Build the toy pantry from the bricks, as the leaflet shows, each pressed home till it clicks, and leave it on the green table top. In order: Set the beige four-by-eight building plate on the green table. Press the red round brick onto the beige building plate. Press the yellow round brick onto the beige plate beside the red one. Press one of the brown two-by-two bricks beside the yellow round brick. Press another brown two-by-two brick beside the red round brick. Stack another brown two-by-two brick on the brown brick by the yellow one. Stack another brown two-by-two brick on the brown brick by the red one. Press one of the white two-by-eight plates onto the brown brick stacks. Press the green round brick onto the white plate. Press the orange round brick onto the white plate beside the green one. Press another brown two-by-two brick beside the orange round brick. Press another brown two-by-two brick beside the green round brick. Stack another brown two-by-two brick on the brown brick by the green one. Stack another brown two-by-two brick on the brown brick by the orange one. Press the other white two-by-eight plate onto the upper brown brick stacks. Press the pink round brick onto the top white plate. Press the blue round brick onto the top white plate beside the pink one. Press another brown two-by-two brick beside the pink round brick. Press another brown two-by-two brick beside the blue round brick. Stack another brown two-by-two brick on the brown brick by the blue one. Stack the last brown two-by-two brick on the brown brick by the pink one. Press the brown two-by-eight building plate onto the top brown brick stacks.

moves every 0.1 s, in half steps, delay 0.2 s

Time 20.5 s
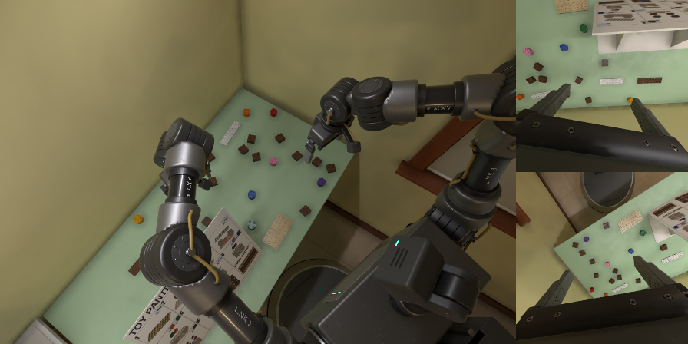C565 R550691354500600500423500436110e615603331 L456711333500600500423500436110e468641272

hold
R500496500 L500496500
R500484500e500484500 L500484500e500484500
R500468500e500468500 L500468500e500468500
R502454499e502456499 L502454499e500456500
R502446499e502454496 L502444499e506452501
R500448500e502454496 L500446500e506452501
R500454500e500456500 L500454500e503454501
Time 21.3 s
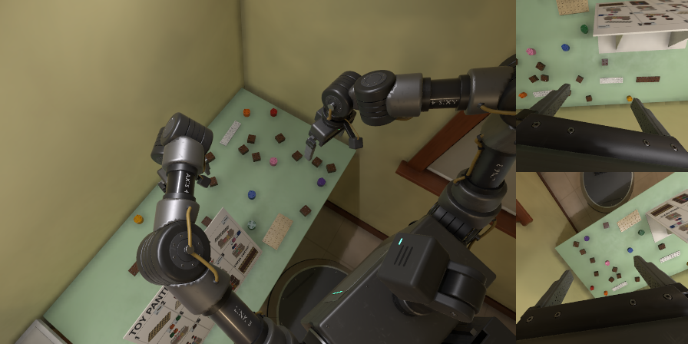C565 R550685354500600500423500436110e615597331 L456705333500600500423500436110e468636272

R500458500e500456500 L500460500e499458498
R500456500e500456500 L500456500e500456500
R500454500e500456500 L500454500e500456500
R502456499e500456500 L500456500e500456500
R502456499e500456500 L500456500e500456500
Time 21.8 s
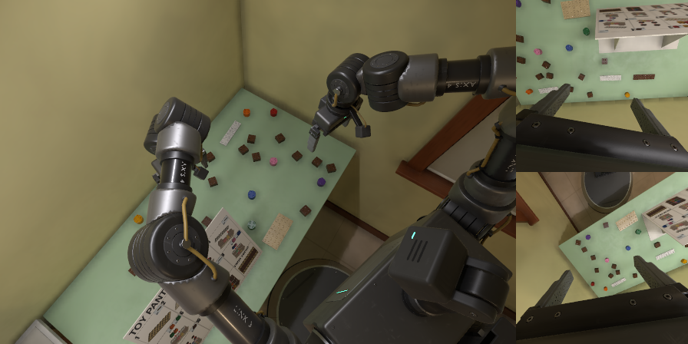C565 R550673354500600500423500436110e615586330 L456693333500600500423500436110e469624272

R500460500e498456501 L500460500e497458499
R500468500e497458507 L500468500e492462498
R500484500e497474507 L500484500e493476497
Le497492499
hold
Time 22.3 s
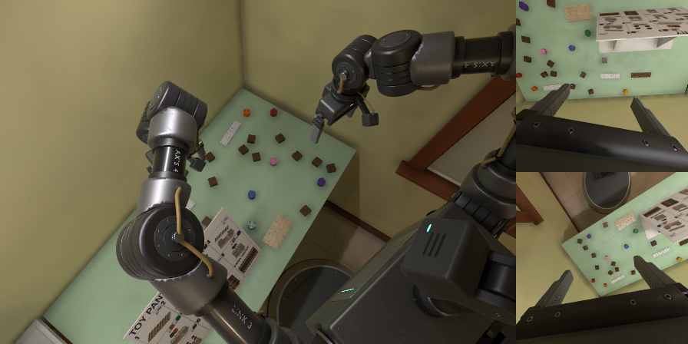C565 R550662354500600500423500436110e615575331 L456683333500600500423500436110e468613272

L500498500
hold
hold
B503500500
B514500500
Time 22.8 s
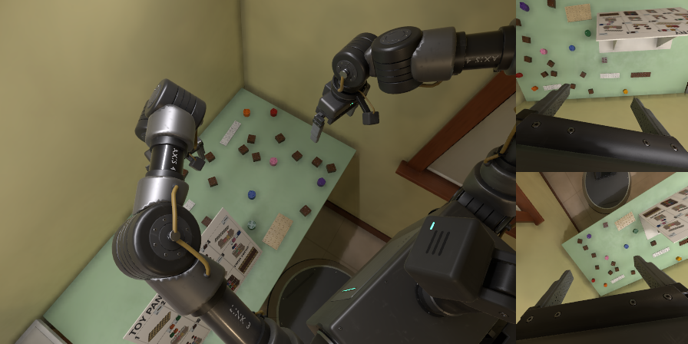C565 R550662354500600500423500436110e615574331 L456682333500600500423500436110e468612272

B529500500
B540500501
B543500501
B537500501
B523500501
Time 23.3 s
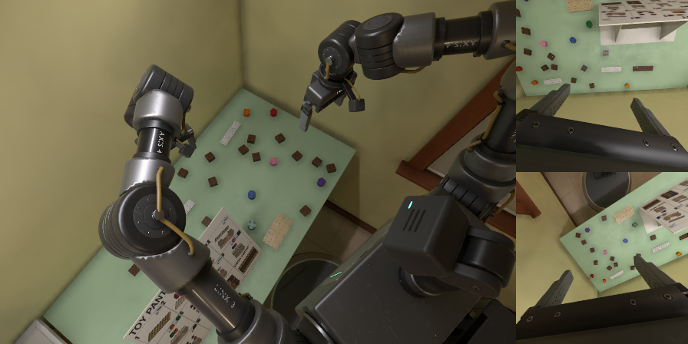C565 R542662364500600500423500436110e608574340 L447682343500600500423500436110e461612280

B508500498
B500500490
B499500480
B499500468
L500504510 B499500457
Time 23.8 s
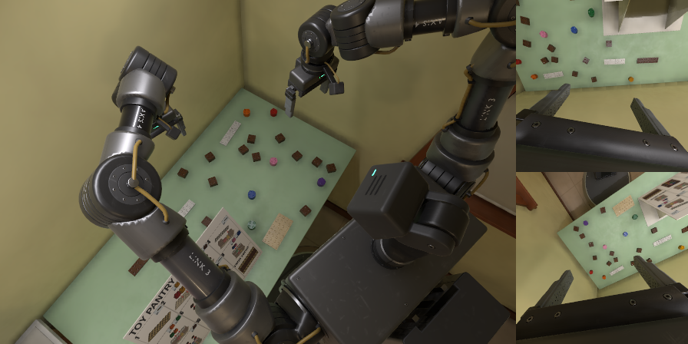C565 R537662371500600500422500437110e603574347 L443682352500600500422500437110e453612289

R490510520 B500500448
L496508514 B501500441
B501500433
R511494489 B500500428
B499500425
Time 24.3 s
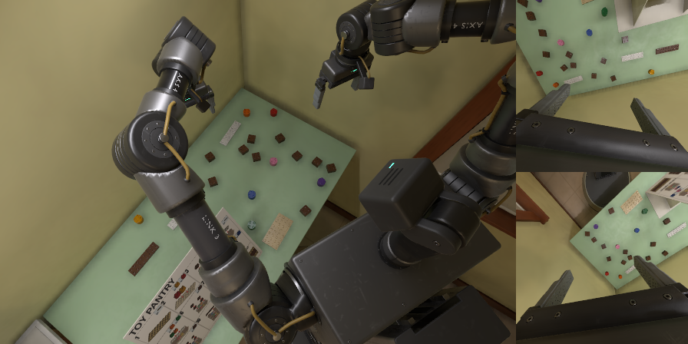C565 R558663377500600499412500453110e616574342 L462683376501600500412500453110e460612310

B499500422
B500500422
L498502503 B501500426
B500500427
B500500432
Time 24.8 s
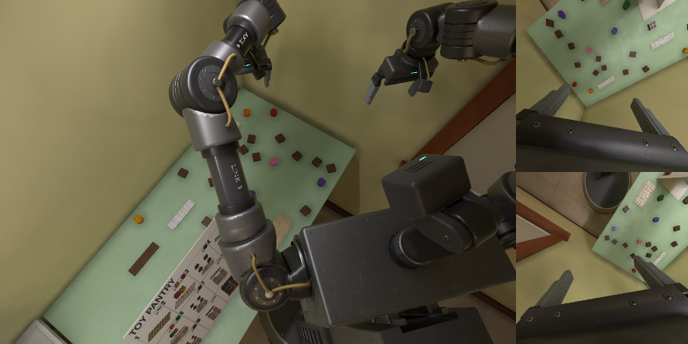C565 R592662376500600500402500481110e637574327 L500682403500600500402500480110e479612340

B500500438
B500500446
B500500456
R495498503 L494502500 B500500466
B500500476
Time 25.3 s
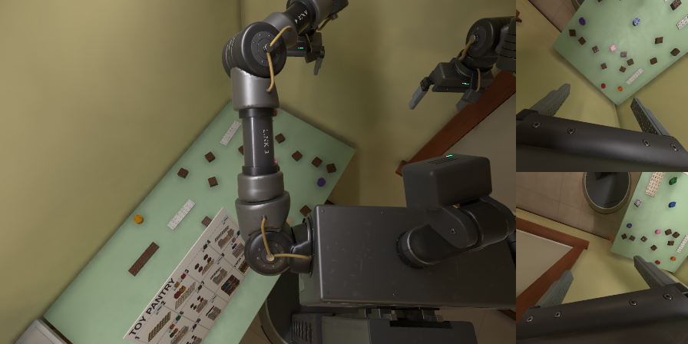C565 R619662368500600500400500504110e651574309 L535682416500600500400500504110e501612362

R496500499 B500500488
R496500499 L496498499
hold
hold
L500500500
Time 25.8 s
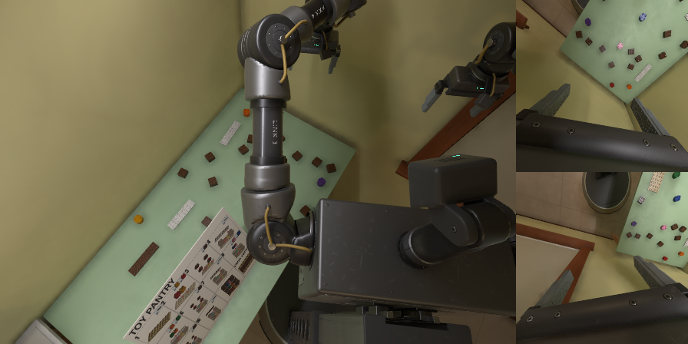C565 R625662366500600500401500511110e654574304 L544682418500600500401500510110e509612367

hold
hold
E508499
E532496
E564491
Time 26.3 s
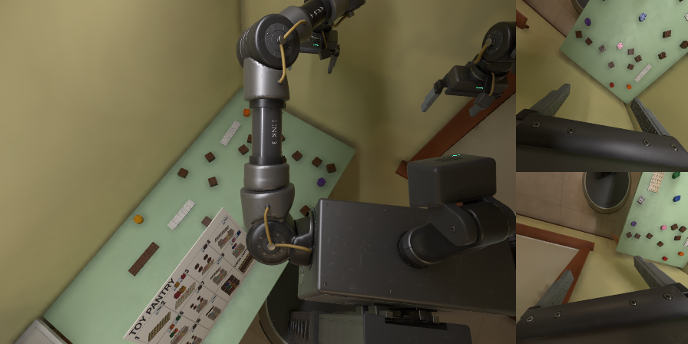C565 R625662366500600500401500510110e654574304 L544682418500600500401500510110e508612367

E590488
E599487
E587488
E557492
hold
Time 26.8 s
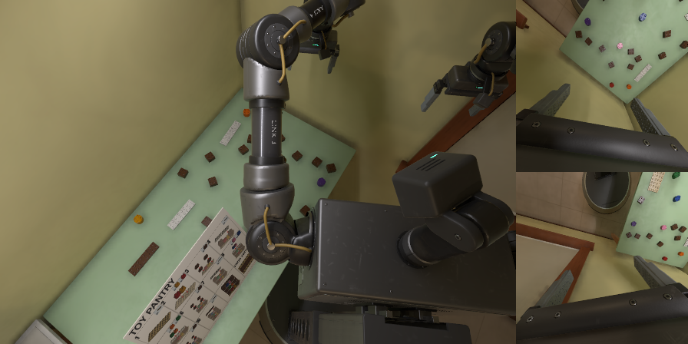C565 R624662366500600500401500510110e654574304 L543682418500600500401500510110e508612367

hold
hold
hold
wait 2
L496518483503520500471e471492493
L493540462504542498500
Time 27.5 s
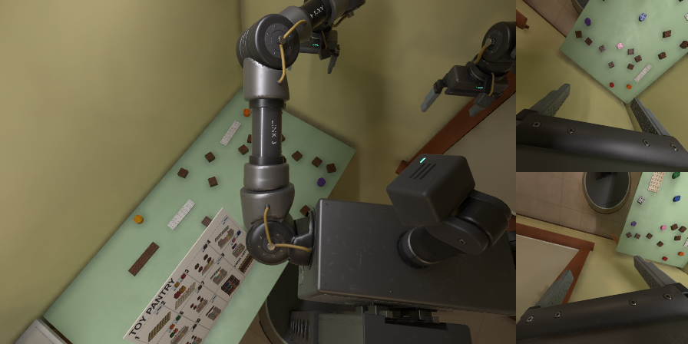C565 R624662366500600500401500510110e654574304 L544682418500600500401500510110e508612367

L490556444505558497500
L489562437505566497500
L490566435505570497500
L493568435507572495500
L495566435505572494500
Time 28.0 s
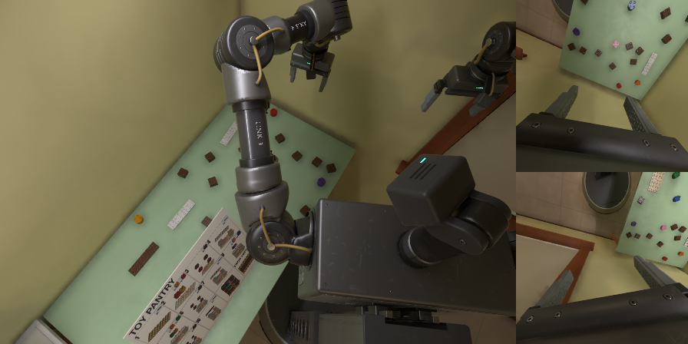C565 R624662366500600500401500510110e654574304 L542692409502600504410500544081e495614366

L494566434504572493500e444528497
L492566432502570494500
L489566430502570494500
L491564431502570491500
L492566430499572492500
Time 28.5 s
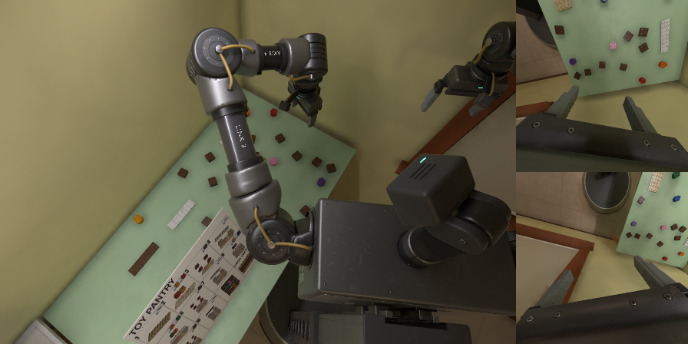C565 R624662366500600500401500510110e654574304 L540709392509599505454500589081e480621366

L494566428499572492500e472542505
L494564428499570492500
L492564427498570493500
L491564426497572492500
L489562427495572493500
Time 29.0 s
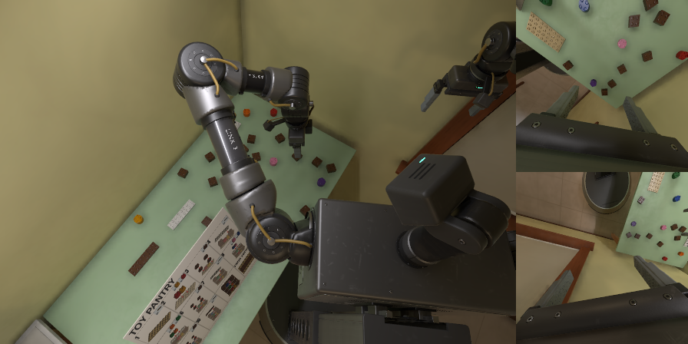C565 R624662366500600500401500510110e654574304 L538726375517599498514499599081e471631367

L488562426495572493500e501546514
L488562426494570495500
L485562426494572495500
L483560425494572495500
L481560425494572495500
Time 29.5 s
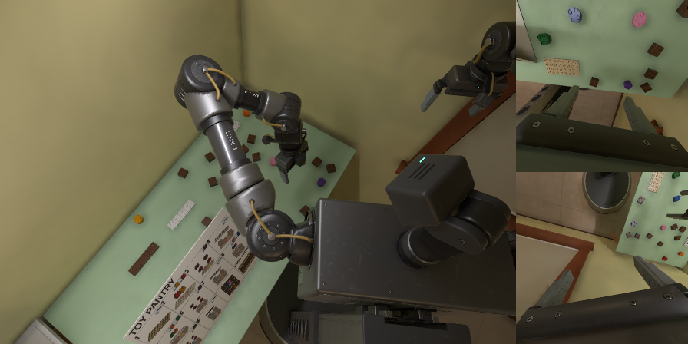C565 R624662366500600500401500510110e654574304 L535742356517597484569500572081e470644370

L481562425493572496500e540554524
L479562426491570498500
L478560428493570499500
L476560427492572501500
L477558429493572502500e569584518
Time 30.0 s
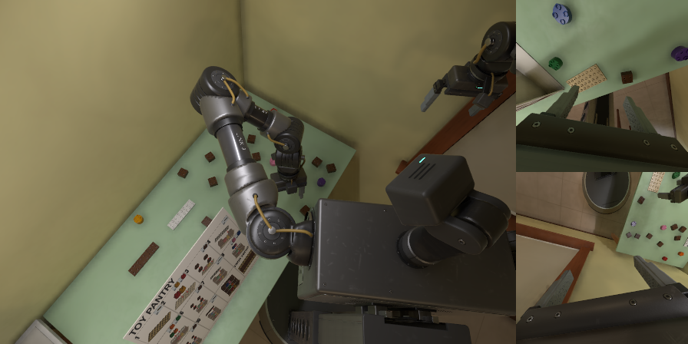C565 R624662366500600500401500510110e654574304 L531757338506595470598500518081e478658376

L475558431493570502500e570598508
L480550440494560500500e559594499
L484542452496548502500e556578496
L490524472499528502500
L496510489499512502500
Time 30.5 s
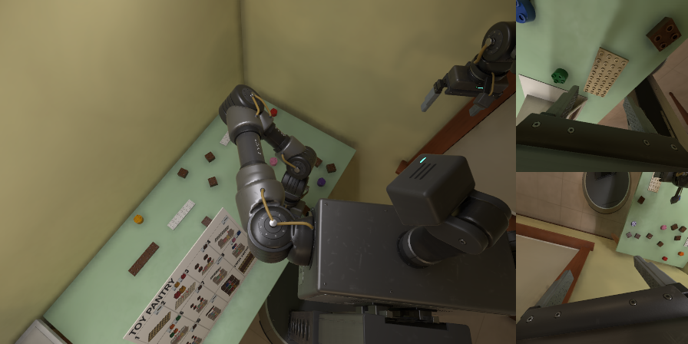C565 R624662366500600500401500510110e654574304 L525772320486593467591500459081e494680379

L498500499
hold
hold
hold
L500518503
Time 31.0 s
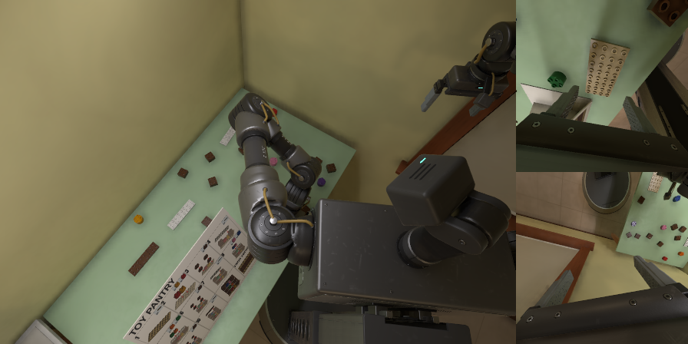C565 R624662366500600500401500510110e654574304 L524775317481593468585500448081e499686378

L498536506
L496548505
L497546503
L499538502
L500528500
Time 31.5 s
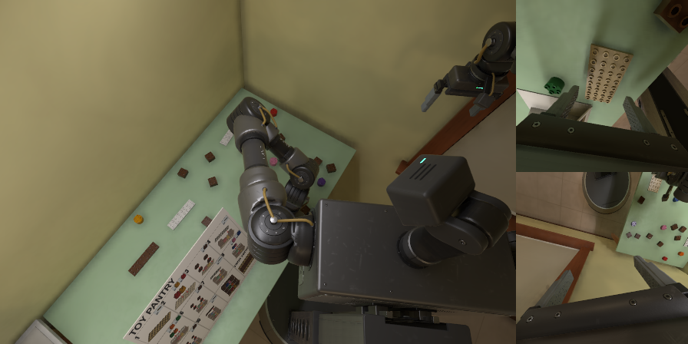C565 R625662366500600500401500510110e654574304 L523781317480593467585500448081e497690377

L501516498
hold
hold
L500500500500500500460
L500500500500500500460
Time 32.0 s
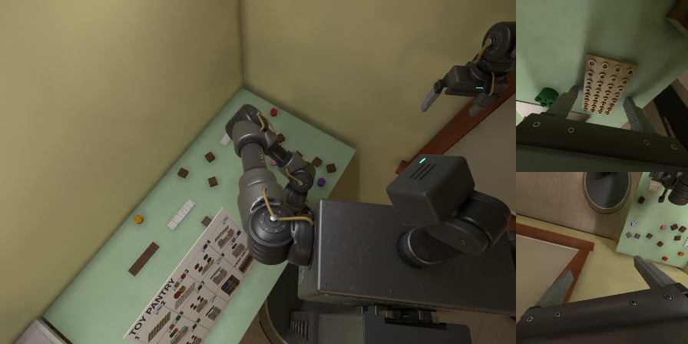C565 R624662366500600500401500510110e654574304 L524787318481593468585500448081e496695375

L500498500500500500460
L500498500500500500460
L500500500500500500490
L500500500500500500490
L500500500500500500490
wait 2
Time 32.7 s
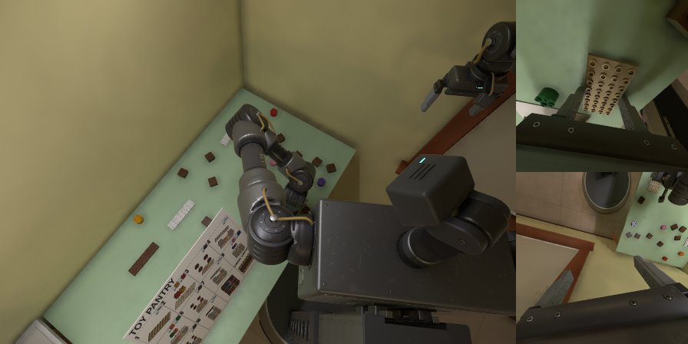C565 R624662366500600500401500510110e654574304 L524787318481593468585500448063e496695375

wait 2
L500478500
L502458504
L506442524
L510440546
L515454577500502500500e494422516
L520472599e495430512
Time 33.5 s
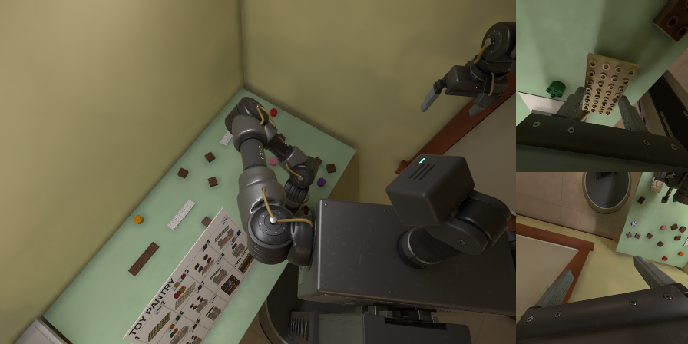C565 R624662366500600500401500510110e654574304 L524778321481593468585500448063e496689377

L522488612500504500500e499450507
L522500615e506466505
L521510613500504500500e515480505
L521516613
L523520610503504500500
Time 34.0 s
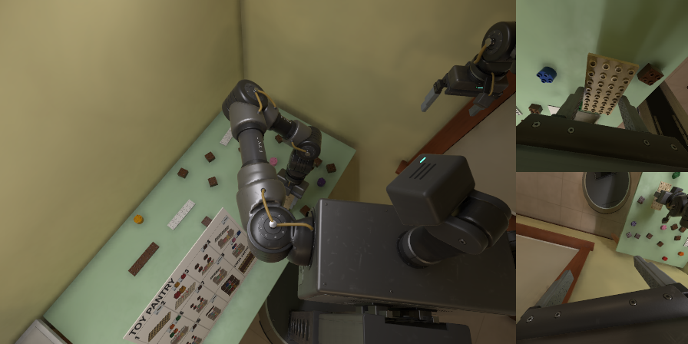C565 R624662366500600500401500510110e654574304 L529774346480593468584500446063e495674380

L521526598
L515540568
L507552535
L501548511
L500536500
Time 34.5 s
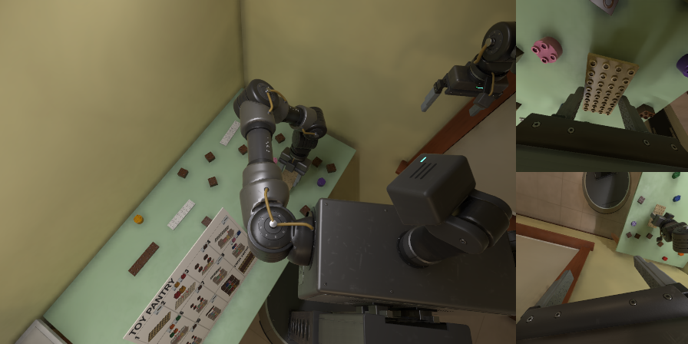C565 R625662366500600500401500510110e654574304 L534781369479593468583500444063e503675381

L501518498
L501508498
hold
hold
hold
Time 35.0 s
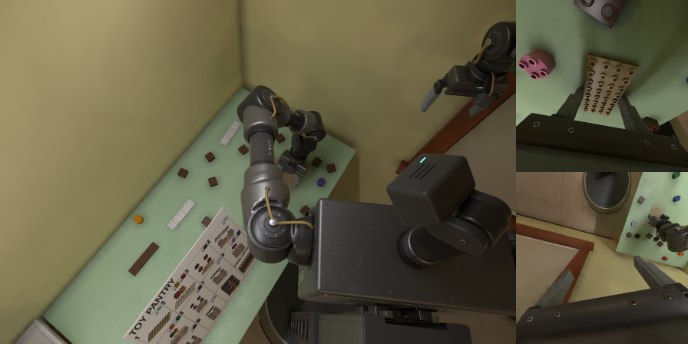C565 R624662366500600500401500510110e654574304 L534787369479593469583500444063e505680380

L498502499500500500518
hold
hold
L500500500
hold
hold
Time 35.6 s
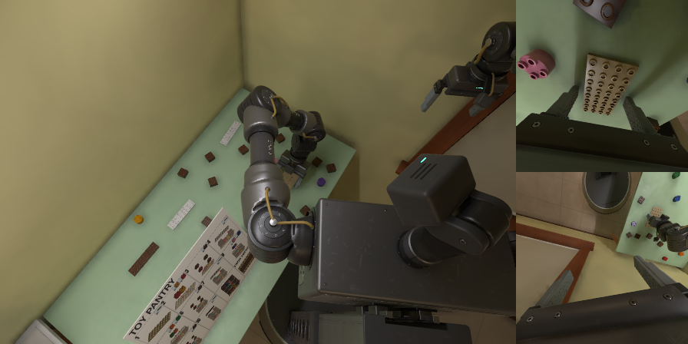C565 R625662366500600500401500510110e654574304 L534787369479593469583500444081e505680380

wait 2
L499478513504498498500
L497460531508494494500
L492460567516488490500
L487474597522482487468
L485484617526480485500e456474496
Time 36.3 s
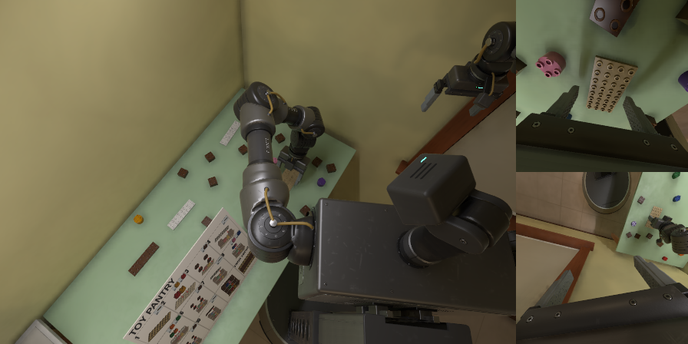C565 R625662366500600500401500510110e654574304 L533782373482594472584500446081e503677380

L486488623529480485500e460480494
L486490623530480487500e470484495
L486490623530480487500
L485492624532480488500
L485494624533480489500
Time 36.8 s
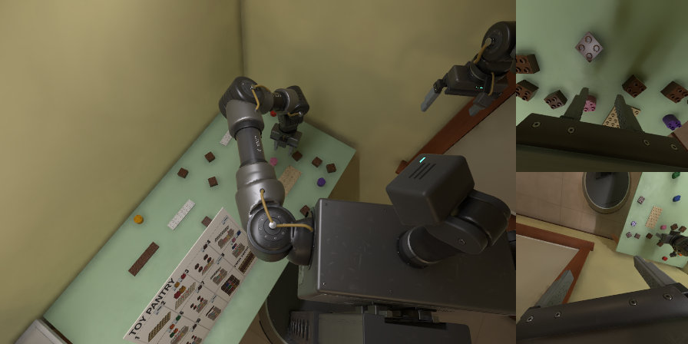C565 R624662366500600500401500510110e654574304 L530778403497600493592500462049e493671380

L483492626533480489500
L482492625532480491500
L483490623532480494500
L486490620531480495500
L490492600528484495500
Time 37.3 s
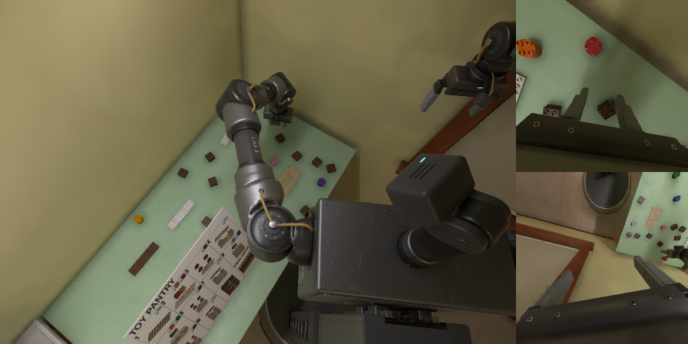C565 R624662366500600500401500510110e654574304 L525776434505598519598500478049e491673379

L491494577521488497500
L494498543514494499500
hold
L500502500
hold
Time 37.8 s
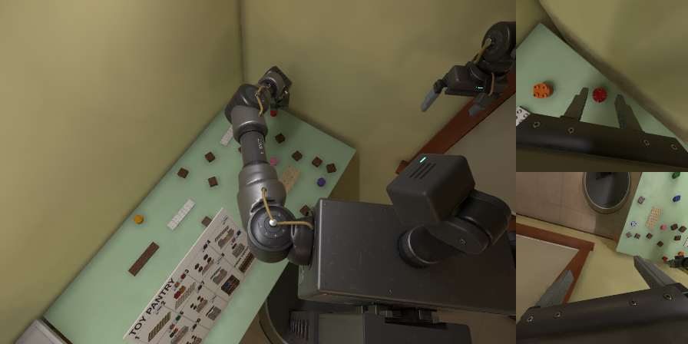C565 R624662366500600500401500510110e654574304 L523774453504593537599500489049e496678379

hold
hold
hold
L503500500
hold
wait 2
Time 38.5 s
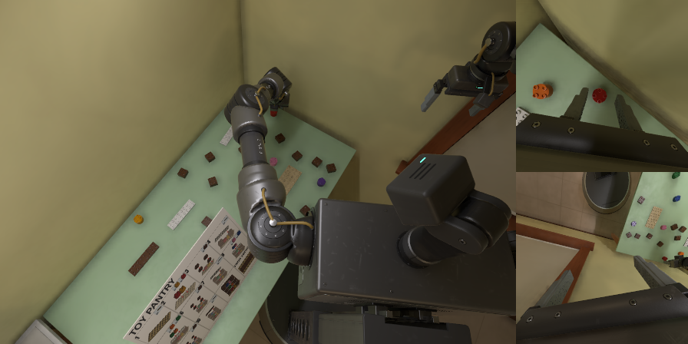C565 R624662366500600500401500510110e654574304 L523775453504593537599500489049e496678379

L498514499500518500500
L497530497500534500500
L494540498500534500500
L498540499500524500500
L501536498500512500500
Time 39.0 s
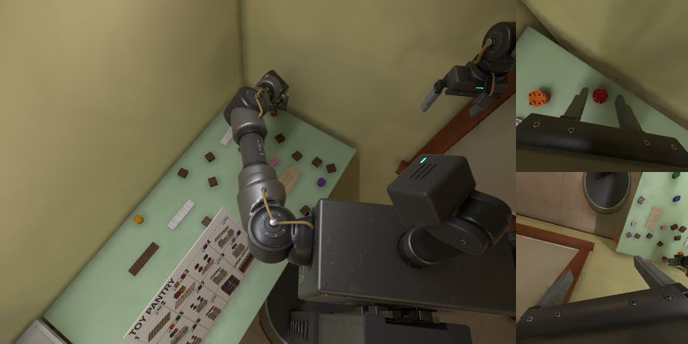C565 R624662366500600500401500510110e654574304 L523778453509593536597500475049e496680379

L503528500500504500460
L501516498500500500460
L500506500500500500460
L497500500500500500462
L500500500
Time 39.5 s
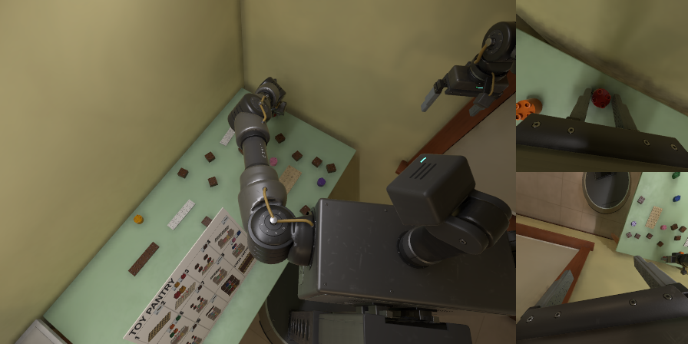C565 R625662366500600500401500510110e654574304 L523785453512593535594500467032e498686378

hold
hold
hold
L501478490
L501460474500498500500
L506454444
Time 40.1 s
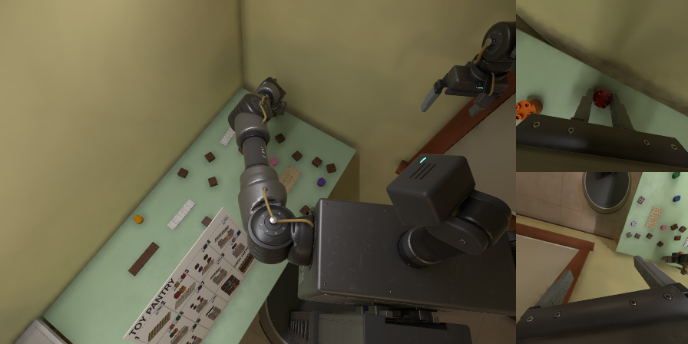C565 R624662366500600500401500510110e654574304 L523785453512593535594500467030e498686378

L510466413500496500500
L512474394500496500500
L514480390498496499500
L514484390498496499500
L512488389498496499500
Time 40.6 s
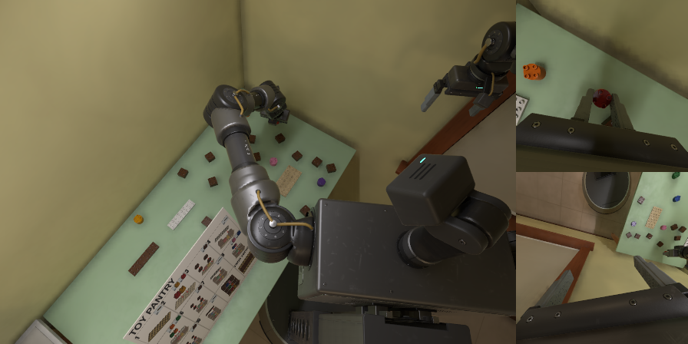C565 R624662366500600500401500510110e654574304 L525776434511592536595501470030e482675376

L512488389498494499500
L512490389
L512494389499496502500
L511500387499494502500
L512504389e509512502
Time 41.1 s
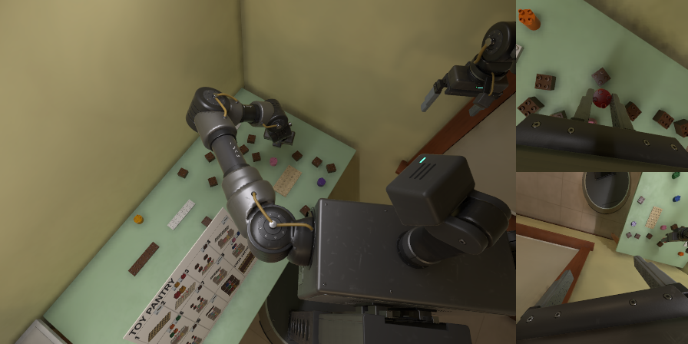C565 R624662366500600500401500510110e654574304 L528773407510593537596500473030e471672372

L515508388500496500500e522516508
L515510391500496500500e536520513
L514512396499494502500
L511510414
L510508434
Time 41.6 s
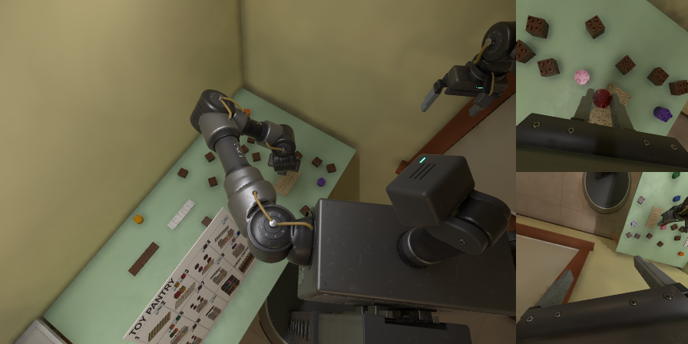C565 R624662366500600500401500510110e654574304 L531774379509592537597500478030e473676373

L506504463500498500500
hold
hold
hold
hold
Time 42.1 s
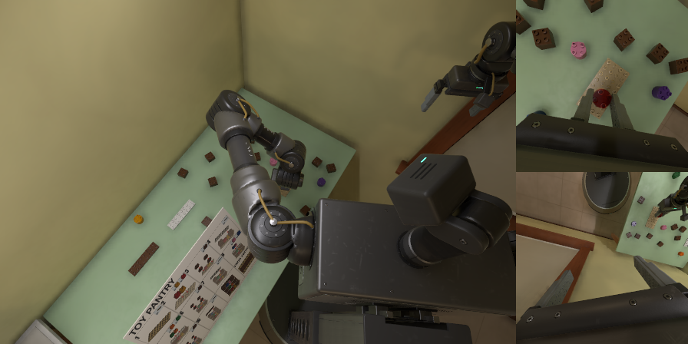C565 R624662366500600500401500510110e654574304 L533775368508593537598500480030e483680376

L500516500
L500532500
L498536499
L500526500
L500518500
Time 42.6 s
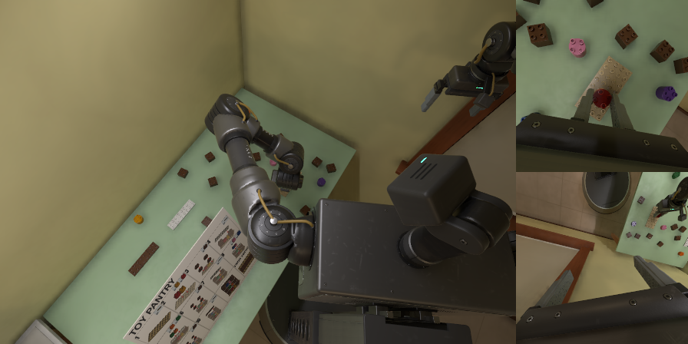C565 R625662366500600500401500510110e654574304 L533779368507593537598500480030e482683375

L500514500
L500514500
L502516501
L500522503
L500522503
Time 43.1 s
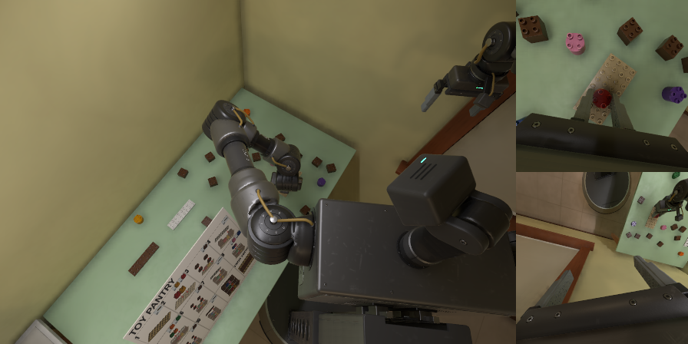C565 R625662366500600500401500510110e654574304 L533783368508592537598500480030e480687373

hold
hold
hold
L500512500
L498502499e510492506
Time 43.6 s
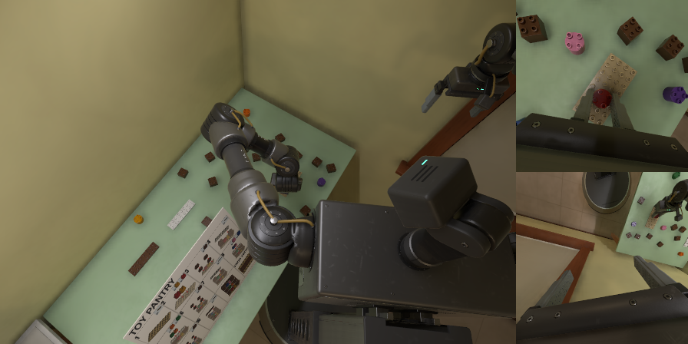C565 R625662365500600500401500510110e654574304 L533784368508592538598500479031e479688372

L498494499e511486509
L501488498e509486508
L501488498
hold
hold
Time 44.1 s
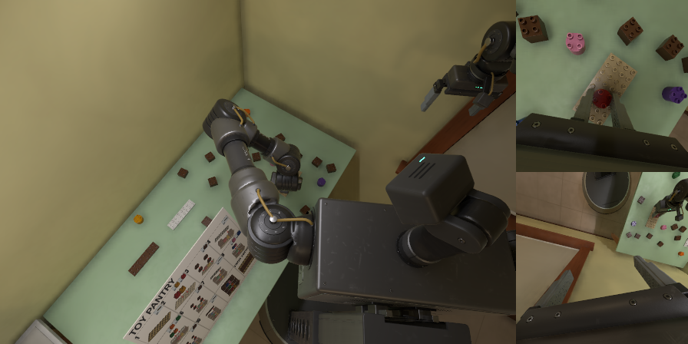C565 R624662366500600500401500510110e654574304 L533783368508593537598500480031e480687373

hold
hold
L500504500
L501508498
L500514500
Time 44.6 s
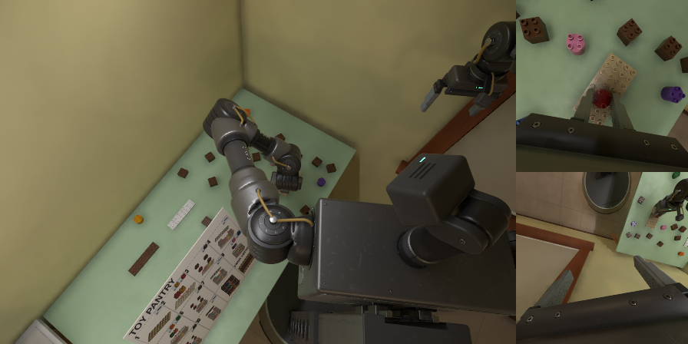C565 R624662366500600500401500510110e654574304 L533782368508593537598500480031e481686374

L500516500
L500516500
L500518497
L500520497
hold
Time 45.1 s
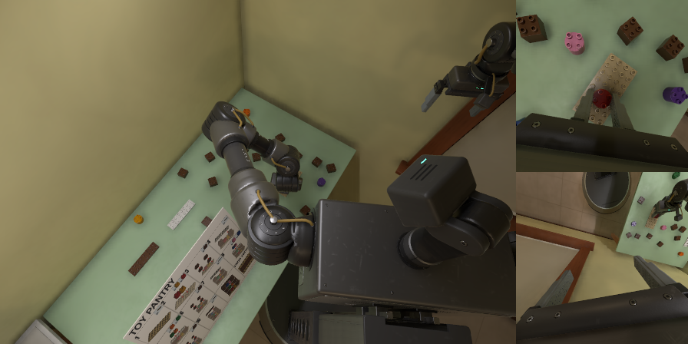C565 R624662365500600500401500510110e654574304 L533784368508592538598500480031e480688373

hold
L498510499
L498502499496500502518
hold
L498500499497500500500
hold
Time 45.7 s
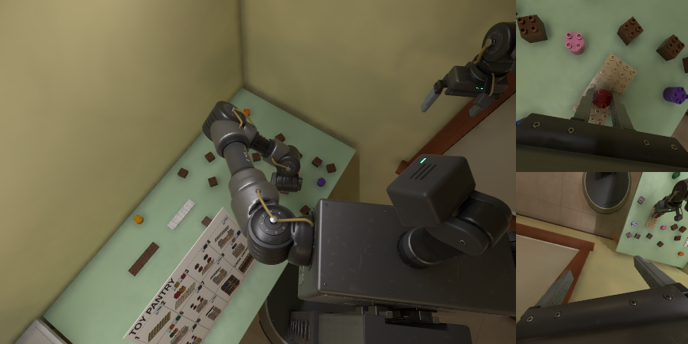C565 R624662366500600500401500510110e654574304 L533784368507592538598501479037e480688373

hold
hold
hold
L500474500
L491448498500496500500
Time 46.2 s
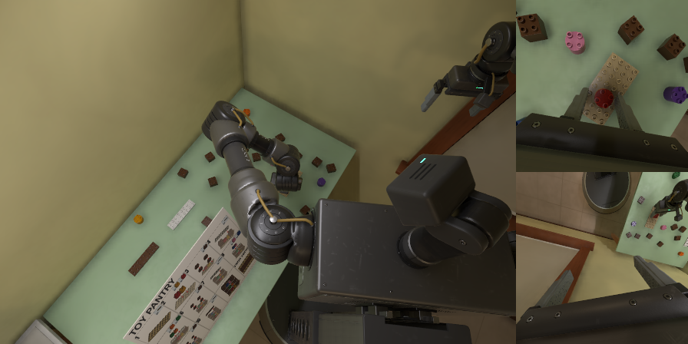C565 R624662366500600500401500510110e654574304 L533784368508593537598500480049e480688373

L458446490500482500500e488466505
L419462483500470500500e452480485
L391480479500462500500
L381490479500462500500
L382498477499462502500
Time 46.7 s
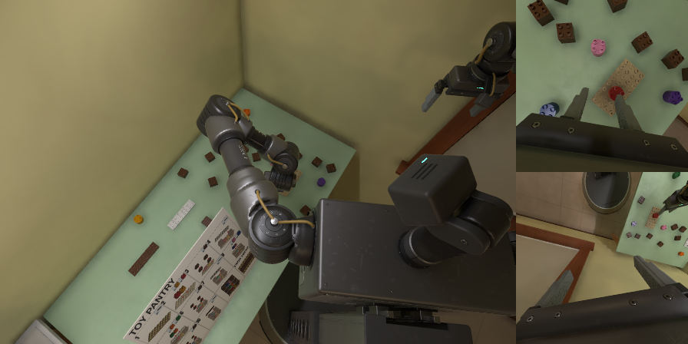C565 R625662366500600500401500510110e654574304 L522774366503593538600500493049e476682373

L386500475499462502500
L388500474500462500500
L385498474502462501500e382498392
L383498473502462501500
L383500473500462500500
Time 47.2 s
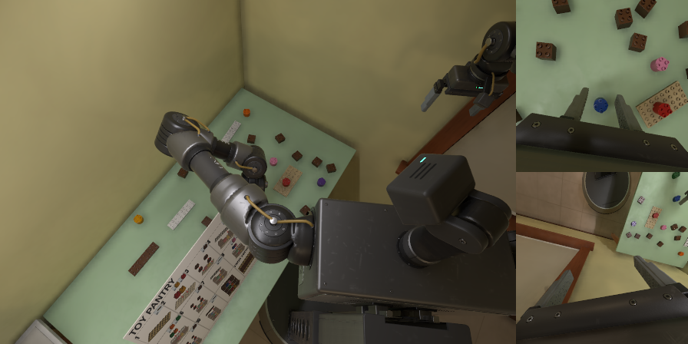C565 R625662366500600500401500510110e654574304 L493773360491593536596500526049e450679357

L385500474500462500500
L383498473500460500500
L387498471500462500500
L386498470500462500500
L386498470500462500500
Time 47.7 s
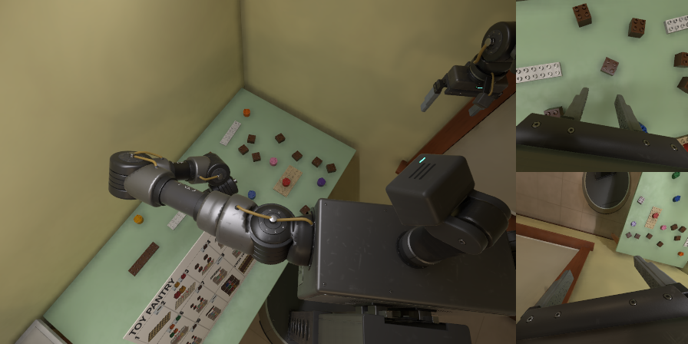C565 R624662366500600500401500510110e654574304 L464773353479593531582500557049e426675326

L387500468500462500500
L389502467500462500500
L389500467500462500500
L388500464502462501500e494484431
L390502462502462501500e496488438
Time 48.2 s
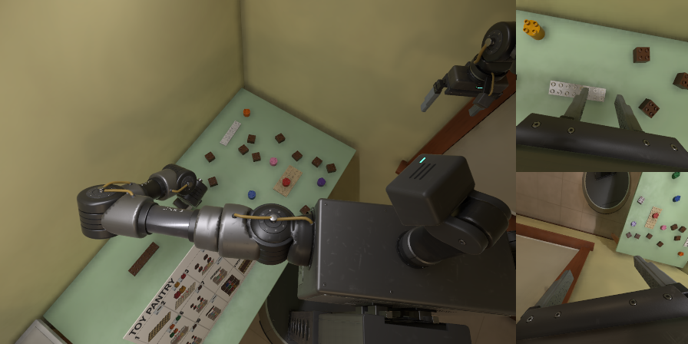C565 R624662366500600500401500510110e654574304 L435773345470593522559500580049e418668301

L390502462500462500500e499492449
L391502464500462500500e500492463
L394504461499462502500e501496474
L397502463499464502500e499498480
L414502468500470500500
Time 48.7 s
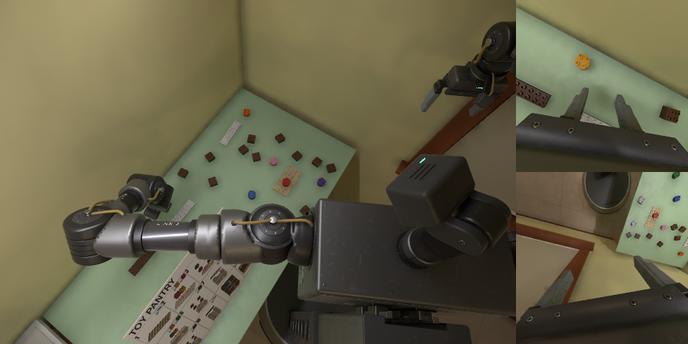C565 R624662366500600500401500510110e654574304 L408774336465593511530500595049e417665287

L434502475500476500500
L462500486
L485498495500494503500
hold
hold
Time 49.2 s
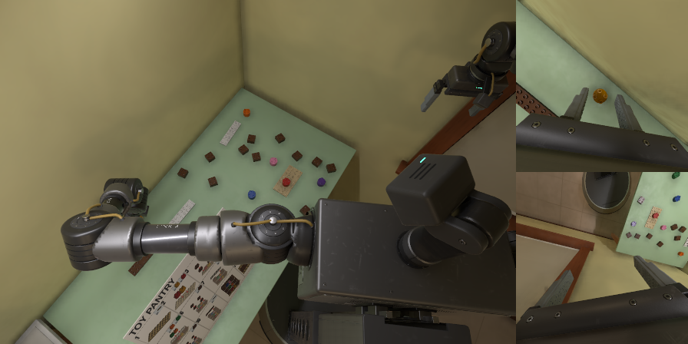C565 R624662366500600500401500510110e654574304 L391775329463593503510500600049e417664284

hold
hold
hold
L499500502
hold
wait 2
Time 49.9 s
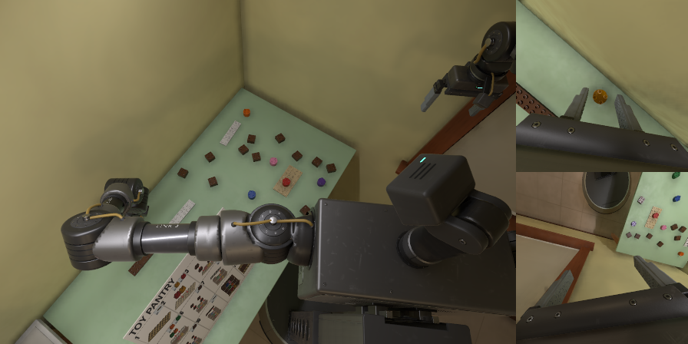C565 R624662366500600500401500510110e654574304 L391775329462593503509500600049e417664284

L504516498500512500500
L507532498500520500500
L505542497500520500500
L503540500500512500500
L500534500
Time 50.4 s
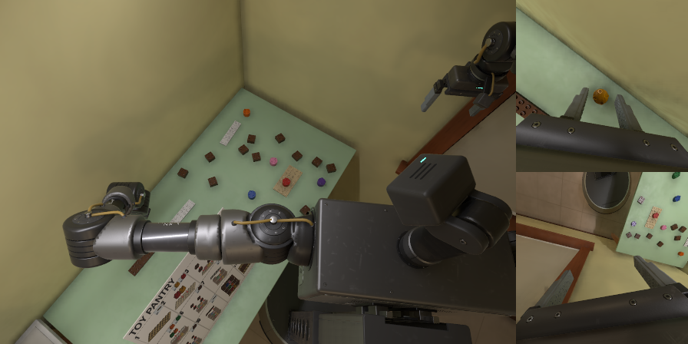C565 R624662366500600500401500510110e654574304 L391779329463593506517500598049e417665285

L500524500
L500514500
L501504498
hold
L501498498501500498460
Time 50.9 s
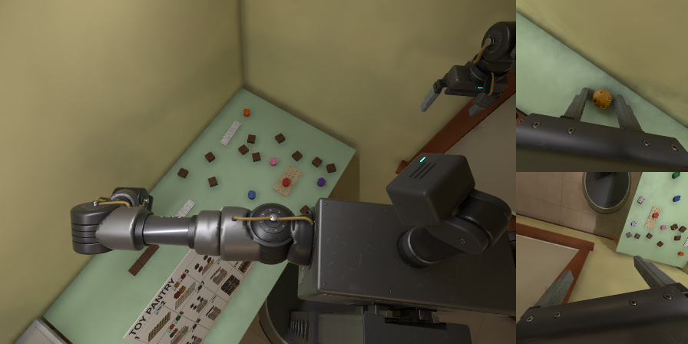C565 R624662366500600500401500510110e654574304 L391785329463593508521500598049e417667291

L500500500500500500460
L500500500500500500460
L500500500500500500460
L500500500500500500469
hold
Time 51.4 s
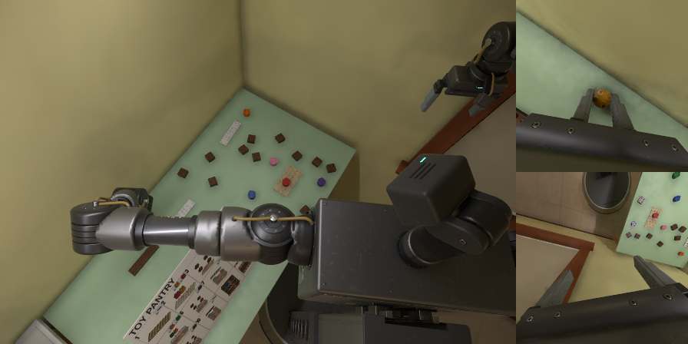C565 R624662366500600500401500510110e654574304 L391785329463593508521500598031e417666291

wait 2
L513478503500504500500e498488485
L531458511500510500500e497482470
L563456523500520500500
L590468533500530500500
L608476541500534500500
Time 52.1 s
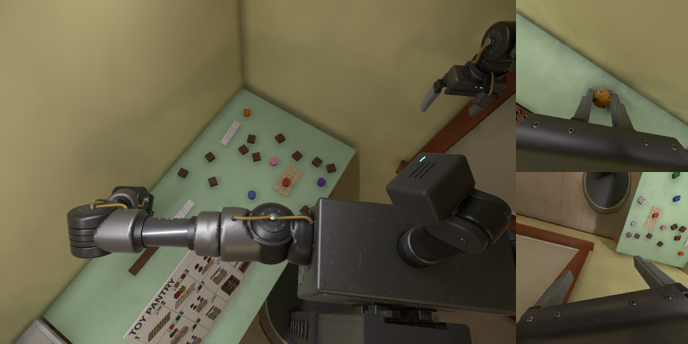C565 R624662366500600500401500510110e654574304 L394781330464593509524500597030e417664288

L611482541500534500500
L612484542498536499500
L612484539498536499500
L612484539501534498500
L613486537501534498500
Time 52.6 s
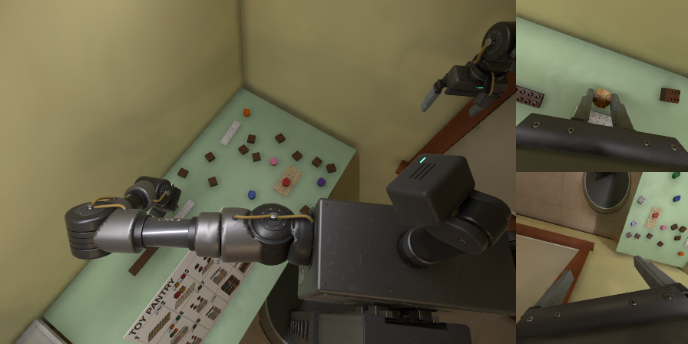C565 R624662366500600500401500510110e654574304 L419775340467593518550500587030e417664290

L615488539500534500500
L613488540500534500500
L613488540500534500500
L615490539500536500500e535528610
L614492536500534500500
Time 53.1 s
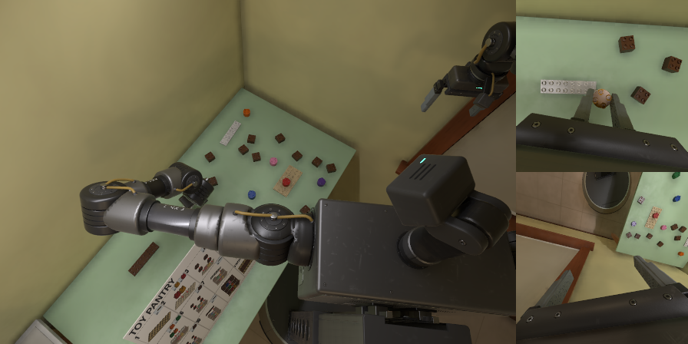C565 R624662366500600500401500510110e654574304 L447772349474593528573500568030e419670305

L614492536500534500500
L616496534497534500500
L617498536499536502500
L617502536500534500500e601514630
L619504534500534500500e611502626
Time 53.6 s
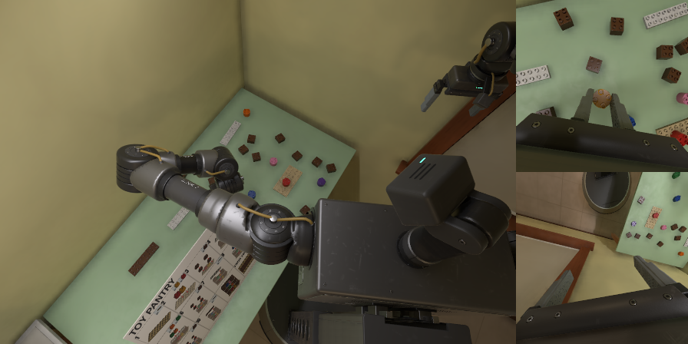C565 R624662366500600500401500510110e654574304 L476770358484593534590500543030e431677335

L614506530500534500500e609504603
L614510530500536500500e606514579
L615512529500536500500
L615514529500534500500
L617516527498534499500
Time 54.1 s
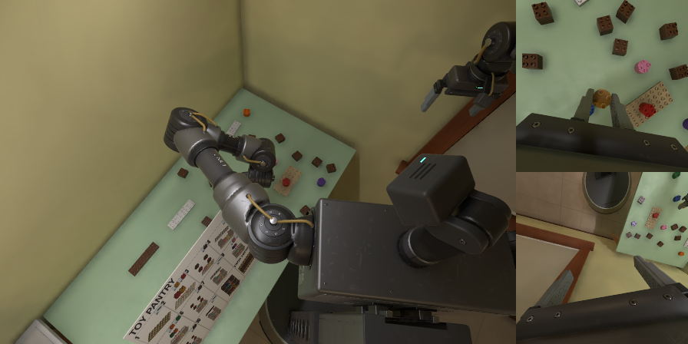C565 R625662366500600500401500510110e654574304 L505771367494593537599500514030e458680363

L611514528498532499500
L597512523501528498500
L573508516501522498500
L542506510501514498500
hold
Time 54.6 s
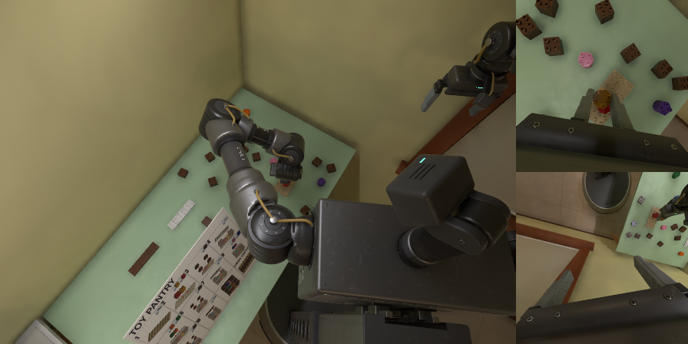C565 R625662366500600500401500510110e654574304 L533774374505593537599501486030e478685373

hold
L498498499
hold
hold
L501518498e500508497
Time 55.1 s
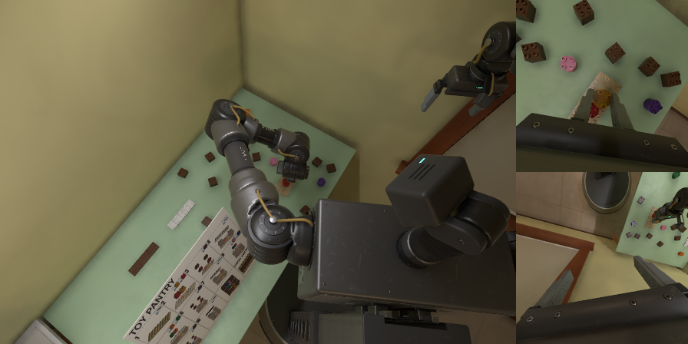C565 R624662366500600500401500510110e654574304 L538775375508593537598500480030e481687374

L500536500
L497536497
L495524496
L498516496
L501514498
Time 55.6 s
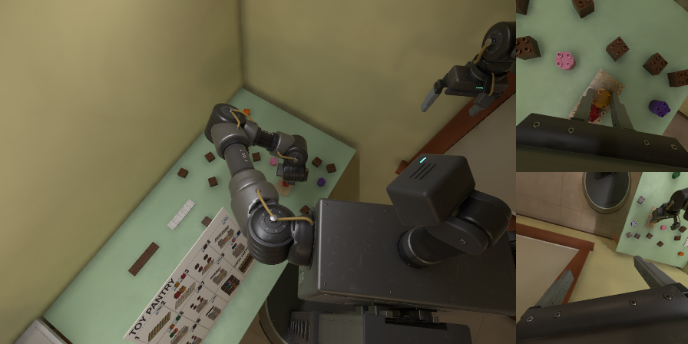C565 R624662366500600500401500510110e654574304 L538781375507593537598500480030e480690372

L502516501
L500518503
L500520503
L500520503
L500522503
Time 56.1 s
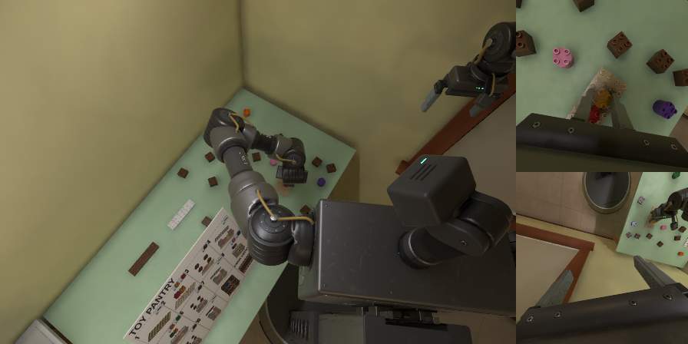C565 R624662365500600500401500510110e654574304 L538784375507592537598500480030e479693371

hold
hold
L499510502
L498502499497500500519
L498500499
hold
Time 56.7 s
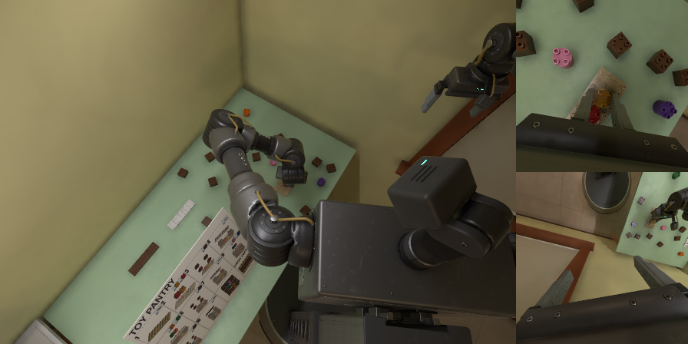C565 R625662365500600500401500510110e654574304 L538784375508592538598500480030e479693371

hold
hold
hold
hold
hold
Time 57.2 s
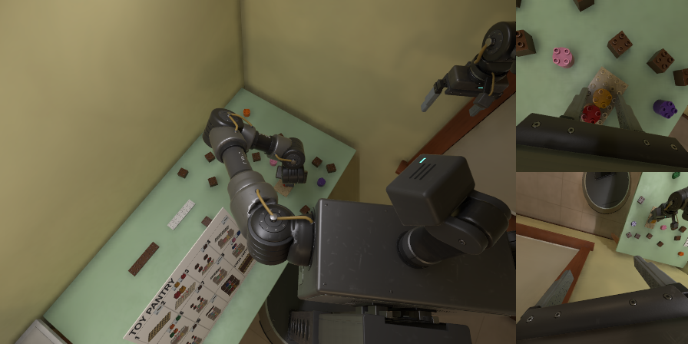C565 R624662366500600500401500510110e654574304 L538784375508593537598500480049e479693371

hold
hold
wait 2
L501500498
hold
hold
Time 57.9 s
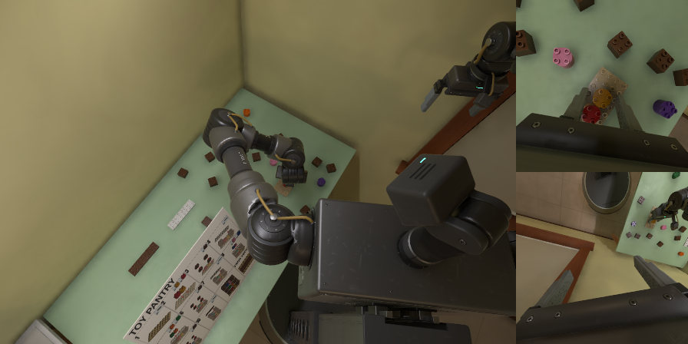C565 R624662366500600500401500510110e654574304 L538784375508593537598500480049e479693371

hold
L500474500499500502500
L506452502496504502500
L530450518488516505500
L556464530478530507500
L577480543472540510500
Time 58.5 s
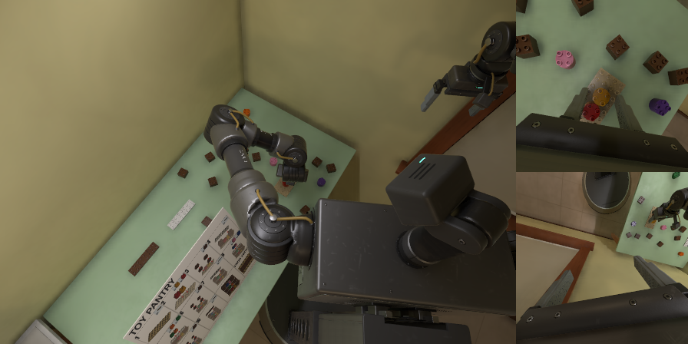C565 R624662366500600500401500510110e654574304 L538779375508593536598500479049e480690372

L584494547471542512500
L586502548473542513500e600476526
L583504548474540515500
L569504539478532513500
L553502530485524511500
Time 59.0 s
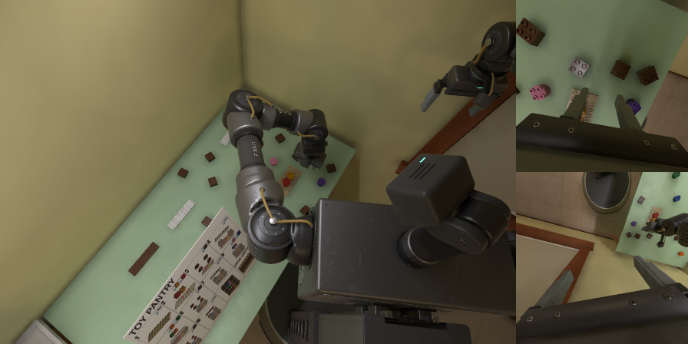C565 R624662366500600500401500510110e654574304 L556775384507599512586501450049e496681379

L527500515492514506500
hold
L499500502
hold
hold
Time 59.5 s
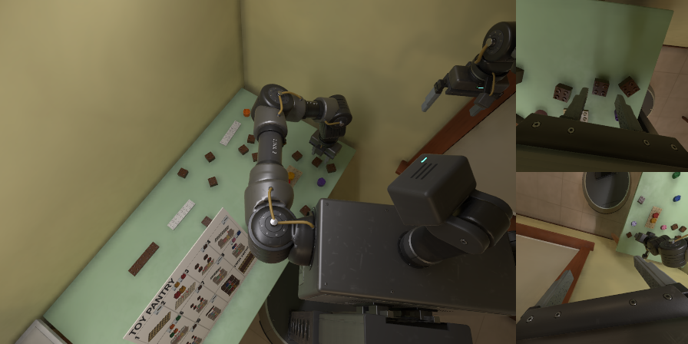C565 R625662366500600500401500510110e654574304 L567775391500600499576500434049e514679380

L498516499
L496532499
L496544499
L497542500
L500534500500502500500
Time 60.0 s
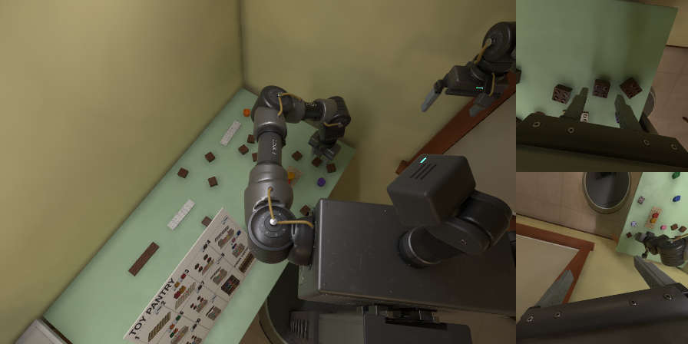C565 R625662366500600500401500510110e654574304 L566778391500600500576500435049e514681380

L500524500
L500514500
hold
hold
L500500500501500498460
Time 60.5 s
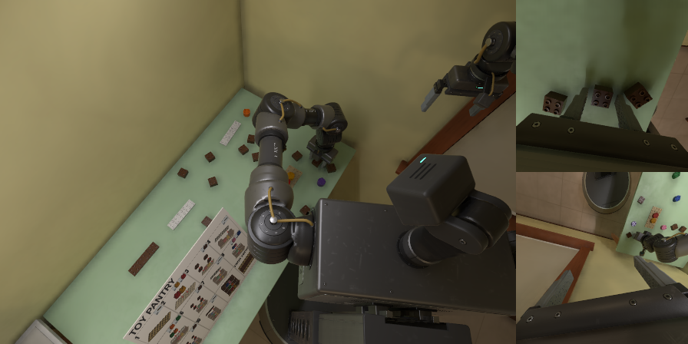C565 R625662366500600500401500510110e654574304 L566786391500600500575500434049e515686379

L500500500501500498460
L500500500500500500460
hold
L500498500500500500466
hold
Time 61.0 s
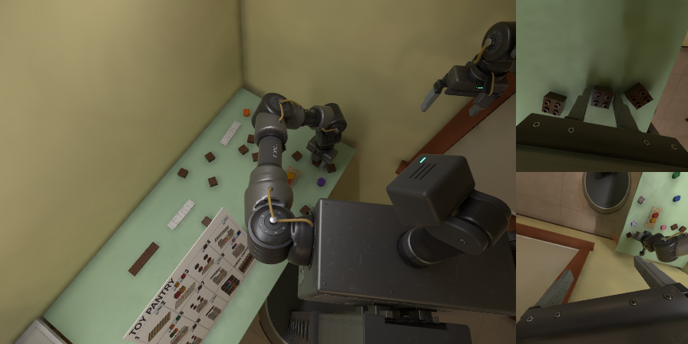C565 R624662366500600500401500510110e654574304 L566786391500600500575500434034e515686379

hold
hold
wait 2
L500480500
L497460497
L482446490500496500500
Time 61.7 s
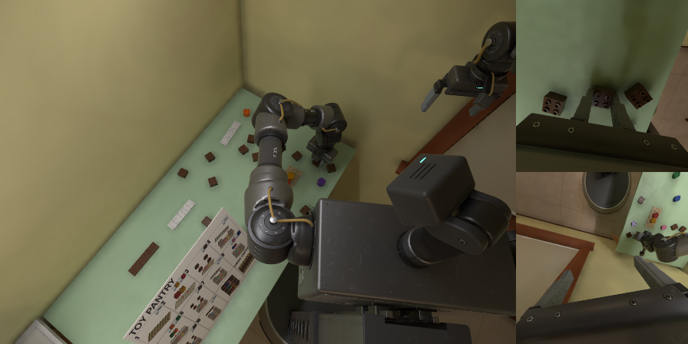C565 R624662366500600500401500510110e654574304 L566786391500600500575500434031e515686379

L462448480500492500500
L437468469499490502500
L422488461499488502500
L418502458499488502500
L422504461498490499500
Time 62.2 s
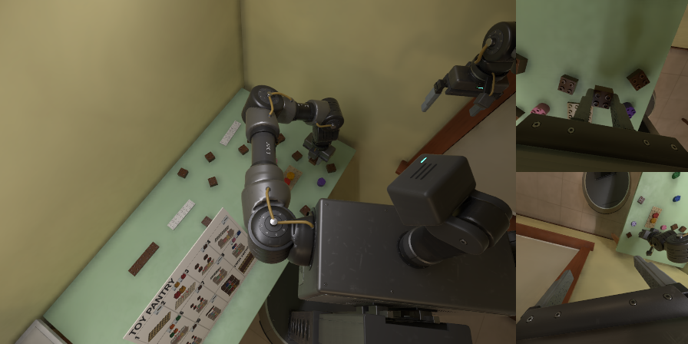C565 R625662366500600500401500510110e654574304 L559775387500600501578500437031e505680380

L435504468498492499500
L454502476500494500500
L475500486
L491500495499498502500
hold
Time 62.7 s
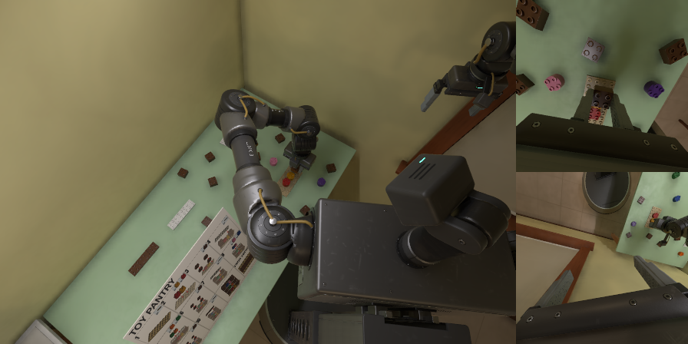C565 R624662366500600500401500510110e654574304 L542776379501600500583500444031e487681377

hold
hold
L508504512
L513508522e519496506
L513518519
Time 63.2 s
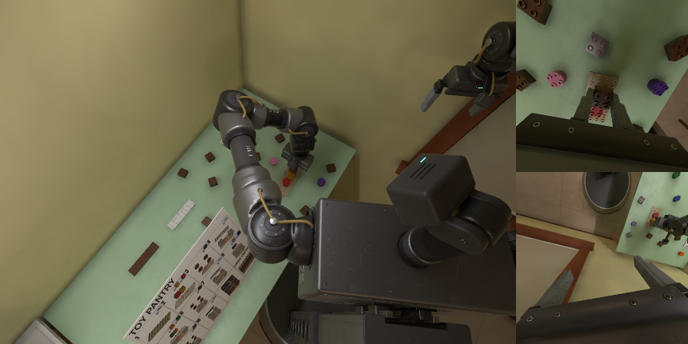C565 R624662366500600500401500510110e654574304 L541776378500600500583500445031e487681377

L506528508
L501528498
L497522495
L495516496
L498514499
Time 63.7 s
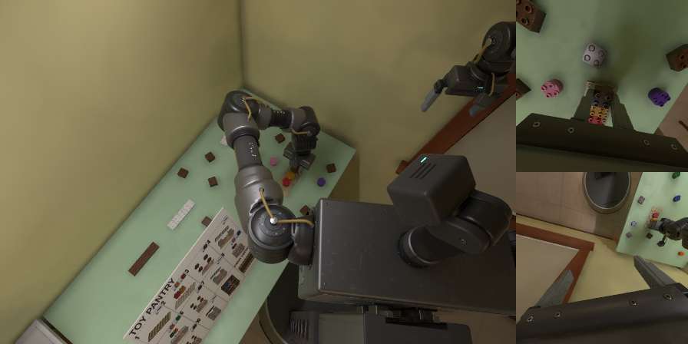C565 R625662366500600500401500510110e654574304 L543781381500600499583500445031e490683377

L500516500
L500518500
L500522500
L500526500
L500520500
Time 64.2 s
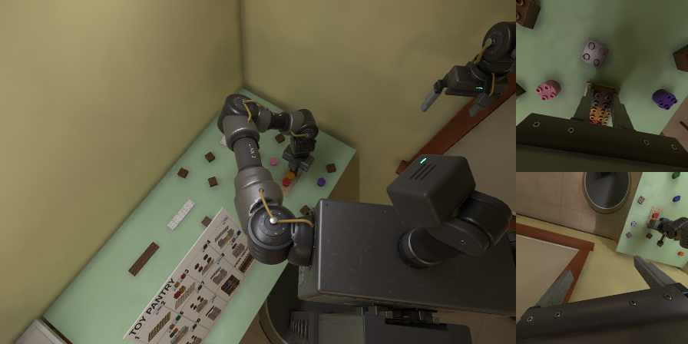C565 R625662365500600500401500510110e654574304 L542784381500600499583500445031e490685377

L500518500500500500500
hold
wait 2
L500508500
L500502500500500500518
L500500500
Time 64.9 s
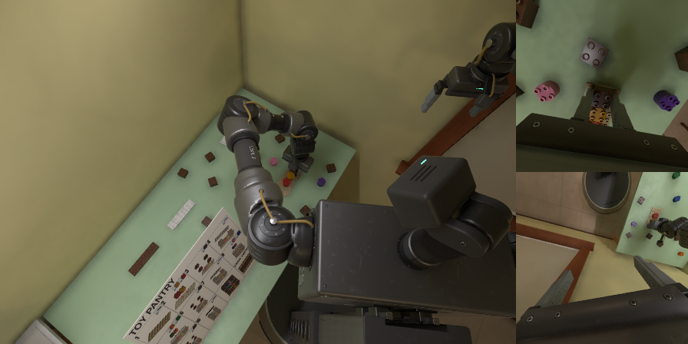C565 R624662365500600500401500510110e654574304 L542785381500600500583500445031e490686376

hold
hold
hold
hold
hold
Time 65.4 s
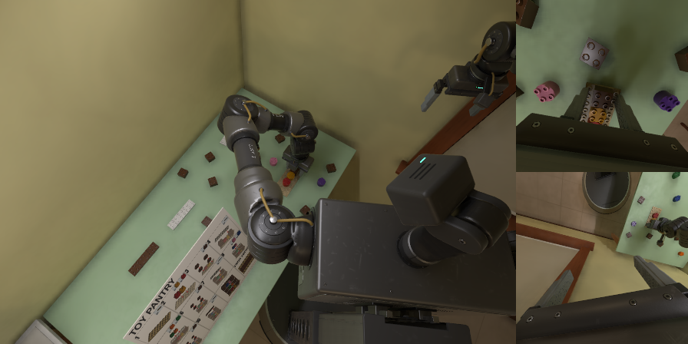C565 R624662366500600500401500510110e654574304 L542785381500600500583500445049e490686377

hold
L500476500
L502454494500502500500
L508446470500506500500
L513456440500512500500
L518476415500514500500
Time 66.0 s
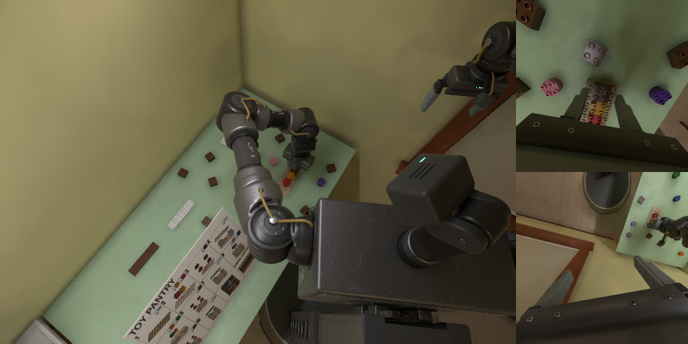C565 R624662366500600500401500510110e654574304 L543779380500600500583500444049e489683377

L520492404500516500500e537496509
L520502398499516502500e556496512
L520502398499516502500e565502511
L521502399497516500500e567516505
L522502402498516499500e578512504
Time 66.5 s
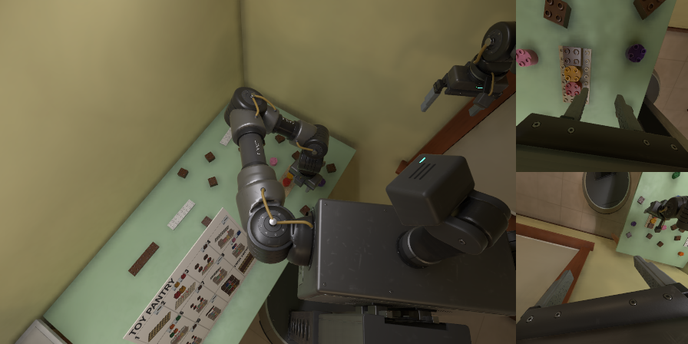C565 R624662366500600500401500510110e654574304 L547775358500600501575501434049e495680379

L516502421500512500500e581500504
L510502443500508500500e567500500
L506500468
hold
hold
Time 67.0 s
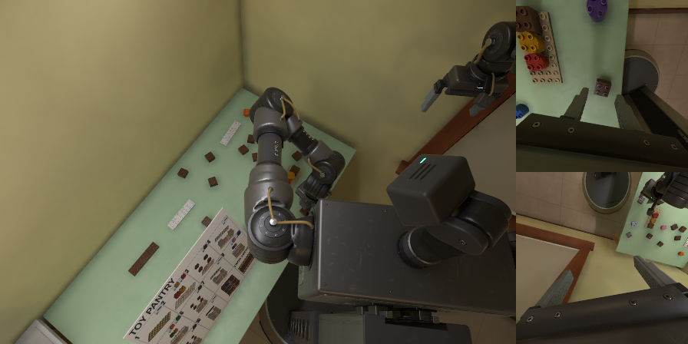C565 R625662366500600500401500510110e654574304 L551775338500600501568500426049e514682380

L500500500
hold
L500508500500502500500
L499524504
L498538506500502500500
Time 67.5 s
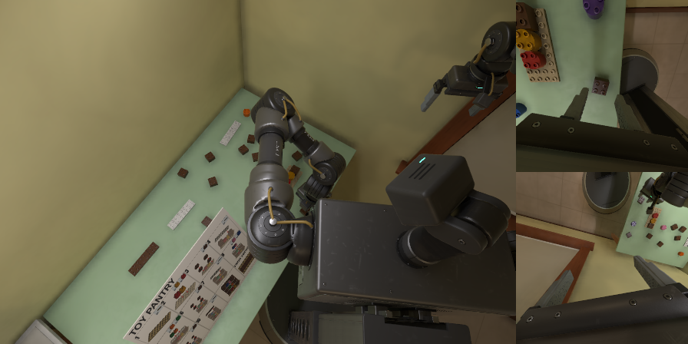C565 R624662366500600500401500510110e654574304 L552775338500600500567500426049e515682380

L496544505
L497538503
L500530500
L501518498
L500510500
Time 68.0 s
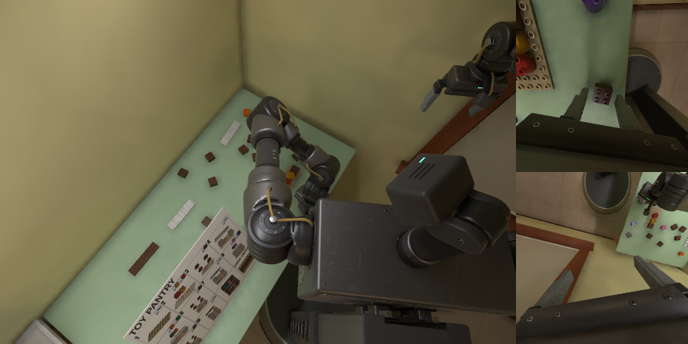C565 R624662366500600500401500510110e654574304 L551784339500600500567500425049e512689378

L500502500
hold
L500500500500500500460
L500500500500500500460
L500500500500500500460
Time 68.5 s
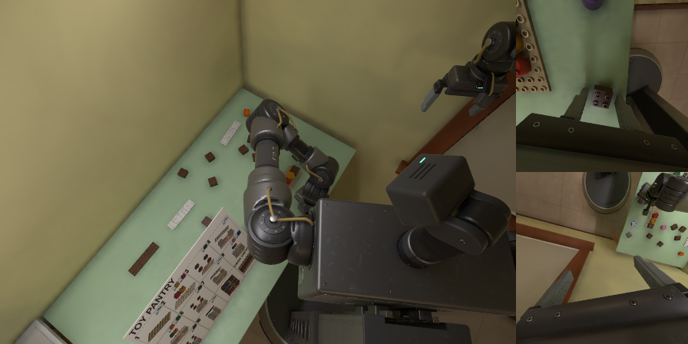C565 R624662366500600500401500510110e654574304 L551786338500600500567500425049e511692378

L500500500500500500460
L500500500500500500468
hold
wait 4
L493476505500498500500
L484456515500494500500
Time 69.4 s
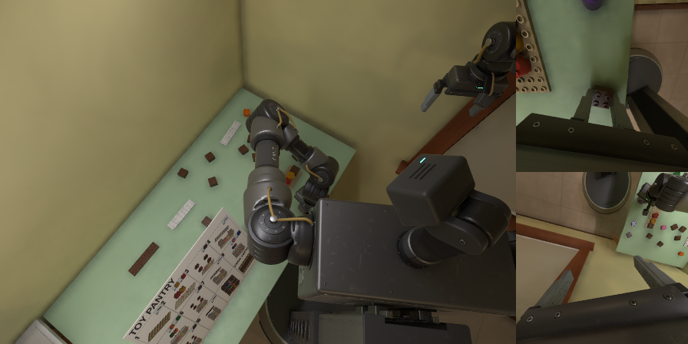C565 R624662366500600500401500510110e654574304 L551786338500600500567500425031e511692378

L459456541500484500500
L434472564499478502500
L420482576500474500500e375454492
L420486576500474500500e384456484
L434488564500478500500
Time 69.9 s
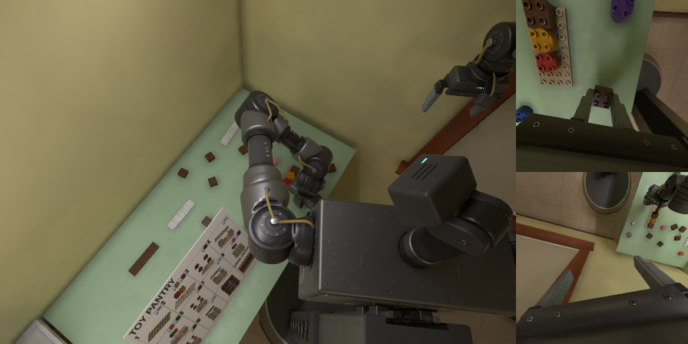C565 R625662366500600500401500510110e654574304 L544779346500600500573500432031e500683379

L451490547500484500500
L475494526
hold
L499500502
hold
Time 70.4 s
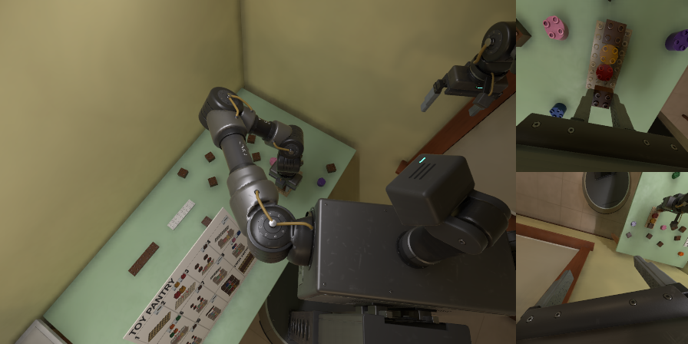C565 R624662366500600500401500510110e654574304 L529776360500600500583500445031e478676375

hold
L500518500
L502534501
L502534501
L502524504
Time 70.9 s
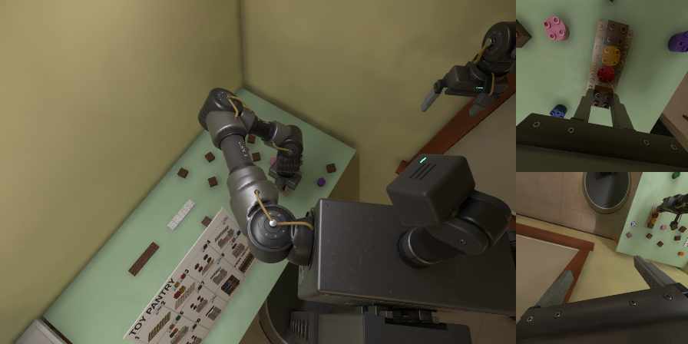C565 R624662366500600500401500510110e654574304 L529778360500600500583500445031e478677375

L503518503
L502516501
L500514500
L498518499
L498524499
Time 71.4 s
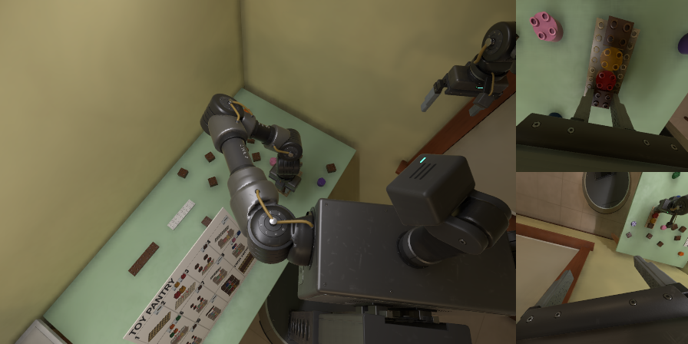C565 R624662366500600500401500510110e654574304 L529784361500600500583500444031e479682374

L498528499
hold
L498528499
hold
hold
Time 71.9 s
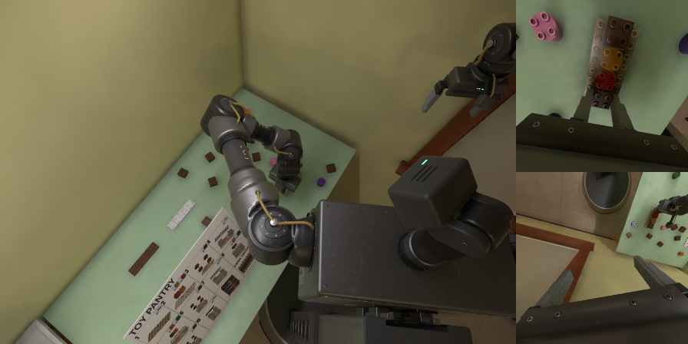C565 R625662365500600500401500510110e654574304 L529784361500600501583501444031e479682374

L500506500
L498492499
L500484500
L500480500
L501486498
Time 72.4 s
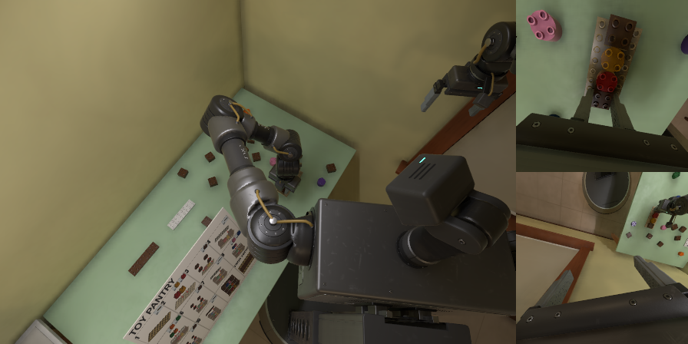C565 R624662366500600500401500510110e654574304 L529784361500600500583500444031e479683374

hold
hold
hold
hold
hold
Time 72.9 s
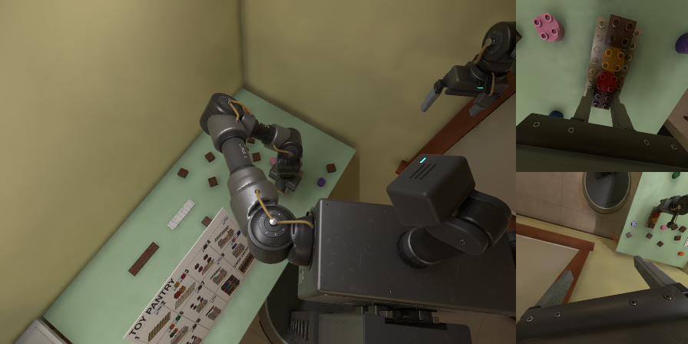C565 R624662366500600500401500510110e654574304 L529782361500600500583500444031e479681374

L500504500
L500510500
L500514500
L500516500
L500516500
L498512499
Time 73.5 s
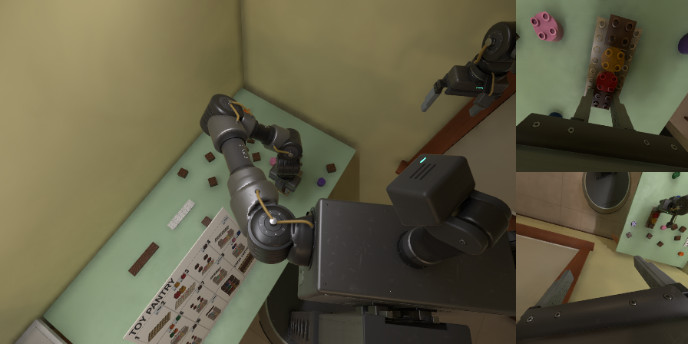C565 R624662366500600500401500510110e654574304 L529784361500600500583500444031e479682374

L498510499
hold
hold
L498504499
L498500499500498500518
hold
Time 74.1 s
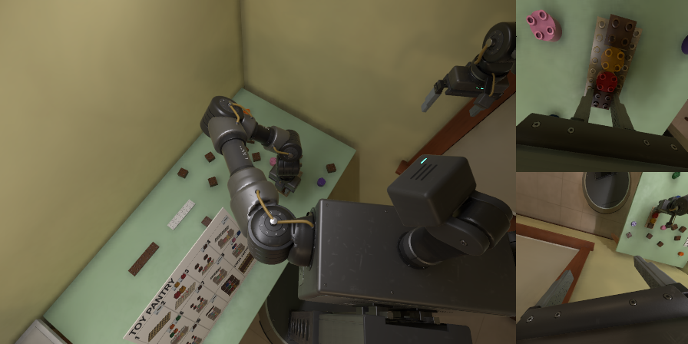C565 R625662366500600500401500510110e654574304 L529785361500600500583500445031e479683374

L500498500500500500500
hold
hold
L501500498
hold
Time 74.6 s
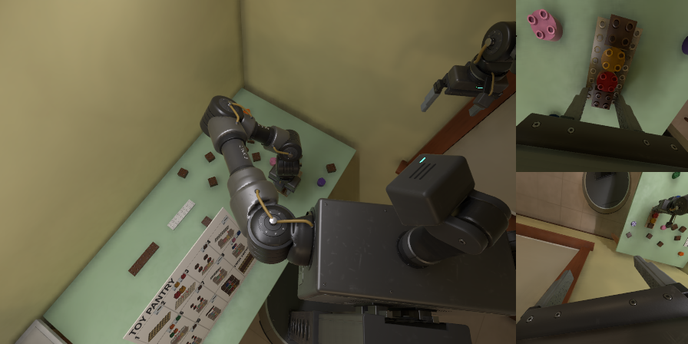C565 R624662366500600500401500510110e654574304 L529785361500600500583500445049e479683374

hold
hold
L500472500e502472507
L502448507500502500500
L517444539500510500500
L532462573500518500500
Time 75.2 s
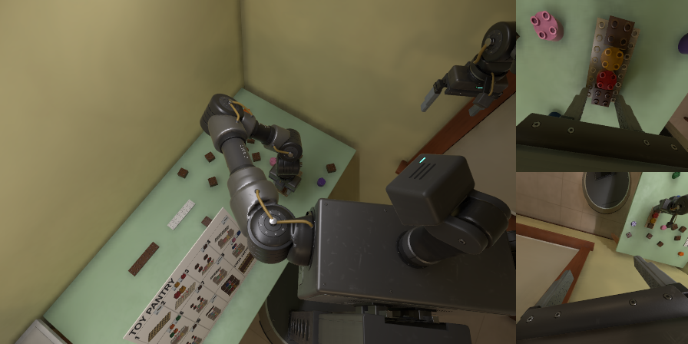C565 R624662366500600500401500510110e654574304 L529782361500600500583500445049e479682374

L545482598500522500500
L547496607499522502500
L549500609500522500500
L547500604500522500500e565488517
L539500587501518498500
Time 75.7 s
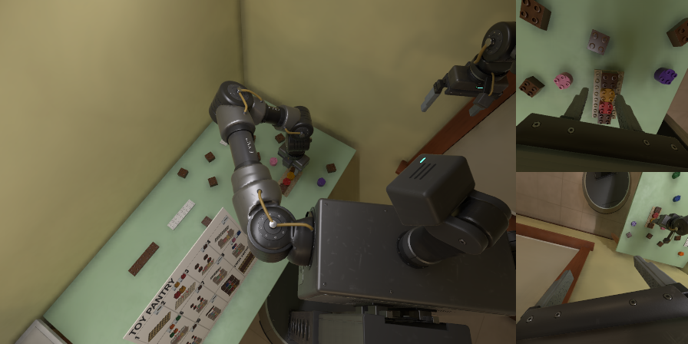C565 R624662366500600500401500510110e654574304 L538775381500600500574500432049e486673378

L530500563501512498500
L514500536503508500500
L505500512
L499500502500500500500
hold
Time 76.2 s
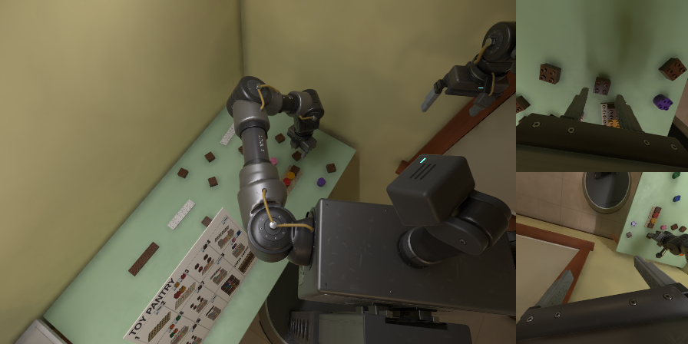C565 R625662366500600500401500510110e654574304 L546775398500600500565500424049e498671381

hold
hold
L503516500
L503534500
L503544500
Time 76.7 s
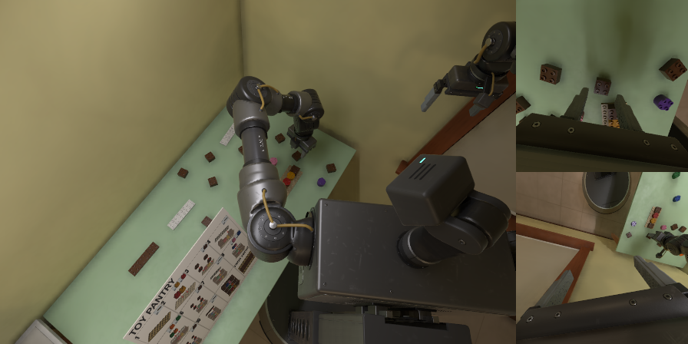C565 R624662366500600500401500510110e654574304 L546775398500600500565500424049e498671381

L502542501
L500534500
L500526500
L500514500
hold
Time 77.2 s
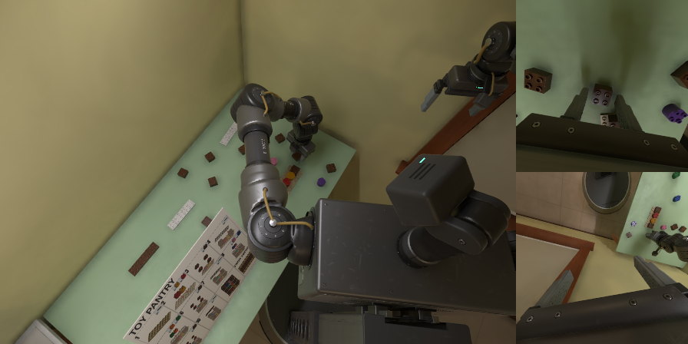C565 R624662366500600500401500510110e654574304 L546785398500600499565500424049e500678380

hold
L498498499500502500460
L500498500500502500460
L500500500500500500460
L500500500500500500460
L500500500500500500468
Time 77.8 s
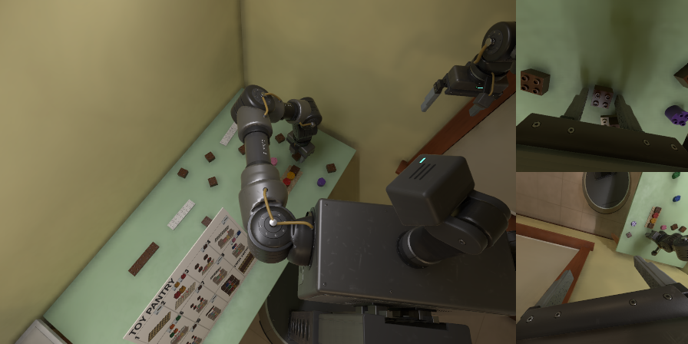C565 R624662366500600500401500510110e654574304 L546786398500600500564500423047e501679380

hold
hold
hold
L500478500
L498454496500498500500
L494438479500488500500
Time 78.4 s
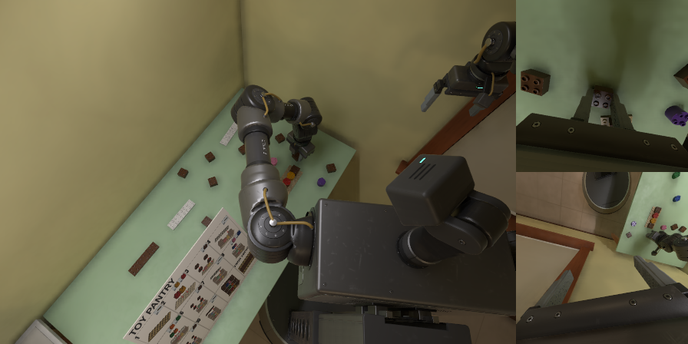C565 R624662366500600500401500510110e654574304 L546786398500600500565500424031e501679380

L487440454500476500500
L482454432500468500500
L479472421500466500500e458486493
L481486428499472502500
L486490443499480502500
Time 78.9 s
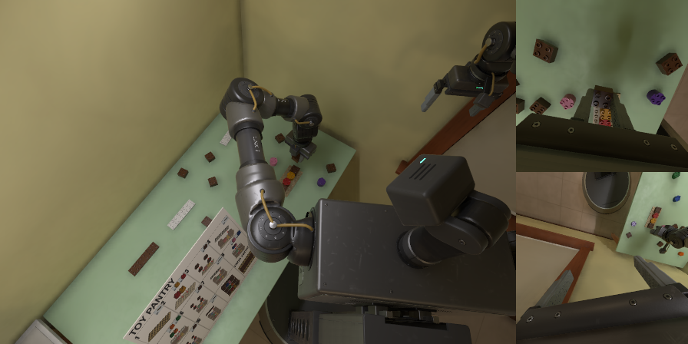C565 R624662366500600500401500510110e654574304 L543773388500600501576500436031e493672380

L492494469
hold
hold
L500500500
hold
L505510504500498500500
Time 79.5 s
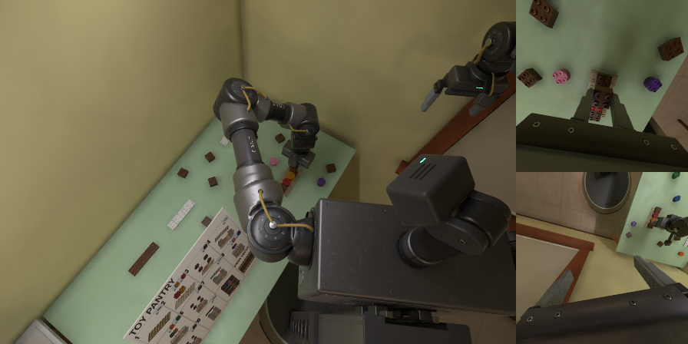C565 R624662366500600500401500510110e654574304 L541771378500600500583500445031e489671379

L509526514
L511534515
L508530509
L502522504
L500516500
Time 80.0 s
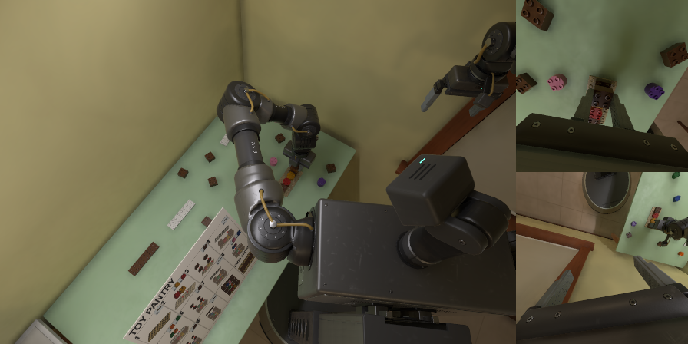C565 R624662366500600500401500510110e654574304 L543776381500600500584500446031e491674379

L500514500
L500516500
L500518500
L500524500
L500520500
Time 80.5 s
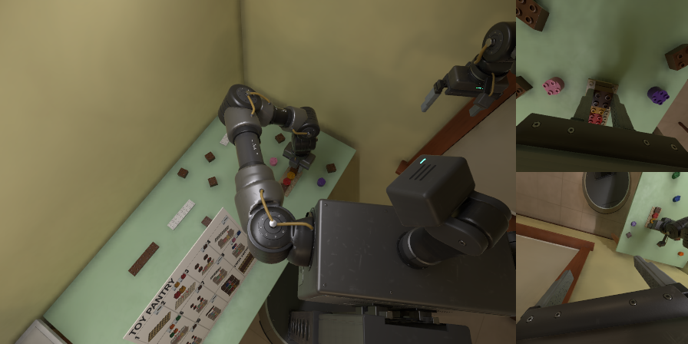C565 R624662365500600500401500510110e654574304 L543779381500600500584500446031e492677379

hold
hold
L498510499
L498502499500500500518
L498500499
hold
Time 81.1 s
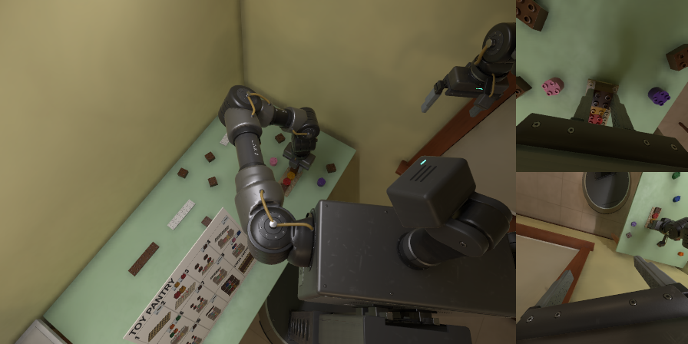C565 R624662365500600500401500510110e654574304 L543780381500600500584500446031e492678379

hold
L501498498
hold
hold
hold
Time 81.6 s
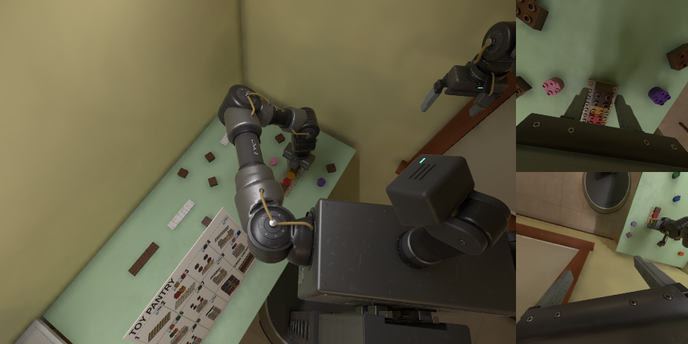C565 R624662366500600500401500510110e654574304 L542780381500600500584500446049e492678379

hold
hold
L500472500500502500500
L496448507500506500500
L486450541500514500500
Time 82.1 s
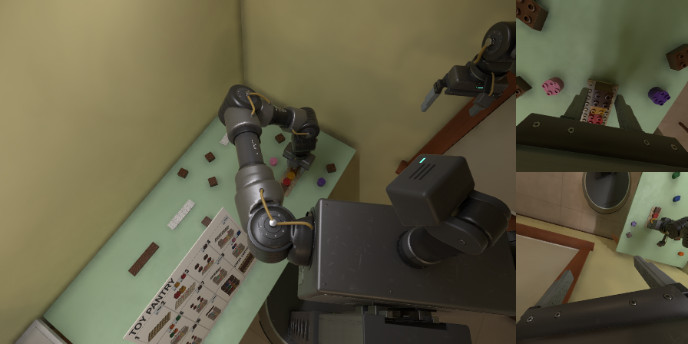C565 R624662366500600500401500510110e654574304 L543779381500600500584500445049e492678379

L473472577500524500500e489464501
L463496603498532499500e494474500
L458510612498534499500e502490501
L458516612500532500500e511504502
L462516605502530501500e526506504
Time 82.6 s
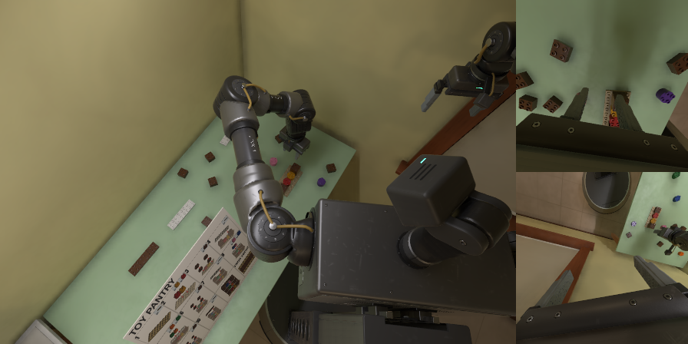C565 R624662366500600500401500510110e654574304 L537772396500600500572500431049e489669379

L468512589503526500500
L476510564503520500500
L487506536500512500500
hold
hold
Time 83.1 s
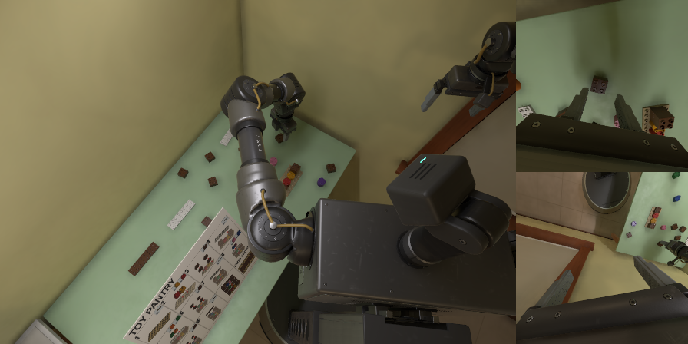C565 R624662366500600500401500510110e654574304 L529775418500600500556500417049e494671380

hold
hold
L500516500
L502534501
L501544498
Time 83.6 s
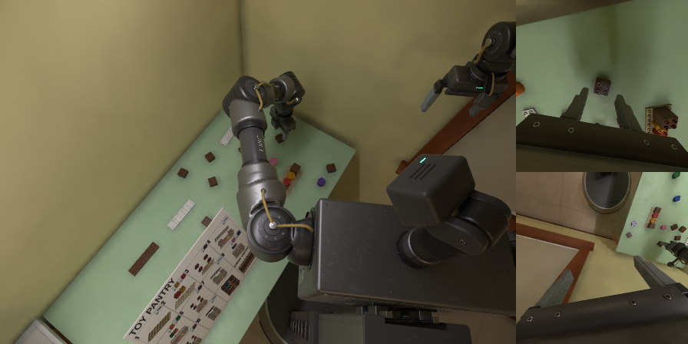C565 R624662366500600500401500510110e654574304 L529775419500600500555500416049e496671380

L501542498
L500534500
L501526498
hold
L500504500
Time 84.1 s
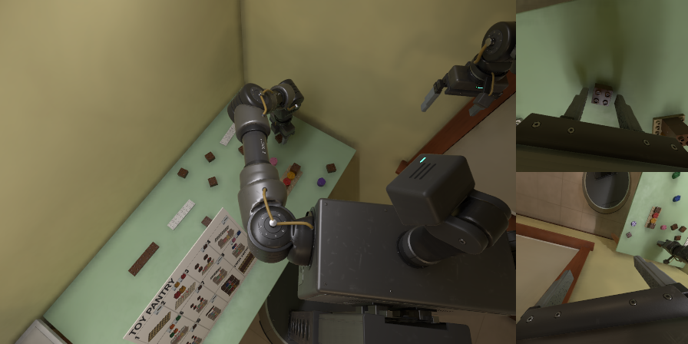C565 R624662366500600500401500510110e654574304 L529785419500600499555499416049e499678380

hold
L500500500500500500460
L500500500500500500460
L500500500500500500460
L500500500502500501468
hold
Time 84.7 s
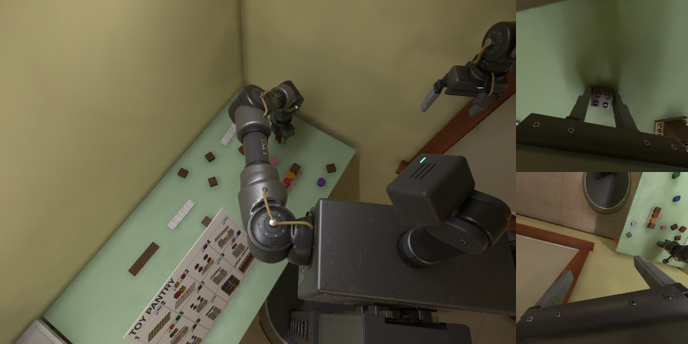C565 R624662366500600500401500510110e654574304 L529786419500600499555500416032e499679380

hold
hold
hold
L500478494
L500458482500496500500
L499454452498488499500
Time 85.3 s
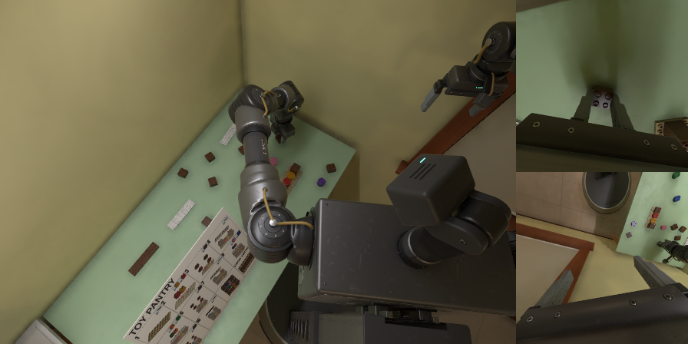C565 R624662366500600500401500510110e654574304 L529786419500600500555500416031e499679380

L499464419498482499500
L499474401500480500500
L500478397500480500500
L501482395498480499500e455488488
L503484396498478499500
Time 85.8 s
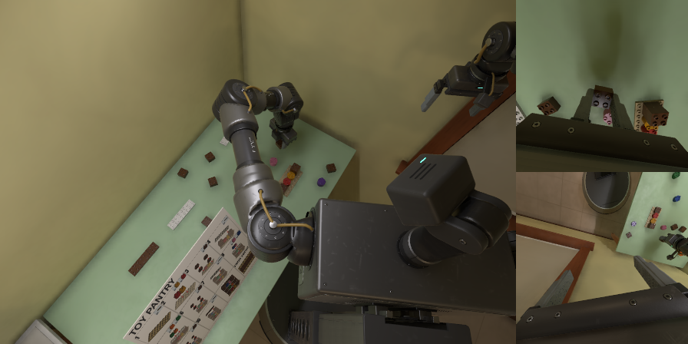C565 R624662366500600500401500510110e654574304 L529777405500600501563501423031e487672378

L504486392497478500500
L504486392499480502500
L501488395499480502500
L502490401498480499500
L501494416498484499500
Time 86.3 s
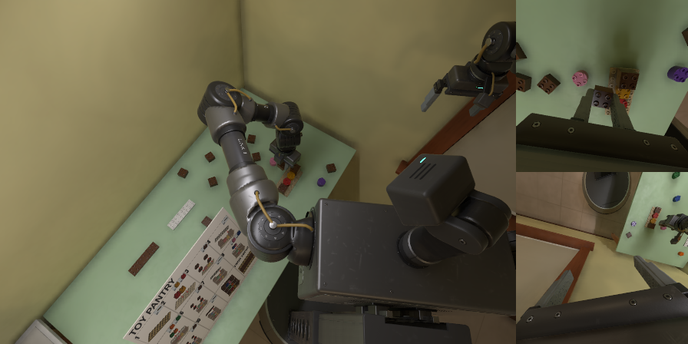C565 R624662366500600500401500510110e654574304 L529773379500600501576500435031e478671375

L500496439499488502500e512502505
L500496466
hold
hold
hold
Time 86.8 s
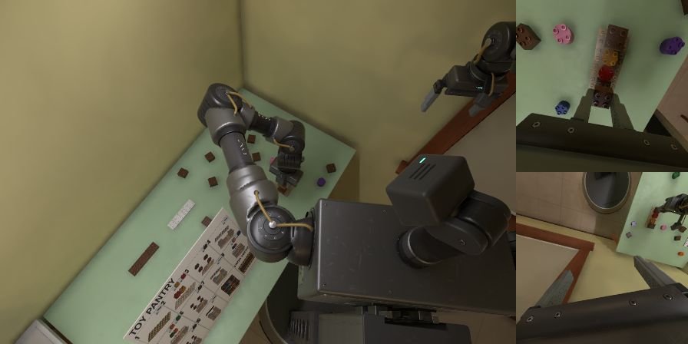C565 R624662366500600500401500510110e654574304 L529771361500600500584500445031e479672375

hold
hold
L500518500
L502534501
L500536500
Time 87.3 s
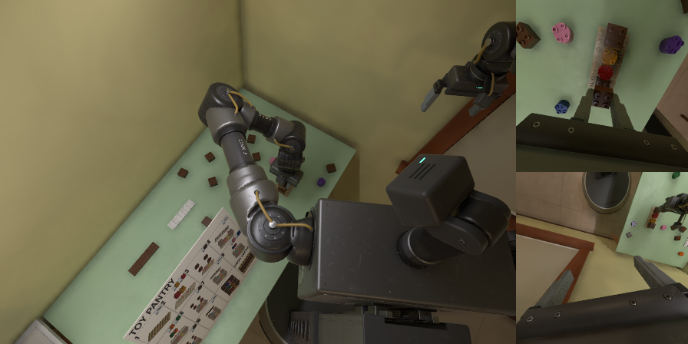C565 R624662366500600500401500510110e654574304 L529771360500600500584500445031e479672376

L500526500
L500518500
L500516500
L500516500
L500516500
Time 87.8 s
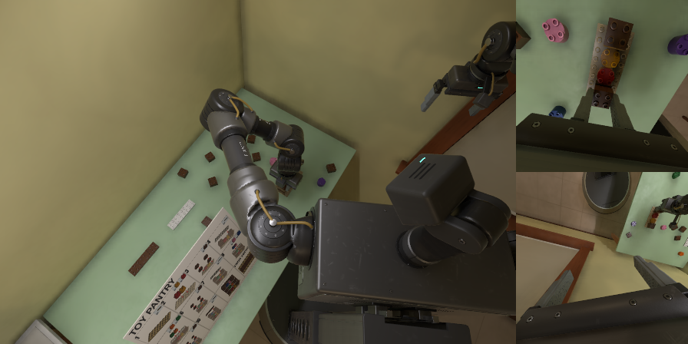C565 R624662366500600500401500510110e654574304 L530778361500600500584500445031e479678375

L500520500
L500522500
hold
hold
hold
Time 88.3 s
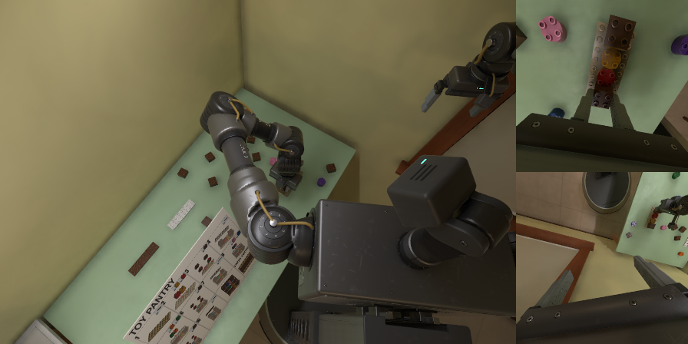C565 R624662365500600500401500510110e654574304 L530780361500600500584500445031e479679375

L501510498
L500502500498500499518
L500500500
hold
hold
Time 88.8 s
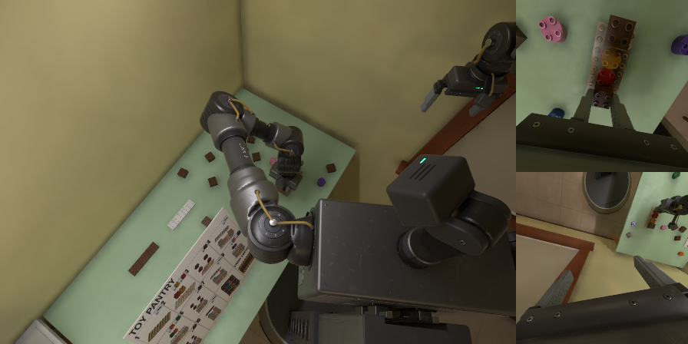C565 R624662366500600500401500510110e654574304 L530780361500600500584500445031e479679375

hold
hold
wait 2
L500474500
L495450506
L474448533503498500500
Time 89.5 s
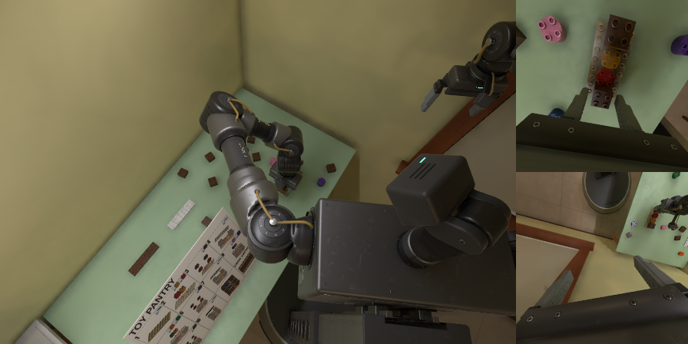C565 R624662366500600500401500510110e654574304 L530780361500600499584500445049e479679374

L450466560500496500500
L433486580e436466473
L428500586500498500500
L428508586500498500500
L430508587500496500500
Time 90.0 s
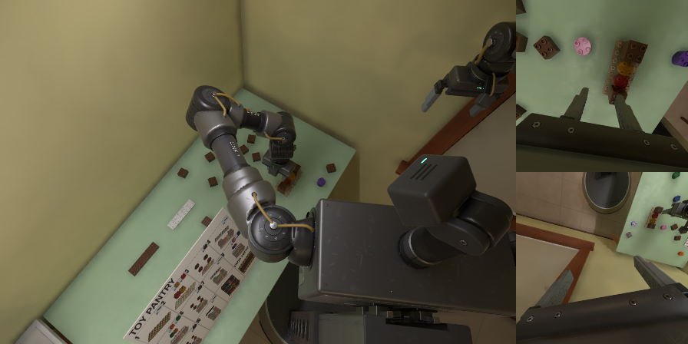C565 R625662366500600500401500510110e654574304 L521771371500600500585500447049e469670371

L428508589
L430508587502498501500
L428508586502498501500
L428508586502496501500
L427508587
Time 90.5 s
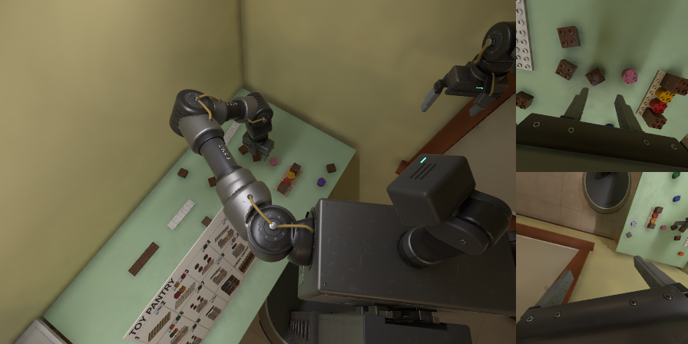C565 R624662366500600500401500510110e654574304 L503773393500600499586500448049e461669367

L430508587500496500500
L430508587
L433506583503498500500
L444506571503498500500
L457504553502498501500
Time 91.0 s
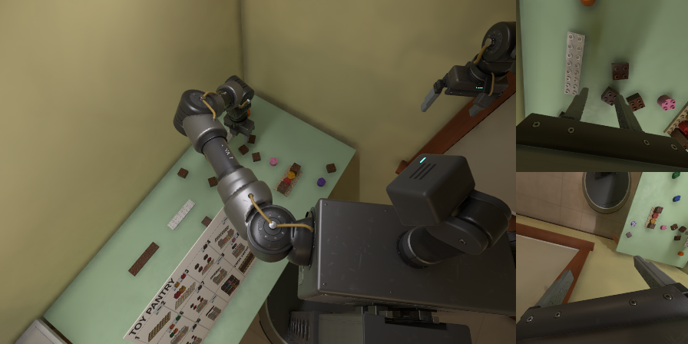C565 R624662366500600500401500510110e654574304 L485775414500600499587499451049e464671369

L477502530
hold
hold
hold
hold
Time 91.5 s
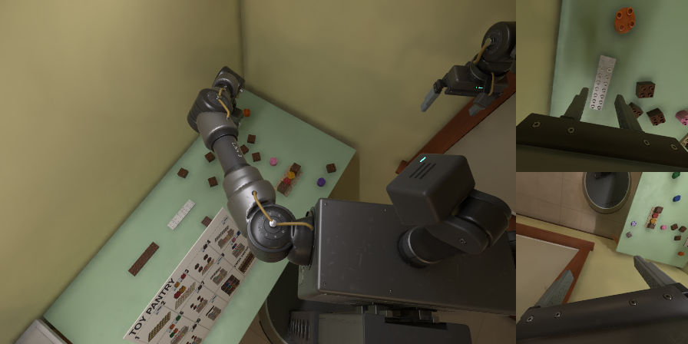C565 R624662366500600500401500510110e654574304 L476776426500600500588500452049e472674372

L499518502
L499536502
L498548499
L500546500
L500538500
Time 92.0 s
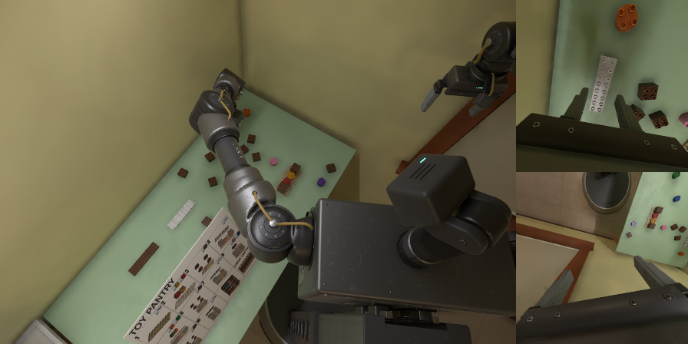C565 R624662366500600500401500510110e654574304 L476779426500600500588500452049e473677373

L500528500
hold
L500504500
hold
L500500500500500500460
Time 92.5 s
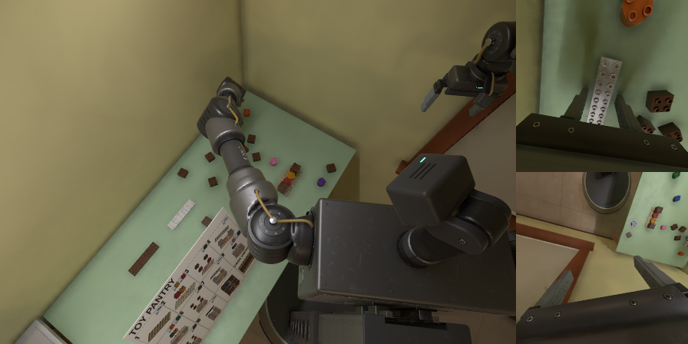C565 R624662366500600500401500510110e654574304 L475788426500600500588500452049e477684373

L500500500500500500460
L500500500500500500460
hold
L501500498500500500467
hold
hold
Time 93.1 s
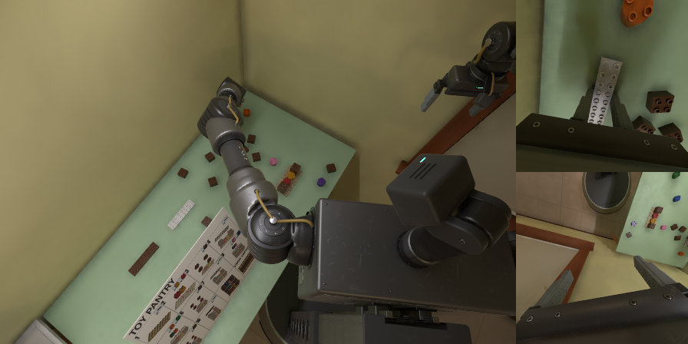C565 R624662366500600500401500510110e654574304 L475788426500600500588500452031e477684373

hold
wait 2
L500472500
L504448495
L524438476500502500500
L550448451
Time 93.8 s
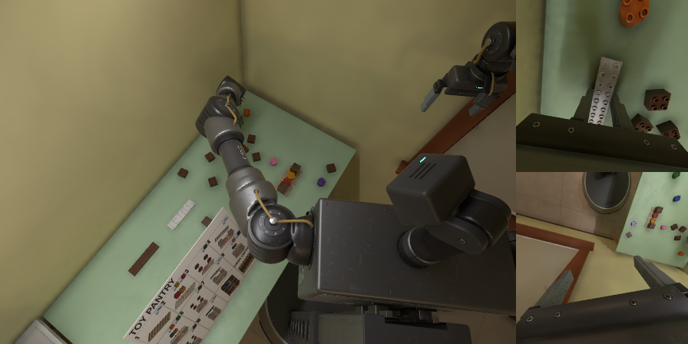C565 R624662366500600500401500510110e654574304 L476784426500600500588500452031e476683373

L569464433500502500500
L578478425498502499500
L581488422498504499500
L582492421
L582492421498504499500e498490499
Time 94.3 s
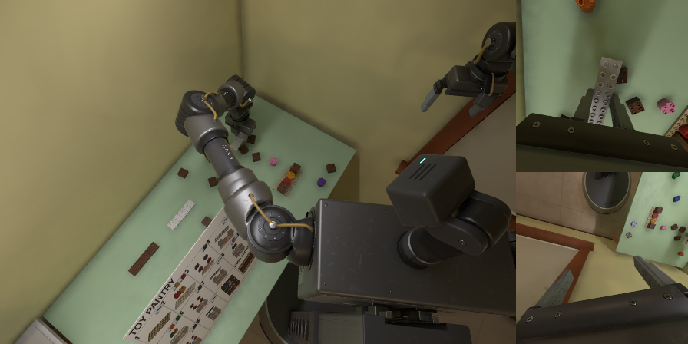C565 R624662366500600500401500510110e654574304 L490775412500600500587500450031e464671369

Re498500499 L582490421
L582490421500504500500
L582492421
L583490423497504500500
L578492425
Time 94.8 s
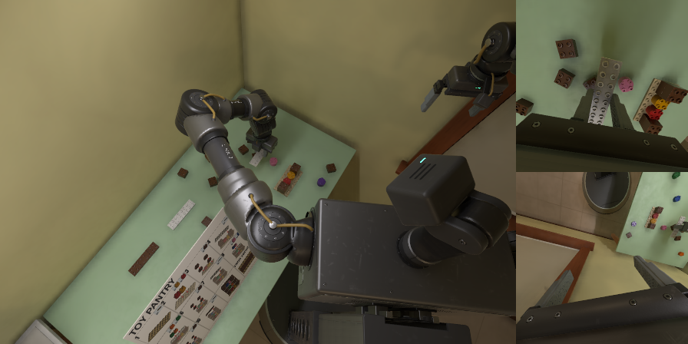C565 R624662366500600500401500510110e654574304 L510772393500600501585501448031e464670369

L565492437500502500500e543500521
L549494453500502500500
L526496473
hold
hold
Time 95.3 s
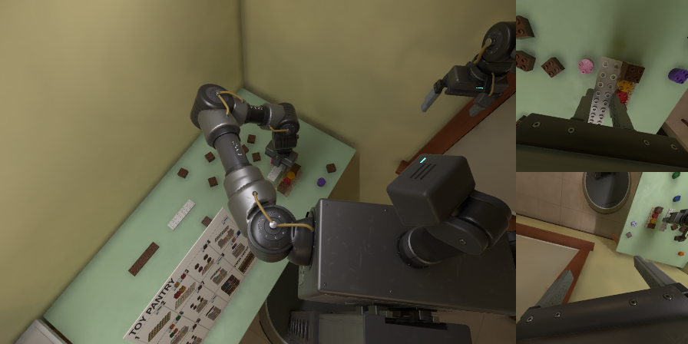C565 R625662366500600500401500510110e653574304 L526770377500600500584500446031e473671373

hold
hold
hold
L523502486
L542504473
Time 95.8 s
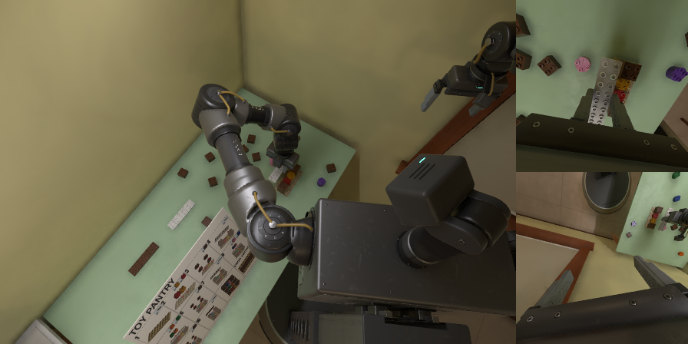C565 R624662366500600500401500510110e653574304 L527770377500600500584500446031e474671374

L548510470
L539516476
L524518484
L508516494
L500514500
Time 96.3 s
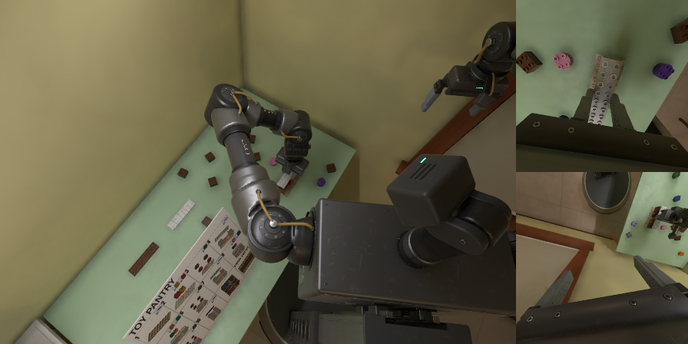C565 R625662366500600500401500510110e653574304 L536773371500600500584500446031e482674376

L500514500
L500514500
L501516498
L501520498
L500522500
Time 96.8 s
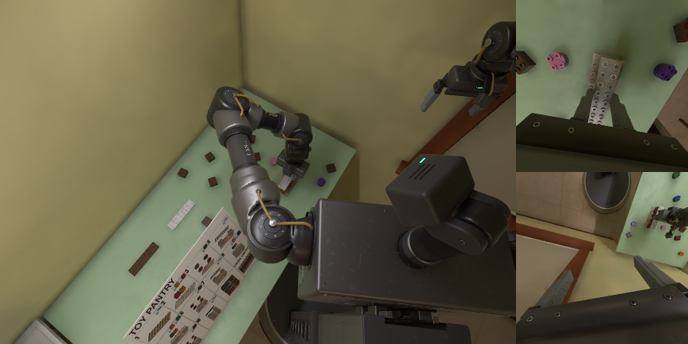C565 R624662366500600500401500510110e654574304 L536776371500600500584500446031e484677377

L500520500
hold
hold
L501508498
L501502498498500499515
L501500498498500499511
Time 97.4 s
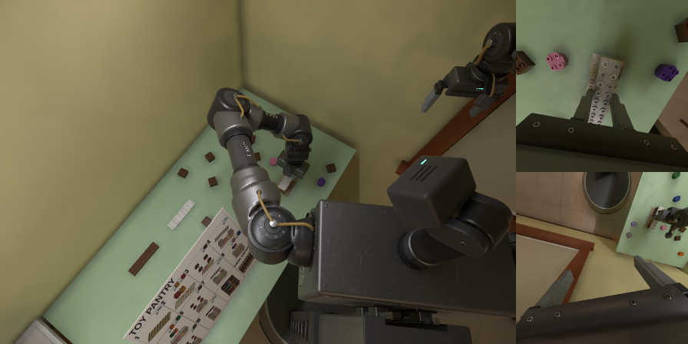C565 R624662365500600500401500510110e654574304 L536776371500600501584501446031e484678376

hold
hold
L500496500
L499482502
L499470502
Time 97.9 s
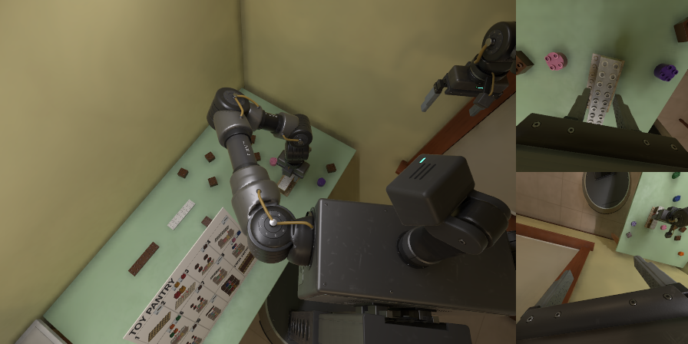C565 R624662366500600500401500510110e653574304 L536776371500600500584500446042e483678376

L500474500
hold
hold
L500500500500500500460
L500500500500500500460
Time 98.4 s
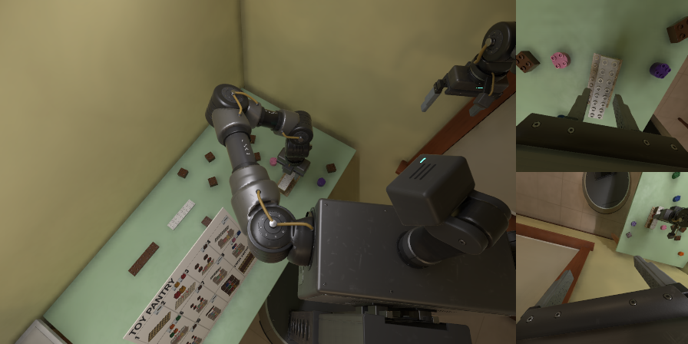C565 R624662366500600500401500510110e654574304 L536772371500600500584500446042e483675377

L500500500500500500460
hold
hold
hold
L500502500
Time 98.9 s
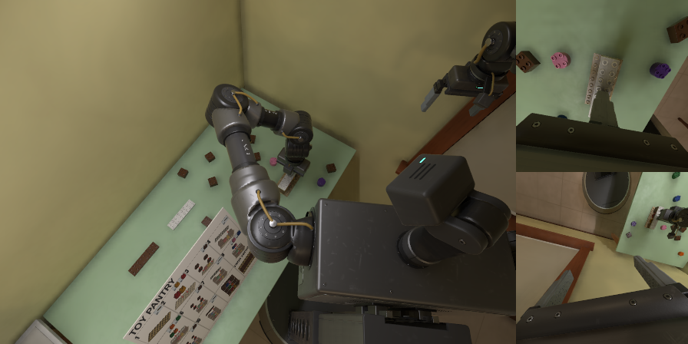C565 R624662366500600500401500510110e653574304 L536772371500600500584500446000e483675377

L500510500
L500518500
L500522500
L500522500
L500526500
L500534500
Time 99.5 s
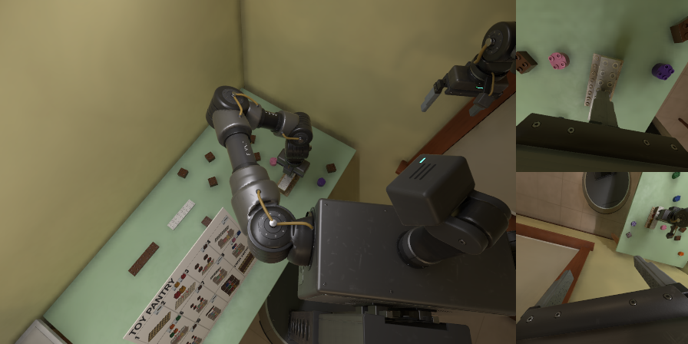C565 R624662366500600500401500510110e654574304 L536774371500600500584500446000e483676376

hold
L500532500
L500516500
L500498500e504494501
L500494500e503486503
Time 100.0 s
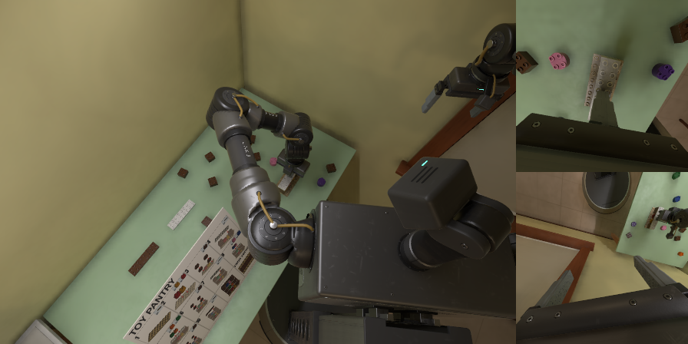C565 R625662365500600500401500510110e654574304 L536774371500600501584500446000e483677376

Le502490501
hold
hold
hold
L488486487497496503500
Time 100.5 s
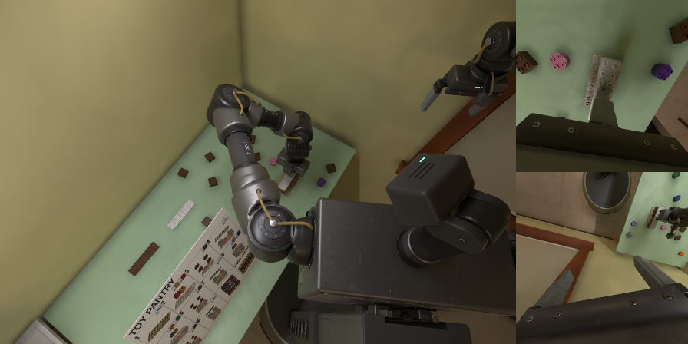C565 R624662366500600500401500510110e654574304 L536773371500600500584500446000e483675377

L474476466493490505500
L452482440486480507500
L433498415482474508540
L424508402481472510540
L422512401479472509540
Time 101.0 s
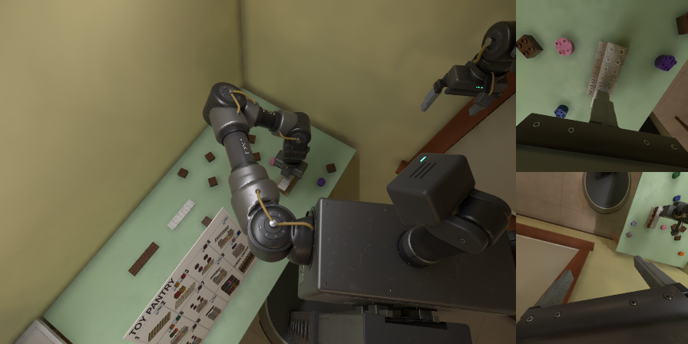C565 R625662366500600500401500510110e654574304 L531770365498600496587500451000e480673376

L422512403478470507540
L424512402478470507540e428516458
L427510402478472507540e426514454
L431508406478472504534e424514444
L442508420482476503500e431512445
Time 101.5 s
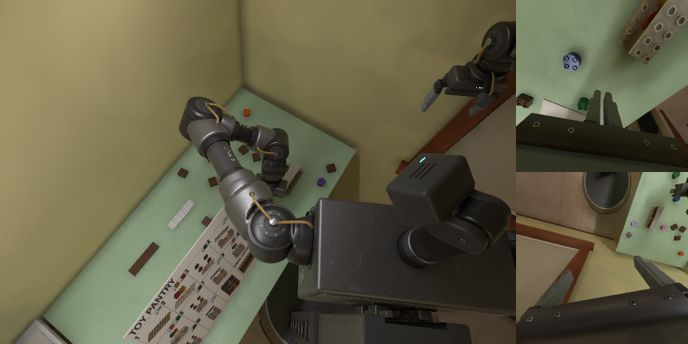C565 R624662366500600500401500510110e654574304 L512773340495597477597500475015e463678367

L456506443486482501500
L474504466
hold
L501500498499500502500
hold
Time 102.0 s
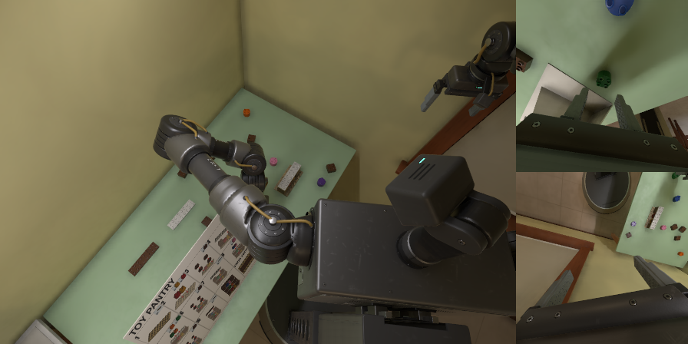C565 R624662366500600500401500510110e654574304 L499775323498593463600499493049e448680356

hold
hold
hold
hold
L499500502
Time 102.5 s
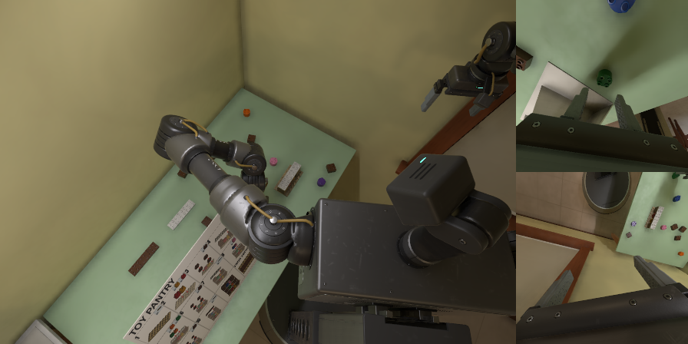C565 R624662366500600500401500510110e654574304 L499775323497593462600500493049e449680356

hold
hold
hold
L502516501
L503532503
L503542503
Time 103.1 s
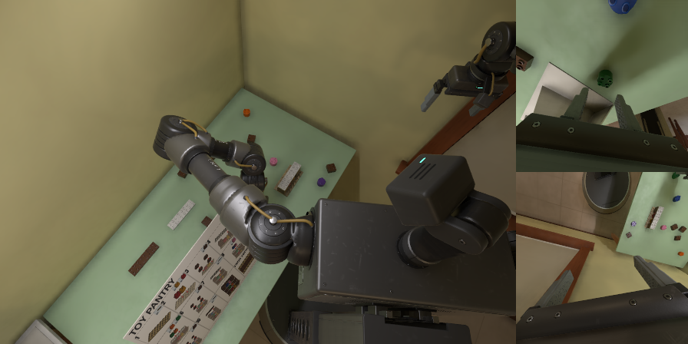C565 R624662366500600500401500510110e654574304 L499775323497593463600500493049e449680356

L502542501
L500536500
L500526500
L500512500
hold
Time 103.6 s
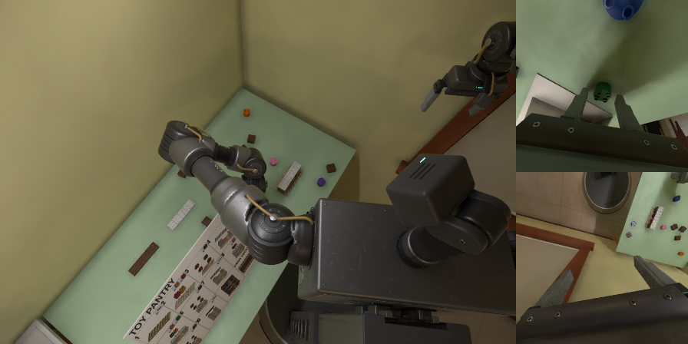C565 R624662366500600500401500510110e654574304 L499784323497593462600500493049e451687356

hold
L500500500500500500460
L500500500500500500460
L500500500500500500460
L500500500500500500460
L500500500500500500468
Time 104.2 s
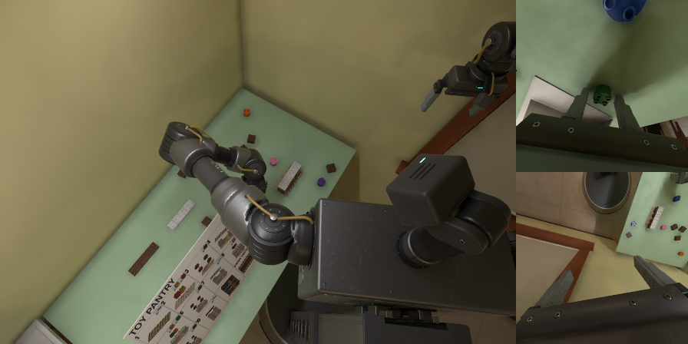C565 R624662366500600500401500510110e654574304 L499785323497593462600500493039e451688356

hold
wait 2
L503478503500502500500
L511458512500504500500
L528454535500510500500
L547462559500516500500e561468555
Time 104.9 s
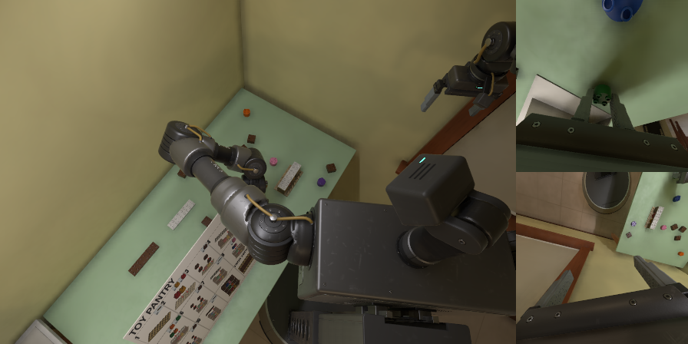C565 R624662366500600500401500510110e654574304 L500783324497593463600500492031e451687356

L559466575500520500500
L564470579500520500500
L562472578500520500500
L562472578500520500500
L561472577500520500500
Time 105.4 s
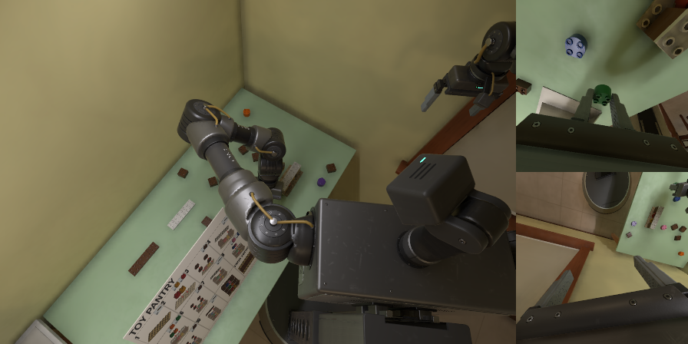C565 R625662366500600500401500510110e653574304 L512774340492593463598500478031e464679367

L563472576500520500500e588456539
L561474577502520501500e593446536
L558474574502518501500e587452528
L548478560500514500500e568470519
L536484544501512498500
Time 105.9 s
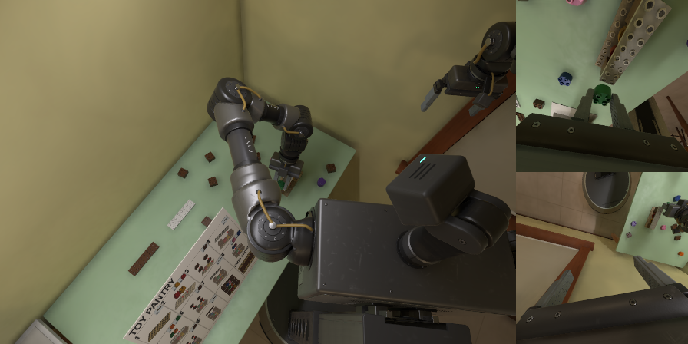C565 R624662366500600500401500510110e653574304 L527767359485593465592500461031e485670378

L519492524
hold
hold
hold
L500518500
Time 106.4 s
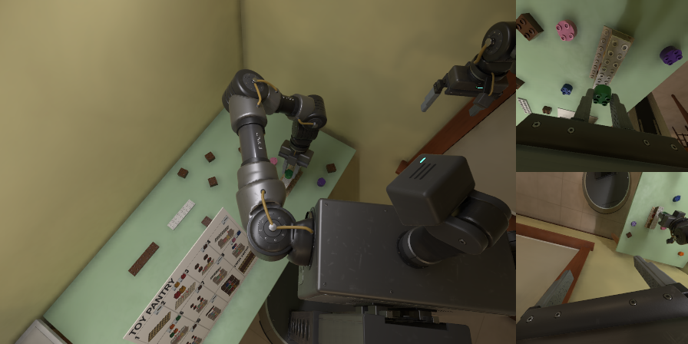C565 R624662366500600500401500510110e654574304 L534764367484593467589500455031e496665380

L500534500
L500536500
L499526502
L500518500
L500516497
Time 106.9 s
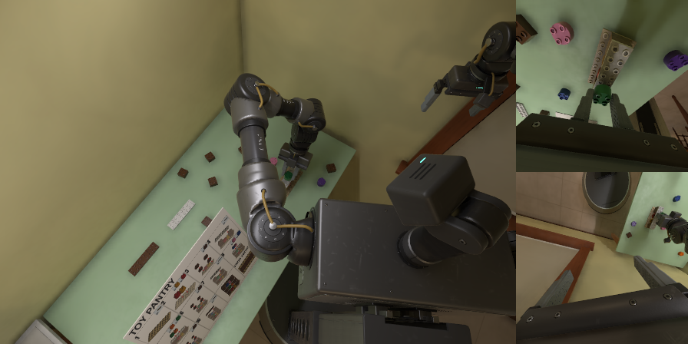C565 R624662366500600500401500510110e654574304 L534769367484593467589500455031e497669381

L500516497
L498518499
L498522499
L498520496
L498522496
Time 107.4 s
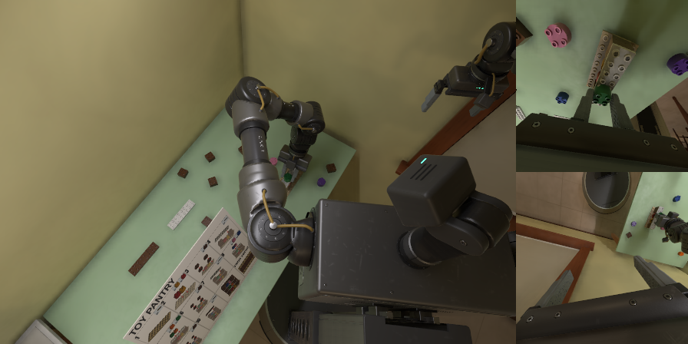C565 R625662365500600500401500510110e654574304 L534772367483593467589500455031e497672380

hold
hold
L498510499
L500502500500500500518
L500500500
L500498500
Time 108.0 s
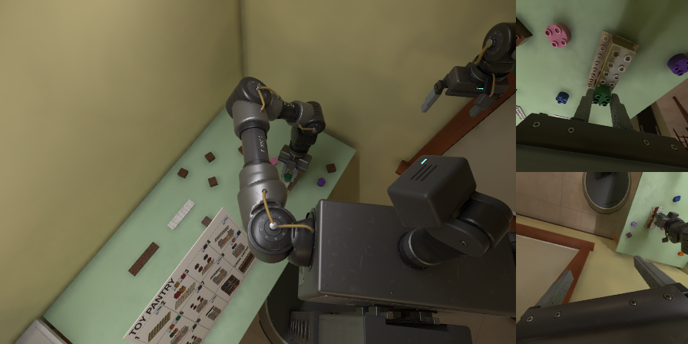C565 R625662365500600500401500510110e654574304 L534773367483593467589500455031e498672380

hold
hold
hold
hold
hold
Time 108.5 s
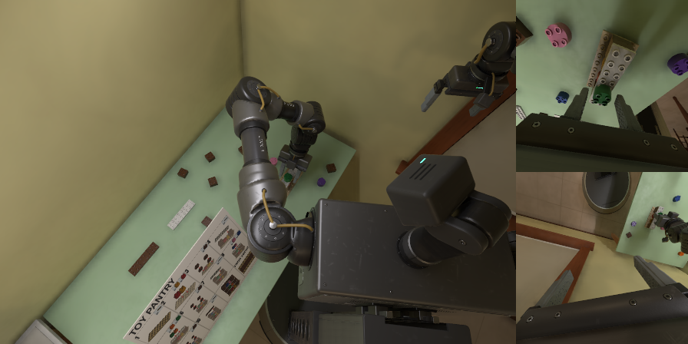C565 R624662366500600500401500510110e653574304 L534772367483593467589500455049e498672380

L499472504501500498500
L495448512503498497500
L479452545512492495500
L459476581521488491500
L448498606526486488500
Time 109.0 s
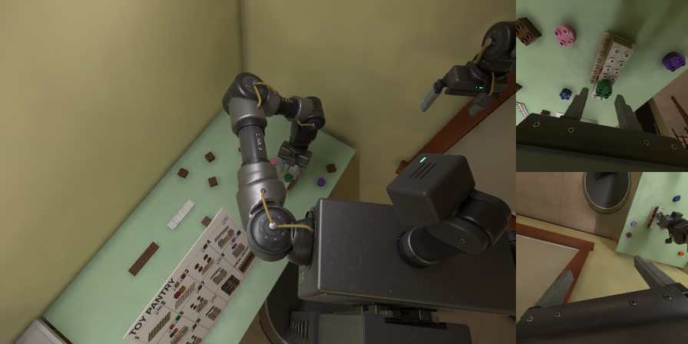C565 R625662366500600500401500510110e654574304 L533766369485594468590500456049e495668380

L445512612526486488500e441490486
L445518612526486491500e454498486
Re498500499 L447518613526486491500e459502486
L446516614529486491500
L445516612529486491500
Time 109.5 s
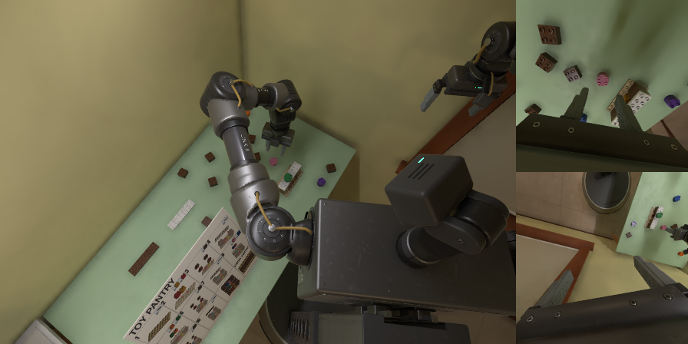C565 R624662366500600500401500510110e654574303 L520767395496599488595500467049e482663377

L444518613531486492500
L443518615529486494500
L444516616529486494500
L444516613531486495500
L445514612531486495500
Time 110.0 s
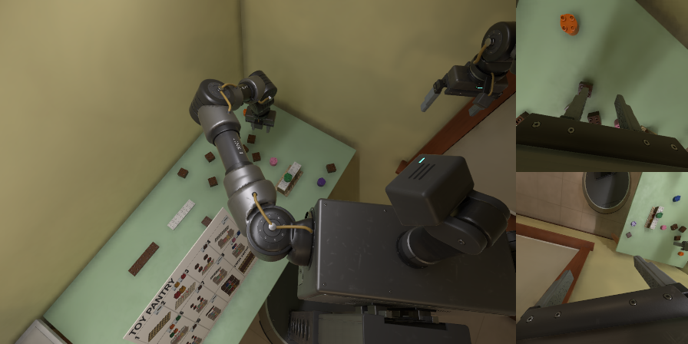C565 R624662366500600500401500510110e653574303 L506771423503599511598500479049e474667374

L445514609530486497500
L453512594525488498500
L465510573520490499500
L483506541
L494502516506498500500
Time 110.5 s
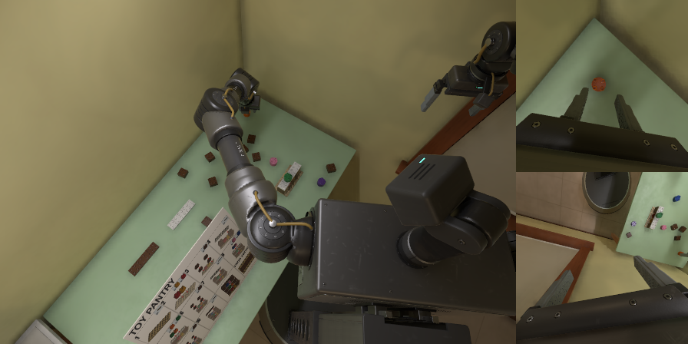C565 R624662366500600500401500510110e653574303 L493774449503594534600500490049e476675374

L502500501
hold
hold
hold
hold
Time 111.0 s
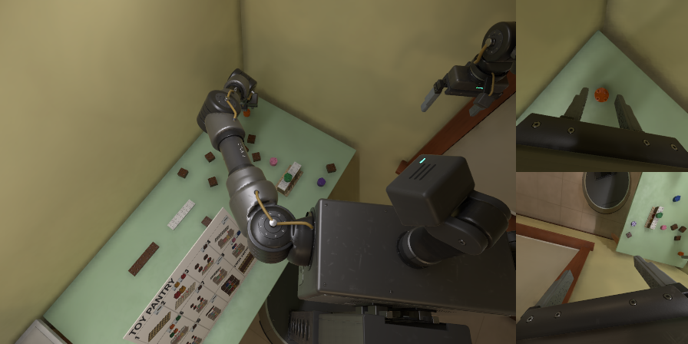C565 R624662366500600500401500510110e653574303 L492774452503593537600500492049e477678374

L503500500
hold
hold
hold
L502516501
L504534501
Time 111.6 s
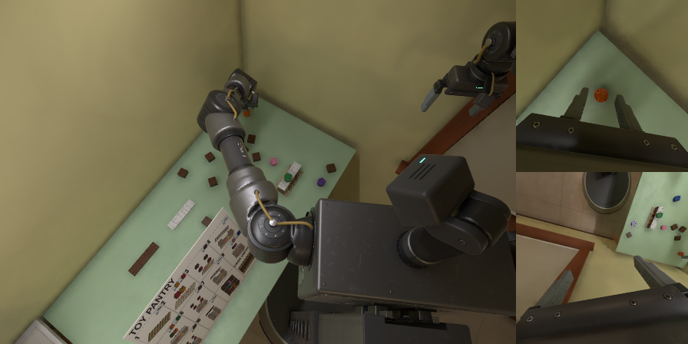C565 R624662366500600500401500510110e653574303 L492774452503593537600500492049e477678374

L503544500
L501542498
L500534500
L500526500
L500512500
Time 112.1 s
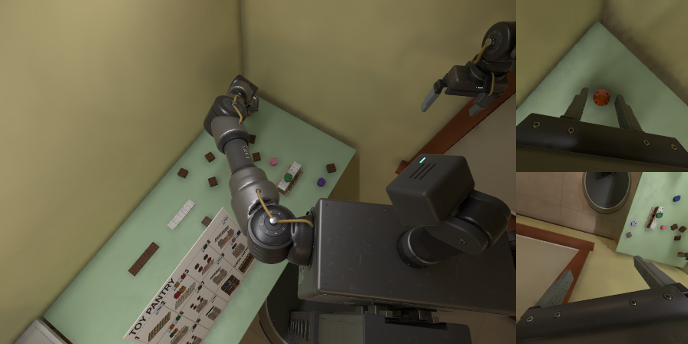C565 R624662366500600500401500510110e653574303 L492783452503593537600500492049e481684374

hold
hold
L500500500500500500460
L500500500500500500460
L500500500500500500460
L500500500500500500460
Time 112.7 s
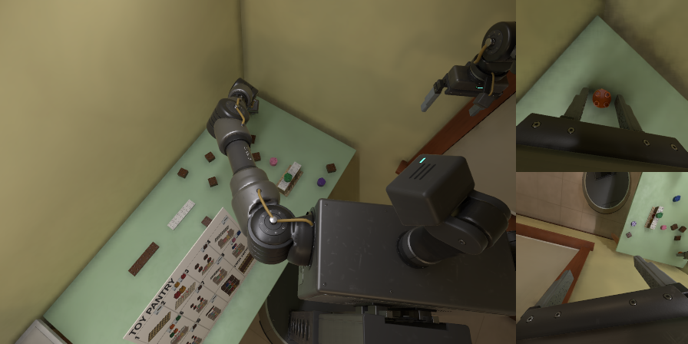C565 R624662366500600500401500510110e653574303 L492785453503593537600500492049e483687374

L500500500500500500469
hold
hold
hold
L506476490500502500500
L515456476500506500500e454446492
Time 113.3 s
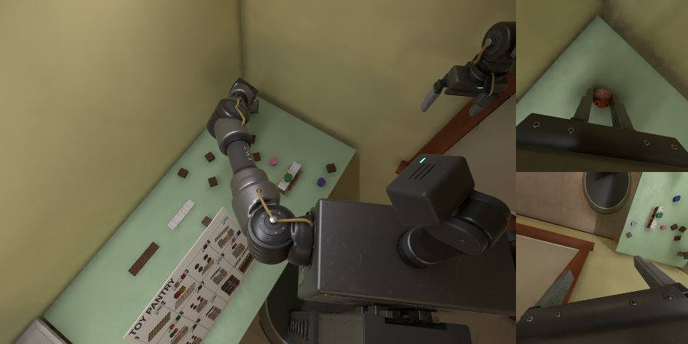C565 R624662366500600500401500510110e653574303 L492785453503593537600500492031e483687374

L530452447500512500500e435436486
L547466419500518500500e435448483
L558474402500522500500e437456477
L560478401498524499500
L561482399498522499500
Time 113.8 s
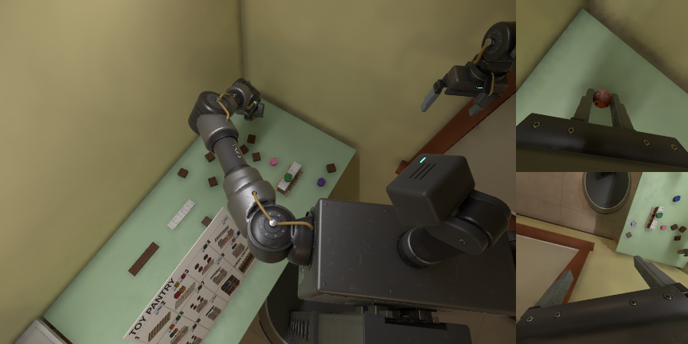C565 R624662366500600500401500510110e653574304 L500777441506593538598501483031e472676372

L561482399498522499500
L561482399498522499500
L560480401498522499500
L561482399500522500500e496484499
L561482399499524502500
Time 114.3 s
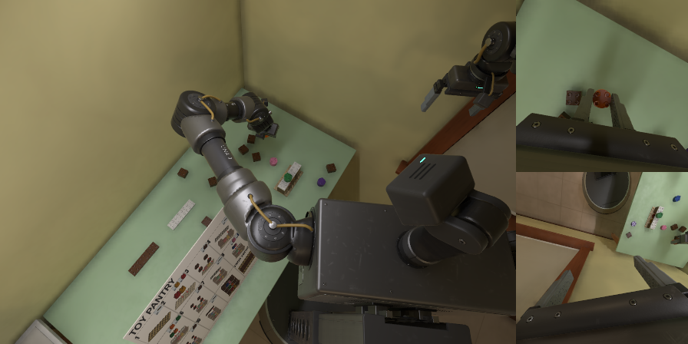C565 R624662366500600500401500510110e653574304 L515772416514593535593500464031e462670367

L560482401499524502500
L561480402498522499500
L560480401498522499500
L557482404498520499500
L550484419500518500500e544492522
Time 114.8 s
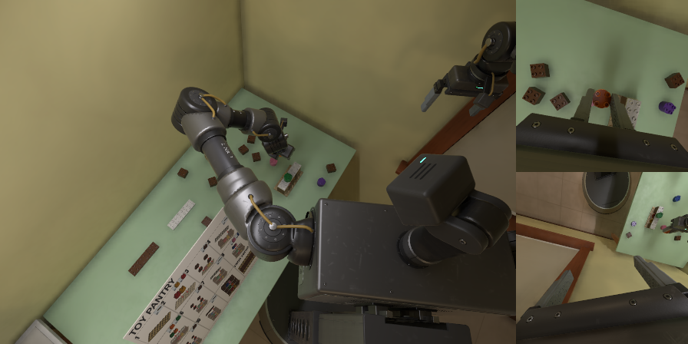C565 R624662366500600500401500510110e653574304 L530767391520593532585500447031e462668368

L538488438499514502500e541494523
L522494466e527496515
hold
L501500498
hold
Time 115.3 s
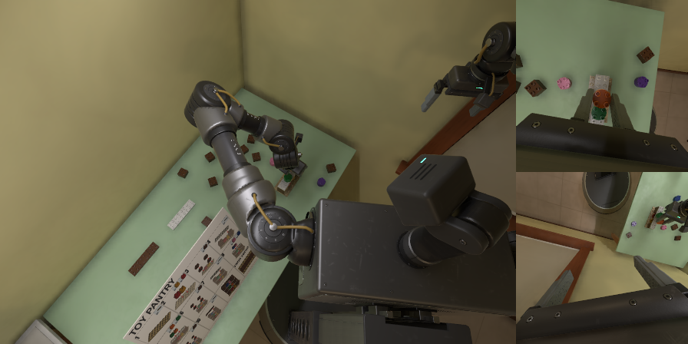C565 R625662366500600500401500510110e653574304 L539764375523593529578500437031e471667373

hold
L500518500
L500536500
L498536499
L497524497501500498500
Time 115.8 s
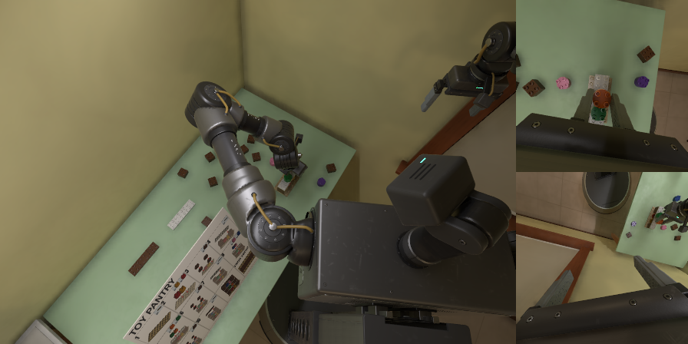C565 R625662366500600500401500510110e653574304 L539766375523593529578500437031e471668373

L497516497
L500516497
L503516500
L502518501
L502522501
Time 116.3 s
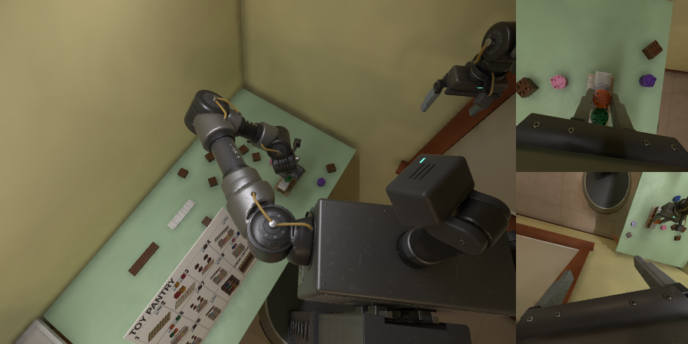C565 R624662366500600500401500510110e653574304 L539772375524593529578500437031e470674371

L503520503
L502522501
hold
hold
L502512501
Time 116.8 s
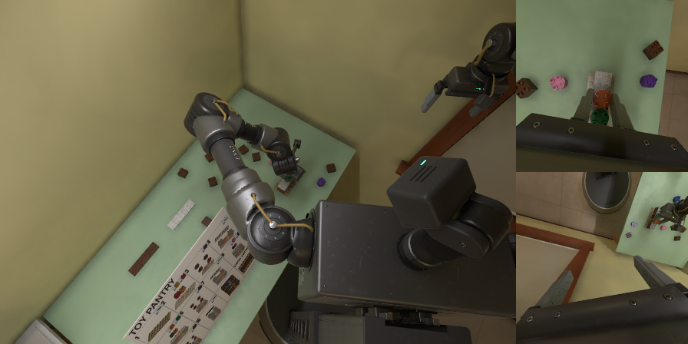C565 R624662365500600500401500510110e653574304 L539773375524592531578501437031e469676371

L500502500496502502518
L498500499
L498500499499500502500
hold
hold
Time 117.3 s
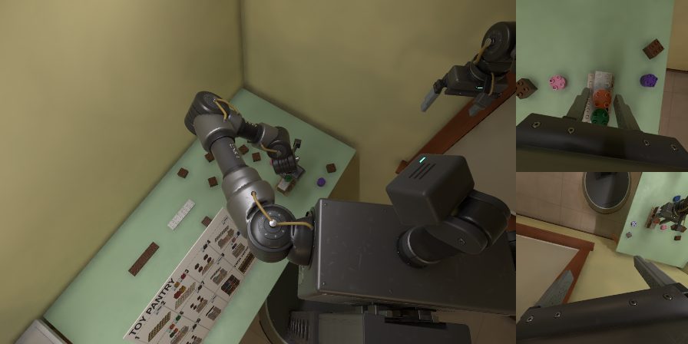C565 R624662366500600500401500510110e653574304 L539773375524593529578500437049e470676371

hold
hold
hold
L500474500e502472507
L496452505497498500500e505448507
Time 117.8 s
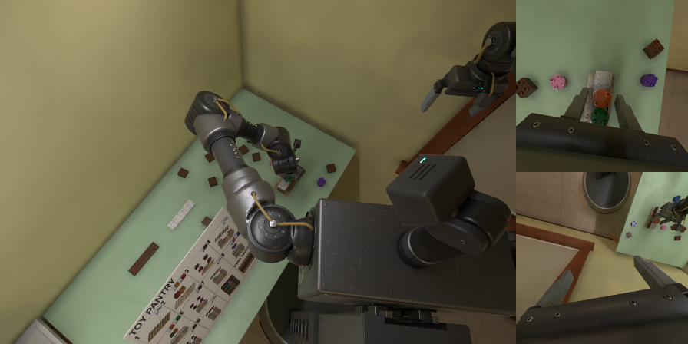C565 R624662366500600500401500510110e653574303 L539773375523593529578500437049e470675371

L475454529493490505500
L447478555486480509500
L430500574485476511500
L425516580484476510500
L422524581482476511500
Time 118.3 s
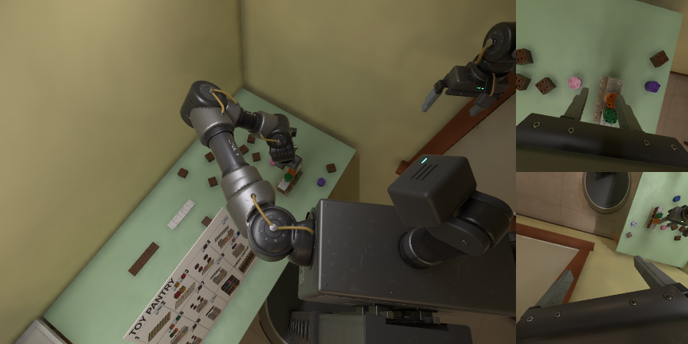C565 R625662366500600500401500510110e653574304 L532765382517595526583500444049e469666371

L423524579481474510500
L426522579482476508500e498514499
L426522579482476508500e506524502
L426524576482476508500e522522511
L430520574483476507500
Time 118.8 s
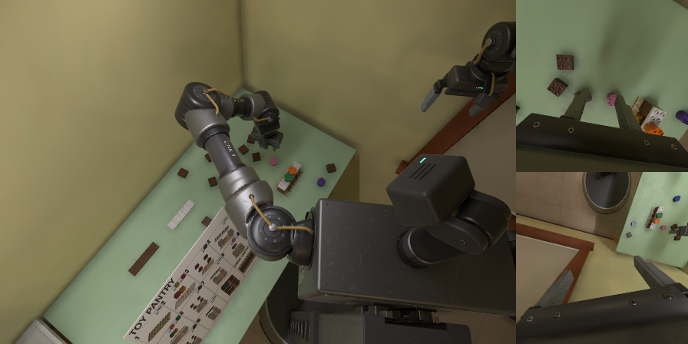C565 R625662366500600500401500510110e653574304 L513771402506599513593499463049e465665370

L443518562488480505500
L456514547490484505500
L478506526495492503500
L491502511
hold
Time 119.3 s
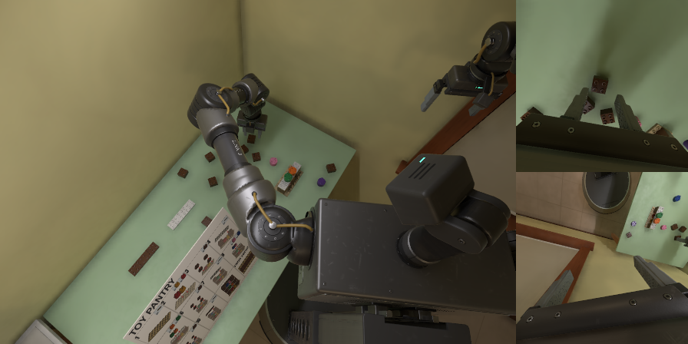C565 R624662366500600500401500510110e653574304 L499775417500600500598500479049e472670373

hold
hold
L500516500
L500532500
L500542500
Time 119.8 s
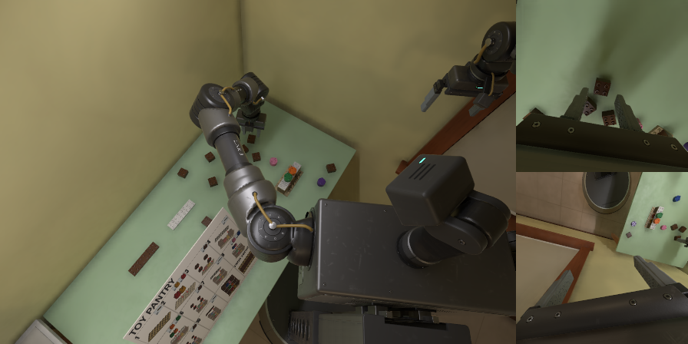C565 R624662366500600500401500510110e653574303 L498776418500600500598500480049e474671374

L500542500
L500534500
L500526500
L500512500
hold
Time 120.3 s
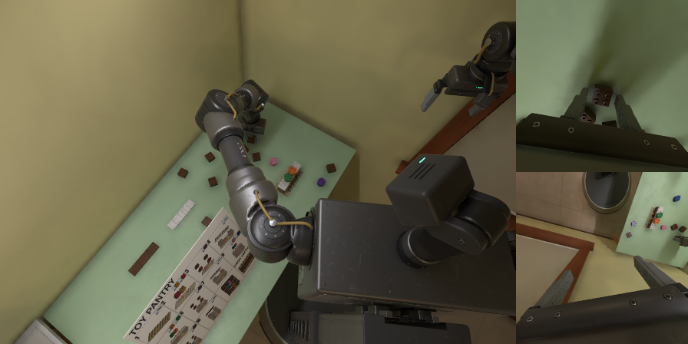C565 R624662366500600500401500510110e653574303 L498785418500600500598500480049e476677374

hold
L500500500500500500460
L500500500500500500460
L500500500500500500460
L501500498500500500460
L500500500500500500469
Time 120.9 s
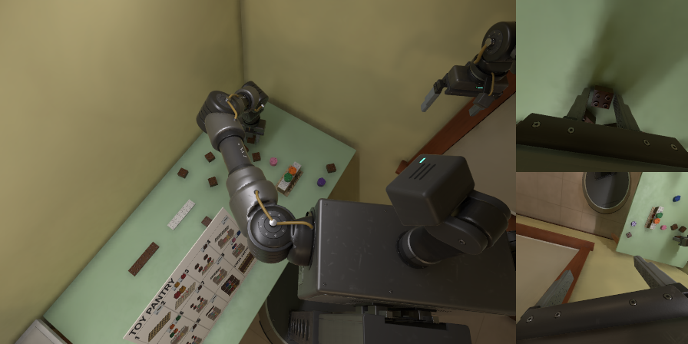C565 R624662366500600500401500510110e653574303 L498786418500600500598500480036e477678374

hold
hold
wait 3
L501472498
L504446495500502500500
L523430477500508500500
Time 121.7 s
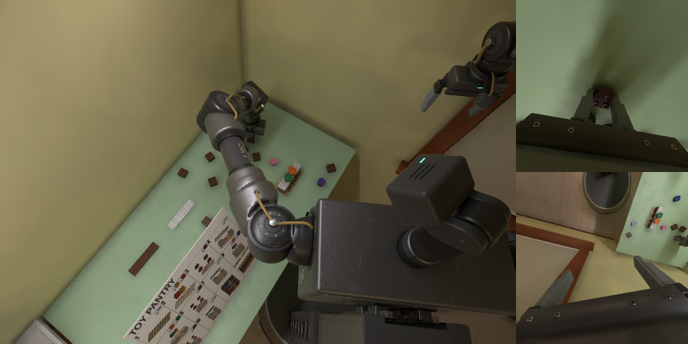C565 R624662366500600500401500510110e653574303 L498786418500600500598500480031e477678374

L544432456500514500500
L565440437500518500500
Re502500501 L572452430498520499500e499460502
L578462425497520500500
L581470425497520500500
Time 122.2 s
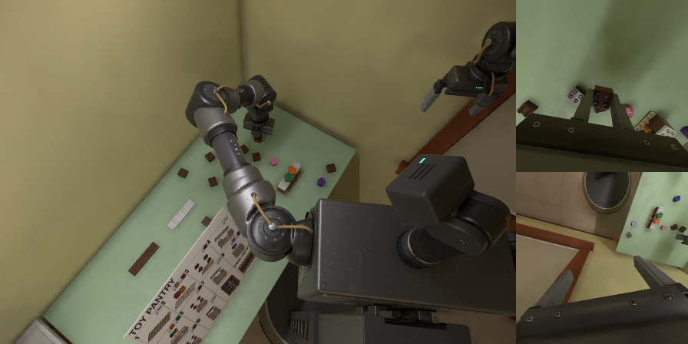C565 R624662366500600500401500510110e653574304 L508770409500600501595500470031e471668373

L584480425498518499500
L584486425498518499500
L584494425500520500500
L583498429500520500500
L570502441500516500500
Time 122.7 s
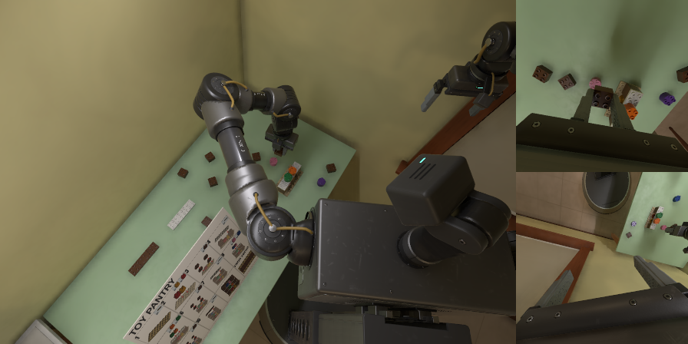C565 R624662366500600500401500510110e654574304 L528764390500600500589500455031e477663375

L552504455497510500500e551502515
L527504475498506499500e526500507
L511500491
L501500498
hold
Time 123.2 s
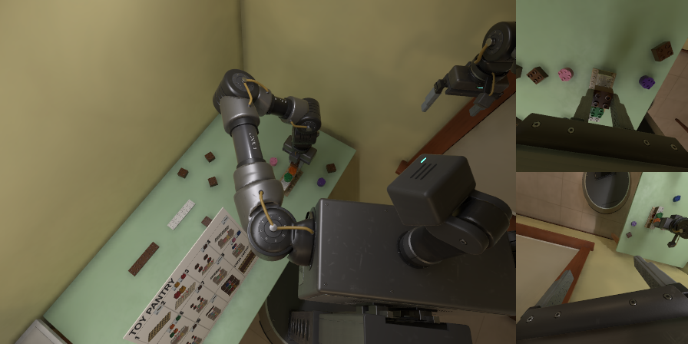C565 R625662366500600500401500510110e654574304 L541765379500600500584500446031e489664379

hold
L508504512
L514510520
L511520518
L505530507
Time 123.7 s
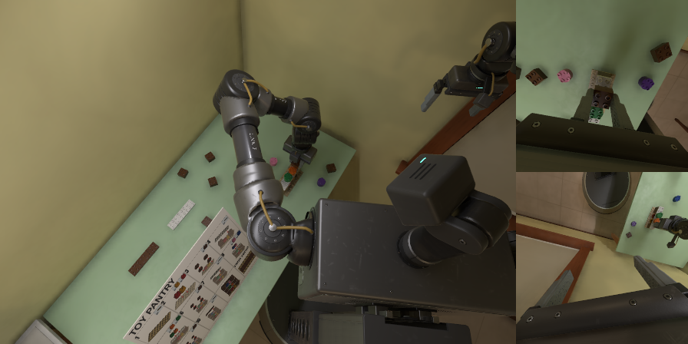C565 R624662366500600500401500510110e654574304 L542765380501600500584500445031e490664379

L498528499
L495522496
L497516497
L500514497
L501516498
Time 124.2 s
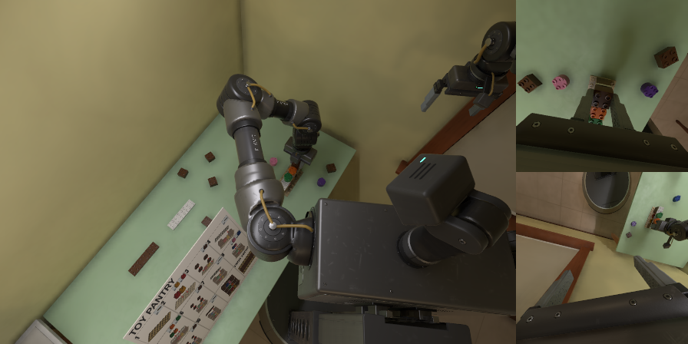C565 R624662366500600500401500510110e654574304 L543771381500600500584500445031e492669380

L500518500
L500524500
L500528500
L500528500
hold
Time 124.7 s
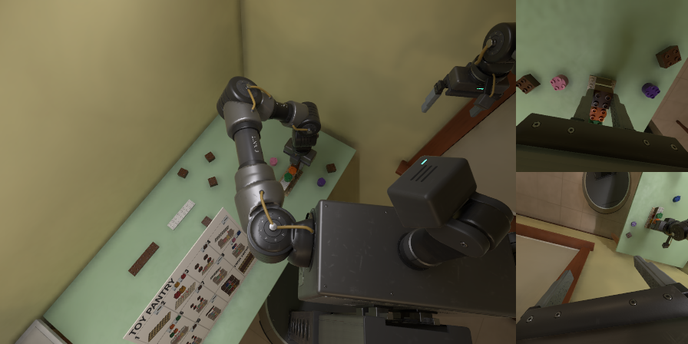C565 R624662365500600500401500510110e654574304 L543773381501600500584500445031e492670379

L500520500499500502500
hold
hold
L500510500
L500502500499500502518
L500500500
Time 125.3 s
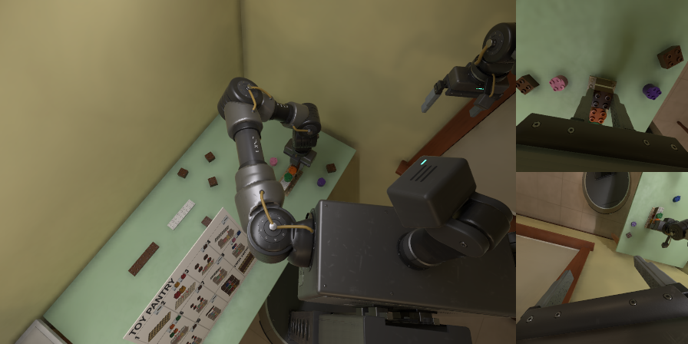C565 R624662365500600500401500510110e654574304 L543774381500600501584500445031e492671380

hold
L500498500500500500500
hold
hold
hold
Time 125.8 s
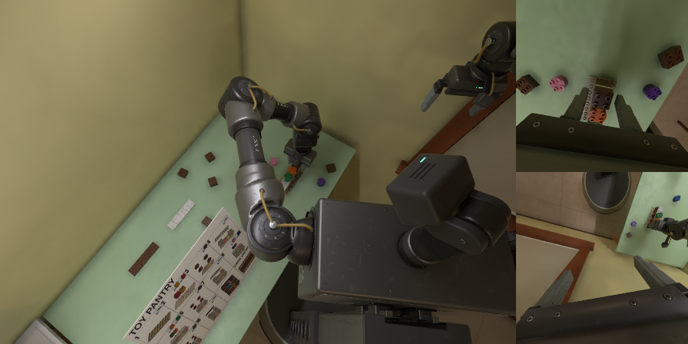C565 R624662366500600500401500510110e654574304 L543774381500600500584500445049e492671380

hold
L500478500
L494456500500504500500
L471454509500518500500
L443474520500534500500
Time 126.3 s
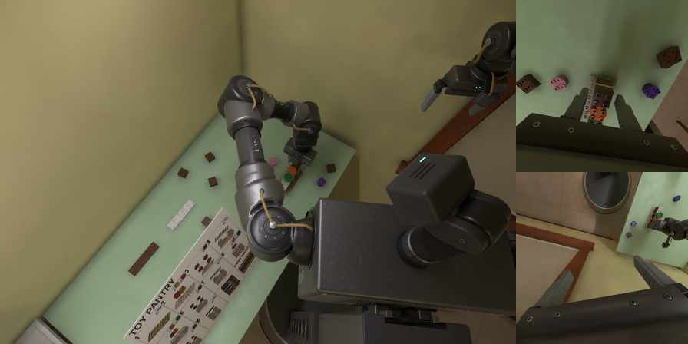C565 R624662366500600500401500510110e654574304 L543771381500600500584500445049e492670380

L420498531500546500500e437480485
L409518535498548499500e433492479
L406528535498550499500e435504478
L406528535500550500500e433518471
Re500498503 L410526533500548500500e437522472
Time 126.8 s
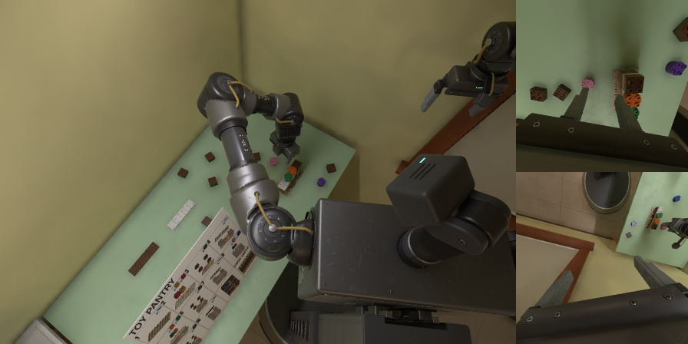C565 R624662366500600500401500510110e654574304 L526769388500600500562500421049e480663376

L414526531500546500500
L430522526500538500500e459518477
L448516521502528501500e470518482
L471508512502516501500e481516489
Le493506496
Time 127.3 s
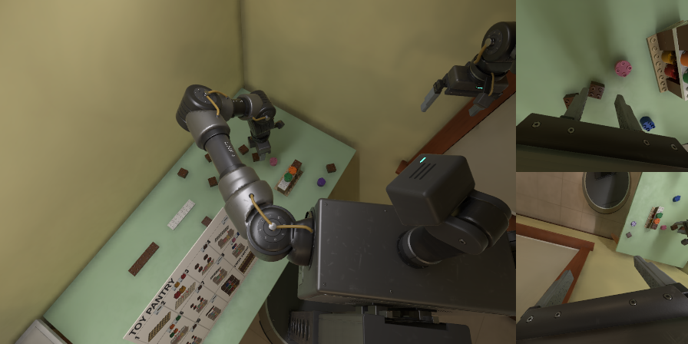C565 R624662366500600500401500510110e654574304 L506775395500600499528499404049e466667370

Re498502499
L501498498
hold
hold
hold
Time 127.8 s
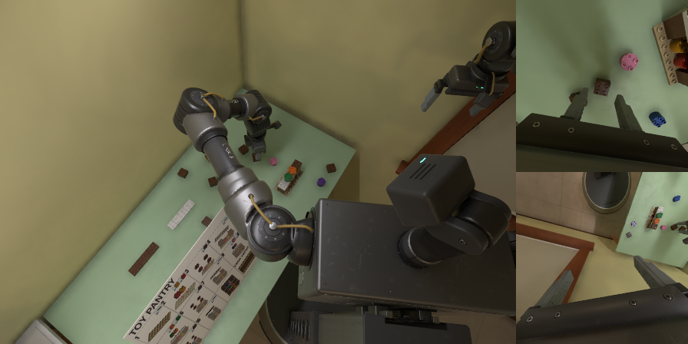C565 R624662366500600500401500510110e654574304 L503775396500600500524500403049e463669368

L499516502
L500532503500498500500
L499542502
L502540501
L500536500
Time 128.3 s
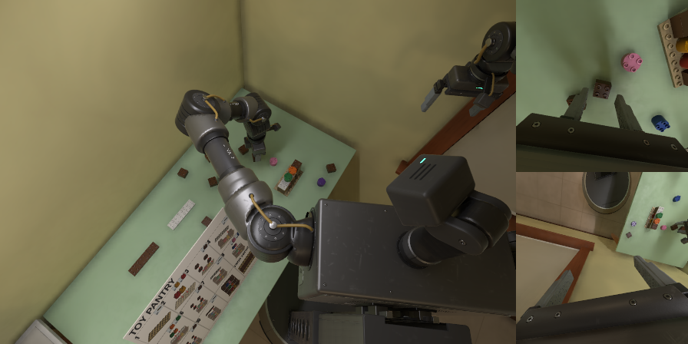C565 R624662366500600500401500510110e654574304 L503780396500600500524500403049e464671369

L500526500
hold
hold
hold
L500500500500500500460
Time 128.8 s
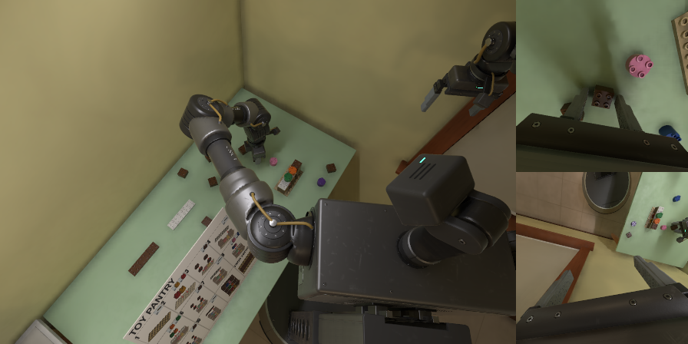C565 R624662366500600500401500510110e654574304 L503786397500600500524500403049e466676369

L500500500500500500460
L501500498500500500460
L501500498500500500469
hold
hold
hold
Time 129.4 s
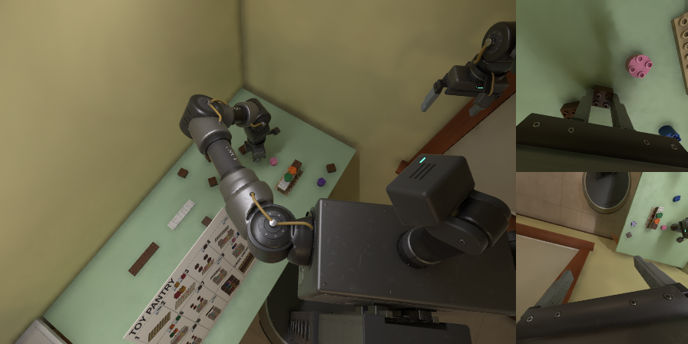C565 R624662366500600500401500510110e654574304 L503786397500600500524500403031e466676369

hold
L500474500
L501448496500496500500
L514430478500480500500
L529430451498466499500
L543436432500456500500
L551450420499454502500
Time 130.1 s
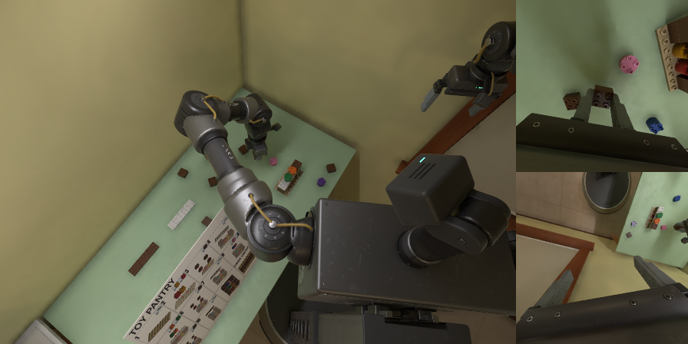C565 R624662366500600500401500510110e654574304 L505776394500600500533500405031e463671368

L558464412499452502500
L561472412498452499500e528492516
L565482413498452499500
L567490417500454500500
L558498431499462502500
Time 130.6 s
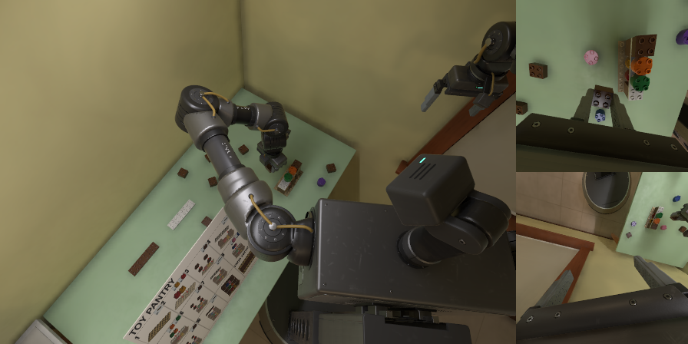C565 R624662366500600500401500510110e654574304 L518765373500600500567500426031e464667369

L542500452499472502500
L524502473498484499500
L509502489
hold
hold
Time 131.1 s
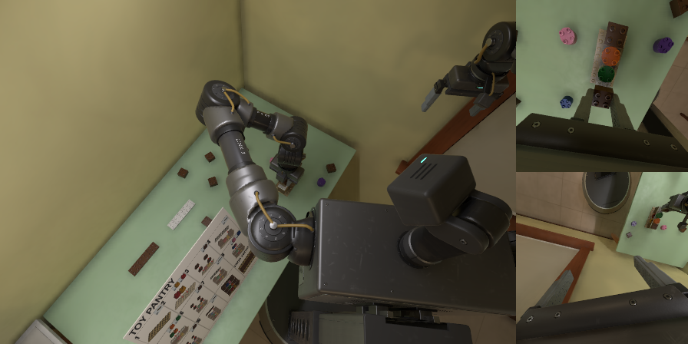C565 R625662366500600500401500510110e654574304 L529765361500600500583500445031e477669375

hold
L502516501
L502534501
L500536503
L500526503
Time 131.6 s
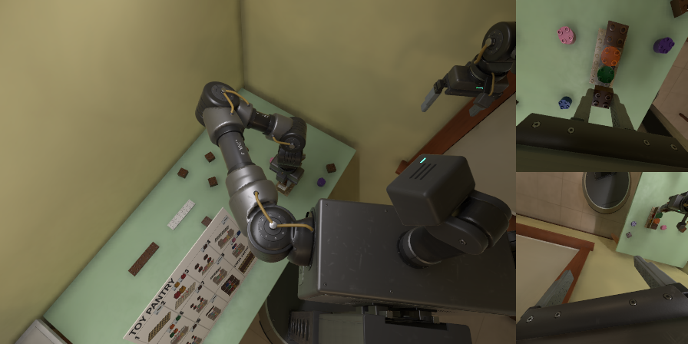C565 R625662366500600500401500510110e654574304 L530767361500600500583500445031e477670375

L502516501
L502514501
L502514501
L500518500
L500520500
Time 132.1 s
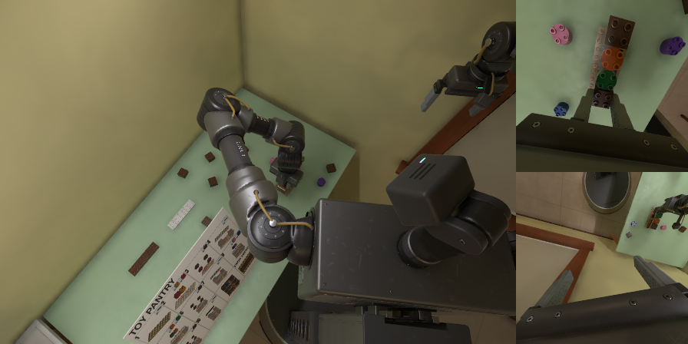C565 R624662366500600500401500510110e654574304 L530773361500600500583500445031e477676374

L500522500
hold
hold
hold
L500510500
L498502499500500500518
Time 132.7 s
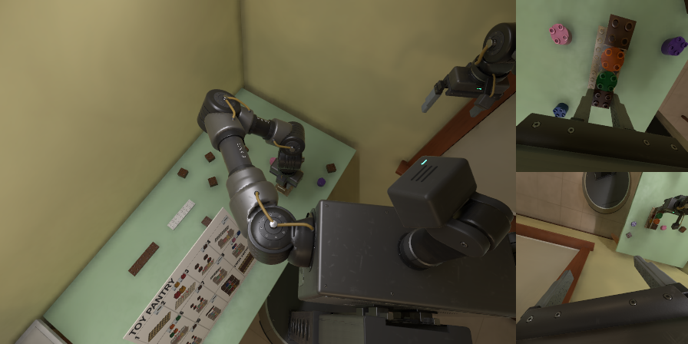C565 R625662365500600500401500510110e654574304 L530773361500600500583500445031e477677374

L498500499
hold
hold
hold
hold
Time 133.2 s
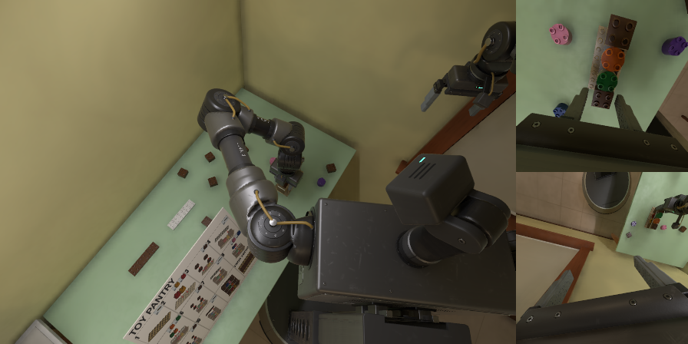C565 R624662366500600500401500510110e654574304 L530774361500600500583500445049e477677374

hold
hold
L500474500
L493452502500494500500e492454503
L462452504500482500500
L427472508500468500500
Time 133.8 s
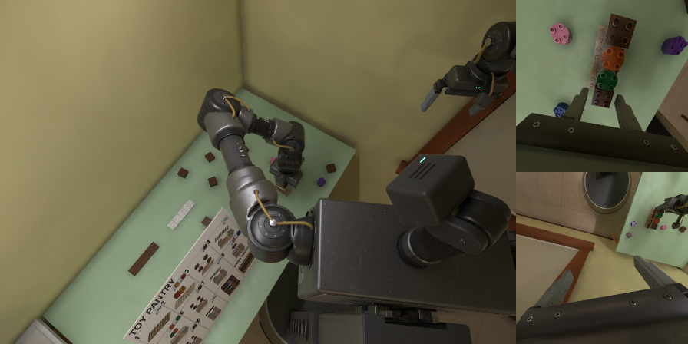C565 R624662366500600500401500510110e654574304 L530772361500600500583500445049e477676374

L401494510500460500500
L392512512500458500500
L390520510500458500500
L392520512500458500500
L392518512500458500500e415496421
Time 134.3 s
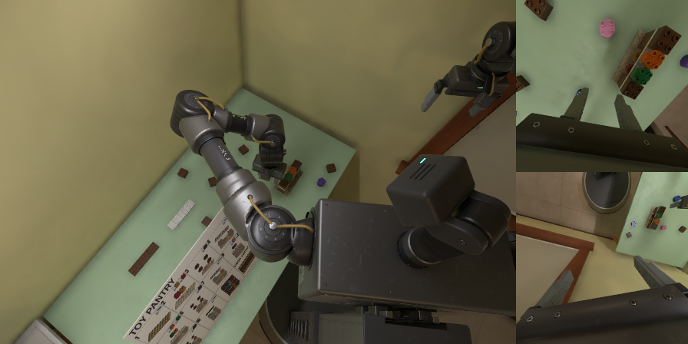C565 R624662366500600500401500510110e654574304 L512766363500600500595500468049e458669365

L393518510500460500500
L392518512500458500500
L392520512500458500500
L392518512500458500500
L397516511502462501500
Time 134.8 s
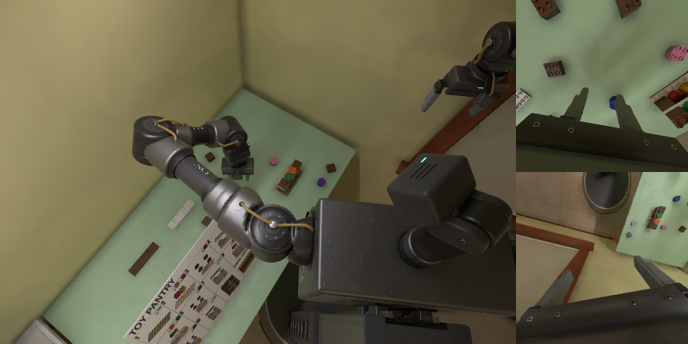C565 R624662366500600500401500510110e654574304 L485771366500600500600500504049e437669345

L414514510502466501500
L437510506500476500500
L465506504500486500500
hold
hold
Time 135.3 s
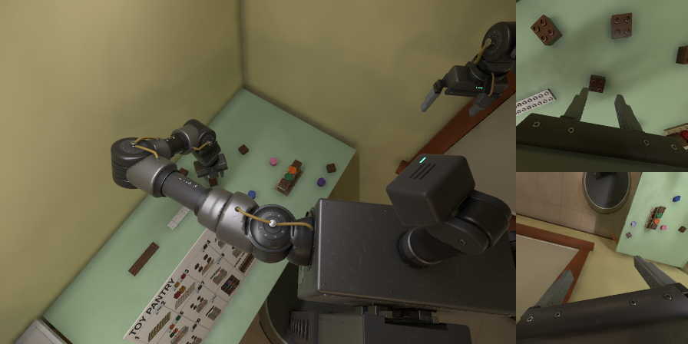C565 R624662366500600500401500510110e654574304 L462775368501600500594499534049e428670332

hold
hold
hold
L500516500
L500532497
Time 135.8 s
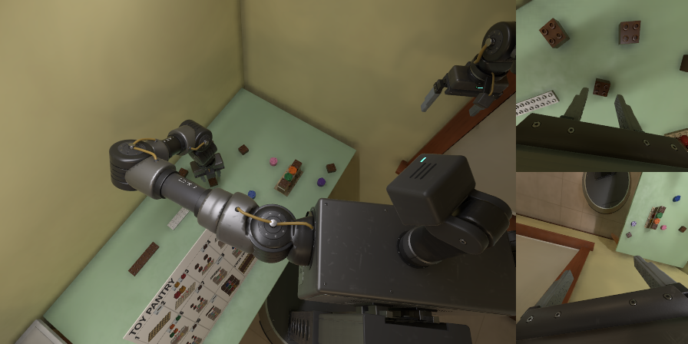C565 R624662366500600500401500510110e654574304 L460775369500600500593500537049e428670331

L500542497
L498542499e513516519
L500534500
L500524500
L501512498
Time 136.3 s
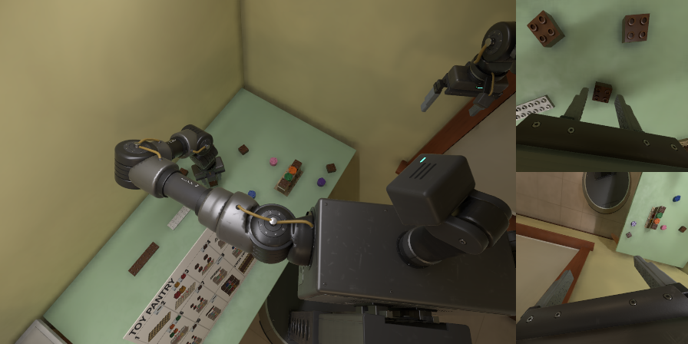C565 R624662366500600500401500510110e654574304 L460783368500600500593500537049e429673333

hold
L500500500
L500500500500500500460
L500500500500500500460
L500500500500500500460
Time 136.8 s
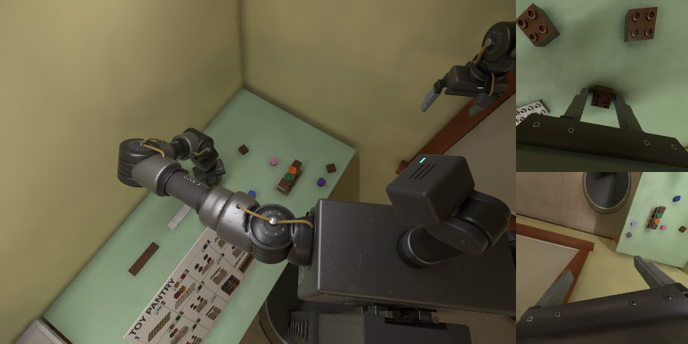C565 R624662366500600500401500510110e654574304 L460786368500600500593500536049e430674334

L500500500500500500469
hold
hold
L508478499500506500500
L521456497500512500500
L552450495500522500500
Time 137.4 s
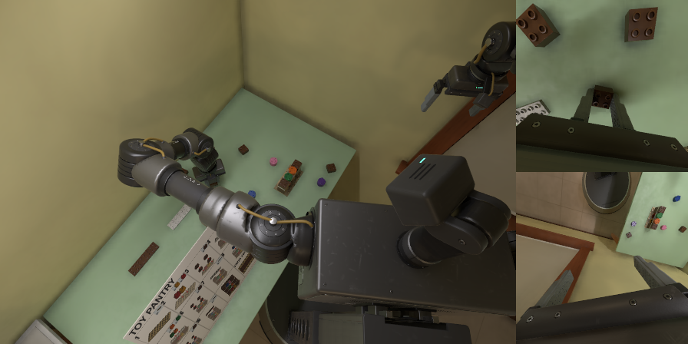C565 R624662366500600500401500510110e654574304 L460786368500600500593500536031e430674334

L580458490499532502500
L600464489499538502500
L607468490500540500500e541490562
L606470491500540500500
L606470488498542499500
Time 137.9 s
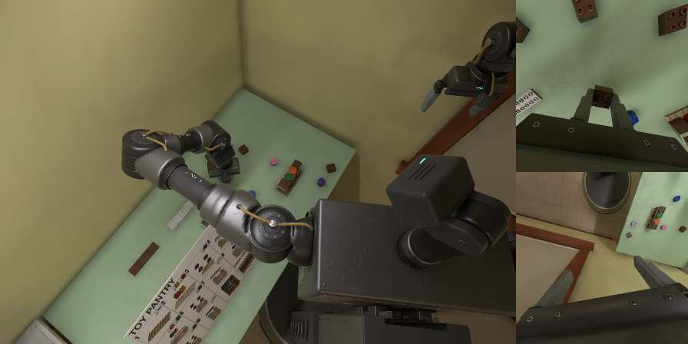C565 R624662366500600500401500510110e654574304 L477775367500600500599500513031e433671339

L606470488498542499500
L606470488500540500500
L606470488499540502500e589488580
L607470490499540502500e598482580
L604470490500540500500e601482570
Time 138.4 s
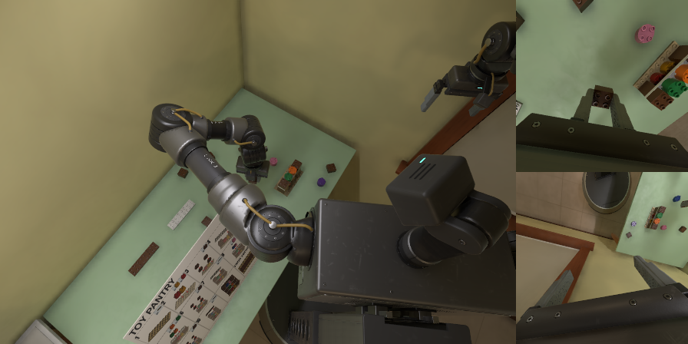C565 R624662366500600500401500510110e654574304 L503768364500600501597500477031e448670357

L597472489500538500500e598486558
L583476490498532499500e587488544
L562482493498524499500e564488530
L535490496
L511496499500504500500
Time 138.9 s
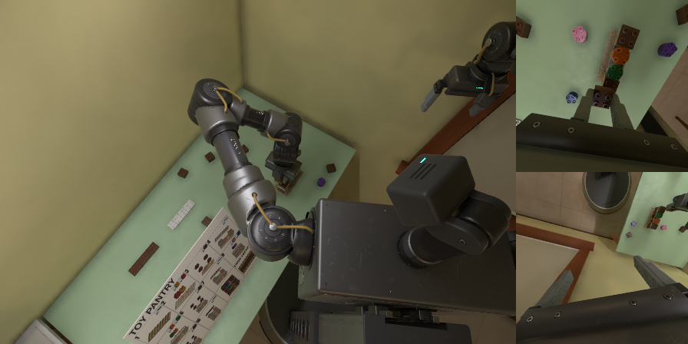C565 R625662366500600500401500510110e654574304 L527761362500600500585500448031e472666373

hold
hold
hold
hold
L503516500
L502532501
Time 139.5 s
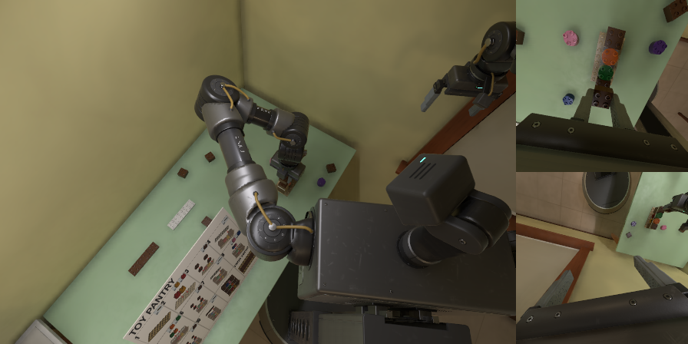C565 R624662366500600500401500510110e654574304 L530760361500600500584500445031e477665375

L500536500
L500526500
L500518500
L500514500
L501516498
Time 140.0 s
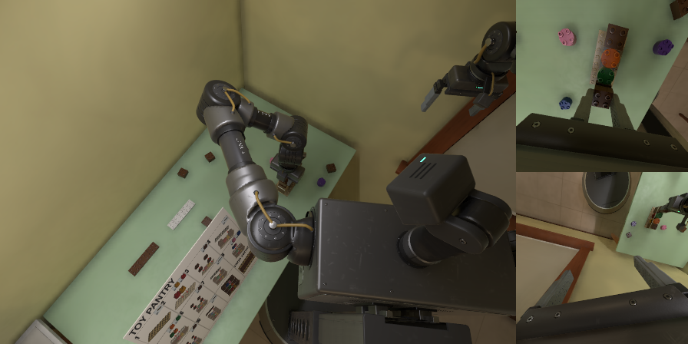C565 R624662366500600500401500510110e654574304 L530766361500600500584500445031e478670375

L501518498
L501524498
L498528499
hold
L498528499
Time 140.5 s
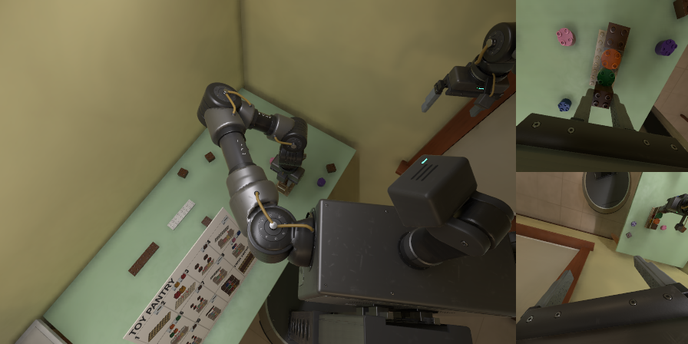C565 R625662365500600500401500510110e654574304 L530768362499600500584501445031e478671375

hold
hold
L498514499
L498502499
L500494497
L500488497
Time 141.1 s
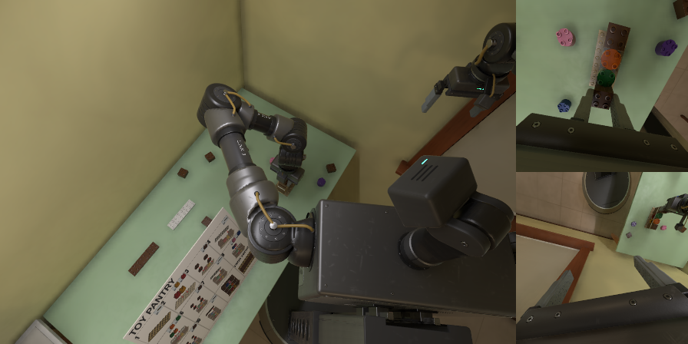C565 R625662365500600500401500510110e654574304 L530768362500600501583501445031e478672375

L501486498
hold
hold
hold
hold
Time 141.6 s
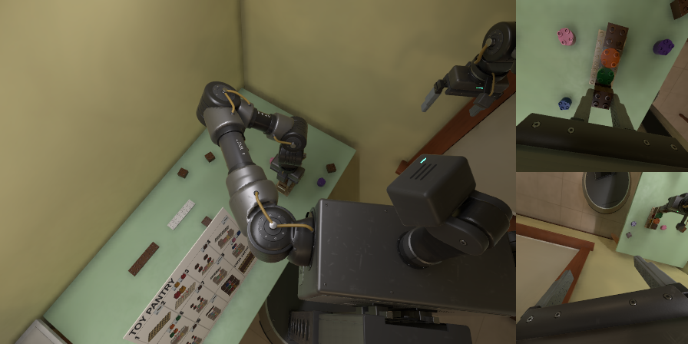C565 R625662366500600500401500510110e654574304 L530766361500600500584500445031e477670375

hold
hold
L498500499
L498500499
hold
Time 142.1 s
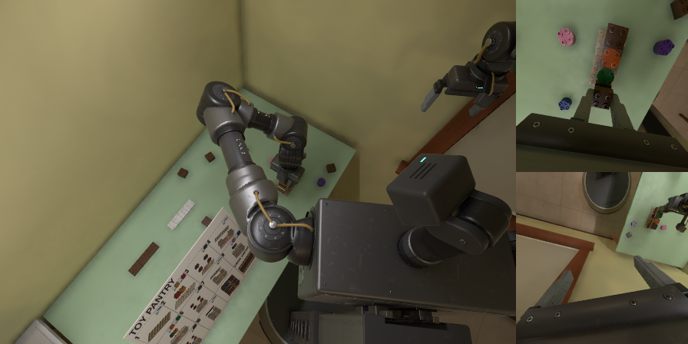C565 R624662366500600500401500510110e654574304 L530766361500600500584500445031e477670375

hold
L500502500
L500506500
L500510500
L500512500
L500516500
L500518500
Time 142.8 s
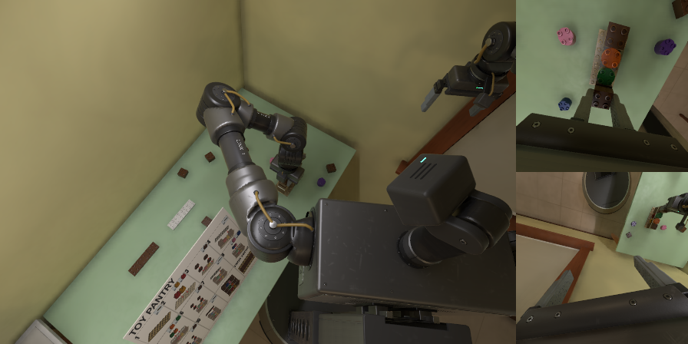C565 R624662366500600500401500510110e654574304 L530767361500600500584500445031e477671375

L500518500
L500520500
hold
hold
L500520500
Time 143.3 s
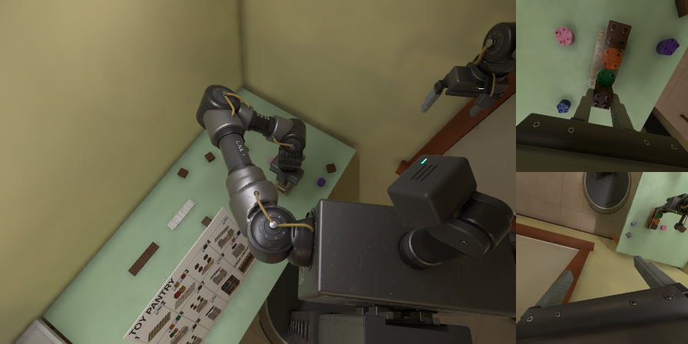C565 R624662365500600500401500510110e654574304 L530769361500600501583500445031e477673375

hold
hold
L500510500
L500502500497500500518
L500500500
L500500500500500500500
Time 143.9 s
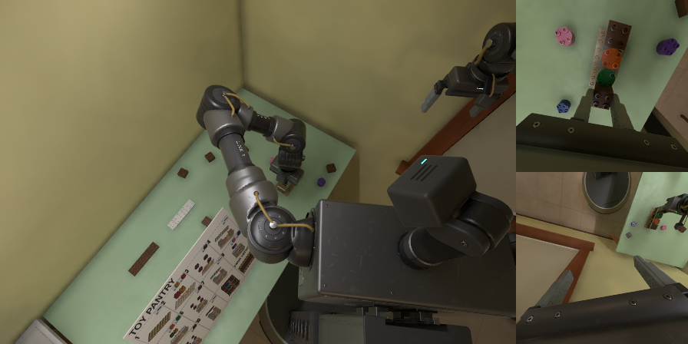C565 R624662365500600500401500510110e654574304 L530769361500600500583500445031e477673375

hold
hold
hold
hold
hold
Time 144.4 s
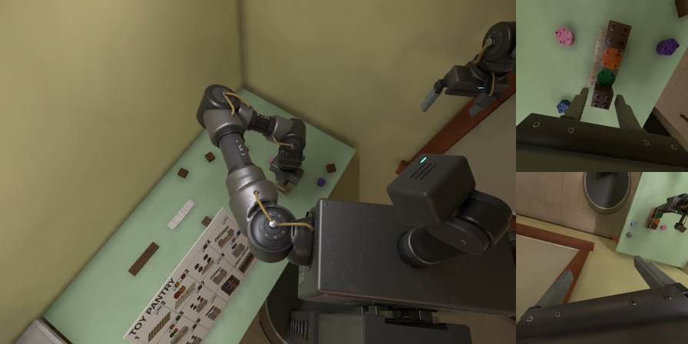C565 R624662366500600500401500510110e654574304 L530769361500600500583500445049e477673375

L500476500e505472504
L507454501500504500500e506454508
L534456513500516500500e532460515
L564476527499530502500
L585502539499538502500
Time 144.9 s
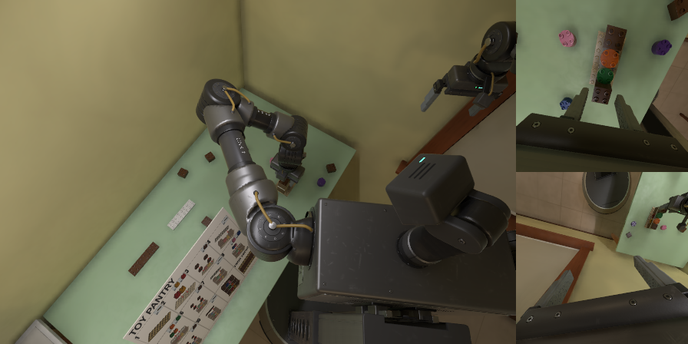C565 R624662366500600500401500510110e654574304 L531763362500600500582500443049e478669375

L592520543500540500500
L594532542500540500500
L594532542501540498500
L592530540501540498500
L594530542501540498500
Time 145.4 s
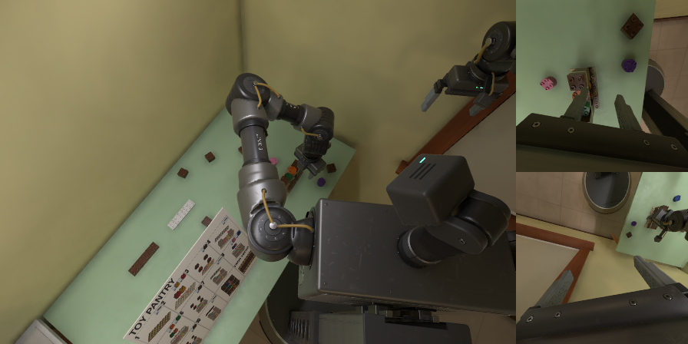C565 R625662366500600500401500510110e653574303 L552766371499600500560500420049e497669381

L592530540500540500500
L588530539500538500500e593510494
L575524533501530498500
L554516526501522498500
L528510514501514498500
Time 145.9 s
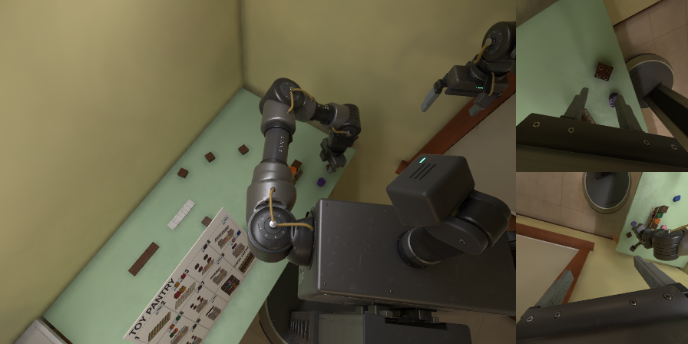C565 R625662366500600500401500510110e653574304 L575774381499600499530499404049e520673381

L509502505
hold
hold
hold
L500518500
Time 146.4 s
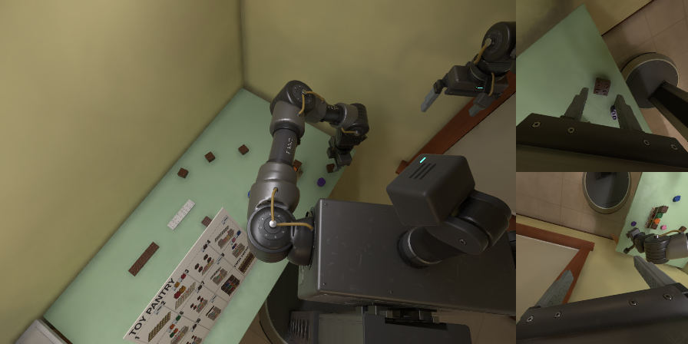C565 R624662366500600500401500510110e654574304 L580775384500600500521500402049e528674380

L500534500
L498544499
L499542502
L500534500
L500526500
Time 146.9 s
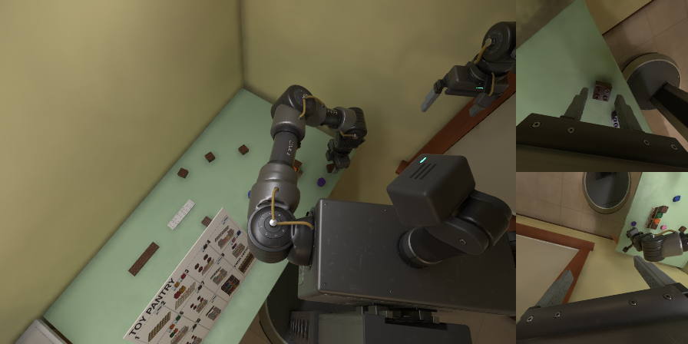C565 R624662366500600500401500510110e654574304 L580782384500600500521500402049e529678379

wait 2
L500500500
L500500500500500500460
L500500500500500500460
L500500500500500500460
L500500500500500500460
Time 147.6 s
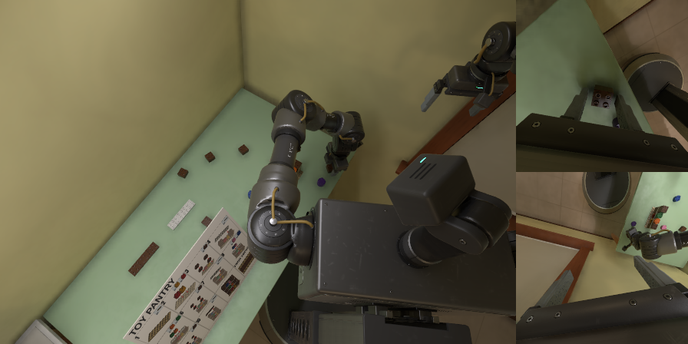C565 R624662366500600500401500510110e654574304 L580786384500600500522500402049e530682378

L500500500500500500469
hold
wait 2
L500476500
L496452499500496500500
L477434499500482500500
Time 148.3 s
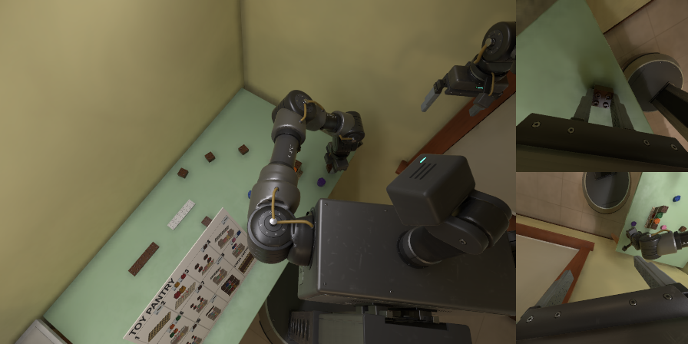C565 R624662366500600500401500510110e654574304 L580786384500600500521500402031e530682378

L456434493500466500500
L428442491500454500500
L411454489499450502500
L404462488499450502500
L404462488499450502500
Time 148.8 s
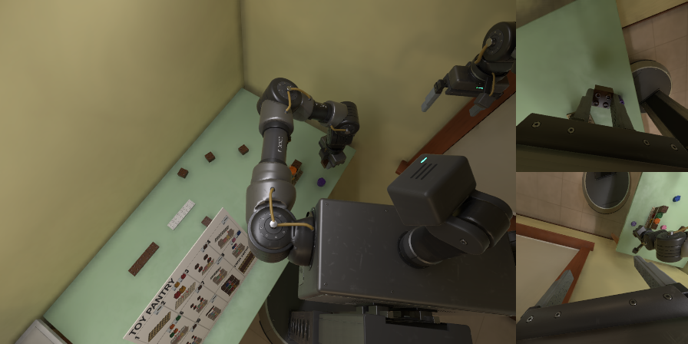C565 R625662366500600500401500510110e654574304 L570771383500600501545500411031e519673381

L408464487500450500500e403474493
L411466486500452500500e410476488
L426472491499462502500e424478487
L446480492497472500500e444486488
Re498502499 L471490496499484502500
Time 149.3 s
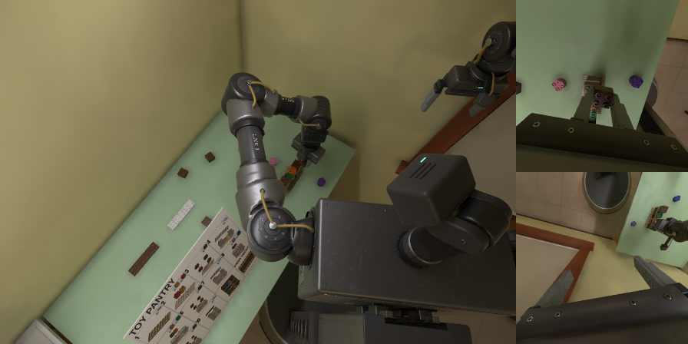C565 R624662366500600500401500510110e654574304 L547762380500600501578500437031e494668380

hold
hold
L501502498
hold
L502510504
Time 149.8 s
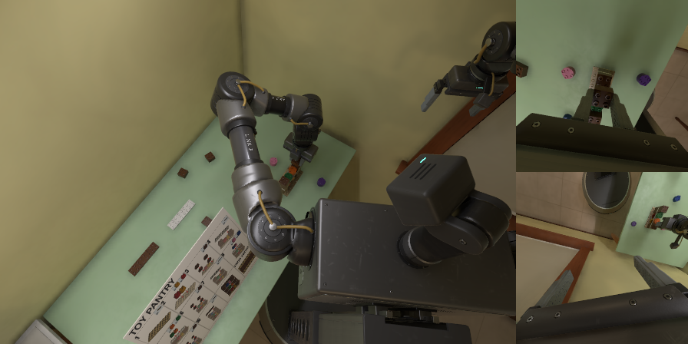C565 R625662366500600500401500510110e654574304 L541760379500600500583500445031e487665379

L508526512
L511534515
L508530509
L503522503
L500516500
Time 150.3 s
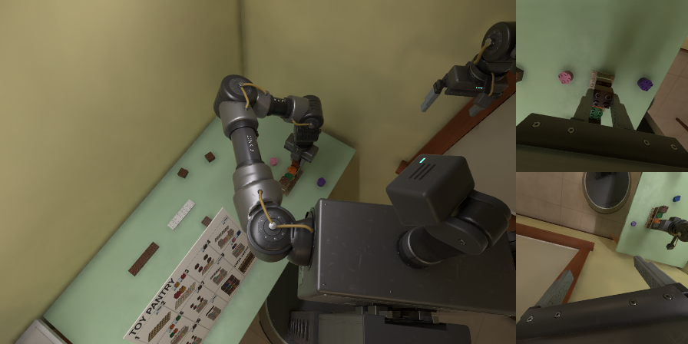C565 R624662366500600500401500510110e654574304 L543765381499600500583500445031e489668379

L498514499
L498516499
L500518500
L500524500
L500520500
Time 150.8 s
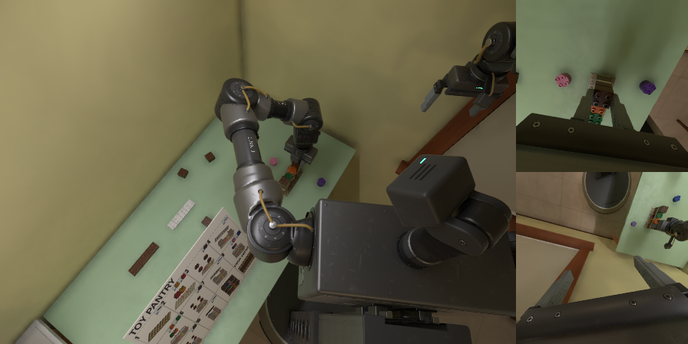C565 R624662365500600500401500510110e654574304 L543768381500600500583500445031e489671379

L500522500
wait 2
L500510500
L498502499498500499518
L500500500
hold
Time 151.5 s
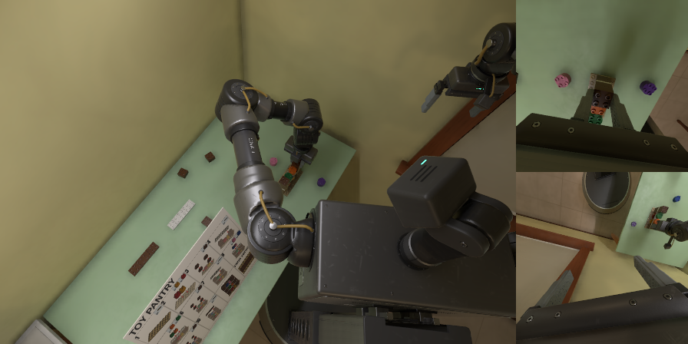C565 R624662365500600500401500510110e654574304 L543769381500600500583501445031e489672379

hold
hold
hold
L500500500
hold
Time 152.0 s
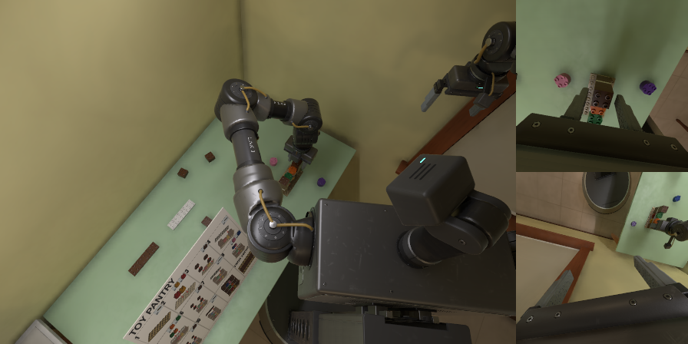C565 R624662366500600500401500510110e654574304 L543769381500600500583500445049e489672379

hold
hold
L497472497
L488450495
L458452485
L421474469
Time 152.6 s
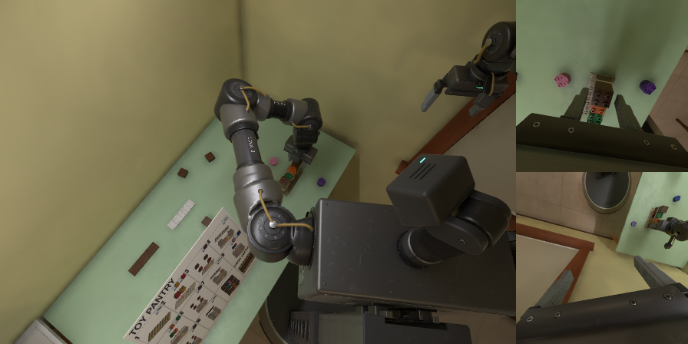C565 R624662366500600500401500510110e654574304 L543767381500600500583500445049e489671379

L401494459500502500500
L394506458e401500456
L394514458e401504449
L395516456e398504440
L396516455
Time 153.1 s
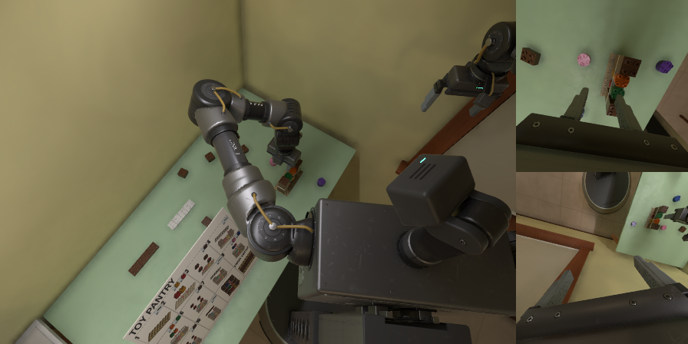C565 R624662366500600500401500510110e654574304 L524761374500600500583500444049e470666372

L395514456
L393516455
L393518455500502500500
L393518455
L395516453
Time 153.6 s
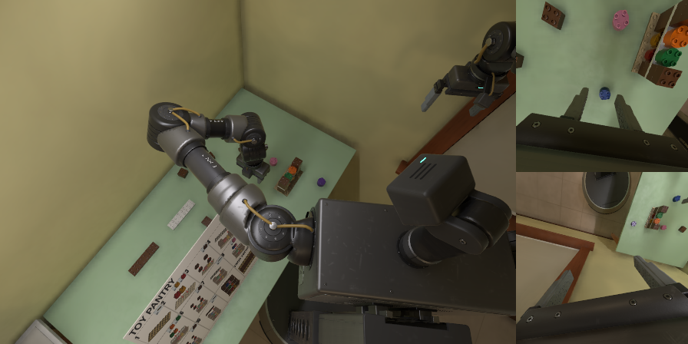C565 R624662366500600500401500510110e654574304 L498765363500600500583500444049e445668354

L398516453
L398516453
L396516455500502500500
L393518455
L393518455
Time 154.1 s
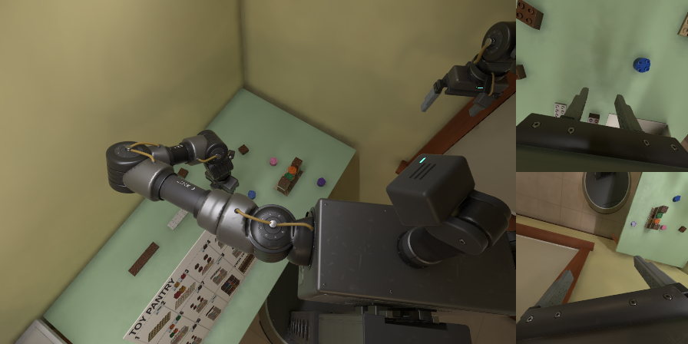C565 R624662366500600500401500510110e654574304 L472769352500600500582500443049e425669326

L398516456
L399516455
L401516456
L415512463e495498435
L436508473e499502452
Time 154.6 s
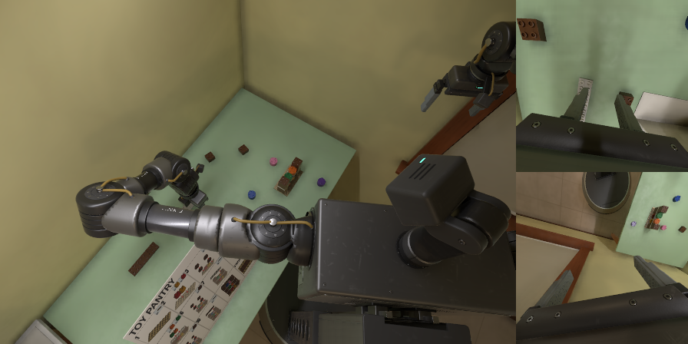C565 R624662366500600500401500510110e654574304 L445774340500600500582500443049e418667300

L465504485
L488502495
hold
hold
hold
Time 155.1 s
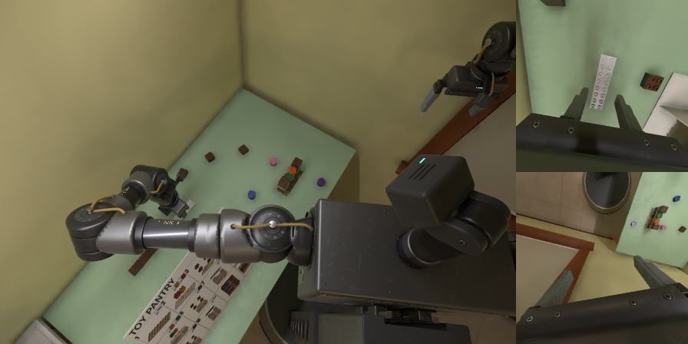C565 R624662366500600500401500510110e654574304 L432776334500600500582500443049e417667289

L500500500500502500500
L500502500
L499518502500500500500
L499534502
L499544502
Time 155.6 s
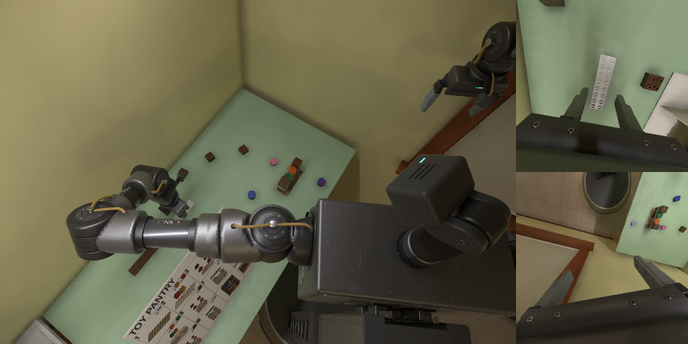C565 R624662366500600500401500510110e654574304 L432776334500600500581500442049e417667290

L499544502
L500538500
L501528498
hold
hold
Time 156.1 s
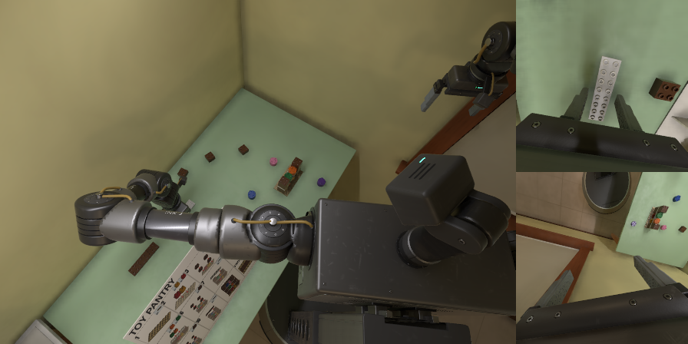C565 R624662366500600500401500510110e654574304 L431786335500600500582500442049e418668298

L500500500
L500500500500500500460
L500500500500500500460
L500500500500500500460
L500500500500500500460
L501500498500500500469
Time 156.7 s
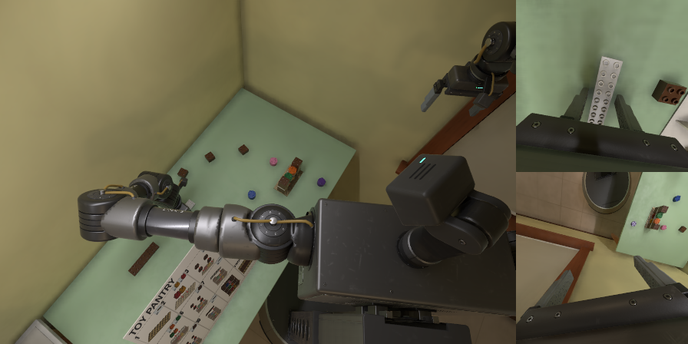C565 R624662366500600500401500510110e654574304 L431788335500600500582500442045e418669299

hold
hold
hold
L502474501
L507448504
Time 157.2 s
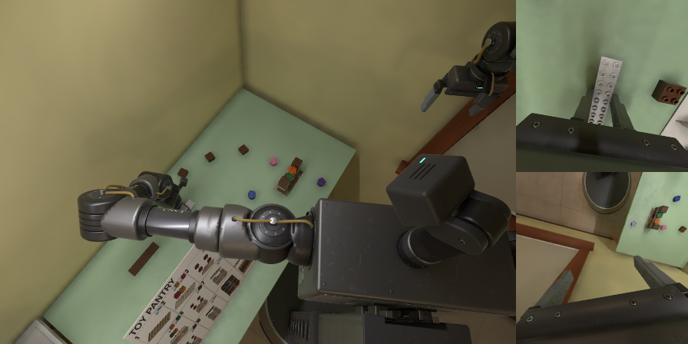C565 R624662366500600500401500510110e654574304 L432788335500600500582500442031e418669299

L532436515
L563444528
L586458541
L598472546499498502500
L601478545
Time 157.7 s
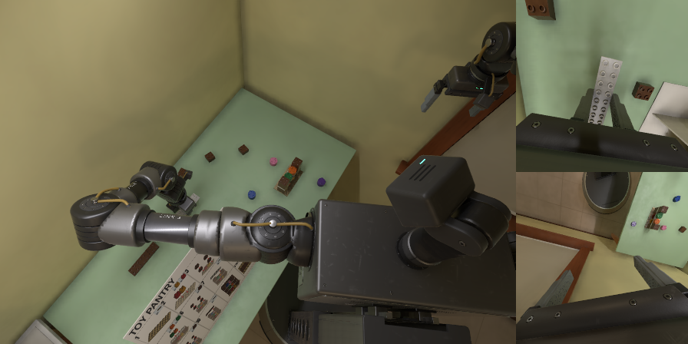C565 R624662365500600500401500510110e654574304 L440776338500600501582500442031e417667295

L602480544
L602482544
L602482544
L604480545
L602480547
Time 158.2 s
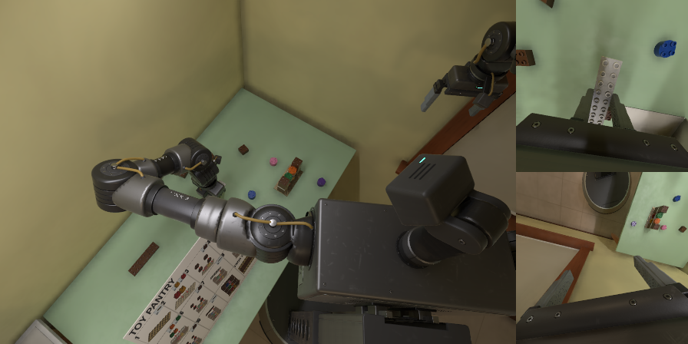C565 R624662366500600500401500510110e654574304 L465771349500600500582500443031e422669317

L602482547498498499500
L602482547e574490610
L602480544e581484605
L602480544e586488596
L602482544e591490587
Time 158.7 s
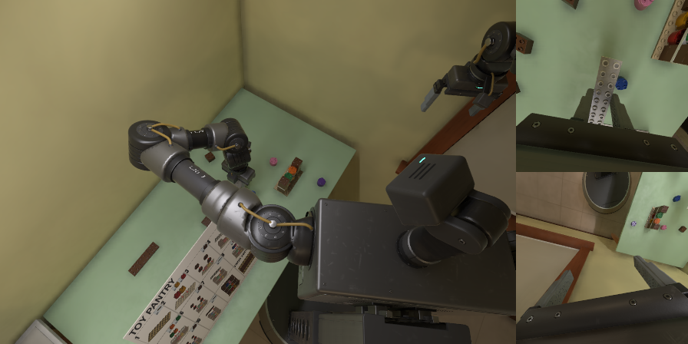C565 R624662366500600500401500510110e653574304 L491766361500600499583500444031e436670344

L601482545e593490579
L599480544
L596482541501498498500
L583484535
L560488526
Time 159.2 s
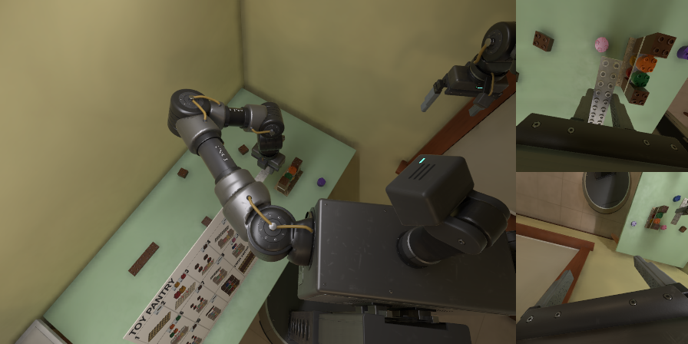C565 R624662366500600500401500510110e653574303 L516761372500600499583499444031e459667366

L534492516
hold
hold
hold
hold
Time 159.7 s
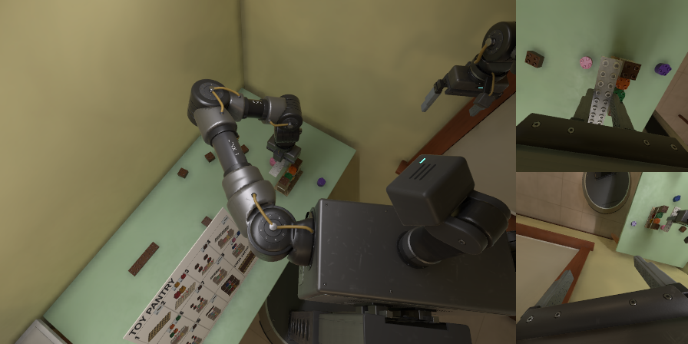C565 R624662366500600500401500510110e653574303 L527759377501600500583499445031e471666373

L522502484e532484515
L542506473e554482523
L548510470
L539516473
L523518483500500500500
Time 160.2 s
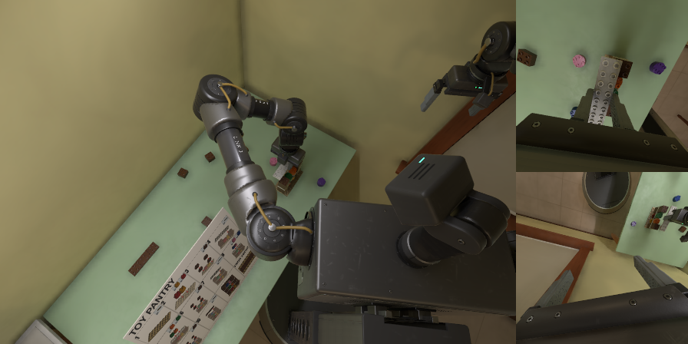C565 R624662366500600500401500510110e654574304 L532760374500600500583500445031e476664375

L508516494
L500514500
L500514500
L500514500
L501516498
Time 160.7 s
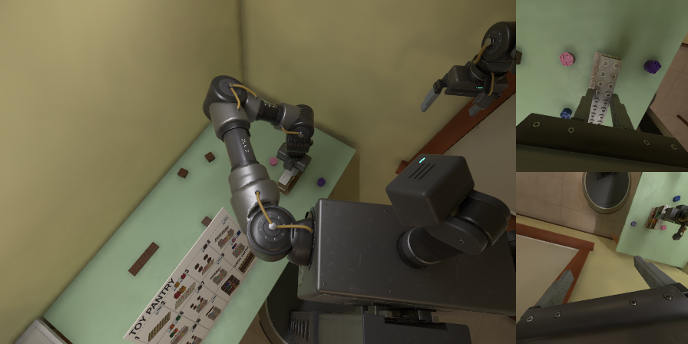C565 R624662366500600500401500510110e654574304 L536764371500600500583500445031e482667377

L500522500
L500526500
hold
hold
hold
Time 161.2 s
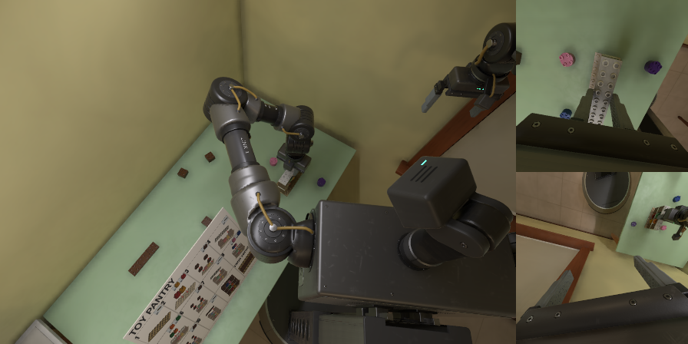C565 R624662365500600500401500510110e654574304 L536764371500600501583500445031e482668377

L500514500
L500502500
L500494500
L500488500
L500488497
L500492497
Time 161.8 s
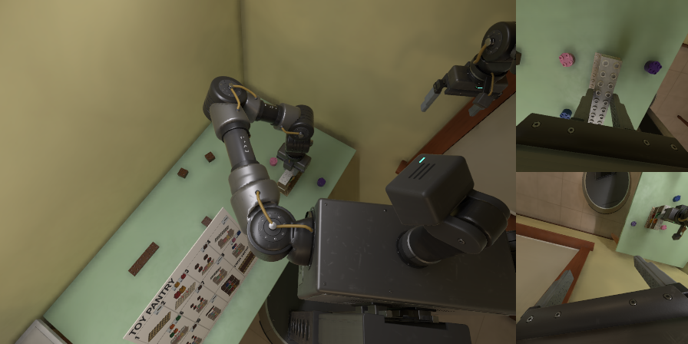C565 R624662366500600500401500510110e654574304 L536764371500600500583500445031e482668377

hold
hold
hold
hold
L501504498
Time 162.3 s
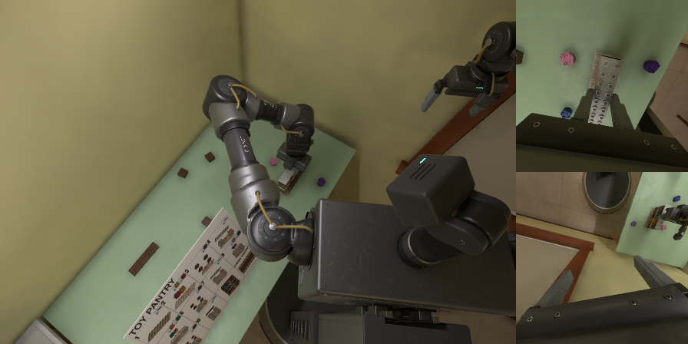C565 R624662366500600500401500510110e654574304 L536763371500600500583500445031e482667377

L501508498
L501510498
L500512500
L500516500
L498518499
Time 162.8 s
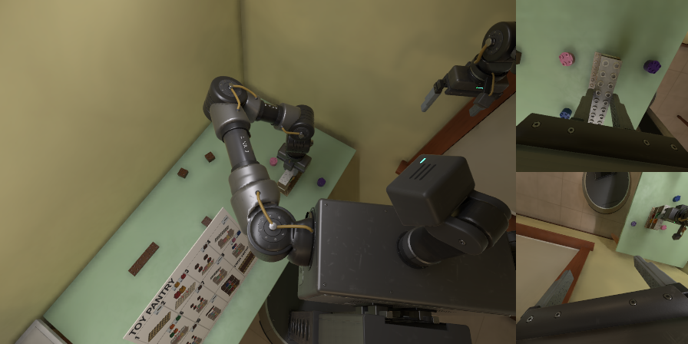C565 R624662366500600500401500510110e654574304 L536764371500600500583500445031e482668377

L498520499
L498524499
hold
hold
hold
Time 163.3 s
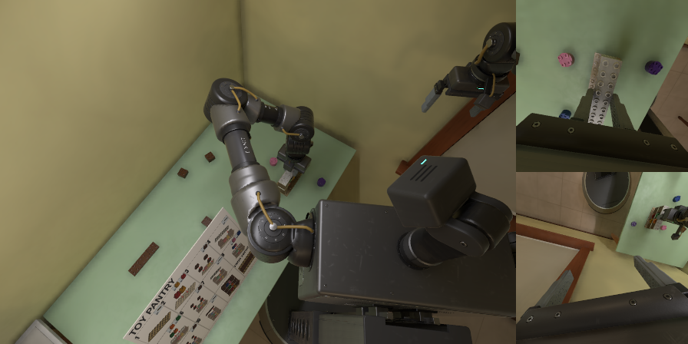C565 R625662365500600500401500510110e654574304 L536765371500600501583500445031e482669377

L498510499
L498502499500500500515
L498500499500500500511
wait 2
L501498498
hold
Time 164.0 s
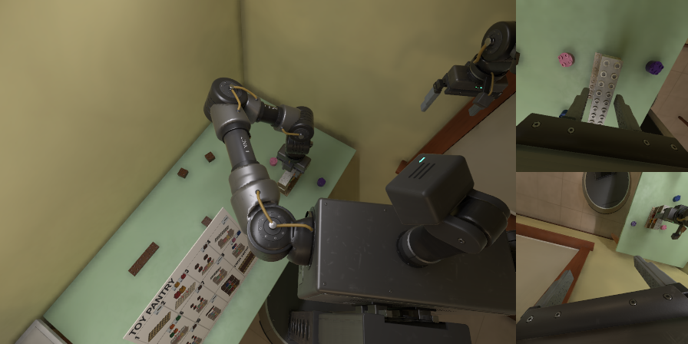C565 R624662366500600500401500510110e654574304 L536766371500600500583500445042e482669377

L502498501
L502484501
L502468501500500500460
L500472500500500500460
L500488500499500502460
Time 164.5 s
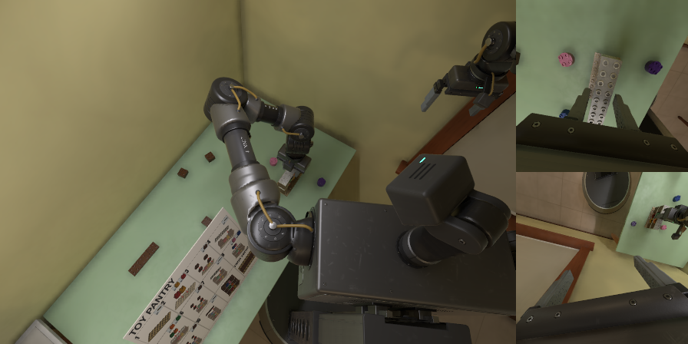C565 R624662366500600500401500510110e654574304 L536764371500600500583500445042e482668377

L500500500499500502472
hold
hold
hold
L500508500
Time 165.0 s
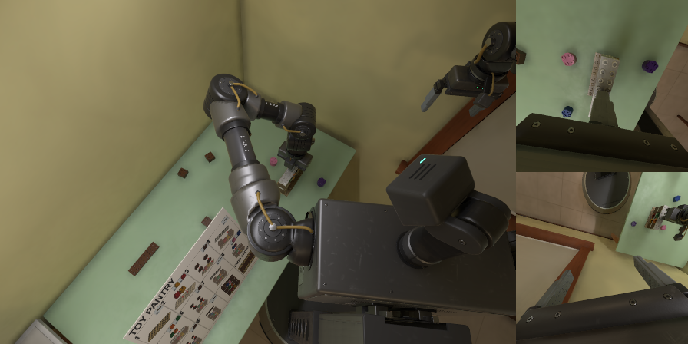C565 R624662366500600500401500510110e654574304 L536761371500600500583500445000e482666377

L500516500
L500522500
L500522500
L500528500
L500534500
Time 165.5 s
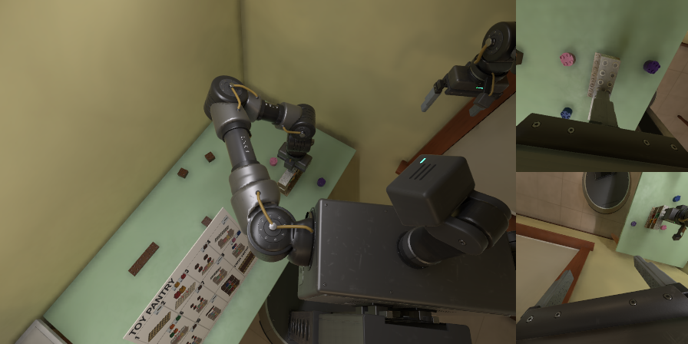C565 R624662366500600500401500510110e654574304 L536763371500600500583500445000e483667377

L499536502
L499532502
L500516500e502504501
L500498500e502492501
L500496500e499490502
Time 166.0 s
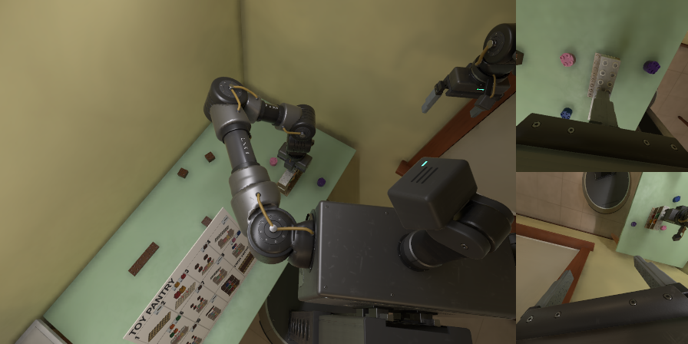C565 R625662365500600500401500510110e654574304 L536763371500600501583501445000e482668377

L500494500
hold
hold
hold
L491484513500504500500
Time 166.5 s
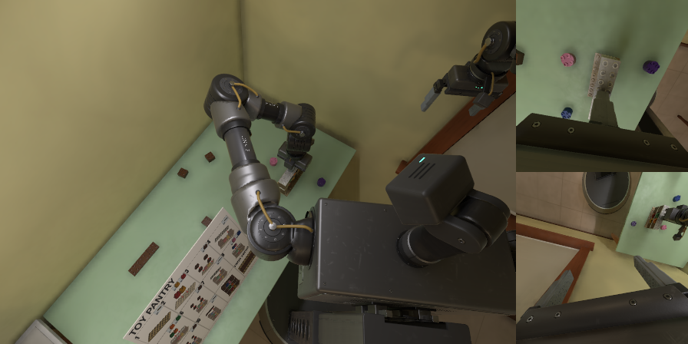C565 R624662366500600500401500510110e654574304 L536762371500600500583500444000e483666377

L479472530500508500500
L460484555500516500500
L444512573500522500540
L441550574498524499540
L452574561498524499540
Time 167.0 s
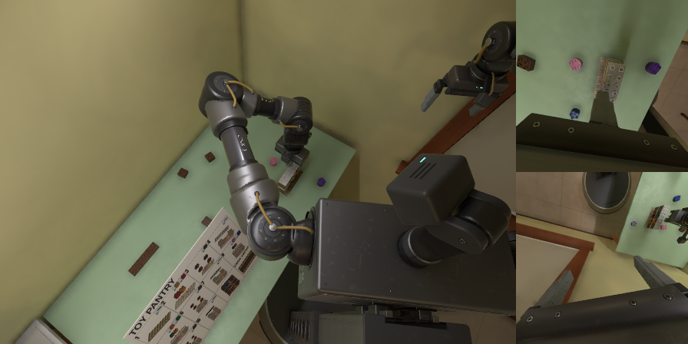C565 R625662366500600500401500510110e654574304 L532759377500600500580500440000e478663376

L469578542500522500540
L482564524503516500531
L494536510503508500500
hold
L500502500
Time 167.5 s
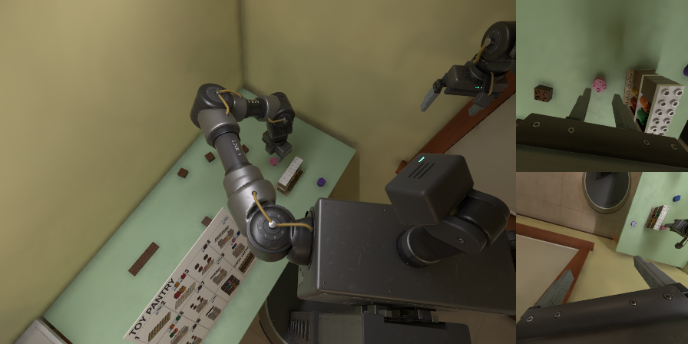C565 R624662366500600500401500510110e654574304 L522774390500600499567499426046e474672374

hold
hold
hold
L499508502500482500500e500500500
L497514500500462500500
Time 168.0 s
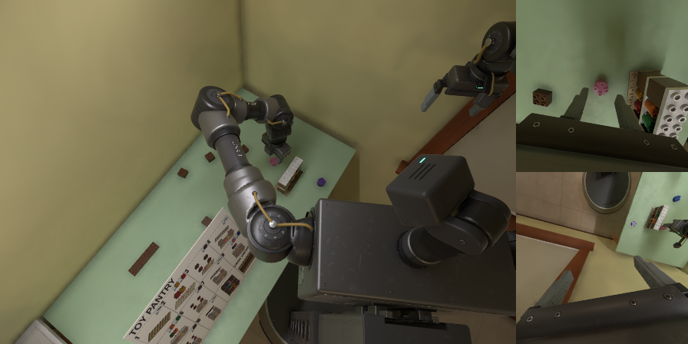C565 R624662366500600500401500510110e654574304 L522776391500600500566500425049e474673373

L499520502500450500500
L499522502500450500500
L499528502500460500500
L500532500500472500500
L501534498500486500500
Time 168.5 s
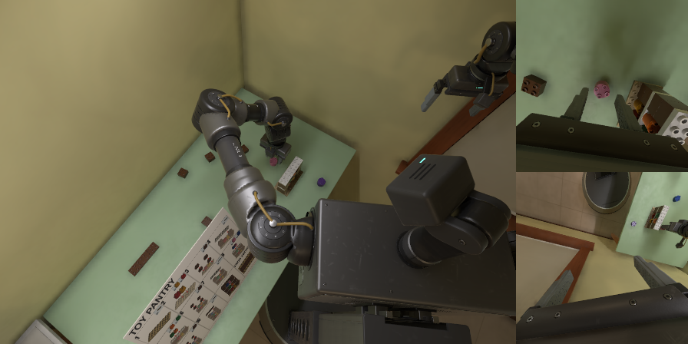C565 R624662366500600500401500510110e654574304 L521779391500600500585500448049e474676373

L500528500500496500460
L498518499500500500460
L500506500501500498460
L501502498501500498460
L501500498500500500469
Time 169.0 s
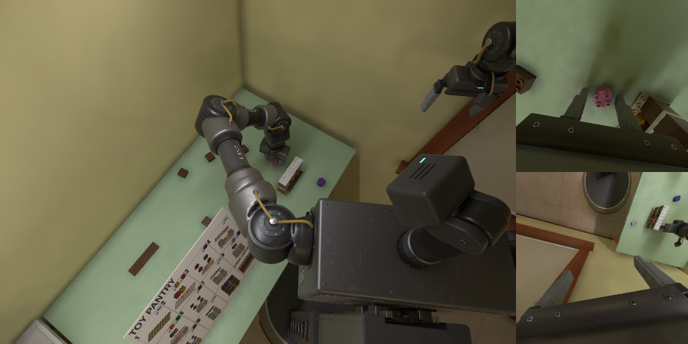C565 R624662366500600500401500510110e654574304 L521786391500600499591500459043e475681373

hold
hold
hold
L500474500
L501448498500504500500
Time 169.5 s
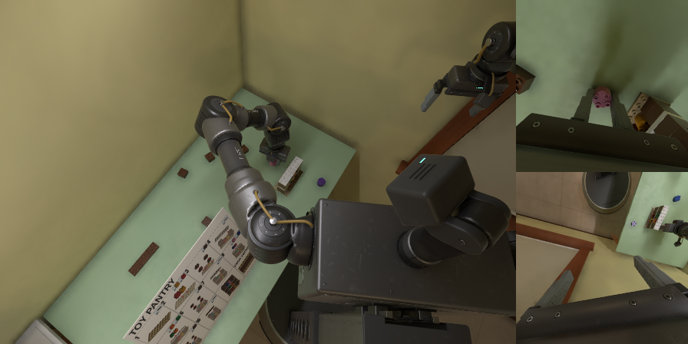C565 R624662366500600500401500510110e654574304 L521786391500600500591500460031e475682372

L508420494500518500500
L520408483500534500500
L535404472500542500500e509430511
L544412461499546502500
L555426449499548502500
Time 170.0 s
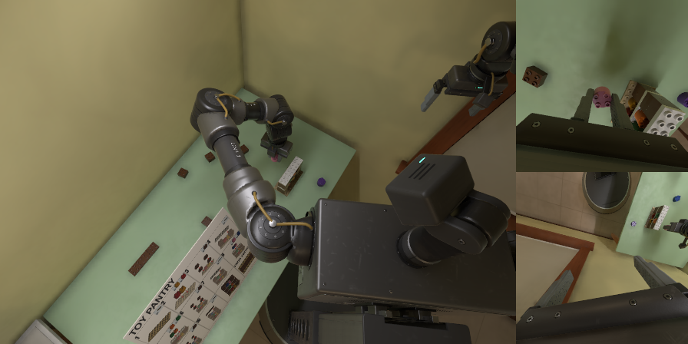C565 R624662366500600500401500510110e654574304 L523772389501600500586500449031e473672373

L560446441499544502500
L553462445500536500500
L538474459500526500500
L523484477498516499500
hold
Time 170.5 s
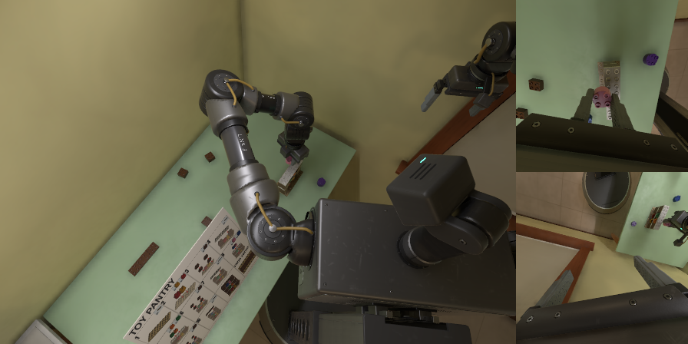C565 R625662366500600500401500510110e654574304 L535756377500600501561501421031e481661377

hold
hold
hold
L500518500500498500500
L500534500500496500500
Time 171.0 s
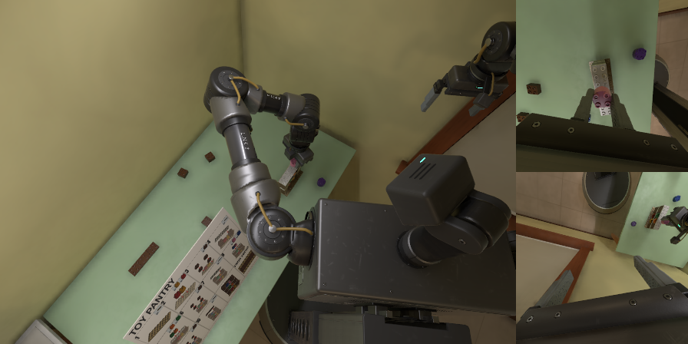C565 R624662366500600500401500510110e654574304 L538754374500600500556500417031e483660377

L498536499
L500526500
L500518500
L501514498
L501516498
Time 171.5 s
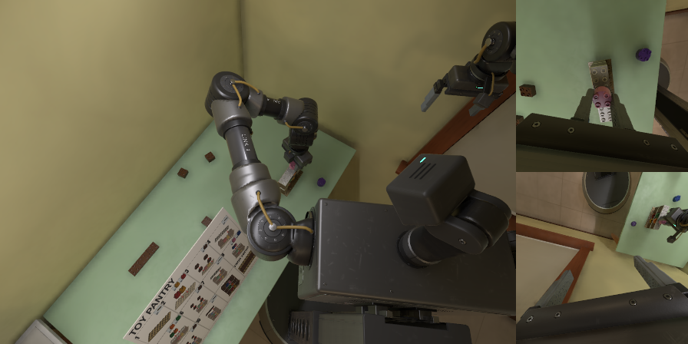C565 R624662366500600500401500510110e654574304 L538760374500600500557500418031e484664378

L500518500
L500522500
L500522500
L500522500
hold
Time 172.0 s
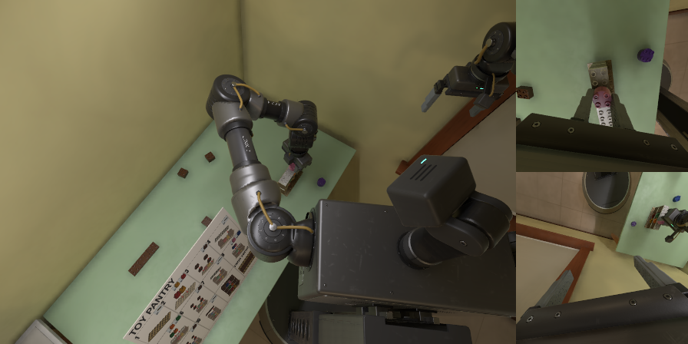C565 R624662365500600500401500510110e654574304 L538762374500600500557500418031e484667378

hold
L500512500
L500502500499500502518e506492502
L500500500
hold
hold
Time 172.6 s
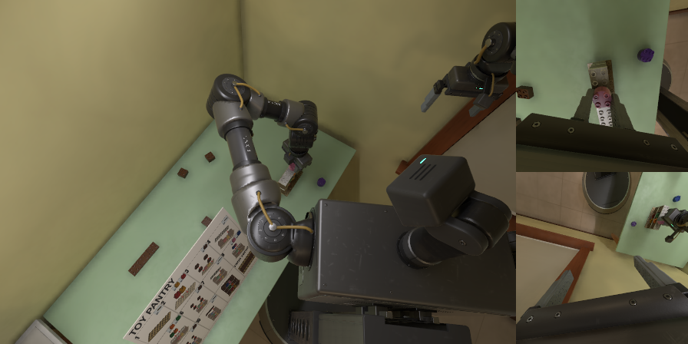C565 R624662366500600500401500510110e654574304 L538762374500600500557500418031e484666378

hold
hold
hold
hold
L500474500
L493450496501498498500
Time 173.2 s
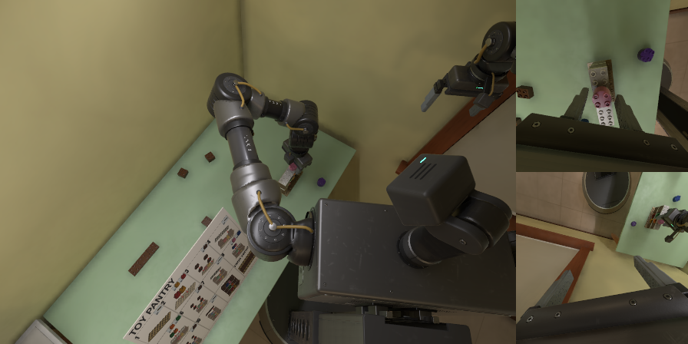C565 R624662366500600500401500510110e654574304 L538762374500600500557500418049e485666378

L463454481501496498500
L431482464500492500500
L412512455499490502500
L406534453497488500500
L407552451498490499500
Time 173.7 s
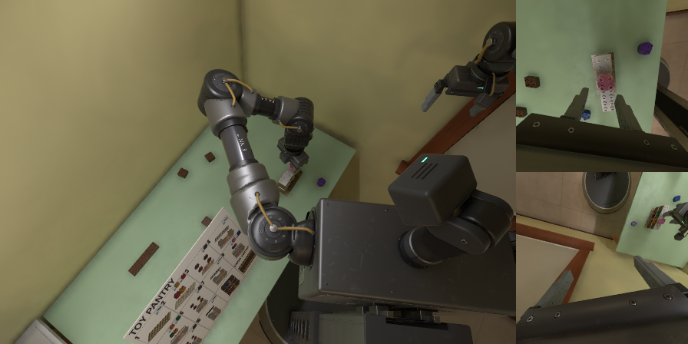C565 R625662366500600500401500510110e654574304 L532755371500600501559500420049e477661375

L413560454500490500500e417544449
L416564453500490500500e424542444
L422560456500490500500
L434550464500492500500
L450538472500494500500
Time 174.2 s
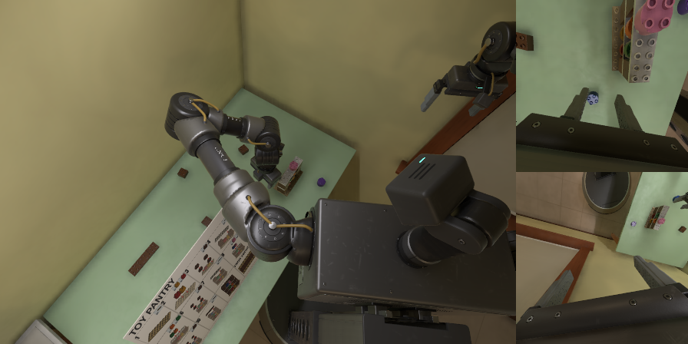C565 R624662366500600500401500510110e654574304 L510767360500600500567500425049e456670363

L472522484500496500500
hold
hold
hold
hold
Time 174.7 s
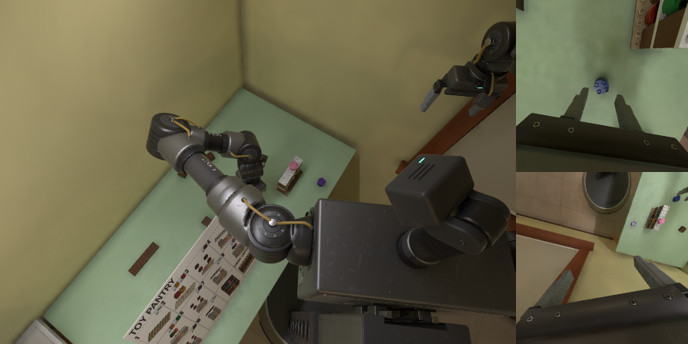C565 R624662366500600500401500510110e654574304 L499776353500600500570499429049e446675354

hold
L500516503500486500500
L500532506500474500500
L500542506500476500500
L500542503502486501500
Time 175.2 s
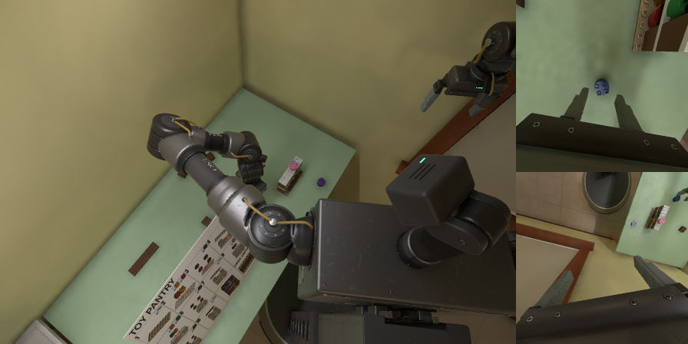C565 R624662366500600500401500510110e654574304 L499778354500600500574500433049e446676354

L500536500
L501526498500498500500
L500512500
L501504498
hold
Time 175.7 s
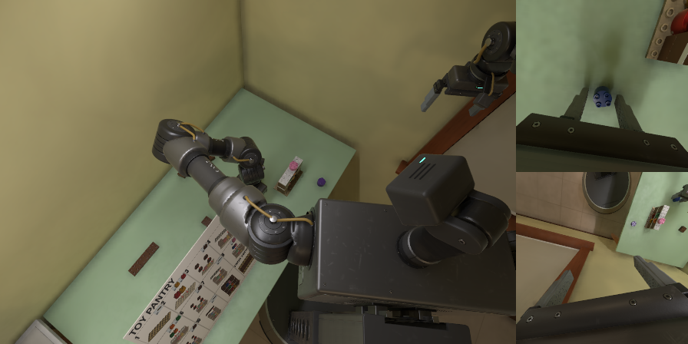C565 R624662366500600500401500510110e654574304 L499786355500600500580500440049e447682354

L500500500500500500460
L500500500500500500460
L500500500500500500460
hold
L500500500500500500465
hold
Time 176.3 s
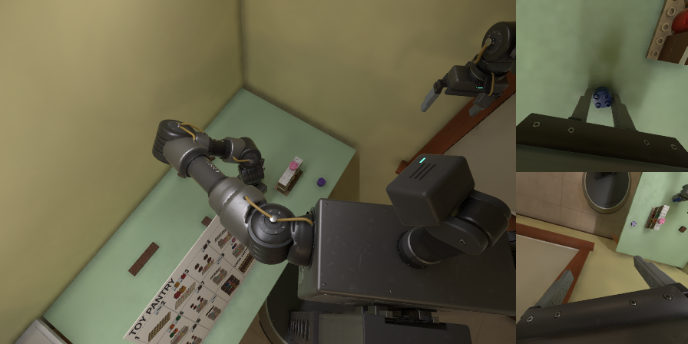C565 R624662366500600500401500510110e654574304 L499786354500600500580500440031e447683354

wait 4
L502476501500502500500
L507452504500504500500
L524430513500510500500
L541422523500516500500e535444541
L556420530500520500500e550440552
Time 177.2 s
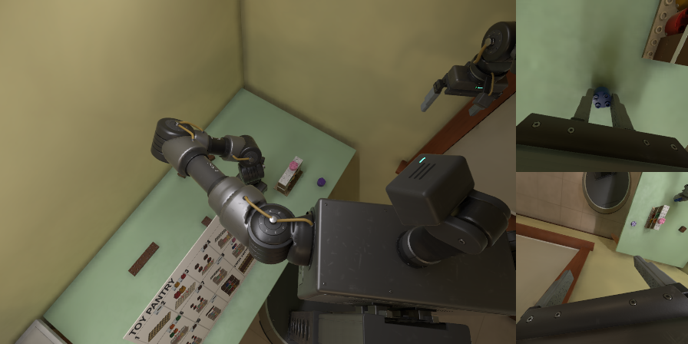C565 R624662366500600500401500510110e654574304 L499782355500600500579500439030e447680354

L565422532499520502500
L574430530499520502500
L583440530500522500500
L586454527500520500500
L585462524500520500500
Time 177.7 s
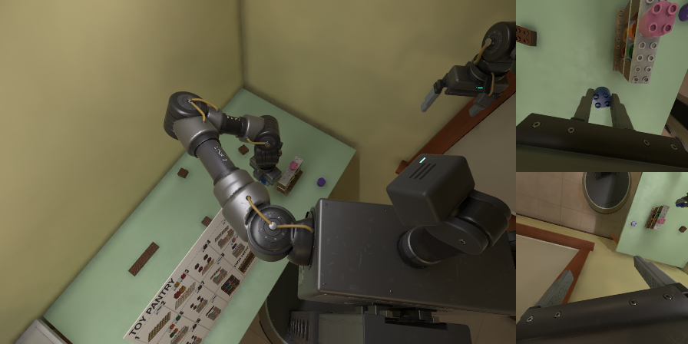C565 R624662366500600500401500510110e654574304 L513763362500600500569500427030e459667366

L572474518500516500500
L556482515500512500500
L530490508
hold
hold
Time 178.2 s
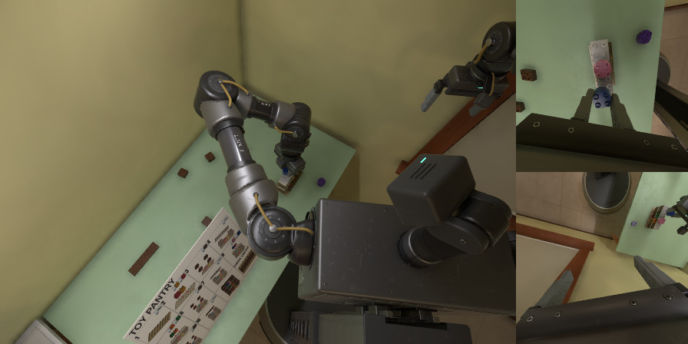C565 R625662366500600500401500510110e654574304 L532754367500600500557500418030e478661376

hold
hold
hold
L501520498
L500536500
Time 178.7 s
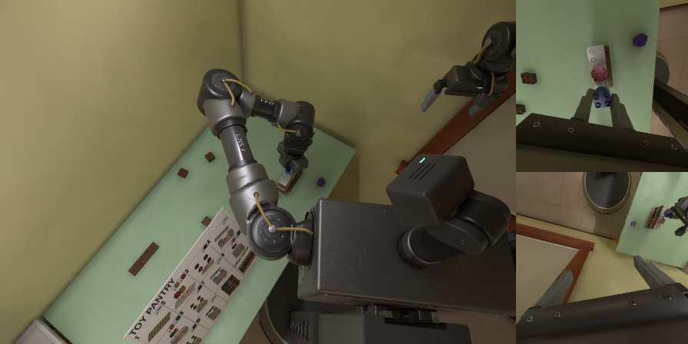C565 R624662366500600500401500510110e654574304 L533754367500600500556500417030e479660376

L500536503
L502524504
L503518503
L503514500e504508501
L500516500e504504501
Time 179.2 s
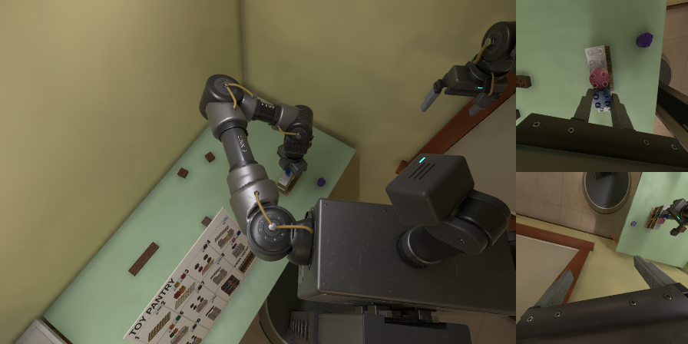C565 R624662366500600500401500510110e654574304 L534760368500600500556500417030e480665376

L500518500e504506501
L500522500e500516500
L500522500
hold
hold
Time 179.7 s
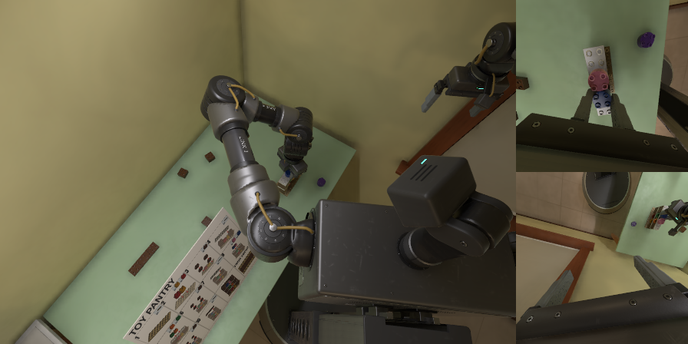C565 R625662365500600500401500510110e654574304 L534762368500600500556500417030e481666377

hold
L500512500
L500504500500500500518
L500502500
hold
hold
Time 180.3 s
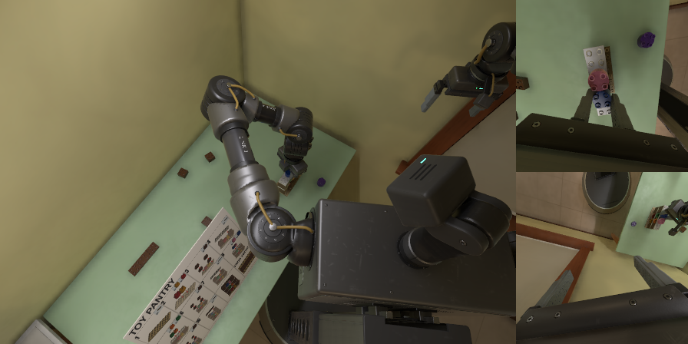C565 R624662366500600500401500510110e654574304 L534762368500600500556500417031e481666377

hold
hold
L500498500
hold
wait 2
L500474500
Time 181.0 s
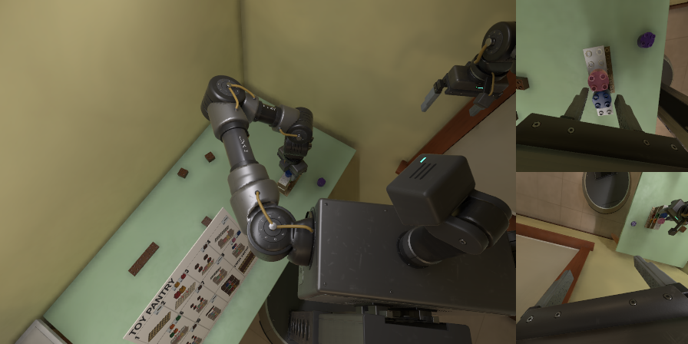C565 R624662366500600500401500510110e654574304 L534763368500600500556500417048e481667377

L493452505
L469462526500498500500
L442492548498496499500
L422520562498496499500
L415534567500496500500
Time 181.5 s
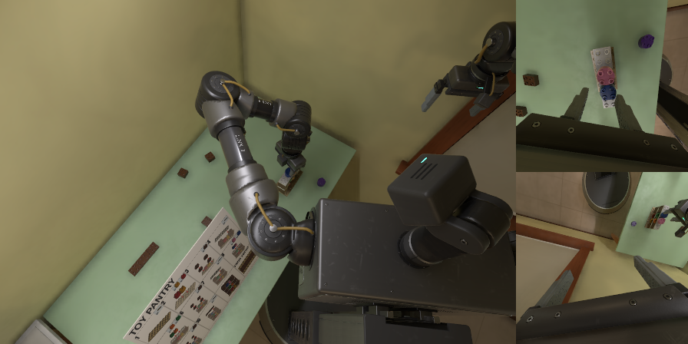C565 R625662366500600500401500510110e654574304 L530756371500600500557500418048e478662376

L415542567500494500500
L420542568e459516477
L420542568502496501500
L420540568502494501500
L418540567
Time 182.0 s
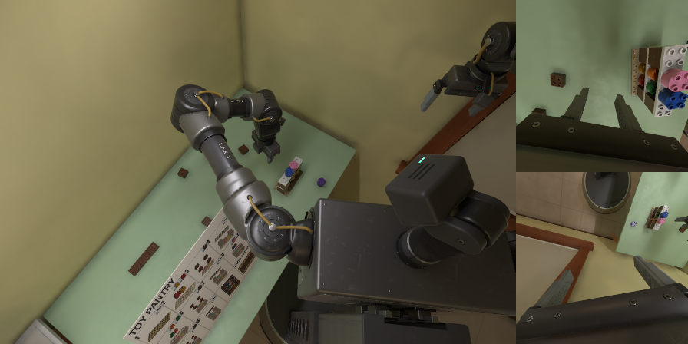C565 R624662366500600500401500510110e654574304 L510765388500600499560499420048e462665368

L422540565501496498500
L436534553501496498500
L452526540502496501500
L473514522
hold
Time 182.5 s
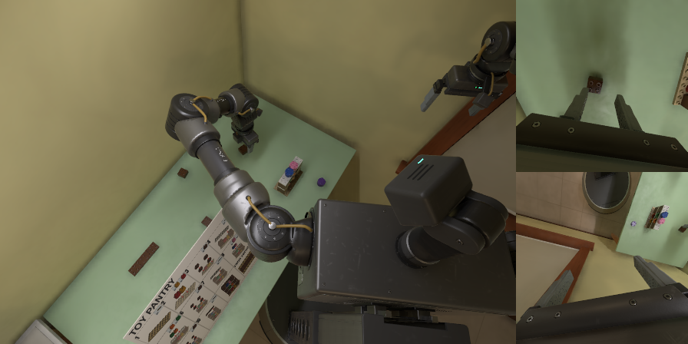C565 R624662366500600500401500510110e653575303 L491774403501600499563499423048e458670365

hold
hold
hold
L503516500
L504534501
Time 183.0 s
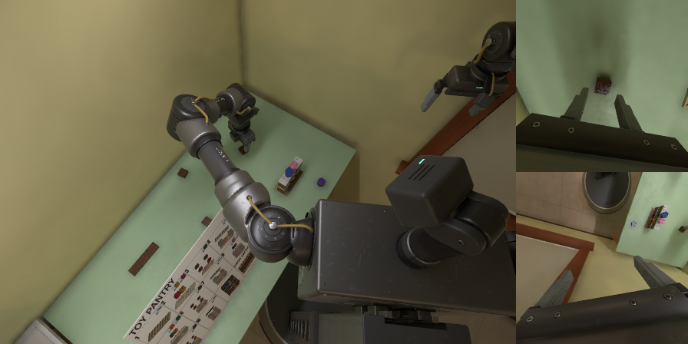C565 R624662366500600500401500510110e653575303 L489775405500600500564500423048e458671365

L503544500
L502542501
L500534500
L500524500
L501512498
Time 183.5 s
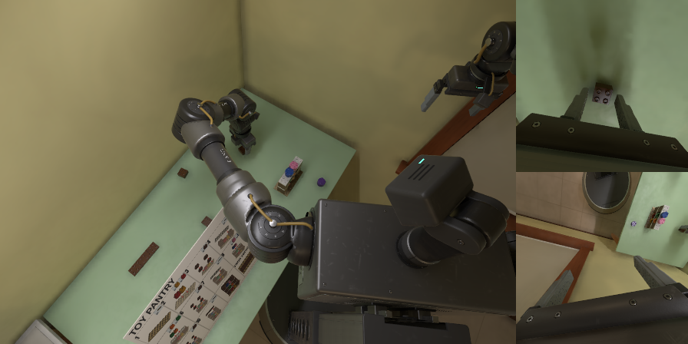C565 R624662366500600500401500510110e653575303 L490784405500600500564500423048e461676366

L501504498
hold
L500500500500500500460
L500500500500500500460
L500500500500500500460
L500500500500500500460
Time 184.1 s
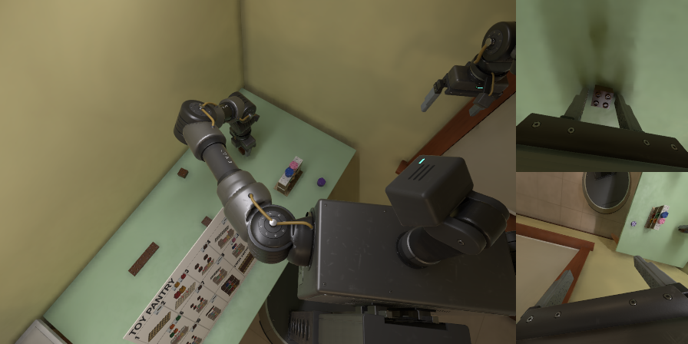C565 R624662366500600500401500510110e653575303 L490786405500600500564500423048e462678366

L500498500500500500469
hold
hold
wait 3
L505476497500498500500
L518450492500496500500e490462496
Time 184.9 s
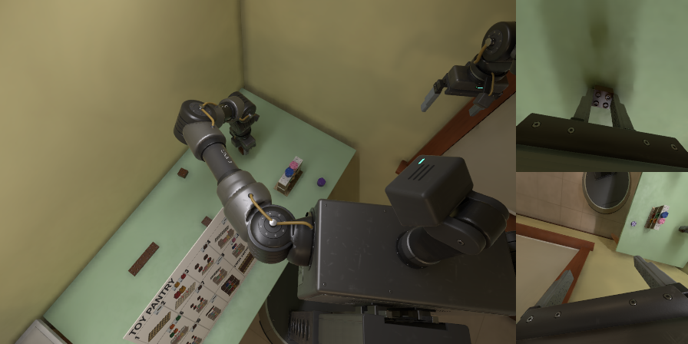C565 R624662366500600500401500510110e653575303 L490786405500600500564500423031e462678366

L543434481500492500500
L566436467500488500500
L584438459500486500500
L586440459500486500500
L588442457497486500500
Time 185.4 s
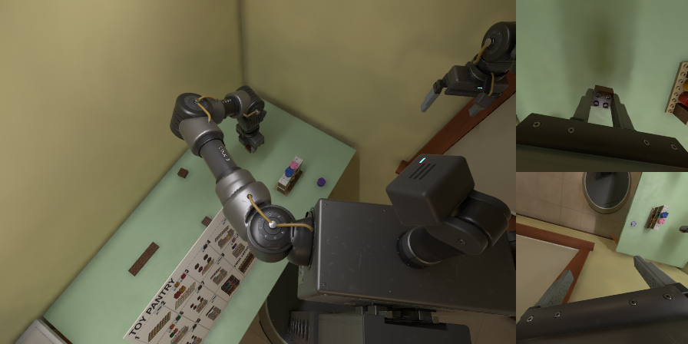C565 R624662366500600500401500510110e654574304 L499773400500600501569501427031e461671367

L589442456497486500500
Re500500500 L592444455498484499500e550470528
L592448455500484500500
L594456452500486500500
L590466451499486502500e579464531
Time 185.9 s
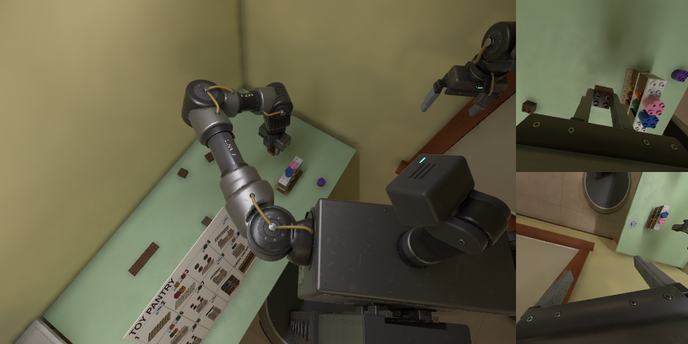C565 R624662366500600500401500510110e654574304 L522759389500600501577500437031e468665371

L578482456497488500500e573470526
L557496468498492499500e555488516
Re500506497 L533504481
L512500492500498500500
hold
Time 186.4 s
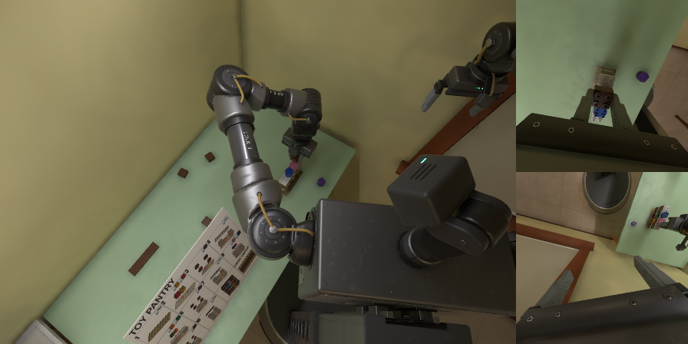C565 R625662366500600500401500510110e654574304 L541754379500600500583500444031e485659378

hold
hold
hold
L508504512
L513510522
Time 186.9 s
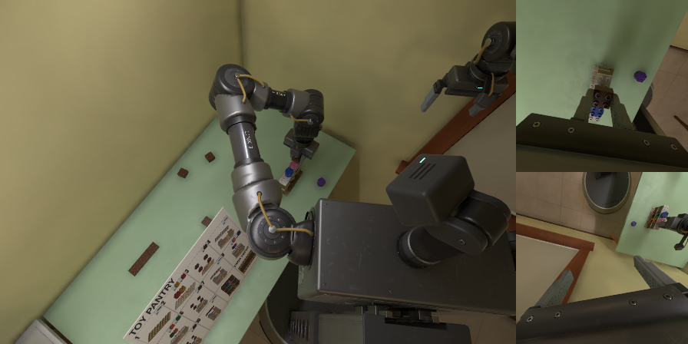C565 R624662366500600500401500510110e654574304 L541754379500600500583500445031e487658378

L511520518
L505530507
L498530499
L497522497
L498516496
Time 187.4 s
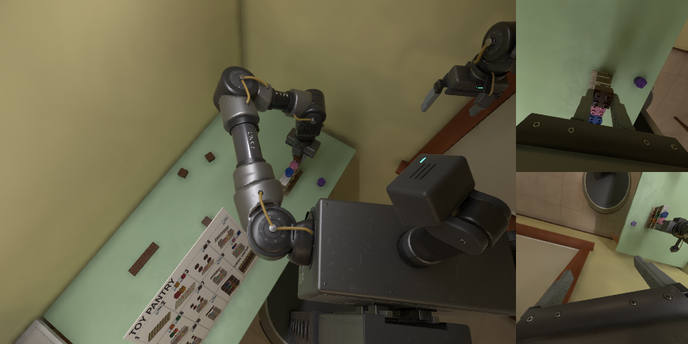C565 R625662366500600500401500510110e654574304 L543758382500600500583500445031e489661379

L500514497
L500516500
L500518500
L500520500
L500522500
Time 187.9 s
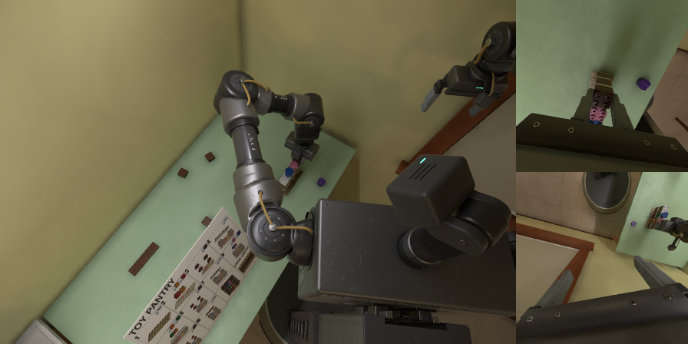C565 R624662366500600500401500510110e654574304 L543762381500600500583500445031e489665379

L500520500
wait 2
L500512500
L500502500498500499518
hold
L500500500500500500500
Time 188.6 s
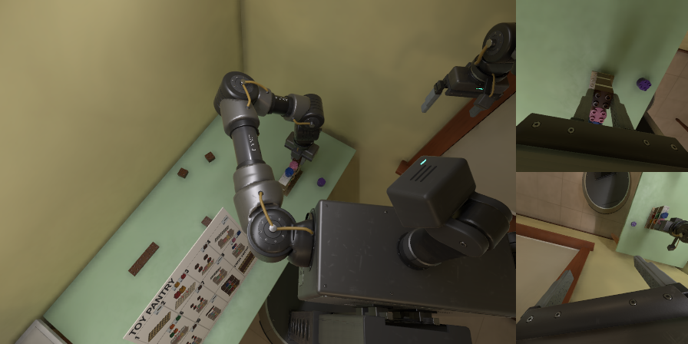C565 R624662365500600500401500510110e654574304 L543762381500600500583500445031e489665379

hold
hold
hold
hold
hold
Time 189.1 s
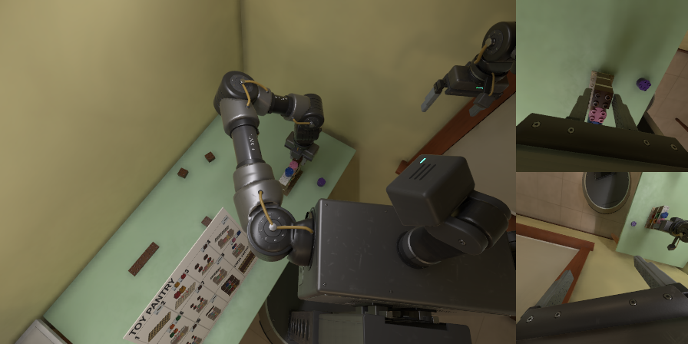C565 R624662366500600500401500510110e654574304 L543762381500600500583500445046e489665379

hold
hold
L497472500
L487450502500502500500
L452456509500506500500
L413486512500510500500
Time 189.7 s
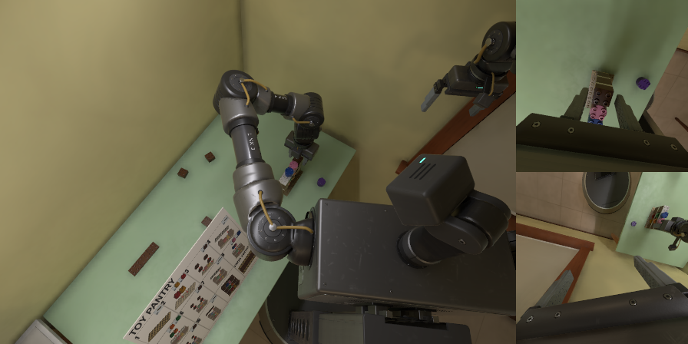C565 R624662366500600500401500510110e654574304 L542759381500600500583500445049e489664379

L389510518500512500500e401498464
L382526520500512500500e405504460
L385530519500512500500
L386530518500512500500
L386530518500512500500
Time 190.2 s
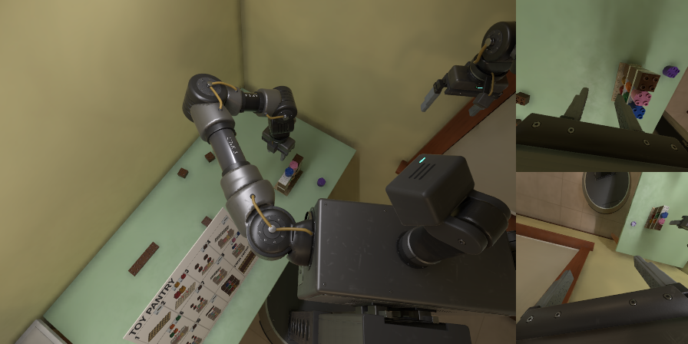C565 R624662366500600500401500510110e654574304 L519759385500600500578500438049e470660372

L385530519500512500500
L385530519500512500500
L385530519500512500500e447506457
L386530518500512500500
L385530519502512501500
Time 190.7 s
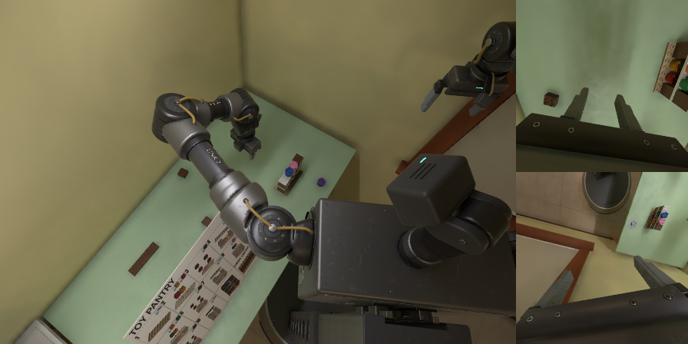C565 R624662366500600500401500510110e654574304 L491766390500600500571499430049e451664360

L388528519502512501500e463526463
L392528517500510500500
L407524515500508500500
L429520512502508501500
L459510507
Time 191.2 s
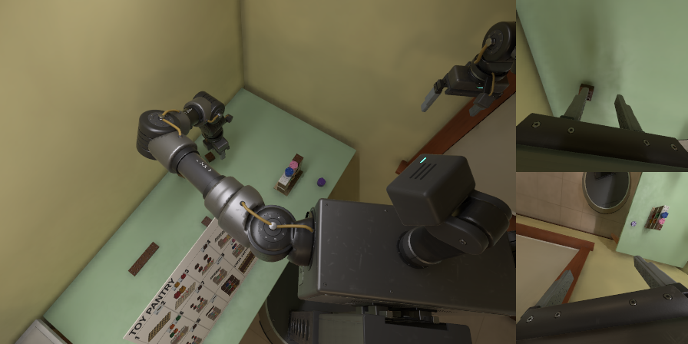C565 R624662366500600500401500510110e654574304 L463774394500600499564499423049e442668351

hold
L499498502
hold
hold
hold
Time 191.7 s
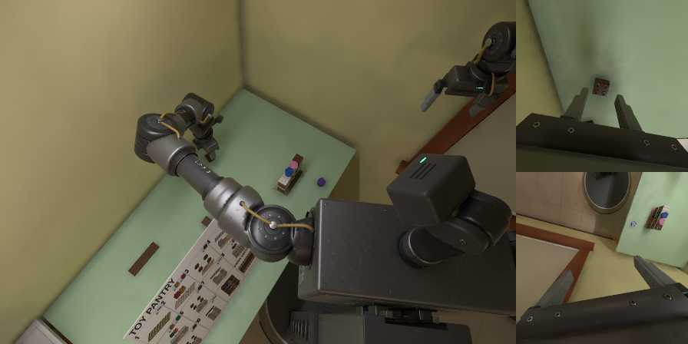C565 R624662366500600500401500510110e654574304 L456775396500600500562500421049e440669349

hold
L502500501
hold
hold
hold
L497516500
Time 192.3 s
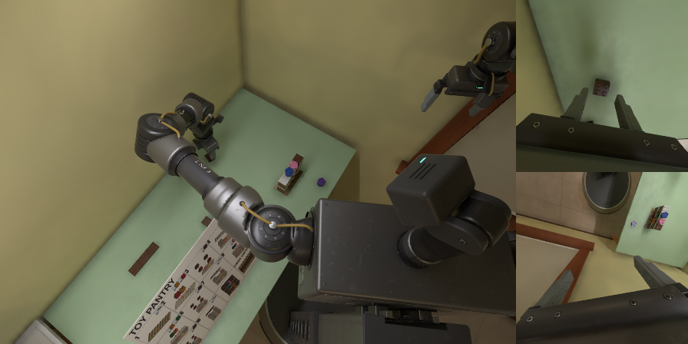C565 R624662366500600500401500510110e654574304 L456776396500600500562500421049e440669349

L496532499500498500500
L497544500
L500542500
L500534500
L500524500
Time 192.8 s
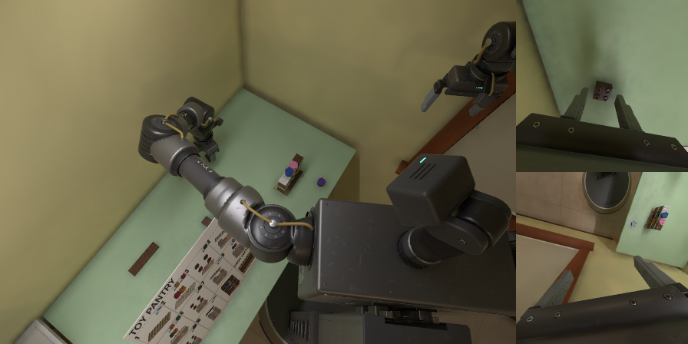C565 R624662366500600500401500510110e654574304 L455782396500600500562500422049e442672350

L500512500
L501504498
hold
L500500500500500500460
L500500500500500500460
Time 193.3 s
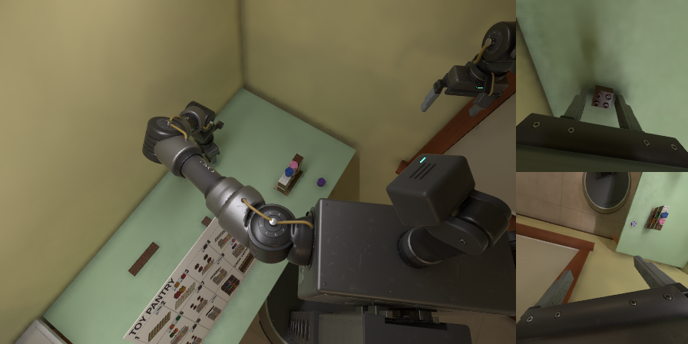C565 R624662366500600500401500510110e654574304 L455786396500600500562500422049e443676351

L500500500500500500460
L500500500500500500460
L500500500
hold
hold
hold
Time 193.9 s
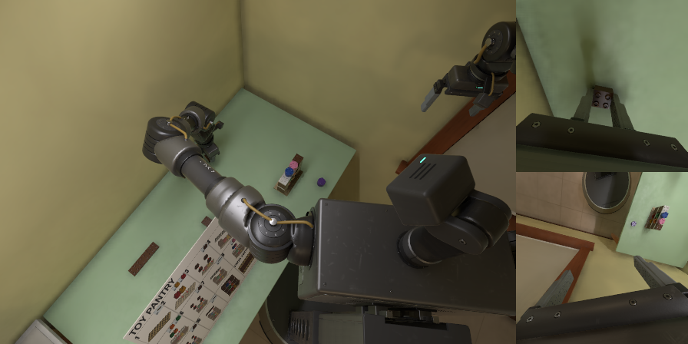C565 R624662366500600500401500510110e654574304 L455786396500600500562500422031e443676351

L508476497500498500500
L519452490
L545440476500494500500
L568444461500490500500
L585448454500490500500e494474498
L590450454498490499500e500476503
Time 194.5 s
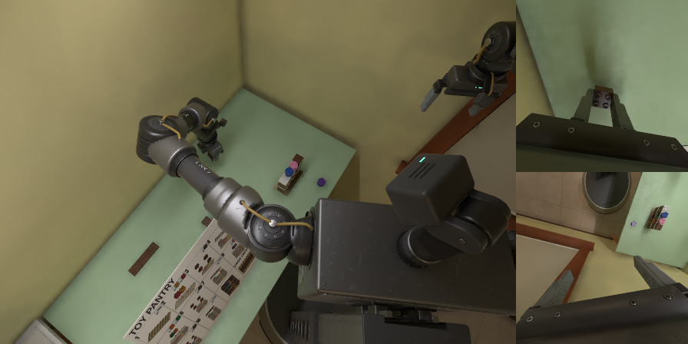C565 R624662366500600500401500510110e654574304 L461778393500600500565500424031e441672349

L594454452498488499500e511476515
L593458454498488499500e515482519
L596460451498490499500
L596464451497490500500
L597468452499488502500
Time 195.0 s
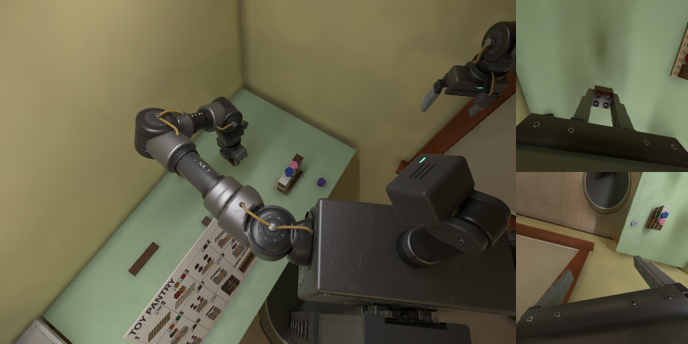C565 R624662366500600500401500510110e654574304 L484766381500600501572500431031e441666350

L599470453500488500500
L600474455498488499500e566490558
L602476456498490499500e581488562
L601478458500490500500e594490563
Re502500501 L596480459500490500500e596490557
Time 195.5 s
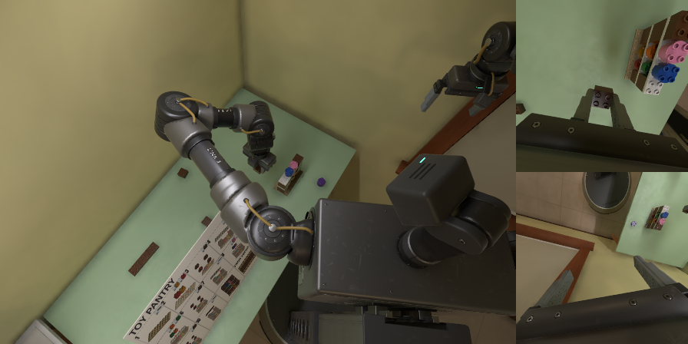C565 R624662366500600500401500510110e654574304 L508758370500600500578500438031e452663361

L581484465498490499500e588490545
L563486473498492499500e572484533
L534492485e545484518
Le516492506
hold
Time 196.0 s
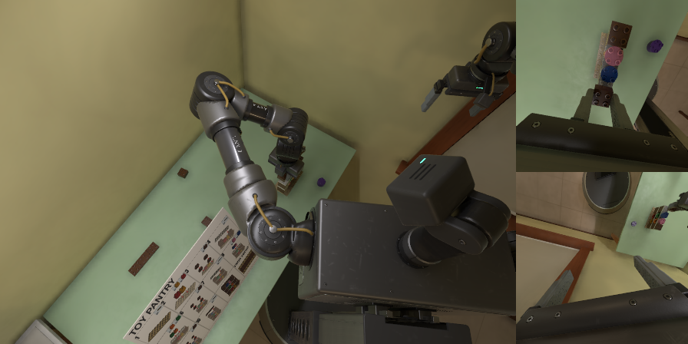C565 R625662366500600500401500510110e654574304 L529754361500600500583500444031e474660374

hold
L500500500
L502506501
L502520501500498500500
L502528501
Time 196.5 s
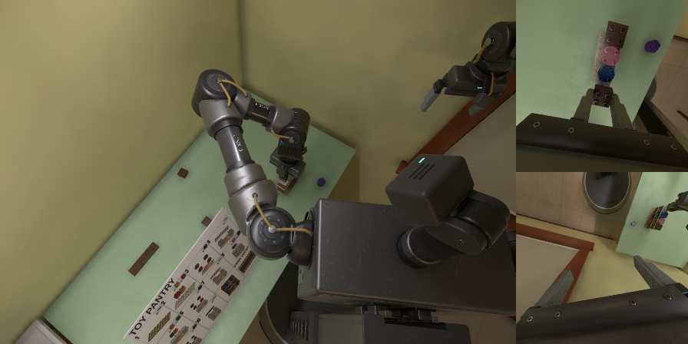C565 R624662366500600500401500510110e654574304 L529754361500600500583500444031e476659375

L502526504
L502518504
L502516501
L500514500
L500516500
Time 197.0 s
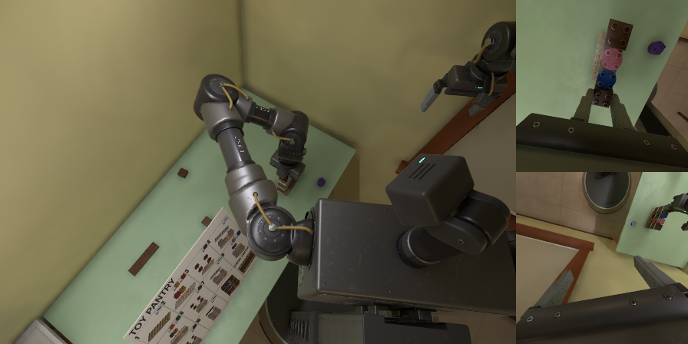C565 R624662366500600500401500510110e654574304 L530760362500600500583500445031e477664375

L500518500
L500522500
L500520500
hold
hold
L500510500
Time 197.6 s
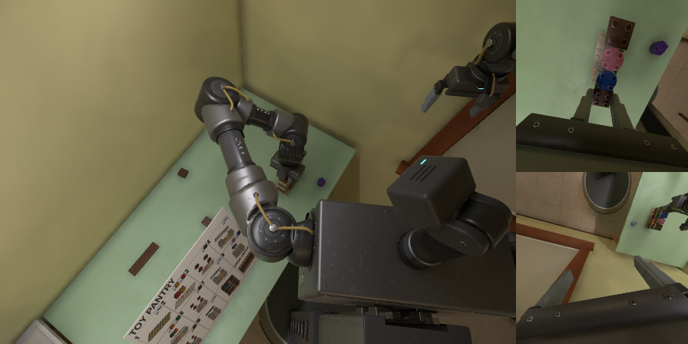C565 R625662365500600500401500510110e654574304 L530761362500600500583500445031e477666375

L500502500500500500518
L500500500
hold
hold
hold
hold
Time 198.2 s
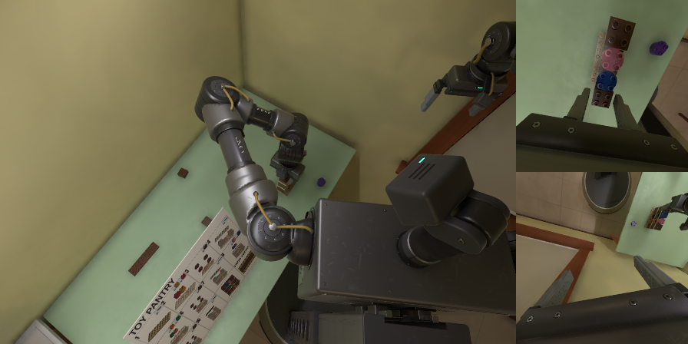C565 R624662366500600500401500510110e654574304 L530761362500600500583500445049e477666375

hold
hold
L498474499500498500500
L490452496500492500500
L460456489500474500500
L423484476499454502500e421482463
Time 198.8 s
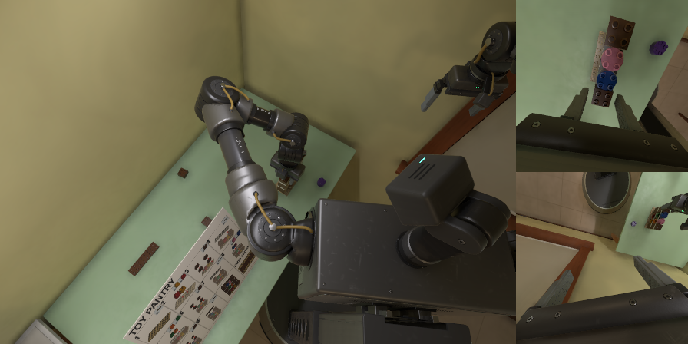C565 R624662366500600500401500510110e654574304 L530760362500600500584500445049e477665375

L399508470500444500500e397502445
L394524469500442500500
L393530468500442500500
L397532469500442500500
L397530469500442500500
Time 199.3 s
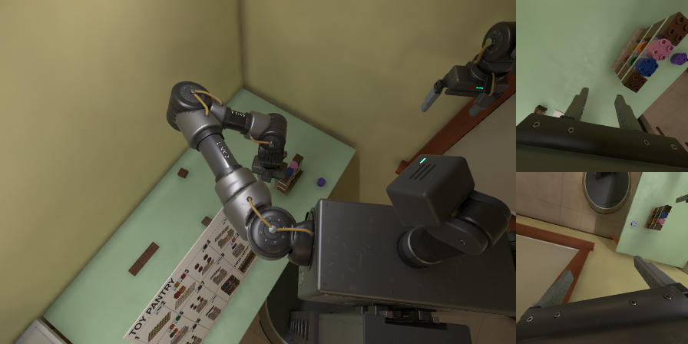C565 R624662366500600500401500510110e654574304 L511757356500600500598500479049e457662365

L397530469499442502500
L397532466499442502500e414510388
L398532459500442500500e428508379
L406532450500444500500e435512374
L411534441502442501500e444518369
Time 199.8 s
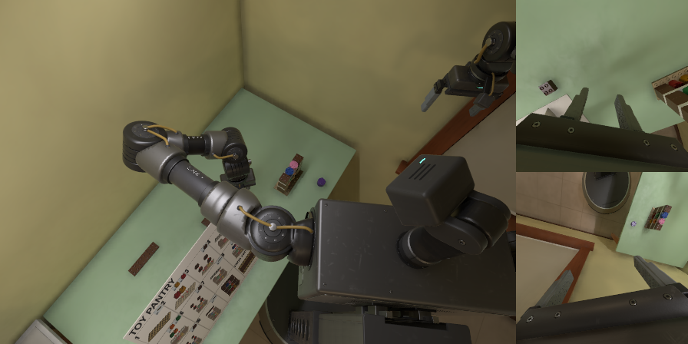C565 R624662366500600500401500510110e654574304 L485764349500600500596500529049e432667339

L417532433502444501500e457508375
L424530429502444501500
L442526439500454500500
L456520453500466500500
L474512475500480500500
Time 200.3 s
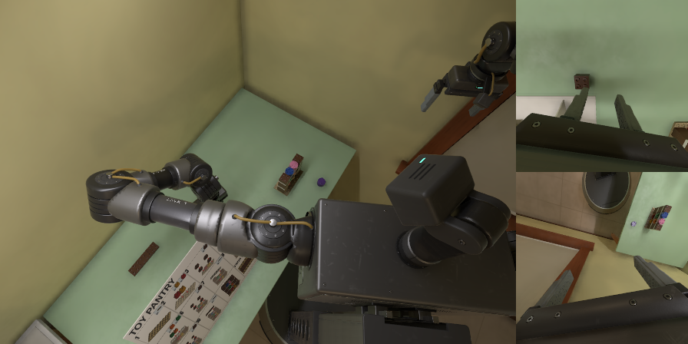C565 R624662366500600500401500510110e654574304 L463773334500600500570500571049e419669308

L491504489
hold
hold
hold
L502516501
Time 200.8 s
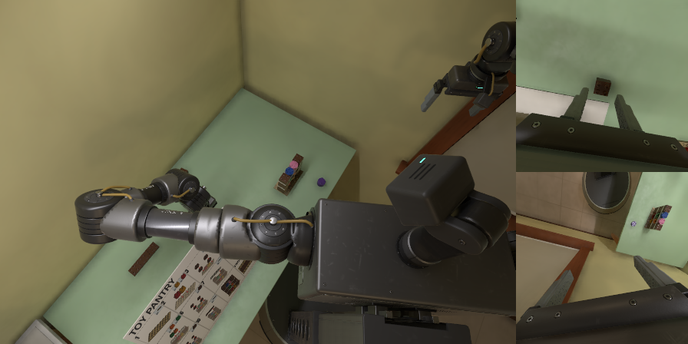C565 R624662366500600500401500510110e654574304 L457776327500600500557500582049e418668298

L500532503
L499542502
L500540500
L501534498
L501524498
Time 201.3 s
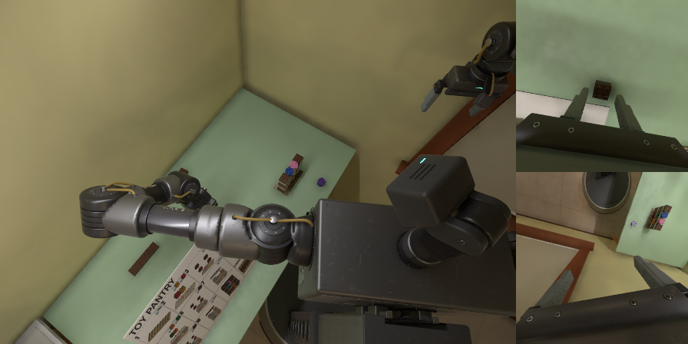C565 R624662366500600500401500510110e654574304 L457781327500600500557500582049e418669302

L501512498
L500504500
hold
L500500500500500500460
L500500500500500500460
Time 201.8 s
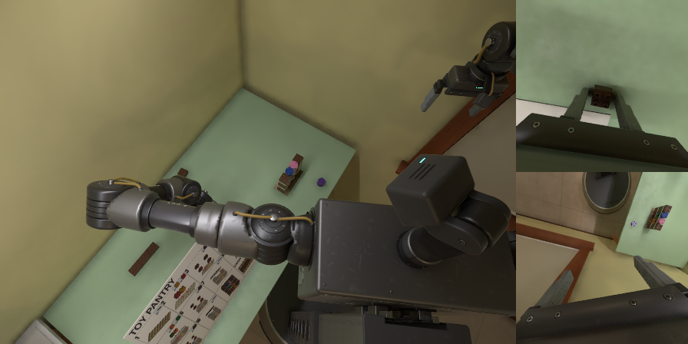C565 R624662366500600500401500510110e654574304 L457786327500600500558500582049e419671306

L500500500500500500460
hold
L500500500500500500465
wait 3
L506476505500508500500
L515454516500518500500
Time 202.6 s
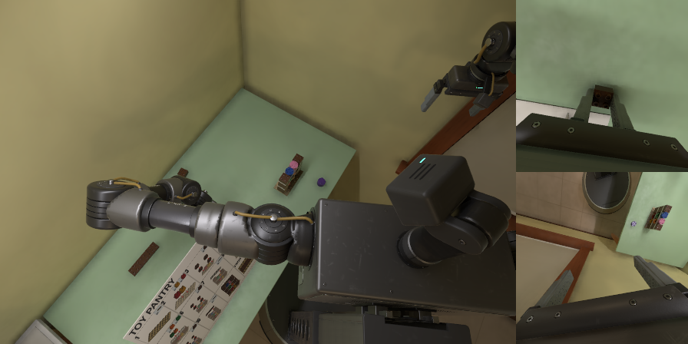C565 R624662366500600500401500510110e654574304 L457786327500600500558500582031e419671306

L537446540500532500500
L558454561500546500500
L578458568499554502500e528520596
L587460562499556502500e537518607
L593462552500556500500
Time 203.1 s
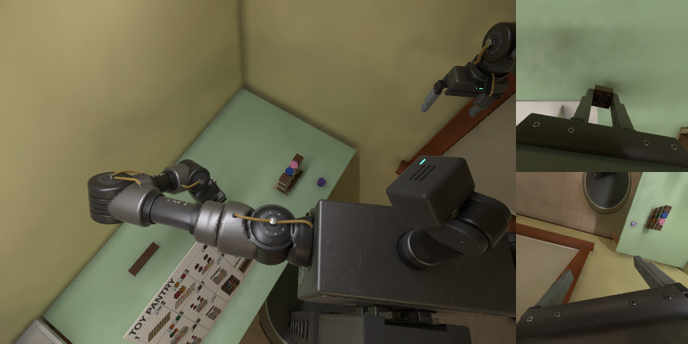C565 R624662365500600500401500510110e654574304 L466776336500600501576499565031e420670310

L594460547500556500500
L598458540500556500500
L599458538500556500500e578488618
L599458538500556500500e592472617
L600458537499558502500e602454618
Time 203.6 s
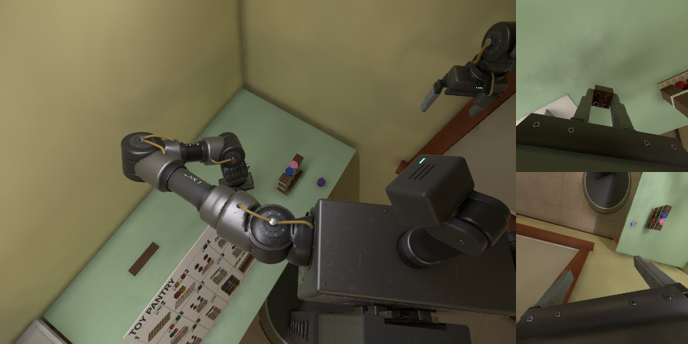C565 R624662366500600500401500510110e654574304 L489766348500600500598500521031e432673338

Re500498500 L600458534499556502500e611444604
L599458533500556500500e610450587
L600458531498556499500e604460569
L595460527498552499500e602454557
L581466523498544499500e588450542
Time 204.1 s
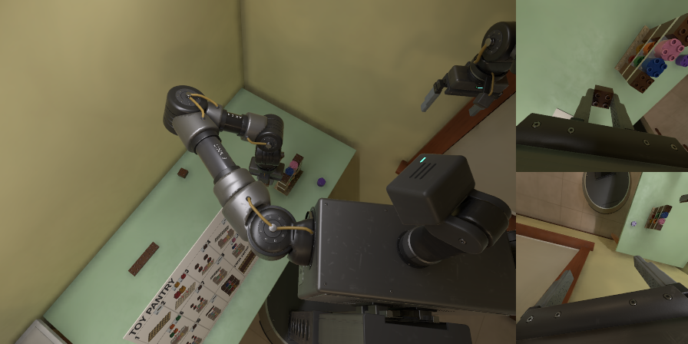C565 R625662366500600500401500510110e654574304 L514755357499600500596501472031e458663365

L562474517501534498500e569456528
L535486509501520498500
L513494503
hold
hold
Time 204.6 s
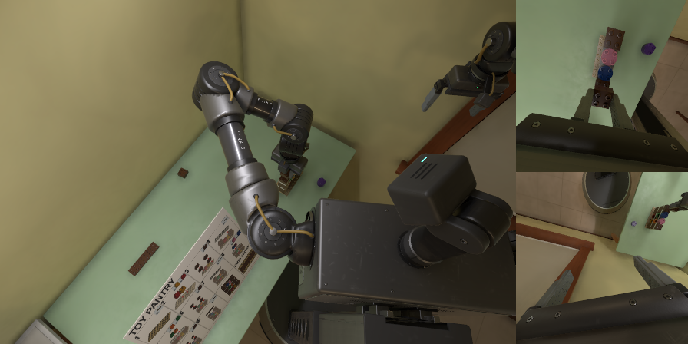C565 R625662366500600500401500510110e654574304 L530749362500600500583500445031e477653375

hold
L500516500
L500532500
L498536499
L498528499
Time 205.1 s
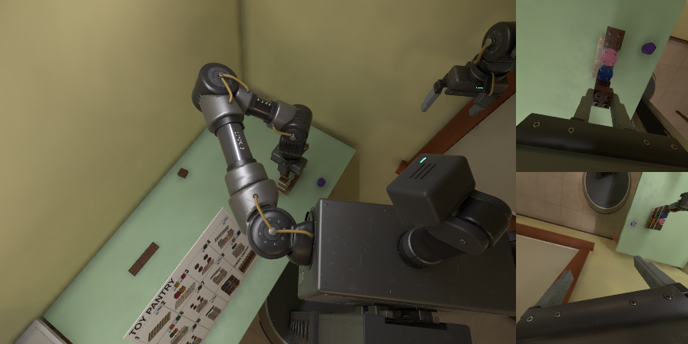C565 R625662366500600500401500510110e654574304 L530751362500600500583500445031e477654375

L500518500
L500514500
L500516500
L500518500
L500520500
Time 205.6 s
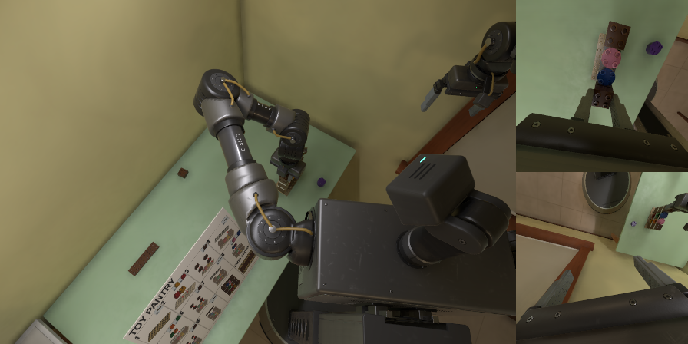C565 R624662366500600500401500510110e654574304 L530757362500600500583500445031e478660375

L500522500
hold
hold
hold
L500510500
L500502500498500499518
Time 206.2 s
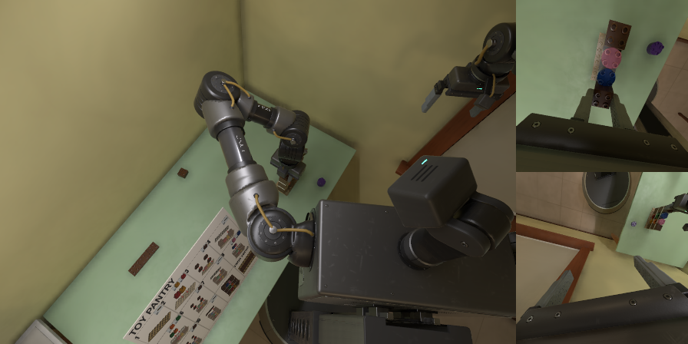C565 R625662365500600500401500510110e654574304 L530758362500600501583500445031e477661375

L500500500
L500500500500500500500
hold
hold
hold
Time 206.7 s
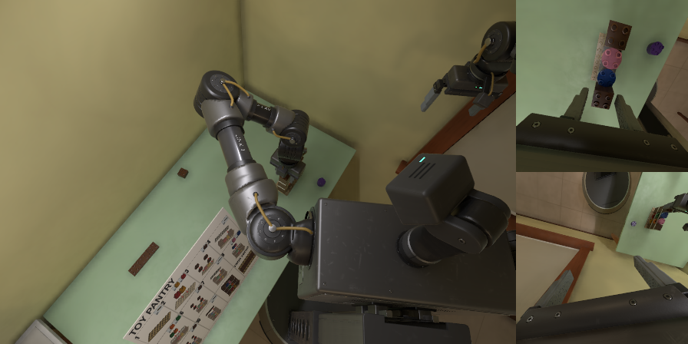C565 R624662366500600500401500510110e654574304 L530758362500600500583500445049e477661375

hold
L500472500
L492446501
L454448505500498500500
L413474509500494500524e403472450
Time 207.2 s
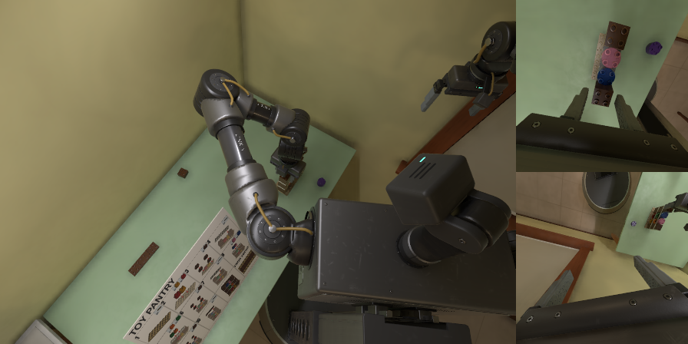C565 R624662366500600500401500510110e654574304 L530754362500600500583500445049e477660375

L386500512500494500500
L378516516500494500500
L382526517499494502500
L386530515499494502500
L388532516500494500500
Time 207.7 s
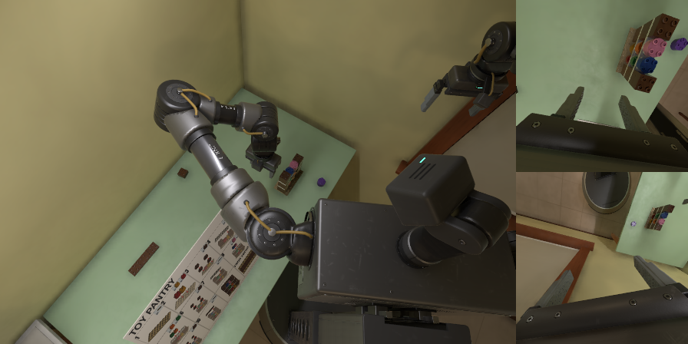C565 R624662366500600500401500510110e654574304 L506751365500600500586500448071e455655362

L386534515
L385536517502496501500e439516423
L385538517502494501500e453516432
Re498502499 L389538520502494501500e460522439
L388538519500494500500e468526443
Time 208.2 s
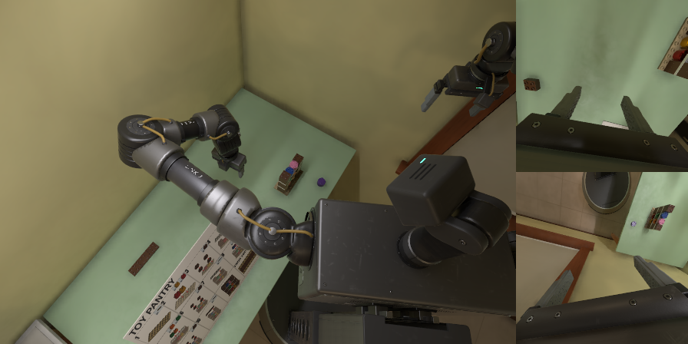C565 R624662366500600500401500510110e654574304 L478760369500600500588500452073e434661342

L388538519500494500500
L388538519502494501500
L389536520502494501500
L394536519
L412530516502496501500
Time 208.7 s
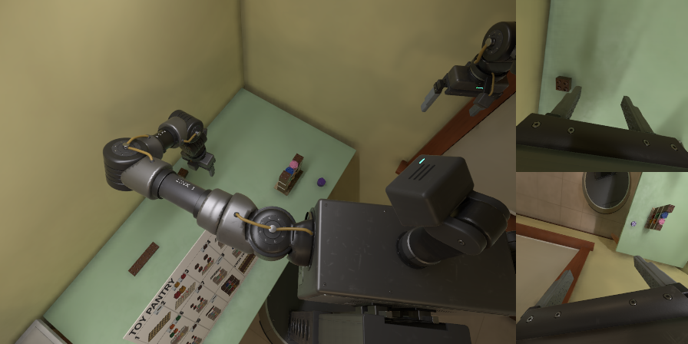C565 R624662366500600500401500510110e654574303 L449769374500600500590499457073e427666329

L431524512502496501500
L462512507
L486504504
hold
hold
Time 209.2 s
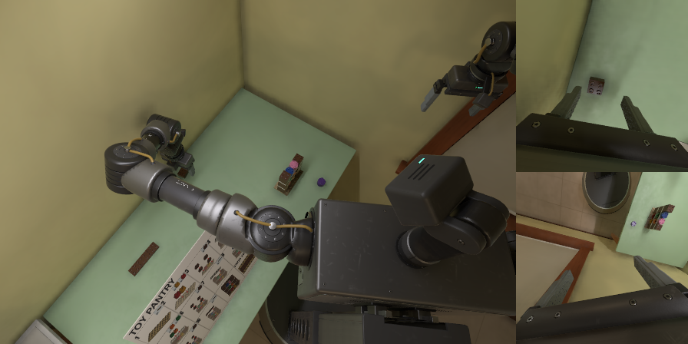C565 R624662366500600500401500510110e654574303 L432775377500600500591500459073e426669328

hold
L501516498
L503532497
L503542497
L503542500
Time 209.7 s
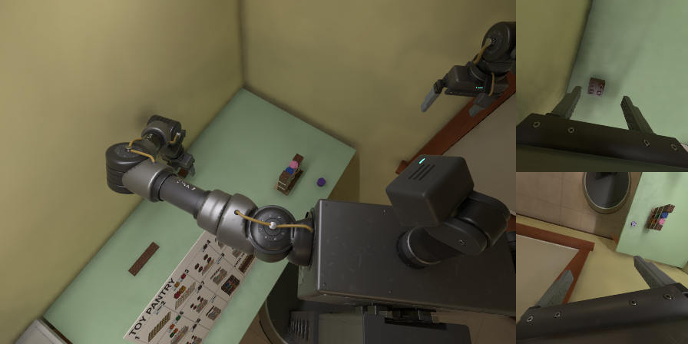C565 R624662366500600500401500510110e654574303 L432777376500600500591500459073e426669328

L500534500
L500524500
L500512500
L501504498
hold
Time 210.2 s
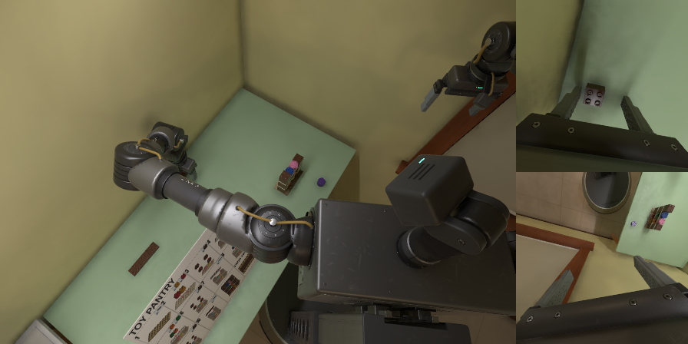C565 R624662366500600500401500510110e654574303 L432786376500600500591500459073e429673332

L500500500500500500460
L500500500500500500460
L500500500500500500460
L500498500500500500460
L500498500500500500460
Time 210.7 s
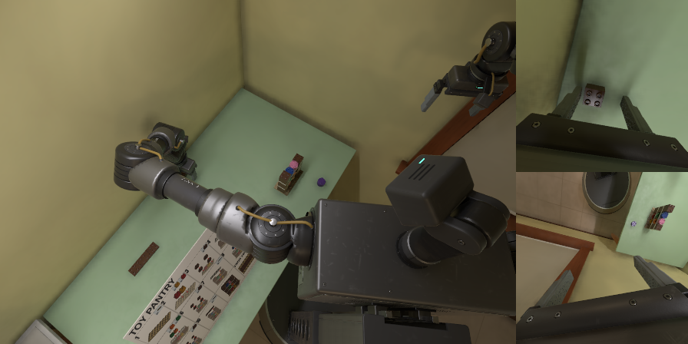C565 R624662366500600500401500510110e654574303 L432786376500600500591500459063e429674332

L500500500500500500460
hold
hold
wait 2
L511478499
L528456501e494472492
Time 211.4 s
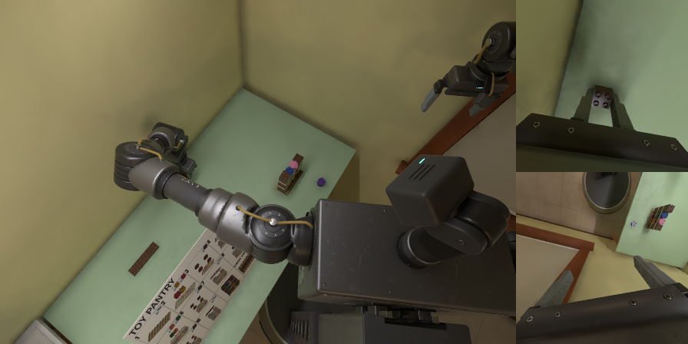C565 R624662366500600500401500510110e654574303 L432786376500600500591500459031e429674332

L558448503500502500500
L588454502500504500500
L606462503500506500500
L612466505
L614468503498504499500
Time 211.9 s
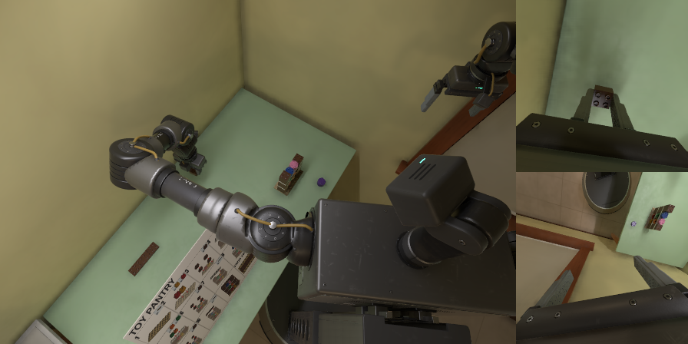C565 R624662366500600500401500510110e654574304 L446776377500600501591500458031e428669331

L614468503498506499500
L612468502498506499500e538488557
L612468502500506500500e546486563
L612468502e553486567
L612468502500504500500
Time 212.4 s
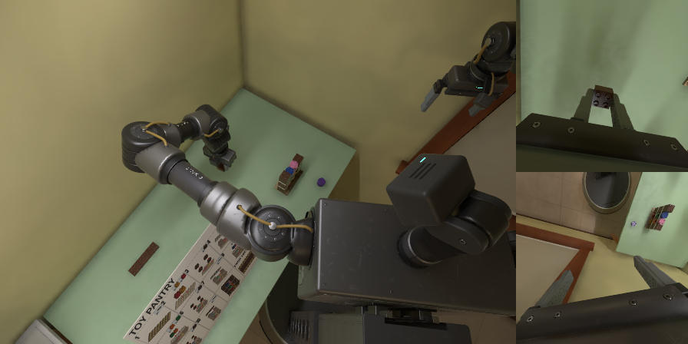C565 R624662366500600500401500510110e654574304 L474768378500600500589500454031e434667341

L611466504498506499500
L612468502498506499500
L612470502
L614468503500504500500e588480566
L612468505499506502500e592476564
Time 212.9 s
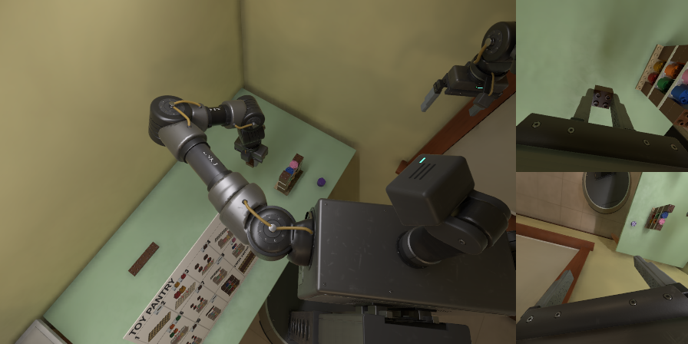C565 R624662366500600500401500510110e654574304 L502760378500600500587500450031e449664358

L611466504500506500500e597478556
L609468502500506500500e596480549
L605470501e596478541
L590474504498504499500e587466531
L570480502e572464520
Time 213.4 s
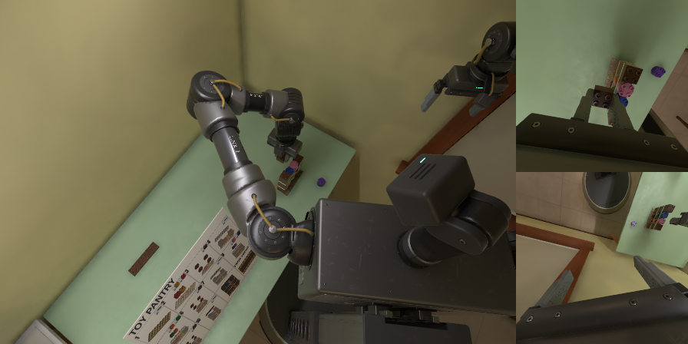C565 R624662366500600500401500510110e654574304 L530752379500600500584500446031e472659373

L537488500500502500500
hold
L500500500
hold
hold
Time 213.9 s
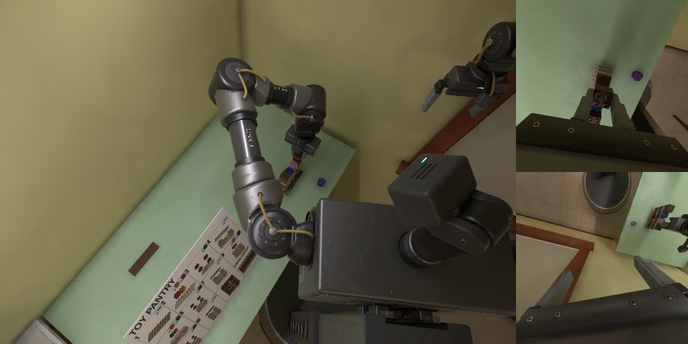C565 R625662366500600500401500510110e654574304 L542749380500600500583500445031e487653378

L508518509
L512534516
L509534514
L503524505
L500518500
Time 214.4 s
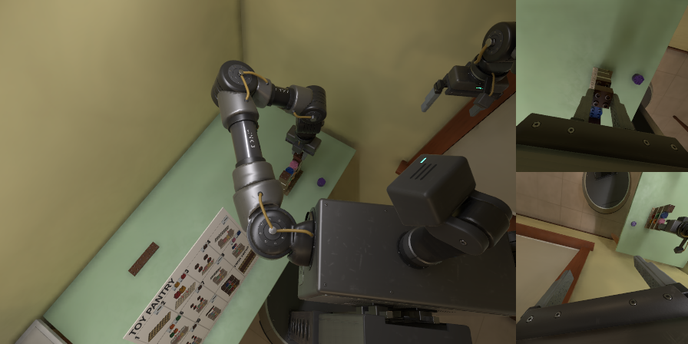C565 R625662366500600500401500510110e654574304 L543753382500600500583500445031e489656379

L500516497
L500516500
L500516500
L500522500
L500522500
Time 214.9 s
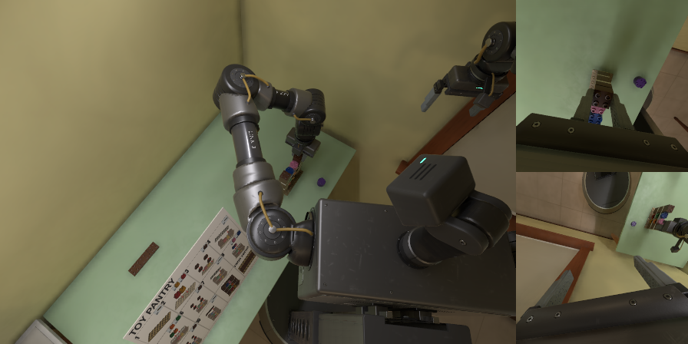C565 R624662365500600500401500510110e654574304 L543757382500600500583500445031e490659379

L500522500
hold
hold
L500510500
L500502500500500500518
L500500500
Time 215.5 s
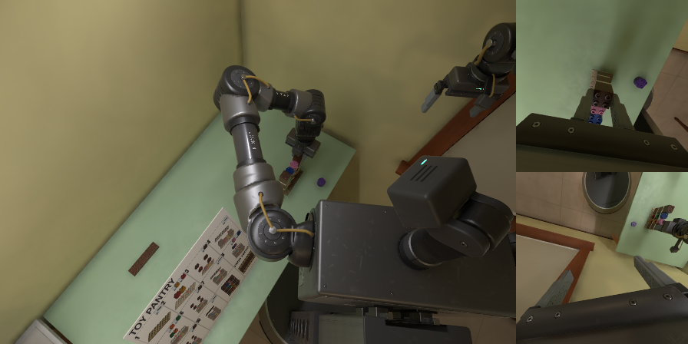C565 R624662365500600500401500510110e654574304 L543757382500600500583500445031e490660379

hold
hold
hold
hold
hold
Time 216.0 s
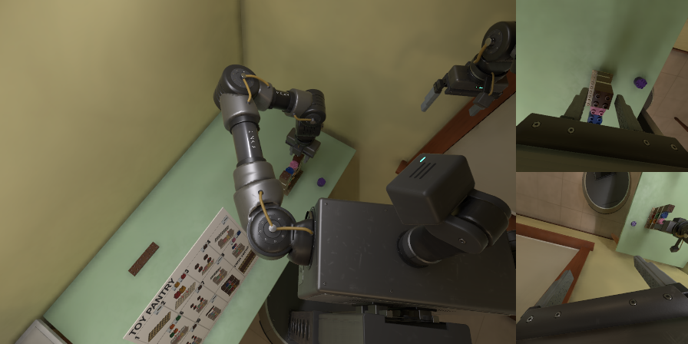C565 R624662366500600500401500510110e654574304 L543757382500600500583500445049e490660379

L497472500500496500500
L488448495500490500500
L457450479500472500500
L423476460500452500500e422480474
L402496452500442500500
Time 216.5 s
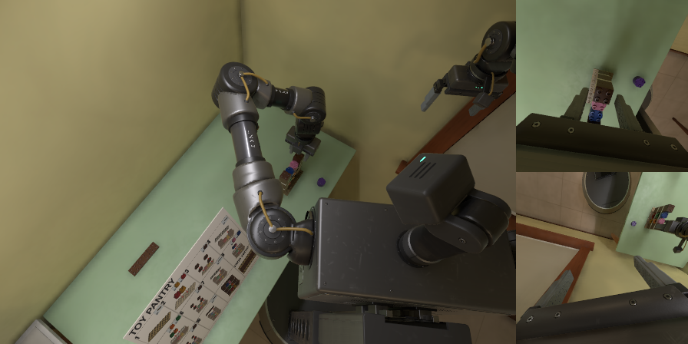C565 R624662366500600500401500510110e654574304 L542752382500600500585500447049e488656379

L394506448498440499500
L396512449498440499500
L400514447500438500500
L401516446499438502500
L401516443499440502500
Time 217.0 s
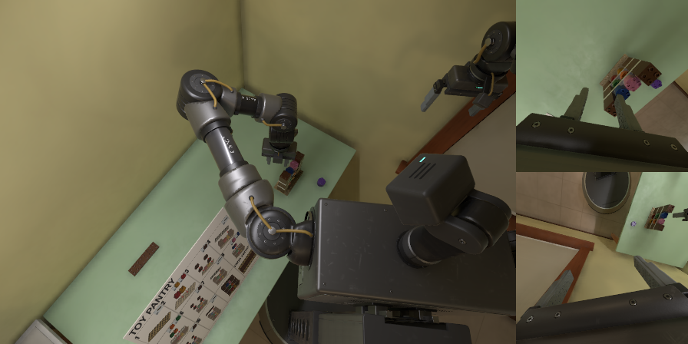C565 R624662366500600500401500510110e654574304 L520750371501600500600499491049e465656369

L400518442499440502500e405514417
L400518442500440500500e410516408
L402518442500440500500e412516397
L405520439500440500500
L406522437500440500500
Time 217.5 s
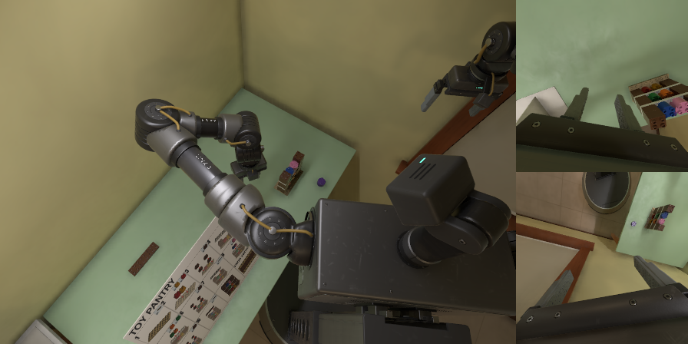C565 R624662366500600500401500510110e654574304 L495755357500600500590500543049e440660349

L406520437499440502500
L406520437499440502500
L408522436500440500500
L408522436500440500500
L408522436500440503500
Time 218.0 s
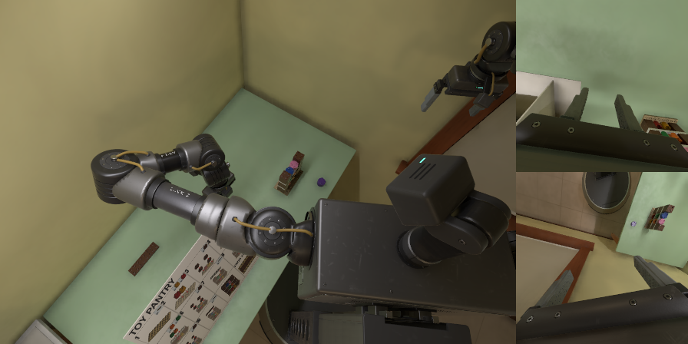C565 R624662366500600500401500510110e654574304 L471760341500600500556500583049e422665317

L408522436500440503500
L408522436500440500500
L408520436500440500500
L408520436499440502500
L408522436499440502500
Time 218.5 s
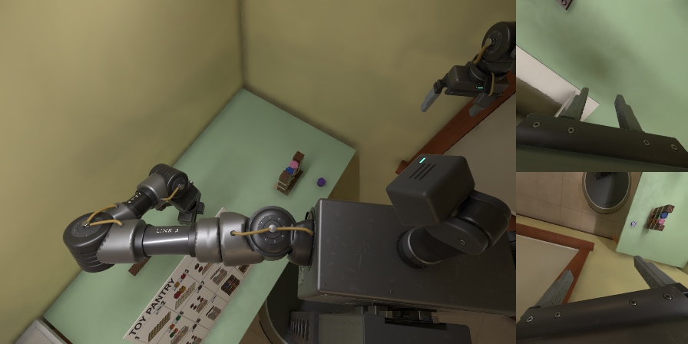C565 R624662366500600500401500510110e654574304 L448765325500600500507500600049e417668280

L408522436502440501500e522506413
L408520436502438501500e523508422
L408520436500438500500e520508440
L408520436499440502500e518508452
L411520438499442502500
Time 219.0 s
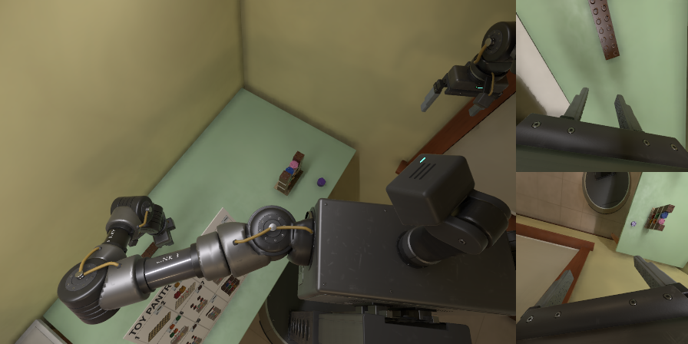C565 R624662366500600500401500510110e654574304 L424771309500600500455500589049e422669257

L424518447499450502500
L442514460502462501500
L467508477502478501500
L488502489
L498498499499500502500
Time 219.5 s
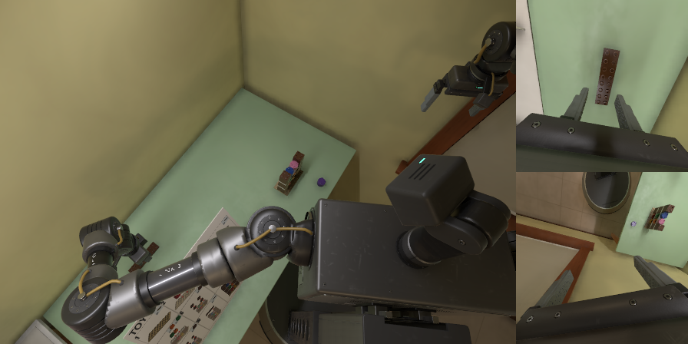C565 R624662366500600500401500510110e654574304 L404776295501600500420500560049e425671249

hold
hold
hold
L500518500
L500536500
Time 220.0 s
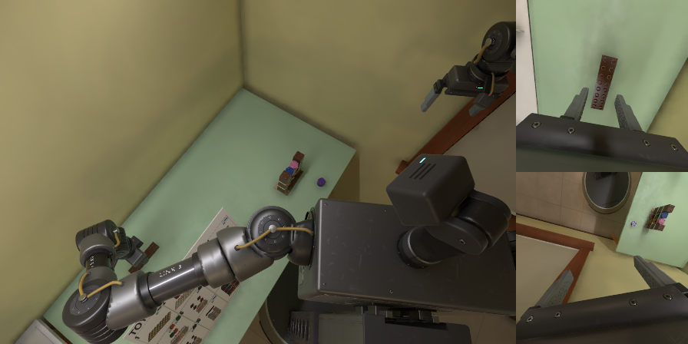C565 R624662366500600500401500510110e654574304 L403776293500600500418500558049e425671249

L499546502
L499546502e498532514
L499538502
L500526500
L501512498
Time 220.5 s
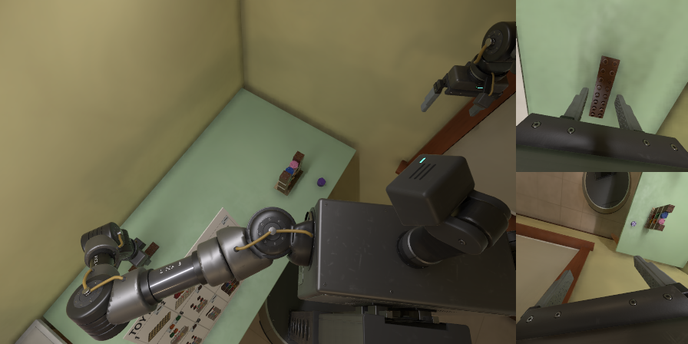C565 R624662366500600500401500510110e654574304 L402784294500600500418500558049e424675252

L501504498
hold
L500500500500500500460
L500500500500500500460
L500500500500500500460
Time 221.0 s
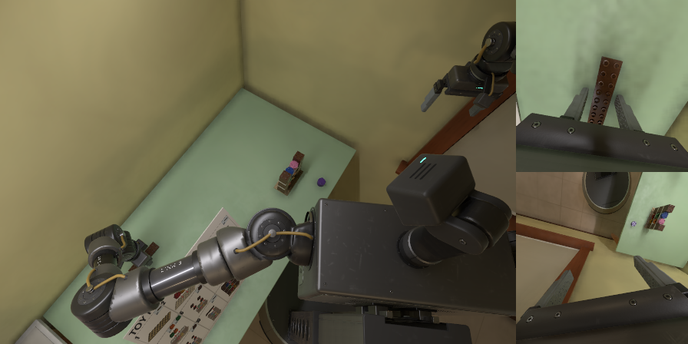C565 R624662366500600500401500510110e654574304 L402788294500600500418500558049e424678253

L500500500500500500460
L500498500500500500469
hold
hold
hold
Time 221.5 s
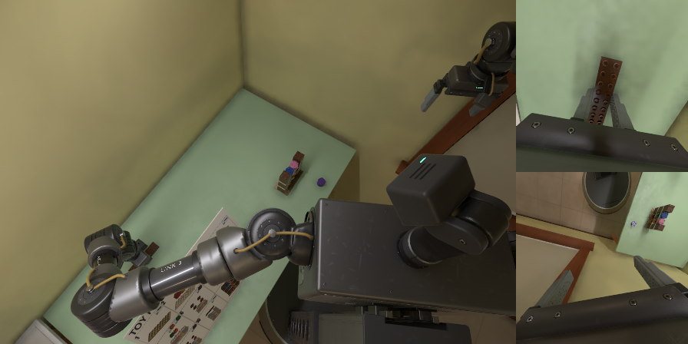C565 R624662366500600500401500510110e654574304 L402787294500600500418500558031e424678253

L510478506500510500500
L524456518500522500500
L551450542500542500500
L574460562500558500500e488478526
L588466576500568500500e484486539
L589470577498568499500e481490552
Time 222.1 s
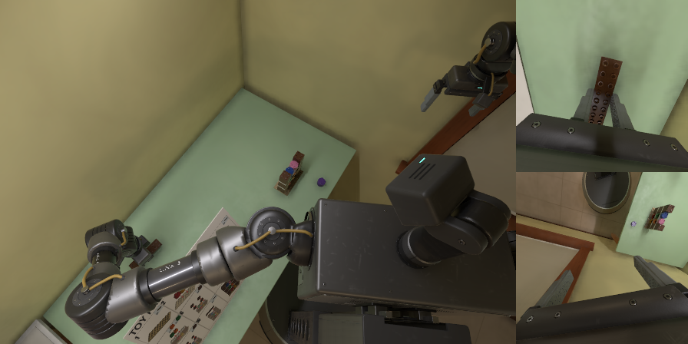C565 R624662366500600500401500510110e654574304 L407781297500600500428500569031e424673253

L589472577500568497500
L592474574500570497500
L590472573500570500500
L591472572500568500500
L594472571500568500500
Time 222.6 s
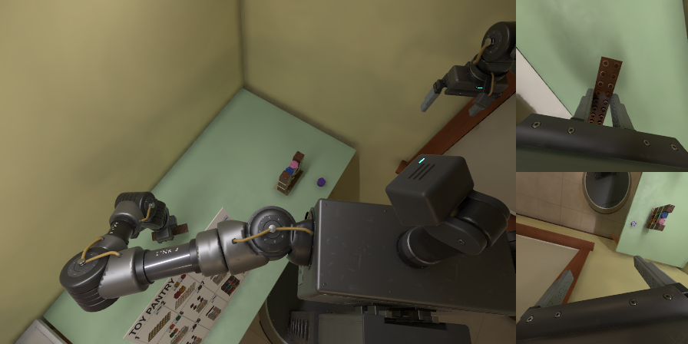C565 R624662366500600500401500510110e654574304 L429773316500600500479500598031e419670267

L594474569498568499500
L597474568498568499500
L597474566501568498500
L600472565501570498500
L599472563500570500500
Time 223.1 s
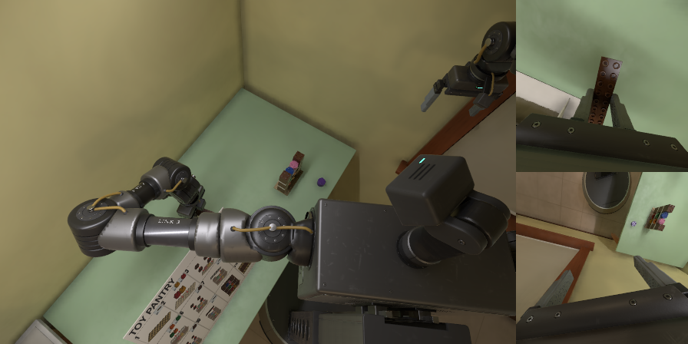C565 R624662366500600500401500510110e654574304 L452767334500600500538500593031e417668295

L602474562500570500500
L602476562498568499500e558484641
L601474561498568499500e570474635
L602474560500568500500e581474629
L602474557500568500500e587480616
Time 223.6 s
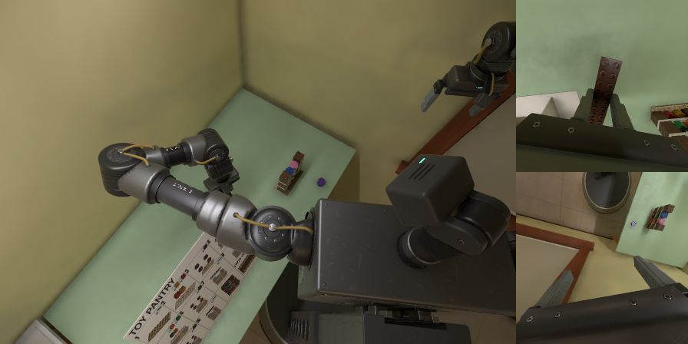C565 R624662366500600500401500510110e654574304 L477760350500600500584500554031e427666329

L602474557500568500500e591482603
L602474557500568500500e594478593
L605476557500568497500e596474581
L605476557500568497500e600476571
L600476555501568498500
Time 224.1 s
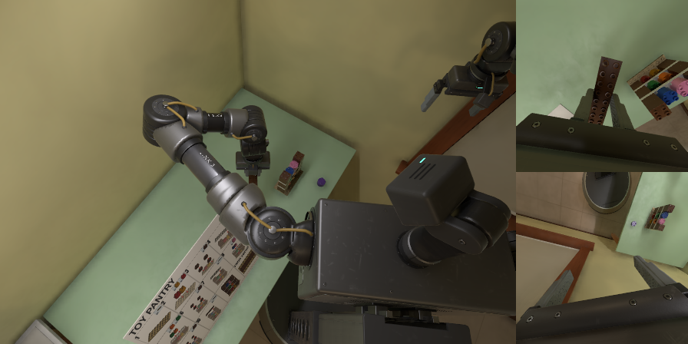C565 R624662366500600500401500510110e654574304 L503754364499600500600501497031e449660358

L583478545500556500500
L566482537500544500500
L537492519501524498500
L515498507501510498500
hold
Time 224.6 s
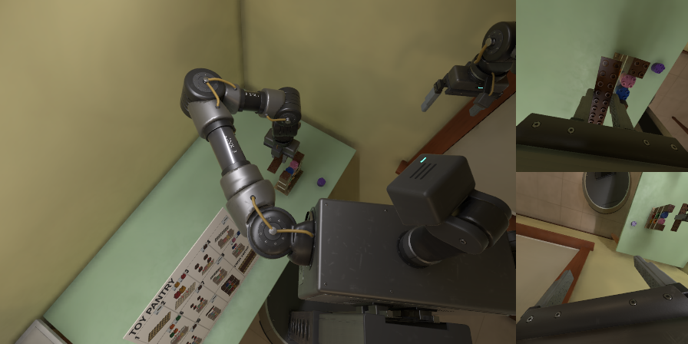C565 R625662366500600500401500510110e654574304 L525748377500600499585500448031e471655372

hold
hold
L522500484
L541504472
L547510467
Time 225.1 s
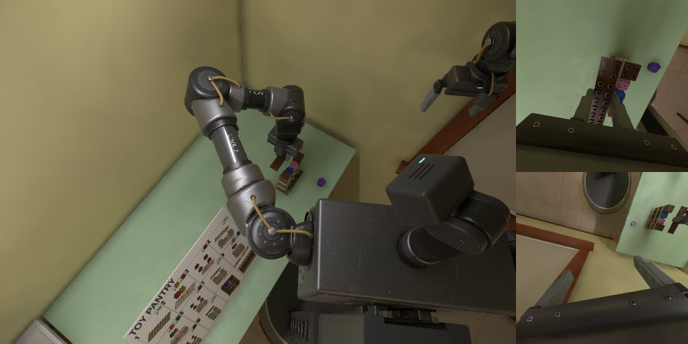C565 R624662366500600500401500510110e654574304 L527748378500600500583500444031e472655373

L539516473
L523516486
L508516494
L500516497
L498514499
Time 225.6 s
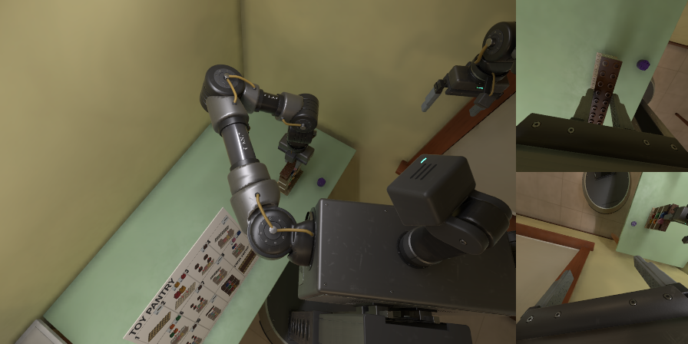C565 R625662366500600500401500510110e654574304 L536751372500600500583500444031e481657377

L500514500
L500516500
L500518500
L500522500
hold
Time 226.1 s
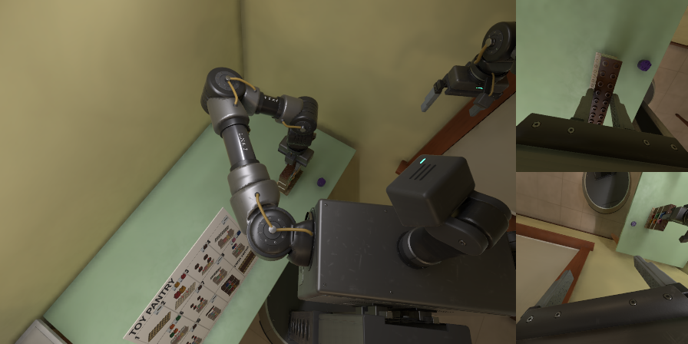C565 R624662365500600500401500510110e654574304 L536753372500600500583500444031e482660377

L500520500
hold
hold
L500508500
L500502500498500499514
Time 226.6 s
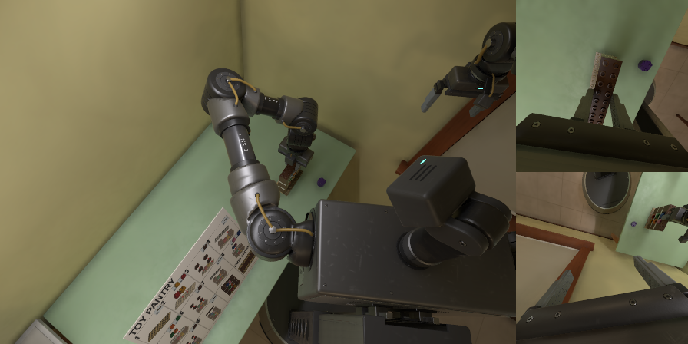C565 R624662365500600500401500510110e654574304 L536754372500600501583500444031e482660377

L500500500500500500511
hold
hold
L500496500
L500482500
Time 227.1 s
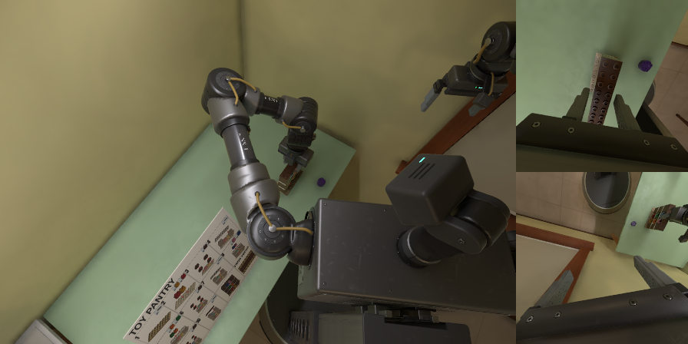C565 R624662366500600500401500510110e654574304 L536754372500600501583500444044e482660377

L502470501
L500474500
L500488500e500482500
Le500494500
L502500501500500500460
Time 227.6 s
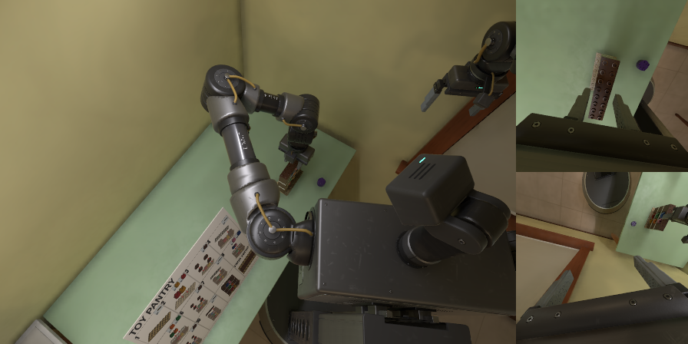C565 R624662366500600500401500510110e654574304 L536750372500600501583500444042e481657377

L500502500500500500460
L500498500500500500460
hold
hold
hold
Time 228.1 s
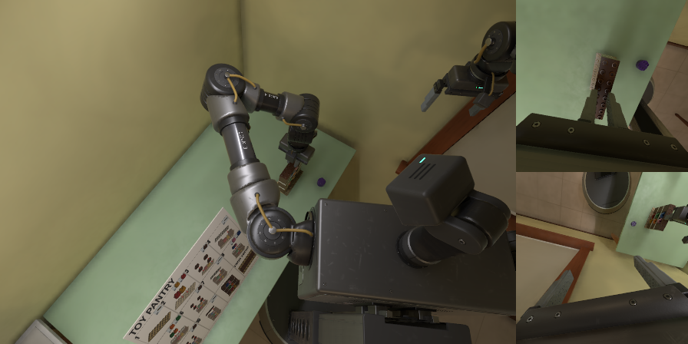C565 R624662366500600500401500510110e654574304 L536750372500600501583500444011e481656377

L500502500
L500510500
L500518500
L500522500
L500522500
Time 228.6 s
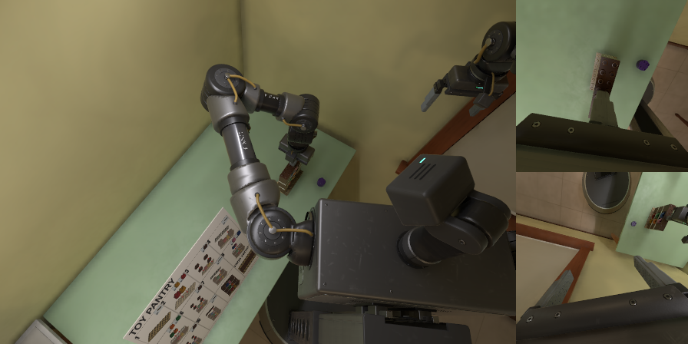C565 R624662366500600500401500510110e654574304 L536751372500600500583500444000e482657377

L500526500
L500534500
hold
L500532500
L498516499
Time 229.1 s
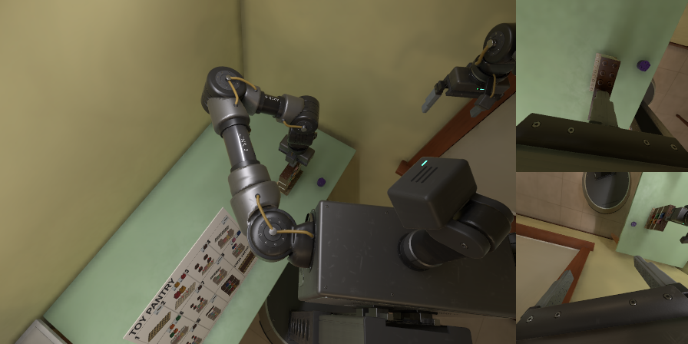C565 R625662365500600500401500510110e654574304 L536752372500600501583501444000e482658377

L498498499
L500494500
L500494500
hold
L500498497500500500500
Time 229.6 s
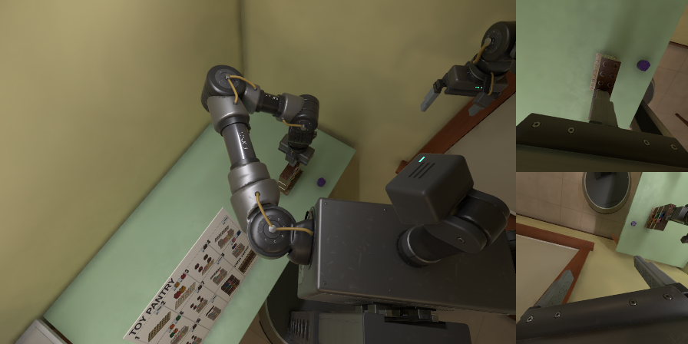C565 R624662366500600500401500510110e654574304 L536751372500600500583500444000e482658377

L500500500
L504490501e507482501
L514470496e521452503
L536456486500500500540e543440506
L566454473500500500540e569450512
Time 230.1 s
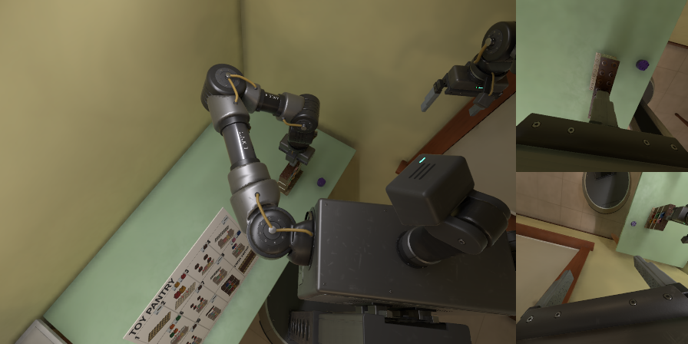C565 R624662366500600500401500510110e654574304 L537750372500600500583500444000e482657377

L587458467500500500540e589464514
L593460467500500500540e600464510
L584466470500500500540e587472507
L566474476500500500528e570480502
L541482483
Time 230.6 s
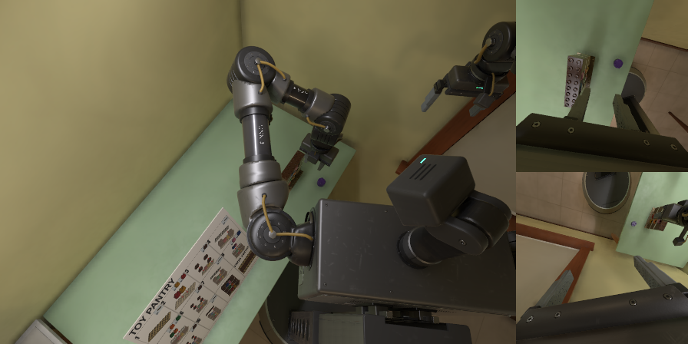C565 R625662366500600500401500510110e654574304 L555739365500600501583500444049e499645379

L518492492
L504498498498500499500
hold
hold
hold
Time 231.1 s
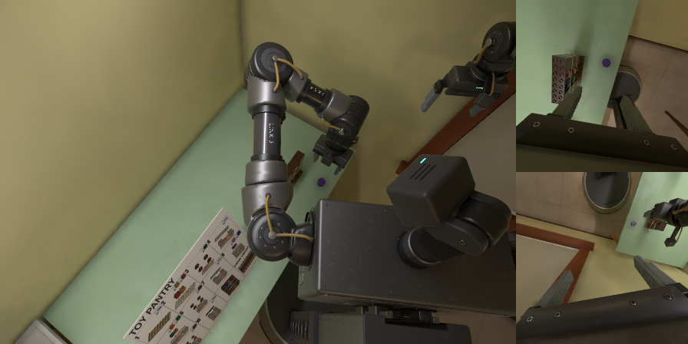C565 R624662366500600500401500510110e654574304 L562736362500600500583500444070e510642379

hold
hold
hold
hold
hold
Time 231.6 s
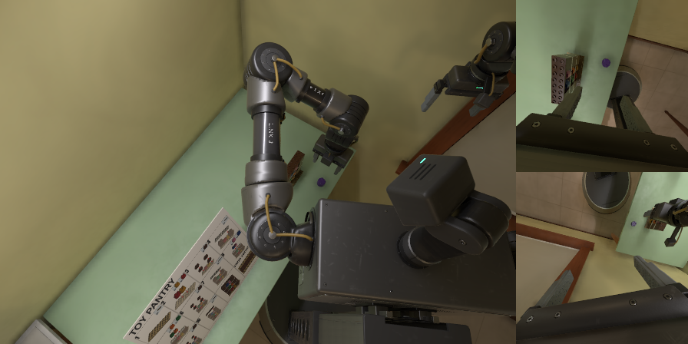C565 R624662366500600500401500510110e654574304 L562736362500600500583500444070e509642379

hold
hold
hold
hold
hold
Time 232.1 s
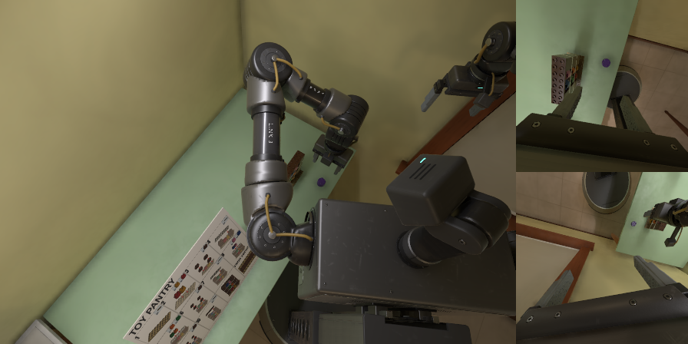C565 R624662366500600500401500510110e654574304 L562736362500600500583500444070e509642379

done
